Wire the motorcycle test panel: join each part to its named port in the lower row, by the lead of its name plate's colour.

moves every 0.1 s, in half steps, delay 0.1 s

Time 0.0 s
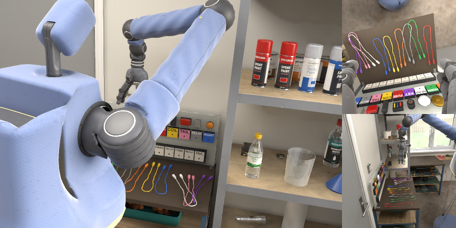C521 R467637639499600500411499545152t500408677i515590678m485590678e541524562

R497498499
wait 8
Rt500501500i500499500m500499500
R496502497t500509500i500491500m500491500
R496504497t500512500i500488500m500488500
Rt500511499i500489499m500489499
R496500500t500508499i500490499m500490499
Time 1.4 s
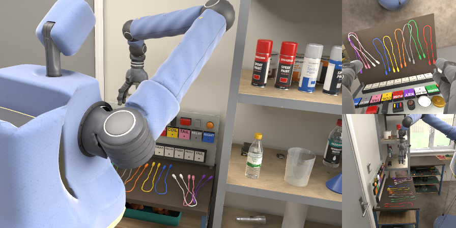C521 R467638639499600500411499545139t500418677i515580679m485580679e542525562

Rt500507500i500489500m500489500
Rt500506500i500488500m500488500
Rt500506500i500488500m500488500
Rt500507500i500488500m500488500
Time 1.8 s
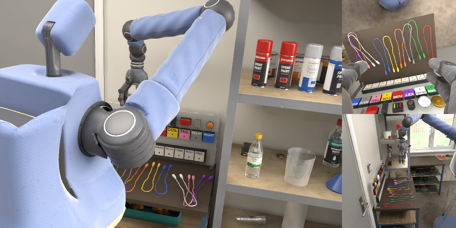C521 R467638639499600500411499545113t500428677i515564678m485564678e541525562

R496496497t500508500i500488500m500488500
R495496498t500508500i500488500m500488500
Rt500509500i500488498m500488498
Rt500509500i500488492m500488492
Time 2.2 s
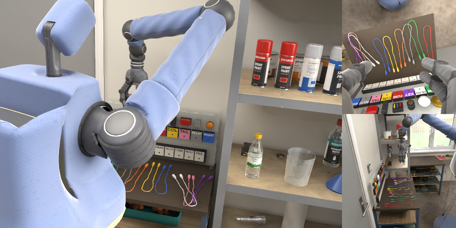C521 R467638639499600500411499545092t500437677i515551678m485551678e541525562

Rt500510500i500488487m500488487
Rt500510500i500488485m500488485
Rt500510497i500489490m500489490
Rt500512490i500490495m500490495
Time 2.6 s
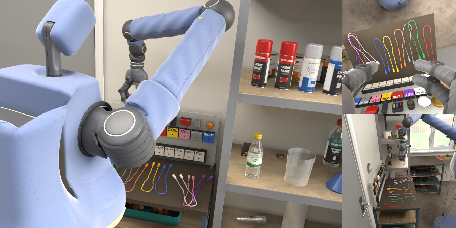C521 R467638639499600500411499545063t500449677i515535663m485535663e541525562

Rt500512485i500498498m500498498
Rt500512485i500496499m500496499 B500502500
Rt500510491 B499508501
Rt500508496 B499518502
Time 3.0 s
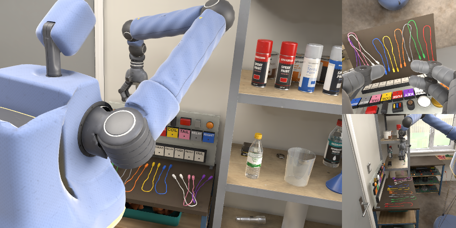C521 R466638640499600500411499545039t500466659i515528660m485528660e540525563

Rt500503501i500500501m500500501 B498528504
Rt500499503i500496499m500496499 B497538505
R491498500t500502500i500499500m500499500 B496547506
Ri500501500m500501500 B496554507
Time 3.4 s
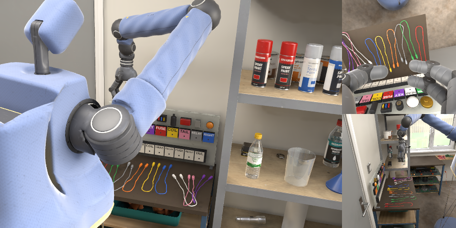C521 R451638646499600500410499544034t500469660i515525660m485525660e529525568

Ri500502500m500502500 B495558508
B495564509
B495567509
B495568509
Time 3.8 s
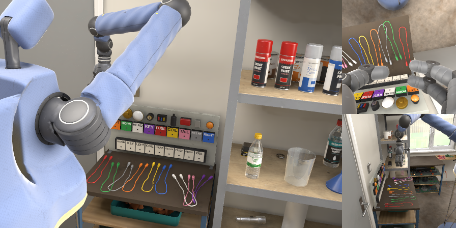C521 R423638656499600500409499542033t500472659i515527660m485527660e504525580

B494567509
B494566509
B495563508
B496557508
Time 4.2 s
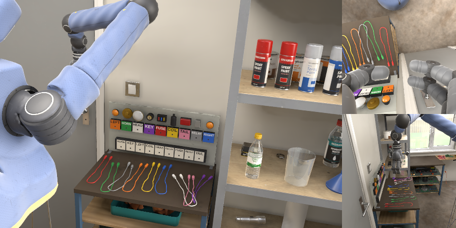C521 R387638669499600500408499539033t500472659i515527660m485527660e467525596

B496549507
B496542506
B497534504
B498525503
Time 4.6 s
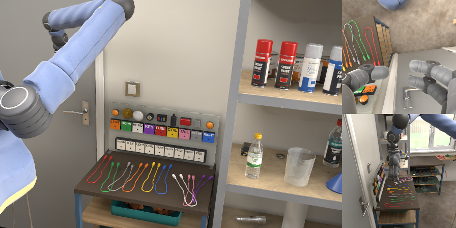C521 R368638675499600500407500538033t500472659i515527660m485527660e451525603

B499514502
hold
hold
B500500500 E499500
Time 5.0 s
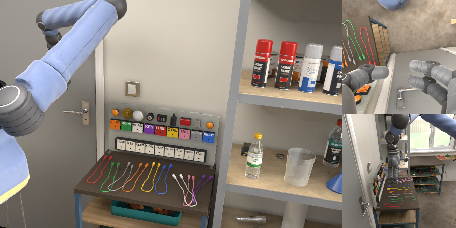C521 R363638677499600500407500537033t500472659i515527660m485527660e444525606

E486497
E459491
E429485
E411481
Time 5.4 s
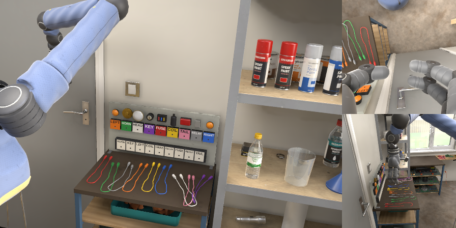C521 R362638677499600500407499537033t500472659i515527660m485527660e444525606

E415481
E440487
hold
hold
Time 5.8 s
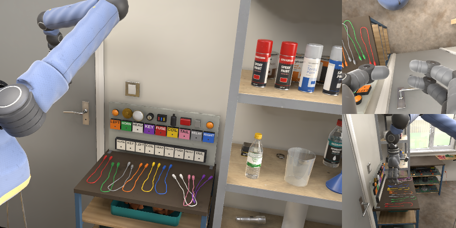C521 R363638676499600500407499537033t500472659i515527660m485527660e444525606

hold
hold
hold
hold
R525518496
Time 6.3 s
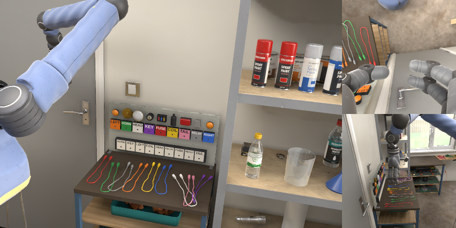C521 R363638677499600500407499537033t500472659i515527660m485527660e444525606

R556540496501498501500
R582558495503496506500
R596566497502498507500e590548475
R602570494503498506500e584548472
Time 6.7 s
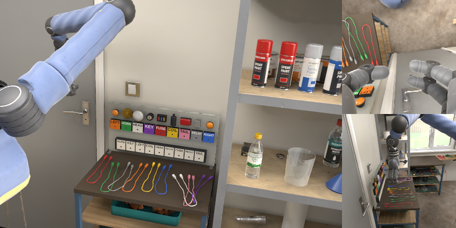C521 R376648676497600501407497536033t500472659i515527660m485527660e459533602

R599570494502498504500e581550469
R596570495502498504500e577552468
R596570495502498504500e576552467
R599570495503498503500e571552466
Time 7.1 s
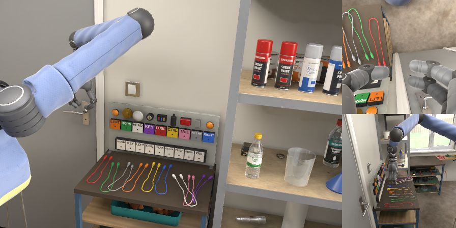C521 R396662675493600501406493535033t500472659i515527660m485527660e472540597

R602572494503498503500e567554464
R600572496503498503500e563554463
R598572496503498506500e557550463
R596570495e553550465
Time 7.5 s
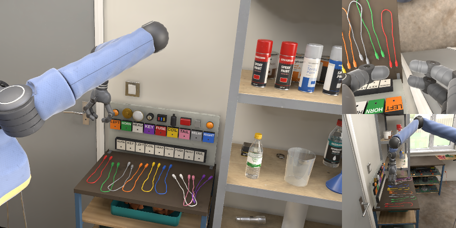C521 R418678674490599503406490533033t500472659i515527660m485527660e487551589

R599572494503498503500e550556468
R598572496503498503500e547558468
R599574494503498503500e542552468
R596574495503498503500e536550471
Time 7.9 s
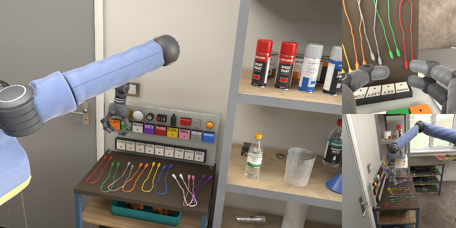C521 R443696673486599504406485531033t500472659i515527660m485527660e499564579

R596576495502498504500e532554475
R595576496502498504500e528556479
R592578496504498504500
R582574495503498503500e530582477
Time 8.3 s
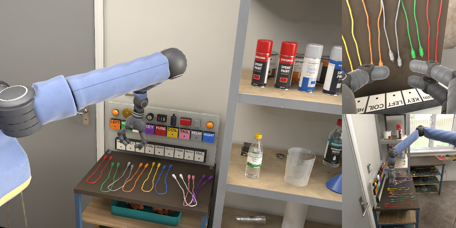C521 R462712673482598504406482529033t500472659i515527660m485527660e504573576

R569570497503498503500e529598478
R547560497e517578488
R524546498e504550498
R506522500e499526504
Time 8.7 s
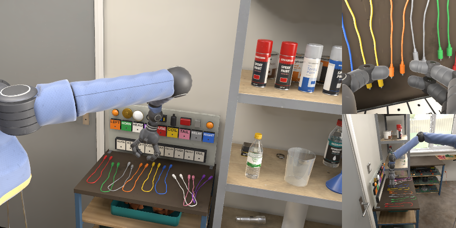C521 R477728672480598505406479528033t500472659i515527660m485527660e509589571

R500502500
hold
hold
R497502506498500493500t500504500i500496500m500496500
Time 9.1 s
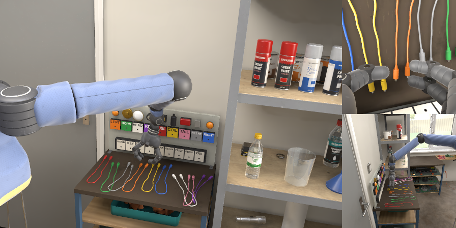C521 R479731672480598506406479528033t500472659i515527660m485527660e510591571

R497510511497500483500t500505500
R493512519492498473500i500495500m500495500
R492512523491498466500t500503500i500495500m500495500
R495512523491498466500t500502500
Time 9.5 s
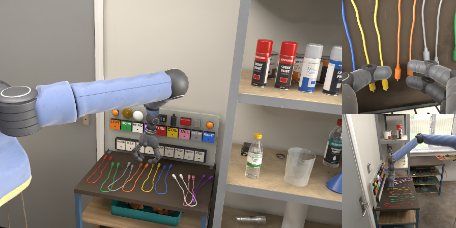C521 R479733674491600503404490528025t500476659i515523660m485523660e505591579

R496512518492498471500t500503500e448510566
R497510509495500482500t500501499e469524542
R499510501498500490500t500507496i500493497m500493497e486530517
R500506500t500502499i500498500m500498500e495522509
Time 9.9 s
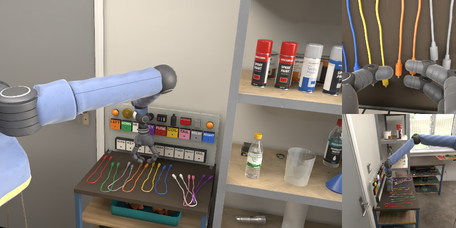C521 R479737678510599497404511527018t500479658i515520660m485520660e496592591

R497506497t500506497i500494498m500494498
Rt500497502i500503502m500503502
Rt500497502
hold
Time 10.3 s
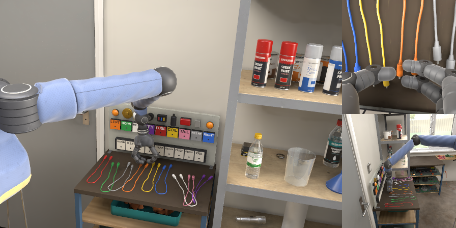C521 R479738678512599497404512527009t500483656i515515658m485515658e495594592

hold
hold
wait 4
R499498499
R499504499
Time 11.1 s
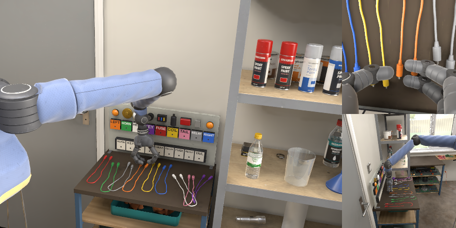C521 R479738678512599497404512527016t500480658i515519660m485519660e495594592

R499508499
R496508499
R496508499
R499508499
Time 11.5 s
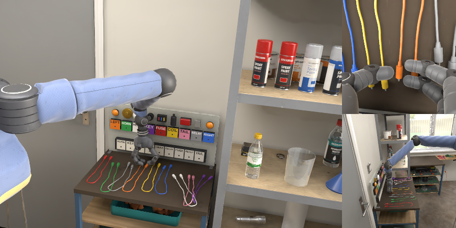C521 R479740678512599497404512527016t500480658i515519660m485519660e495595592

R499508499
R499496499
hold
Rm500502501
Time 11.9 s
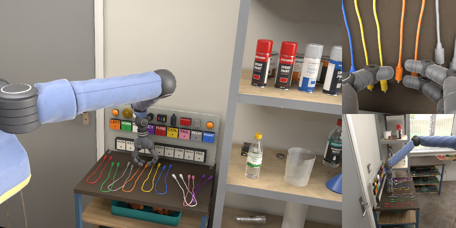C521 R479741678512599497404512527016t500480658i515519660m485518660e495596592

Rm500501500
hold
hold
R494476500t500498500i500503500m500503500
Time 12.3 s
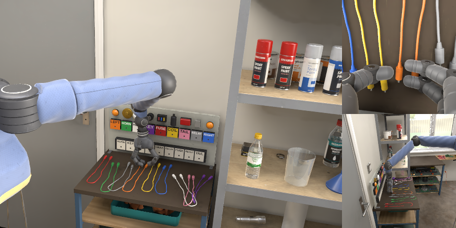C521 R479741678512599497404512527017t500479658i515519660m485519660e495596592

R492456500t500493500i500508500m500510500
R492452500m500508500
R494464497m500505500
R497478500m500501500
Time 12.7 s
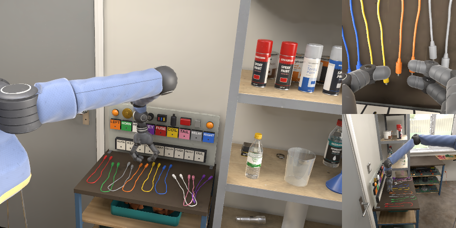C521 R478734678512599497404512527030t500473658i515525660m485527660e496592591

hold
hold
hold
R497506497497500506500t500505500i500496500m500496500
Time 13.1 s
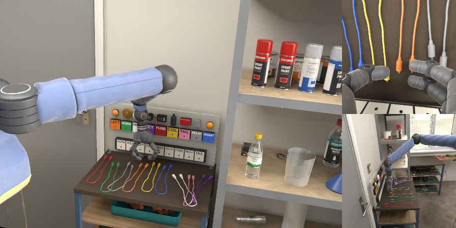C521 R478732678512599497404512527032t500472658i515526660m485527660e496591591

R497518494495502511500t500506500i500495500m500495500
R498526493493504516500i500495500m500495500
R498524496493504516500t500503500i500495500m500495500
R497522497495502514500i500495500m500495500
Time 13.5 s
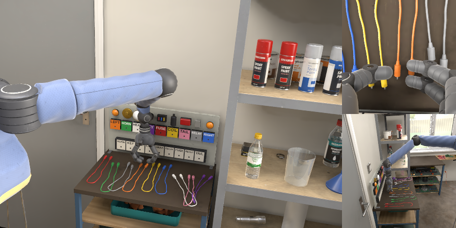C521 R478737677503600493404505528022t500478658i515522660m485522660e496595591

R496518496497500509500t500502500
R496514496t500499500i500499500m500500501e495514509
R497508497t500503498i500496498m500497498
R497502500500500500500t500502500i500499500m500499500
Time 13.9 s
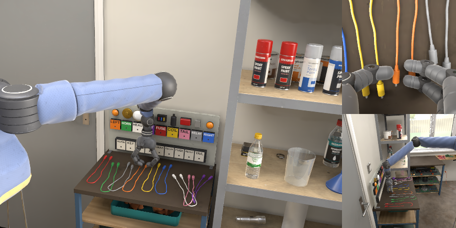C521 R478741677497600491404500528016t500479658i515517660m485518660e496598591

R497500497t500504498i500496498m500496498
R497498497t500508496i500493497m500493497
Rt500514492i500488494m500488495
Rt500515492i500487494m500487494
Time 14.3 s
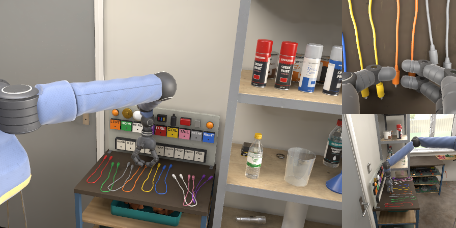C521 R478742677497600491404500529004t500486655i515512657m485513657e496599591

Rt500497505i500502504m500502504
Rt500496507i500501505m500501505
Rt500498506
Rt500502502m500498501
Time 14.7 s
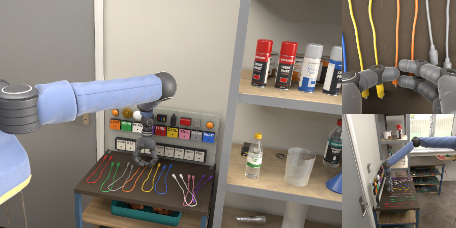C521 R478741677497600491404500529000t500489657i515508659m485509659e496599591

Rt500502499i500498499m500498499
R499500499t500500499
Rt500501499i500498499m500498499
hold
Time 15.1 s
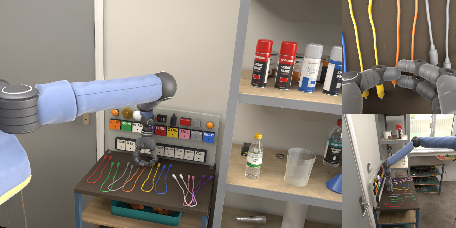C521 R478742677497600491404500528000t500491656i515507659m485507659e496599591

hold
Rt500499500i500500501m500500501
Rt500495501i500505501m500504501
Rt500491502i500510501m500509501
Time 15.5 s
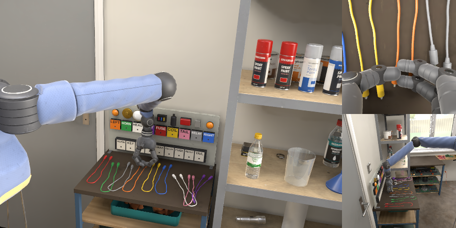C521 R478742677497600491404500528000t500490656i515507659m485507659e496599591

Rt500490502i500511501m500511501
Rt500491502
Rt500493502
Rt500494503
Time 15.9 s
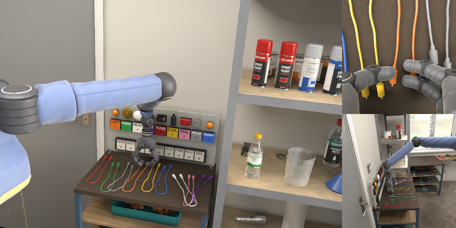C521 R478741677497600491404500529013t500482657i515517660m485517660e496599591

hold
hold
hold
Rt500498503
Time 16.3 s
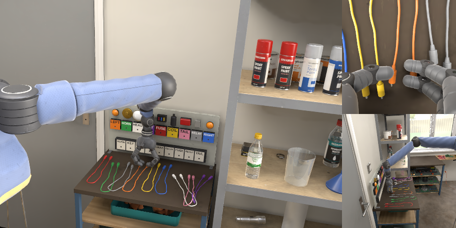C521 R478741677498600491404500529016t500479658i515518660m485518660e496599591

hold
hold
Rt500498503
hold
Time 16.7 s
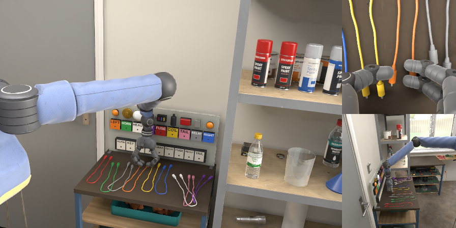C521 R478741677498600491404500529016t500480658i515518660m485518660e496599591

R497496500t500492503i500506500m500505500
R497480500t500487503i500509500m500508500
R499462501t500487502
R497454503t500497499
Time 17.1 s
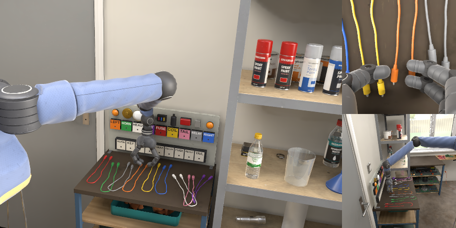C521 R478738677497600491404500528033t500469661i515525660m485525660e496597591

R497460503t500503498m500502500
R499476501t500504498
hold
R499498499
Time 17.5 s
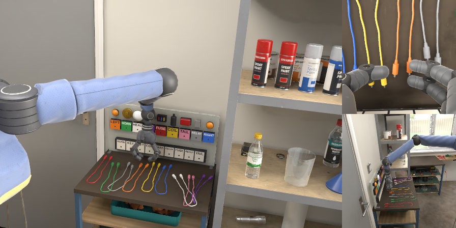C521 R478733678497600491404500528033t500471659i515527661m485526660e497594590

hold
R499500499t500505500i500494500m500495500
R497508497499502499500
R498516496497504494500m500495500
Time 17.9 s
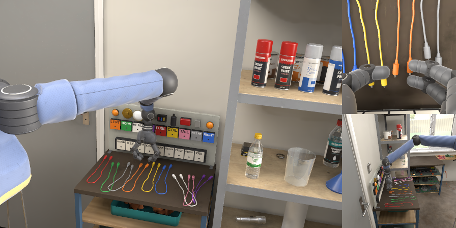C521 R478734678498600490404500529025t500475659i515523661m485523660e496595591

R500522497496504493500t500503500i500495500m500495500
R497522497496504493500m500495500
R497520497496504493500t500503500e478516526
R500516497t500504500e484512520
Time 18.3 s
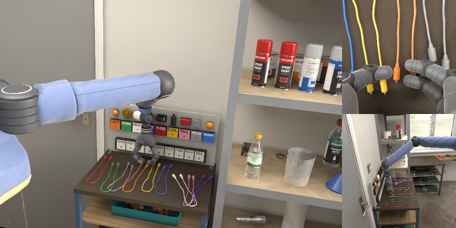C521 R478739677502599487405506532017t500478659i515518661m485518660e493597595

R498512496t500504498i500495498m500496498
R497506497t500502500i500499500m500500499
Rm500501500
Ri500500501m500501502
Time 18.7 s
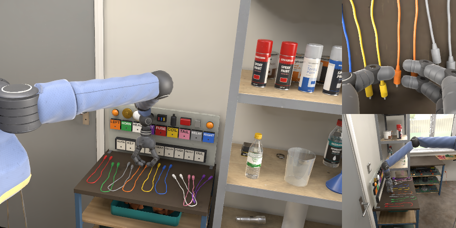C521 R479741677502599487406507532012t500481659i515516660m485516659e492598595

Rt500505500i500495500m500497501
Rm500496501
Rt500505500i500494500m500496501
Rt500504500i500495500m500496501
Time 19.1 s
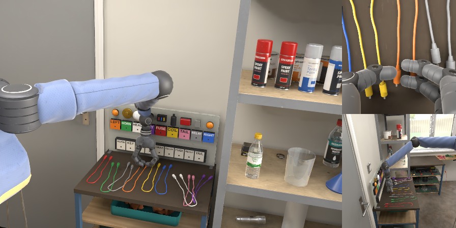C521 R479741677502599487406507532004t500485659i515512660m485513659e492598595

Rt500504500i500495500m500496501
R497500497t500504500m500500501
Rt500501500i500499500m500499500
Rt500501498i500498498m500497498
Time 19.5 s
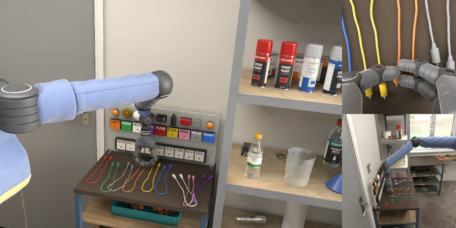C521 R478741677502599487406507532000t500490658i515507660m485510660e492598595

Rt500501499i500497499m500496499
Rm500497499
hold
Rt500501500m500499500
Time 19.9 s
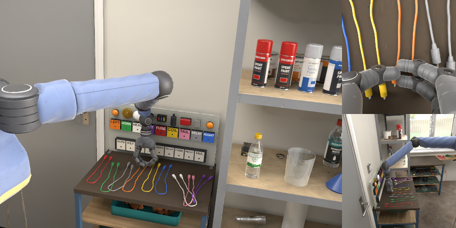C521 R478741677502599487406507532000t500491657i515505659m485507659e492598595

Ri500499499
hold
hold
Rt500499500i500501500m500501500
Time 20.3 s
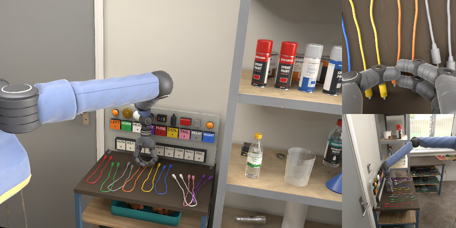C521 R478741677503599487406507532000t500491657i515505659m485506659e492598595

Rt500495501i500506501m500505501
Rt500491501i500511500m500510501
Rt500491502i500512501m500511502
Rt500492501m500510501
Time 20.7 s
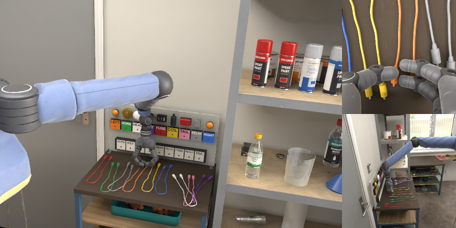C521 R479741677503599487406507532007t500484658i515514660m485514659e492598595

Rt500494501m500507501
Rt500495501i500501500m500505501
Rm500504501
hold
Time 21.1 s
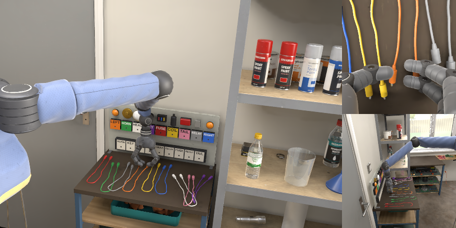C521 R479741677502599487406506532018t500478659i515518660m485519659e492598595

Rt500501500
Rt500503500m500502502
Rm500501502
hold
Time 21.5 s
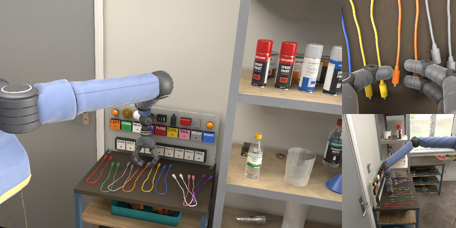C521 R479741677502599487406506532017t500479659i515518660m485520659e492598595

Rm500501502
Rm500501502
Rt500498500i500502500m500503502
R497486500t500492500i500509500m500511502
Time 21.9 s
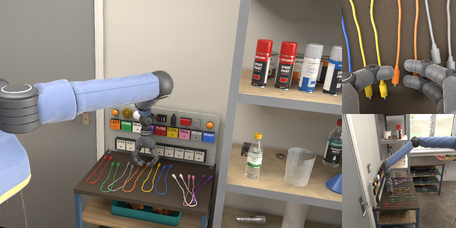C521 R479741677502599487406506532016t500480659i515518660m485519660e493598595

R496466504m500513502
R496456504i500506500m500508500
R497456503m500500499
R499470501
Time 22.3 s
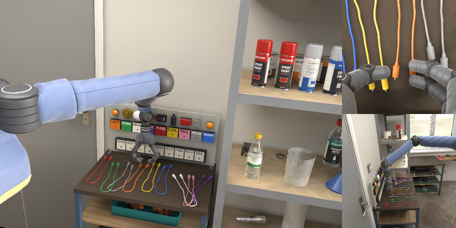C521 R478735678503599487406507532033t500473659i515526660m485530662e493595595

Rm500497499
hold
hold
R499508499507502507500t500502500i500498500m500498500
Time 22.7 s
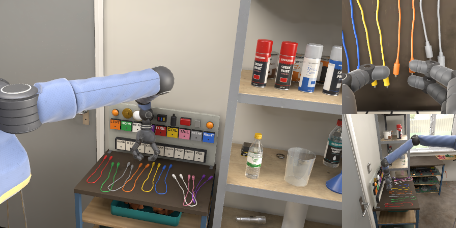C521 R478733678502599487406507532032t500472659i515526660m485527660e493594594

R501518496516504515500t500505500i500495500m500495500
R508524491522506523500i500495500m500495500
R510524493526508528500t500504500i500495500m500495500
R507522496522506523500t500503500i500496500m500496500e546536431
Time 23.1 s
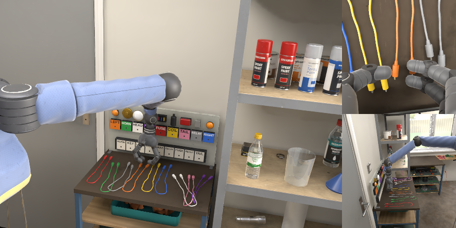C521 R479737678490600498407491535023t500477659i515522660m485522660e501598585

R501518499516504515500t500499500i500499500m500499500
R494512503t500503498i500496498m500496498
R496508502t500502500i500499500m500499500
R497502500t500504498i500496498m500496498
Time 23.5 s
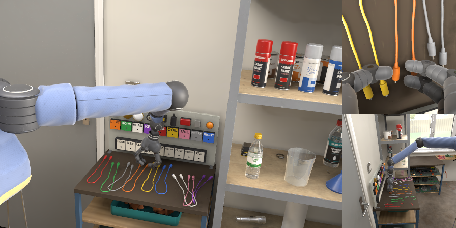C521 R479741678481598508409480536017t500479658i515518659m485519660e507603575

Rt500500501i500501501m500501501
hold
Rt500499501i500502501
hold
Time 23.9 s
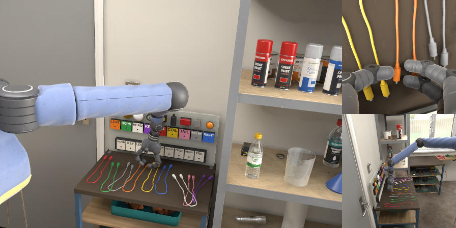C521 R480742678481598508409479536016t500480659i515519660m485519660e508603575

R496502499
R496506499
R499508499
R499508499
R499496499
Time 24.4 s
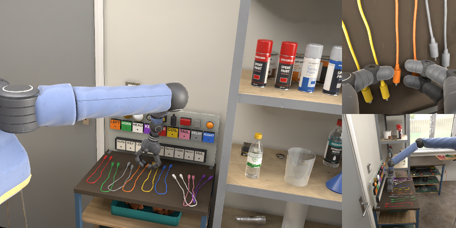C521 R480743678481598508409480536016t500480658i515519660m485519660e507604575

hold
Rt500499501
hold
Rt500499501
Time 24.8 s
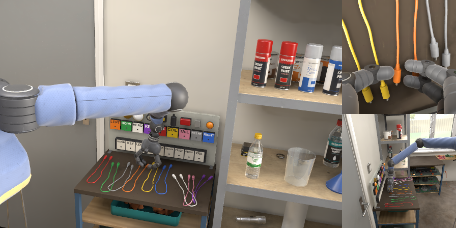C521 R480743678481598508409480536016t500480658i515519660m485519660e507604575

hold
hold
R497502500500500503500m500499500
R497508500t500503499i500498499m500498499
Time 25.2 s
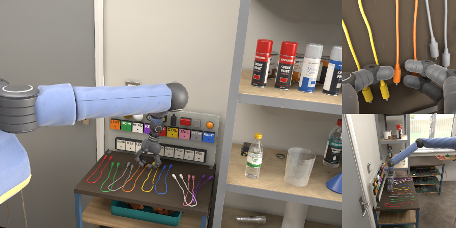C521 R480743678481598508409480536017t500480659i515519660m485519660e507604575

R499508499t500501500i500499500m500499500
R496508499t500504499i500497499m500497499
Rt500509496i500493497m500492497
Rt500515492i500487493m500487493
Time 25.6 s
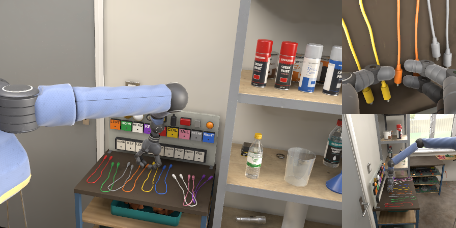C521 R480744678481598508409479537013t500482657i515518660m485517660e507605575

Rt500516492i500486493m500486493
Rt500515492i500488494m500486493
Rt500516491i500489495m500486493
R493506499t500517490i500489494m500485493
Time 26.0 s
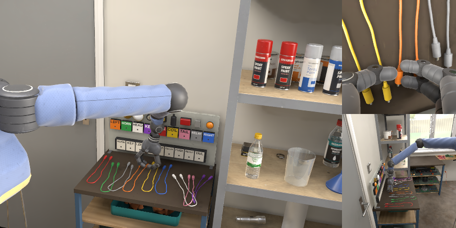C521 R480744678481598508409479537004t500486657i515511657m485514658e507605575

Ri500488494
hold
hold
R493480493500500500500t500518489i500488493m500484493
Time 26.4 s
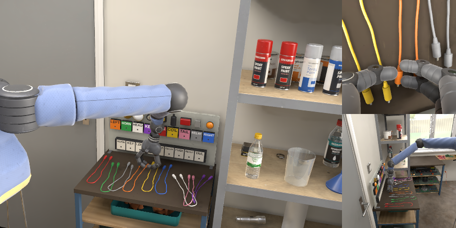C521 R480744678481598508409480537004t500486657i515510658m485514659e507605576

R490450485498498496500
R486418465495498487500
R480394448492498482500e509426484
R480384440491496478500e503416491
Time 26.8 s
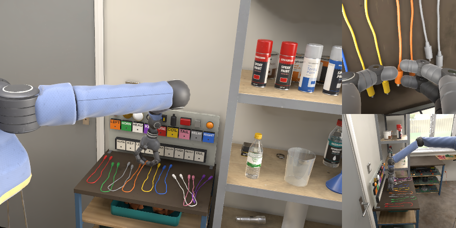C521 R479735674486599506408484536003t500486658i515511659m485514659e509599573

R480382440490496479500e502418486
R482382447495496487500t500518488i500486492m500483492e509434470
R486378451503494497500e522442441
R490372458510494504500e529446423
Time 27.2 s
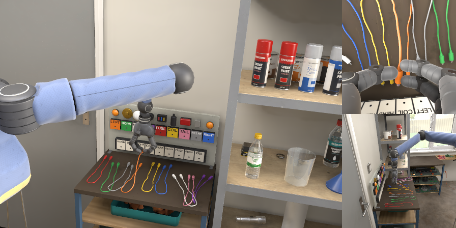C521 R475711662499600502406498534003t500487658i515511659m485514660e512582566

R490372463516494507500e533456407
R491368472517494508500e529464409
R494368478517494508500e524466410
R494370483519494507500e519470416
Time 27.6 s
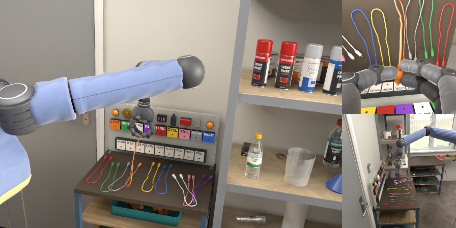C521 R474683655495599514405491529003t500486659i515510660m485514660e519571546

R494370486519494507500e518478417
R497368489519494507500e515480420
R498370490520494508500e511482425
R496370493521494506500e509486426
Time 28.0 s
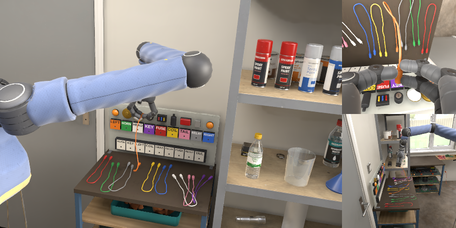C521 R473652652489595530404482522003t500486659i515510660m485514660e523563524

R497372494521496506500e507492435
R497376494521496506500e505496439
R498384496521496506500e505500442
R497404497519498507500e504504452
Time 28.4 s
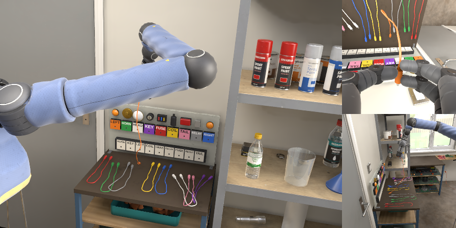C521 R473628651485589542404476516003t500486659i515510660m485514660e523561514

R497426497514498505500e503506465
R497458500509498503500e502504477
R497486500e503506489
hold
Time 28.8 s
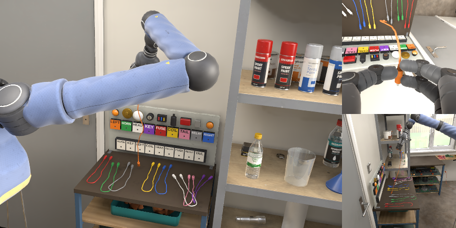C521 R473612651481584551405471512003t500486659i515510660m485514660e524560506

hold
hold
hold
hold
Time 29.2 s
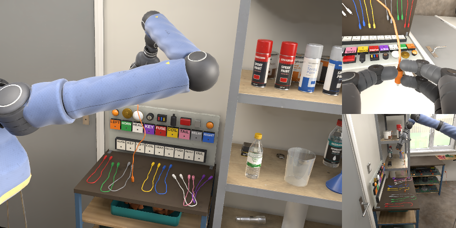C521 R473612651481583552405471512003t500486659i515510660m485514660e524561506

R494498497
hold
hold
hold
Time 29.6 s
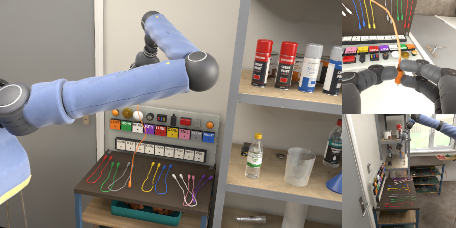C521 R473612651481584552405471512003t500486659i515510660m485514660e524561506

hold
hold
hold
R482494469500500503500
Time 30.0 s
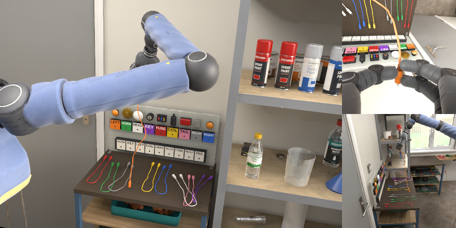C521 R473612651481584551405471512003t500486659i515510660m485514660e524561506

R469486437500500506500
R465464420503498508500
R471446426507498510500
R502444452510498507500e501522435
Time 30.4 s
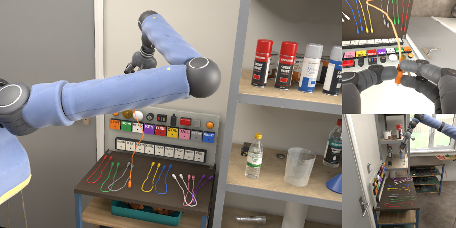C521 R468607639477582553406466511003t500486659i515510660m485514660e525566493

R536454479510500501500e499516452
R552472494506502497500e500514465
R555490494503502494500
R555496491503502494500
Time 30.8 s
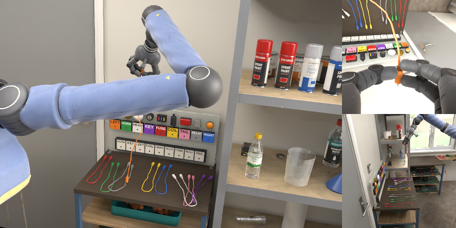C521 R474600634477578558407465509003t500486659i515510660m485514660e525567487

R553496490503502494500
R553496490501502493500
R553496490503504491500
R552496492503504491500
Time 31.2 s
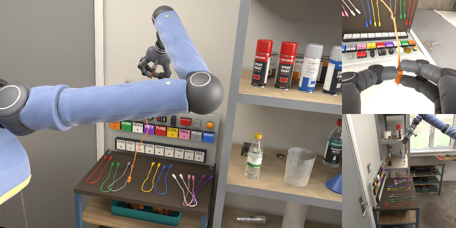C521 R487600633480578559405469510003t500486659i515510660m485514660e525571483

R552496491503504491500
R554498493500504492500
R555498491500502492500e500508483
R552496492503502491500e498508482
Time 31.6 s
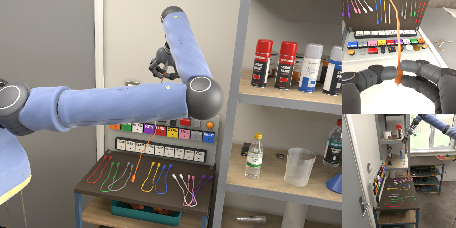C521 R500600631487578561404474512003t500486659i515510660m485514660e525573480

R553500490501504490500e500510483
R555530491494504489500
R548564496487504490500
R516588504480502495500
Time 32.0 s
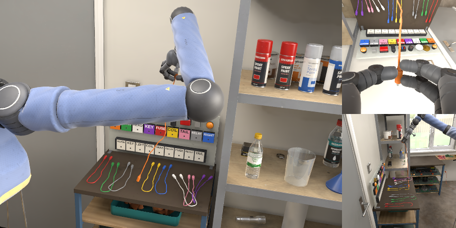C521 R513603629493580560403481514003t500486659i515510660m485514660e525574478

R476596511479500499500
R442596517479498502500e504490545
R425588518480498503500e501484554
R419582522482498502500
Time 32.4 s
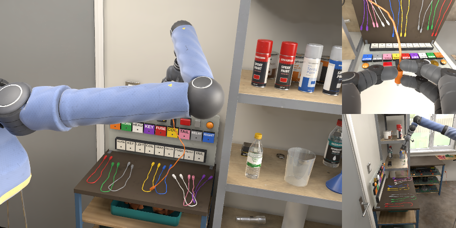C521 R511624631493588548403484516003t500486659i515510660m485514660e526573486

R420584523482500502500
R423586526483500503500
R426586529484498502500e497494582
R427588533484498499500e494490588
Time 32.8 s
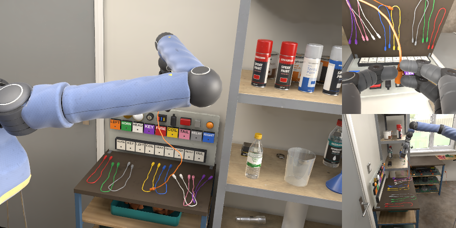C521 R494643636491593535403484518003t500486659i515510660m485514660e526570501

R427588536484500499500
R432586543484500499500
R436588547486500498500
R443592551489500495500e478512611
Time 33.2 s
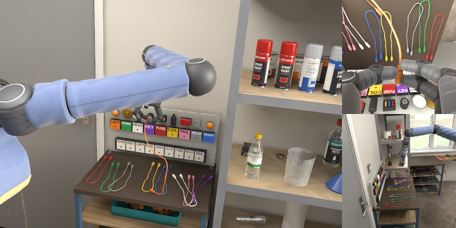C521 R479664644492597523403487519003t500486659i515510660m485514660e524569524

R449590554491500495500e475516605
R453590558493500493500e470524607
R461590562494500492500e463532611
R468592569494500492500e459538610
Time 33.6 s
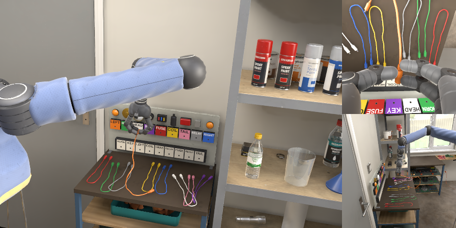C521 R468685656495599515402492520003t500486659i515510660m485514660e518572549

R476590571494500494500e455544606
R485590571497500494500e456548593
R492590572500500494500e457554583
R499588574504500496500e462558569
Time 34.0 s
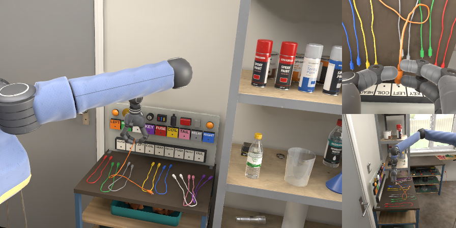C521 R463708674500600509402498520003t500486659i515510660m485514660e505583577

R503586575507500498500e465558558
R509580566
R510570556504500498500
R510550548
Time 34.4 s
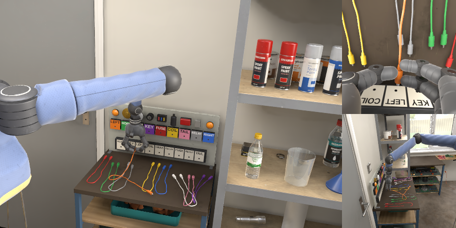C521 R464726687501599510402499520003t500486659i515510660m485514660e499592587

R507532537
R506512520
hold
hold
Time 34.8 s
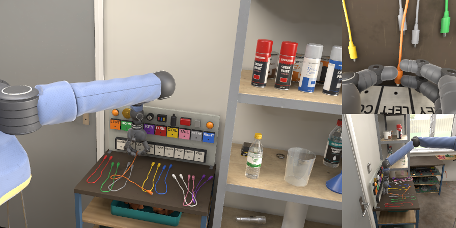C521 R465734695501599511402499520003t500486659i515510660m485514660e494598593

hold
R497496500
hold
hold
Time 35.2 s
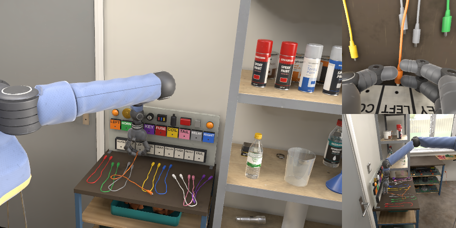C521 R466734695502599512402499520003t500486659i515510660m485514660e495598593

R499496501
hold
hold
hold
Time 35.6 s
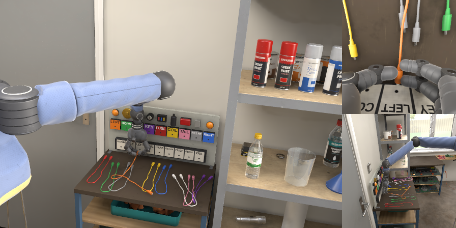C521 R466734696502599512402499520003t500486659i515510660m485514660e494598593

R503494506500498500500
R505492513500496500500
R503494514
R502496513
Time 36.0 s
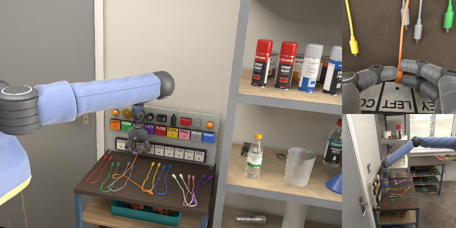C521 R466734698501599512402499518003t500486659i515510660m485514660e494598593

R500496508
R500494506t500519487m500482491
R500492506
R500490506
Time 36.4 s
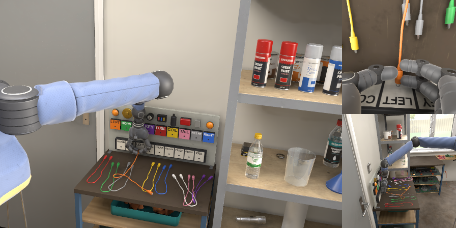C521 R467733699501599512402499518003t500487659i515510660m485514660e493598595

R500488506
R499486507501500499500
hold
hold
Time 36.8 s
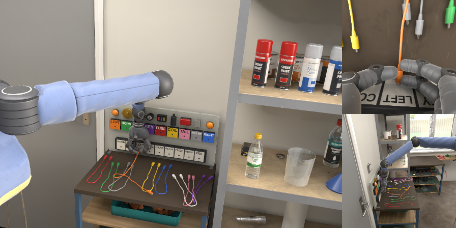C521 R467733699502599511402500518003t500487659i515511660m485514661e492598595

hold
R500490508
R502488513
R500488514
R500488514
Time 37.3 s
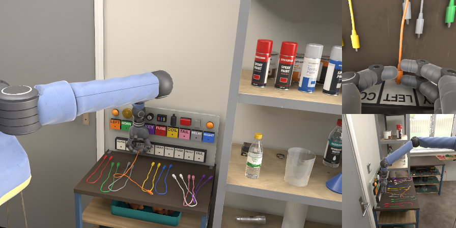C521 R467733700502599511402500518003t500487659i515511660m485514661e492598596

hold
hold
hold
hold
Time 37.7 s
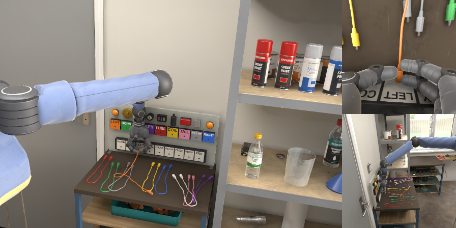C521 R467733701502599511402500518003t500487659i515511660m485514661e492598596

hold
hold
Rt500520486i500485491m500481489
R497492503t500517488i500487492m500483490
R497494503t500508493i500496496m500492494
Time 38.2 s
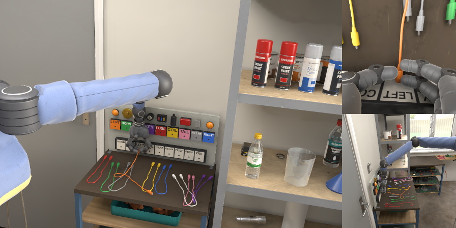C521 R467732701502599512402500518003t500487659i515511660m485514661e492598596

R497494500t500497499i500505500m500501498
R497494500t500494500i500507500m500504499
Rt500493500i500508501m500504499
R497496500500500500500t500495500i500505501m500504500
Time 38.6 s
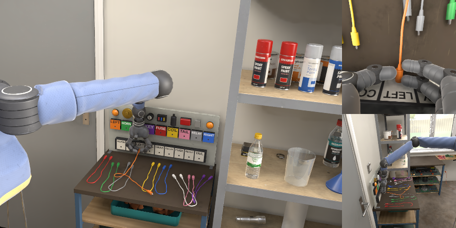C521 R468732701502599512402500518010t500483659i515515660m485516660e492598596

Rt500499500i500502500m500504500
hold
R496492499t500497500i500503500m500507500
R498474487499500499500t500492500i500508500m500512500
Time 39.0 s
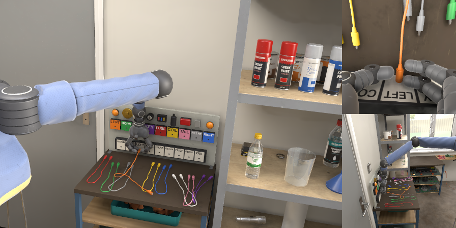C521 R468732701502599512402499518017t500480659i515519660m485520660e492598595

R506458470496502496500m500512500
R534458450490504488500m500505500e510464487
R563474433482504481500m500499501e501466496
R573502437481504479500
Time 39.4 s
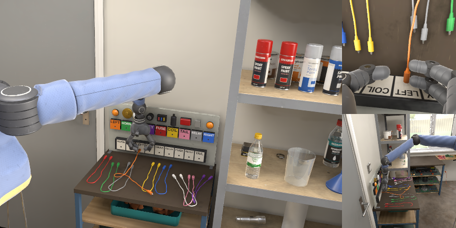C521 R473726693508599507402506519033t500473659i515526660m485530660e494592593

R568530451483504481500
R544548471487502485500
R521544484m500499500
R504526493497502497500
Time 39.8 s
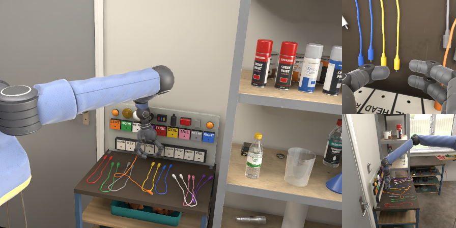C521 R485733684519598497404519519032t500472659i515526660m485527660e493593594

R500506497
hold
hold
R500508497499498499500t500504500i500496500m500495500
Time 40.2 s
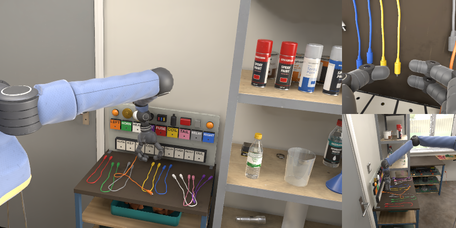C521 R486735683519598496404520520032t500472659i515526660m485527660e492595595

R503518497t500505500i500495500
R504524498500498497500i500495500m500495500
R506524497t500503500i500495500m500495500
R504520496501498499500t500502500i500495500m500495500e496516507
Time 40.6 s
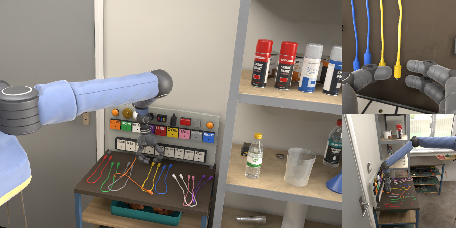C521 R487740683521598495404521519022t500477659i515522660m485522660e492597596

R503516497t500503500e495512509
R500512500t500504500
R500510497t500503498i500497498m500496498
Rt500502500i500499500m500500499
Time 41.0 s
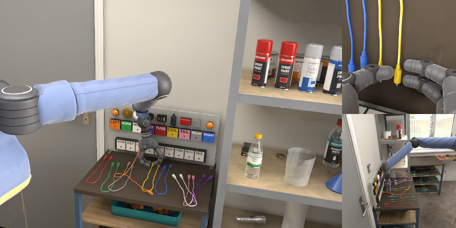C521 R488744683521598496404521518013t500481658i515517660m485517660e491599597

Ri500501500m500501500
Rt500503501i500497501m500497501
Rt500505500i500496501
Rt500505500m500496501
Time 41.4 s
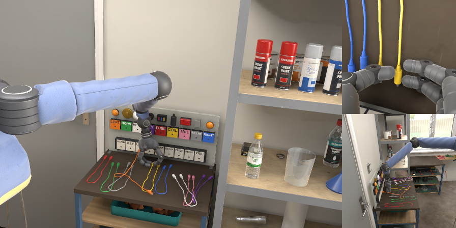C521 R488744683521598496404521518008t500484659i515515660m485515660e491600597

Rt500499500i500495500m500500501
Ri500495500m500501500
Ri500495500
Rt500501500i500500499m500499500
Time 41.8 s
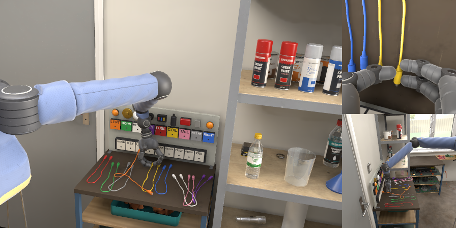C521 R488744683521598496404521518007t500483659i515510660m485514660e491600597

Rt500504498i500499498m500497499
hold
hold
Rt500503499m500497499
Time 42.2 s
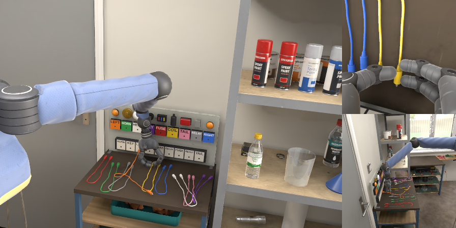C521 R488744683521598496404521518005t500484658i515510659m485513660e491600597

Rt500504498i500497499
Rm500496499
hold
Rt500505497i500496498m500496498
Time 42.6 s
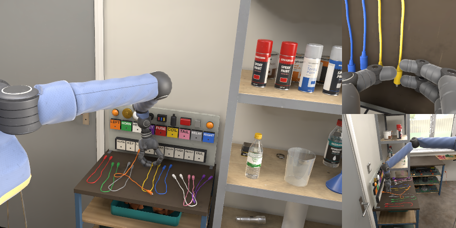C521 R488744683521598496404521518004t500485658i515510659m485513660e491600596

R499500499
Rt500506497i500495498m500495498
hold
Rt500507497m500494498
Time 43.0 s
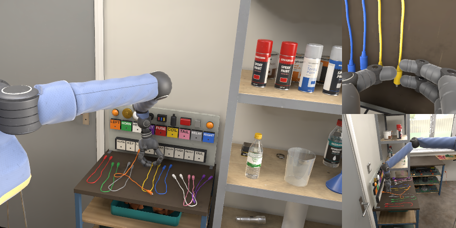C521 R488744683521598496404521518004t500485658i515510659m485513660e491600596

hold
Rt500508496i500494497m500493497
hold
Rt500509495i500493497
Rt500510494i500492496m500492496
R499496499
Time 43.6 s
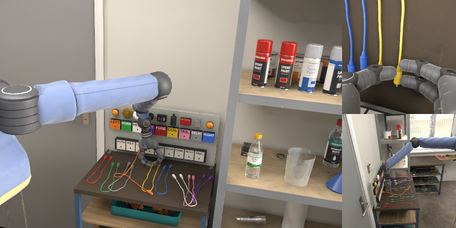C521 R488744683521598496404521518004t500485658i515509660m485513660e491600596

R500474494499500501500
R500446489500500506500t500511494i500491496m500491496
R504412476503500514500
R507390463505500524500t500512493i500490495m500490495e560446422
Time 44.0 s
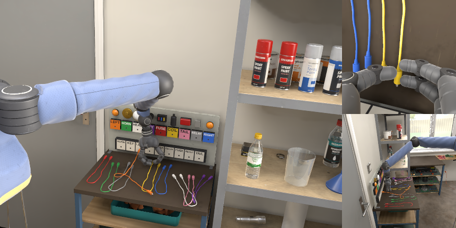C521 R488737681518598497403518518003t500485659i515509660m485513660e497594590

R511380456505500527500t500513492i500490494m500489494e561442412
R509378459505500524500
R506374464506500517500
R503378470509500508500t500515491i500489493m500488494
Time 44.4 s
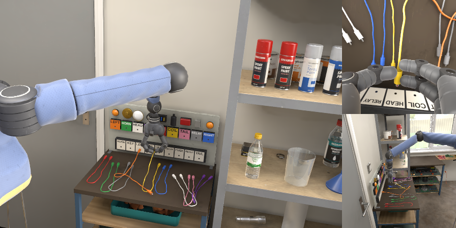C521 R491712673501600502402501519003t500485659i515509660m485513660e509581570

R502374474513502504500e533450421
R502374477517502505500i500488493m500487494e530452419
R502372480519500507500e529460414
R501372484519500507500t500516489i500487492m500486492e525468419
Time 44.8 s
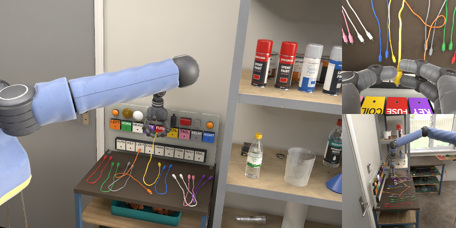C521 R492688669498599511402496519003t500485659i515509660m485513660e515572556

R500372489520500505500e519474427
R498374490518500504500e517476430
R497374492520500505500t500518489i500486492m500485492e512478435
R498372493520500505500e511480436
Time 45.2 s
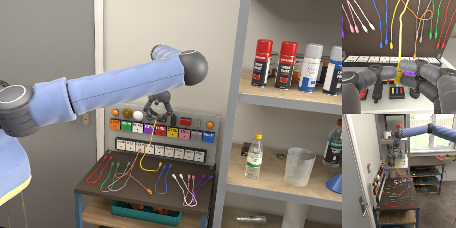C521 R492661666495596526402490518003t500485659i515509660m485513660e520565538

R498374493520500505500t500519488i500485491m500484491e510484437
R497376494521500506500e508488442
R498380496521502506500t500520487i500484490m500483491e507490443
R498388496520502505500
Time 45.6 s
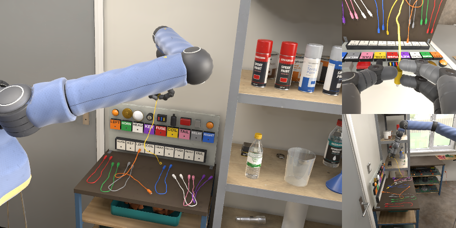C521 R493630665491590543403482516003t500486659i515509661m485513661e522560521

R497408497518500504500t500520486i500483489m500482490
R496428499516498504500
R499462499
R497486500
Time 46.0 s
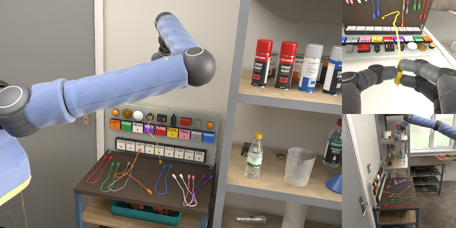C521 R493612665488584554404478514002t500486659i515509661m485513661e523560514

hold
R496496499
hold
hold
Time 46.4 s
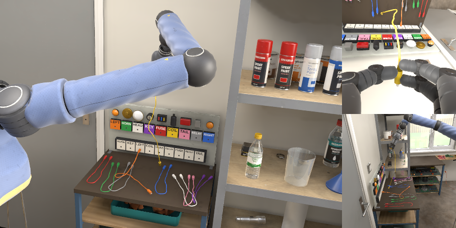C521 R493612666488584553404477513002t500486659i515509661m485513661e523559514

R496496496
hold
hold
R497498497
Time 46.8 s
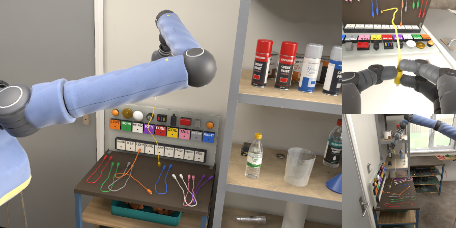C521 R493612665488584554404477514002t500486659i515509661m485513661e523560514

hold
hold
hold
R496496499
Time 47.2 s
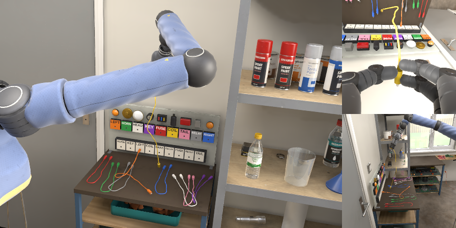C521 R493612665488584554404477513002t500486659i515509661m485513661e523560514

hold
hold
hold
hold
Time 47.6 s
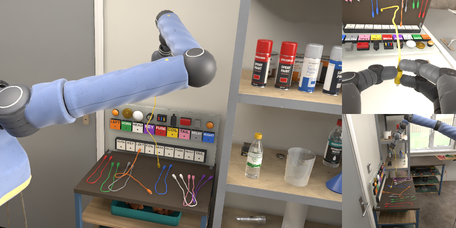C521 R493612665488584553404477513002t500486659i515509661m485513661e523560514

hold
hold
hold
hold
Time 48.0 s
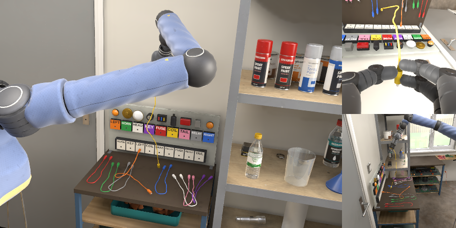C521 R493612665488584553404477513002t500486659i515509661m485513661e523560514

hold
hold
hold
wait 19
R506494525501502499500
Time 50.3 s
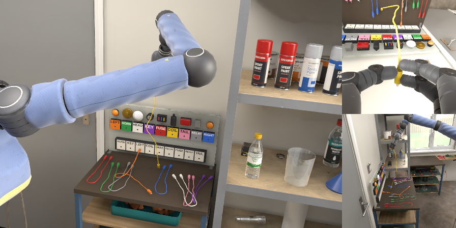C521 R493612665488584553404477513002t500486659i515509661m485513661e523560514

R516492553e491488541
R516488567503502497500e487482551
R517480566504502496500
R519466562507500496500
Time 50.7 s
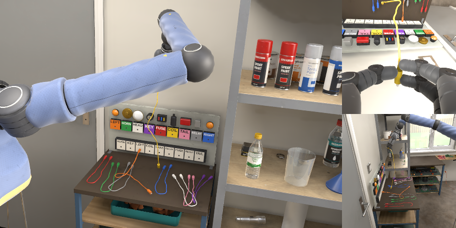C521 R496611677489583555403478514002t500486659i515509661m485513661e520556524

R518454553511500497500
R517448514513502498500
R516452471511502500500
R517468447
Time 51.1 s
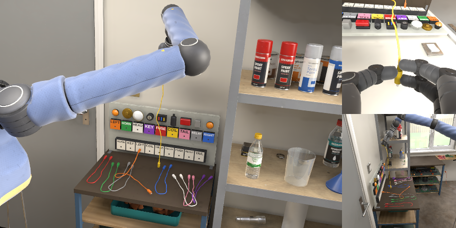C521 R502602684491579560403479514002t500486659i515509661m485513661e520555523

R518488443503500497500e511512447
R520498444e511514447
R520498441e513522446
R524498434499502499500e513524440
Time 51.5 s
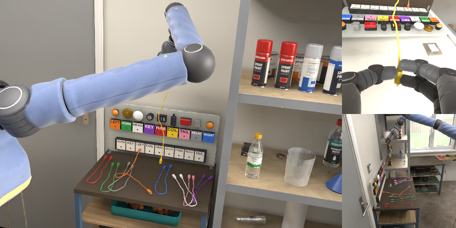C521 R506600672492578562403480513002t500486659i515509661m485513661e522558511

R528498430500502497500e510524437
R528496427500500497500
R526496429500500497500
R522498433
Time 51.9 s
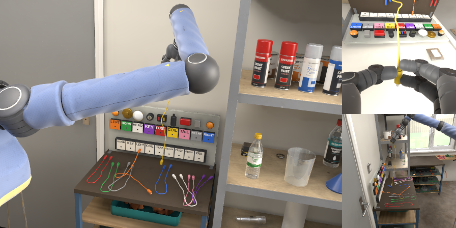C521 R513599657494578563403481514002t500486659i515509661m485513661e524564497

R524500437499500499500
R522498441498502496500
R518496446
R516496449
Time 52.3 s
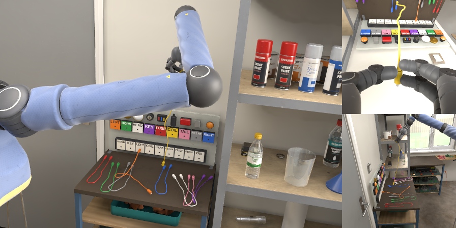C521 R518600645496578563403483515002t500486659i515509661m485513661e525568489

R516502451497500497500
R513534452491500497500e499516469
R507572455483500498500
R487596476479500499500
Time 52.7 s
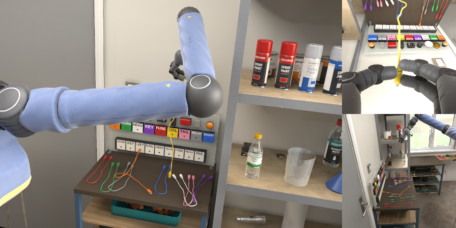C521 R522603634497580561402485515002t500486659i515509661m485513661e525572481

R466608504476500502500
R448602528477498503500
R436596541477498503500e502478576
R430592541479498502500e501480581
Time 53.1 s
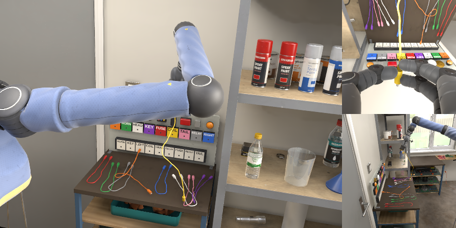C521 R515629634496589545402486517002t500486659i515509661m485513661e526571492

R429592540480500503500e499486585
R429596537482500502500e498494586
R432596537483498500500e494498594
R432594537483498500500e493504592
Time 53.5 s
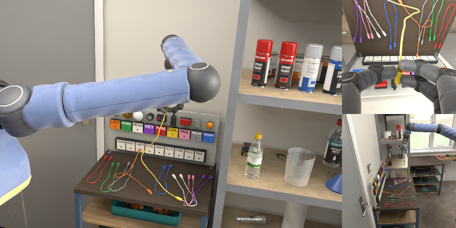C521 R502647642494594533403487519002t500486659i515509661m485513661e525568507

R430594536484500499500e489506597
R429594537487500499500e484512601
R433594539489500497500e482518601
R438598543490500496500e476524607
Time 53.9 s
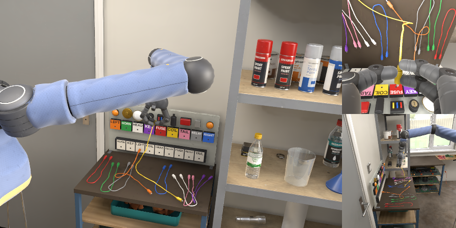C521 R488669650494598521402490519002t500486659i515509661m485513661e523569529

R445598550491500495500e472530608
R459598558493500493500e469536606
R475598564493500493500e463538606
R491598568494500494500
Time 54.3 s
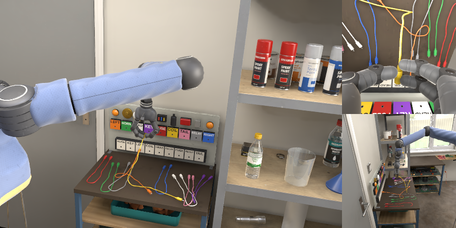C521 R476692661498599513402495520002t500486659i515509661m485513661e516574553

R502596574497500494500
R512596572501500496500
R513594570506500497500e469560562
R513588565e468558557
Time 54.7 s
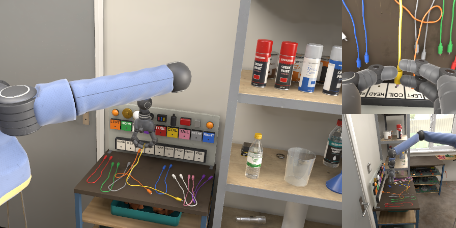C521 R476714677501600509402499520002t500486659i515509661m485513661e508585574

R511578558e470554549
R510556548504502498500
R508534538
R506510522
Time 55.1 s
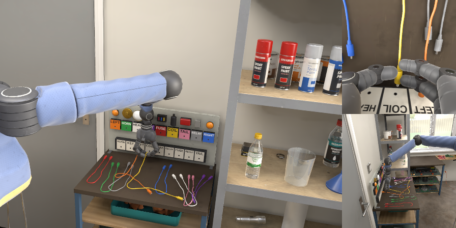C521 R479732689501599510402499520002t500486659i515509661m485513661e500596585

hold
hold
hold
hold
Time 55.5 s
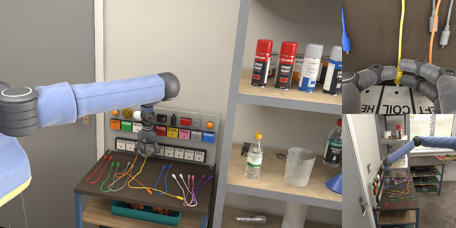C521 R480734692502599511402499521002t500486659i515509661m485513661e499597587

hold
R499498501
hold
hold
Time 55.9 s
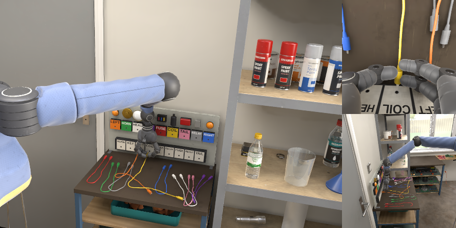C521 R480734693502599512402499521002t500486659i515509661m485513661e499598587

R499496499
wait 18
R497496500
R499494507500498500500
R500492514
R502494516500498500500
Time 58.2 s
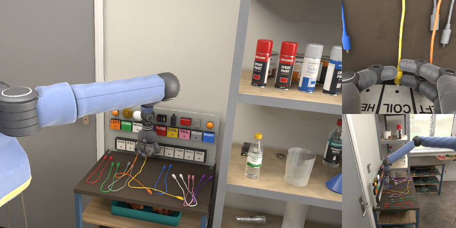C521 R480734694502599512402499520002t500486659i515509661m485513661e498597588

R502496513
R500496508
R499492507501500499500
R499492507
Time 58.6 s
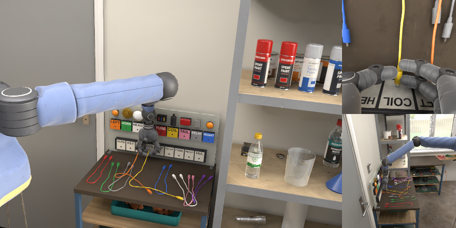C521 R481734696501599512402499519002t500486659i515509661m485513661e497598590

R500488506
R500484508
R500484508
R499484507
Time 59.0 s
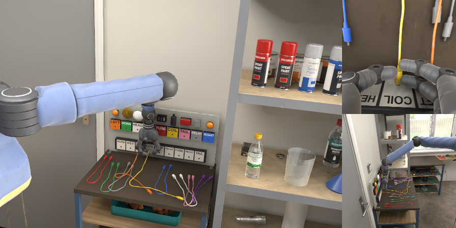C521 R481733696502599511402499519002t500486660i515509661m485513661e497597590

hold
hold
hold
hold
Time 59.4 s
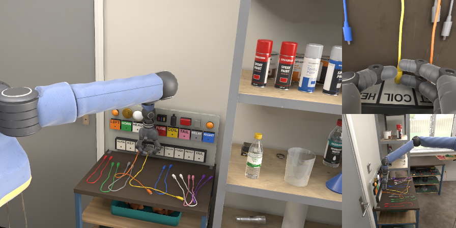C521 R481732697502599511402499519003t500486660i515509661m485513662e497597590

R500490508
R500488511
R500488514
R502488516
hold
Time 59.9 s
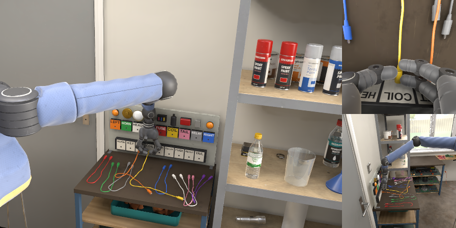C521 R481732698502599511402499519003t500486660i515509661m485513662e496597591

hold
R500492506t500519487i500485491m500483490
R499494504t500510493i500494495m500491494
R499494501t500499498i500505498m500501497
R499496501t500495499i500509499m500505498
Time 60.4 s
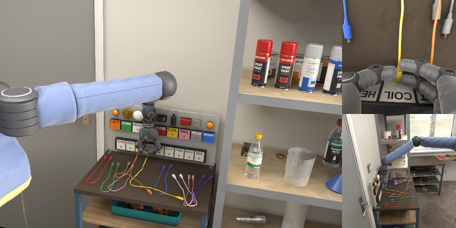C521 R481732698502599511402499519003t500486660i515509660m485513662e496597591

Rt500494500i500510500m500505499
Rt500494500i500507501m500505500
Rt500498500i500502501m500505501
hold
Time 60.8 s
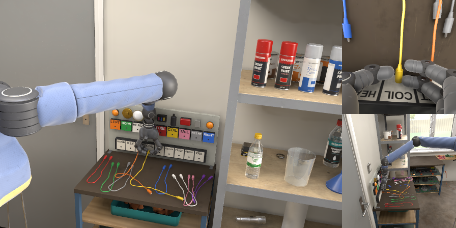C521 R481732698502599512402499519016t500479659i515519660m485518660e497597590

R497492497t500501500i500499500m500503501
R498478484500498500500
R506462467499494499500t500496500i500504500m500506500
R528456441496486499500t500492500i500508500m500508500e527466462
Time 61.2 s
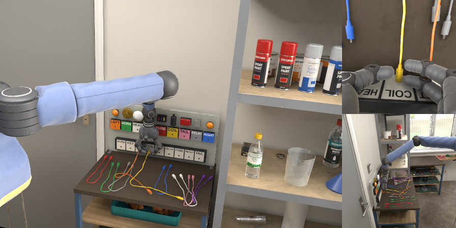C521 R482730696502599512402500518017t500480659i515518660m485520660e498596589

R549460422494478497500m500506500
R564474412493472496500
R570488409493470496500
R575498409493472496500e535486440
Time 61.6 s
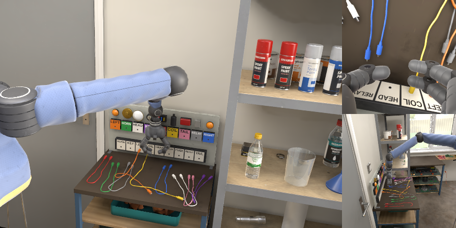C521 R493723679503600509400503500031t500473659i515526660m485527660e506588577

R574506410493474496500e531492444
R574512410493472493500e536516433
R573518415493472493500e534526435
R566528422494474494500e524524451
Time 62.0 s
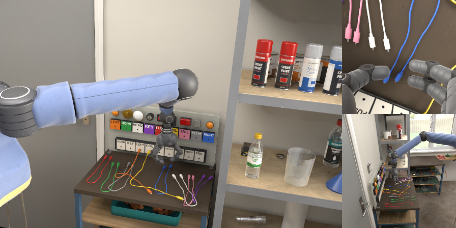C521 R510726660505600505402506479032t500472659i515526660m485527660e515587561

R552534439497478494500e519524460
R531538458498486496500e515542470
R515536478497492497500e507542490
R507522490
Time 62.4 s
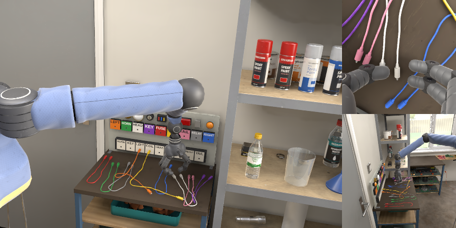C521 R521735648507600503407508465032t500472659i515526660m485527660e520594550

hold
hold
hold
hold
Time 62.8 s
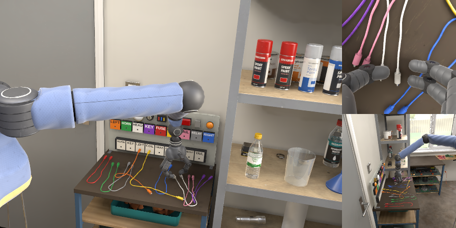C521 R521736647508600503407508465032t500472659i515526660m485527660e520595550

hold
R500506497t500507500i500495500m500495500
R501516496501498499500
R504522493501496499500i500495500m500495500
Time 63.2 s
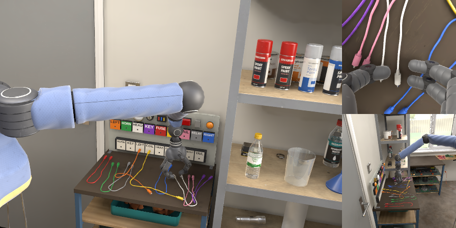C521 R521737647508600503407508464026t500476659i515524660m485525660e520595550

R504522490500494500500t500499500i500499500m500499500
R504520493t500502498i500496498m500496498
R501516496501498499500t500501500i500498500m500497500
R499510499t500504498i500495498m500495498
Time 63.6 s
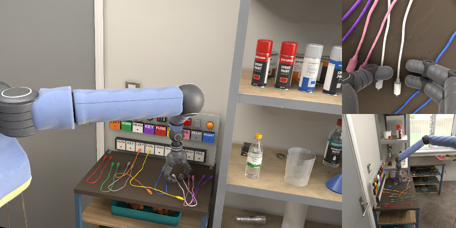C521 R523743646508600504408509461018t500479658i515519659m485520659e520598550

R497506500t500510495i500490496m500490496
R492500512t500501500i500498500m500498500
R486498523t500497502i500503502m500503502
R484496532
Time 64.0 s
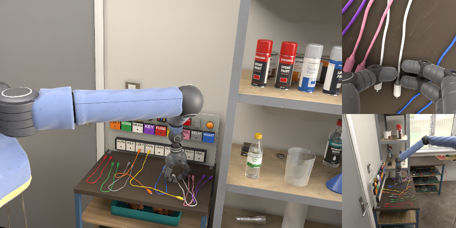C521 R521744648508600504408509461010t500483657i515515659m485516659e519599553

R484496532t500497502
R487496526t500498502i500502501
R491498516i500502501
R496498507
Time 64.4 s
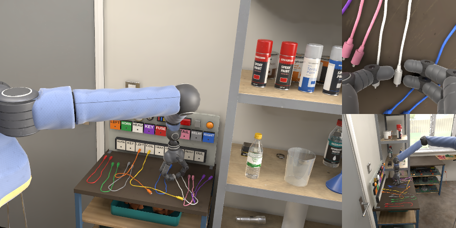C521 R519744654508600504408509461016t500480659i515518660m485519660e517600557

Rt500499500i500502501
Rm500501501
hold
hold
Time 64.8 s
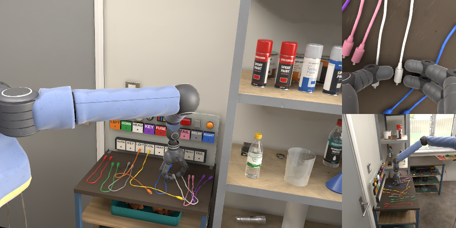C521 R519744654508600504408509461018t500479659i515519660m485519660e517600558

Ri500502501
Rt500501500
Rt500502500i500500501m500499501
R497498497500508500500t500503498i500499499m500498499
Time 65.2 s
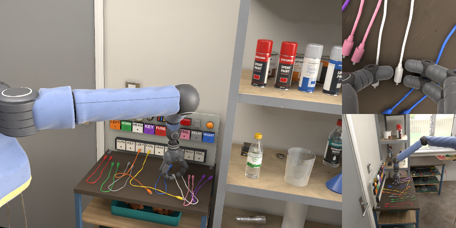C521 R519744654508600504408509461018t500479659i515519660m485519660e517600558

R497498492500516500500t500507497i500495498m500495498e499504504
R498498493500514500500t500510495i500492496m500492496
R498500496500508500500t500499501i500500501m500501501
hold
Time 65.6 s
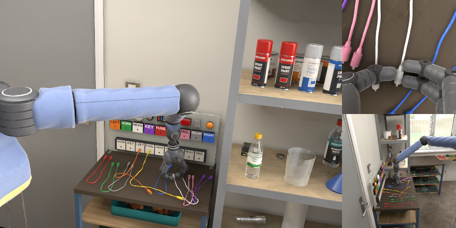C521 R519744654508600503405508470007t500485656i515514658m485515658e517600558

Rt500495503i500504503
Rt500499502i500501502m500501502
Rt500505500i500496501m500497501
Rt500506500m500496501
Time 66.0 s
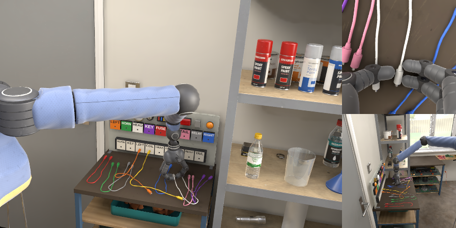C521 R519744653508600503405508470012t500481659i515516659m485516660e517600558

Rt500506499i500496500m500496500
Rt500501499i500499500m500499500
Rt500509494i500493496m500493496
Rt500516490i500487493m500487493
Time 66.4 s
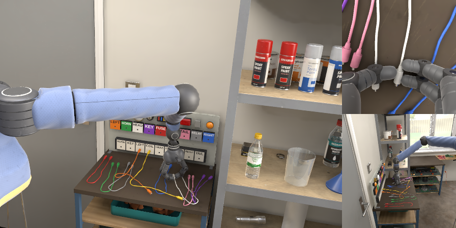C521 R519744653508600503405508470007t500485659i515514660m485514660e517600558

Rt500519487i500484491m500484491
hold
R499500499t500517489
hold
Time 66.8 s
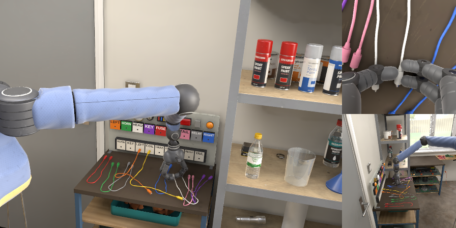C521 R519744653508600503405508470003t500487658i515512659m485514659e517600558

hold
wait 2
R500478497
R501454493500502500500
R504424490500504503500t500516490i500486493m500485493
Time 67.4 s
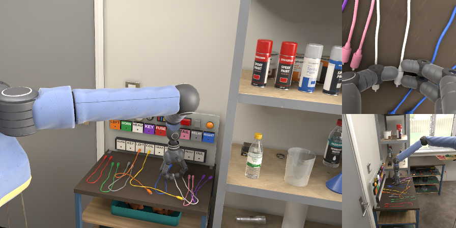C521 R519743653508600503405508470003t500487658i515512659m485514659e517600557

R508400483497506506500t500513492i500489494m500488494
R509356481496508510500i500488494e509436467
R512340478496510510500t500515490i500487493m500486492e507428463
R511418480497510509500t500517489i500485492m500484492
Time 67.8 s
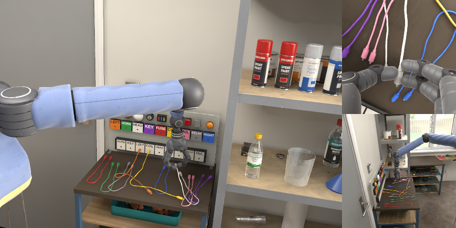C521 R521722650504600502404504474003t500487658i515512660m485514660e520589549

R509502481497510506500t500518488m500484491
R508452486503508503500
R505338491510508501500i500484491m500483491e512442435
R502330486513510501500e512444429
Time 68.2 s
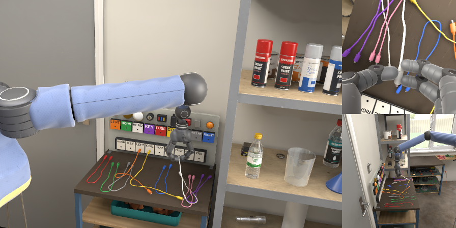C521 R524709647500600502402500481003t500487658i515512660m485514660e522585542

R498444482514512502500e513496446
R501486487514512502500
R506402494514510502500
R503316494514510502500e503452436
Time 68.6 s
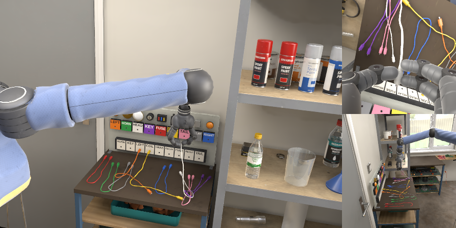C521 R525687645499599514401501490003t500487658i515512660m485513660e525577524

R495380490514512502500
R493482490516512504500
R501446493516512504500
R504330496516510504500e497466453
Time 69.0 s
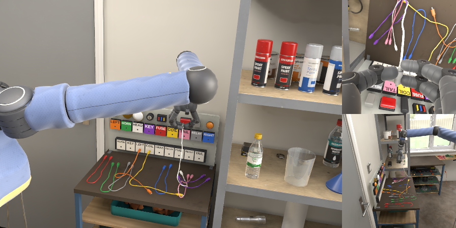C521 R525668644499597524400500498003t500487658i515512660m485513660e526575514

R497342494516510504500e496466458
R491460492516510504500
R497462494516510504500
R503346497518510504500e495474465
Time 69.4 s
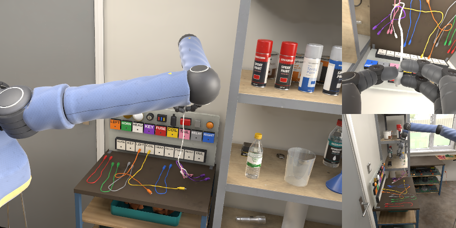C521 R526645643499593536400497505003t500487658i515512660m485513660e526572504

R497328497520510505500
R490440493520510505500
R494466494520508505500
R503354497523506505500e495486470
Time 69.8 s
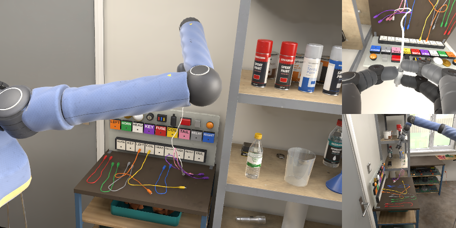C521 R526622643499587549401492512003t500487658i515512660m485513660e526571495

R498334496521506504500
R490452496518504504500
R494500497514504502500
R501424499
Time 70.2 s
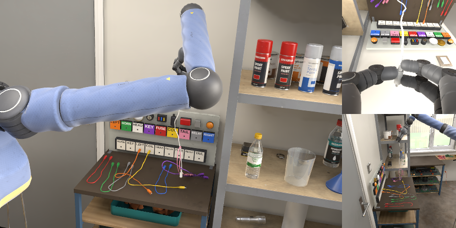C521 R526601643499579562402487515003t500487658i515512660m485513660e525571488

R499438499e496476507
R492580500e505532477
R493650499e509564464
R498598496e505544474
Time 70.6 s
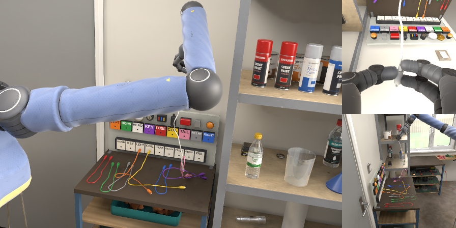C521 R526606643500577564402486516003t500487658i515512660m485513660e526575485

Re503520489
hold
hold
hold
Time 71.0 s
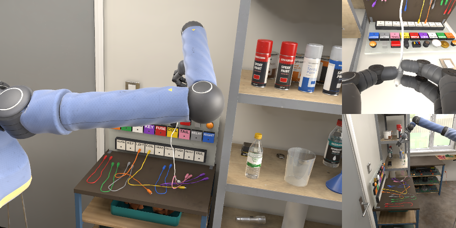C521 R527612643500576564402486516003t500487658i515512660m485513660e526577484

hold
hold
R499500499
hold
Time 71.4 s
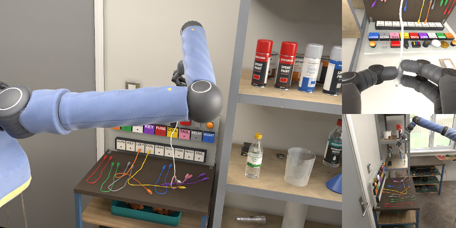C521 R526612643499577564402486516003t500487658i515512660m485513660e526577484

hold
hold
hold
hold
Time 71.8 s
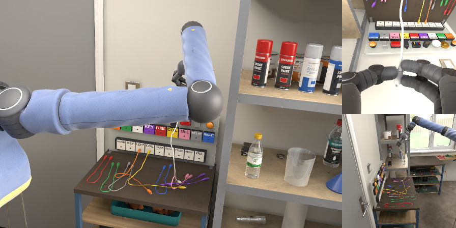C521 R526613643500577564402486516003t500487658i515512660m485513660e526577484

R497396497
R497324497e490430537
R491434497e496474510
R493580499e505536480
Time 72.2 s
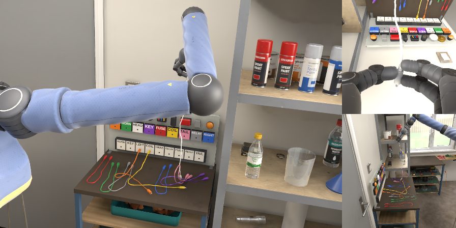C521 R527594643499576565402486516003t500487658i515512660m485513660e525570488

R503524497e503516491
R503404497e495468517
R493470499e499492504
R489586500e506542479
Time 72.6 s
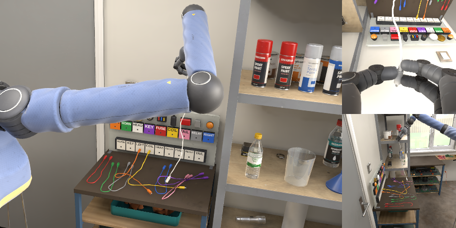C521 R528594643499576565402486516003t500487658i515512660m485513660e525569488

R496524499e503516491
R501408496e495468517
R494484497
R492628500
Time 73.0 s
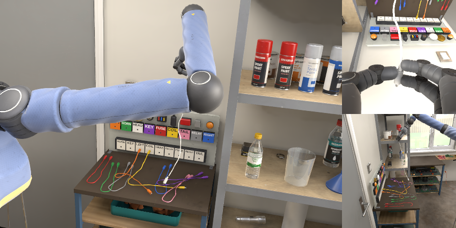C521 R527592643499576565402486515003t500487658i515512660m485513660e525570488

R499632499e508558466
R500554497
R494504497
hold
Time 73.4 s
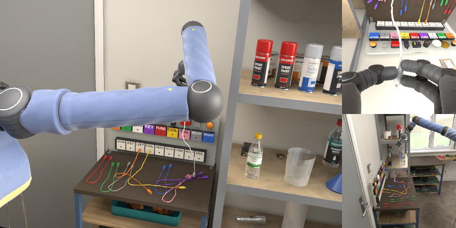C521 R527613643499577564402486516003t500487658i515512660m485513660e526577484

hold
hold
R499498499
R497496497
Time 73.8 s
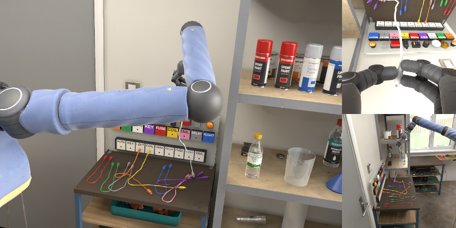C521 R526613643500577564402486516003t500487658i515512660m485513660e526577484

hold
hold
hold
hold
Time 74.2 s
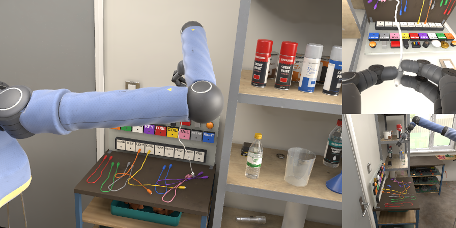C521 R526613643500577564402486516003t500487658i515512660m485513660e526577484

hold
hold
hold
hold
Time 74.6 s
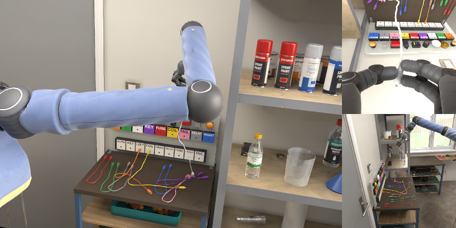C521 R526613643499577564402486516003t500487658i515512660m485513660e526577484

hold
hold
hold
R521494531489500497500
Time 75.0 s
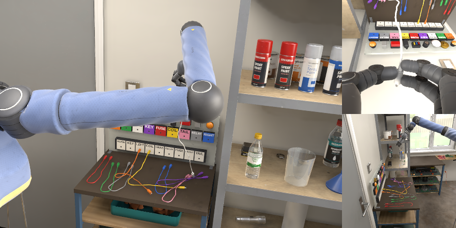C521 R526613643499577564402486516003t500487658i515512660m485513660e526577484

R544490564477502495500
R553488584481502493500e492440613
R556482581494502492500e490458587
R559464572505504491500e491472565
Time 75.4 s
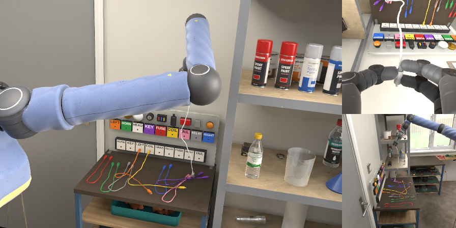C521 R535612654501583556402490517003t500487658i515512660m485513660e525567501

R556450564510504493500e490476554
R533446520511502494500
R506450473510502495500
R491466445
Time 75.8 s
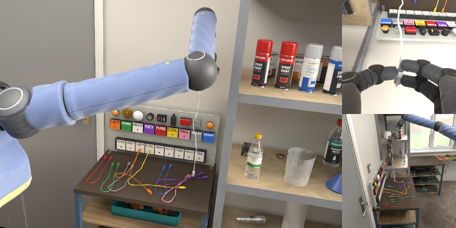C521 R546603665506580560402494518003t500487658i515512660m485513660e524562507

R491484442504500498500
R492496448
R492500448500500500500
R490498447
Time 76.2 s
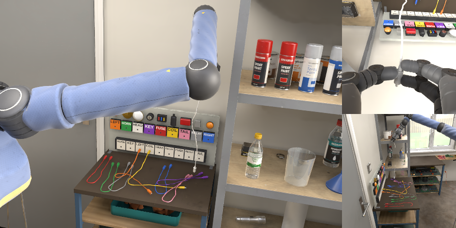C521 R545600654507578562402494518003t500487658i515512660m485513660e525566499

R490496444
R490496444e502520455
R490496444e500518456
R491496445e500522459
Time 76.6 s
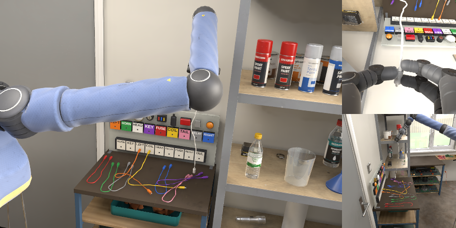C521 R543600641507578562402494519003t500487658i515512660m485513660e525571486

R491498445e499522458
R491498445
R489500448
R483536459490500502500
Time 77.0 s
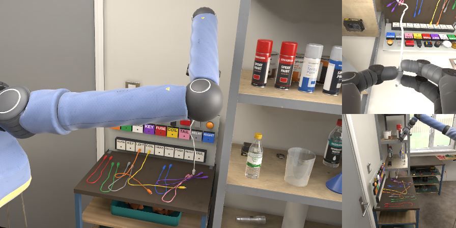C521 R542600631507578562402494519003t500487658i515512660m485513660e525575479

R474578475482498505500
R455600496479498508500
R435600505478498509500
R421594511478498509500e504490537
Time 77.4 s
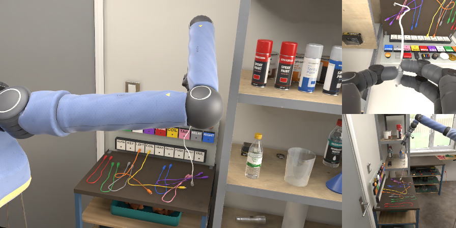C521 R537615625504584554402493519003t500487658i515512660m485513660e525579478

R414590515479496510500e504488542
R413590519480496509500e504490551
R417592521482498508500
R417592526482500505500
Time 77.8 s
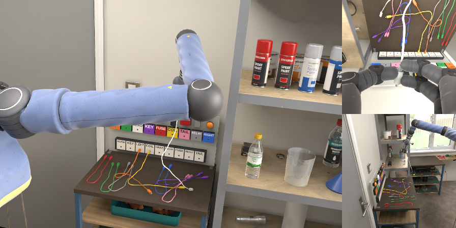C521 R517639628497592539402489518003t500487658i515512660m485513660e526576491

R419592531483498503500
R423594537483498503500e499494585
R429596543484500502500e494494599
R439594553486500498500e492500608
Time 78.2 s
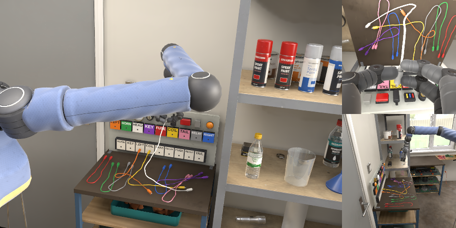C521 R502658634495596528402489519003t500487658i515512660m485513660e526574505

R449596559487500496500e487508612
R461598565490500496500e482516615
R472598570490500496500e480526611
R484596573491500495500e473530615
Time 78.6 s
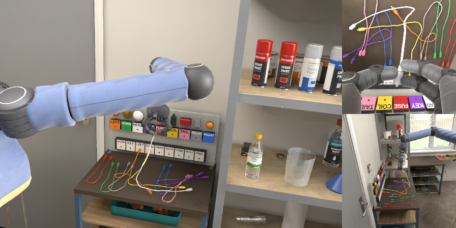C521 R491680647497598517402493520003t500487658i515512660m485513660e523575530

R491598577493500493500e468534615
R499596576496500493500e465538607
R505596576497500494500
R509594578503500497500
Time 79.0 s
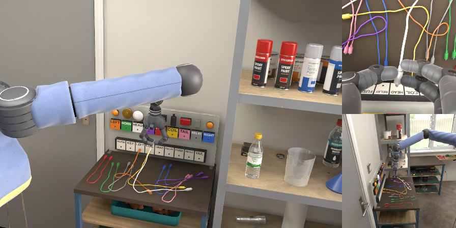C521 R490703664500600510402498520003t500487658i515512660m485513660e516581556

R512592580507500498500
R515588572e466556567
R513580565506500497500e466552562
R510558553
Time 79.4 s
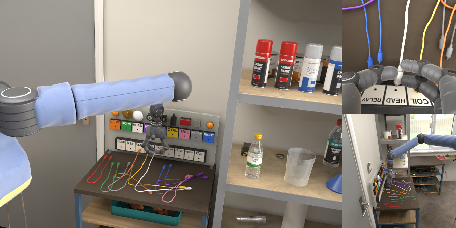C521 R492724680501599510402498520003t500487658i515512660m485513660e509593573

R510538539
R506512522
R503500506
hold
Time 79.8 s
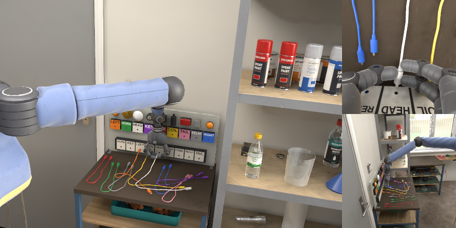C521 R494735689502599511402499520003t500487658i515512660m485513660e503600581

R499496499
hold
R500496506500490500500
R505494510500478500500
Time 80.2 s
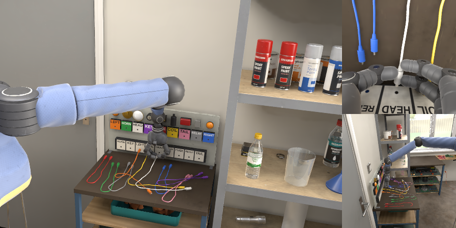C521 R494734689502599512402499520003t500487658i515512660m485513660e504600581

R505494510500482500500
R500496508
R499496510
R500496511
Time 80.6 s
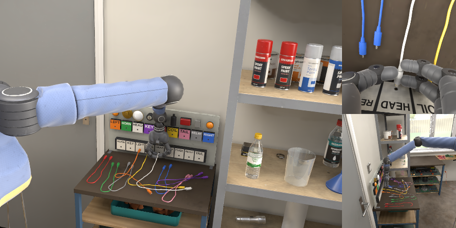C521 R495734692500599512400499510003t500487658i515512660m485513660e502599583

R500494508
R500494506
R499492504
R499488504
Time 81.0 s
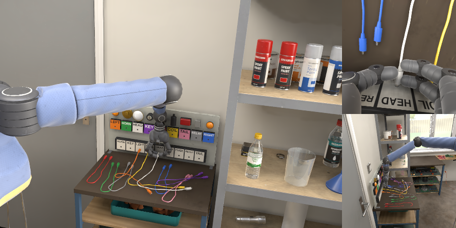C521 R496734693500599512400499510003t500487658i515512660m485513660e501600584

R500486506
R500486506
R500488506
R499490504
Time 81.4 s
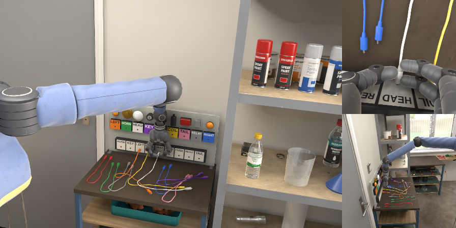C521 R496733694500599512400499510003t500487659i515511659m485513661e501599585

Rt500520487m500483490
hold
hold
R499490507
R499490510
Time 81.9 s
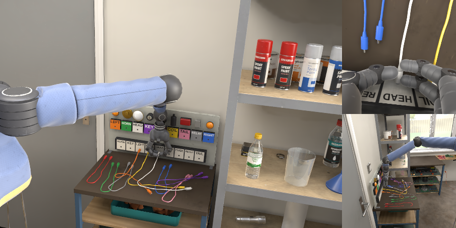C521 R496733694500599512400499510003t500487659i515511659m485513661e501599585

R497492511
R499492510
hold
R499492507
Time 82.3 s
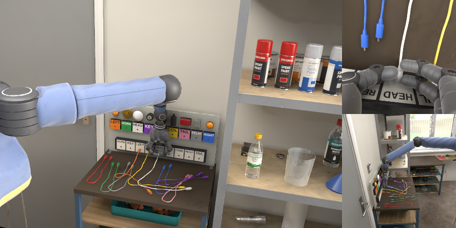C521 R496733695500599512400499510003t500487659i515511659m485514661e500599585

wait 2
R497494506t500518487i500486492m500483490
R497496503t500510492i500493496m500491494
R497496500t500498498i500503500m500500498
Rt500494499i500507500m500505499
R497496500t500493500i500507501
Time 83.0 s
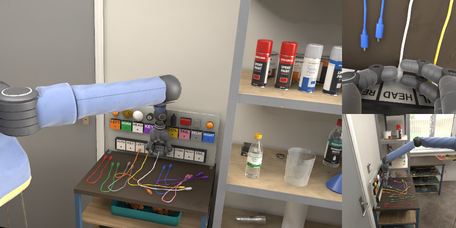C521 R496733695500599512400499510005t500485658i515513659m485514660e501599585

Ri500506501m500505500
Rt500498500i500502500
Rm500503500
Rt500501500
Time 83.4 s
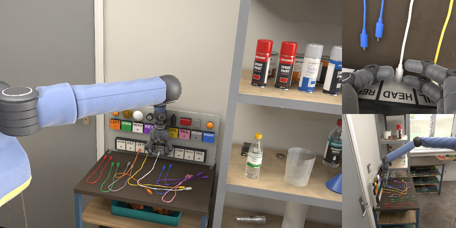C521 R496733695500599512400499510016t500480659i515519660m485519660e501599585

hold
R497486492m500499500
R497468480499502499500
R506460459494508500500t500491500i500508500m500507500e516476480
R521464432490516502500e522476468
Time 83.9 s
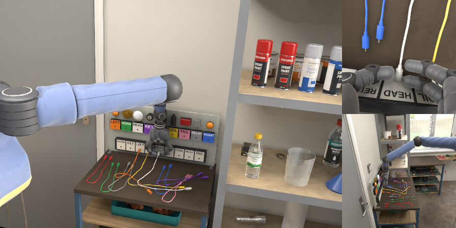C521 R496730693501599512401500510016t500481659i515519660m485519660e502597583

R530490421486520503500t500493500
R533520430483520503500
R526542450486514503500
R513546474493508502500
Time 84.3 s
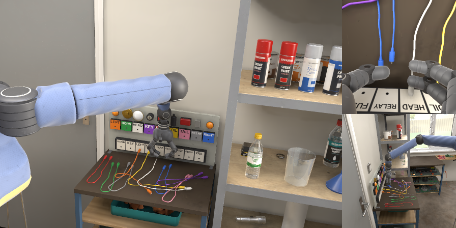C521 R502730677500600502403499524032t500472659i515526660m485527660e507597576

R504534490
R498512496
hold
hold
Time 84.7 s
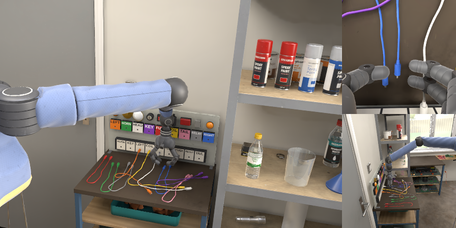C521 R504736675499600500404499527032t500472659i515526660m485527660e507599577

hold
R497508500t500507500i500495500m500495500
R497520500
R499524499500498497500i500495500
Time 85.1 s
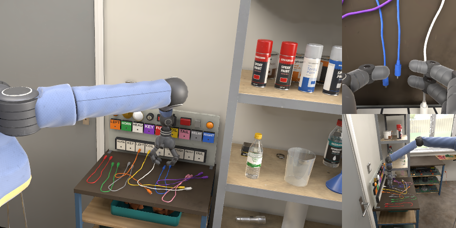C521 R504737675499600500404499527030t500473659i515526660m485526660e506600577

R500522500t500503500i500495500m500495500
R497520500i500496500
R496518499t500502500i500497500m500496500
R496514499t500500499m500499500
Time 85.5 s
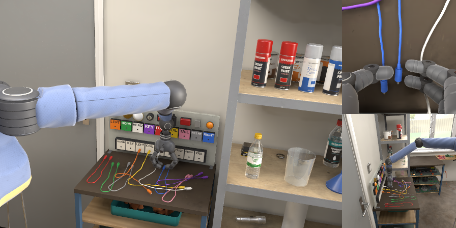C521 R504742675500600500403500526018t500479659i515519660m485520660e506603578

R499508499t500507496i500494498m500494498
R499504499t500502498i500498499m500498499
R499500499t500507497i500494497m500493497
Rt500498503i500502502m500501502
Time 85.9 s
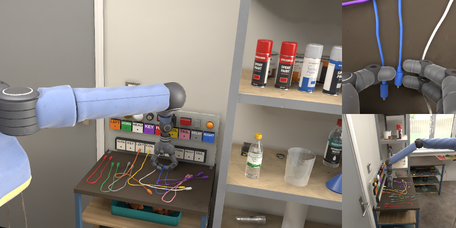C521 R504745675500600500403500526010t500483656i515515659m485516659e505605579

Rt500500503i500498502m500498502
Rt500496503i500497502m500502502
Rt500497501
Ri500495500m500502500
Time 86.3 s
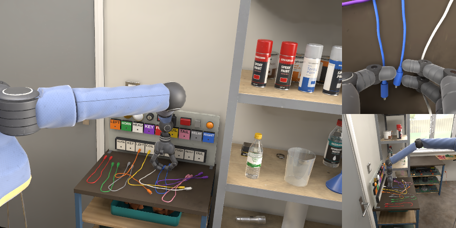C521 R504744675500600500403500526009t500483658i515514660m485516660e505605579

Ri500495500
Ri500495500
Rt500501500i500501500
Rt500508497i500496498m500494498
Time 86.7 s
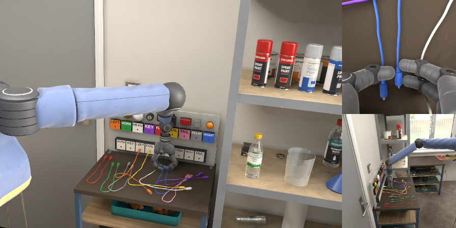C521 R504745675500600500403500526009t500481658i515508660m485517660e505605579

Rt500515493i500490494m500488495
Rt500519489i500485491m500484492
Rm500485492
Rt500517490i500485491m500485492
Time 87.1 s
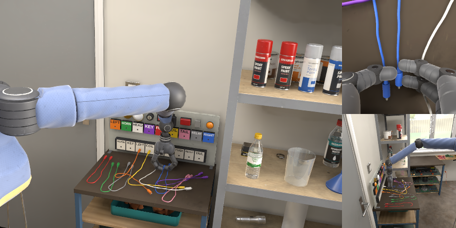C521 R504745675500600500403500526003t500486657i515508659m485515659e505605579

hold
R497500497
Rm500484492
hold
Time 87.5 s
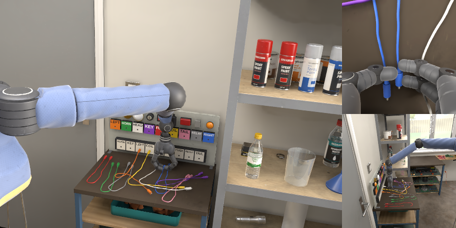C521 R504745675500600500403500526003t500486657i515508659m485515659e505605578

hold
R498474496e499486504
R496446493500498500500
R493410487
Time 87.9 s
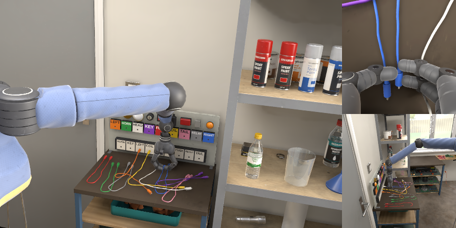C521 R504743675500600500403500526003t500486657i515508659m485515660e505603578

R490386479t500514492i500487493m500487493
R491376475499500501500t500513493i500488494m500488494e515434470
R491376478499498501500t500515491i500486492m500486493
R491372480503498503500t500517490i500484491m500485492
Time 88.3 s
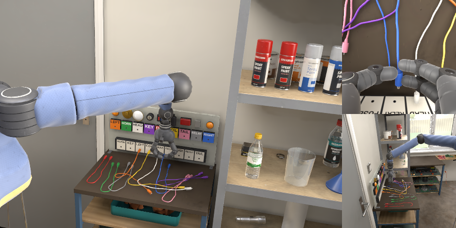C521 R503718671500600501403500525003t500486657i515508660m485515660e511587568

R492372482509498503500t500518489i500484490m500484491
R495370485514498502500e525452433
R497370486517500502500i500484490e524454429
R495370487518500504500e523460423
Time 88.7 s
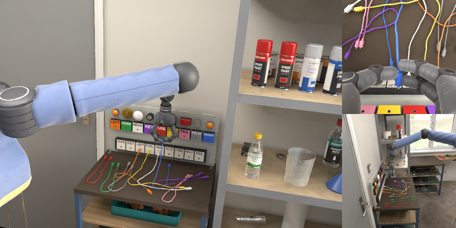C521 R502695668499600508403497523002t500486658i515508660m485515660e515578557

R495374490520498505500e521468426
R496374493520498505500e517470430
R497376494518498504500e512474437
R497374494520498502500e511478439
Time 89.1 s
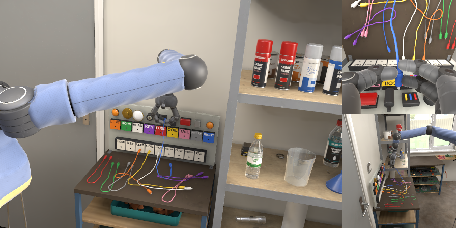C521 R502664666496597525403490521002t500486658i515508660m485515660e520568536

R497374494520498502500e510482440
R497374494521498504500e508484442
R497376494521498504500e507488446
R497380497521500504500e507492446
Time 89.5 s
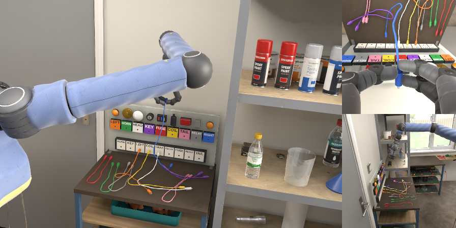C521 R502640666494592538403486518002t500486658i515508660m485515660e522564526

R497390497521500504500e506496450
R497408497518500504500e505498460
R498428496514500502500
R496460499
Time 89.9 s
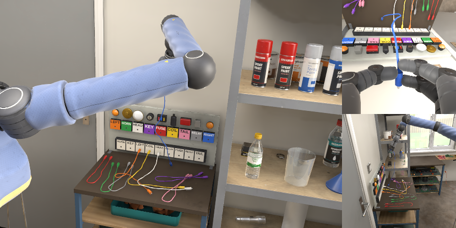C521 R502615666492585552403481516002t500486658i515508660m485515660e523561514

R496488499503498500500t500517490i500484491m500485492
Rt500513493i500487493m500487494
Ri500488493m500488494
hold
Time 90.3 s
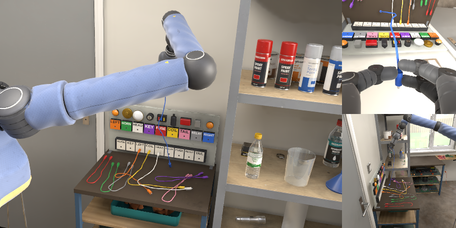C521 R502612666491584554403480514002t500486658i515508661m485515660e523562514

Ri500487492
hold
hold
hold
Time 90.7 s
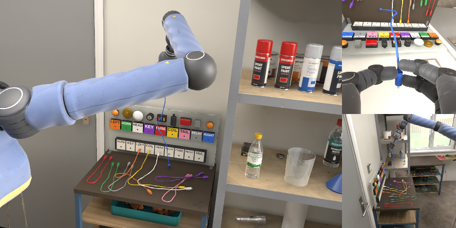C521 R502612666491583554403480514003t500486658i515508661m485515661e523562513

hold
R496496499
hold
hold
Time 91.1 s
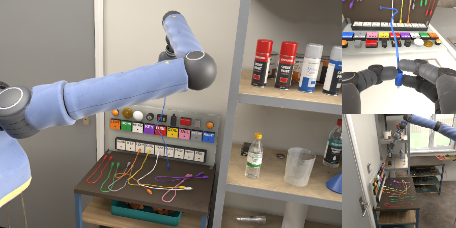C521 R502612666491584554403480514003t500486658i515508661m485515661e523562513

hold
hold
hold
hold
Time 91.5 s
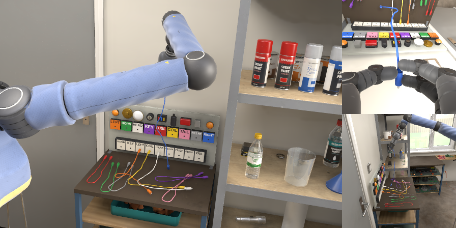C521 R502612666491584554403480514003t500486658i515508661m485515661e523562514

hold
hold
hold
R500496506
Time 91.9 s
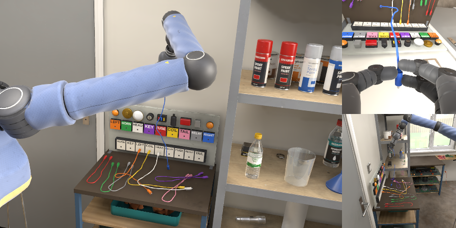C521 R502612666491584554403480514003t500486658i515508661m485515661e523562514

R519492535501502499500
R539486567503502494500
R548468584507502493500e485480560
R547448578511502494500t500515491i500486492m500486493e486478544
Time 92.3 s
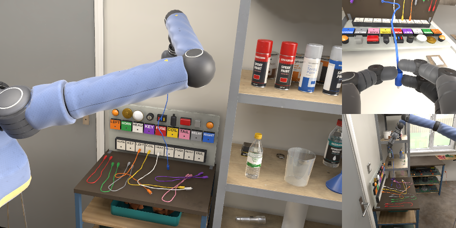C521 R507611673492583555403481515003t500486658i515508661m485515661e522560520

R535440527513502495500t500517489i500484490m500484491
R523448475511502497500t500519488i500483489m500483490
R521466446t500518489i500484490m500484491
R520486444504502498500t500514491i500487492m500487493
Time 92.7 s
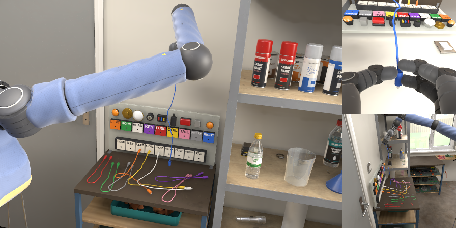C521 R516600679496579561403483515002t500486658i515507661m485514660e521558518

R520496447503502497500t500514492m500488494
R521500446
R524498440500500497500
R525498433498500496500e507516443
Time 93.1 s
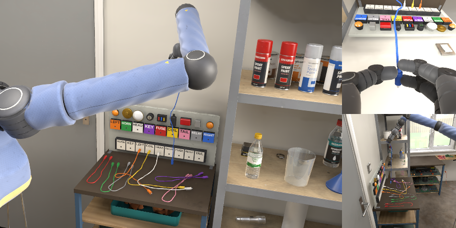C521 R521600669497578563402484515002t500486659i515507661m485514660e523561510

R525496430498502496500
R524494431
R524498434500500497500t500515490i500487492m500487493
R524498440498500496500
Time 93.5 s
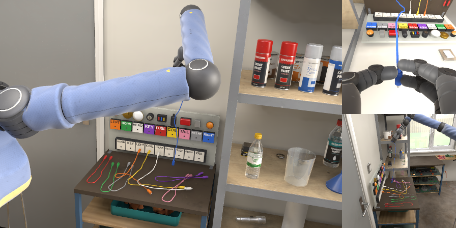C521 R527600654500578563402487516002t500486659i515507661m485514660e525566497

R521498446498502496500t500516490i500486492m500486493
R517496450t500517489i500485491m500485492
R516496451500500497500
R516502451497502497500
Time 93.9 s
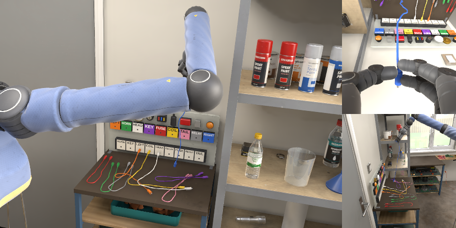C521 R533600641502578563402489517001t500486659i515507661m485514660e525572485

R510534449491502497500
R501570446484500499500e499518472
R479592455479498502500e501516487
R454598470478498506500t500519487i500484489m500484491e503512506
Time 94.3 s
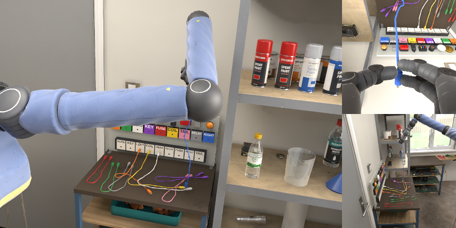C521 R535611630503582557402492518001t500486659i515507661m485514660e525576480

R432600491476498508500t500520487i500483489m500483491
R419594504478498509500
R414592509479498508500t500520486m500483490
R417592512480498506500
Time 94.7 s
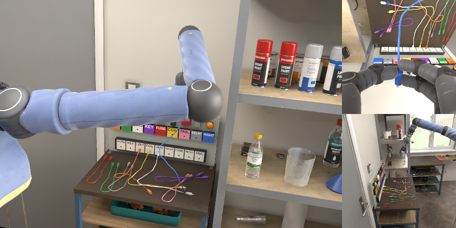C521 R520633628498591542402489518001t500486659i515507661m485514661e526576487

R424592522482498505500e503492561
R439594536483498503500e501488578
R474596550483500500500e500492588
R511600558484500496500e496500601
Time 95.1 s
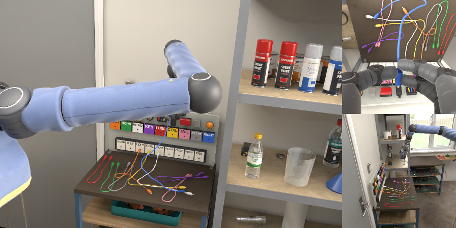C521 R506655634495595530402489519001t500486659i515507661m485514661e526573505

R537600554486500495500e494508594
R548598548489500495500e494518585
R554598545490500493500e492522581
R555600547491500495500e490528584
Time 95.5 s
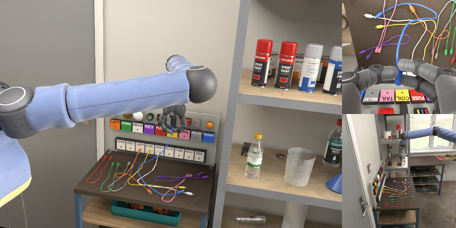C521 R513675644497598519402493520001t500486659i515507661m485514661e525575520

R554600548491502495500e486534591
R551598551491502495500e481536592
R548598557494500494500e477544597
R544596561498500496500e476550590
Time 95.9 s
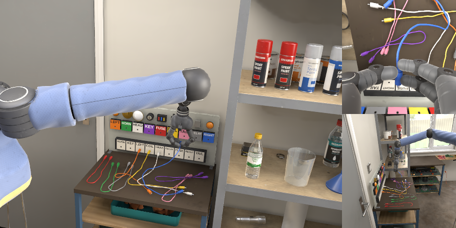C521 R525698655500599511402497520001t500486659i515507661m485514661e522580540

R539594564e473558587
R533592567506500497500e472564579
R524588564e468566577
R517578558e467560576
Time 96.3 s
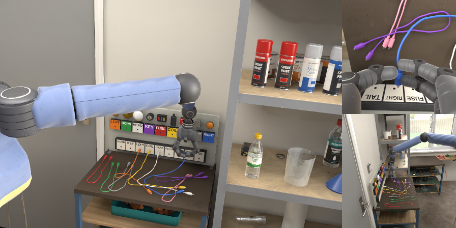C521 R534723670500599510402498520001t500486659i515506661m485514661e514594563

R511556549
R508534541
R505514521
hold
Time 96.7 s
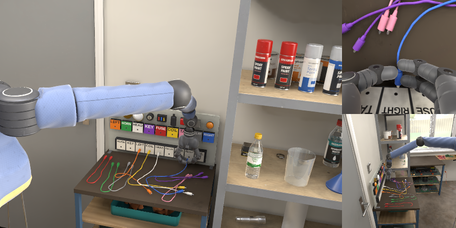C521 R536735680501599511402499520001t500486659i515506661m485514661e508602574

hold
hold
R497496500501500499500
hold
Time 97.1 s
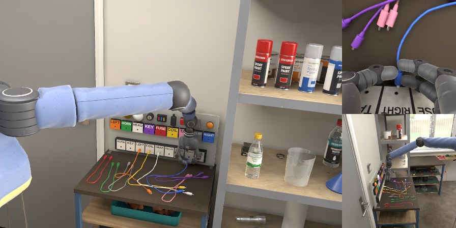C521 R537735680501599512402499520001t500486659i515506661m485514661e509602573

R500494503
R504490507
R505490510
R502492513
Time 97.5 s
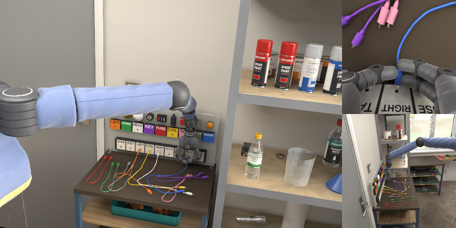C521 R537734682502599512402499520001t500486659i515506661m485514661e508602574

R500494511
R499494507
R497492506
R499488507
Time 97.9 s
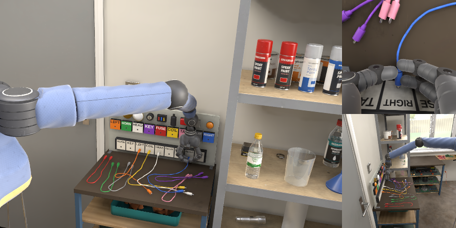C521 R538734683502599512402499520001t500486659i515506660m485514661e507602576

R499486507
R500484508
R500484508
hold
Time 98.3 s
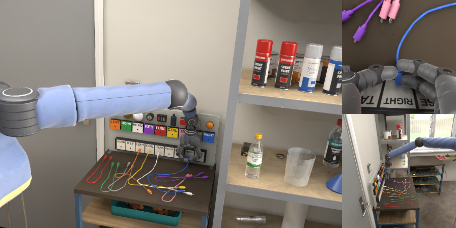C521 R538733684502599511402499520001t500486660i515505660m485514661e506602577

hold
hold
hold
hold
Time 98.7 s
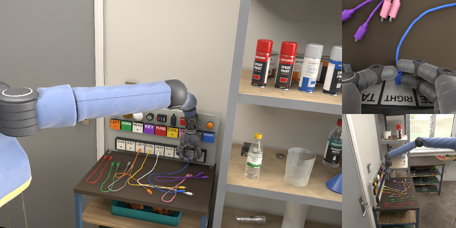C521 R538732684502599511402499520001t500486660i515505659m485514661e506601577

hold
R497492506
R497490509
R499490510
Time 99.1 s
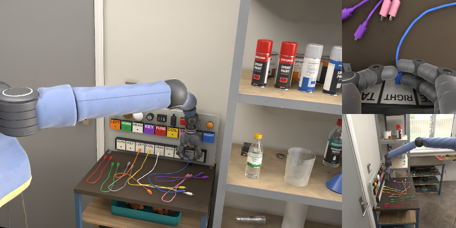C521 R538732685502599512402499520001t500486660i515505659m485514661e506601578

R499492510
R499492510
hold
hold
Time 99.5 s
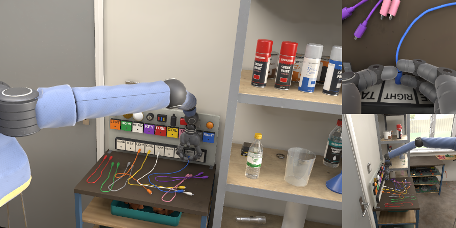C521 R538732685502599511402499520001t500486660i515505659m485514662e505602578

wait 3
R497494506t500520486i500486492m500483490
R497496503t500511492i500496496m500491494
R499496501t500500497i500508499m500500497
R497498500t500494500i500513501m500504499
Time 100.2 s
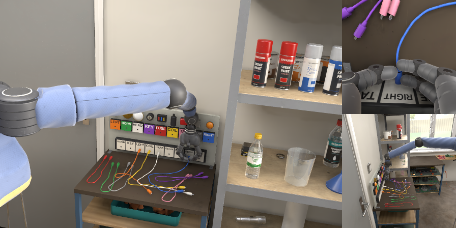C521 R538732685502599512402499520002t500486660i515506660m485514661e506602578

Rt500493500i500512501m500504499
Rt500494500i500511502m500504500
Rt500498499i500503500m500502500
hold
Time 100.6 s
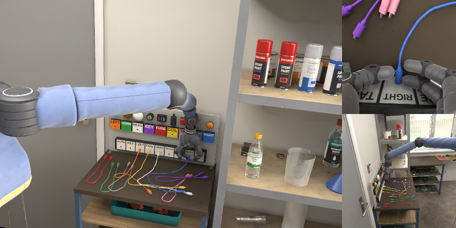C521 R538733685502599512402499520016t500480659i515519660m485518660e506602578

Rt500501500i500498500m500499500
hold
R499494499
hold
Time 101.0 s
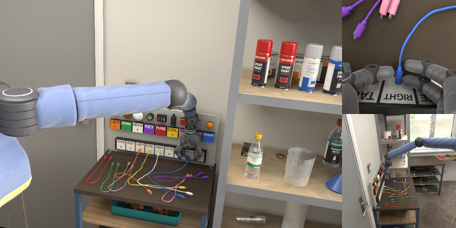C521 R538733685502599512402499520016t500480658i515519660m485518660e506602577

hold
R497496497
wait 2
R484476488t500492500i500508500m500509500
R467458480
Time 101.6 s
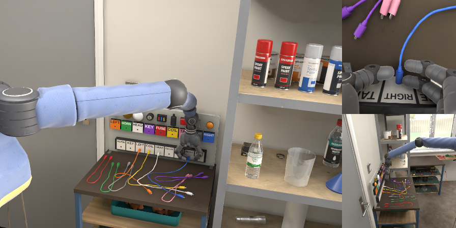C521 R538732685502599512402499520015t500480658i515518660m485518660e506602577

R433454481497498500500t500493500
R398462489493498502500e499476504
R378476495493498502500e489480517
R373486501493498502500
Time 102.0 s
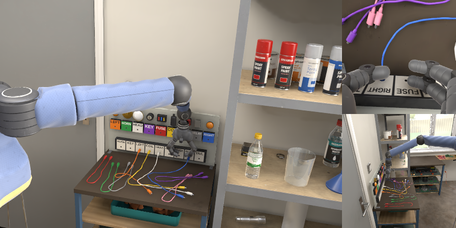C521 R522724682502599510402500519032t500472658i515526660m485526660e509593572

R370496501493498502500
R371502502493496502500
R373502503494496503500e473506540
R374506505494498503500e470504543
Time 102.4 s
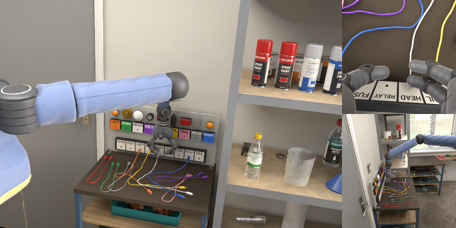C521 R498723682501600506402500518032t500472659i515526660m485527660e507593577

R373512503494498503500
R377516505494498500500
R388526504494498500500
R402532504494498503500e462526549
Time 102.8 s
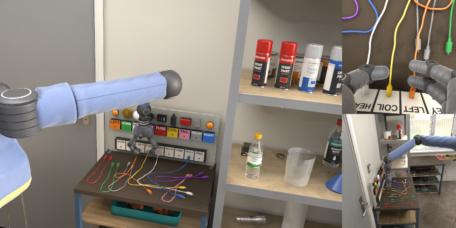C521 R467727683501600502401500516032t500472659i515526660m485527660e498596589

R435536502497498503500
R463536501
R483522498
R494504497500500500500
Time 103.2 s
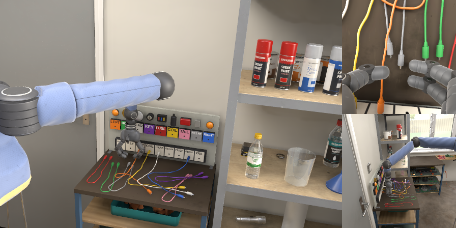C521 R455735684499600500401499515032t500472659i515526660m485527660e494600594

R499496499
hold
hold
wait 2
R500498500
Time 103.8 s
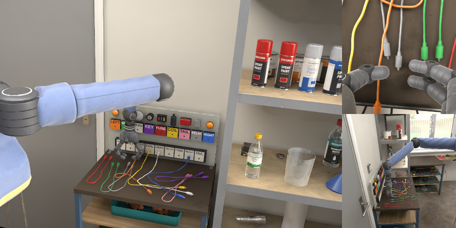C521 R455735684499600500401499515032t500472659i515526660m485527660e494600594

hold
hold
hold
R496506502500500503500t500507500i500495500m500495500
R497516503
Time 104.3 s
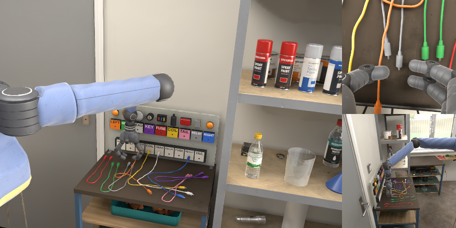C521 R455736684499600500401499515032t500472659i515526660m485527660e494600594

R497524503500498506500i500495500m500495500
R499522504502498507500t500499500i500499500m500499500
R499520501502498507500t500502498i500496498m500497498
R497518500t500501500i500498500m500497500
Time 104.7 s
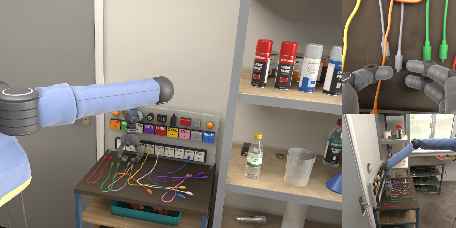C521 R455741685495600500401495514021t500477658i515521660m485522660e494605593

R496512502501500501500t500503499i500496499m500496499
R494508497t500510495i500491496m500491496
R494502480t500502500i500498500m500498500
R495500465t500497503i500503502m500502502
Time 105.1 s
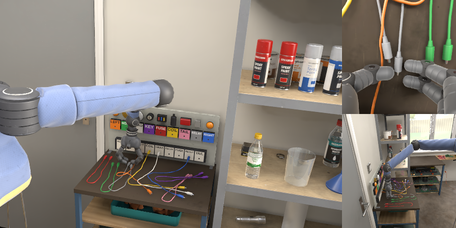C521 R455744686493600501401493513012t500482656i515516658m485517658e494607594

R493498463t500494504
R493498469t500495503e512500484
R495498482i500501500e505498491
hold
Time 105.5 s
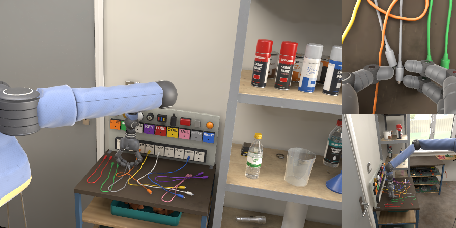C521 R454744678494600501401493513017t500479659i515519660m485518660e498606589

hold
hold
hold
R496498493500496500500t500500501
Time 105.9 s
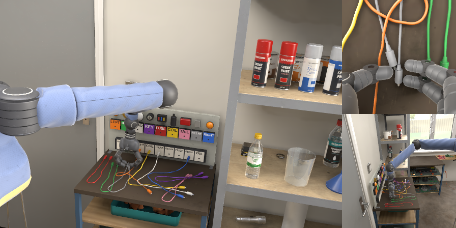C521 R454744678493600501401493513018t500478659i515519660m485519660e498606589

R493498490500492500500
R494498492500494500500t500501500
hold
hold
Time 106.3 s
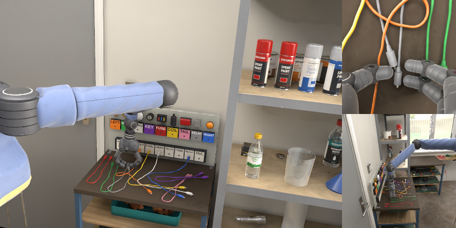C521 R453744677494600501401494510018t500478660i515519660m485519660e498606588

hold
hold
R497498503t500502499i500499500m500499500
R496498504t500506497i500496498m500496498
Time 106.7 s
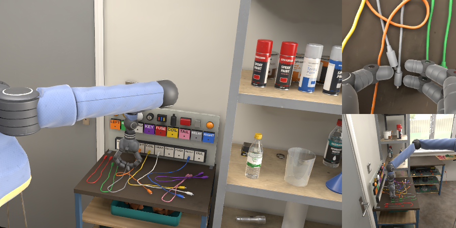C521 R453744677493600501401493509017t500479659i515519660m485519660e498606588

R496500504t500509495i500493497m500493497
Rt500510495i500492496m500492496
R497500500t500497502i500502502m500502502
Rt500499502i500501502m500500502
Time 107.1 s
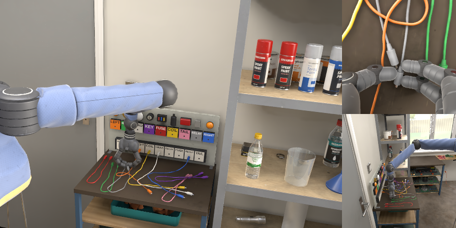C521 R453744678493600501401493509006t500485656i515513658m485514658e497606589

Rt500506497i500495499m500494498
Rt500515492i500487494m500487494
Rt500517490i500485493m500485492
hold
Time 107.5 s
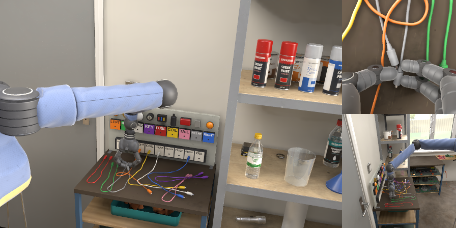C521 R453744678493600501401493510004t500486657i515512658m485513659e497606589

Rt500517490m500485493
Ri500486493
hold
Rt500518489i500486492m500484492
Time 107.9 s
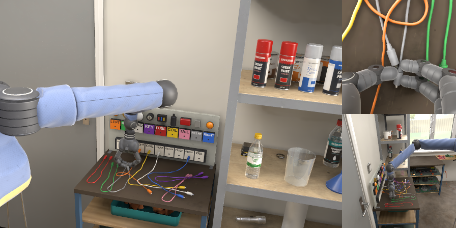C521 R453744678493600501401493510003t500486657i515511659m485513659e497606589

hold
hold
R497478497
R496454496500502500500
R491424492500502497500
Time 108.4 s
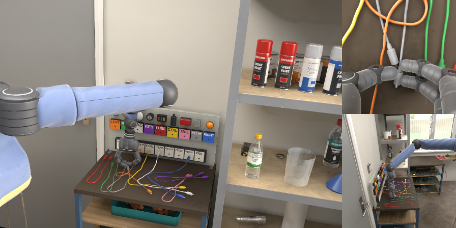C521 R453742678493600501401493510003t500487658i515511659m485513659e498605589

R487400485500500494500
R485356483498502493500e505416489
R487340482498502493500e501404490
R487418485497502494500e498450496
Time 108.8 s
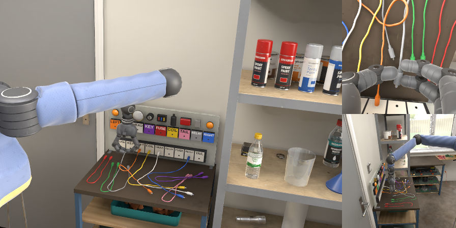C521 R451717675497600501401497511003t500487658i515511659m485513659e500593585

R488498486499502499500
R490436488504502501500
R494316492510502504500e527412443
R491352486513502507500e527416440
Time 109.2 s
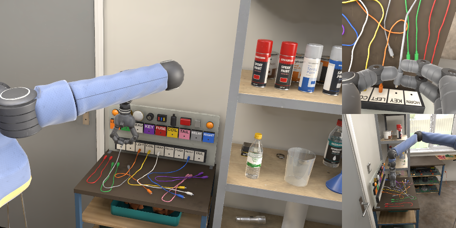C521 R449701673498600504401498513003t500487658i515511659m485513660e502584581

R490470485514502508500e521472457
R493452490513502510500e523474450
R500332497513502510500e521426429
R497334494514502508500
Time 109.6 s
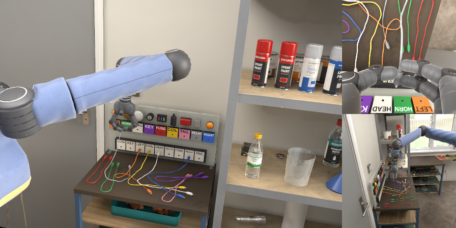C521 R449674671492598516401489514003t500487658i515511659m485513660e508565565

R491456489514502508500
R496466493514504508500
R500356497514504508500e515458437
R498324496514502508500e508440436
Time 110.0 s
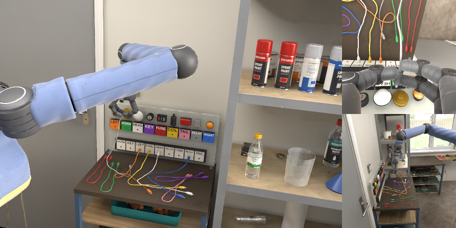C521 R448654670487595527403482515003t500487658i515511659m485513660e513561553

R493434490514502508500
R494472494514502508500
R503366500516502509500e511476445
R500320497517500511500e508466442
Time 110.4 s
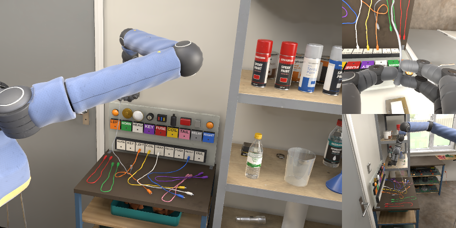C521 R448639670483592536404476514003t500487658i515511659m485513660e515560545

R491420492517500511500e523522450
R493482493516502509500e527546457
R501382499519502509500e510494452
R501322499519502509500e500464450
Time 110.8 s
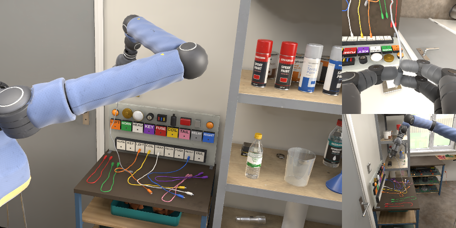C521 R449612670476583550406466511003t500487658i515511659m485513660e518557532

R493422493516500509500e513510457
R493504496513500507500e520538464
R500448500e504500482
R500424500503500503500e496480493
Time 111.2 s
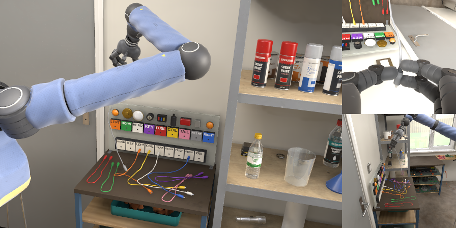C521 R448600669473577558408461508003t500487658i515511659m485513660e520558526

R493546499e512530490
R493648499e524572489
R499612499
hold
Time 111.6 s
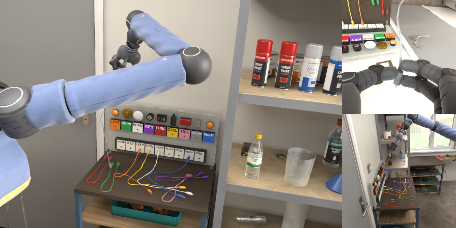C521 R448611670472576558409460508003t500487658i515511659m485513660e522563525

hold
hold
hold
hold
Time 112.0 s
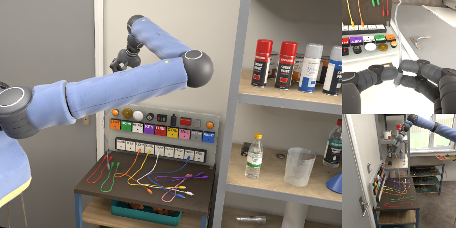C521 R448612669472576558408460508003t500487658i515511659m485513660e522563524

R497502500
R497502500
hold
hold
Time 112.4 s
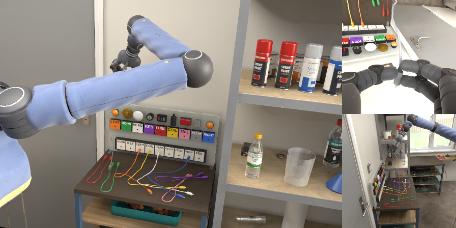C521 R448612670472576558409460508003t500487658i515511659m485513660e522563525

hold
hold
hold
hold
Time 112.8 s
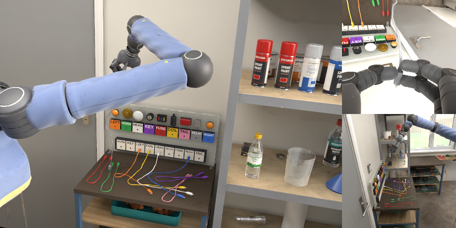C521 R448612670472576558409460508003t500487658i515511659m485513660e522563525

R472492509489500495500
R445484520480498492500
R431464526487498496500
R440446517500500503500
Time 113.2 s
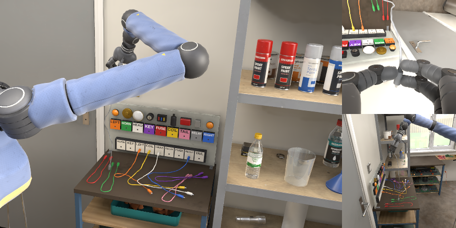C521 R441611672473582551407464510003t500487658i515511659m485513660e518558534

R476444485507500507500e505494477
R510450454507500507500
R525470441504500504500
R523490447
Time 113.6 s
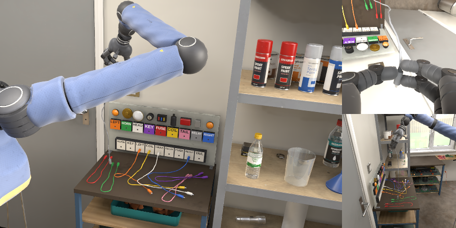C521 R439600666470578555409460509003t500487658i515511659m485513660e519555529

R517500453
R517498453500498500500
R520498447
R523496444e514520436
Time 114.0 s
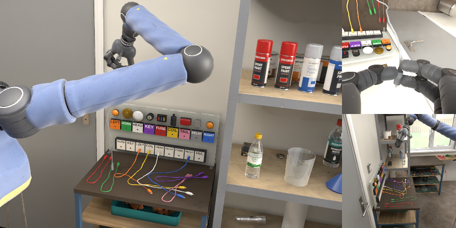C521 R444600656470578555409459508003t500487658i515511659m485513660e522560518

R523496444
R521496449
R520500450
R520500450
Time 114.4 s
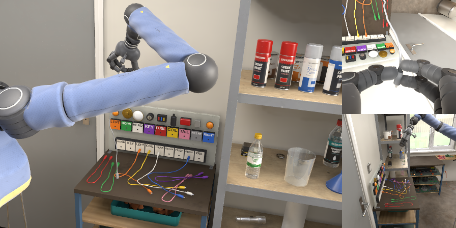C521 R449600646470578555409459508003t500487658i515511659m485513660e523562508

R521498448499500501500
R519502454497500500500
R505534491491500495500e501502499
R492570534487500490500
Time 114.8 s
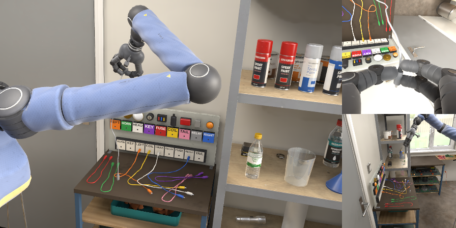C521 R454603636470579553409460509003t500487658i515511659m485513660e525567499

R500594555481500488500
R520602555481502485500
R539598540484502485500e497504552
R553596528484502485500e497506544
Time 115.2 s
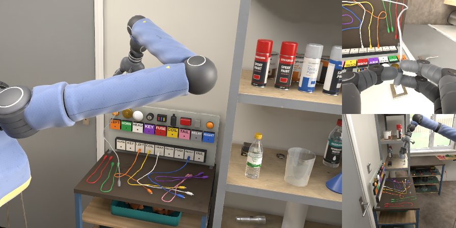C521 R458625648478588542405470514003t500487658i515511659m485513660e524565515

R559594522485502486500e497512544
R557596524485502486500e500518541
R560600524485502486500e500522541
R559600522487502488500e497524544
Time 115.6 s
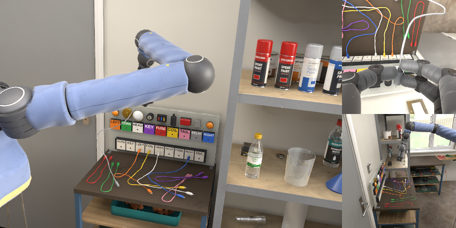C521 R470644652486593533404479517003t500487658i515511659m485513660e523567523

R560598518486502489500e498524540
R561598514486502489500e497526541
R563596512487502490500e495530543
R564598511490502490500e495532540
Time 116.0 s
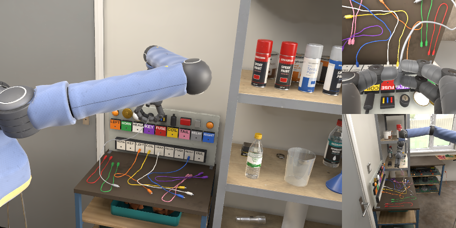C521 R484667656492597522403488519003t500487658i515511659m485513660e522572533

R563598512491500492500e497534535
R561598514491500492500e494536541
R554600524491502492500e489538555
R545600537493502493500e482540568
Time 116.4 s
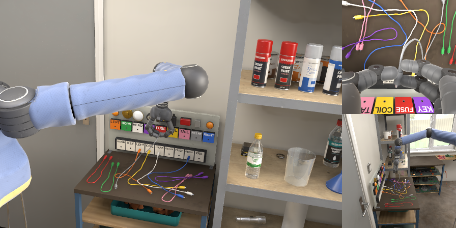C521 R499692660498599513402495520003t500487658i515511659m485513660e520580545

R533600553496500493500
R521598559497500494500
R516598565501500496500
R513596565507500496500e472558564
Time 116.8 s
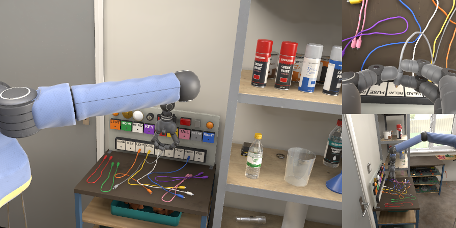C521 R505712670500600509402498520003t500487658i515511659m485513660e516587558

R510588559e471554563
R509574552
R506552547
R502538535
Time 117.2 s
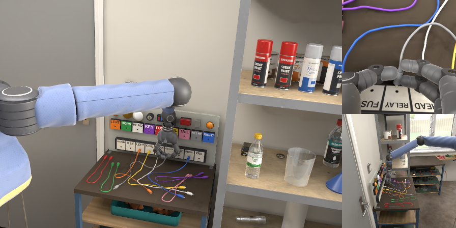C521 R508731683501599511402499520003t500487658i515511659m485513660e510598572

R502512521
hold
hold
hold
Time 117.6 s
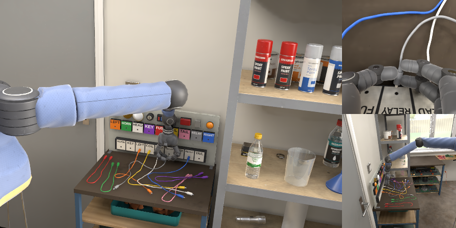C521 R508735686502599512402499520003t500487658i515511659m485513660e507602576

hold
hold
R499496501
R500494500
hold
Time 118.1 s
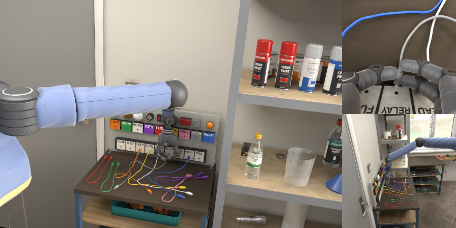C521 R508735687502599512402499520003t500487658i515511659m485513660e507602576

hold
hold
R500496503500488500500
R502496507500476500500
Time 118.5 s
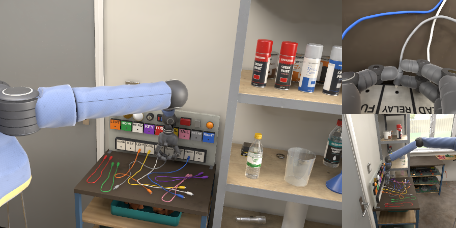C521 R509735687501599512401499517003t500487658i515511659m485513660e507602577

R500494508500482500500
R499496507
R499496507
R500496508
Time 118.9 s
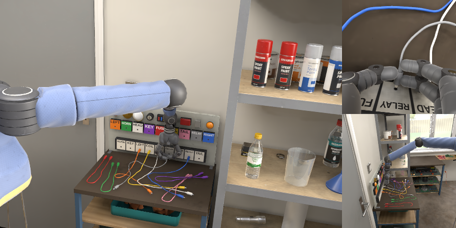C521 R509734689500599512400499509003t500487658i515511659m485513660e505602578

R500494508
R500492506
R499490504
R499488504
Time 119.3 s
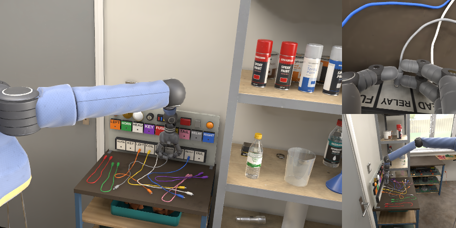C521 R510734690500599512400499509003t500487658i515511659m485513660e505602579

R500486506
R500484506
Rt500519487i500485491m500483490
hold
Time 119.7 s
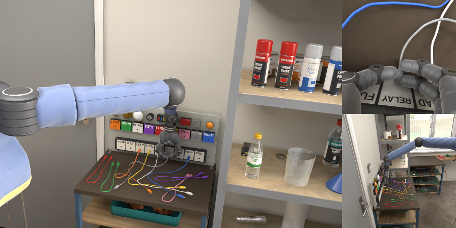C521 R510733690500599512400499509003t500487659i515511659m485513660e504601580

hold
R499490507
R500488511
R499488513
R499490513
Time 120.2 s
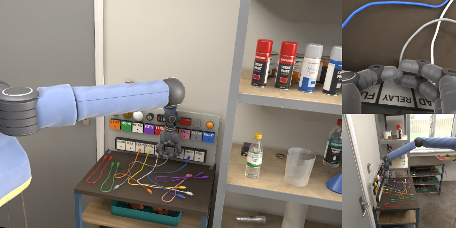C521 R510733691500599512400499509003t500487659i515511659m485513661e504601580

hold
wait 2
R499492504t500517488i500487493m500484491
R497494503t500508494i500494497m500492495
R499496501t500498498i500504500m500501498
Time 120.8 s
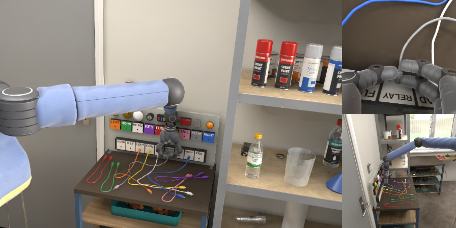C521 R510733692500599512400499509003t500487659i515511659m485513661e504601581

R497496500t500494500i500507501m500505499
Rt500493500i500507501m500505500
Rt500494501
R499496499t500498500i500502500
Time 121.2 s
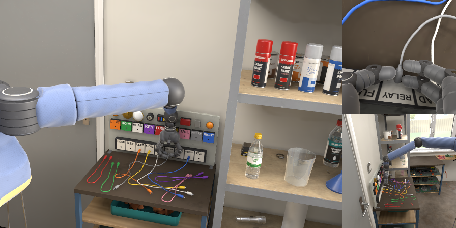C521 R510733692500599512400499509012t500482658i515517660m485517660e504601581

hold
Rt500501500
Ri500499500
R497496497
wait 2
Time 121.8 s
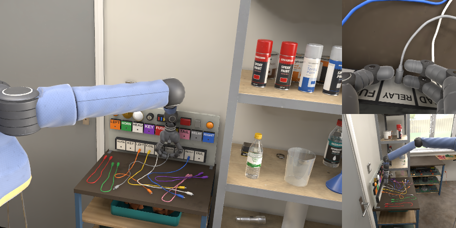C521 R510733692500599512400499509015t500480659i515518660m485518660e504601580

hold
R485476486t500492500i500509500m500508500
R468456473497498500500
R434452462496496502500e509470484
R400462457493496504500e507474490
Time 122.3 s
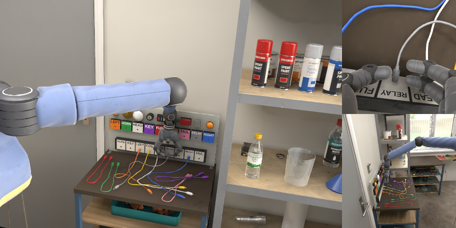C521 R508729689500599512400499508027t500475659i515524660m485524660e506598577

R381474459494496506500e499488499
R375488464494496506500e496498507
R370498462492496506500e491504516
R370504465492496506500e488508522
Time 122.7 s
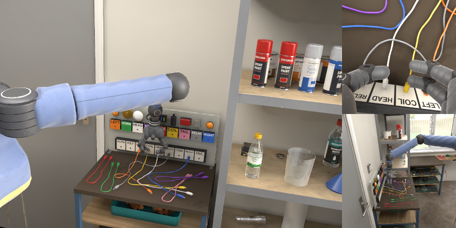C521 R484723681497600509400497505032t500472659i515527660m485526660e508594575

R370514465492496506500e482522527
R376514468492496506500e482520530
R383526469492496506500e477526536
R400532474494496506500e478526532
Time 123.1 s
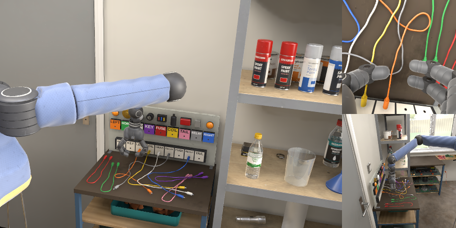C521 R454726672493600503400493503032t500472659i515527660m485526660e503597582

R432538482
R460538490
R483524495499500501500
hold
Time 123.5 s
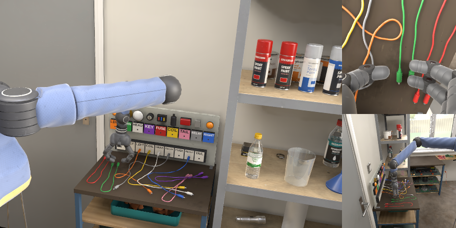C521 R441734669491600501400491501032t500472659i515527660m485526660e501601585

hold
hold
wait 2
R499498501
hold
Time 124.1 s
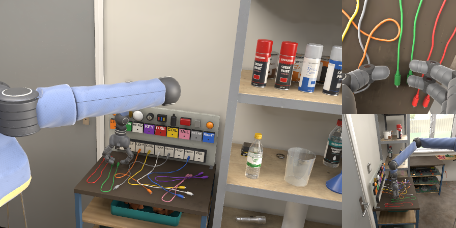C521 R441735669491600500400491501032t500472659i515527660m485526660e500602586

hold
hold
R497506494t500507500i500495500m500495500
R497518492
R495524487500498500500i500495500m500495500
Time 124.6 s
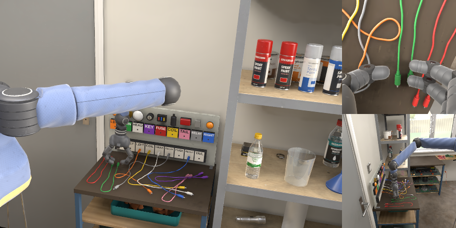C521 R441736669491600500400491501030t500473659i515526660m485525660e500602586

R495524487t500499500i500499500m500499500
R494522489t500502498i500497499m500496498
R496518493t500501500i500497500m500498500
R497512497t500504498i500496498m500495498
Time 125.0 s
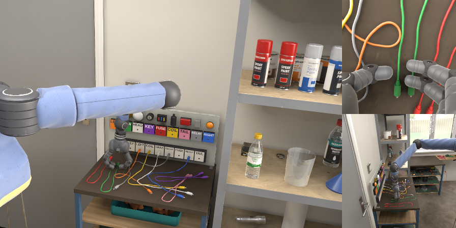C521 R440742667491600500400491501019t500479658i515521659m485520659e500606585

R496506502t500510495i500490496m500490496
R496502516t500501500i500498500m500498500
R498498531t500497502i500502502m500503502
R498498540
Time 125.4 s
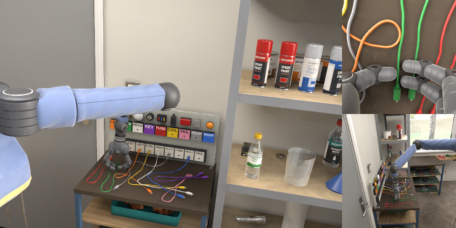C521 R440744668491600500400491500006t500485655i515514657m485513657e499607586

R497498541t500497502m500504502e473500535
R497498533e475498532
R498496523m500502501e485504519
R497498511501500499500
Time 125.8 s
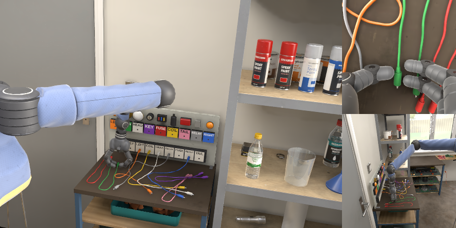C521 R440744677491600500400491501016t500480658i515518660m485519660e494607593

hold
hold
Rm500499500
hold
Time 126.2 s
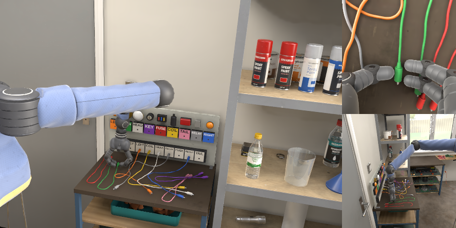C521 R440744678491600500400491500017t500480658i515518660m485520660e494607593

R497496497
R498496493t500503499i500498499m500498499
R498498490500502500500t500507497i500495498m500495497
R497498492t500510495i500492497m500492496
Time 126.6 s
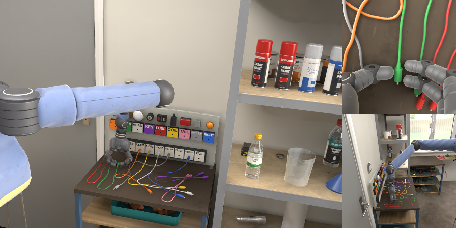C521 R440744678491600500400491500016t500480658i515518660m485519660e494607593

R496500496t500499501i500501501m500500501
Rt500495503
Rm500503503
Rt500502501i500497501m500497501
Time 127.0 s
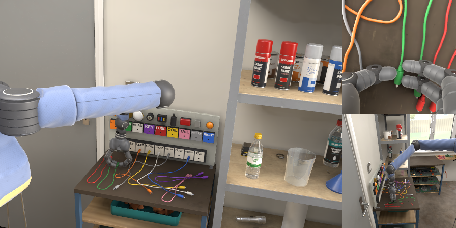C521 R440744677491600500400491501010t500483658i515516659m485516659e495607592

R499500499t500504501m500495500
Rt500505500i500495500m500494499
Rt500499500i500495500m500500499
Rt500499500i500499500m500498499
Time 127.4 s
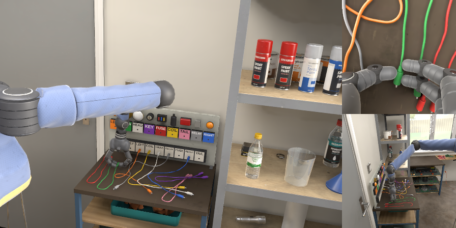C521 R440744677491600500400491501006t500485658i515514661m485514661e495607592

Rt500506496i500494496m500493496
Rt500514492i500489493m500487493
Rt500518489i500485491m500483491
Rm500484491
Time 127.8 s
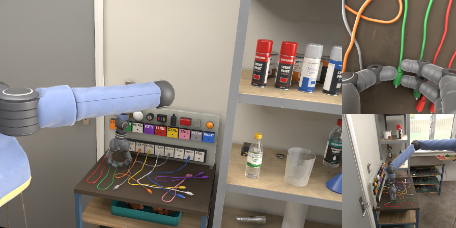C521 R440744677491600500400491501004t500486657i515512660m485513660e495608592

Rt500517490
Rt500517489
Ri500486492m500484491
hold
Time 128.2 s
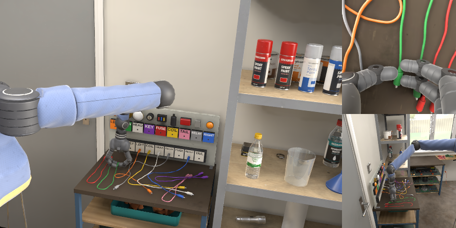C521 R440744677491600500400491501003t500486657i515511659m485513660e495608592

hold
R497474494
R495444490500502497500
R494412480500502492500t500516491i500487493m500485493
R489390468498502490500t500514492i500488494m500486494
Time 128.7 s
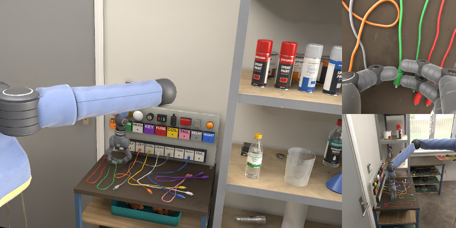C521 R440737675492600501400492502003t500486657i515511659m485513660e496605591

R488380464498504490500t500513492i500489494m500487493e511424486
R488376464500506492500t500516491i500487493m500485492e507420484
R489376468503506497500t500517489i500485491m500483491
R494378469506506503500t500518488m500483490
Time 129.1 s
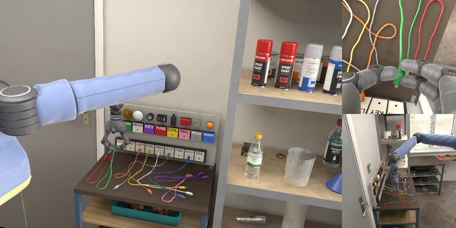C521 R438712668499600502400499505003t500487658i515511660m485513660e499588587

R497370477510506507500e535442437
R497374480513506510500e538452431
R495372485516506512500e536460427
R495372487516506512500e536460421
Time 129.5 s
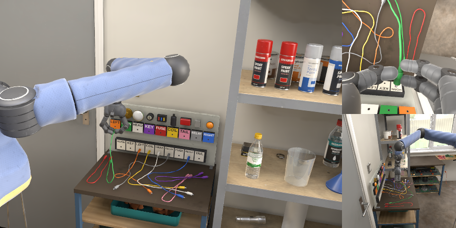C521 R437681664493599513401491510003t500487658i515511660m485513660e509574569

R497374489516506512500e530466424
R497372492516506512500e529470426
R497374494516506512500e525472430
R497374494516506512500e524478431
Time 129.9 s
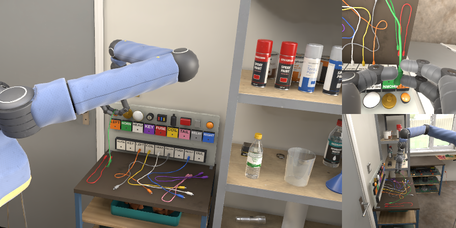C521 R437654662485595527403481513003t500487658i515511660m485513660e514566553

R498376493517504514500e519482433
R498376496517504514500e519484433
R498380496517504514500e517486436
R497390497519502512500e515492440
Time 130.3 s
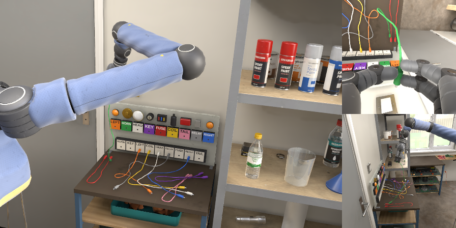C521 R437627662477589539405470513003t500487658i515511660m485513660e518561539

R497406497517502511500
R497428497512502508500
R499460499506500506500
hold
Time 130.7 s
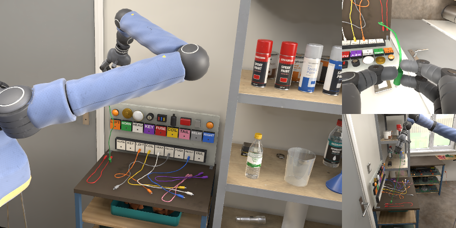C521 R437612661473584547407464511003t500487658i515511660m485513660e519560533

Rt500515491i500487493m500485492
R496498499t500513492i500489494m500487493
hold
hold
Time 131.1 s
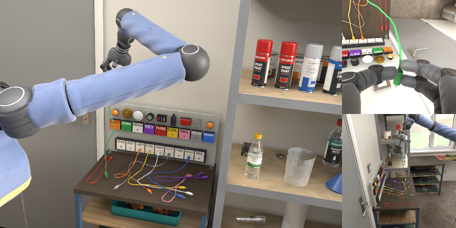C521 R437612662472583548408463511003t500486658i515511660m485513661e519560532

hold
R494498497
hold
hold
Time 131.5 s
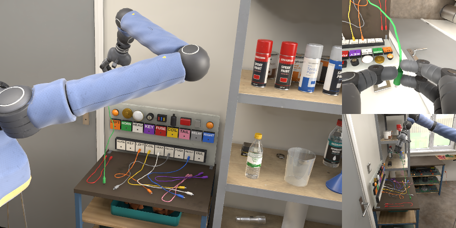C521 R437612661472583548408463511003t500486658i515511660m485513661e519560532

hold
hold
hold
hold
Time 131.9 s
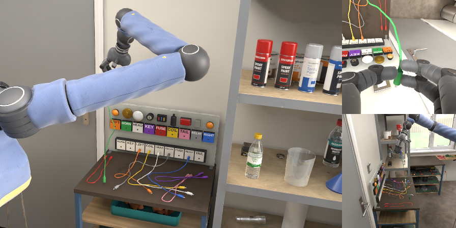C521 R437612661472583548408463511003t500486658i515511660m485513661e519560532

hold
hold
hold
hold
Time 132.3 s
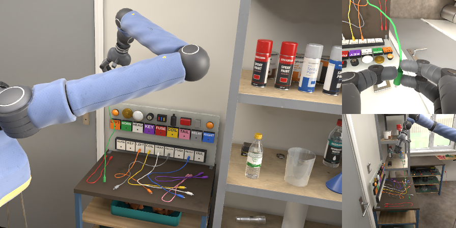C521 R437612661472583548408463511003t500486658i515511660m485513661e519560532

hold
hold
hold
R489494465500500503500
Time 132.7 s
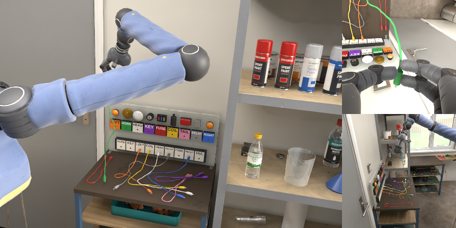C521 R437612661472583548408463511003t500486658i515511660m485513661e519560532

R481486433
R479466417503498506500t500514492i500488493m500486493e518510426
R485450423505498510500t500516490i500487492m500485492
R513444452509500508500t500518489i500485491m500483491
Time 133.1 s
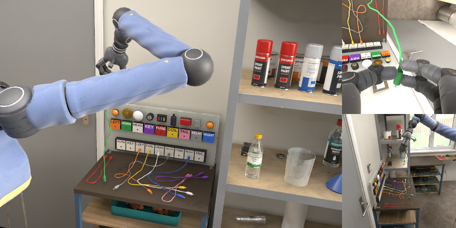C521 R434606646468581550409459510003t500486658i515511660m485513661e522562518

R539452482510500504500t500518488m500482490
R554472499506500500500t500517489m500483491
R557488501503500497500t500514491i500488493m500486492
R555496497503502494500t500513492i500489494m500487493e505512463
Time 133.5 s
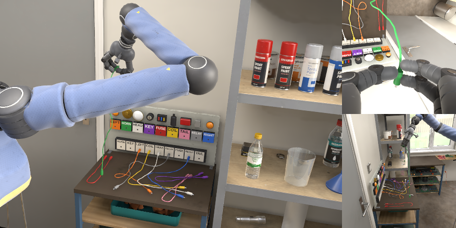C521 R445600644468578554410458507003t500487658i515511660m485513661e524566509

R555496494503502494500
R554496493503502494500
R555498494503504494500
R555498497503504494500
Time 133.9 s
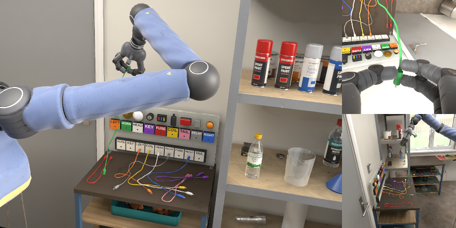C521 R457599643471578556409460508003t500486658i515511660m485513661e525567504

R555498497501502493500
R555498497501502493500
R552496497504502493500t500514491i500488493m500486492e502510472
R555496497504504493500t500514492m500487493e502512472
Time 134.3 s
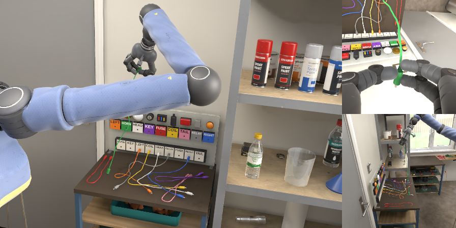C521 R471600643476578558407465509003t500486658i515511660m485513661e526570498

R549504494501504493500e501510479
R524542501491502492500
R493578510483500492500t500514491m500486492
R462600519479500493500t500516490i500486492m500484492
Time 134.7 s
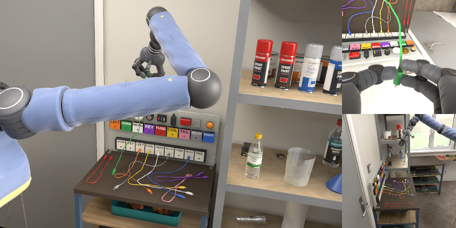C521 R478609643480582554405470511003t500486658i515511660m485513661e526571500

R443604523477500495500t500514492i500489493m500487493e498496569
R428598523479500496500t500515490i500487492m500485492e494490577
R423592520480498498500t500515491i500488493m500486492
R421592519482498496500t500516490i500486492m500484491
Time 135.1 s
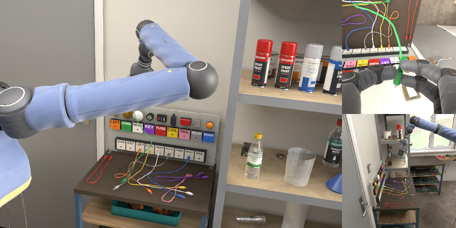C521 R466629648482589541405474515003t500486658i515511660m485513661e525569513

R420592521483500495500t500518488i500485491m500483490
R420592521483500495500t500515491i500487493m500485492e481504595
R420594521484500496500t500514492i500489494m500487493e476508598
R420594523484500496500t500516490i500487492m500485491e472512603
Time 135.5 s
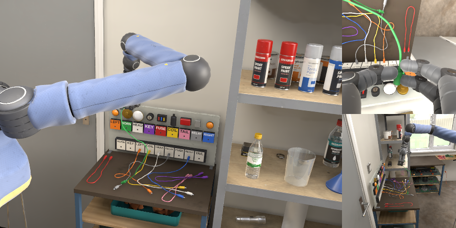C521 R447653653485595527404480518003t500486659i515511661m485513661e520569540

R423594526486498495500t500517489i500486491m500484491e459490604
R429594534487500493500t500519487i500484490m500482489e452492609
R439592541490500490500e452514609
R455598551493500490500e452536606
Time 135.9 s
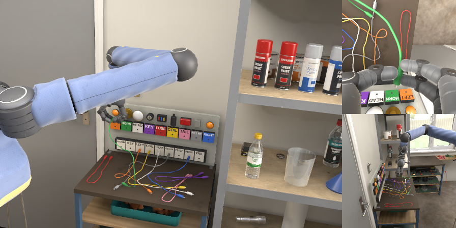C521 R434672659489598518403486519003t500487658i515511660m485513661e512568559

R473600560493500490500e450542599
R493600565494502489500e452546589
R508600568494502489500e451548581
R515598569495500490500e455554571
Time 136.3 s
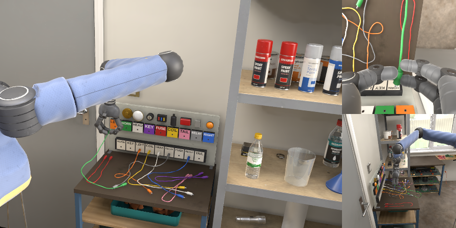C521 R430695672497599511402495521003t500487658i515511660m485513661e501575581

R517596569500500492500e458556562
R519596570
R519596570506500497500
R517588566507500498500e474580533
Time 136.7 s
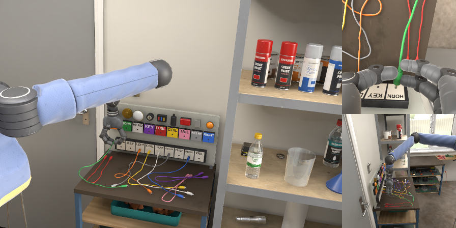C521 R434720689501600510402499520003t500487658i515511660m485513661e489591598

R514578558
R510558548
R508534538
R505514521
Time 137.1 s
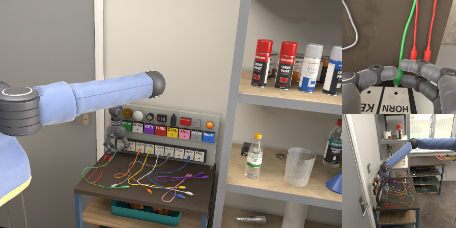C521 R436733699501599511402499520003t500487658i515511660m485513661e484601603

R502500507
Rt500518488i500485491m500483490
Rt500515491i500488493m500486493
Rt500514492m500487493
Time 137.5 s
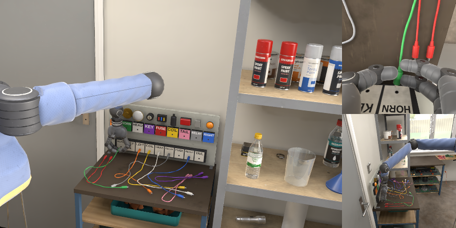C521 R437734701502599512402499521003t500487658i515511660m485513661e483602604

hold
R500498500i500489493
hold
hold
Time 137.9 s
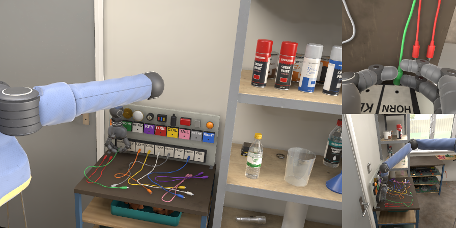C521 R437734701502599512402499521003t500486659i515511660m485513661e483602604

hold
hold
hold
hold
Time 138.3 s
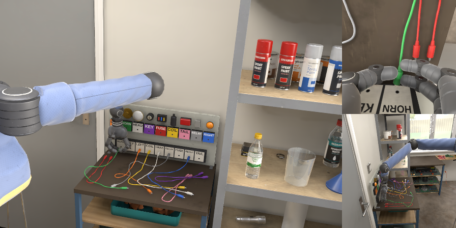C521 R437734701502599512402499521003t500486659i515511660m485513661e483602604

R499496504500486500500
R500494508500476500500
R500494508501482499500
R500496506
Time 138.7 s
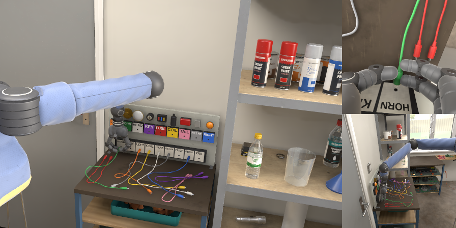C521 R438734703501599512400499509003t500486659i515511660m485513661e483602605

R499496507500498500500
R499496510
R499496510
R499494507
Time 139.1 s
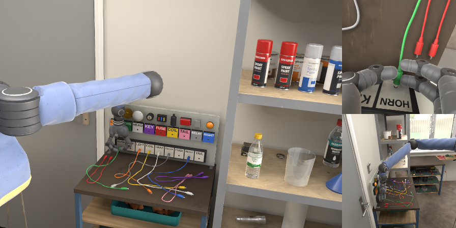C521 R438734705500599512400499508003t500486659i515511660m485513661e482602606

R500492506t500515490i500488492m500486492
R500490506t500517489i500486492m500484491
R500488506t500519488i500485491m500483490
R502486507t500519487i500484491m500482490
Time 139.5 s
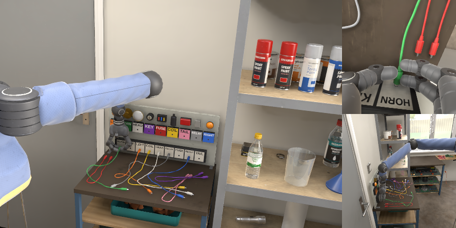C521 R438734705500599512400499508003t500486659i515511660m485512661e482602606

Rt500520486i500484490
Rm500482489
hold
hold
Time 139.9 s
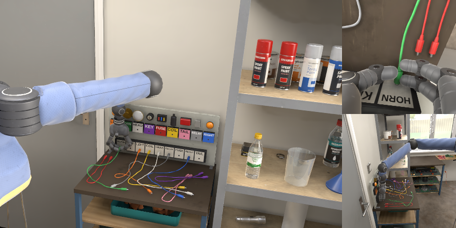C521 R439733705500599512400499508002t500486659i515510660m485512661e481601606

hold
R500490508
R500490511
R499490513
R500490514
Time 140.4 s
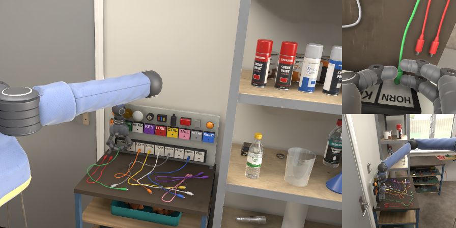C521 R439733706500599511400499508002t500486659i515510660m485512661e481601606

hold
hold
hold
hold
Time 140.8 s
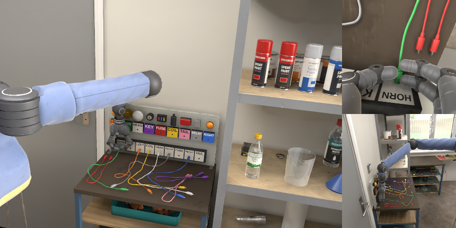C521 R439733706500599511400499508002t500486660i515510660m485512661e481601607

hold
R499492504t500518487i500486492m500483490
R497494503t500510492i500493495m500491494
Rt500499498i500503499m500501498
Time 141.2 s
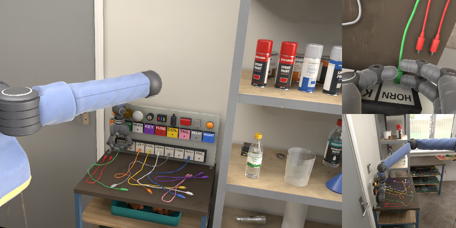C521 R439733706500599512400499508002t500486660i515510660m485512661e481601607

R499496501t500494499i500508500m500506499
Ri500508500m500506499
Rt500495500i500507501m500506500
Rt500498500i500502500m500502500
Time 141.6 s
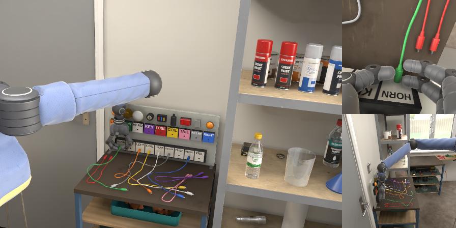C521 R439733707500599512400499508015t500480658i515518660m485518660e481601607

hold
Rt500501500i500499500
hold
R496488493
R494472483e508482494
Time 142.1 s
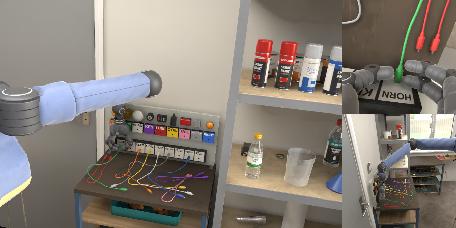C521 R439733707500599512400499508015t500481658i515518660m485519660e481601606

R484462468499502507500t500491500i500508500m500508500
R466462449499506518500
R457486443498506526500t500493500
R459518453499506527500
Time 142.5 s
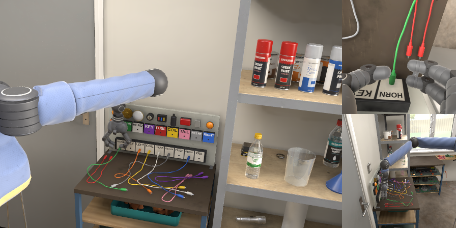C521 R433726697490599512401489512030t500473658i515525660m485526660e490599598

R467542468499506521500
R480544484499502513500
R490530493e499522501
R497512497
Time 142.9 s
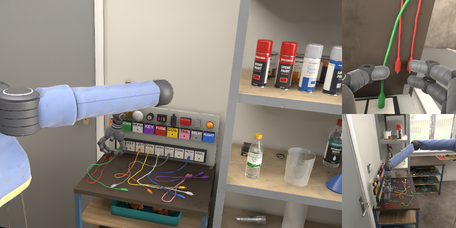C521 R428734693480597512403479514032t500472658i515526660m485526660e493607594

hold
hold
hold
hold
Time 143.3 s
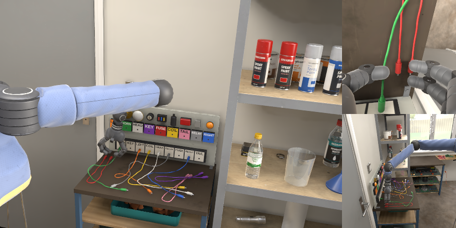C521 R428735693480597512403479514032t500472658i515526660m485526660e493607594

R494510500t500506500i500496500m500496500
R492520503t500507500i500495500m500495500
R492524503499502499500
R492524503i500495500m500495500
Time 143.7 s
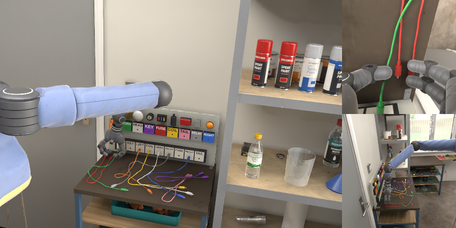C521 R428738693480597512403479514023t500477658i515523660m485523660e492609595

R492522503t500502500i500495500m500495500
R493520502
R494514500t500498500i500500501m500500501
R494510497t500503499i500497499m500497499
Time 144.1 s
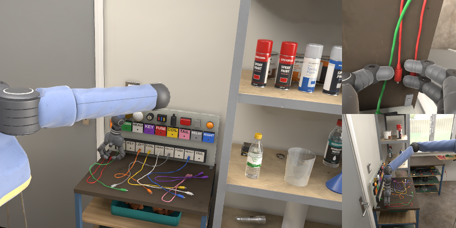C521 R427743694481597511403479515015t500480657i515518660m485518660e490612597

R494506497t500501502i500499500m500499500
Rt500502500i500496498m500496498
Rt500506498i500492497m500492497
Rt500502503i500496501m500496501
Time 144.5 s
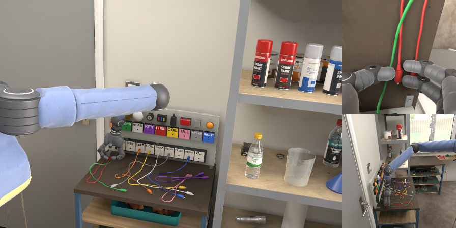C521 R427743694481598512403479515010t500483656i515515659m485516659e490613597

Rt500498504i500497502m500501502
Rt500500502i500499500m500498499
Rt500506498i500494497m500493497
R497504497t500505499i500496498m500494498
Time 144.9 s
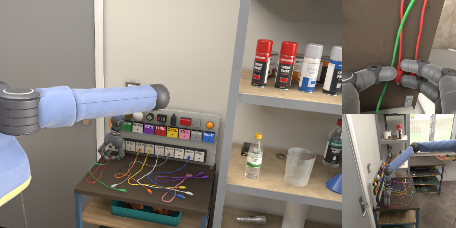C521 R427743694481597512403479515006t500485656i515511659m485514660e490613597

Ri500496498m500494498
Rt500505499i500495498m500493497
Rt500506498i500494497
Rm500492496
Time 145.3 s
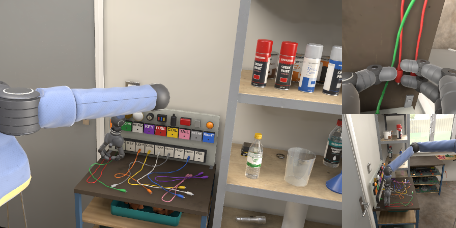C521 R427743694481597512403479515005t500485656i515511660m485514660e490613597

hold
Rt500507497i500493496m500491496
hold
Rt500508497i500492496m500490495
hold
Rt500509496
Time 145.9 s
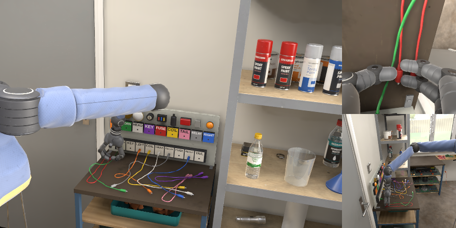C521 R427743694481597512403479515005t500485656i515511660m485514660e490613597

hold
Rt500510495i500491495m500489494
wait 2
R497484494t500512495i500489495m500487494
R501464493499500499500
R521444484494502492500t500513493i500489493m500486493e504460498
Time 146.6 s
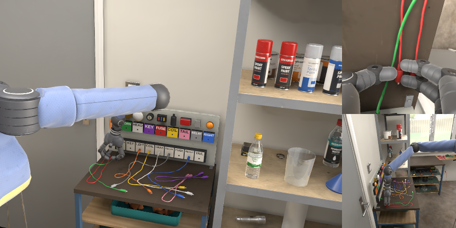C521 R427742694481597512403479515005t500485657i515511660m485514660e490612597

R543440472490504485500t500515491i500488492m500485492e501446501
R561466462488504481500e501462501
R568502457487504479500e496482507
R556534465488504483500t500516490i500487492m500484492
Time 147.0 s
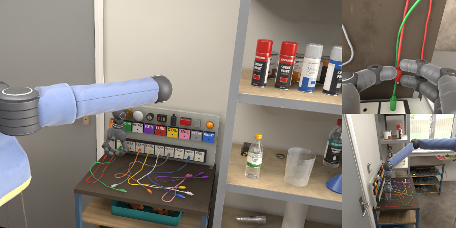C521 R438733687492600505402491518005t500485659i515510660m485513661e492602596

R535546481491504489500
R515544490t500517489i500486491m500484491
R504532496498500496500t500514492i500489494m500487493
R500514497t500505497i500496498m500496498
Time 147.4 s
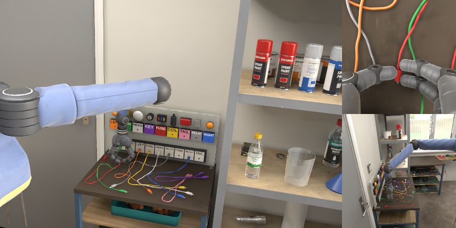C521 R445742683498600500402498521004t500485659i515510660m485513661e491606597

Rt500499500i500501500m500501500
Rt500497500i500503500m500503500
Rt500496500i500504500m500504501
Rt500495500i500505500m500505500
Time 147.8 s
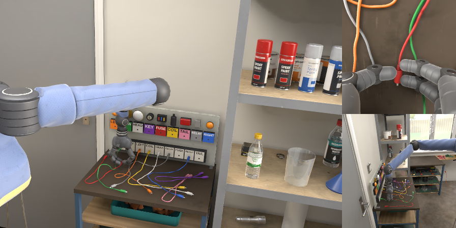C521 R445744683500600500402499520006t500484658i515511660m485514660e490606597

Rt500496500i500507500m500504500
Rt500499500i500505500m500504500
hold
hold
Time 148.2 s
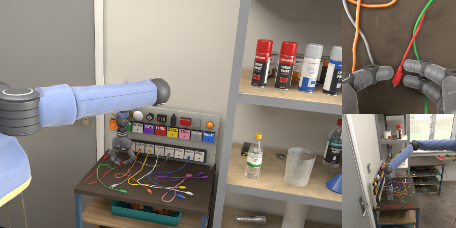C521 R445744683499600500402499520017t500479658i515518660m485519661e490607597

Rt500501500m500500499
hold
Rm500499499
R496498499500506500500m500501500
R494498500500532500500t500502499i500498499m500499500
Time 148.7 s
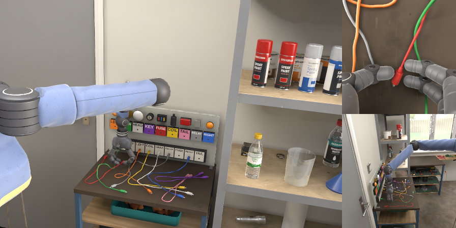C521 R445744683499600500402499521016t500480658i515518660m485519660e490607597

R494498503500554500500t500501501i500499500m500498501e499520499
R496502502500540500500t500503499i500497499m500498500
R497502500500516500500t500502500i500497500m500497500
Rt500504500i500495500m500495500
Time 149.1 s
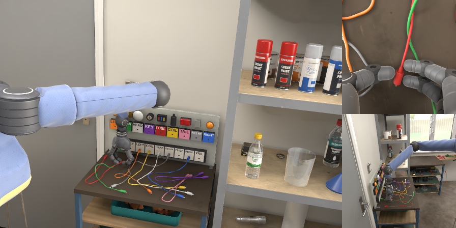C521 R444745684499600500412499547012t500482658i515516660m485518660e490609597

hold
R499502499t500498501i500499501m500499501
Rt500506496i500494497m500495497
Rt500513492i500489494m500489494
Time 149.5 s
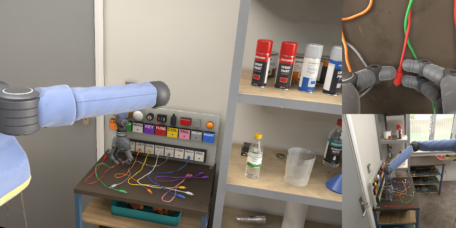C521 R444744684499600500412499547009t500483658i515514660m485515660e490610597

Rt500519488i500485491m500485491
Rt500517490
Ri500486493m500486493
hold
Rm500485493
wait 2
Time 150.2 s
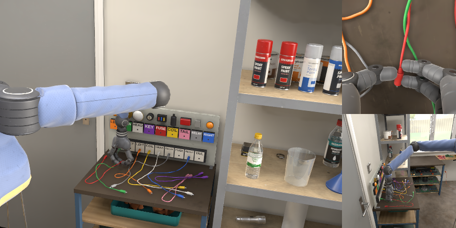C521 R444745684499600500412499547005t500486657i515513659m485514659e490610597

R498478496
R497454494
R491424492500496500500
R486400489
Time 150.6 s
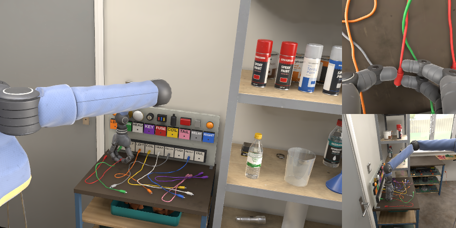C521 R444739683499600500412499547005t500486657i515513659m485514659e491607596

R483356486499496499500e511416488
R483340486499494499500e505400489
R483418489499494499500e494430500
R484498488499494501500e490474507
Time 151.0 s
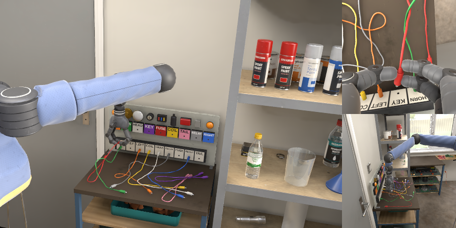C521 R441710681500600502410499544005t500486657i515513659m485514659e494590592

R488432492504494504500e511452480
R493318490510494507500e530408445
R493354487514494508500e535434440
R490474485514492508500e533504457
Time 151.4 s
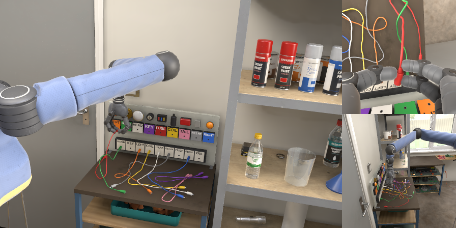C521 R439689680496600507408494540005t500486657i515513659m485514659e497576587

R493446493513492507500e531490452
R496324499514494505500e527426434
R494340494516494507500t500517490i500485492m500485492
R491460489516492507500
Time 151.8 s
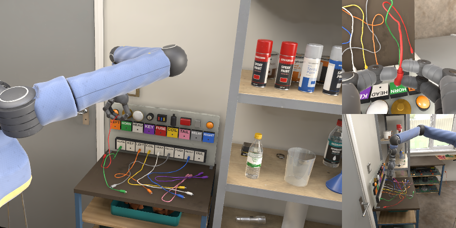C521 R439668679491598518407485534005t500486657i515513659m485514659e503568575

R496454493514492508500
R501334499516494507500e517444439
R497332494516494507500e514438439
R490454490516494507500e523504456
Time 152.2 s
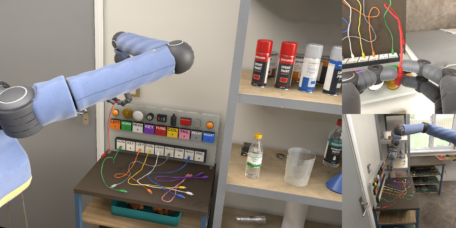C521 R438644677485594530406476526005t500486657i515513659m485514659e509559560

R494458494516494507500e524512454
R503340500519494507500e511458442
R498330496519494507500e514470444
R493448490519494507500
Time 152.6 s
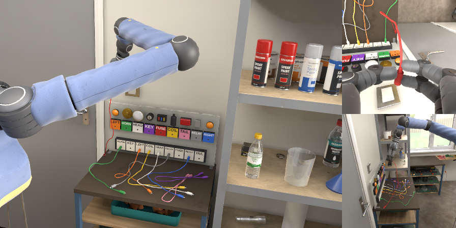C521 R438624678479589540407470519005t500486657i515513659m485514659e512556552

R496472496520496508500
R504354501520496508500e510478452
R500334497519496509500e504464452
R490450493517496508500
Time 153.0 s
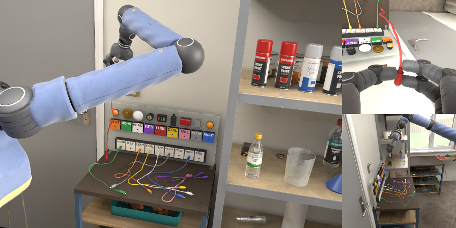C521 R439602677473581552408463511005t500486657i515513659m485514659e515556542

R493504496513498504500
R501428501506500503500
R499440501
R493580499e515540493
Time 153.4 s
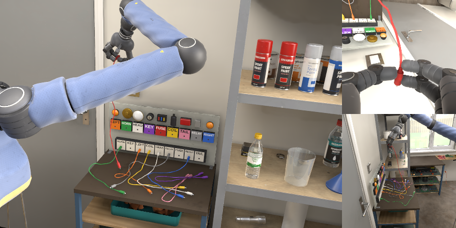C521 R438591677470576557409459507005t500486657i515513659m485514659e516554537

R493654499e527574489
R500596497
hold
R494498494
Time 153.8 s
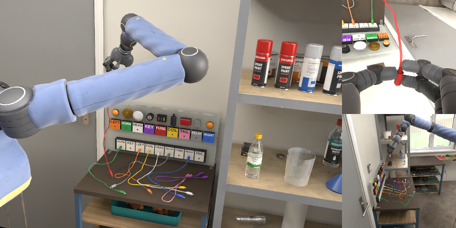C521 R439612677470576557409459507005t500486657i515513659m485514659e519563536

hold
hold
hold
R497500500
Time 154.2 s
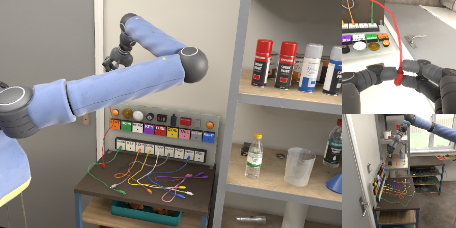C521 R438612677470576557409459507005t500486657i515513659m485514659e519563536

R497500500
hold
hold
hold
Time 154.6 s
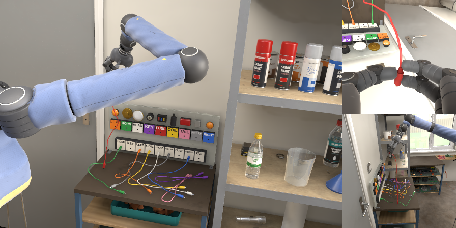C521 R438612677470576557409459508005t500486657i515513659m485514659e519563537

hold
hold
hold
R455466504493498499500
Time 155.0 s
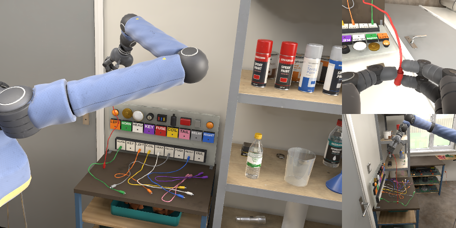C521 R438612677470576557409459508005t500486657i515513659m485514659e519563537

R424438511487498499500
R455434518494500497500e473454537
R517450519504502498500e497484492
R546468510
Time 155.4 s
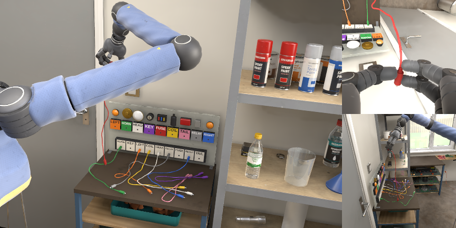C521 R430602680471579554409460509005t500486657i515513659m485514659e514555545

R537490505503500500500
R517498505501500499500
R503498506
R504496507500502497500
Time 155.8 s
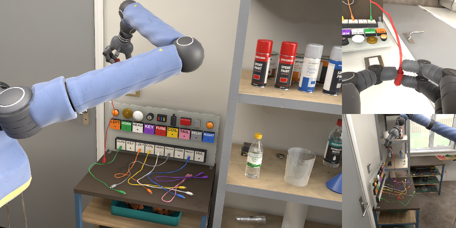C521 R437600682471578555409460508005t500486657i515513659m485514659e515555542

R517496508501502496500
R536496512504502496500
R546506513501502496500
R520540502491500495500
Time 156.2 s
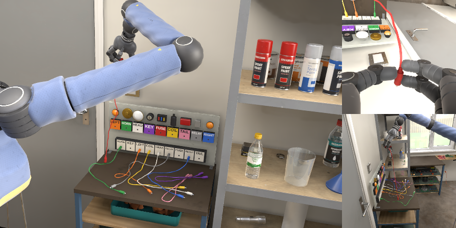C521 R443600684474578557408462509005t500486657i515513659m485514659e515555542

R487576485484500493500e496508521
R483594462483500492500e503514506
R507592440481500491500e512520484
R532590426481500491500e519530471
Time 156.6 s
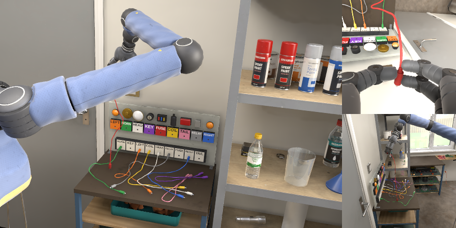C521 R444617679477585548406468513005t500486657i515513659m485514659e515557544

R547586427483500492500e520532467
R556586435484500491500e520534467
R561586445484500491500e516530471
R565586452484500491500e515530473
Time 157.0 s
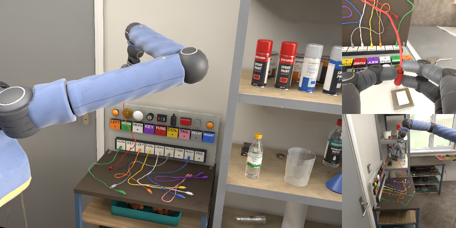C521 R456637664483591537404476516005t500486657i515513659m485514659e519563537

R567584459487500490500e514532477
R573584464487502490500e512532481
R577586468487502490500e508532491
R577588477487500490500e506530500
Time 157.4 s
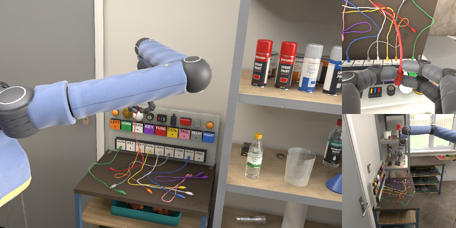C521 R472656655489595528403483518005t500486657i515513659m485514659e522570532

R577588485487500490500
R579588495487500490500
R578588502490502490500
R577590509493502490500e499532524
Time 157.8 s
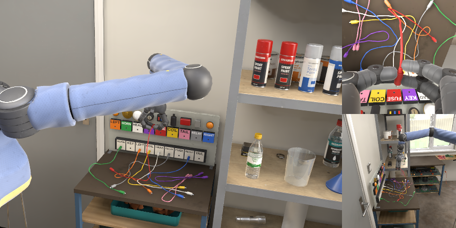C521 R490677653494598518402491519005t500486657i515513659m485514659e523576533

R574590518494502492500e495528534
R570592528493500493500
R566590538493500493500
R561592549494500494500
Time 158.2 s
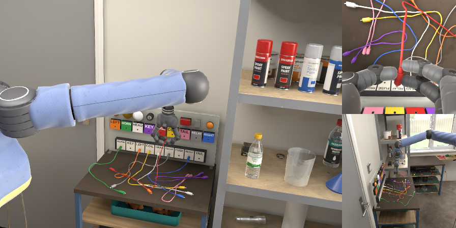C521 R507697657499599512402496520005t500486657i515513659m485514659e522582540

R554590559498500496500e477542574
R544590567
R534586571507502496500
R522582567
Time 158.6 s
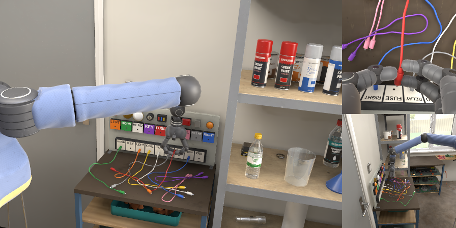C521 R519721671501599510402498521005t500486657i515513659m485514659e515594560

R513574562
R507554554
R504534542
R499514524
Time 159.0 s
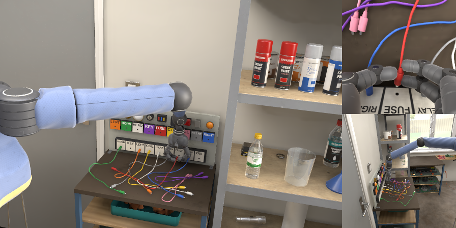C521 R523734683501599511402499521005t500486657i515513659m485514659e509603572

Re491504516
hold
hold
hold
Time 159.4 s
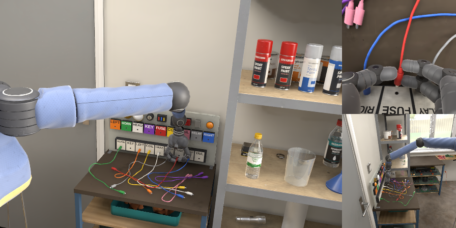C521 R522735683502599512402499521005t500486657i515513659m485514659e509603573

hold
R499494501
hold
hold
hold
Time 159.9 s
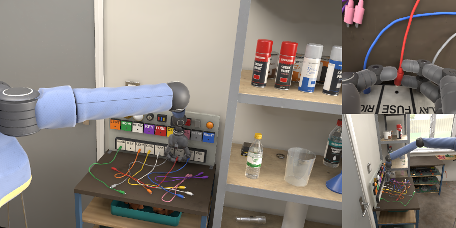C521 R523735684502599512402499521005t500486657i515513659m485514659e508603574

R501492501500488500500
R503490506500480500500
R502492507500484500500
R500496506
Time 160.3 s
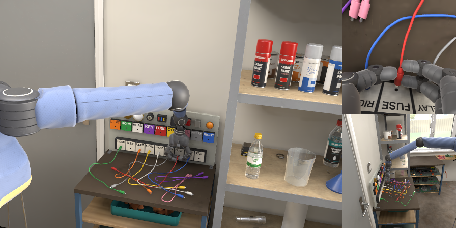C521 R523734685500599512401499512005t500486657i515513659m485514659e508602574

R500496508
R500496508
R499496507
R500496506
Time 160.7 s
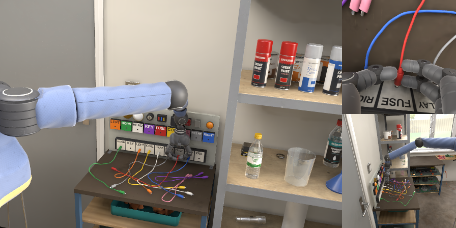C521 R524734687500599512401499510005t500486657i515513659m485514659e507602576

hold
R500496503
R500494503
R499494504
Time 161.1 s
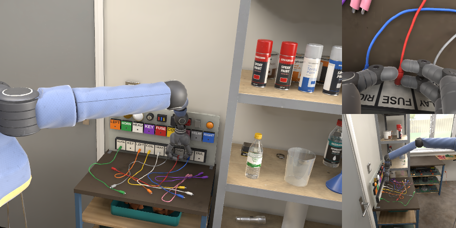C521 R524734688500599512401499510004t500487657i515513660m485514659e506603577

hold
hold
R500496506
R500496508
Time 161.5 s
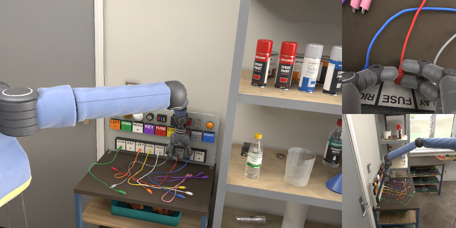C521 R524734688500599512401499510004t500487657i515513660m485514660e506603578

R499494510
R499494510
R499496507
hold
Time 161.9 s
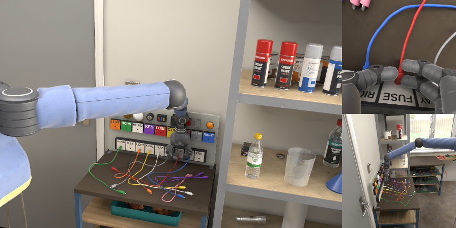C521 R525734689500599512401499510004t500487657i515513660m485514660e505603579

hold
R499496501t500515491i500486493m500486493
R499498501t500507496i500493496m500493496
Rt500497500i500502499m500501499
R497498500t500494501i500505500m500504500
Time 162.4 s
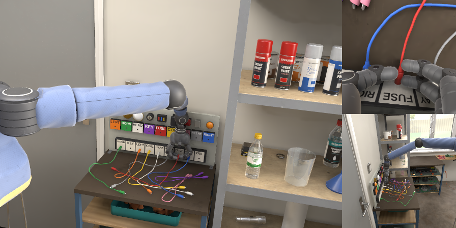C521 R525734689500599512401499510005t500486657i515513660m485514660e505603579

Rt500494501i500505500
R497498500t500494502i500504501m500503501
Ri500502500m500503501
hold
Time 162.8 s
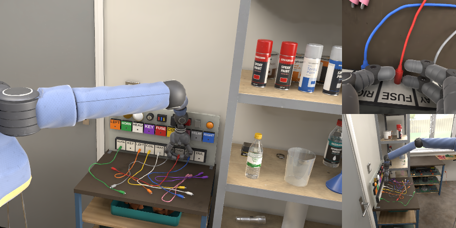C521 R524734689501599512401499510014t500482658i515518660m485517660e505603579

Rt500496502
R497496497i500499500
R490482488500498500500m500502501
R475466477499492499500t500492501i500504500m500507501
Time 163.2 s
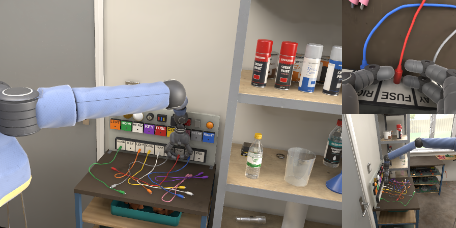C521 R524733689501599512401499510016t500480659i515518660m485518660e505603579

R445456468497480500500t500491500i500508500m500509500
R414460463496468502500t500495499m500507499
R396470465494464500500m500503499e503468494
R387482468494464500500
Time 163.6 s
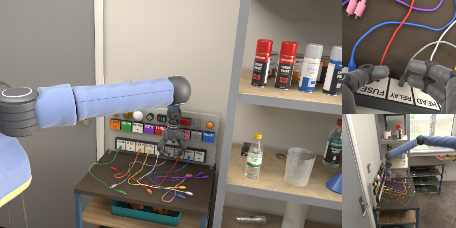C521 R511725682499599511400500493032t500471659i515525660m485527660e509596572

R383490469494464500500i500501500
R385496468494464500500
R383496469494464500500
R382500471494466500500e482492527
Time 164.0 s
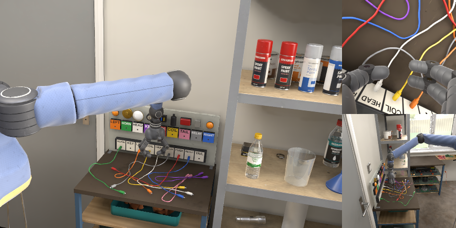C521 R486724676498600507406500467032t500472658i515526660m485527660e509591572

R383504472496466499500e477494536
R383508472496466499500e474498539
R386512472496466499500
R389518472494464497500
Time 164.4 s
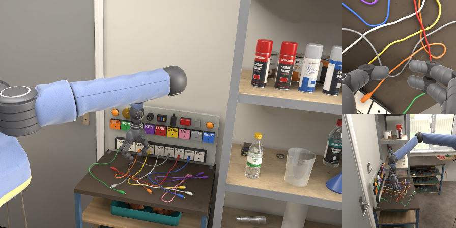C521 R461726670498600504417500444032t500472658i515526660m485527660e505588578

R399522476496466499500
R415530480496470499500
R442532486497480500500
R466530492e481518523
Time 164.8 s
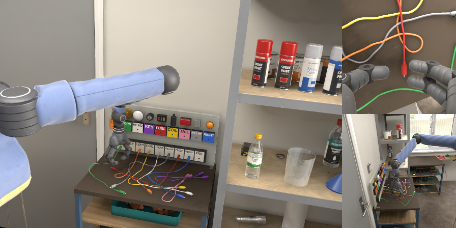C521 R441732665499600500433500426032t500472658i515526660m485527660e498591587

R486520495500498500500e493510510
hold
hold
hold
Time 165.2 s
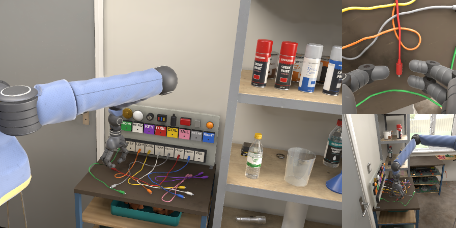C521 R439735664499600500434500424032t500472658i515526660m485527660e496592590

hold
hold
R497508500500498500500t500505500i500495500m500496500
R496520499
R496526499499496499500t500505500i500495500m500496500
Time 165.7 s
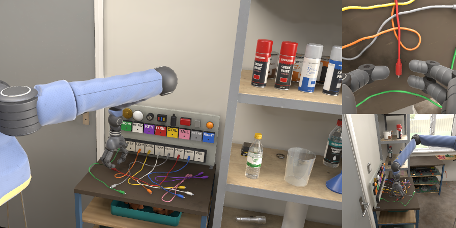C521 R439736664499600500435500424031t500473658i515526660m485526660e496593591

R497524500500494497500t500503500i500495500m500496500
R497522500501496499500t500502500i500496500m500496500
R496520499t500503500i500497500m500496500
R499514499t500503500m500497500
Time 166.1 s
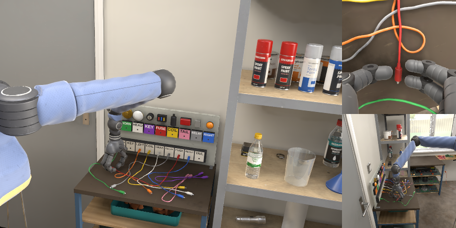C521 R438743664500600500437500422019t500478659i515519660m485520660e495598592

R497508500t500503498i500497499m500497499
Rt500502500i500499500m500499500
Rt500504498i500496499m500497499
Rt500510495i500491496m500492496
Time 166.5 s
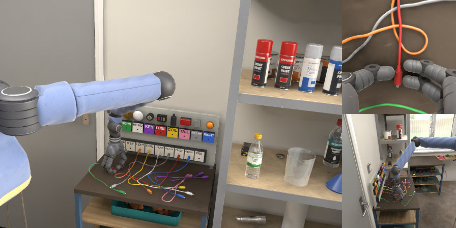C521 R438745664500600500437500422013t500481658i515517659m485517659e495598593

Rt500516490i500486493m500486493
Rt500515491i500487493m500486493
Rt500514492i500487494
Rt500514492m500487494
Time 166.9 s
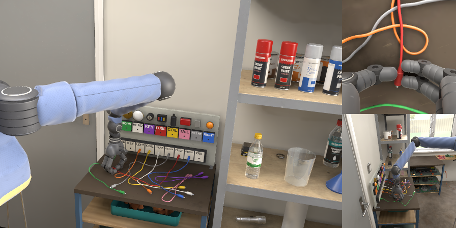C521 R438745664500600500437500422005t500486655i515513658m485514658e495599593

R499498499t500515492i500487494m500486494
hold
Ri500486493
hold
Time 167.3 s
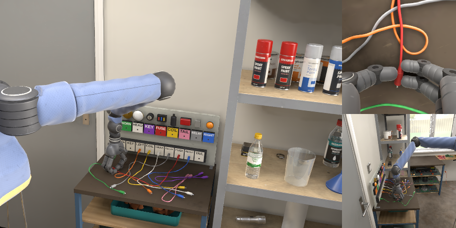C521 R438745664500600500437500422005t500486656i515512658m485514658e495599593

hold
R499478499
R503452500
R514422502501510501500t500516491m500485493e514458480
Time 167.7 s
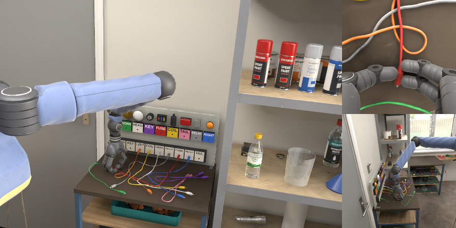C521 R439742664500600500437500422004t500486656i515512659m485514659e495598592

R527406504503522503500e525450465
R543400507503530503500
R556404514504536504500
R567420514503542506500t500517490i500485492m500484491
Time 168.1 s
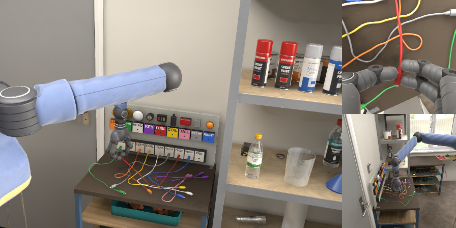C521 R448720667498600503422500437004t500486657i515512659m485514660e502585582

R578428519506546506500
R581440522507546504500e527488454
R586450523506546503500e524488457
R588460526507548501500e520498464
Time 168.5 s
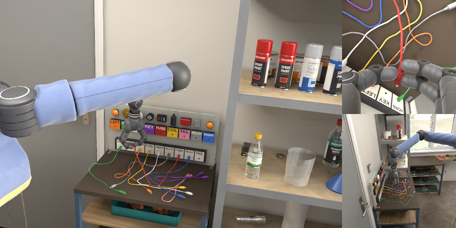C521 R463708671496600508407499463004t500486657i515512660m485514660e508582572

R590468530507548501500e518506470
R587476536508548500500e512512481
R585484542508548500500e506514494
R571494550508540500500e495516514
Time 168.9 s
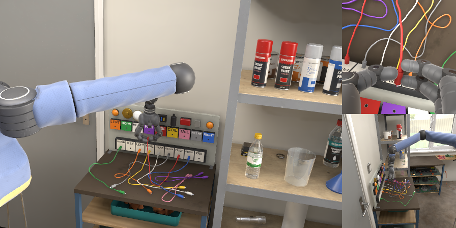C521 R486702679499599515400499503004t500486657i515512660m485514660e512583566

R551504557507528498500
R530508553504516496500
R514508543
R504504525501500499500
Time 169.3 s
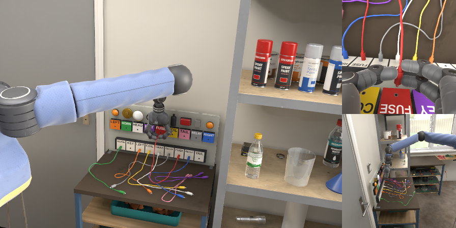C521 R494704690502598517402499517004t500486657i515512660m485514660e509585570

hold
R497496497
hold
hold
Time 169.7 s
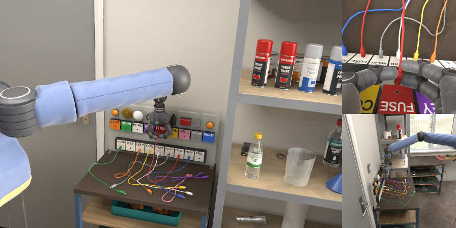C521 R495704692502598518401499517004t500486657i515512660m485514660e508586573

hold
R496498499
hold
hold
hold
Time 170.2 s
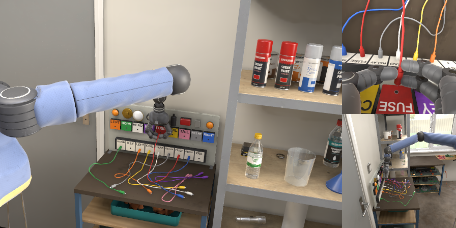C521 R495705692502598518401499517004t500486657i515512660m485514660e508586573

R500496508500494500500
R503496517500490500500
R503496517500492500500
R500496511
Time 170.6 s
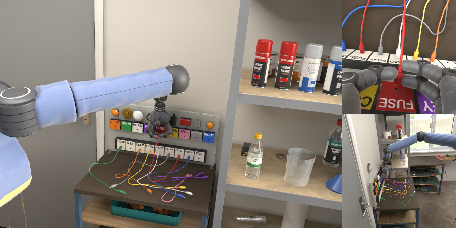C521 R496705694501598518401499513004t500486657i515512660m485514660e507586575

R500494508
R500492506
R499490504
R499488504t500518488i500485492m500483491
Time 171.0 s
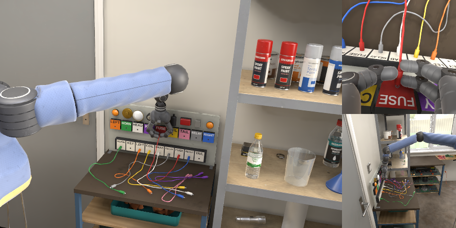C521 R496704696501598518401499512003t500487658i515511659m485514660e506586576

R500486506
R499484507
hold
hold
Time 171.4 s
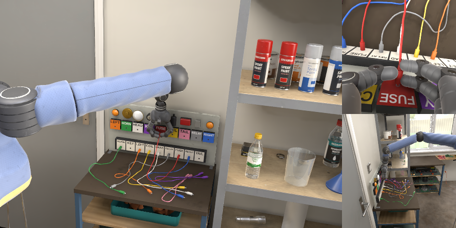C521 R496704696501598518401499512003t500487658i515510659m485513660e506586576

hold
R499488510501500499500
R499488513
R500488514
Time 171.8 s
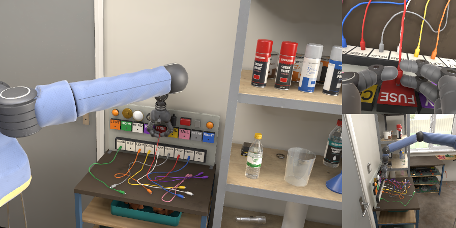C521 R496703696502598517401499512003t500486659i515510660m485514660e505586577

R499490516
hold
hold
hold
R497488509
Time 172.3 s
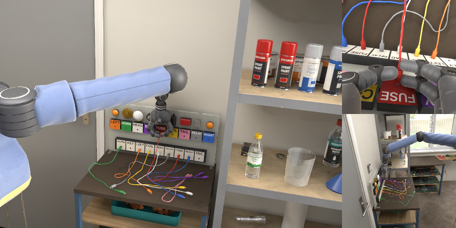C521 R497703696502598518401500512003t500487659i515510660m485514660e505586577

R497488503
hold
R497488506
R496488510
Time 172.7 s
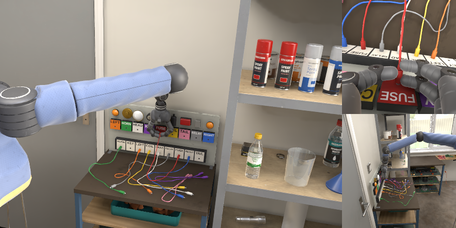C521 R497703696502598518401500512003t500486659i515510660m485514660e506586577

R498488514
R499488518503500500500
R499488521e490498513
hold
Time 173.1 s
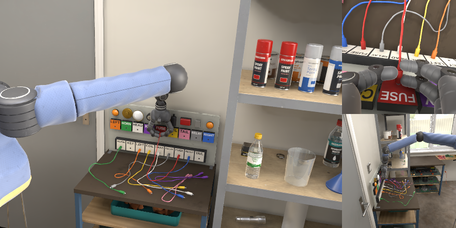C521 R497703697502598518401499512003t500486659i515510660m485514661e505586577

hold
hold
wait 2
R497490511
R497490511503502500500t500519487i500484490m500482490
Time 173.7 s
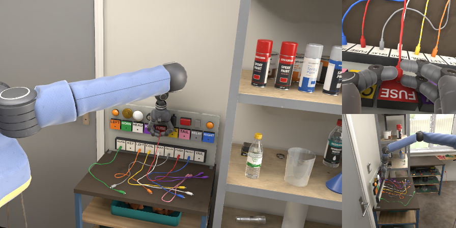C521 R497703697501598518401499512003t500486659i515511660m485514661e505585578

hold
hold
hold
R496492502500500500500
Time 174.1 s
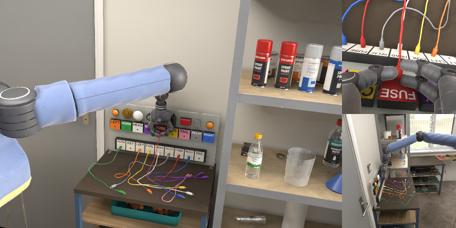C521 R497703698502598519401499512003t500486659i515511660m485514661e505585578

R493496490
R493500485
R493502485
R491502483
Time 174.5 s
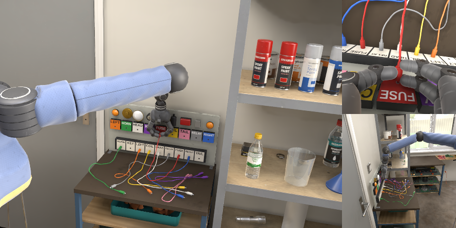C521 R496703696502598519401499512003t500486659i515511660m485513660e506585576

R492502482
R494500483
R494498486
hold
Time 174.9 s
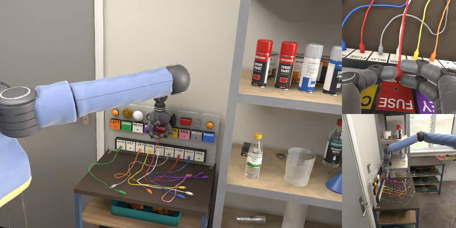C521 R495704693502598519401499512003t500486659i515511660m485513661e508586573

hold
hold
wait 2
R498496496
hold
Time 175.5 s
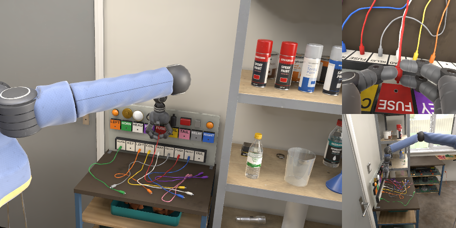C521 R495704692501598519401499512003t500486659i515511660m485513661e508586573

hold
hold
R488494478497496500500
R473496455497488500500
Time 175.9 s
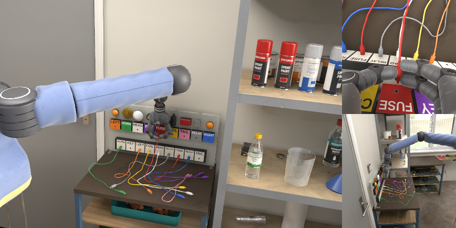C521 R495704691501598518401499512003t500486659i515511660m485513661e508586572

R449506446496474499500e512496478
R426520447493460499500e500498500
R410532453490452499500e492500514
R404542459490452499500
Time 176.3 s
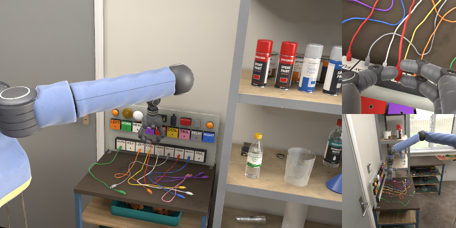C521 R483708680498599515401500489003t500486659i515511660m485513661e510584568

R403546463490452499500
R404548464491454497500
R404552464491454497500
R404556467493456496500e469518550
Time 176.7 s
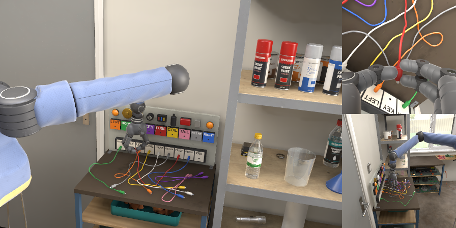C521 R462718672497600507411500455003t500486659i515511660m485513661e507586575

R410562470493456496500e465524555
R416566473493456496500e462526555
R430568478496464496500
R450566483497472497500
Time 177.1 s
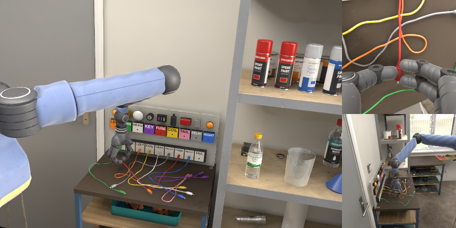C521 R443733666498600501430500428003t500486659i515511660m485513661e499590586

R471552489499484499500
R487540493
R494520497t500514490i500489493m500487493
Rt500503496i500499497m500497497
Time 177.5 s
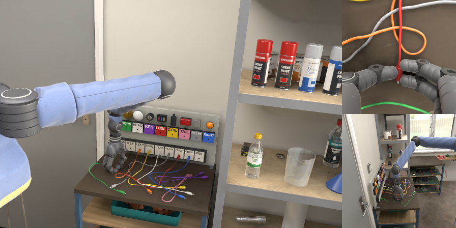C521 R438744664500600500438500422003t500486659i515511660m485513660e495597592

Rt500495500i500507500m500504500
Rt500495500i500508500m500505500
Rt500494501i500508501m500506501
Ri500503501
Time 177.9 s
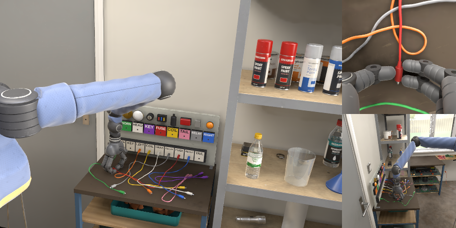C521 R438744664499600500438500422012t500482658i515517660m485517660e495598592

Rt500498500m500502500
Rt500500501
Rt500501500m500499500
hold
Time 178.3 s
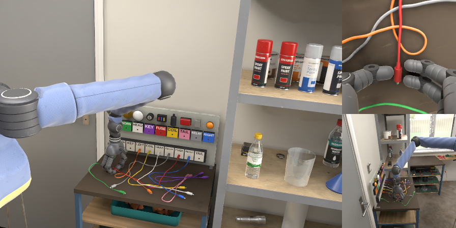C521 R438744664499600500437500422017t500479659i515518660m485519660e495598592

hold
R503498494t500501499i500499499
R505498491t500504499i500497499m500498499
R504500493t500506497i500495498m500496498
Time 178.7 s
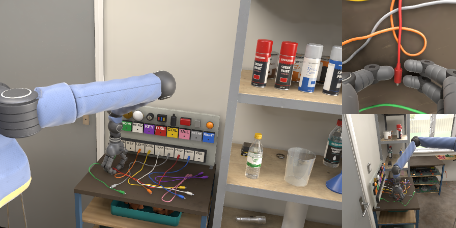C521 R439744663500600500437500422015t500480658i515518660m485518660e495598592

Rt500500501i500500501m500499500
R499500499i500502501
Ri500497501m500501501
Ri500496501m500501501
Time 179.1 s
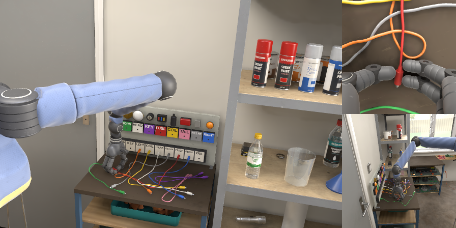C521 R439744663499600500437500422011t500482658i515516659m485517659e496598591

hold
Ri500495500
Ri500495500
Rt500503499i500499499m500498499
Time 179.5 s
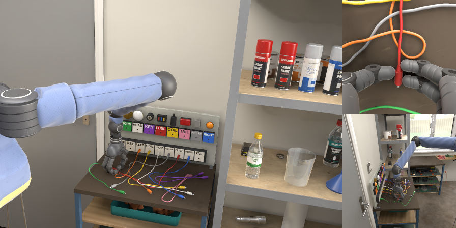C521 R439744663499600500437500422010t500482658i515511660m485517660e496598591

Rt500510495i500495497m500492497
Rt500517490i500488493m500486493
Rt500518489i500486492m500485492
hold
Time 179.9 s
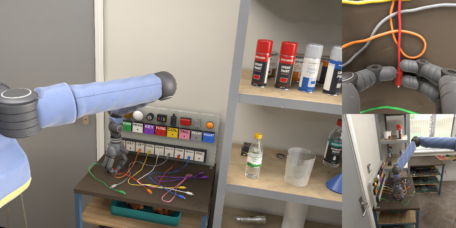C521 R439745663499600500437500422005t500485657i515510659m485515659e496598591

R499500499t500517490i500485492
Rm500485493
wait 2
R500478500
R503454500500502500500
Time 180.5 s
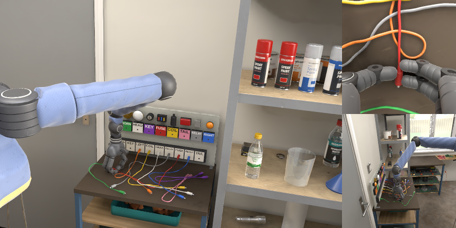C521 R439745663499600500437500422004t500485657i515510659m485515659e496598591

R513424501501510501500
R524404504503520503500e524450463
R540398510504530504500
R553406514504536504500
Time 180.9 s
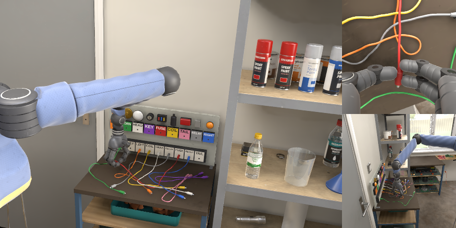C521 R444728664498600502430500429004t500485657i515510659m485514660e501587583

R568416518504542504500
R574428521504544504500
R580440523504546504500e526488458
R584450527507548504500e523490461
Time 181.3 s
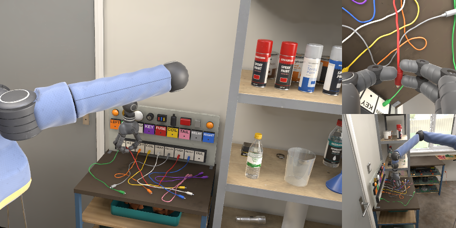C521 R457713667496600506413500451004t500485657i515510659m485514660e507583574

R587460527509548503500
R587470530508548500500
R587476539508550500500
R582486544508548500500
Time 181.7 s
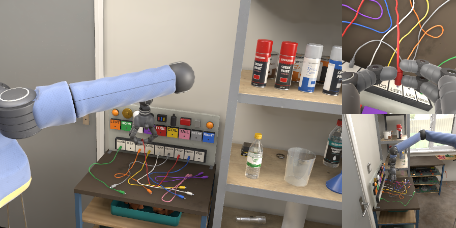C521 R479703675498599513401499490004t500485657i515510659m485514660e512583565

R568494553507540498500e493514516
R550500558506528497500e481510537
R528506554503514497500
R514508543
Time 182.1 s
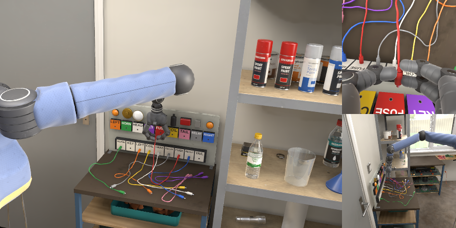C521 R492703685501599517401499515004t500485657i515510659m485514660e510584568

R503504523
hold
hold
R496496499501500499500
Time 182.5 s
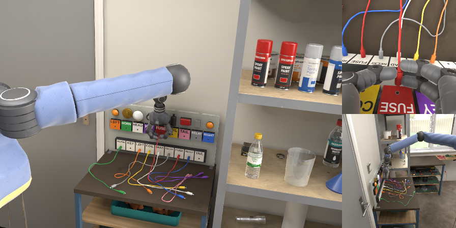C521 R495705691502598517401499517004t500485657i515510659m485514660e508585573

R496496502
R496498507
R497496511
R499496513
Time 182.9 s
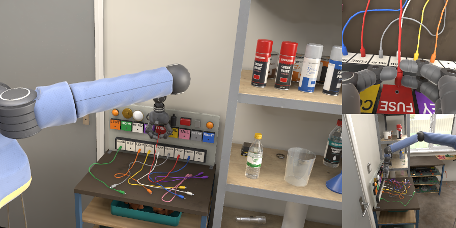C521 R495705692503598518401500517004t500485657i515510659m485514660e507585574

R500496511
R500496508
R500496508
R500496508
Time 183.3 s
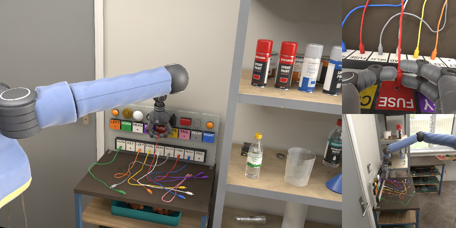C521 R496704695503598518401500517004t500485657i515510659m485514660e506586576

R499494507
R497490506
R497488506
R497486509t500518489i500484491m500485491
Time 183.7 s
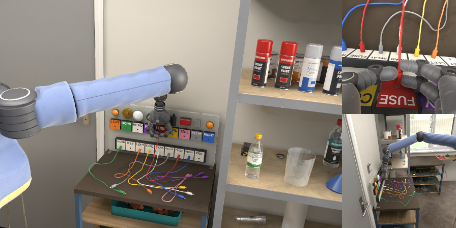C521 R496704696503598518401500517004t500486657i515510660m485514660e505586577

R497486509
R496488507
hold
hold
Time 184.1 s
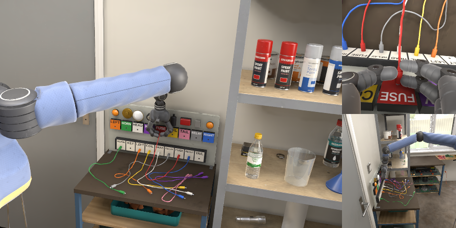C521 R496703696503598517401500517003t500486658i515510660m485514660e505585577

R496490510
R496490513
R498490514
R498490514
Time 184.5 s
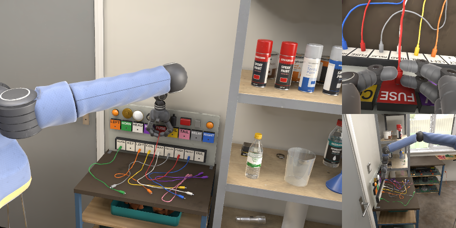C521 R496703696503598517401500517003t500486658i515510660m485513660e505585578

R498490514
hold
hold
hold
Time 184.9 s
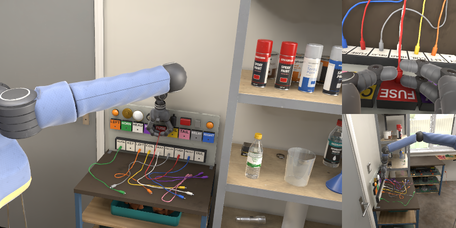C521 R496703697503598517401500517004t500486658i515510660m485513660e504585578

hold
R497494506t500517489i500485492m500486492
R497496503t500508494i500494496m500493496
R497496500t500498499i500504499m500502499
Rt500495500i500508500m500505500
Rt500495501i500508501
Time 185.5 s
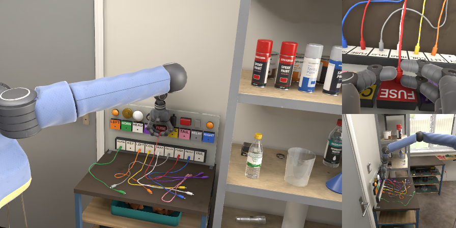C521 R496703697503598518401500517008t500483657i515514659m485515659e505585578

Rt500495501m500505501
Rt500498501i500502501m500505502
hold
R497494497t500501500i500499500
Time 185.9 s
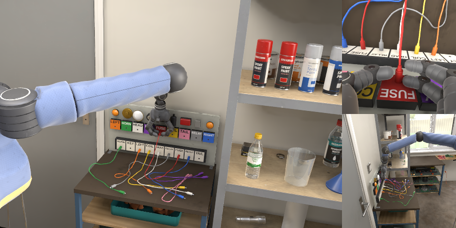C521 R496703697503598518401500517017t500479659i515519660m485518660e505585578

R498484479500502500500
R503474459499508501500t500496500i500504500m500506501
R525476436497522506500t500492500i500508500m500508500e528496453
R549486422496536510500m500506500e534500441
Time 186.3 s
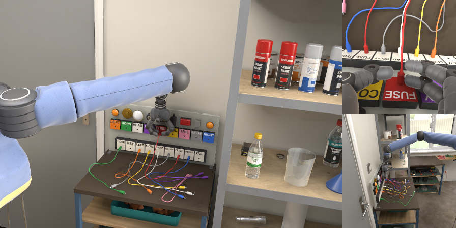C521 R499699690502599517403498524024t500476659i515522660m485524661e509584570

R568500416496542510500m500503499
R574510422496542510500
R579516423497542511500
R579518426497540511500
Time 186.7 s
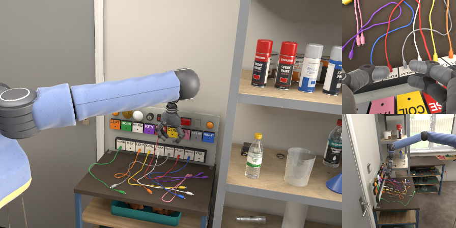C521 R513701674500599515414492550032t500472658i515526660m485527660e516586558

R583528438497540511500e520530456
R585544457499540510500e513534471
R587558472500538508500e505540491
R587566481500538508500
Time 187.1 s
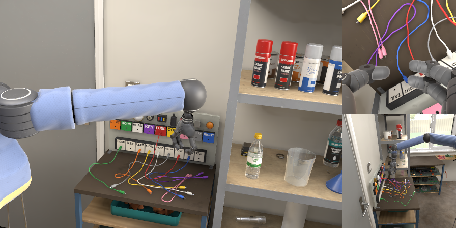C521 R534711662495599514437486576032t500472659i515526660m485527660e521594546

R584568481503538508500
R583568477503540508500
R573562475504538507500
R556556476506532506500
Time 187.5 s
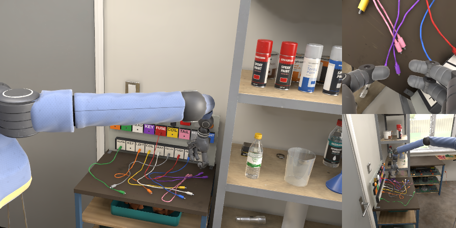C521 R550725658493598517459482590032t500472659i515526660m485527660e522602545

R536548482504520501500
R520540491503510500500
R504522498
hold
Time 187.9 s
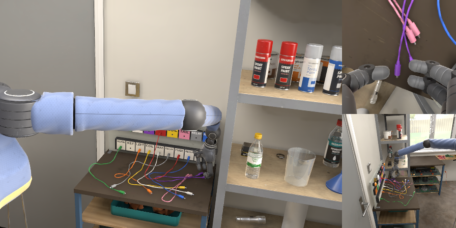C521 R558735655493598520472479594032t500472659i515526660m485527660e522610543

hold
hold
hold
hold
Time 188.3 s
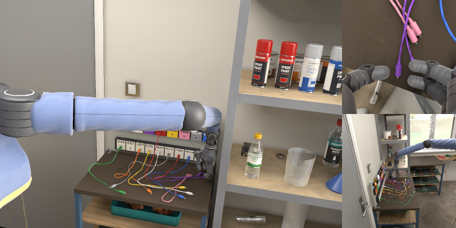C521 R558736655493598520472479594032t500472659i515526660m485527660e522610543

hold
R497494500
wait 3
R497506500t500507500i500495500m500495500
R497518503e492514526
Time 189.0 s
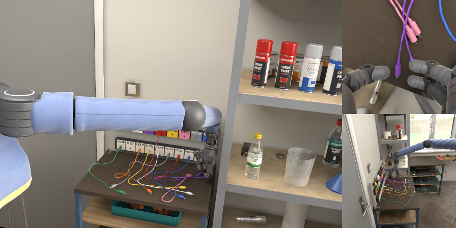C521 R558735655493598520472479594031t500472659i515526660m485527660e522611543

R496522504500502500500i500495500m500495500e491516524
R497520503t500503500i500495500m500495500e492520523
R497518503500502497500i500496500m500495500e492522520
R497516503t500502500e492518523
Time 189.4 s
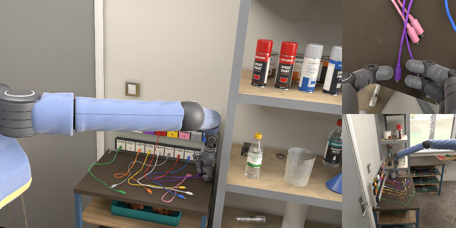C521 R558740656493598520473479594019t500479659i515520660m485521660e521612546

R496512502t500502498i500496498m500497499
R496506502t500501500i500499500m500499500
Rt500503498i500496498m500496498
R497500500t500500501i500501500m500500501
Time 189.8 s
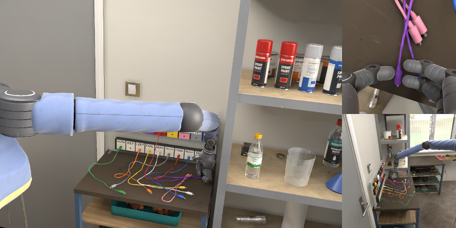C521 R558744657495598520473480594013t500481658i515516659m485517660e520614547

Rt500503501i500497501m500497501
Rt500503501i500496501m500496501
Rt500504501m500495500
Rt500501501i500495500m500499500
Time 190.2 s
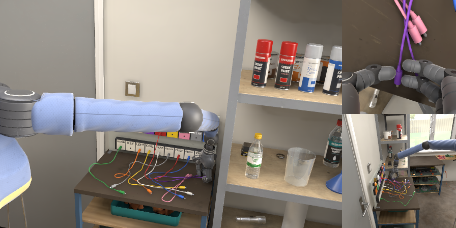C521 R558744657495598519473480594007t500484658i515513660m485514660e520614548

Rt500499501i500495500m500501500
Ri500495500
Rt500499500i500494499
R497500497t500503498i500497498m500497498
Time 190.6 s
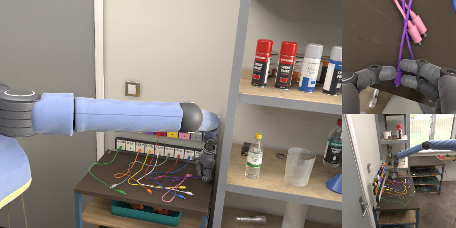C521 R558744657495598520473480594006t500484658i515510661m485515661e520614548

Rm500496498
hold
Rt500503499
hold
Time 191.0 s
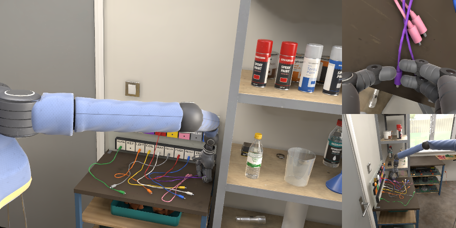C521 R558744657495598520473480594005t500484658i515509660m485514660e520614547

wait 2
Ri500498499m500498499
Rt500500501i500503499m500500499
Rt500497501i500507500m500503500
Rt500496501i500508500m500504500
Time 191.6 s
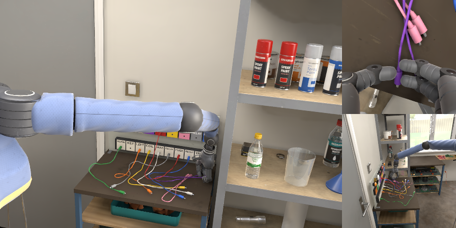C521 R558744657495598520473480594005t500484658i515510660m485514660e520614547

hold
R497496497t500496501
Rt500496501
Rt500496502
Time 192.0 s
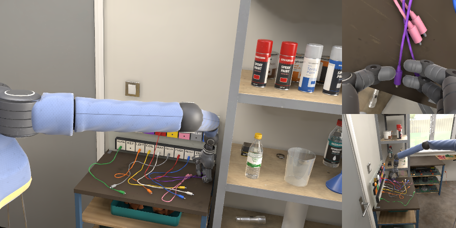C521 R558744657495598520473480594013t500482658i515517660m485518660e520614547

hold
Rt500497502
hold
R499500499493502499500t500500501m500499500
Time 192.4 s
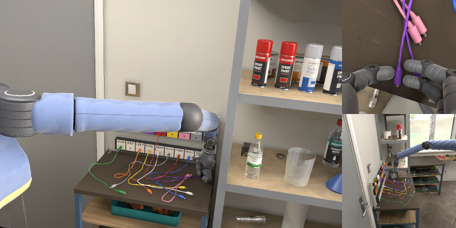C521 R558744657495598520473480594015t500480658i515518660m485518660e520614547

R499502501477502495500
R496502504466504492500
R494500506472504492500
R496506502t500502500i500500501m500500501
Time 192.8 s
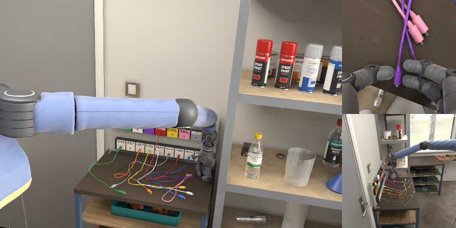C521 R558743657498600504474495597014t500480659i515516659m485516659e513613564

Rt500505499i500497501m500497501
Ri500497501
Rt500505500i500497501m500497501
R497512494t500504500i500497501m500497501
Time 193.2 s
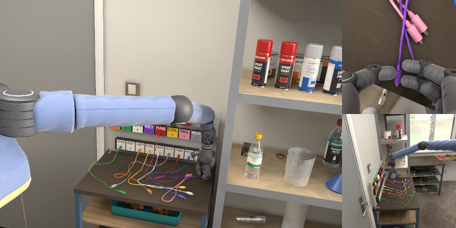C521 R558743658499600502475497597007t500484658i515514659m485514659e513613565

Rt500499500i500497501m500502501
Ri500496501
Ri500496501
Rt500502499i500501500m500501501
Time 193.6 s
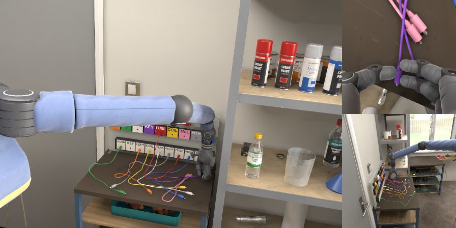C521 R558743658499600503475497597005t500483659i515509659m485513658e513613565

Rt500510495i500496497m500496499
Rt500517490i500491493m500490495
Rt500520487i500487492m500487493
hold
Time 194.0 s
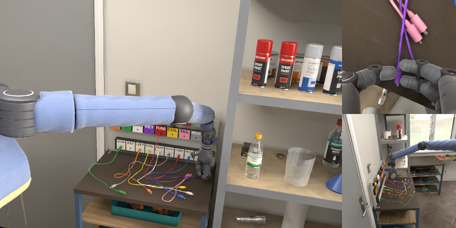C521 R558743658499600503475497597004t500485659i515510659m485513658e513613565

Rt500520486i500486492m500486494
hold
hold
hold
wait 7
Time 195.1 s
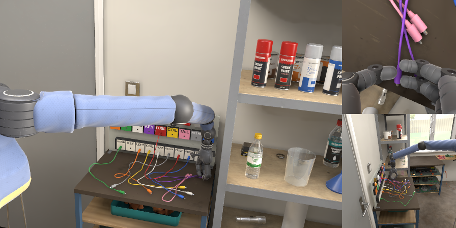C521 R558743658499600503475497597004t500485660i515510659m485513658e513613565

R494492494494498500500
R490468493494494500500
R479436494496490499500
R469410492499488499500
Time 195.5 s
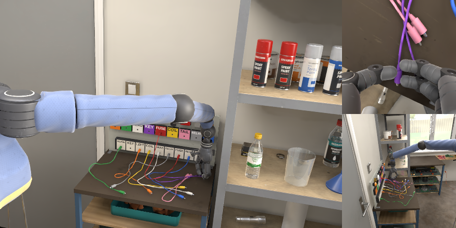C521 R557740657499600501472499596004t500485660i515510659m485514659e513612564

R463402490499486501500
R463398490499484501500
R462366494499482501500
R464350494499482501500e505426480
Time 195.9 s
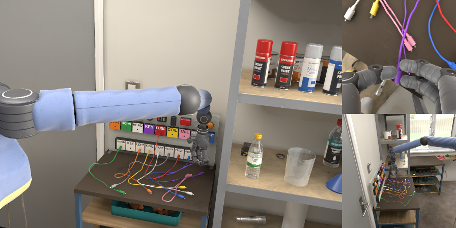C521 R550718656500600501461499592004t500485660i515510659m485514659e517600556

R467426494503480500500e502446486
R471508492507478498500e505484483
R479458491510478498500e510476466
R484344493511482500500e511438445
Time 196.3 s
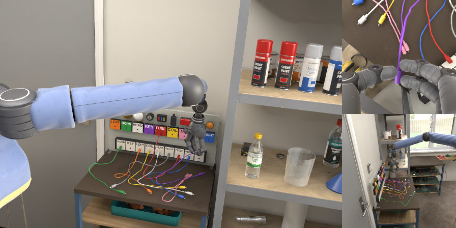C521 R544706654501600504448497585004t500485660i515510659m485514659e520589549

R481338493514480500500e510440443
R480452492514478497500
R486490495514476497500
R491406497514478497500
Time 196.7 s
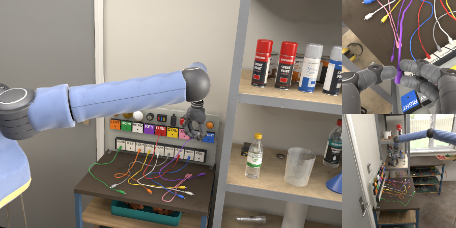C521 R540685653501599515435490575004t500485660i515510659m485514659e523579536

R491320497513480495500e499438455
R487386493514478494500
R484490493515476493500
R493454493514476494500
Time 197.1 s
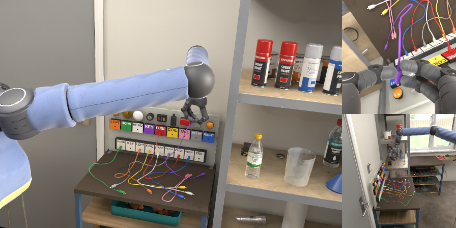C521 R539664653502596527421485560004t500485660i515510659m485514659e525574522

R498336496514478494500e495452465
R494344497515480493500e492442462
R489464495515480490500e502488458
R491472495515480490500t500519486m500485492e504504457
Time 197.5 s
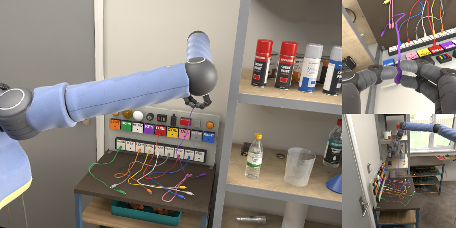C521 R538642653503593538412485545004t500485660i515510659m485514659e524567513

R500360497517480491500e495472465
R498330496517482491500e493466466
R493438493518482490500e506514456
R494476494518484490500e509528453
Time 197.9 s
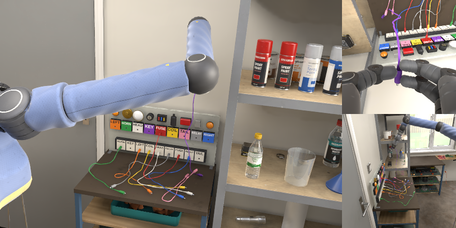C521 R538620653504587550405487530004t500485660i515510659m485513659e524564504

R500374497520486491500e496486469
R497330497520488491500e492472476
R490440496517490491500e503516465
R493510496513494493500e509538464
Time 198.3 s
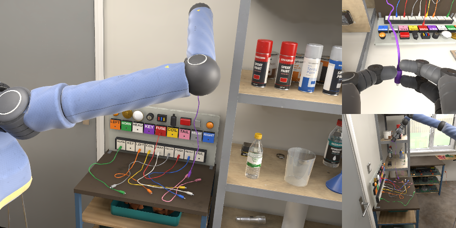C521 R538598653504579561403490520004t500485660i515510659m485513659e523561499

R503440497e497490494
R500430500
R490562502500500500500
R493652499
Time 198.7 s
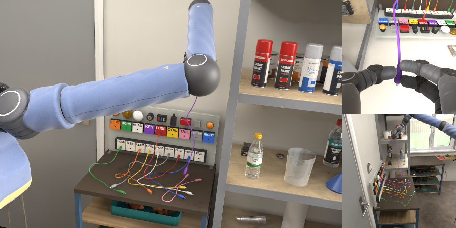C521 R538593653505576564402491518004t500485660i515510659m485513659e523561496

R501604496e511548477
R498528496
hold
hold
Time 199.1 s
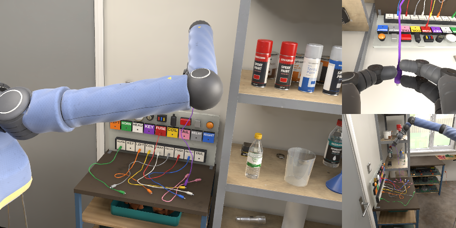C521 R539613653505577564402491518004t500485660i515510659m485513659e525570492

hold
hold
R500502497
hold
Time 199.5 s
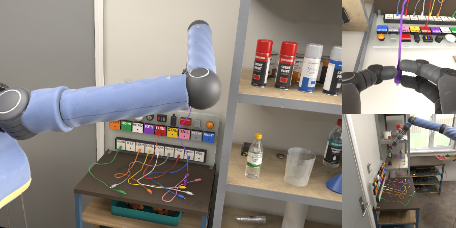C521 R538612653505577564402491518004t500485660i515510659m485513659e525570492

hold
hold
hold
R485466472493500502500
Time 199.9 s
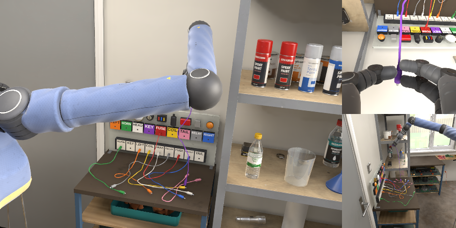C521 R538613653505577564402491518004t500485660i515510659m485513659e525570492

R473438453489498503500
R461432466494498503500
R456448491502498504500
R458470507503498506500
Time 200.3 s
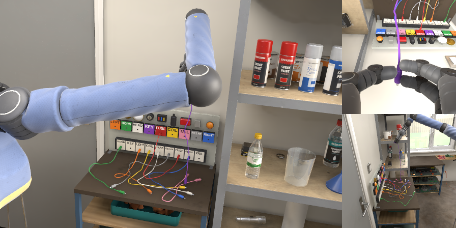C521 R532601647502579562402489517004t500485660i515510659m485513659e524567491

R463490509
R469498506499498504500e499494501
R470496502
R470494502502498504500t500519487m500484491
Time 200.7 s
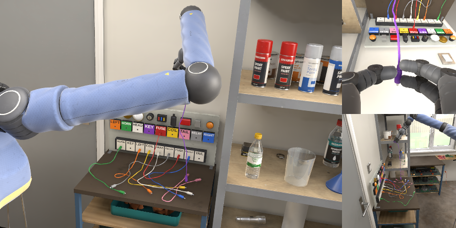C521 R525600649499579562402486516004t500485660i515510659m485513659e524565492

R472494504
R469496504500498503500
R463496507499498504500
R459496508500498506500
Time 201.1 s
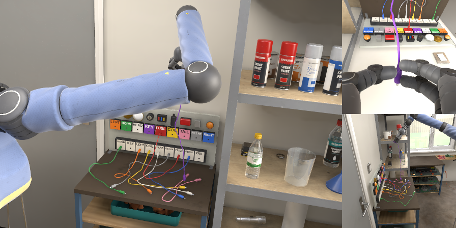C521 R519600650496578562403484515004t500485660i515510659m485513658e524565493

R461504507499498504500
R482538502490500502500
R499576499484500499500e501502523
R484598502480498501500e501502534
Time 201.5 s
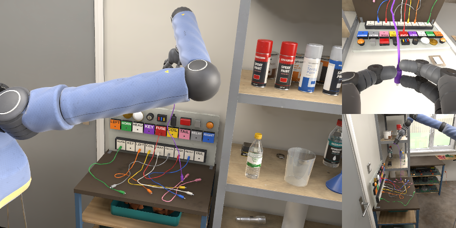C521 R515606651495581558403483515004t500485660i515510659m485513658e524565496

R456598505479498502500e500500547
R432594510479498502500e499498557
R418586511479500502500e497496561
R414584509480500503500e496498562
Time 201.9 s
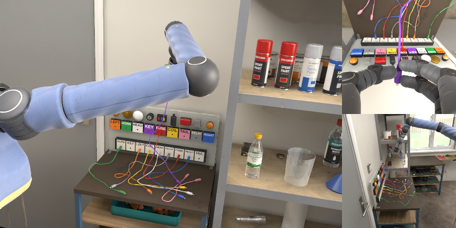C521 R505628652493589545403484517004t500485660i515510659m485513658e524564505

R414586507483498503500e495502561
R418584505484498502500
R418582505484498502500
R414586507483498500500
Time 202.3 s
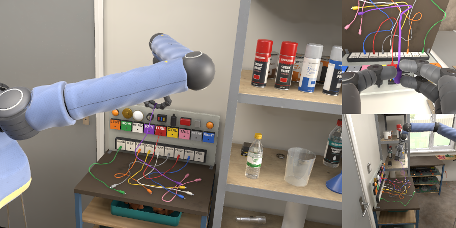C521 R487648654491594533403484518004t500485660i515510659m485513658e522563518

R415584508484500499500e485506580
R415584511486500498500e482508583
R415584511487498499500e480514585
R417588515489500497500e476520593
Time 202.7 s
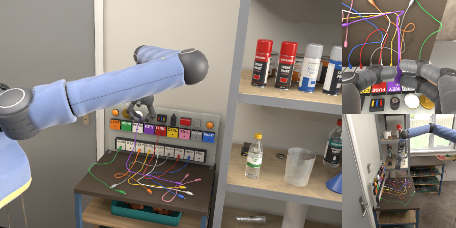C521 R469667656492597522403488519004t500485660i515510659m485513658e519564536

R421586522490500496500e470526598
R429588534491500495500e465532604
R438588546493500493500e459532604
R452590556494500492500e452536606
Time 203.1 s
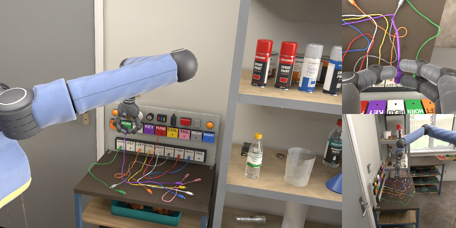C521 R453687662495599514402492520004t500485660i515510659m485513658e512568559

R468590566494500492500e448544605
R485592574497500492500e452552592
R498592575e457558578
R506590575503500497500e464560562
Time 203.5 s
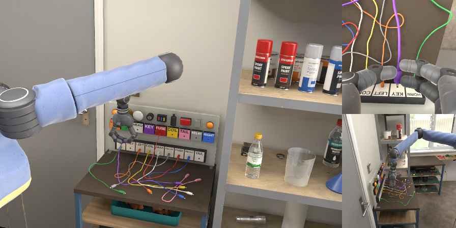C521 R448708677501600509402499520004t500485660i515510659m485513658e501577582

R511586573506500497500e467562552
R512582566e469562545
R511572558e471560539
R510552548e477548530
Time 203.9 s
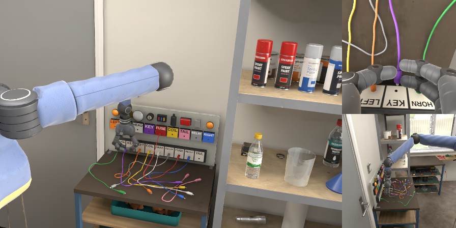C521 R450730693502599510402500520004t500485660i515510659m485513658e490593597

R508530538e482530522
R503514520e488516513
hold
R500492500503500500500
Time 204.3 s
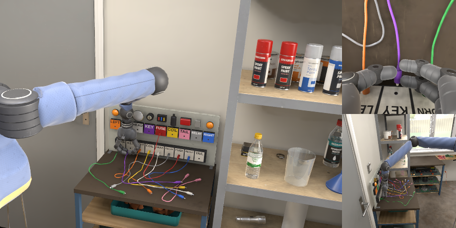C521 R451735698502599511402500520004t500485660i515510659m485513658e487596600

hold
hold
R502494507
R503490514
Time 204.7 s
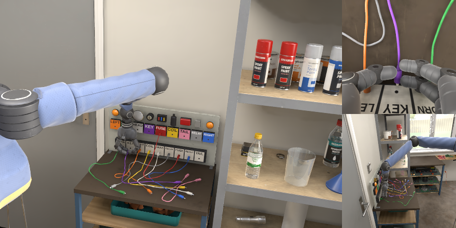C521 R451734699502599512402499520004t500485660i515510659m485513658e488596600

R502492516
R500494511
R500494508
R499492510
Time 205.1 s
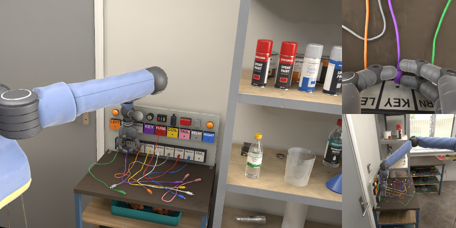C521 R452733701502599512402499520004t500485660i515510659m485513658e486596601

R500492511
R499492507t500519488i500493498m500479488
R499488504
R497488503
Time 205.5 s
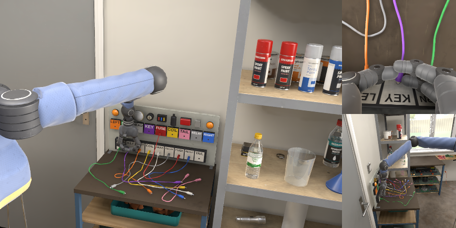C521 R453733703502599512402499520000t500487660i515500655m485516660e486596602

R497490503t500519487i500493496m500477486
hold
hold
hold
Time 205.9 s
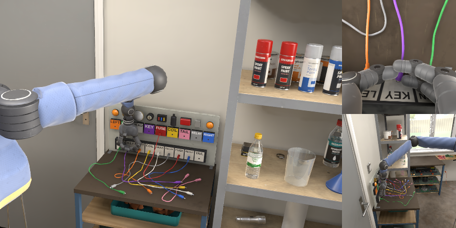C521 R453732703502599512402499520000t500487661i515499656m485515660e486595602

R499496504
R499494507
R499494510
R499494510
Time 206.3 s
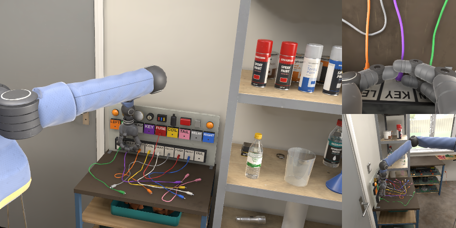C521 R453731704502599512402499520000t500492658i515500656m485504654e485595602

R494498506t500517488i500492496m500492498
Rt500515490i500494497m500494499
Rt500512492i500495499m500496500
Rt500510494i500496500m500497501
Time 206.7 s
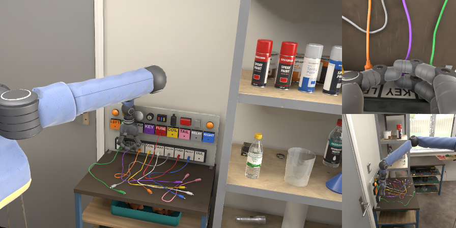C521 R453731704502599512402499520000t500493658i515500656m485503655e485595602

Rt500507496i500500501m500500501
R499498499500500500500t500506497i500501502m500501502
Rt500505497i500502502m500502502
Rt500504497i500502501
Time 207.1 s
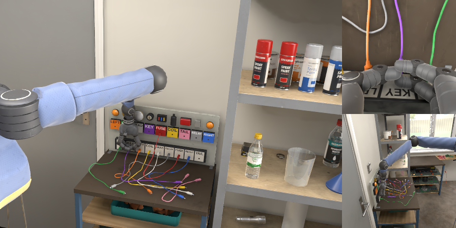C521 R453731704502599513402499520000t500493659i515502657m485504657e486595602

Rt500503497i500502501
Rt500503496
hold
Rt500503497m500501501
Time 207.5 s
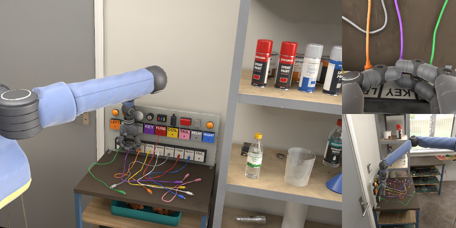C521 R453731704502599513402499520000t500492659i515503657m485504657e486595602

Rt500501498i500503502m500503502
Rt500499499i500504503m500504503
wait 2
R494494497t500501499i500501500m500503502
R494492494
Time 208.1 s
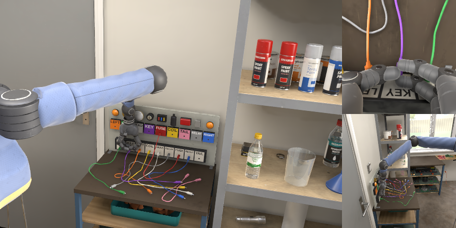C521 R453731704502599513402499520000t500491658i515507660m485505658e486595602

Rt500498500i500503500m500505501
R496496496t500491501i500510501m500510501
Rt500487501i500513501m500513501
Ri500511501
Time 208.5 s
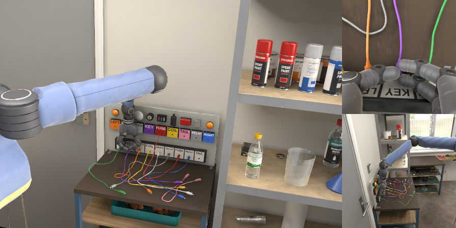C521 R452731703502599513402499520000t500488658i515510660m485510659e486594601

R499496499i500506500
hold
hold
hold
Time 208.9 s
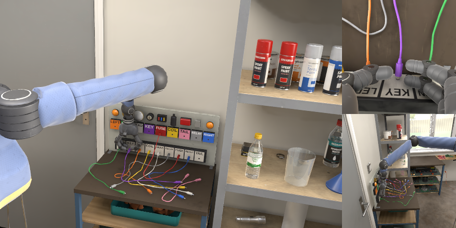C521 R453730703502599512402499520020t500478659i515521660m485520660e486594601

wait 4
R499496499
hold
hold
hold
R494502494510506490500t500503499i500499500m500499500
R491506489518510481500t500509496i500494497m500494497
R491510492514508485500t500503499i500498499m500498499
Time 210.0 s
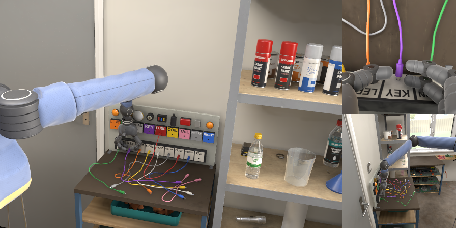C521 R452731703507598517403503523018t500479658i515520660m485520660e487594601

R494512497t500508496i500494497m500494497
R499514499t500499501i500500501m500499501
R499510499t500504498i500495499m500495499
R499504499t500495503i500502502m500503502
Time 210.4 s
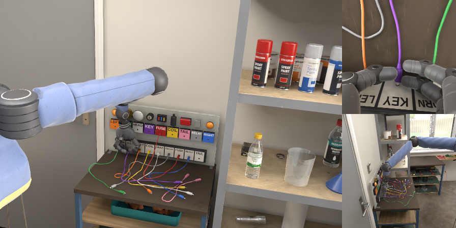C521 R452734702511597520403506525007t500485656i515515658m485514658e487596600

R497502497m500504503
Rm500506503
R496500499m500506503
Rt500506500i500496500m500497501
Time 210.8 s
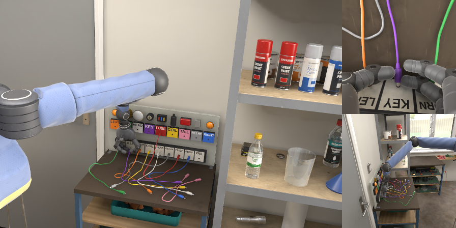C521 R452735702511597521403505525012t500481658i515517660m485515659e487597600

Rt500506500
Ri500495500m500496501
Rt500499500i500496500m500501500
Ri500496500
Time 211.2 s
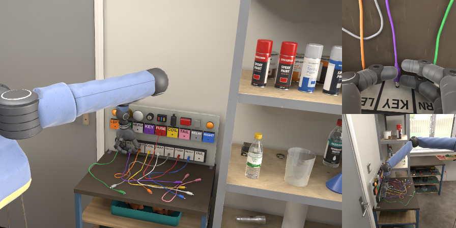C521 R452735702511597521403505525003t500487658i515513660m485511660e487597600

Ri500495500
Rt500499500i500499500m500501500
Rt500507496i500496497m500495498
Rt500515491i500491494m500489494
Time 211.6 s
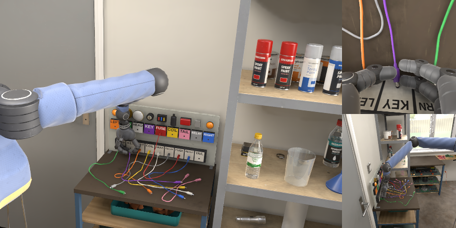C521 R452735702511597520403506525002t500486658i515508659m485511659e487597600

Rt500519488i500487492m500485492
Rt500511494i500492496m500490495
Rt500511495i500490496m500490496
Rm500490496
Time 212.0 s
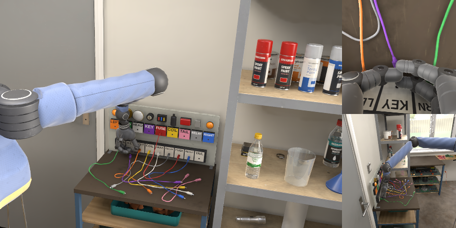C521 R452735702511597520403506525000t500495653i515504656m485504656e487597601

Rt500511494i500489495m500489495
Rt500512493i500488494m500489494
R497490494t500511493i500489494m500490494
R497474477t500501498i500500498m500500498
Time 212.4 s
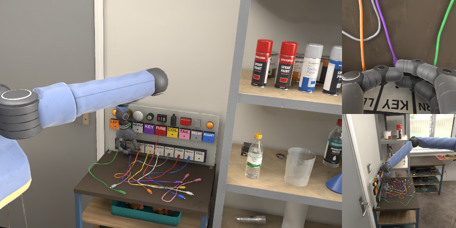C521 R452735702511597520403506525000t500496655i515503658m485503657e487597600

R500456456500504500500t500485503i500515502m500515502
R512440432497518500500t500476504i500518502m500518502
R523436414494530500500i500519502m500519502e538466454
R540440408493536502500i500513501m500513501e541468448
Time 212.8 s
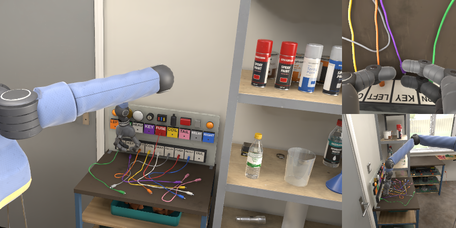C521 R455723688514597518407506537022t500475658i515519659m485520659e495589591

R553454409492542503500m500507501e542480444
R568468413490546505500t500499500e542490441
R577480419490548505500e542496438
R584484420490548505500t500501500e543502434
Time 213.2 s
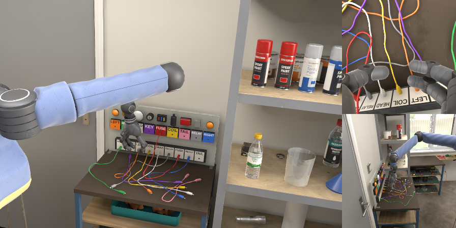C521 R467717672515598510421506560033t500471658i515527660m485526660e503586581

R586490421492548506500e542508432
R589502430493548504500e538516437
R592514438493548504500e531524447
R595522447493548507500e527526451
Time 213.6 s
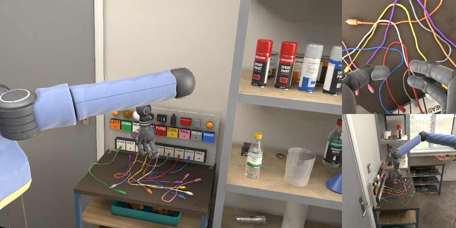C521 R489717654512599499451507587032t500472658i515527660m485527660e514588562

R596528451493550507500e524528454
R593530451496550507500e521534457
R588534454497550506500e520534458
R575542464497546506500
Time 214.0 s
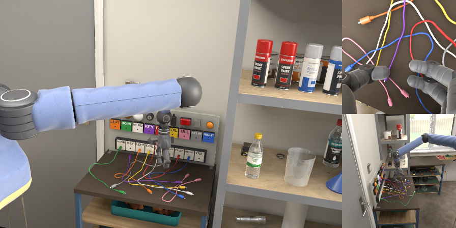C521 R507723645505600493481508598032t500472658i515527660m485527660e518592554

R559548476499536504500
R537548493500520503500
R518538504
R503518506
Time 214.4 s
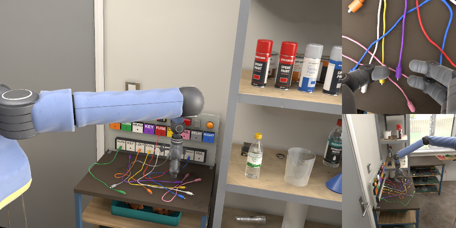C521 R519734641499600491503509600032t500472658i515527660m485527660e520599550

hold
hold
R499496499
hold
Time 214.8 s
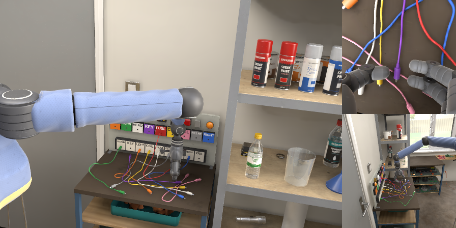C521 R519735641499600491503509600032t500472658i515527660m485527660e520601551

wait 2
R497496500
hold
R497496500
hold
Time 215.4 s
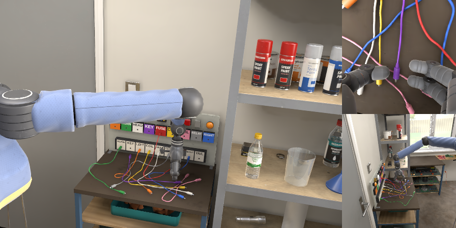C521 R519736642500600491503509600032t500472658i515527660m485527660e520601551

Rt500501500i500499500m500498500
R500504497501500496500t500505500i500495500m500495500
R501512496505502491500
R503518494508502486500i500495500m500495500
R503520491511502483500t500503500i500495500m500495500
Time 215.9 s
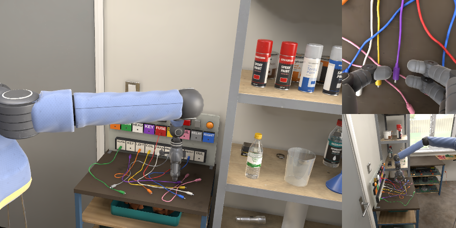C521 R520738641504600494504506600024t500476658i515523660m485522660e520602550

R503520491509502484500i500495500e505510489
R504518493507502490500t500503500m500497500e503510497
R501512499503500494500t500499500i500499500m500499500e499510504
R500508497t500504497i500496498m500495498e497506503
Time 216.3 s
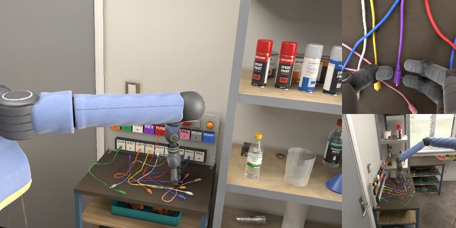C521 R521743640514599499505500600016t500479659i515518660m485518660e521603547

R497504500501500499500t500500499i500499500m500499500e499510504
R497498500t500505498i500496498m500496498e499506504
Rt500501502i500502501m500502501
Rt500500502i500500501m500499501
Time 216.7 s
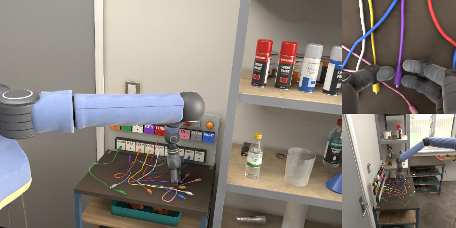C521 R521744640514599499505500600011t500482657i515515659m485515659e521604547

Rt500503501i500497501m500496501
R499496499t500505501i500496501
Rt500505500i500496500m500499500
Rt500499500i500495500m500501500
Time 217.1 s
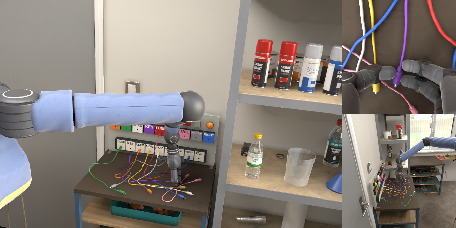C521 R521744640514599499505500600007t500484659i515513660m485513661e521603547

Ri500495500
Ri500495499
Ri500495500
Ri500495500
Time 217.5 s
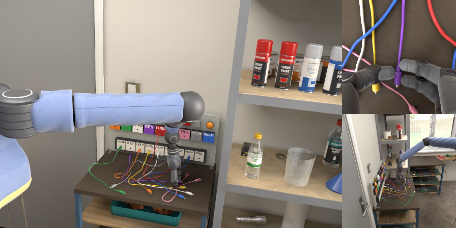C521 R521744640514599499505500600007t500482659i515510660m485515661e521603547

Rt500506497i500497498m500495497
Rt500514493i500492494m500489494
Rt500514493i500491494
Rm500489495
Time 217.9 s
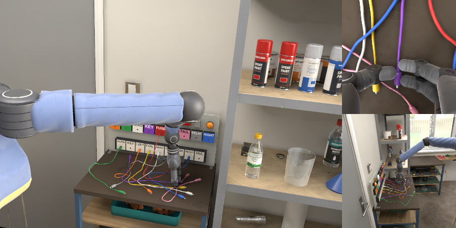C521 R521744640514599499505500600004t500484658i515508660m485513660e521604547

Rt500513493i500490494
Rt500512493
Rt500510495i500492496m500491496
Rt500508496i500494497m500493497
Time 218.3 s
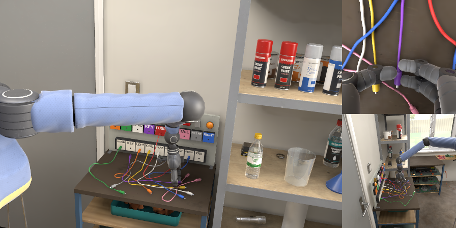C521 R521744640514599499505500600003t500485658i515508660m485513660e521604547

Rt500505498i500495498m500495498
Rt500503499i500497499m500497499
hold
hold
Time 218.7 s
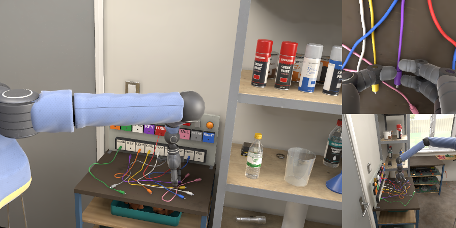C521 R521744640514599499505500600004t500484659i515509660m485514661e521603547

Rm500496498
R494492500
R486472503500496503500
R471448508500490503500
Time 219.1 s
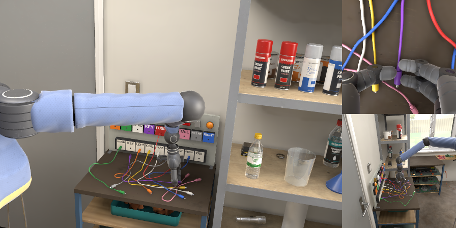C521 R521743640514599499505500600004t500484659i515509661m485513661e521603547

R442430517500486506500
R419424528499484510500e492470520
R408424534499484513500e487466531
R403424535498482514500
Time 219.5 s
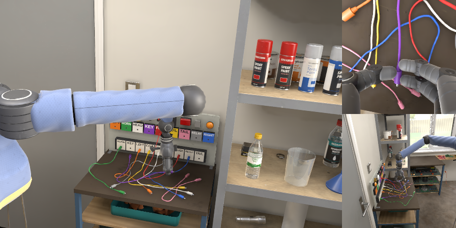C521 R505727646507600501493499600004t500484659i515509661m485513660e520595549

R405420534497478511500
R407418531497476509500
R412414529500474506500
R420410526504470504500e485460524
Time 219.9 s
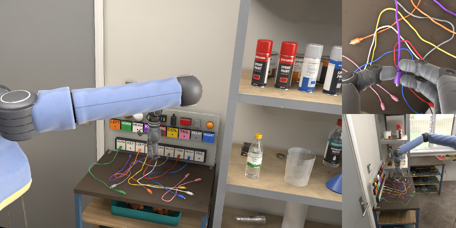C521 R486710653501600501476499597004t500484659i515509661m485513660e517588555

R428402523509466505500e493456504
R438398519513464504500e500456486
R447394516516462504500e505458472
R455390513517460502500e506462467
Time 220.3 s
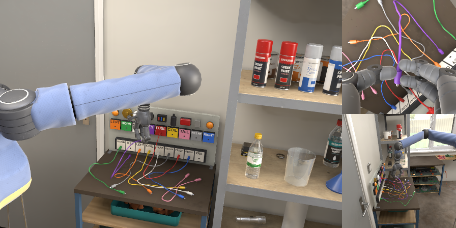C521 R472688658497599511450489586004t500484659i515509661m485513660e517577552

R463388509518458501500e510466457
R469386507518458501500e509466456
R476386505520458499500e510468449
R480384503521458498500e510470446
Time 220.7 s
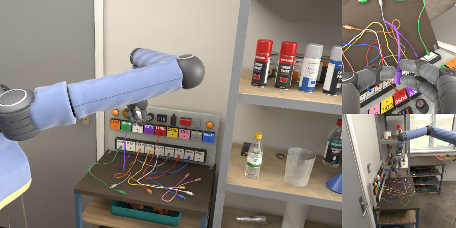C521 R465664661492597523426478564004t500484659i515509661m485513660e518569543

R486384500521460498500e510476446
R487380499521462498500e510480446
R493380499523464497500e508480445
R494382497524468495500e508482442
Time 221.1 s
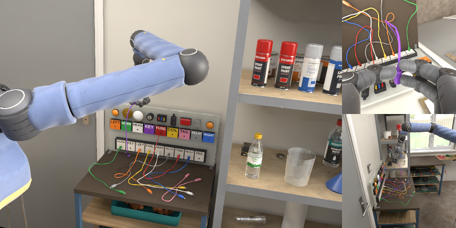C521 R464641661486593535412473539004t500484659i515509661m485513660e519564534

R494388497525474496500e508490442
R494394497524478498500e508496447
R497414497520484499500e507500457
R499436499514488500500
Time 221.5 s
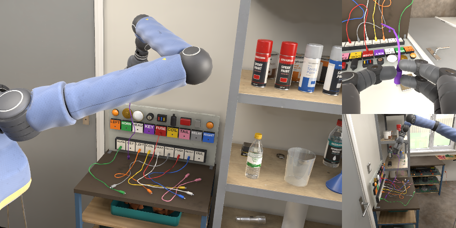C521 R463616661481585549406470515004t500484659i515509661m485513660e521560521

R499470499t500505498i500496498m500496498
R497488500503500500500
R494496500t500506497i500495497m500495498
hold
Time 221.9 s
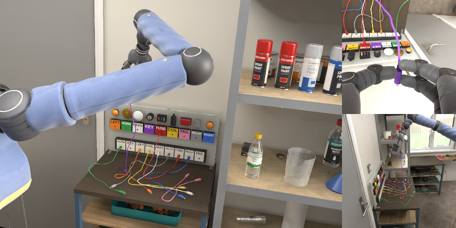C521 R463612661480584551405470512004t500485659i515509661m485513660e521560519

hold
Rt500507496i500493496m500494497
R496496496
hold
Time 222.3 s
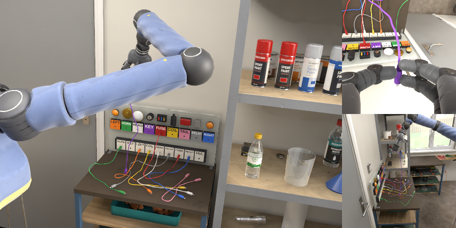C521 R463612661480584551406470512004t500485659i515509661m485513660e521560519

Rt500509495i500492496m500493496
hold
hold
Rt500510494i500491495m500491496
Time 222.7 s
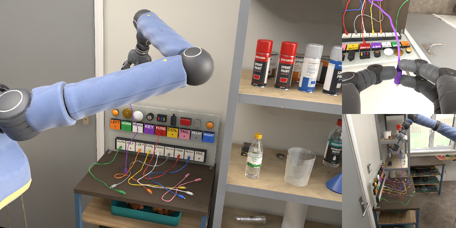C521 R463612661480584551406470512003t500485659i515508661m485513660e521560519

hold
hold
Rt500512493i500490494m500490495
R487488505501498501500
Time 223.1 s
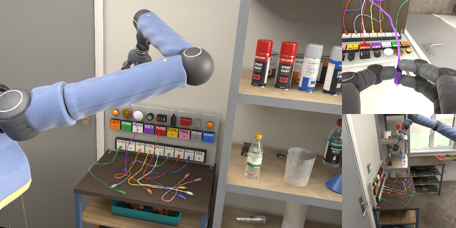C521 R463612661480584551406470512003t500485659i515508661m485513661e521560519

R464462524506498506500
R444442535510500507500t500513492i500489493m500489494
R441442527510500507500
R449454513507498507500e495492509
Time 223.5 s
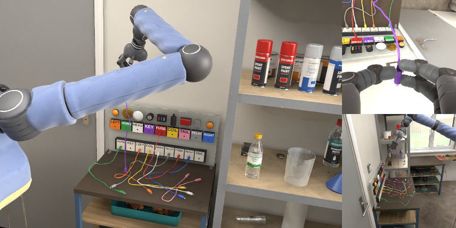C521 R455604667476580555407466510003t500485659i515508661m485513661e520558522

R453474506503498506500t500515491i500488492m500488493e495492509
R453490506500498506500e495496517
R454498508e496498518
R451498508500498503500t500516490i500486492m500486493
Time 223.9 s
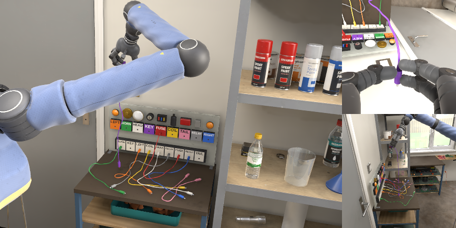C521 R446599669473578556408462509003t500485659i515508661m485513661e518555526

R449498507499498504500
R452496507
R452496507497498503500t500518489i500485491m500485492
R452498507
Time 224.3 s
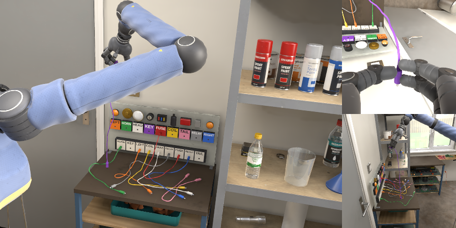C521 R436599671470578555409460508003t500485660i515508662m485513661e516553532

R451498508499500504500t500519488i500484490m500484491e492496523
R451498508e491494521
R452496507500498503500t500520487i500483489m500483490e489494523
R466508504497498500500
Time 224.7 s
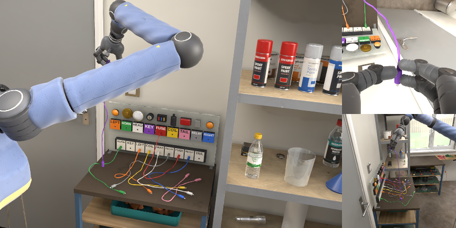C521 R426600673468578554410458508003t500485660i515508662m485513661e514551538

R506542494491500495500
R543574483487500490500t500521485i500482488m500482489
R557590472486500489500
R560594460484502488500e515526484
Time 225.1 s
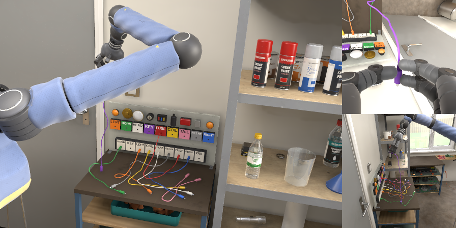C521 R429611671472583548408463510003t500485660i515508662m485513661e513552541

R555596450483502486500e512518481
R549592445483500486500
R548592444484500488500
R551592443484500491500
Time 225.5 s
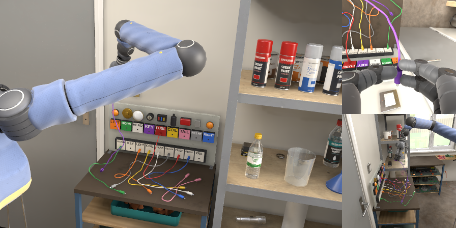C521 R442633660480590537405472515003t500485660i515508662m485513661e517557537

R555592442484500491500e516532474
R551592455486502489500e511526486
R538596486486502489500e499526527
R519600524486500489500e488526568
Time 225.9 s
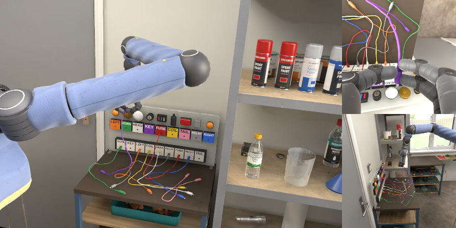C521 R454654649486595528404481518003t500485660i515508662m485513661e520564532

R496602551486500489500e476520598
R480604561486500489500e466524614
R473602563490502490500e461526611
R473604563493502490500
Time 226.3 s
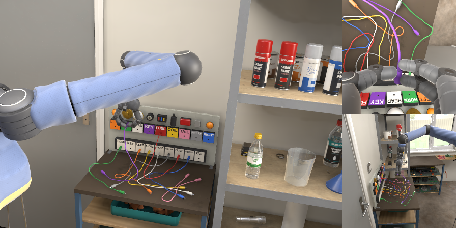C521 R453680662493599516402490520003t500485660i515508662m485513661e513570557

R476602563494500489500
R479600566494500489500
R482602571495502490500e448550599
R488600574498502493500e449556589
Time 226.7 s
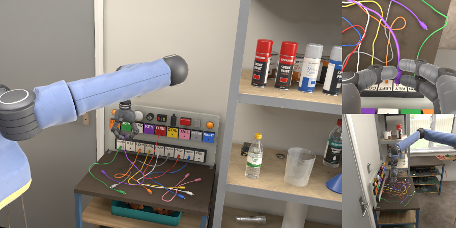C521 R450701674500599510402498520003t500485660i515508662m485513661e505577575

R494598574504500496500e458564570
R499596571e465566555
R505590562e466564548
R504576556e470560540
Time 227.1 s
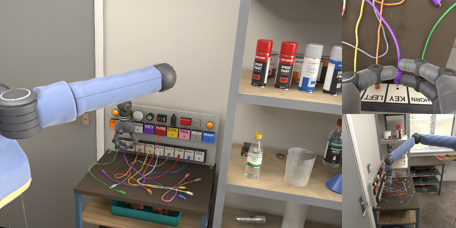C521 R450725690502599510402500520003t500485660i515508662m485513661e493592594

R506552549504500498500e471544533
R502532538e479530525
R499512518e488520513
Re496506504
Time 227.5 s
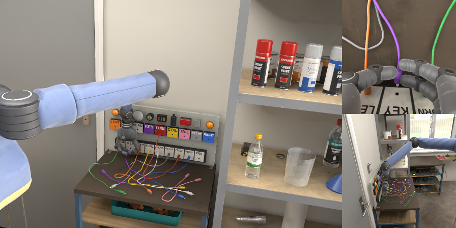C521 R451734699502599511402500520003t500485660i515508662m485513661e488598599

hold
hold
R499496501
hold
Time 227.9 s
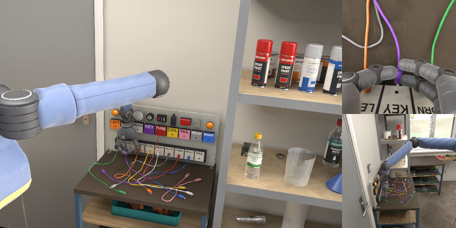C521 R451734698503599512402500520003t500485660i515508662m485513661e489599599

R493492485500496500500
R488484461500490500500
R481478444500472500500
R477476437497452500500e521470475
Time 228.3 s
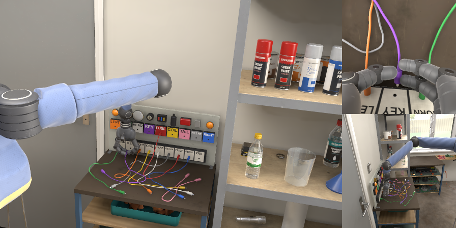C521 R450732693502599512401500514003t500485660i515508662m485513661e491597597

R473480438494438500500e512468484
R472486443493434499500e507472490
R470492444493432499500e501478496
R469498446493432499500e497480500
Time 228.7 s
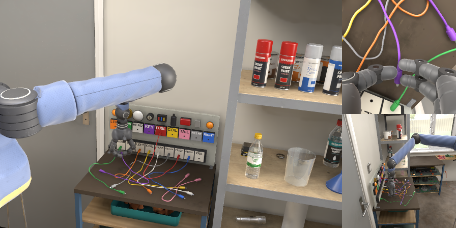C521 R443729679498600508407501462003t500485660i515508662m485513661e495589591

R470502447494432497500e493482504
R470508447494432497500e490484507
R470516450494432494500e485488513
R472524454496434496500e495516509
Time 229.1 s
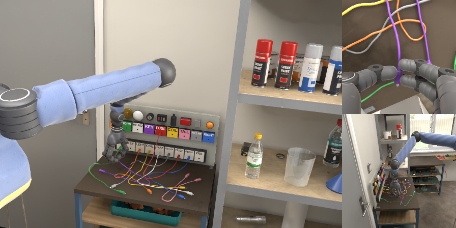C521 R438731668497600503433500426003t500485660i515508662m485513661e494585591

R476534458496438496500e499534507
R482542467497446497500e495534511
R487544479497466497500e496542510
R491540489e504560501
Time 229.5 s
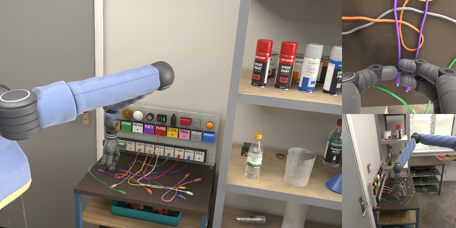C521 R434739660499600500470500404003t500485660i515508662m485513661e493588593

R494526494501498499500t500518488i500485490m500485491e508552494
R497510497t500507494i500496495m500494496e507524496
Rt500497499i500507499m500503499
Rt500495499i500510499m500506499
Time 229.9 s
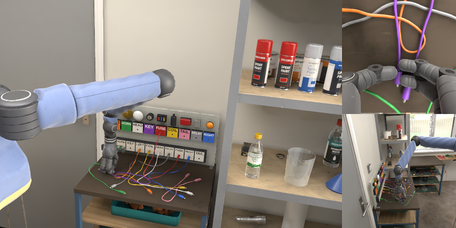C521 R433743660500600500473500404003t500485659i515509661m485513661e494596593

Rt500495500i500510500m500506500
R499500499t500496501m500506501
hold
Rt500500501i500502501m500505503
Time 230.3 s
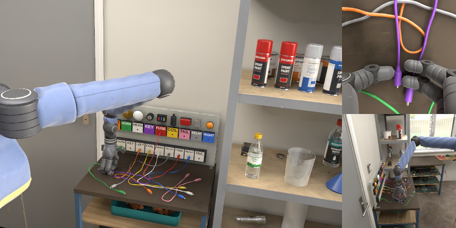C521 R433744660500600500473500404016t500480658i515519659m485517658e494596593

Rt500501500
Rm500504503
hold
Rm500504503
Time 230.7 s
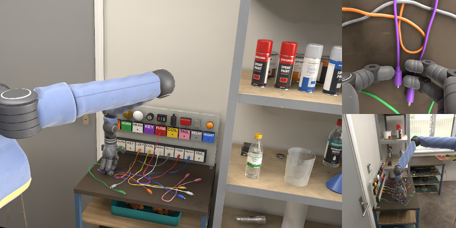C521 R433744660500600500473500404016t500480658i515519660m485518659e494596593

Ri500500501
Ri500499500m500502502
R496498499500496500500t500502499m500500501
R493498499500488500500t500505498i500496498m500497499
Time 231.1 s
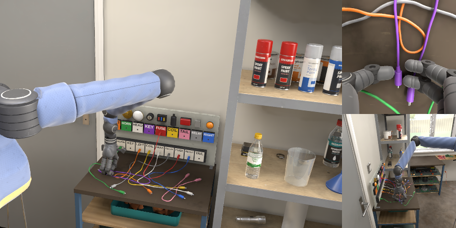C521 R433744660500600500473500404016t500481658i515519660m485518659e494596593

R493498499501488499500t500508496i500494497m500495498
R496500499t500499501i500499500m500500501
Rt500496502m500502502
R499500499i500500502
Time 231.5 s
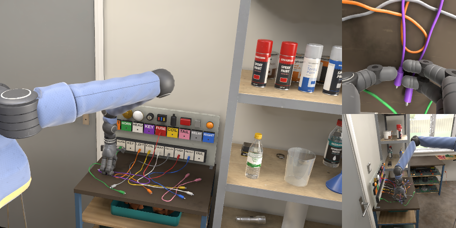C521 R433744660500600500480500402009t500484657i515516659m485516658e494596594

Rt500499501i500496501
hold
Ri500495500
Ri500495500
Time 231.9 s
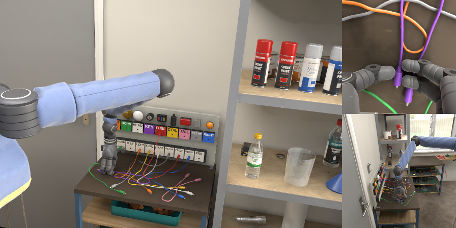C521 R433744660500600500480500402010t500482659i515513660m485516659e494596594

Ri500495500
Ri500495500
Ri500495500
Rt500502499i500499499m500500501
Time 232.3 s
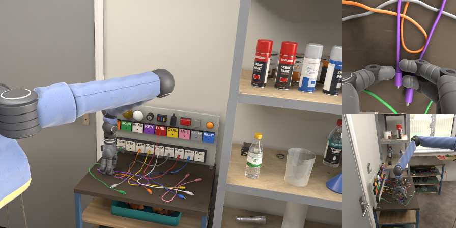C521 R433744660500600500480500402008t500482659i515508660m485516659e494596594

Rt500510495i500494496m500494498
Rt500517491i500488493m500488495
Rt500519489i500485491m500486493
Rt500518489m500486493
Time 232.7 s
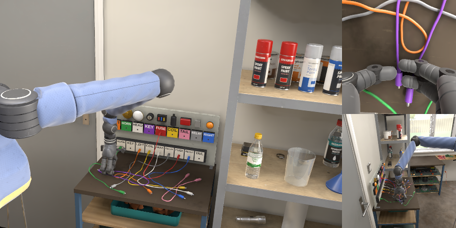C521 R433744660500600500480500402004t500485658i515508660m485515659e494596594

R497500500i500484491
Rm500485493
hold
hold
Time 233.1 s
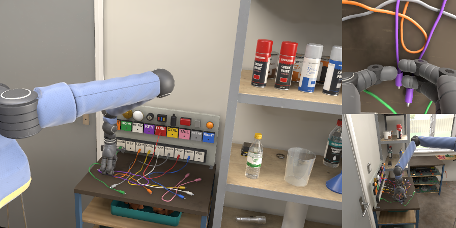C521 R433744660500600500480500402003t500486658i515508660m485515659e494596594

hold
R499482501500504500500
R502460507500510500500
R507446515501528501500
R512444522503546503500
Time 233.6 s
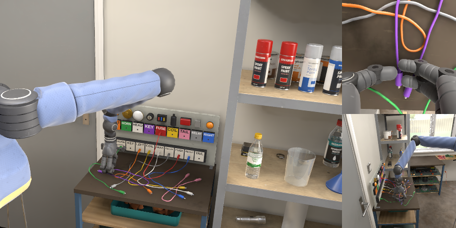C521 R433739661499600500474500403003t500485658i515508660m485515659e495593592

R516450532502556504500t500518488i500484490m500485492e510492487
R519458540502560504500e504494493
R522468543503562503500e507508493
R522474543503560503500e506514494
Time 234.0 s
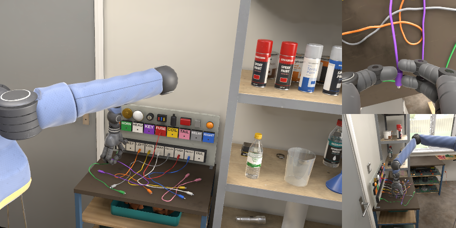C521 R437731667497600502441500419003t500486658i515508660m485515659e497591590

R522480543503560503500e503516500
R521486548506560503500e499522501
R524490550507562501500e497520506
R522502546504560501500
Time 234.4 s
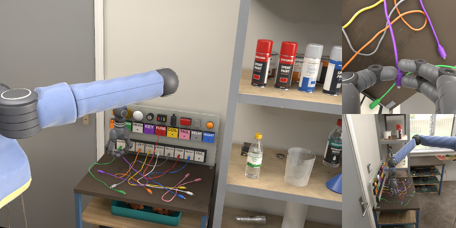C521 R442726678497600506411500454003t500486658i515508660m485514659e498594589

R521500550506560500500
R521516548506560500500
R518518548506554500500
R515522545504544498500
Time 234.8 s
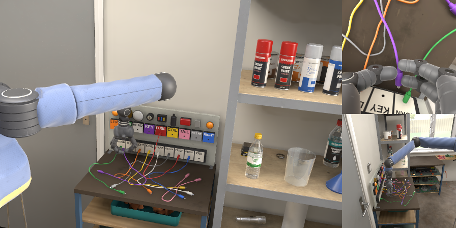C521 R449729690500599510400499504003t500486658i515507660m485514659e495602593

R510522539504526498500
R508520532e479520525
R505512518501502499500e485508516
hold
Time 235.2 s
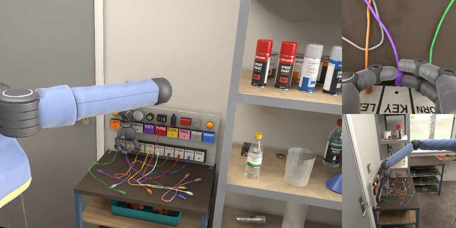C521 R451734698502599511402500520003t500486658i515507660m485514659e491605596

hold
hold
R502500504
R505504513
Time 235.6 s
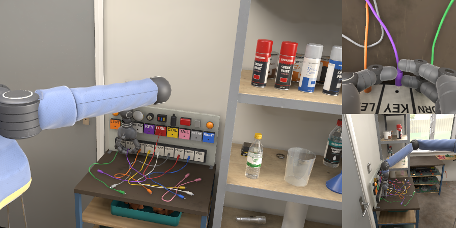C521 R451734698502599512402500521003t500486658i515507660m485514659e491605597

R503502514
R503498511
R499494507
R497492506
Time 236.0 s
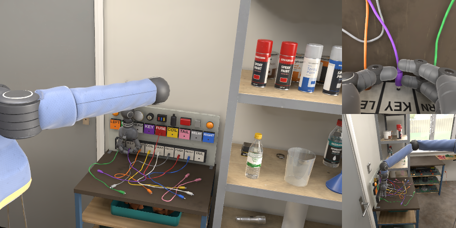C521 R453735701502599512402500520002t500486658i515507660m485514659e489606599

R497490506
R497488506
R496486507
R496486510
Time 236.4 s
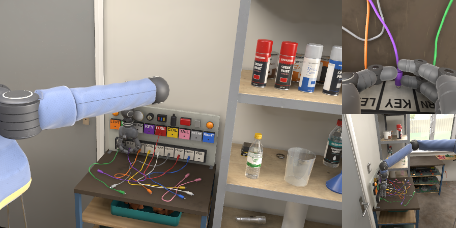C521 R453734702502599512402500520002t500486658i515507660m485514659e489605599

hold
R497488506
hold
Rt500519487i500483490m500485491
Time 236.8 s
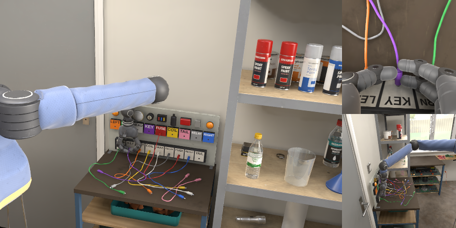C521 R453733702502599511402500521002t500486658i515507660m485514660e488605599

R496490507
R497490509
R497490511
R498490514
R499490516
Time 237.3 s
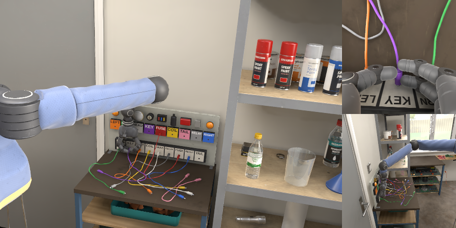C521 R453733702502599511402500521002t500486658i515507660m485513660e488605600

hold
hold
R497492506t500519487m500485491
R497494503t500514491i500490493m500489493
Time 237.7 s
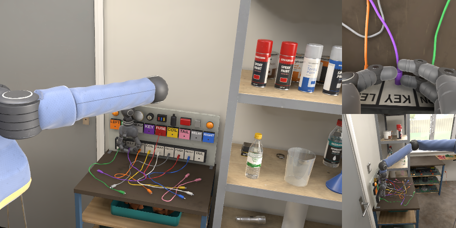C521 R453733703502599511402500521002t500486659i515507660m485513660e488605600

R496494502t500504497i500502498m500498498
R496494502t500496500i500510500m500504500
Rt500495500i500511500m500505500
Rt500494501i500510501
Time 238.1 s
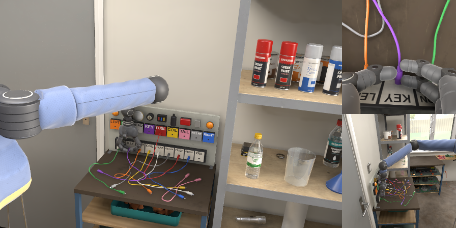C521 R453733703502599512402500521008t500484658i515513659m485515660e488605600

Ri500504500
Rt500499500
Rt500501500i500499500
hold
R499498499
R500498497
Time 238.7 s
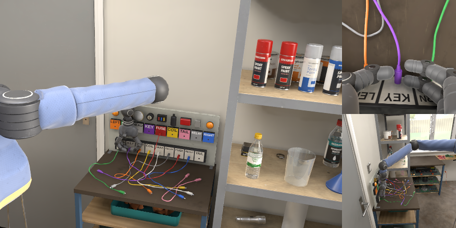C521 R453733703502599512402500521015t500480659i515518660m485518660e488605600

hold
R499496499
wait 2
R491478483500496500500t500490500i500508500m500508500
R483460465500488500500t500488500
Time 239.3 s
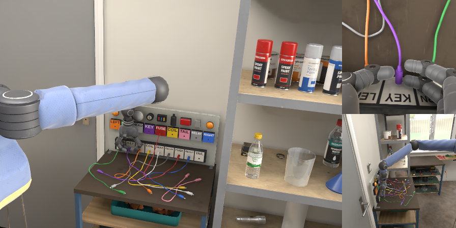C521 R453733703502599512402500520016t500480659i515518660m485519660e489604598

R472454446497470500500t500493500
R458460430494452500500e518464478
R447474419493444499500e514464483
R443486415492442500500
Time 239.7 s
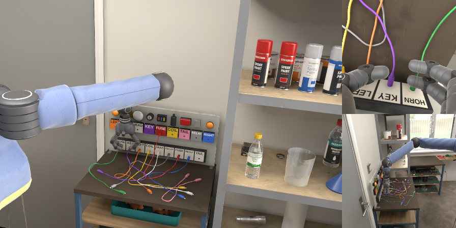C521 R447725692500599511400500499032t500471659i515526660m485526660e494598594

R440494415492442500500
R438506414491442497500
R440512415493440496500e499492501
R441520420491442497500e490492510
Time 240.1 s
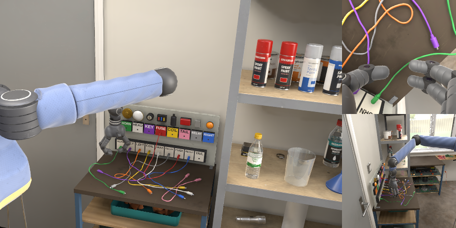C521 R433724672498600505412501452032t500472659i515526660m485526660e496593590

R447528428493446496500
R457534440494454497500
R469538460496468499500
R481538476497484500500
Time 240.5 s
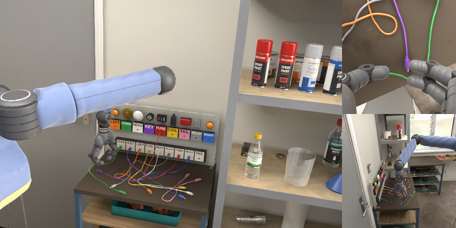C521 R423731657500600501436500423032t500472659i515526660m485526660e494594593

R491524489
hold
hold
hold
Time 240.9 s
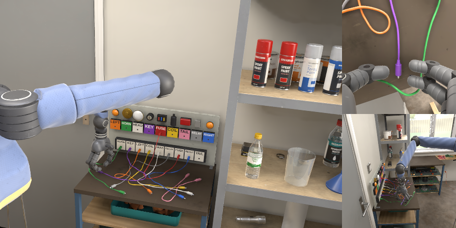C521 R422736655500600500439500420032t500472659i515526660m485526660e494596594

R497508500501498499500t500507500i500495500m500495500
R497520500501496499500
R496524502499494499500i500495500m500495500
R496524502500494500500t500503500i500495500m500495500
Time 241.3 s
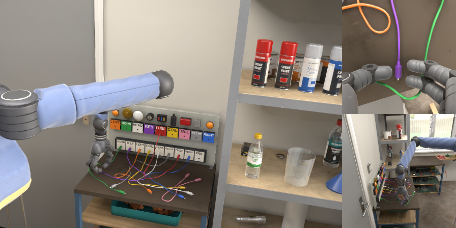C521 R422739656500600500442500419021t500478659i515522660m485522660e493599595

R494524500500496500500t500502500i500496500m500495500e497514506
R499520499t500502500m500497500e497512506
R497512500t500500499i500498499m500498499
R497508497t500506496i500494497m500494497
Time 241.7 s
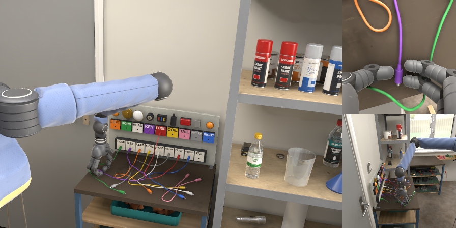C521 R421744656500600500443500418015t500480659i515518660m485518660e492601596

R497502500t500502499i500498499m500498499
Rt500505498i500496499m500495499
Rt500511495i500491496m500491496
Rt500516490i500486493m500486493
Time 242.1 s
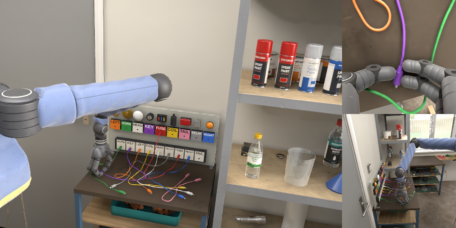C521 R421745656500600500443500418008t500484657i515514658m485514658e492601596

Rt500516491m500486493
R497498497i500487494
hold
Rt500515491i500486493m500485493
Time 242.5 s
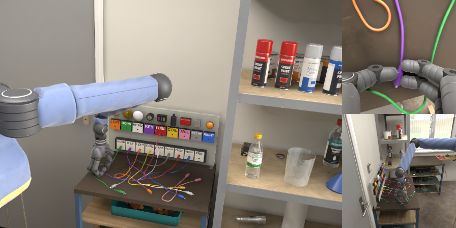C521 R421745656500600500443500418004t500486656i515512658m485513658e492601596

Rt500516491
Rt500514492i500488494m500486494
Rt500516491i500486493m500485493
hold
R499496499t500517490
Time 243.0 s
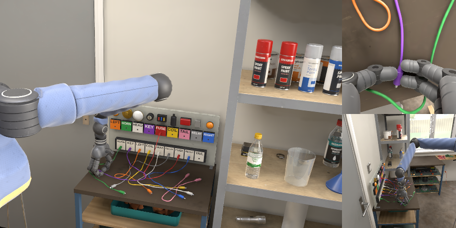C521 R421744656500600500443500418004t500486657i515512659m485513659e492601596

R500476500m500484492
R504450501t500516490m500485492
R516420507501512501500t500513493i500489494m500487494
R529402513503526503500t500512493m500488494e530448462
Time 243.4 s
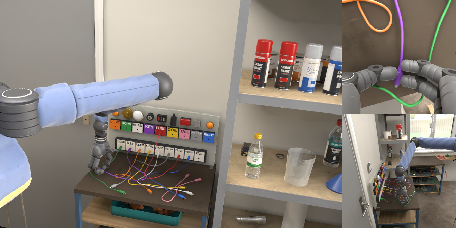C521 R422740656500600500443500418004t500486657i515512659m485513660e493598595

R546400519504534504500t500514492i500488494m500486493e531450455
R557406527504540504500t500516491i500486493m500485492e537462449
R569418532504546504500t500518489i500485492m500483491e534470450
R577430538506548506500i500485491
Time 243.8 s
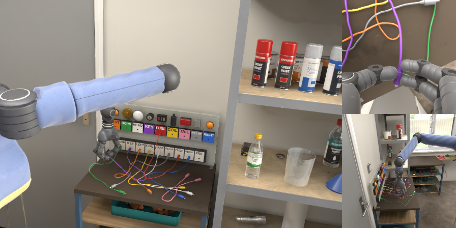C521 R431719660498600503425500434004t500486658i515512660m485513660e500588585

R583446537507548504500
R586450543509548503500i500484491
R586462546507548501500
R586470549507550501500e512500481
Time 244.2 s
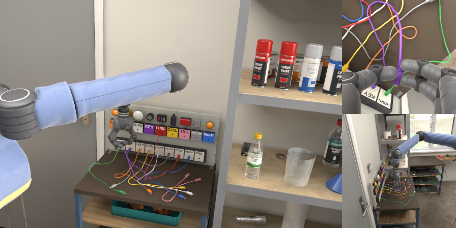C521 R450707669496599510406500465003t500486658i515512660m485513660e507584574

R585478553508552500500e508502488
R582484559508550500500e500510503
R570496563507540498500e492518517
R553502566507532498500e485516527
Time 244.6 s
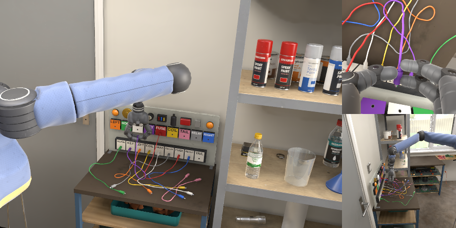C521 R469702681500599515400499502003t500486658i515511660m485512660e508584572

R531506560506518497500
R514506546
R504504525
Rt500517489i500485491m500484491
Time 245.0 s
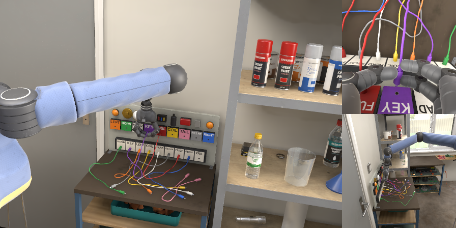C521 R478704694503598518402499517003t500486658i515511660m485512660e504587578

Rt500515491i500487493m500485492
Rt500513493i500489494m500487494
hold
Rm500487493
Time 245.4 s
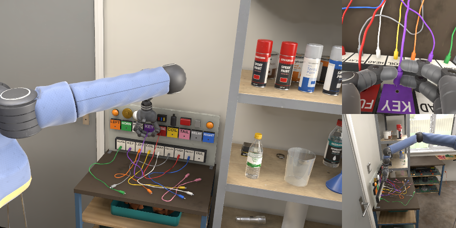C521 R478704695503598518401500517004t500486658i515512660m485513661e504587579

hold
R494498500
hold
hold
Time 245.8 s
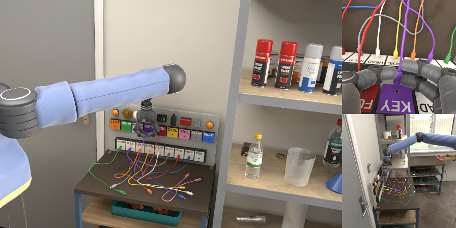C521 R478704695503598518401500517004t500486658i515511660m485512661e504587579

R499496499
hold
R499496501500494500500
R500494506500486500500
R500494508500484500500
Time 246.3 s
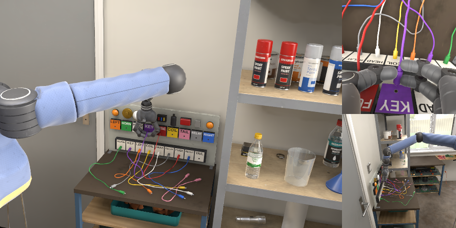C521 R478704696502598518401500514004t500486658i515512660m485512661e504587579

R500496508
R500498508
R499496510
R499494510
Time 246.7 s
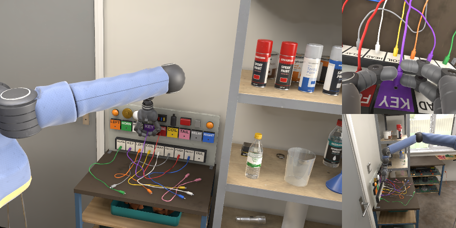C521 R479704698501598518400500508004t500486658i515511660m485512661e503587581

R499494507
R499492504
R499488504t500516491i500487493m500485492
R500486506t500517489i500486491m500484490
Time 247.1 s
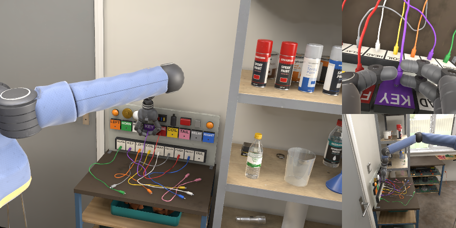C521 R479704699501598518400500508004t500486659i515511660m485513661e502587582

R500484506t500519487i500484490m500482489
R499486504
R499488504
hold
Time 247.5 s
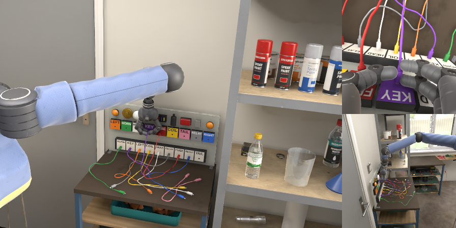C521 R480703699501598518400500508003t500486659i515511659m485512661e502586582

hold
hold
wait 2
R499490507
R499490510
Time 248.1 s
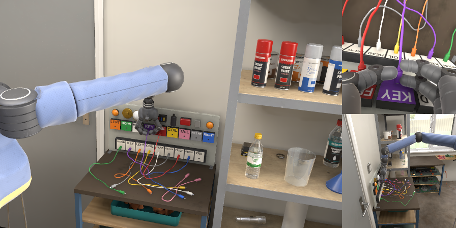C521 R480703700501598518400500508003t500486659i515511659m485513661e502586582

R497490511
R499490510
R499490507
hold
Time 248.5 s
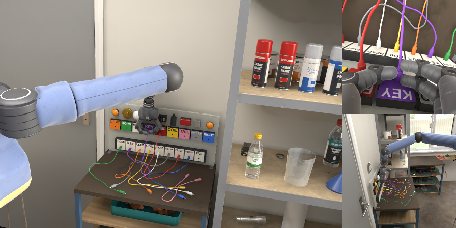C521 R480703701501598518400500508003t500486659i515511659m485513661e501586583

hold
R499492504t500518488i500486493m500484490
R497492503t500509493i500495496m500492494
R496494502t500498498i500504500m500502498
Rt500495500i500507501m500506499
R497494500t500495500i500507501
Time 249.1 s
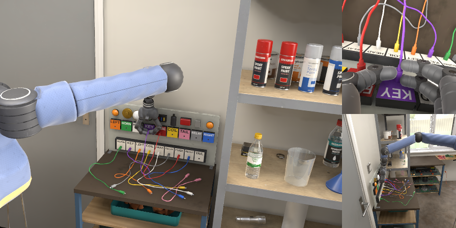C521 R480702701501598518400500508008t500484658i515514659m485514660e501586583

Rt500495501m500506501
Rt500498500i500502500m500504500
Rm500503500
Rt500501500m500501500
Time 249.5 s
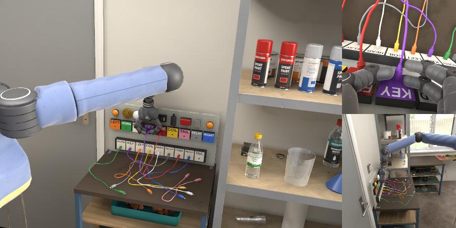C521 R480702701501598518400500508017t500480659i515518660m485520660e501586583

Rm500499500
Rm500498500
R500496497
hold
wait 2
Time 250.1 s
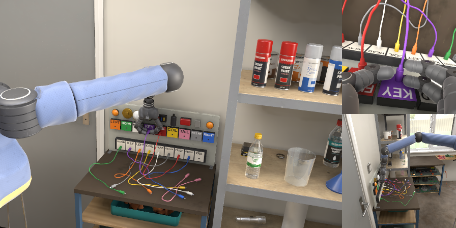C521 R480702701501598518400500508015t500480659i515518660m485518660e502586582

R491486478500502500500t500492500i500508500m500508500
R486476454500510500500e518488473
R481478433497528500500t500493500
R474490420496548502500
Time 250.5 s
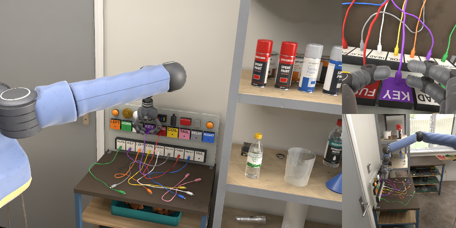C521 R478699692503598518402500518030t500473659i515525660m485525660e505584577

R469504416493558502500
R471516414493560502500e516516477
R471522414494560503500e514498477
R469526410493560504500e511492480
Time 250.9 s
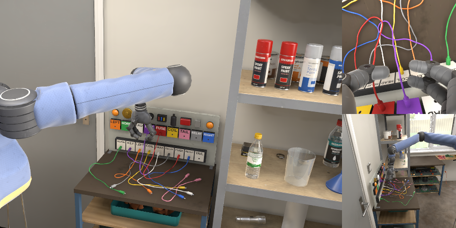C521 R473701676508599513416500554032t500472659i515526660m485526660e509586571

R468526412494560506500e514506477
R469528413496560504500e512504478
R472534410494558506500e512496476
R471532412494558506500e516506471
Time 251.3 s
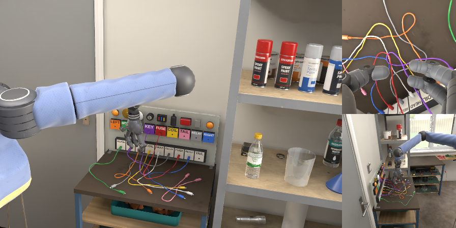C521 R466709654509599505452499588032t500472659i515526660m485526660e512584564

R469536410497560506500e519530468
R469536413497558506500e524536460
R471540414499558507500e520538461
R472540416499558507500
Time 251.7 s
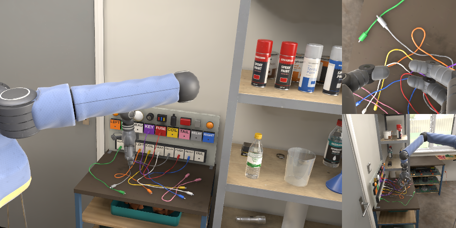C521 R461716638506600501489499599032t500472659i515526660m485526660e516588559

R472542419499560507500
R474544423500560506500
R477544431500554506500
R482544444502548504500e515534461
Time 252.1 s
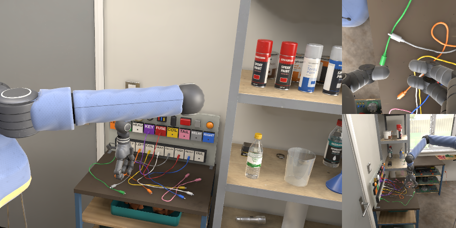C521 R455726620502600500534500594032t500472659i515526660m485526660e520597549

R486544462500530503500e509530476
R488538478501512501500e505524486
R494522489500504500500
hold
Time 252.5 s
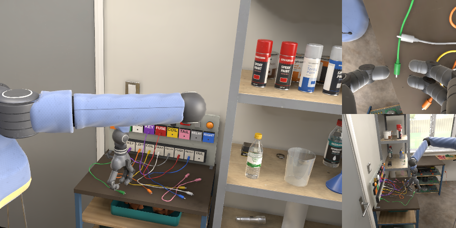C521 R453736613500600500551500586032t500472659i515526660m485526660e522604544

hold
hold
R499508499t500507500i500495500m500495500
R499520499500502500500
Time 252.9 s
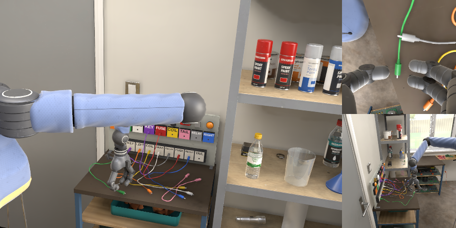C521 R453736613500600500551500586030t500473659i515525660m485525660e522604544

R497526497i500495500m500495500
R497524497501502501500t500503500i500495500m500495500
R499522499501502501500i500496500m500496500
R499518499t500502500i500497500m500497500
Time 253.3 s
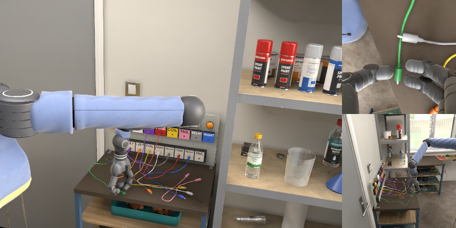C521 R453742613500600500552500585018t500479659i515520660m485520660e522607545

R496514499t500501498i500498499m500498499
R497508500t500506496i500494497m500494497
Rt500501499i500498499m500498499
Rt500504498i500496499m500496499
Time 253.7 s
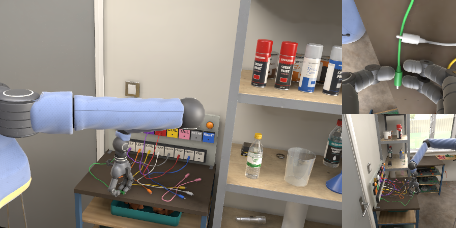C521 R453745613499600500553500585010t500483656i515515658m485515658e522609545

Rt500507497i500495498m500494498
Rt500512494i500490496m500490496
Rt500515492i500488494m500487494
R497498497t500515492i500488494m500486494
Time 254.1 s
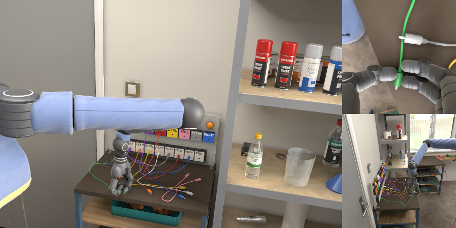C521 R453745613500600500553500585005t500486655i515512658m485514658e522609545

Ri500488494
Rt500515492i500487494m500485494
Rm500485493
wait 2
R496476502
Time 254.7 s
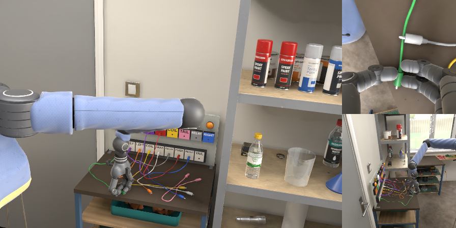C521 R453744613500600500553500585004t500487656i515512658m485514659e522609545

R496448507499498499500e504470498
R495420523500480497500t500514492i500487494m500485493e499448513
R491406538498460496500t500513493i500489495m500487494
R487406554497446494500t500515492i500487494m500485493
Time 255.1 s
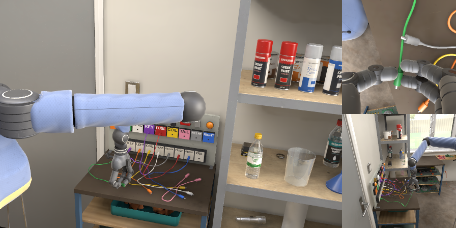C521 R453732616501600501544499590003t500486657i515511659m485513660e521603546

R486416567496442493500t500517490i500486492m500483491
R485432574497440494500t500517489i500485492e471452563
R484440581498440493500e466450567
R484448584501440493500e458432570
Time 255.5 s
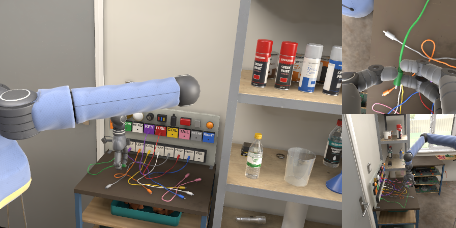C521 R450715633505600500495500600003t500487657i515511659m485513660e514589561

R484454587501440493500e455432568
R484462587501438493500e461458559
R484468590503438494500e465476552
R486472591504438496500e464476546
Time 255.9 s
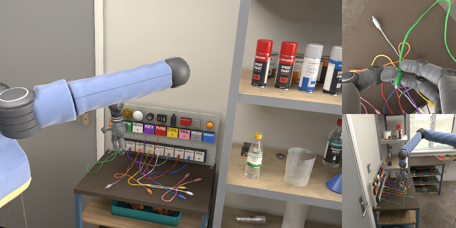C521 R447707653508600504451500587003t500487657i515511660m485513660e505577575

R486476591504440496500
R486478594505440494500e473506540
R487482592507438496500e477512536
R490490592507438496500e475506535
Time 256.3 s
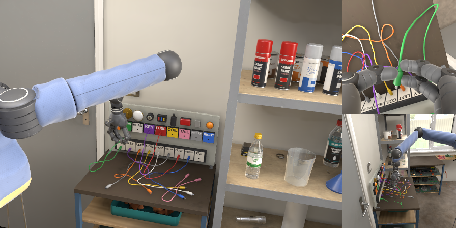C521 R445703672508599510421500561003t500487657i515511660m485513660e499575583

R493492595508440497500e473502535
R494498594507448498500e470506538
R501502586506460500500e470512538
R503506572504476498500e473516535
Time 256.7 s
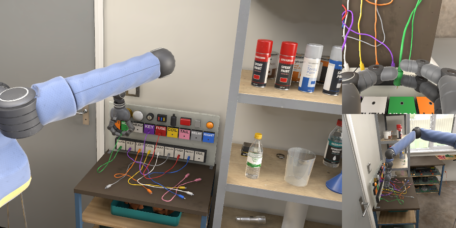C521 R444702692504599516403500524003t500487657i515511660m485513660e493575591

R504508554e479514525
R502504527503500500500
hold
Rt500516490i500487492m500484491
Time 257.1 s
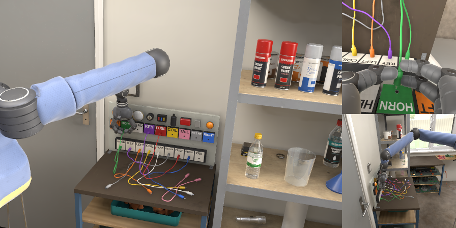C521 R445704702503598518401500517003t500487657i515511660m485513660e488576597

R497498497t500513492i500489494m500486493
Rt500512493i500490494m500487493
hold
R497498500t500513493m500487493
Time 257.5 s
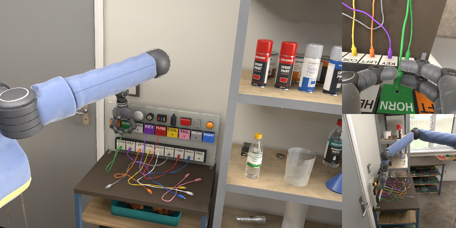C521 R445704702503598518401500517003t500486658i515511660m485513660e488577597

R497498500
hold
R496498499
hold
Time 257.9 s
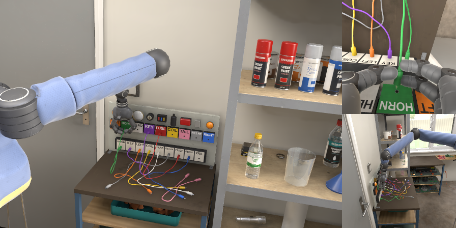C521 R445704702503598518401500517003t500486658i515511660m485513660e488577597

hold
hold
hold
hold
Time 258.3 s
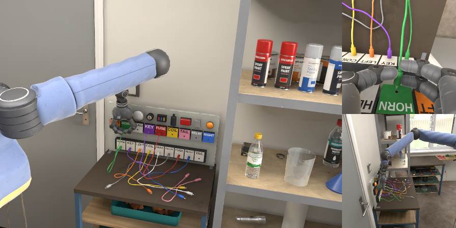C521 R445705702503598518401500517003t500486658i515511660m485513660e488577597

hold
hold
hold
hold
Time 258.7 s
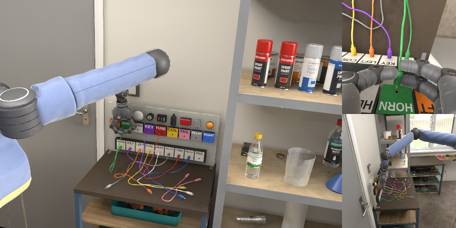C521 R445705702503598518401500517003t500486658i515511660m485513660e488577597

hold
hold
R499500504500492500500
R500502508500484500500
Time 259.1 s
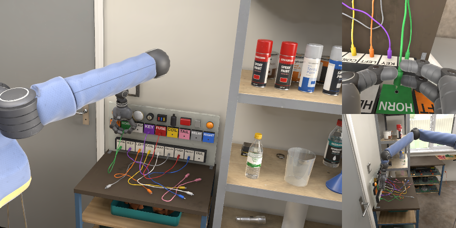C521 R445705703503598518401500515003t500486658i515511660m485513660e488577597

R502500510500488500500
R500498508
R500496508
R500496508
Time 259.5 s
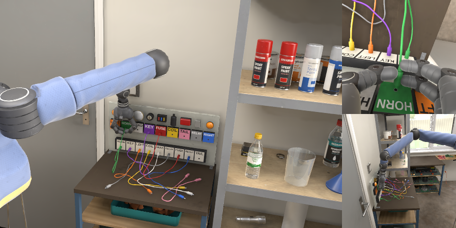C521 R445705705502598518400500510003t500486658i515511660m485513660e487577598

R500494508
R500490506t500514492i500489494m500486493
R500484506
R500480506t500514491i500488493m500485492
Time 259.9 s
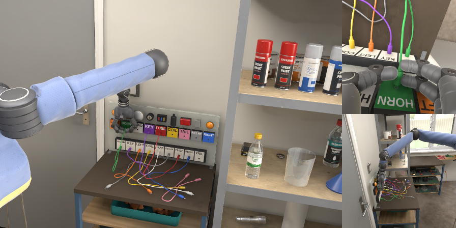C521 R446705706502598518400500509003t500487658i515511660m485514661e486577598

R499478507t500515490m500484491
R500476508t500516490i500487493
R500480508t500517489i500486493m500484491
Rt500518488i500486493
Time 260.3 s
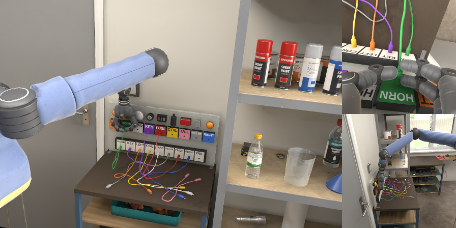C521 R446702706502598518400500509003t500486660i515510660m485513661e486576598

Rt500519487i500486492m500483490
hold
Rt500520486i500485491m500482489
hold
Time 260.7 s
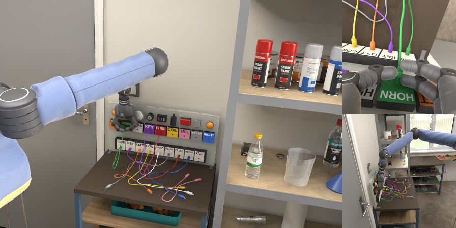C521 R446702706502598517400500509003t500486660i515510660m485513662e486576598

hold
R497486509t500521485i500484490m500481488
R499486513
R499486516
R499486516
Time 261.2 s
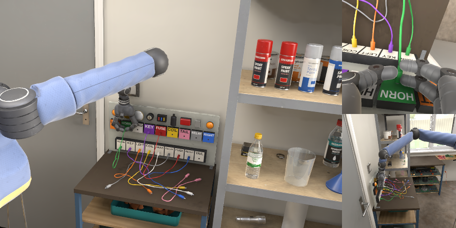C521 R446702706502599517400500510003t500486660i515510660m485513662e486576599

hold
hold
R497488509
hold
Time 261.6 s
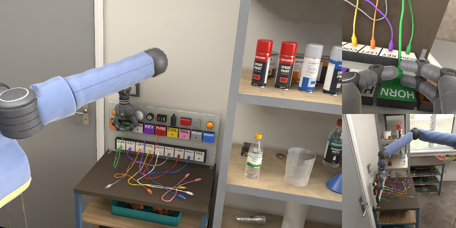C521 R446702707502598517400500510003t500486660i515510660m485513662e485576599

Ri500484491
R497490506t500517488i500487493m500484490
R497492503t500507493i500496496m500493494
R497494503t500497498i500506499m500503497
R496494502t500494499i500508500m500505498
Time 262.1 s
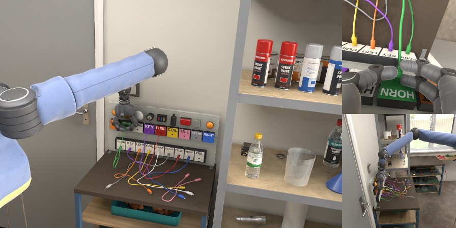C521 R446702707502598518400500510005t500485659i515511659m485514661e486576599

R497494500t500494500i500508502m500505499
Rt500496500i500505501
Rt500499500i500501500
hold
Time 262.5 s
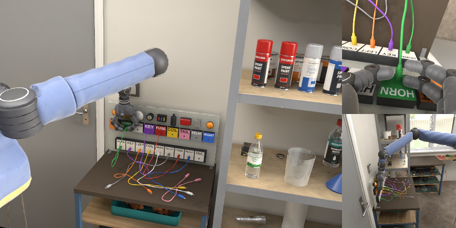C521 R446702708502598518400500510016t500480658i515519660m485518660e486576599

hold
hold
hold
R497496497
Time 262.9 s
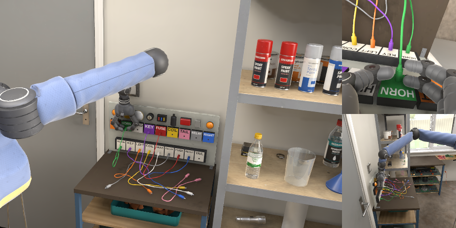C521 R446702708502598518400500510016t500480659i515518660m485518660e486576599

hold
hold
hold
R501484479
R509474459499502499500t500496500i500504500m500504500e521484475
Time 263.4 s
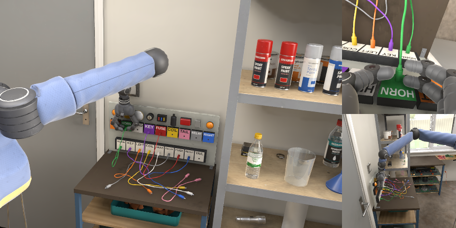C521 R446702707502598518400500510016t500480659i515518660m485518660e486576598

R536476438497508500500t500492500i500508500m500508500e536482457
R560486428496514502500e547494445
R581502423493518502500e552506439
R590508428493516502500t500498500e548508441
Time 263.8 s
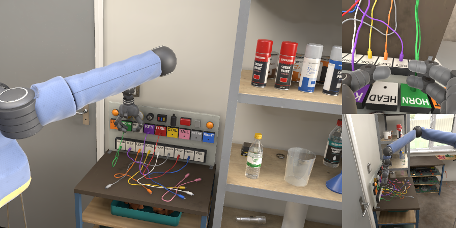C521 R459698691503599516402500519030t500473659i515526660m485526660e497572585

R593514434493516502500
R593516437493516502500
R596522439493516502500e537518449
R598526444493514502500
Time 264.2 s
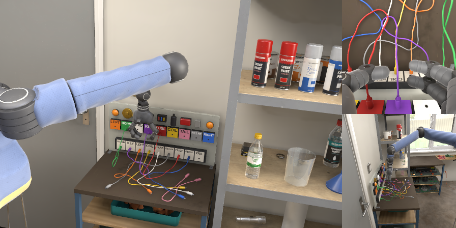C521 R477702679503599511404499529032t500472659i515526660m485526660e505575574

R598528444494514500500
R596530445494514500500
R596528445494514500500e524522460
R595530441494516500500e522520463
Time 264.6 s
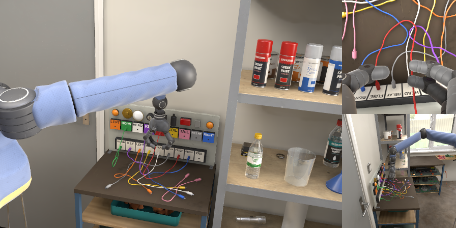C521 R499709667502600507408500539032t500472659i515526660m485526660e512579563

R593528439496516502500e522520460
R592532438494514503500
R589542452494514503500
R586554471496516502500e508562497
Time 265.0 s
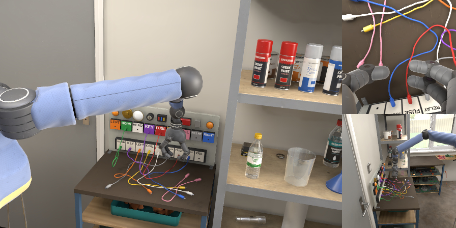C521 R520717654501600502413499549032t500472659i515526660m485526660e517582553

R565564498497512500500e496568524
R544568520499506499500e486562544
R523556531e480548553
R509538525
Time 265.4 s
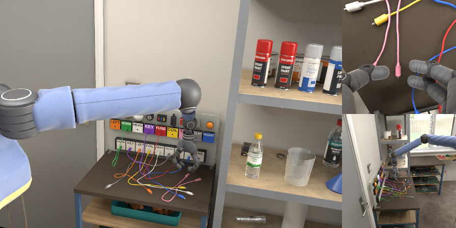C521 R534731655499600500417499555032t500472659i515526660m485526660e517594556

R500518514
R497506503501500499500
hold
hold
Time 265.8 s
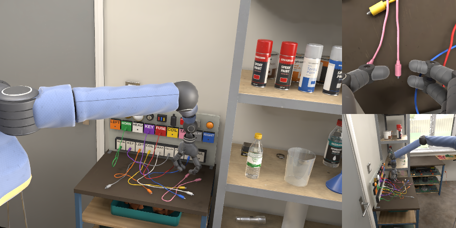C521 R535736657500600500417500555032t500472659i515526660m485526660e516598560

hold
hold
hold
R496494502
hold
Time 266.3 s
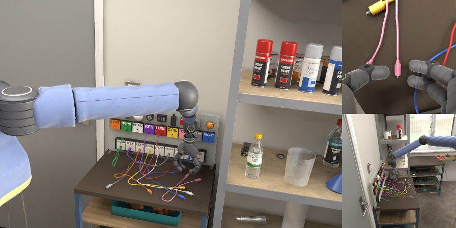C521 R535736657500600500417500555032t500472659i515526660m485526660e515598561

R497496500
hold
hold
R499506499500498500500t500506500i500495500m500495500
R500518497500496500500
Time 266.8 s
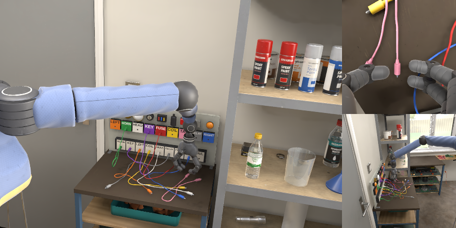C521 R535736658500600500417500555032t500472659i515526660m485526660e515598561

R500526497500494500500t500505500m500495500
R500524497500494500500t500503500i500495500m500495500
R497522497t500502500m500496500
R497518497500498500500t500503500m500497500
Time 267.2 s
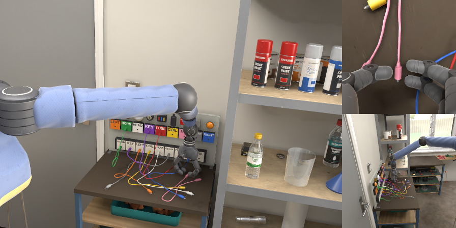C521 R535741657500600500415500552020t500478659i515521660m485521660e515601562

R499512499t500500499
R499506499t500506496i500494497m500494497
R496502499t500501499i500498499m500498499
Rt500506497i500495498m500495498
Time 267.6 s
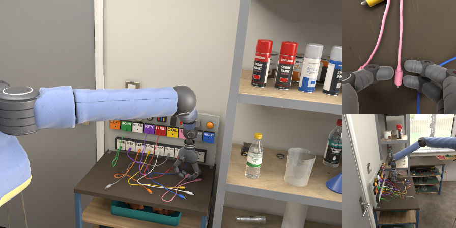C521 R535744657499600500414500551014t500481657i515517659m485517659e514603563

Rt500499502i500502502m500502502
Rt500497502i500498502
Ri500497502
R499498499i500496501
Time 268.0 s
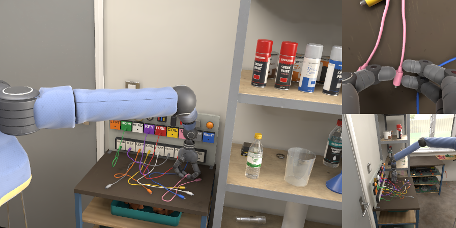C521 R535745657499600500414500551011t500482658i515515659m485516659e514603563

Ri500495500
Ri500495500
Ri500495500
Ri500495500
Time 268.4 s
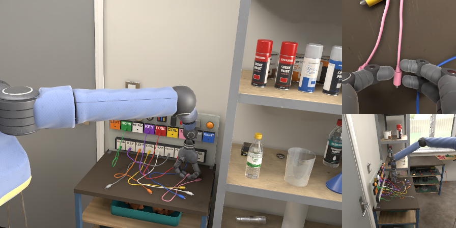C521 R535745657499600500414500551010t500480658i515509660m485516660e514603563

Rt500504499i500498499m500497499
Rt500512495i500493496m500491496
Rt500519490i500488492m500486493
Rt500519489i500486491m500485492
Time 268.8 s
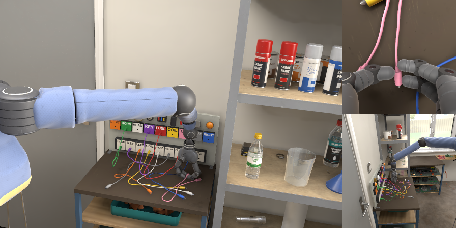C521 R535745657499600500414500551006t500482658i515507660m485515659e514604563

Rt500518489i500485491m500485492
hold
Rm500485492
hold
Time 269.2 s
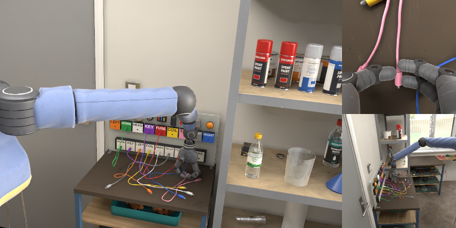C521 R535745657499600500414500551004t500484657i515507659m485514659e514603563

hold
R497480497500498497500
R501458499501496499500
R512432508504488498500t500515492i500487493m500487494
R525422521507480496500t500513493i500489494m500489495e500462500
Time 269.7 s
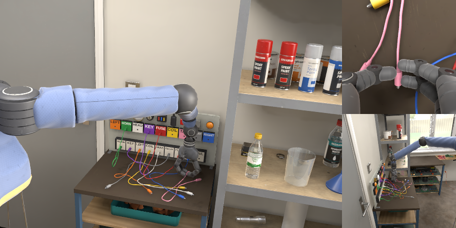C521 R536739657500600501413500549003t500485657i515507660m485513659e515601562

R542438543510472495500i500488493e491472521
R554464562513468495500t500513493e476492543
R550494567510470495500t500514492i500487492m500489495e475518556
R538512561508476497500t500516490i500485491m500487493e472542556
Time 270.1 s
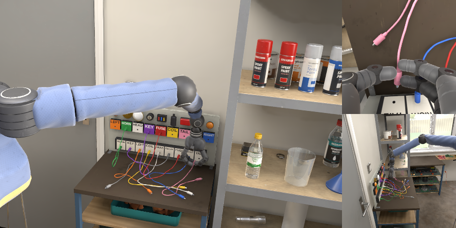C521 R546729668502600509404500529003t500485658i515507661m485513659e514594564

R524518550506486497500t500518489i500483490m500486493e473552549
R511524532503494497500t500519488i500483489m500485492e471552542
R502510516t500518489i500484490
R499496504t500515491i500486492m500488494
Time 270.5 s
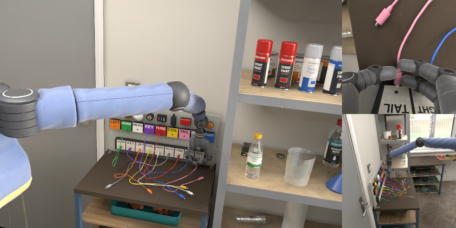C521 R551733678502599512402500520002t500485658i515507661m485513660e508602574

hold
Rm500489494
R497496500t500514492
R500498506
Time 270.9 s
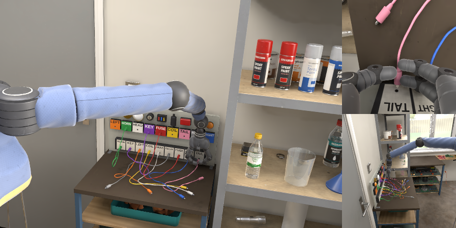C521 R551734678502599512402500520002t500485659i515507661m485513660e508602574

R502498513
R500498514
R500496511
R499494507t500515491m500488494
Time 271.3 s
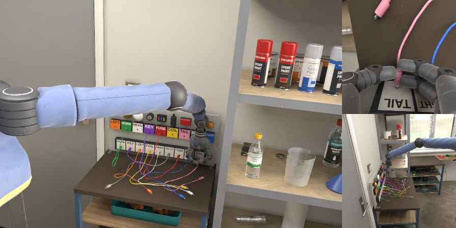C521 R552734681502599512402500520002t500485659i515507661m485513660e506603577

R500494506t500517489i500484490m500486493
R499492507t500519488i500483489m500485492
R499488507t500520487i500482489m500484491
R497486509
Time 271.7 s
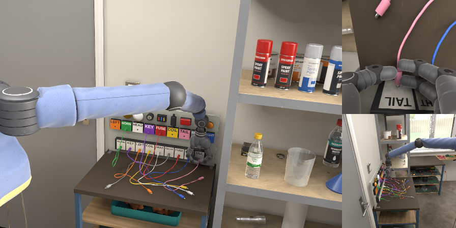C521 R552733681502599512402500520002t500485659i515507661m485513661e505604578

R497484509m500483490
hold
hold
hold
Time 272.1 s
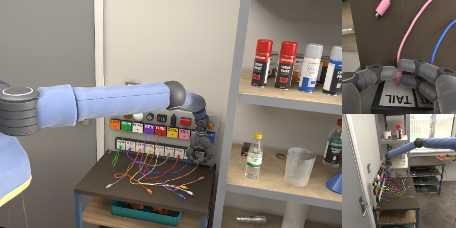C521 R552733681502599511402500520002t500485659i515507661m485513661e505603579

R499488510
R499486513
R499486516
R499488516
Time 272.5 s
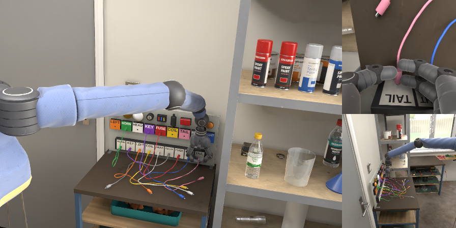C521 R552733682502599511402500520002t500485659i515507661m485513661e505604580

R499488516
hold
hold
R497490506t500519487i500484490m500484490
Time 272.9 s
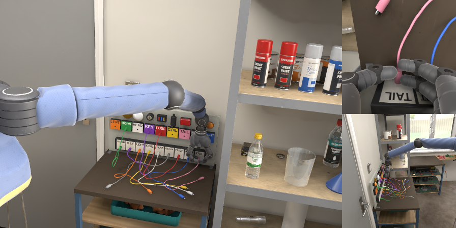C521 R552733683502599511402500520002t500485660i515507661m485513661e504604581

R497492506t500510493i500494494m500492494
R497492503t500499498i500507498m500502498
Rt500495500i500511499m500505499
R497494503t500495500i500511500m500506499
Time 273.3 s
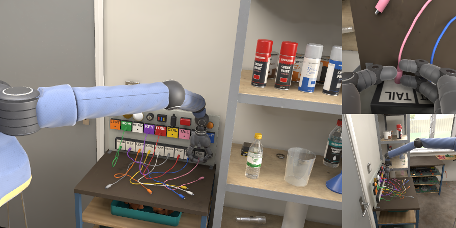C521 R552732683502599511402500520005t500485658i515511660m485514660e504604580

Rt500495500i500507501m500506500
Rt500498500i500502501m500506501
hold
R494492497t500497500i500503500m500508501
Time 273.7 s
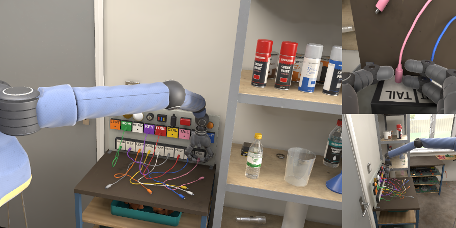C521 R553732683502599512402500520016t500480659i515519660m485518659e504604580

R493476485500504500500t500492500i500508500m500513501
R495458468499510501500t500493500m500513501
R497454442496528502500m500505500
R498464421492546503500m500499500
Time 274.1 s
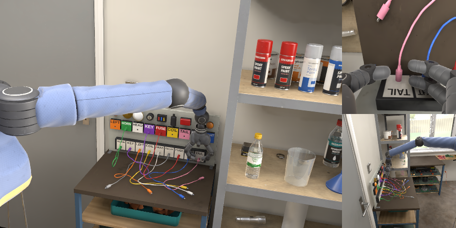C521 R552727679503599511403500526032t500473659i515525661m485530660e508600575

R499486411490556505500m500496500
R502506411490558507500e520512458
R501526421490554507500
R500536436490546507500
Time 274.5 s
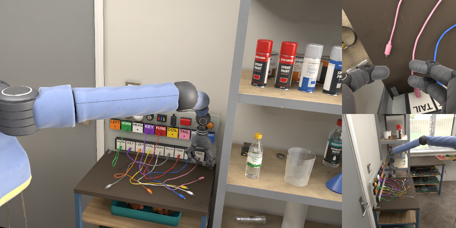C521 R553727658502600503425500566032t500472659i515526661m485527660e516599559

R499544458494530506500
R499540480497514503500
R498524490
hold
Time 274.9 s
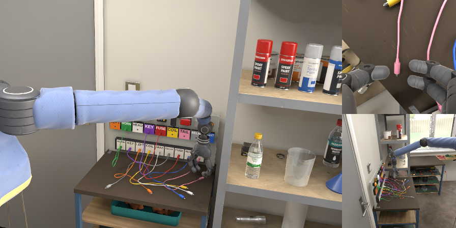C521 R553736652500600500435500576032t500472659i515526661m485527660e517605558

hold
hold
hold
hold
R499508499t500504500i500494500m500495500
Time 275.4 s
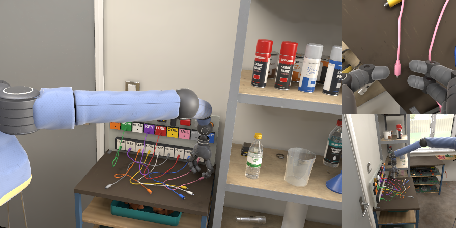C521 R553735652500600500435500576032t500472659i515526661m485527660e517605558

R499518499
R499524499501498499500t500504500m500495500
R499524499t500503500i500495500m500495500
R500522497500498500500t500503500m500495500
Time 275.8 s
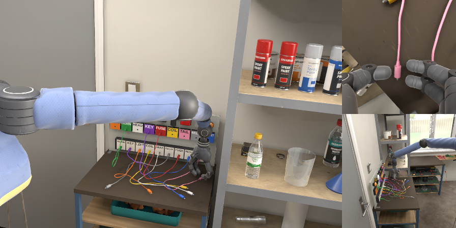C521 R553740652500600500434500575023t500476659i515521661m485522660e516608559

R500518500t500503500
R497512500t500504500
R496506499t500503498i500496498m500496498
R497500497t500502500i500500499m500500499
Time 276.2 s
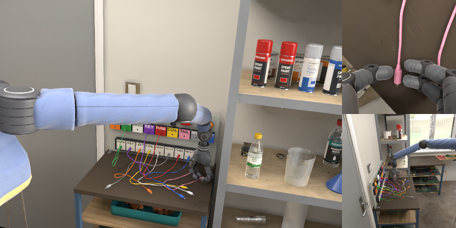C521 R553744652500600500434500575015t500480659i515518660m485517660e515610560

Rt500501499i500497499m500498499
Rt500505497i500495498m500495498
Rt500512493i500489495m500489495
Rt500517490i500486492m500485492
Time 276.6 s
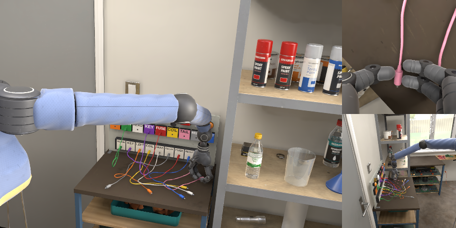C521 R553745652500600500434500575010t500482657i515515659m485515659e515610560

Ri500487493m500486493
Rt500515492i500487493
Rm500486493
Ri500486494m500485493
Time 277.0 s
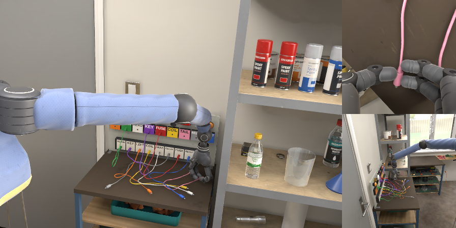C521 R553745652500600500434500575005t500486656i515512658m485513658e515610560

Ri500486493
hold
R499498499t500516491i500485492m500484492
hold
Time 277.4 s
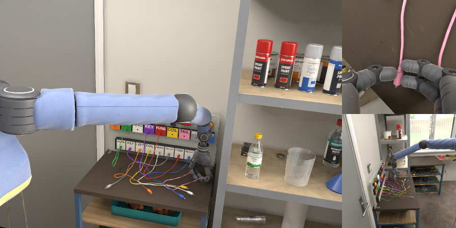C521 R553745652500600500434500575004t500486656i515512659m485513659e515610560

hold
R496474499
R494446500500498497500e501472499
R486412506503490497500e508452488
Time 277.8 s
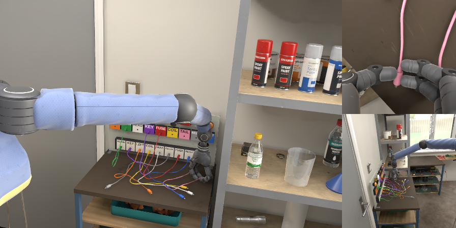C521 R553743652500600500434500575004t500486656i515512659m485513660e516609559

R475392509503482497500t500514493i500487494m500486493e510444487
R462384517504474496500t500513494i500488495m500488494e507442484
R450390530506466494500t500515492i500487493m500486492e503446491
R439404538508460494500t500517490i500485491m500484491e499454499
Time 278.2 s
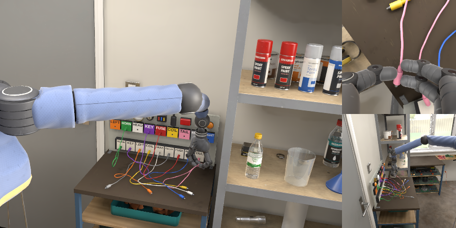C521 R549722655503600503425500566004t500486657i515512660m485513660e519596553

R430418544508458494500t500518489i500484490m500483490
R425434550510454495500
R427446560511452497500
R448474572510460498500
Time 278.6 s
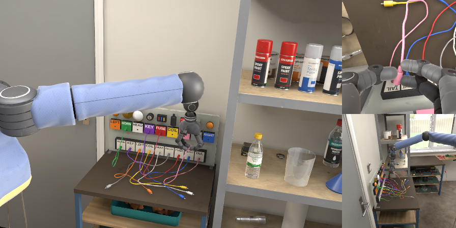C521 R535705665505599511408500539004t500486657i515512660m485513660e519586551

R470498581507470498500e472502564
R488512571504484498500
R499508554
R502504524
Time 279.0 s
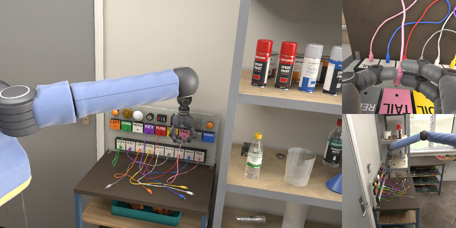C521 R528703682503598517401500517004t500486657i515512660m485513660e514585562

R500496506t500514492i500486492m500485492
Rt500512493i500488493m500487493
hold
hold
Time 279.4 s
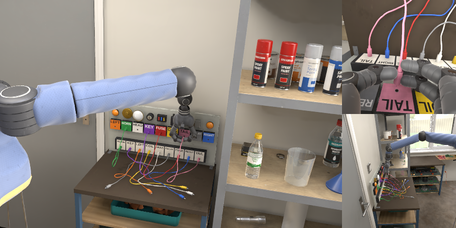C521 R528704685503598518401500517004t500486657i515512660m485513661e513586565

R499498504500494500500
R500498508500488500500
R499498507500490500500
R499498507
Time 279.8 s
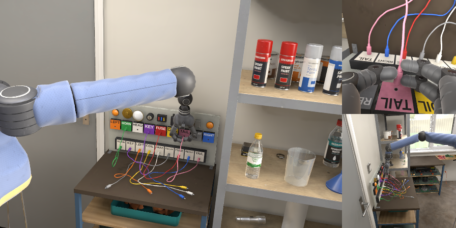C521 R529704687502598518401500511004t500486657i515512660m485513661e512586567

R499496507
R499496510
R499496507
R499494504t500513493i500487493
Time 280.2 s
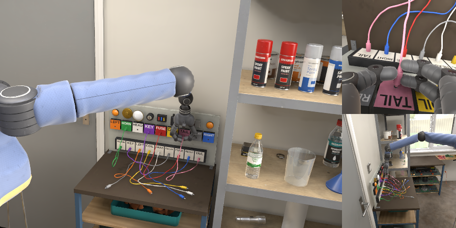C521 R529704688502598518401500511004t500486657i515512661m485513660e511586568

R499492504
R499490504t500515491i500486492m500485492
R499490504t500517490i500484491m500483491
R499490507t500518489i500483490m500482490
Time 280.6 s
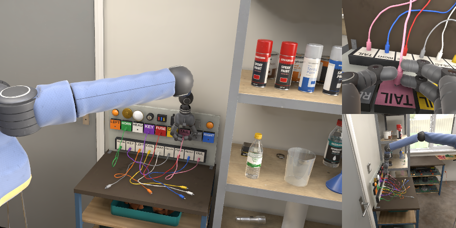C521 R529704689502598518401500511004t500486658i515512660m485513661e510586569

R497490506
hold
hold
R497492506
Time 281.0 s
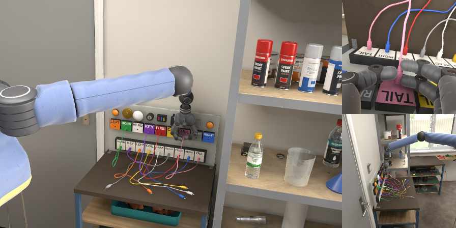C521 R529703689502598518401500511004t500486658i515511660m485513661e510586570

R499492510
R497492511
R499492510
hold
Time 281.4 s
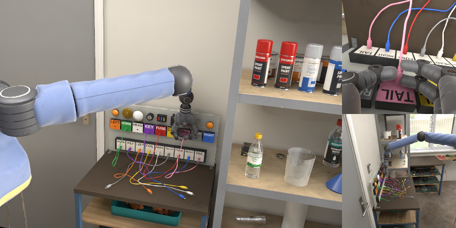C521 R530703690502598518401500511004t500486658i515511660m485513661e509586571

hold
R497492506
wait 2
Rt500513492i500489493m500488492
R497494503t500503497i500499497m500498496
Rt500496500i500506499m500504499
R496494502t500494501i500506500m500505500
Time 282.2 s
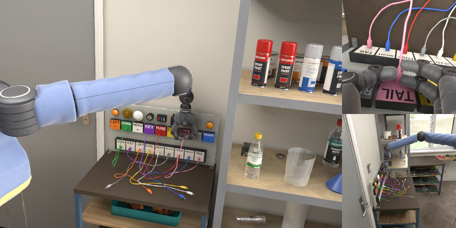C521 R530703690502598518401500511004t500486658i515512660m485513660e509586571

Rt500494501i500506500m500505500
Ri500503501m500505501
Rt500499500i500501500
Rt500501500m500503501
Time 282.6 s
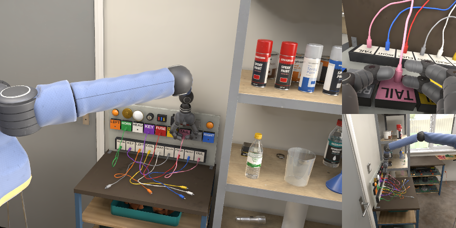C521 R530703691502598518401500511017t500479658i515519660m485518660e510586571

hold
hold
R494484478500504500500t500495500i500504500m500506500
R492474454499512501500t500492500i500508500m500511500
R491478434499532504500m500507500e525492450
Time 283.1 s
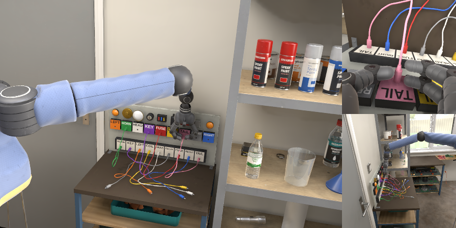C521 R529701688502598518401500513021t500478658i515520660m485523660e512585565

R489490424497552506500t500496500m500502500e526502450
R491502420496562507500
R492512421496566507500
R494520422497566509500
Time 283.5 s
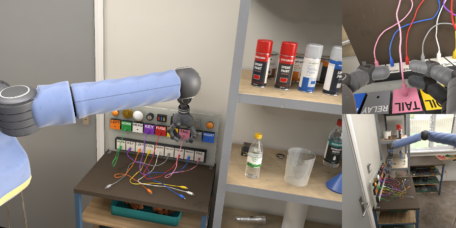C521 R528700674505599516410497544032t500472658i515526660m485527660e517585555

R494522420497566509500
R494526420500564508500
R494528420500564508500e521528437
R495530418500564508500e517524442
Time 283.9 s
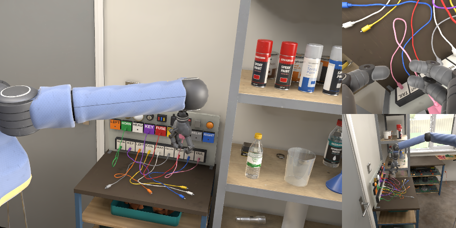C521 R527705657506599513443493582032t500472658i515527660m485527660e523591541

R494532422502564507500e515526440
R495534421504564507500e515528432
R495534421504564507500
R496536419504564507500
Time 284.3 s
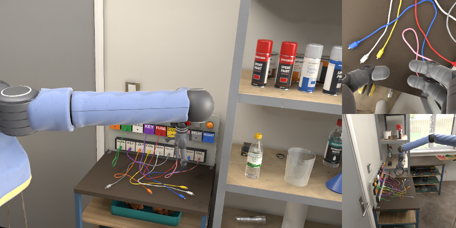C521 R526713639507599512488489599032t500472658i515527660m485527660e527596525

R495540424506564506500
R495540427507564504500
R494540431507564504500
R494540439506560503500
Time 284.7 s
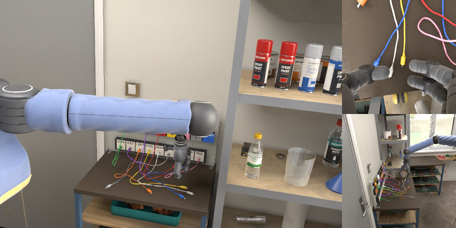C521 R526722623509599512536485592032t500472658i515527660m485527660e528601510

R496542449504552501500
R495542465504534501500e501512479
R497538477503516500500
R497520489
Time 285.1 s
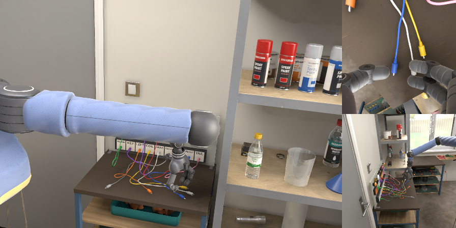C521 R525732612512599512568483572032t500472658i515527660m485527660e529605502

hold
hold
hold
R499498499
hold
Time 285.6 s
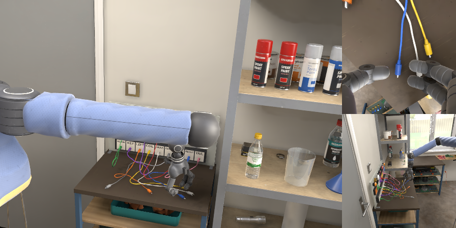C521 R525735610512598513569482570032t500472658i515527660m485527660e529606501

R499498499
R499498499
hold
hold
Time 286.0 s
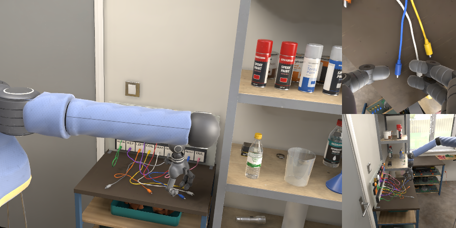C521 R526735610512598513569482570032t500472658i515527660m485527660e529606501

hold
R500506500499502501500t500507500i500495500m500495500
R501518501497504503500
R503524503496506504500i500495500m500495500
R502522504496506504500i500495500m500495500
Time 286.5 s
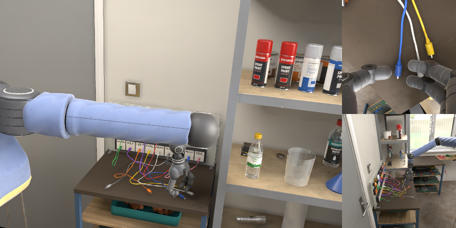C521 R526737610511599511570484569024t500477658i515523660m485523660e529607503

R500520503497504503500t500501500i500495500m500495500
R501518501499504501500t500502500
R500512500t500500499i500499499m500498499
R499506499500500500500t500506496i500494497m500494497
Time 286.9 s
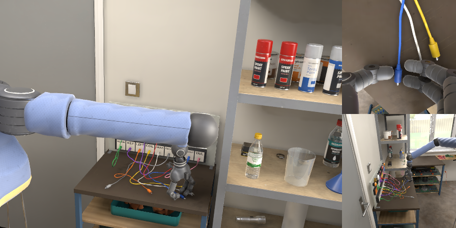C521 R527743611509599509573488567016t500480659i515518660m485518660e528609507

Rt500501499i500499499m500498499
Rt500505498i500495498m500496498
Rt500506498i500495498m500494498
Rt500512494i500490496m500490496
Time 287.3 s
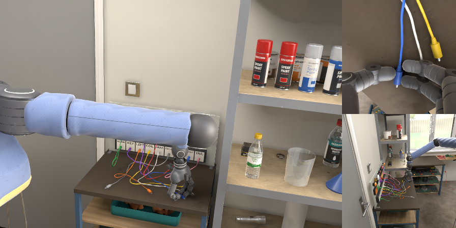C521 R527744611509599508573488567008t500484656i515514658m485514658e528609507

R497498500t500515492i500488495m500487494
Rt500516491i500488495m500486494
Ri500488495
Rt500516490i500487494m500485493
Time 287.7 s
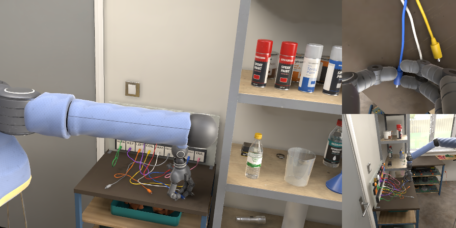C521 R527744611509599509573488567004t500486657i515511658m485513659e528609507

Rt500517490
Ri500487493m500485492
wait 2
R499476501
R502450504499496499500
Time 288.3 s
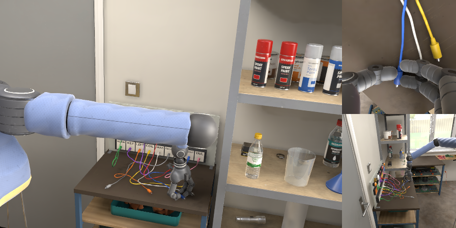C521 R527744611509599509573488567003t500486657i515511658m485513659e528609507

R507424513499480499500e501470501
R512410522496460499500
R516412532494448497500
R521424539494442497500
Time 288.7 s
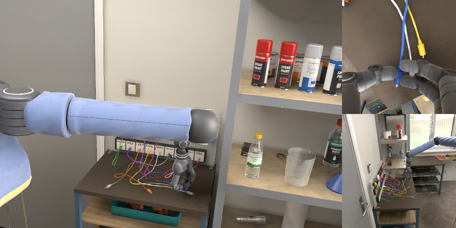C521 R529728615508599509558488581003t500486658i515511659m485513659e529602507

R525434546494440497500
R527442550493438496500e497474550
R530450553494436494500e494474555
R530454556496438493500e493478557
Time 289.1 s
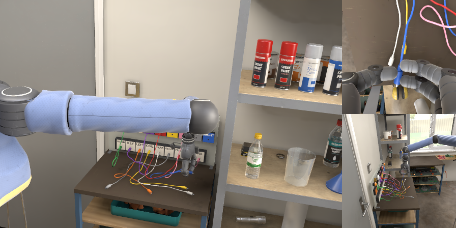C521 R535715625506599508516491598003t500486658i515511659m485513659e528596516

R531460554497438492500e492480555
R530466556498438493500
R531470557498438493500
R533472559498438493500
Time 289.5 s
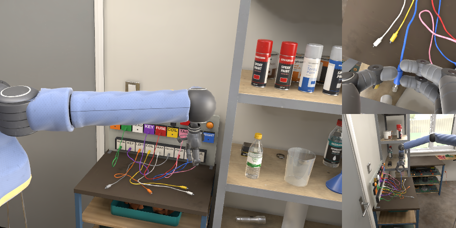C521 R542708636507599508475494596003t500486658i515511659m485513659e527593524

R531478560500436492500
R531480560501436493500e485484557
R533482561503438491500
R531484563503438491500
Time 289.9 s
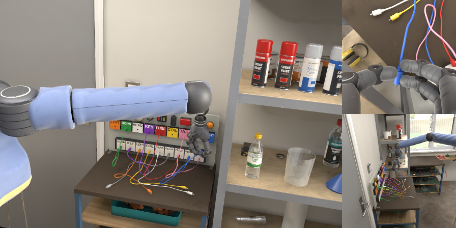C521 R551704651506599512428496570003t500486658i515511659m485513659e523588539

R531490563504438493500
R530492567506440494500
R527498567504448493500e470500579
R523502566503460494500
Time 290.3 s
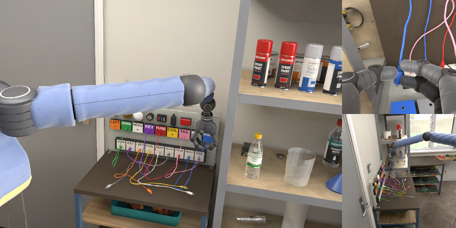C521 R558702666504599516405498531003t500486658i515511659m485513659e518587554

R516504559503478497500
R510506545
R502504524
hold
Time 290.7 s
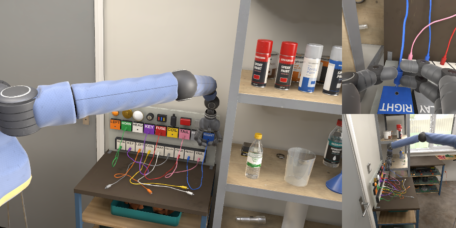C521 R562704677502598517401499517003t500486658i515511659m485513659e513589565

R497496497501500499500
hold
R497496500
R499496507501494499500
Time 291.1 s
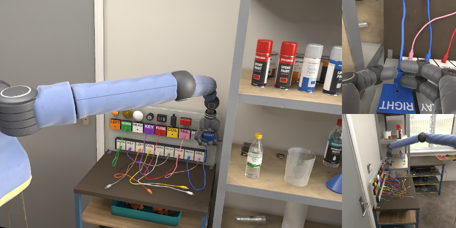C521 R562704678503598518401500517003t500486658i515511659m485513659e513589566

R499496513500490500500
R498496514
R497496511
R499494507
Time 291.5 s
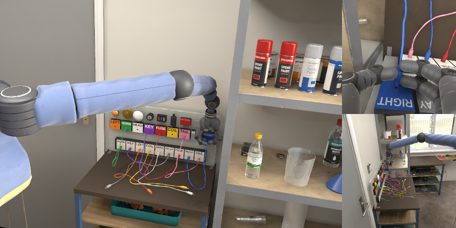C521 R562704681502598518401499512003t500486658i515511659m485513659e511590569

R499490504t500518489i500486493m500484492
R499488504
R499484504
R497482506501500499500t500518487i500485491m500482490
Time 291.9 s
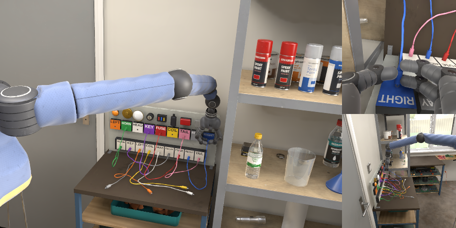C521 R563704682502598518401500513003t500487659i515511660m485513660e509590571

R499480507
hold
R497484506
hold
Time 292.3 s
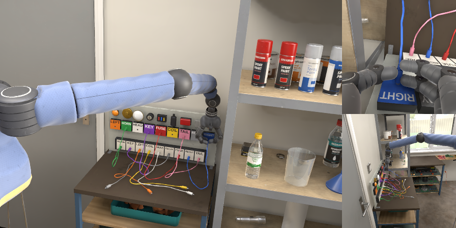C521 R563703682502598518401500513003t500486659i515510659m485513661e509589571

hold
R497484509
R497484511
R498484514
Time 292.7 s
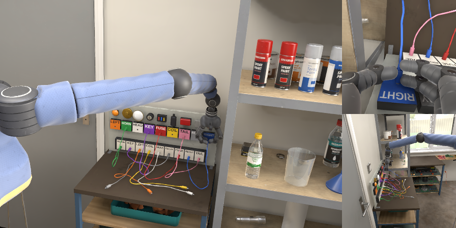C521 R563703682502598517401500513003t500486659i515510659m485514661e509589572

R498486514
hold
hold
R496486504
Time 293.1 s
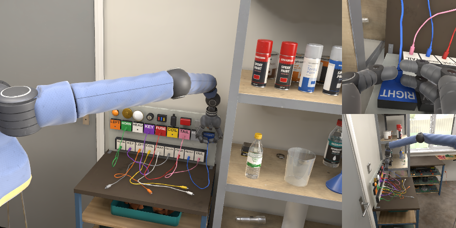C521 R563703683502598518401500513003t500486659i515510659m485514661e508589573

R494484497
Rt500520486i500484491m500481489
hold
R496486504
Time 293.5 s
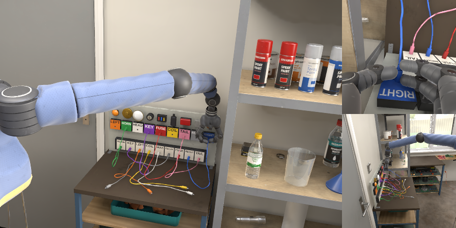C521 R563702683502598518401500513003t500486660i515510660m485513662e509589572

R496486510
R498486514t500521485m500480488
R499488516504498498500
R499488513
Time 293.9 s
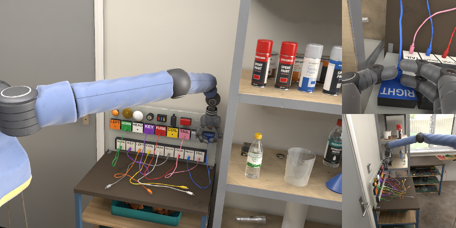C521 R563702683502598517401500513003t500486660i515510660m485513662e508589574

hold
hold
R499490507t500519486i500485491m500482488
R499492504503500500500t500509492i500494495m500491493
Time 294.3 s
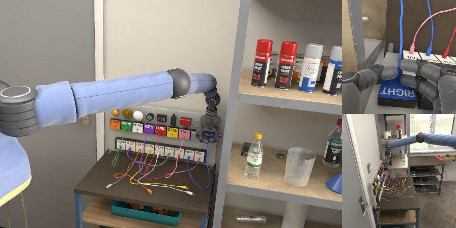C521 R563702683502598518401500512003t500486660i515510660m485513662e508590573

R499494501t500498498i500504499m500501497
Rt500494499i500508500m500505498
Rt500494499i500508501m500505498
Rt500495500m500505499
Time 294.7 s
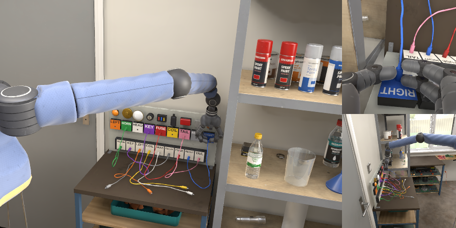C521 R564702684502598519401500512012t500482659i515517660m485516660e509590572

Rt500499500i500502500m500504500
Rm500504500
R494492494m500503501
R491484478500504500500
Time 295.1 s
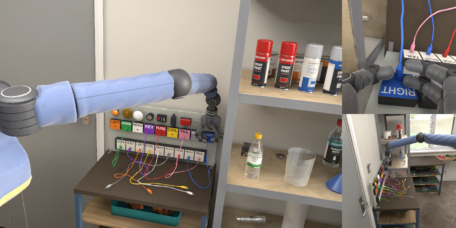C521 R564702684502598519401500512016t500480659i515519660m485519659e509589572

R485476455499512501500t500495500i500504500m500506501
R478480436497532503500t500492500i500508500m500507500
R473490427497552506500e531498436
R468506423496562510500m500503500
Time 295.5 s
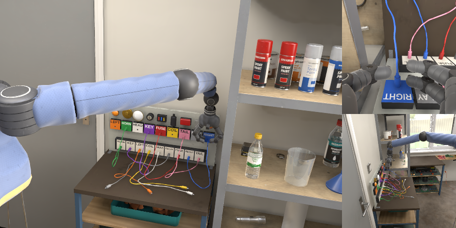C521 R560699674504598518404499529027t500475659i515523660m485525660e515587561

R465516423496566510500
R465526426496566510500t500499500
R464530427499564510500
R466534429500564511500
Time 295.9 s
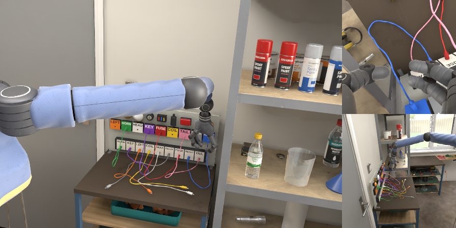C521 R554703657506599514430494571032t500472659i515526660m485527660e521589545

R465536426500564511500e517530442
R464540427502564510500e515526440
R464540430503564508500
R467542430503564508500
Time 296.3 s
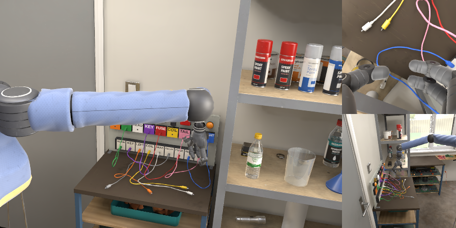C521 R547712642506599513471490595032t500472659i515526660m485527660e526595529

R467544430505564510500
R467546433506564508500
R468548434506562506500
R470546444507560504500e503524450
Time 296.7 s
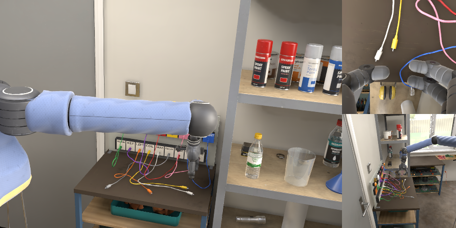C521 R540722627506599513520486597032t500472659i515526660m485527660e528602514

R476546455507552504500e502516460
R482544469504534504500
R490540479501516501500
R494522492
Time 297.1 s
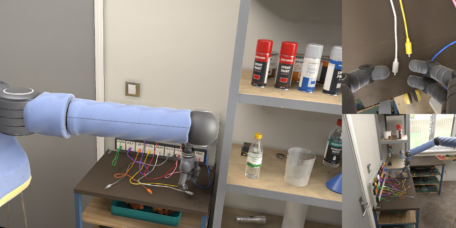C521 R536733619509599515550483585032t500472659i515526660m485527660e529606506

hold
hold
hold
hold
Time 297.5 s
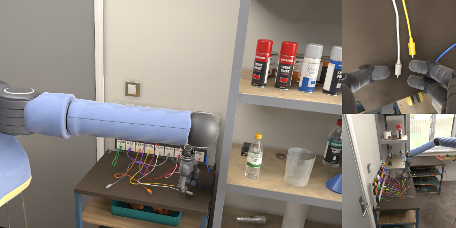C521 R535735618509598515551483584032t500472659i515526660m485527660e529607505

hold
hold
R496494499
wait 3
R500508500t500505500i500495500m500495500
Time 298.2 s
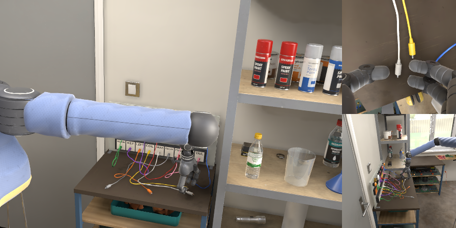C521 R535735618509598515551483584032t500472659i515526660m485527660e529607505

R500520503
R502524504500502500500t500505500i500495500m500495500
R503522503t500503500i500495500m500495500
R501520501t500502500i500496500m500495500
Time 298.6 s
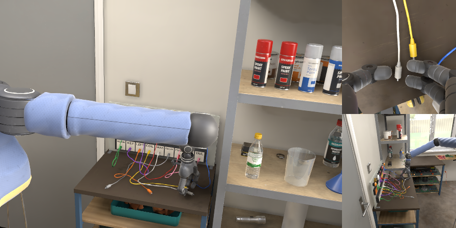C521 R536739619509599515551483584022t500477659i515521660m485522660e528609507

R499518501t500503500i500497500
R499514501t500499500i500500501m500500501
R499508501t500504498i500496499m500497499
Rt500509495i500491496m500492496
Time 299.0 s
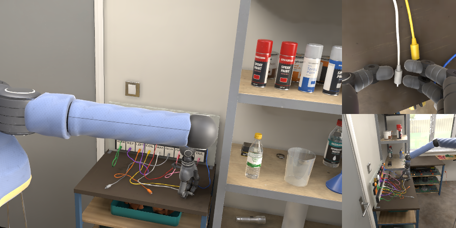C521 R536744619509599515551483584017t500479658i515518660m485518660e528611508

Rt500514493i500487493m500487493
Rt500499502i500502501m500502501
Rt500499502i500501502m500500501
Rt500506498i500496499m500494499
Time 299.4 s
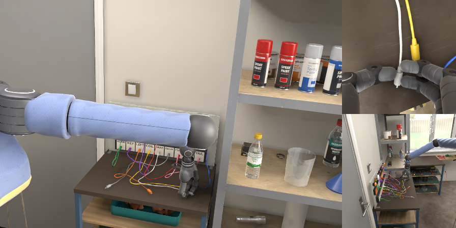C521 R536744619509599514551483584006t500484656i515511657m485514658e528611509

Rt500513492i500488494m500488494
Rt500515491i500487493m500486493
Rt500516491i500487494m500486494
hold
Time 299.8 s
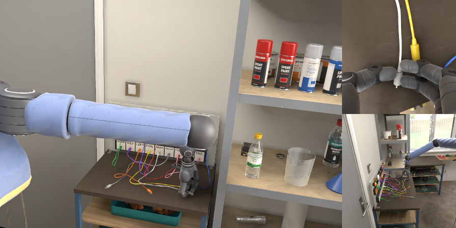C521 R536744619509599515551483584004t500485657i515510658m485513658e528611509

R499498499t500517490i500487493m500485493
Rt500518489m500484492
Ri500486492
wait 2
R496476502
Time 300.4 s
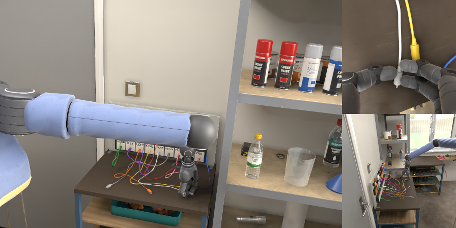C521 R536744619509599515551483584003t500486658i515510659m485513659e528611509

R489448506500498500500
R475420518499482499500e502472504
R458408529496462499500e501468520
R445412544494452497500e498468542
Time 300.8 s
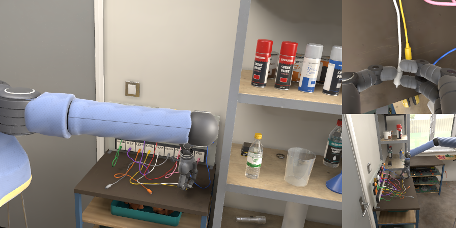C521 R533732622508599515543483588003t500486658i515510659m485513659e528607508

R434422553493448496500
R428434559493446496500
R422444562493444496500
R420450564494446494500
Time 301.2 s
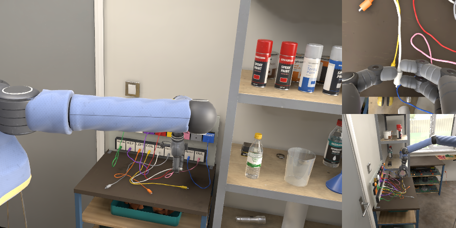C521 R517716635505599513500487599003t500486658i515510659m485513659e527600521

R418456566496446493500
R417462567496448493500
R416466569497448494500
R416470569497448494500e471470591
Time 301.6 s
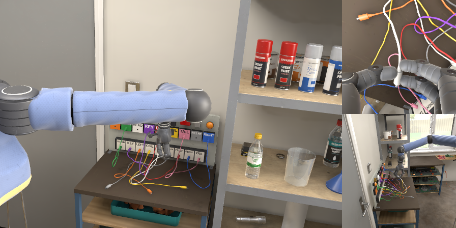C521 R500708650505599512461491591003t500486658i515510659m485513659e524597539

R417474570498446493500e470466587
R416476572498446493500e466478589
R417480570498448493500e465490583
R418480572501446493500e463486580
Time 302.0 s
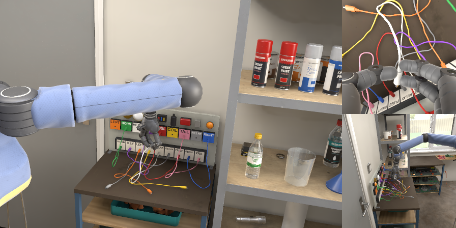C521 R482703666505599513427495568003t500486658i515510659m485513659e516590558

R420484570503444494500
R423484570504444493500
R429486576504446493500
R446498581503454494500e455494571
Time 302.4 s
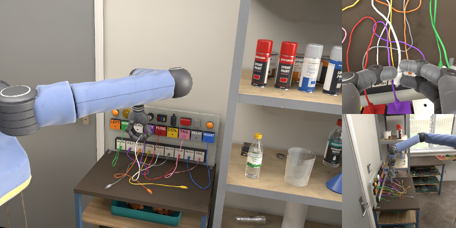C521 R466701683504599516405499532003t500486658i515510659m485513659e507587574

R465510580503466497500
R484512570504482498500
R496512551
R501506525
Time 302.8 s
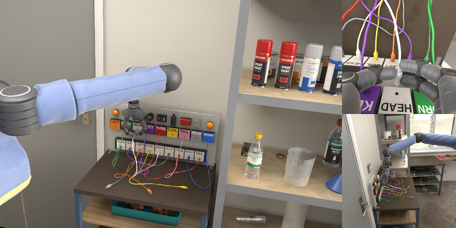C521 R461703697503598518401500516003t500486658i515510659m485513659e501588584

hold
R500496497
R499496499
hold
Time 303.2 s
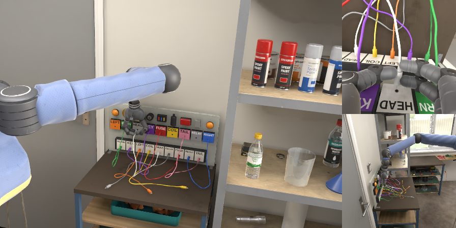C521 R462704699503598518401500517003t500486658i515510659m485513659e499589586

R499498507500496500500
R500498514500494500500
R502498516
R500496511
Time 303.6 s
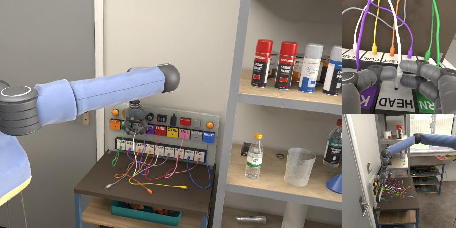C521 R462704701502598518401499514003t500486658i515510659m485513659e498589588

R499494507
R499492507
R499488507
R499486507
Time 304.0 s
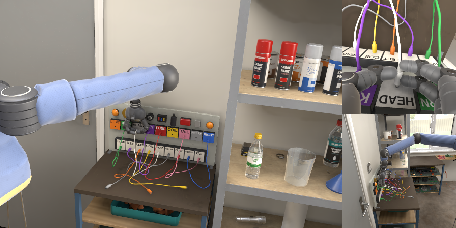C521 R462704702502598518401500514003t500486658i515510659m485513660e497589589

R500482508
R500480508501500499500t500519488i500485492m500482491
hold
hold
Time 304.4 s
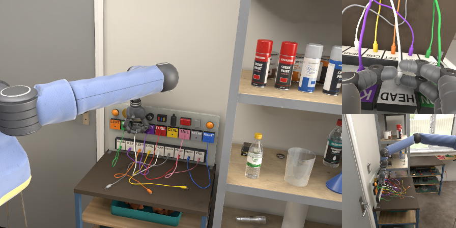C521 R463703702502598518401500514003t500486659i515510660m485513661e497588589

R497486509t500520486i500484491m500481489
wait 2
R499486510
R499486513
R499486516
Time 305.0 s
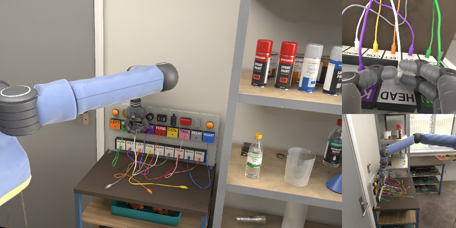C521 R463703703502598517401500514002t500486660i515509660m485513662e497588589

R500486517
hold
hold
hold
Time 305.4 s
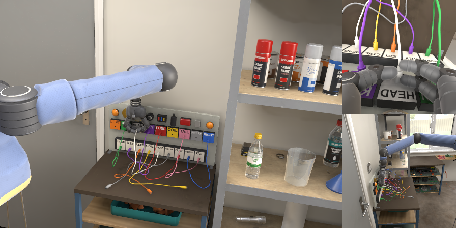C521 R463702704502598518401500514003t500486660i515509660m485513662e496588590

hold
hold
hold
R499490507t500521485i500483490m500480488
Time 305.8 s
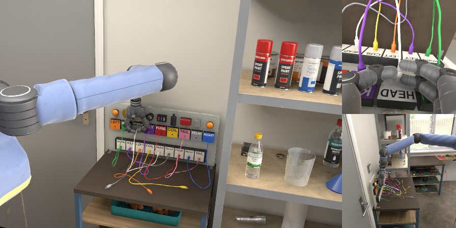C521 R463702704503598518401500514003t500486660i515509660m485513662e496588590

R499492504t500517488i500487492m500484490
R497492503t500507493i500497496m500493494
R497494503t500497498i500506499m500503497
Rt500494499i500509500m500505498
R497492500500500500500t500494500i500509501m500506499
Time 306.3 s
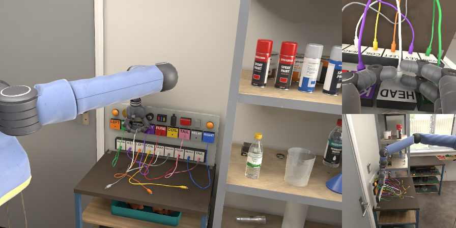C521 R463702704503598518401500514006t500484658i515512659m485514660e496588590

Ri500505501
Rt500499500
Rm500500501
Rt500501500
hold
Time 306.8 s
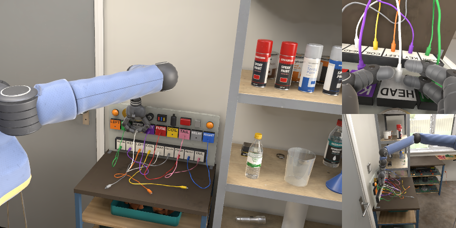C521 R463702704502598518401500514016t500480658i515519660m485519660e496588590

Rm500499500
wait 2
R494486478500496500500
R489476456500488500500t500496500i500504500m500504500e520484473
R486478442499468499500t500492500i500508500m500508500
R481490438496448499500t500492500m500508500
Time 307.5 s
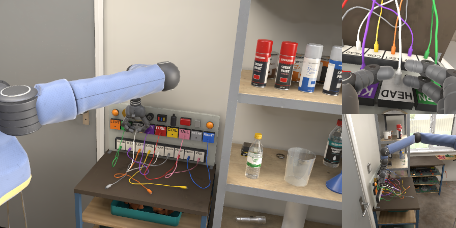C521 R462700700502598518400500510017t500480659i515519660m485519660e499586586

R480502437494438500500
R480508437494436500500
R480514437494436500500e515492476
R478516436494434497500
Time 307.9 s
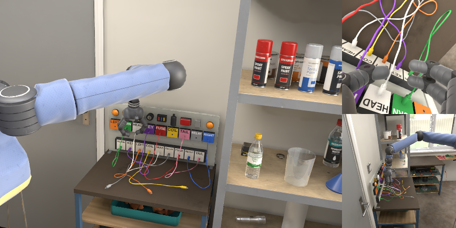C521 R458700684495599514408501462032t500472658i515526660m485526660e505582577

R477516437494434497500
R477520434494436497500
R477524434497436497500
R477526434497434497500e505492489
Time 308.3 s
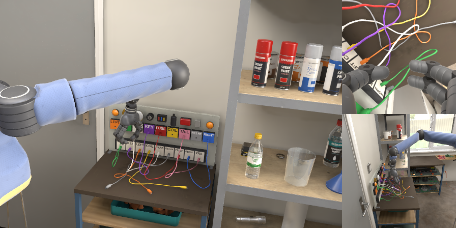C521 R454704672492599508432501427032t500472659i515526660m485527660e507581574

R476526436496436496500
R476524436496436496500
R476528436498436496500
R478530436498436496500
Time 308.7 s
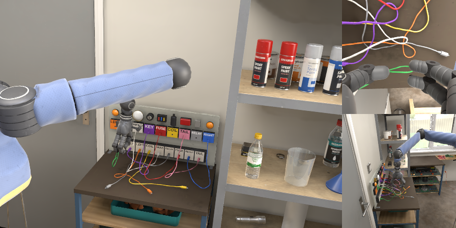C521 R448711656492600502481500402032t500472659i515526660m485527660e508579571

R477530434498436496500e501500499
R477530437500436494500e501496499
R476532438501434496500e500504500
R479534438501434496500e503516497
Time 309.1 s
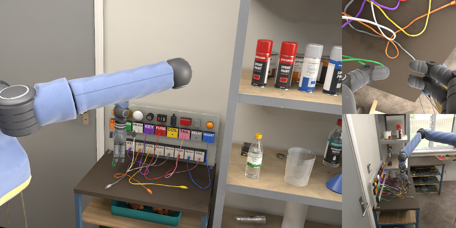C521 R444719642496600499529501404032t500472659i515526660m485527660e509579570

R480534443501436496500e512540487
R480538445501436496500e512544490
R483538451501440496500e508532494
R485536461501448499500e504526496
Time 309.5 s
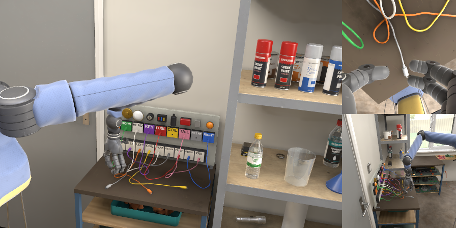C521 R441726632499600499567500425032t500472659i515526660m485527660e510585569

R488538472501468499500e507544493
R490534482500486500500e512556484
R495520490500496500500e511540486
hold
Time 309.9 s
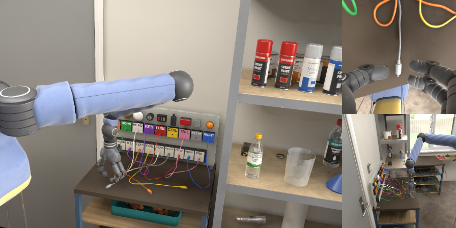C521 R438734625500600500584500445032t500472659i515526660m485527660e511592568

R499494501
hold
hold
hold
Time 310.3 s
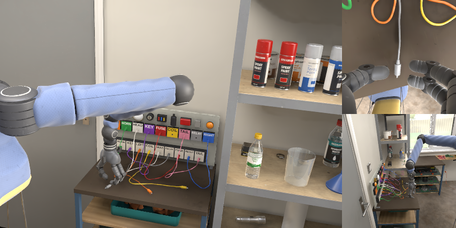C521 R438736625500600500584500446032t500472659i515526660m485527660e512594567

R497508500t500506500i500495500m500495500
R496520499
R496526499t500505500i500495500m500495500
R497524500t500503500i500495500m500495500
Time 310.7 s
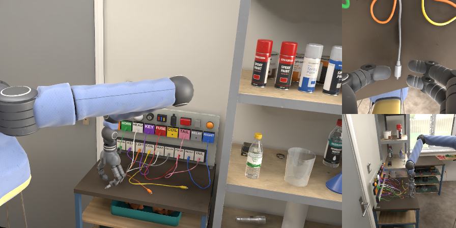C521 R438739625500600500584500446023t500477659i515522660m485523660e511597568

R497522500t500502500i500496500m500495500
R497520500t500502500i500497500
R497514500t500499500i500499500m500499500
R496508499t500504498i500496498m500496498
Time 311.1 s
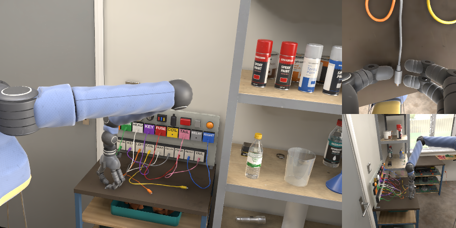C521 R438744625500600500584500446016t500479659i515518660m485518660e511600569

Rt500509495i500492496m500492496
Rt500514492i500488494m500488494
Rt500515491i500487493m500486493
Rt500514492i500487494m500487494
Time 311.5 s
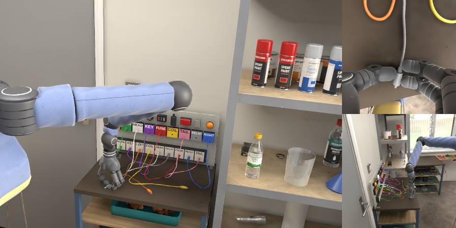C521 R438745625500600500584500446006t500485655i515513657m485513658e511601570

Rt500514493m500487494
R499498499m500486494
Ri500488495m500487494
Rt500511495i500490496m500489496
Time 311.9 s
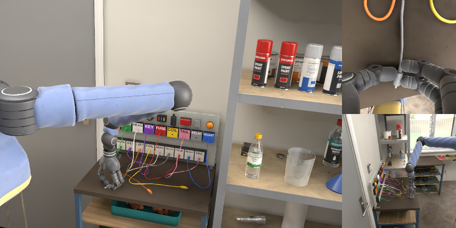C521 R438745625500600500584500446004t500485656i515512658m485512658e511601569

Rt500513494i500488495m500487495
Rt500515492i500487493m500486493
Rt500517490i500486492m500485492
Rm500484492
R500488500
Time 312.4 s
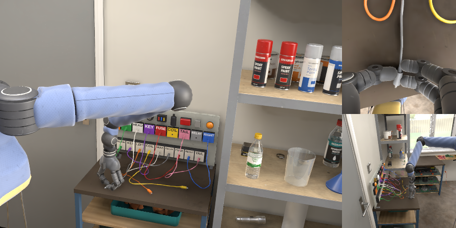C521 R438744625500600500584500446004t500486656i515511659m485512659e511601569

R503466500
R513442504500512500500t500516491i500486493m500485492
R529424511499532501500t500513494i500489495m500488494e515454470
R543422519497548503500t500513493m500487494
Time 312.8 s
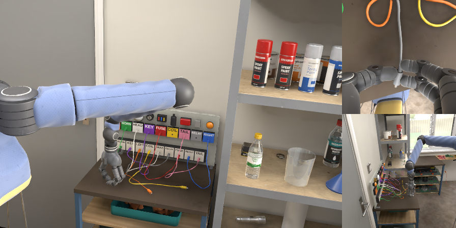C521 R440736626500600500580500440004t500486657i515511659m485512660e512597567

R553428525497554503500t500515491i500487493m500485492
R563440524497558503500t500517490i500485492m500484491
R569444529497560503500t500518489i500484491m500483490
R570452528497558503500
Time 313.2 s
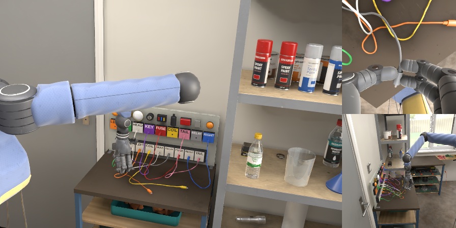C521 R453722631497600499549501413003t500486658i515511660m485512660e517589557

R573456531499558501500
R576460530499558501500e510492469
R577464532500558503500e509490470
R577468532500556503500
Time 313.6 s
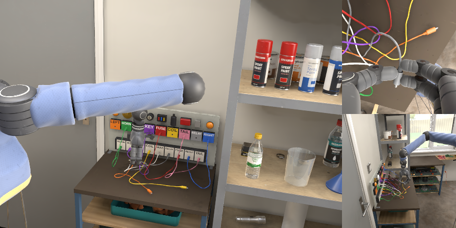C521 R472712639493600500501500400003t500486658i515511660m485512660e520586547

R580470532502556504500
R582474533502558504500
R583478535501558501500
R582478536501558501500
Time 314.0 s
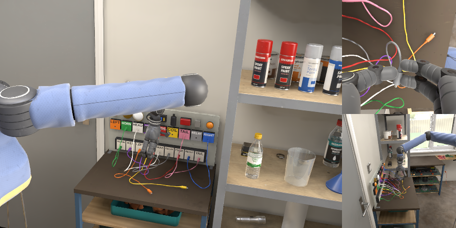C521 R491707647491599504459500409003t500486658i515511660m485512660e522587543

R580480535503556503500
R580480535504558501500e501502496
R580482535503558500500
R579484536503558500500
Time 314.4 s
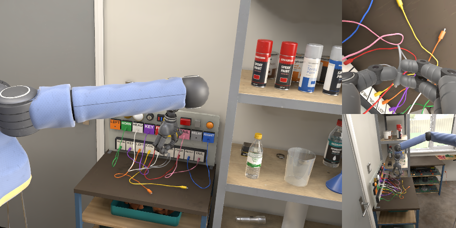C521 R507704653491599509428499431003t500486658i515511660m485512660e522587541

R579486536504558501500
R579488536506558500500
R576488536504558498500
R572488538504560498500
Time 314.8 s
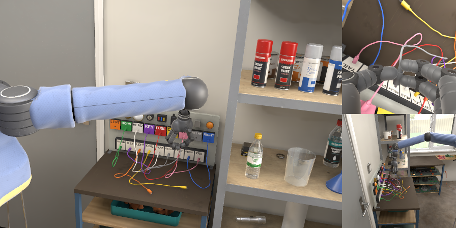C521 R527702663495599514403499474003t500486658i515511660m485512660e522590544

R569488541504560498500
R564496546504554498500e484514546
R550504558506540497500e475510564
R536510558503524497500e471518572
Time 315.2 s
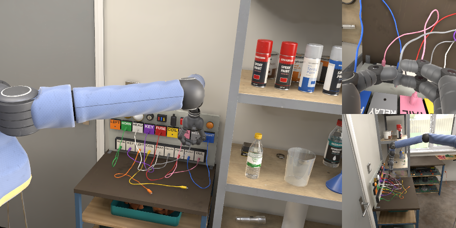C521 R541702673501598518401499513003t500486658i515511660m485512660e518592554

R523510552e473520566
R511508535
R500504514
Rt500517489i500485491m500484491
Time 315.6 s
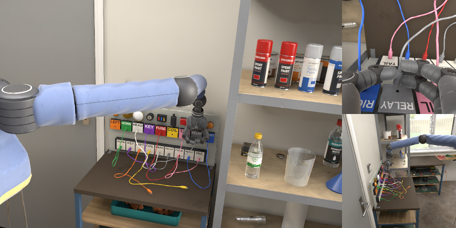C521 R545704681502598518402499517003t500486658i515511660m485512660e514594563

R496494499t500514492i500488493m500486493
Rt500513493i500489494m500487494
hold
R496498502501494499500m500487493
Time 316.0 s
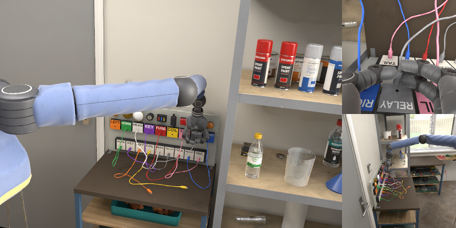C521 R545704681503598518401500517004t500486658i515511660m485512661e514594562

R496502507501486499500
R497502509500484500500
R497498509
R499496510
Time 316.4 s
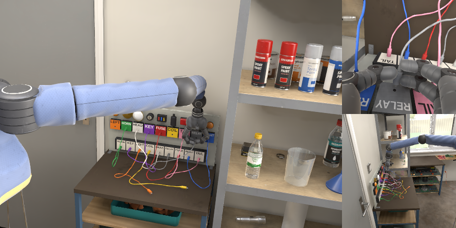C521 R545705683501598518400500508003t500486658i515511660m485512661e514594564

R499496510
R500494508
R500490508t500514491i500488493m500486492
R500488508t500516490i500486492m500484491
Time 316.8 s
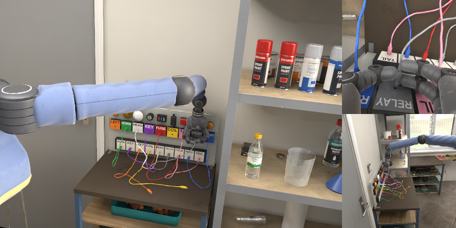C521 R546705684501598518400500508003t500486658i515511660m485513661e512595567

R499486510t500518489i500485491m500482490
R499484507t500519488i500484491
R497480509
R497480509t500519487m500481489
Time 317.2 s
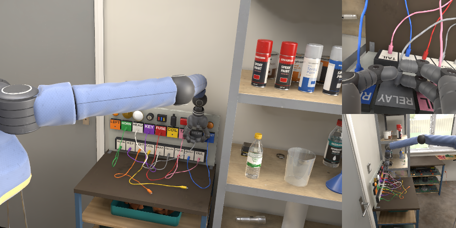C521 R546704685501598518400500508003t500486659i515510660m485512661e512594567

hold
hold
hold
hold
hold
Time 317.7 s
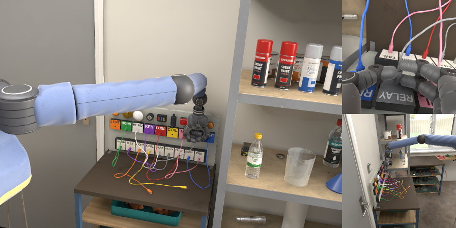C521 R546703685501598518400500508003t500486660i515510660m485512661e512594568

R497488511
R498488514
R496488516
R498490514
hold
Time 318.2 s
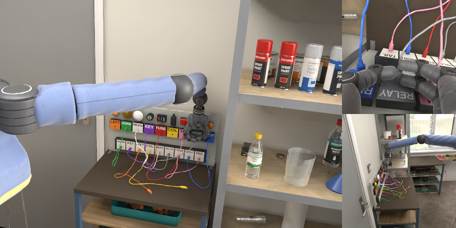C521 R546703686501598518400500509003t500486660i515510660m485512662e511594569

hold
R496492507t500518487i500486492m500483490
R497492503t500509493i500494496m500492494
R497494503t500499498i500505500m500502498
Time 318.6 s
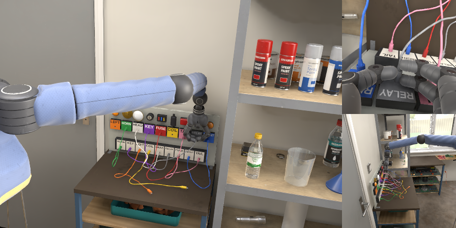C521 R546703686501598518400500509003t500486660i515510660m485512662e511594569

R497494500t500495499i500508500m500506498
Rt500495499i500509501m500506499
Rt500495500i500506501
Rt500498500i500502500
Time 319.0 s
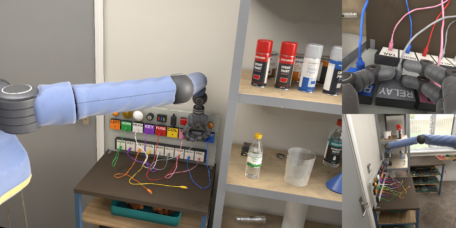C521 R546702687501598518400500508014t500481658i515518660m485517660e511593569

hold
Rt500501500i500499500
hold
hold
R491484478499504499500t500492500i500508500m500508500
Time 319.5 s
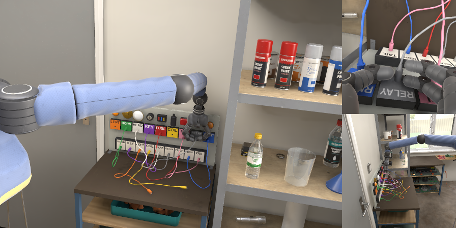C521 R547702687501598519400500508016t500480658i515518660m485519660e511593568

R485474455499510499500
R483478437497530500500
R478492427494550503500
R474508426493560504500e520512456
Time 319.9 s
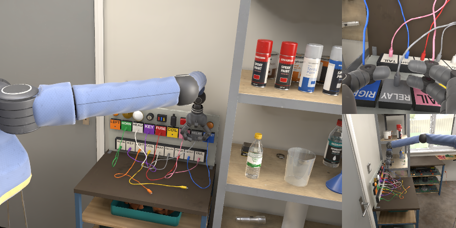C521 R544699676505599516403501524030t500473658i515526660m485526660e518592556

R472520424493564504500e516512460
R473530427493566504500e512502473
R474536429492564506500
R476538433494564506500
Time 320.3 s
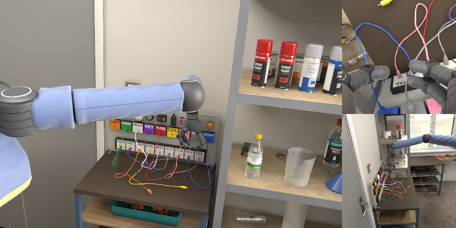C521 R539704662508599510421500562032t500472658i515526660m485526660e521593548

R474550431496564507500
R477548434496564507500e508506477
R476550436496564507500e508504480
R476550438497564509500e509524473
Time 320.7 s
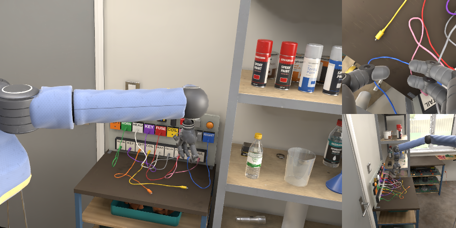C521 R534714647507600503460500591032t500472658i515526660m485526660e523596541

R479554438497562509500
R482554447499558507500
R483552457500550506500
R486548471502532504500
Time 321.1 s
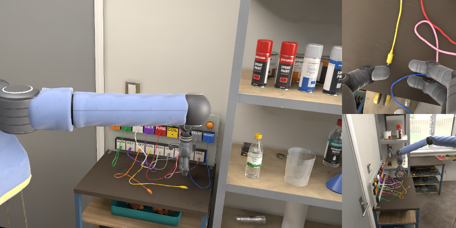C521 R530726635502600500505500600032t500472658i515526660m485526660e525602533

R492542482500516503500
R496522493
R497504500
hold
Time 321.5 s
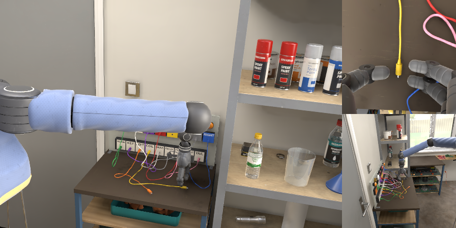C521 R528735631500600500521501598032t500472658i515526660m485526660e525607530

hold
R497506497t500507500i500495500m500495500
R499518499501500499500
R499526499i500495500m500495500
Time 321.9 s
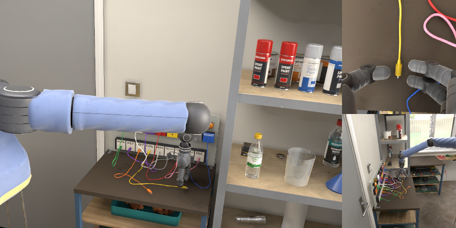C521 R528737630500600500521500598026t500476658i515524660m485524660e525608530

R499524499i500495500m500495500
R499522499t500501500i500496500m500495500e496510510
R497518500t500502500e496508510
R497512500t500500499i500498499m500498499e497508506
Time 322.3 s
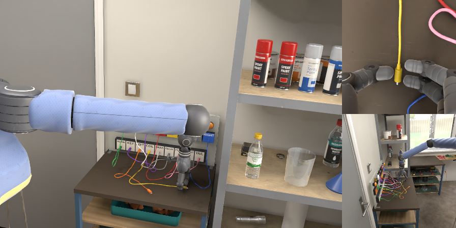C521 R529743630500600500521500598017t500479658i515519660m485518660e525610531

R497508497t500506496i500494497m500494497e497512506
Rt500501499i500499499m500498499e499506501
Rt500505499i500496499m500496499
Rt500504499i500497499m500497499
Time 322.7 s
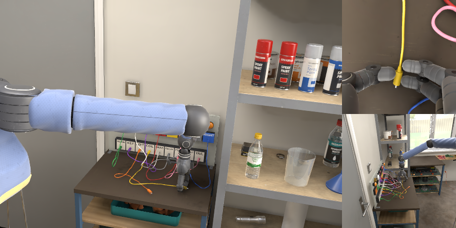C521 R529745630500600500521500598009t500483656i515515658m485515658e525611532

Rt500505498i500496499m500496499
Rt500511495i500491496m500490496
R499498499t500515492i500487494m500486494
Rt500515491i500487493m500486493
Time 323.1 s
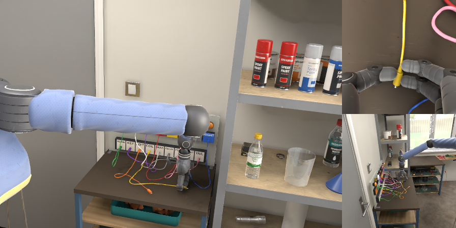C521 R529745630500600500521500598004t500486656i515512658m485513658e525611532

Rt500515491i500487494m500485493
Rt500515492m500486494
Rt500512494i500490496m500489495
Rt500514493i500488495m500487494
Rt500516491i500487493m500485493
Rt500517490i500486492m500484492
hold
R497496500i500485492
R497478500
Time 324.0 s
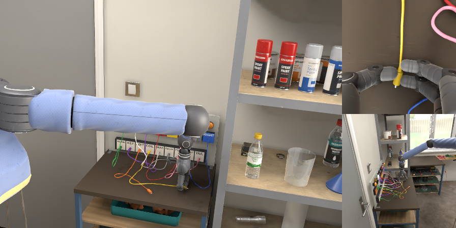C521 R529744630500600500521500598003t500486657i515512659m485512659e525611532

R494452503500498500500t500516490i500486493m500485492
R490422510501484499500t500513493i500489495m500487494
R486404520500468497500m500488494e500454508
R481402532498456496500t500514492m500487493
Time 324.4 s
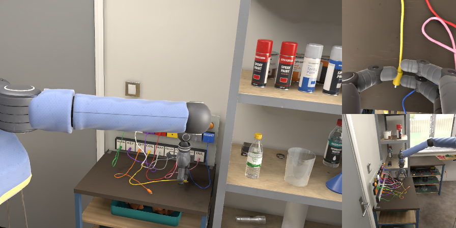C521 R528733632501600501513499599003t500486658i515511660m485512660e525607530

R476410543498450493500t500516490i500487492m500485492
R474424547498446493500t500518489i500485491m500484491
R472434553501442493500t500518488m500483490
R470442557501440493500e486472547
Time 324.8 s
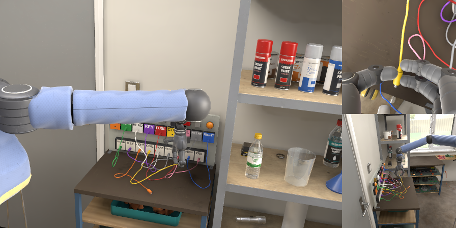C521 R523714644505600503469499595003t500486658i515511660m485512660e524596537

R469452559501440493500t500518488e486472547
R468458563503440494500e486478544
R469466565504442493500e486482541
R471476566505440494500e484490543
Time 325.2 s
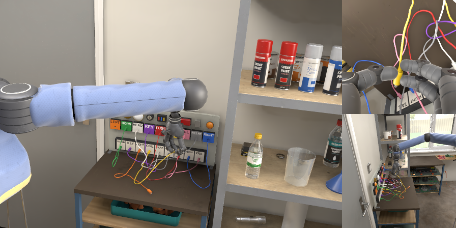C521 R517706656508599507435500576003t500486658i515511660m485512660e522591544

R474476569507440496500e484488540
R476482571507440496500e483490541
R478488573506442497500
R485494574506452497500
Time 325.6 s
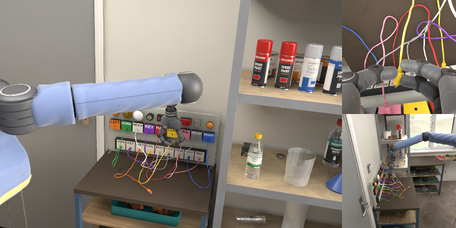C521 R512702671506599514408500539003t500486658i515511660m485512660e518587554

R491502574506462497500
R499506562504480498500
R503508547503494500500
R502504524
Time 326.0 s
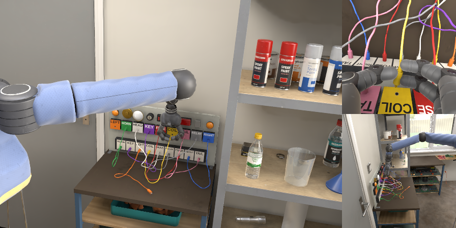C521 R512704687503598517401500517003t500486658i515511660m485512660e512589567

Rt500517489m500484491
R497494497t500514492i500488493m500486493
Rt500513493i500489494m500487494
hold
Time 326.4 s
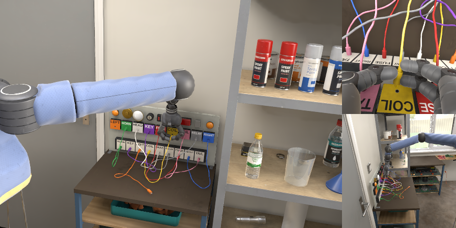C521 R512704688503598518402500517003t500486658i515511660m485512660e512589567

Rm500487493
hold
hold
hold
R497498503500488500500
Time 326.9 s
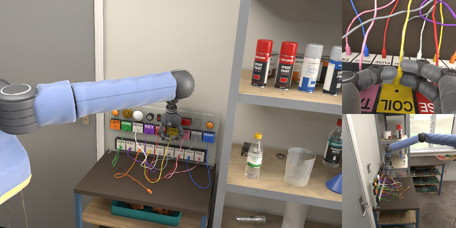C521 R512704688503598518402500517003t500486658i515511660m485512661e512589567

R497498509500478500500
R499498510500484500500
R499496510500494500500e491496516
R499496510e491498516
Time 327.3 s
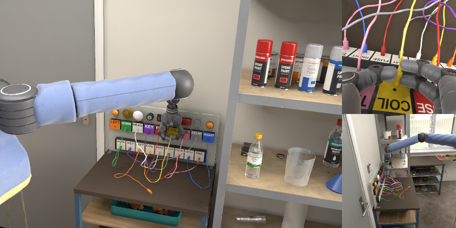C521 R512705690501598518400500507003t500486658i515511660m485512661e511589569

R499494510
R499496507
R500494506t500515491i500488493m500486492
R499490504t500516490i500486492m500485491
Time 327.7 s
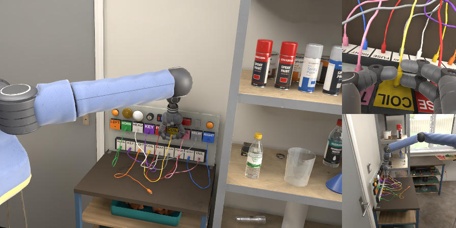C521 R512704692501598518400500507003t500486658i515511660m485512661e510588571

R500486506t500518488i500485491m500483490
R499484507t500519487i500484490m500482489
R499482507
hold
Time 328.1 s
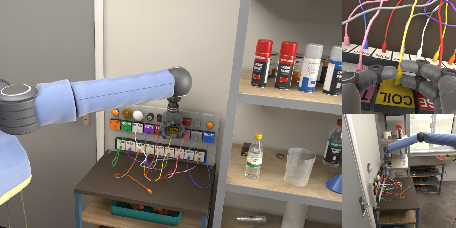C521 R513704692501598518400500507003t500486659i515511660m485512661e509587571

hold
R497490506
hold
hold
R497490509
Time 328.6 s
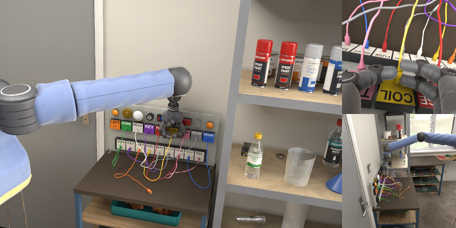C521 R513703692501598517400500507003t500486659i515510659m485512661e509587572

R497490511
R498490514
R499490516
hold
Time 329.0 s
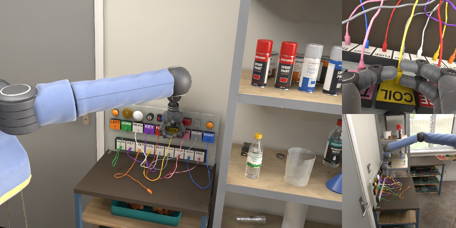C521 R513703693501598518400500507003t500486659i515510659m485512661e508587573

R497490509
hold
hold
R497492506t500518488i500487493m500484491
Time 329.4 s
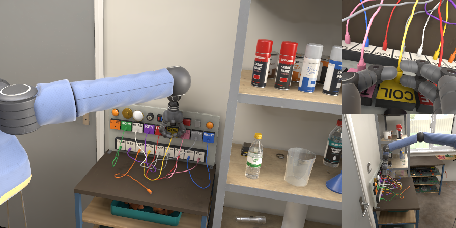C521 R513703693501598517400500507003t500486659i515510659m485512661e508587573

R497492503t500509493i500495496m500492494
R496494502t500499498i500505500m500502498
Rt500495500i500508501m500506499
R497494500t500494500i500508502m500506500
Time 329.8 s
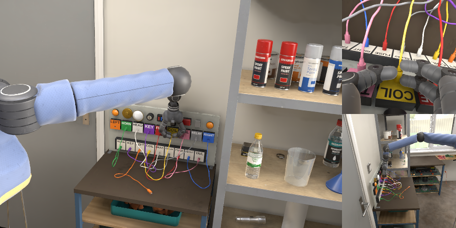C521 R513703694501598518400500507006t500485658i515513659m485513660e509587573

Rt500495500
Rt500498500i500502500
hold
Rt500501500i500499500
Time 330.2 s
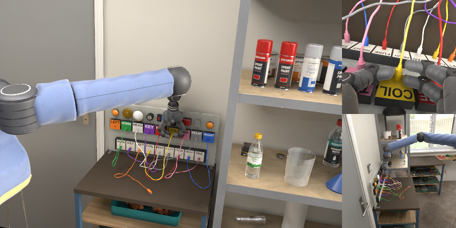C521 R513702694501598518400500506017t500479658i515519660m485518660e509587572

hold
hold
R497496497
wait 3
R492484479500502500500
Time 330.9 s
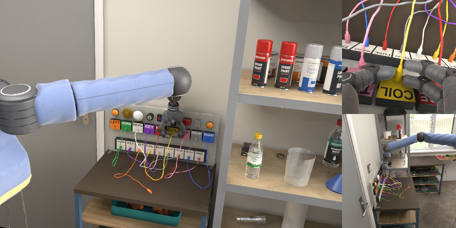C521 R513702693501598518400500507015t500480658i515518660m485518660e509587572

R488474458500510500500t500496500i500504500m500504500
R481478441497530500500t500492500i500509500m500508500
R477488434496550502500
R474500434496560502500t500495500e515508473
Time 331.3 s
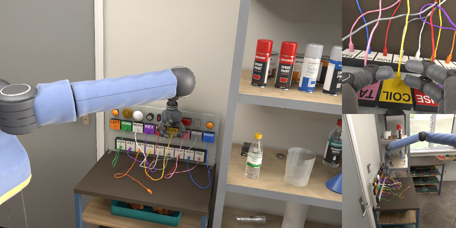C521 R510699684504598517402500522026t500475659i515523660m485523660e514586563

R474508434494564503500
R471514434494564503500
R473520433494562503500
R473524433496564504500e508508483
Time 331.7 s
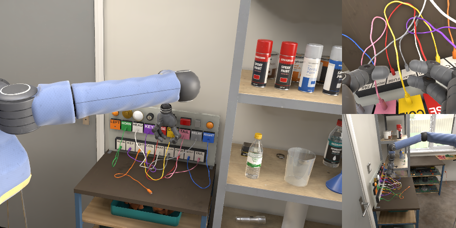C521 R505702670509599511424500564032t500472658i515527660m485526660e517589556

R474524434496564504500e505492486
R473524436496562504500e507500484
R471528434497564506500e508498480
R474532434497564506500e508502480
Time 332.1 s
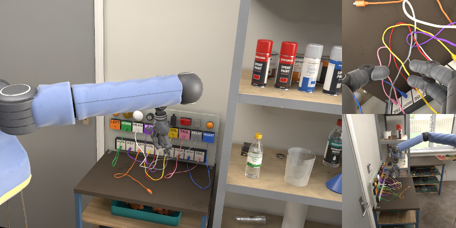C521 R501707657510599505456500590032t500472659i515527660m485526660e518588553

R476532433497562506500e511516474
R474532434499562507500
R474534434500564506500
R474536434500564506500
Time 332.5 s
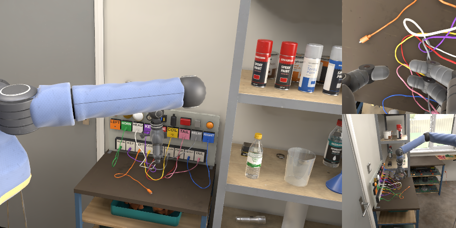C521 R496714643507600500503500600032t500472659i515527660m485526660e521590546

R476534438500562506500
R476538441503562506500e514530456
R477540443503564506500e513528452
R480538451503558506500e510528457
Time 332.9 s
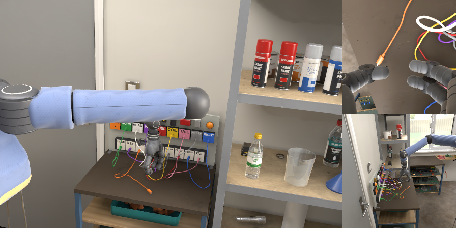C521 R490724627503600499554499584032t500472659i515527660m485526660e525598534

R482540458502550504500
R488538472501532501500
R492538482501514501500e502532483
R494520492e500528492
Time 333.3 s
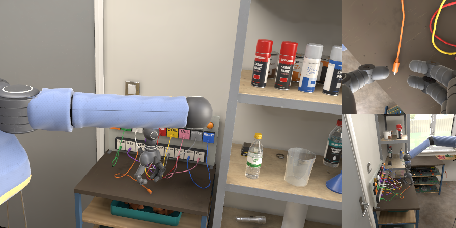C521 R487732620500600500577500564032t500472659i515527660m485526660e526603529

Re500516494
hold
hold
R499508499t500506500i500495500m500495500
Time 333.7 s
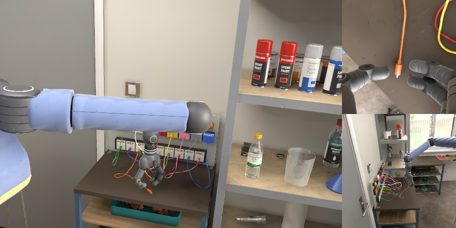C521 R487735619500600500578500563032t500472659i515527660m485526660e526606528

R499520499500502500500
R499526499t500505500i500495500m500495500
R499524499501502499500t500503500i500494500m500495500
R496522499501502499500t500502500
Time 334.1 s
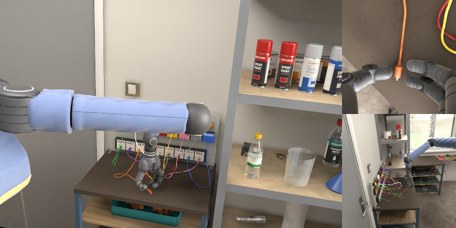C521 R487739619500600500578500562022t500477659i515522660m485522660e526608529

R497518500500502500500t500502500
R499514499t500500499i500498499m500498499
R499508499t500506497i500494497m500494497
R499502499t500501499i500498499m500498499
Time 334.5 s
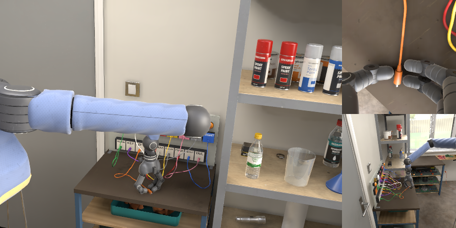C521 R487744619500600500579500561016t500479658i515518660m485518660e525611529

Rt500504499i500497499m500496499e500496503
Rt500504499i500498500
Rt500508497i500493498m500494498
Rt500513493i500488495m500489495
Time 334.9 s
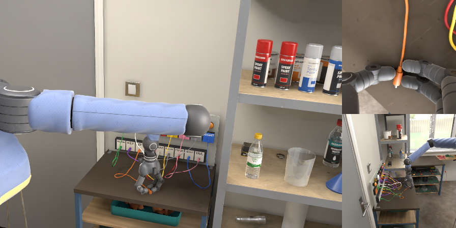C521 R487745619500600500579500561009t500483657i515514658m485514658e525610530

Rt500515491i500486493m500486493
Rt500515491i500486493m500486493
Rm500486494
Rt500515492
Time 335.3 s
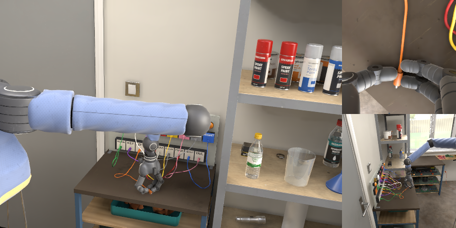C521 R487745619500600500579500561004t500486656i515512658m485513658e525610530

R496500499i500486493m500485493
hold
hold
R496476502t500516491
R492450506499496499500
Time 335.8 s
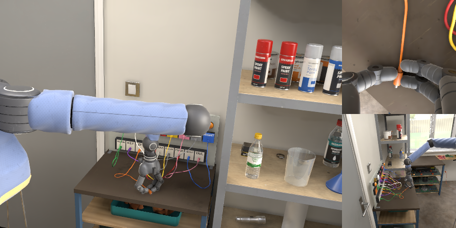C521 R487744619500600500579500561004t500486656i515511659m485513659e525609530

R481426518499480499500
R468414531497462497500t500515492i500486493m500485493
R460416542496450496500t500517490i500485492m500484492e489460553
R453426549496444496500e483460567
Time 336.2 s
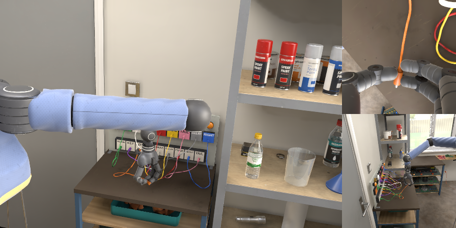C521 R483729624501600499565499576004t500486657i515511660m485513660e524602536

R448436558497442494500i500484491m500483491e481466575
R445444561497440494500e474464580
R442450564498442496500e464434590
R439456564498442496500e456412593
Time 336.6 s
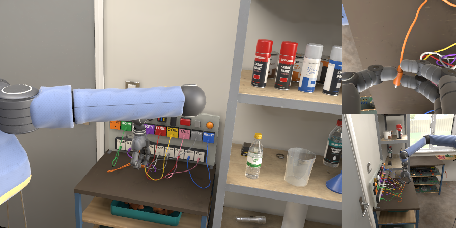C521 R472716637505600499527499596003t500486657i515511660m485513660e518591554

R438460565498442496500e453432588
R440464567498442496500e455464579
R440468570501442496500e457474572
R437474570501442496500e457476566
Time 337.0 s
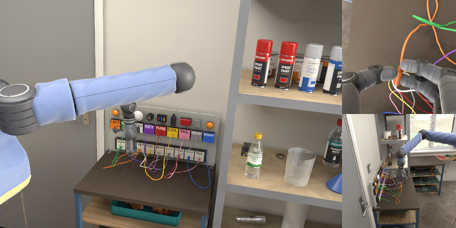C521 R459708652508600501483500599003t500486658i515511660m485513660e508579572

R437478570501442496500
R438476571504442496500
R440480570504442496500
R440482570504440496500e456488555
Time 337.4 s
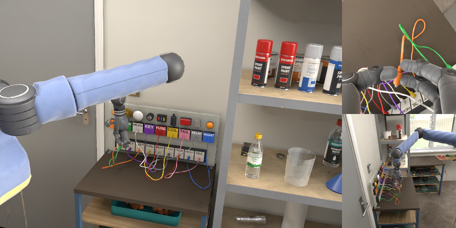C521 R448704666510599506447500585003t500486658i515511660m485513660e501576582

R440486572504440496500e462500549
R443486572506440497500
R448490569504440498500
R454488572506442500500
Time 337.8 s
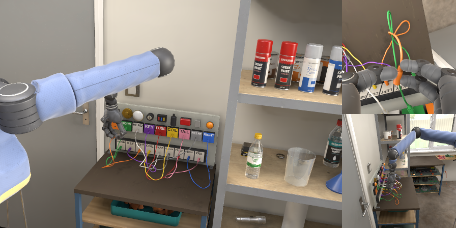C521 R434702684508599513412500548003t500486658i515511660m485512660e489574596

R464498576506452500500
R478508578504466498500e459508541
R491514568503482500500
R499510551503494500500
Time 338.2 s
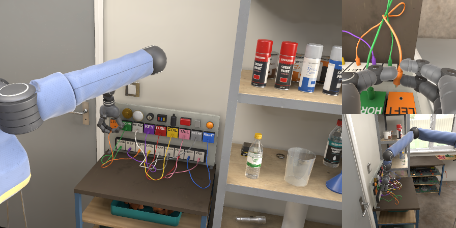C521 R428703701503598517402500518003t500486658i515511660m485512660e481575604

R501504525
hold
Rt500515491i500487493m500485492
Rt500513493i500489494m500487493
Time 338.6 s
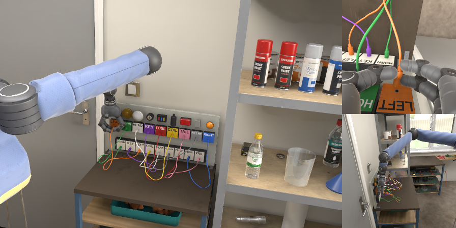C521 R428704706503598518401500517003t500486658i515511660m485512661e479576605

hold
hold
R497500500
hold
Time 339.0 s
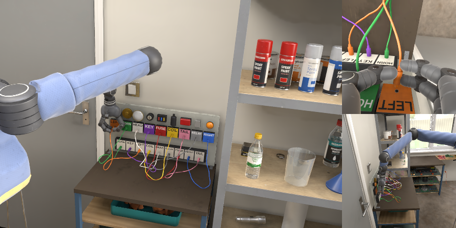C521 R428704706503598518401500517003t500486658i515511660m485513661e480576605

hold
hold
R499498504500492500500
R499500510500484500500
R499500510500488500500
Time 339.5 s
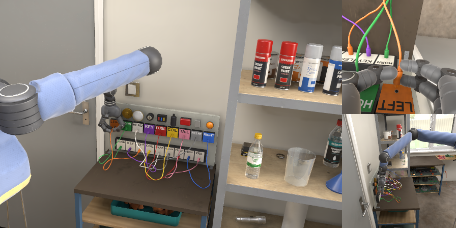C521 R428704706503598518401500515003t500486658i515511660m485513661e479576605

R499498510
R500496508
R500496508
R499494507
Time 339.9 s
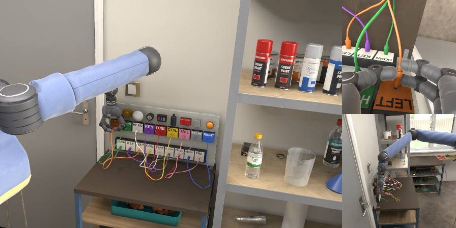C521 R429705709501598518400500510003t500486658i515510660m485513661e478577606

R499492507t500514491i500488493m500486492
R500488506t500516490i500486492m500485491
R500486506t500518488i500485491m500483490
R500482508t500519488i500484491m500482490
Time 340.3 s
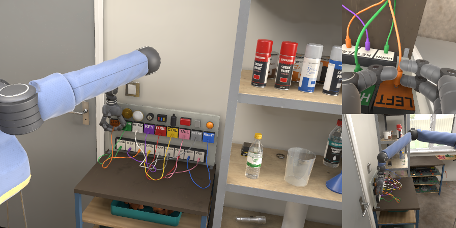C521 R429704709501598518400500509003t500486658i515510660m485512661e478577607

R500480508t500519487
hold
hold
hold
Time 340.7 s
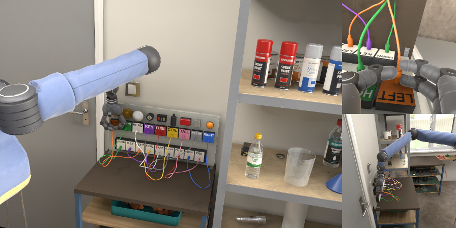C521 R429703710501598517400500509003t500486659i515509660m485512661e478576607

Rt500521486i500484491m500481489
R499488510
R499488513
R499488516
R500488517
R500488517
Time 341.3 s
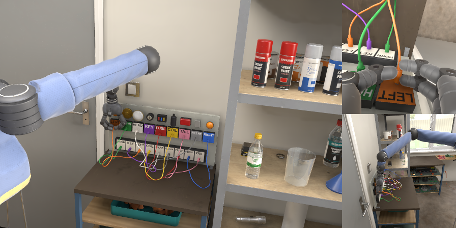C521 R429703710501598517400500509002t500486660i515509661m485512662e477576607

hold
R499490516
hold
hold
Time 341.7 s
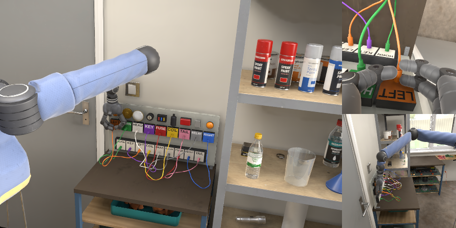C521 R429703711501598517400500509003t500486660i515509661m485512662e477576607

R497490506
R496488502
hold
hold
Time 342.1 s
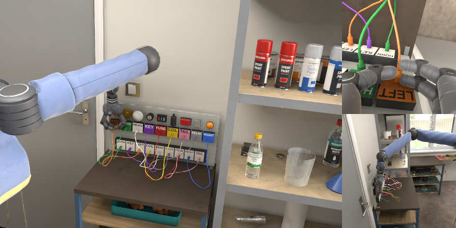C521 R429702711502598518400500510003t500485660i515509661m485512662e477576607

R497490506
R497490511
R499490516
R499490518504500498500
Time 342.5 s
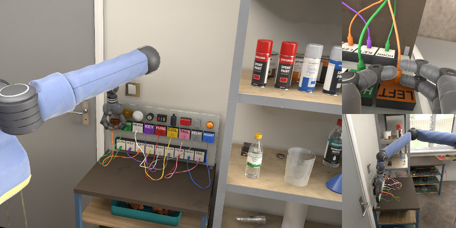C521 R429702711501598517400500510003t500485660i515509661m485512662e477576607

R500490517
Re494494503
hold
hold
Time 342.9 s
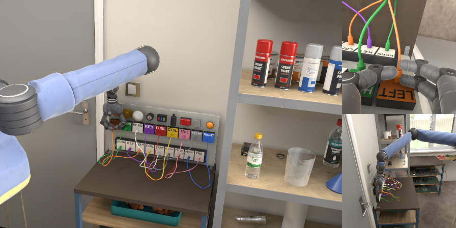C521 R429702711502598518400500510003t500485660i515509660m485512662e477575608

R500492511i500483490
R499494507t500516489i500489493m500487491
R499494504t500504495i500500497m500498495
R497494503t500496499i500508500m500505498
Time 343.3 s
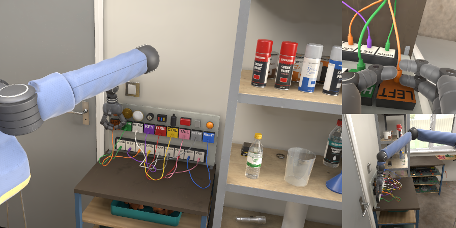C521 R429702711502598518400500510003t500485660i515509660m485512662e477575607

Rt500495499i500509500m500506498
Rt500495500i500509501m500506500
R497496497i500503500m500505500
hold
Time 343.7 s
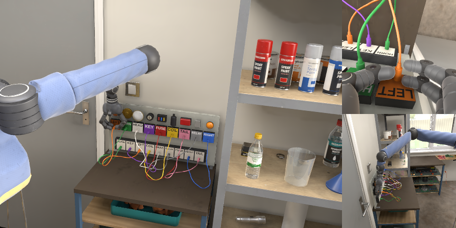C521 R429702712502598519400500510014t500481659i515518660m485517659e477575607

Rt500501500i500499500
Rt500501500m500499500
R499496499
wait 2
R497496497
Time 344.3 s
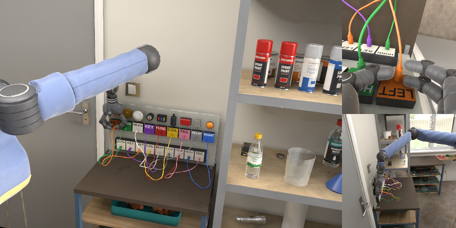C521 R429702711502598519400500510015t500481659i515518660m485518660e478575607

hold
hold
R495480479t500491500i500509500m500509501
R492464454t500483500i500517501m500517501
R492450424496502502500t500482506i500521509m500521509
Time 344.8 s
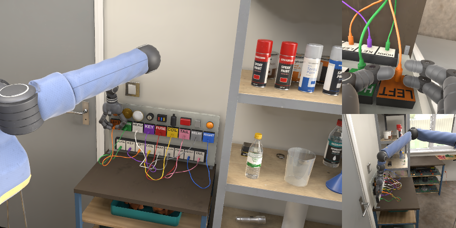C521 R429700708502598519400500510024t500476659i515522660m485523660e481572603

R494446401490504502500t500486508m500515509e536462457
R498446391489506500500
R501450385486508500500
R504454382484508502500
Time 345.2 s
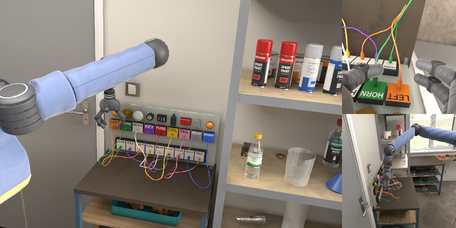C521 R429690690502599515401500512059t500459666i515540669m485541669e487566595

R507456382486506503500e541476442
R505460390486506503500e535474445
R504464399486506503500e527474451
R501472424487506502500t500499500e513470466
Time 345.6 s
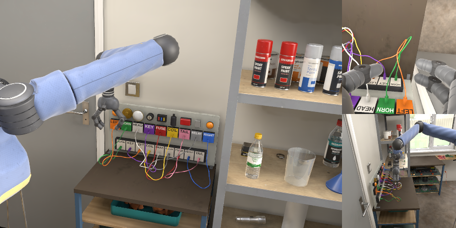C521 R431681665501600507402500517060t500459667i515541669m485541669e497559582

R501480446490504502500e501460476
R499490472
hold
R499498499
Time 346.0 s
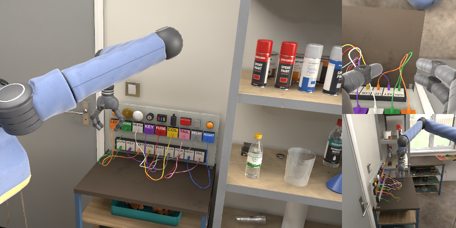C521 R431677653500600501402500520060t500458667i515541669m485541669e498552575

hold
hold
hold
R496496499
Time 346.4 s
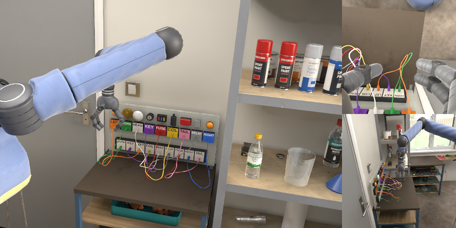C521 R431677653500600500402500520060t500458667i515541669m485541669e498552575

hold
hold
hold
hold
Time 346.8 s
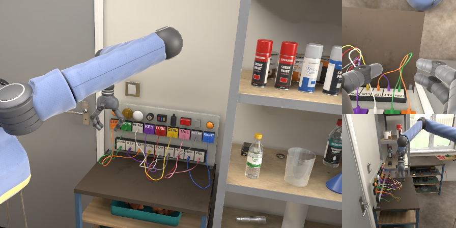C521 R431677653500600500402500520060t500458667i515541669m485541669e498552576

hold
hold
hold
hold
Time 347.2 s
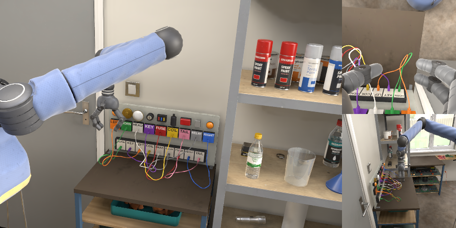C521 R431677653500600500402500520060t500458667i515541669m485541669e498552576

done
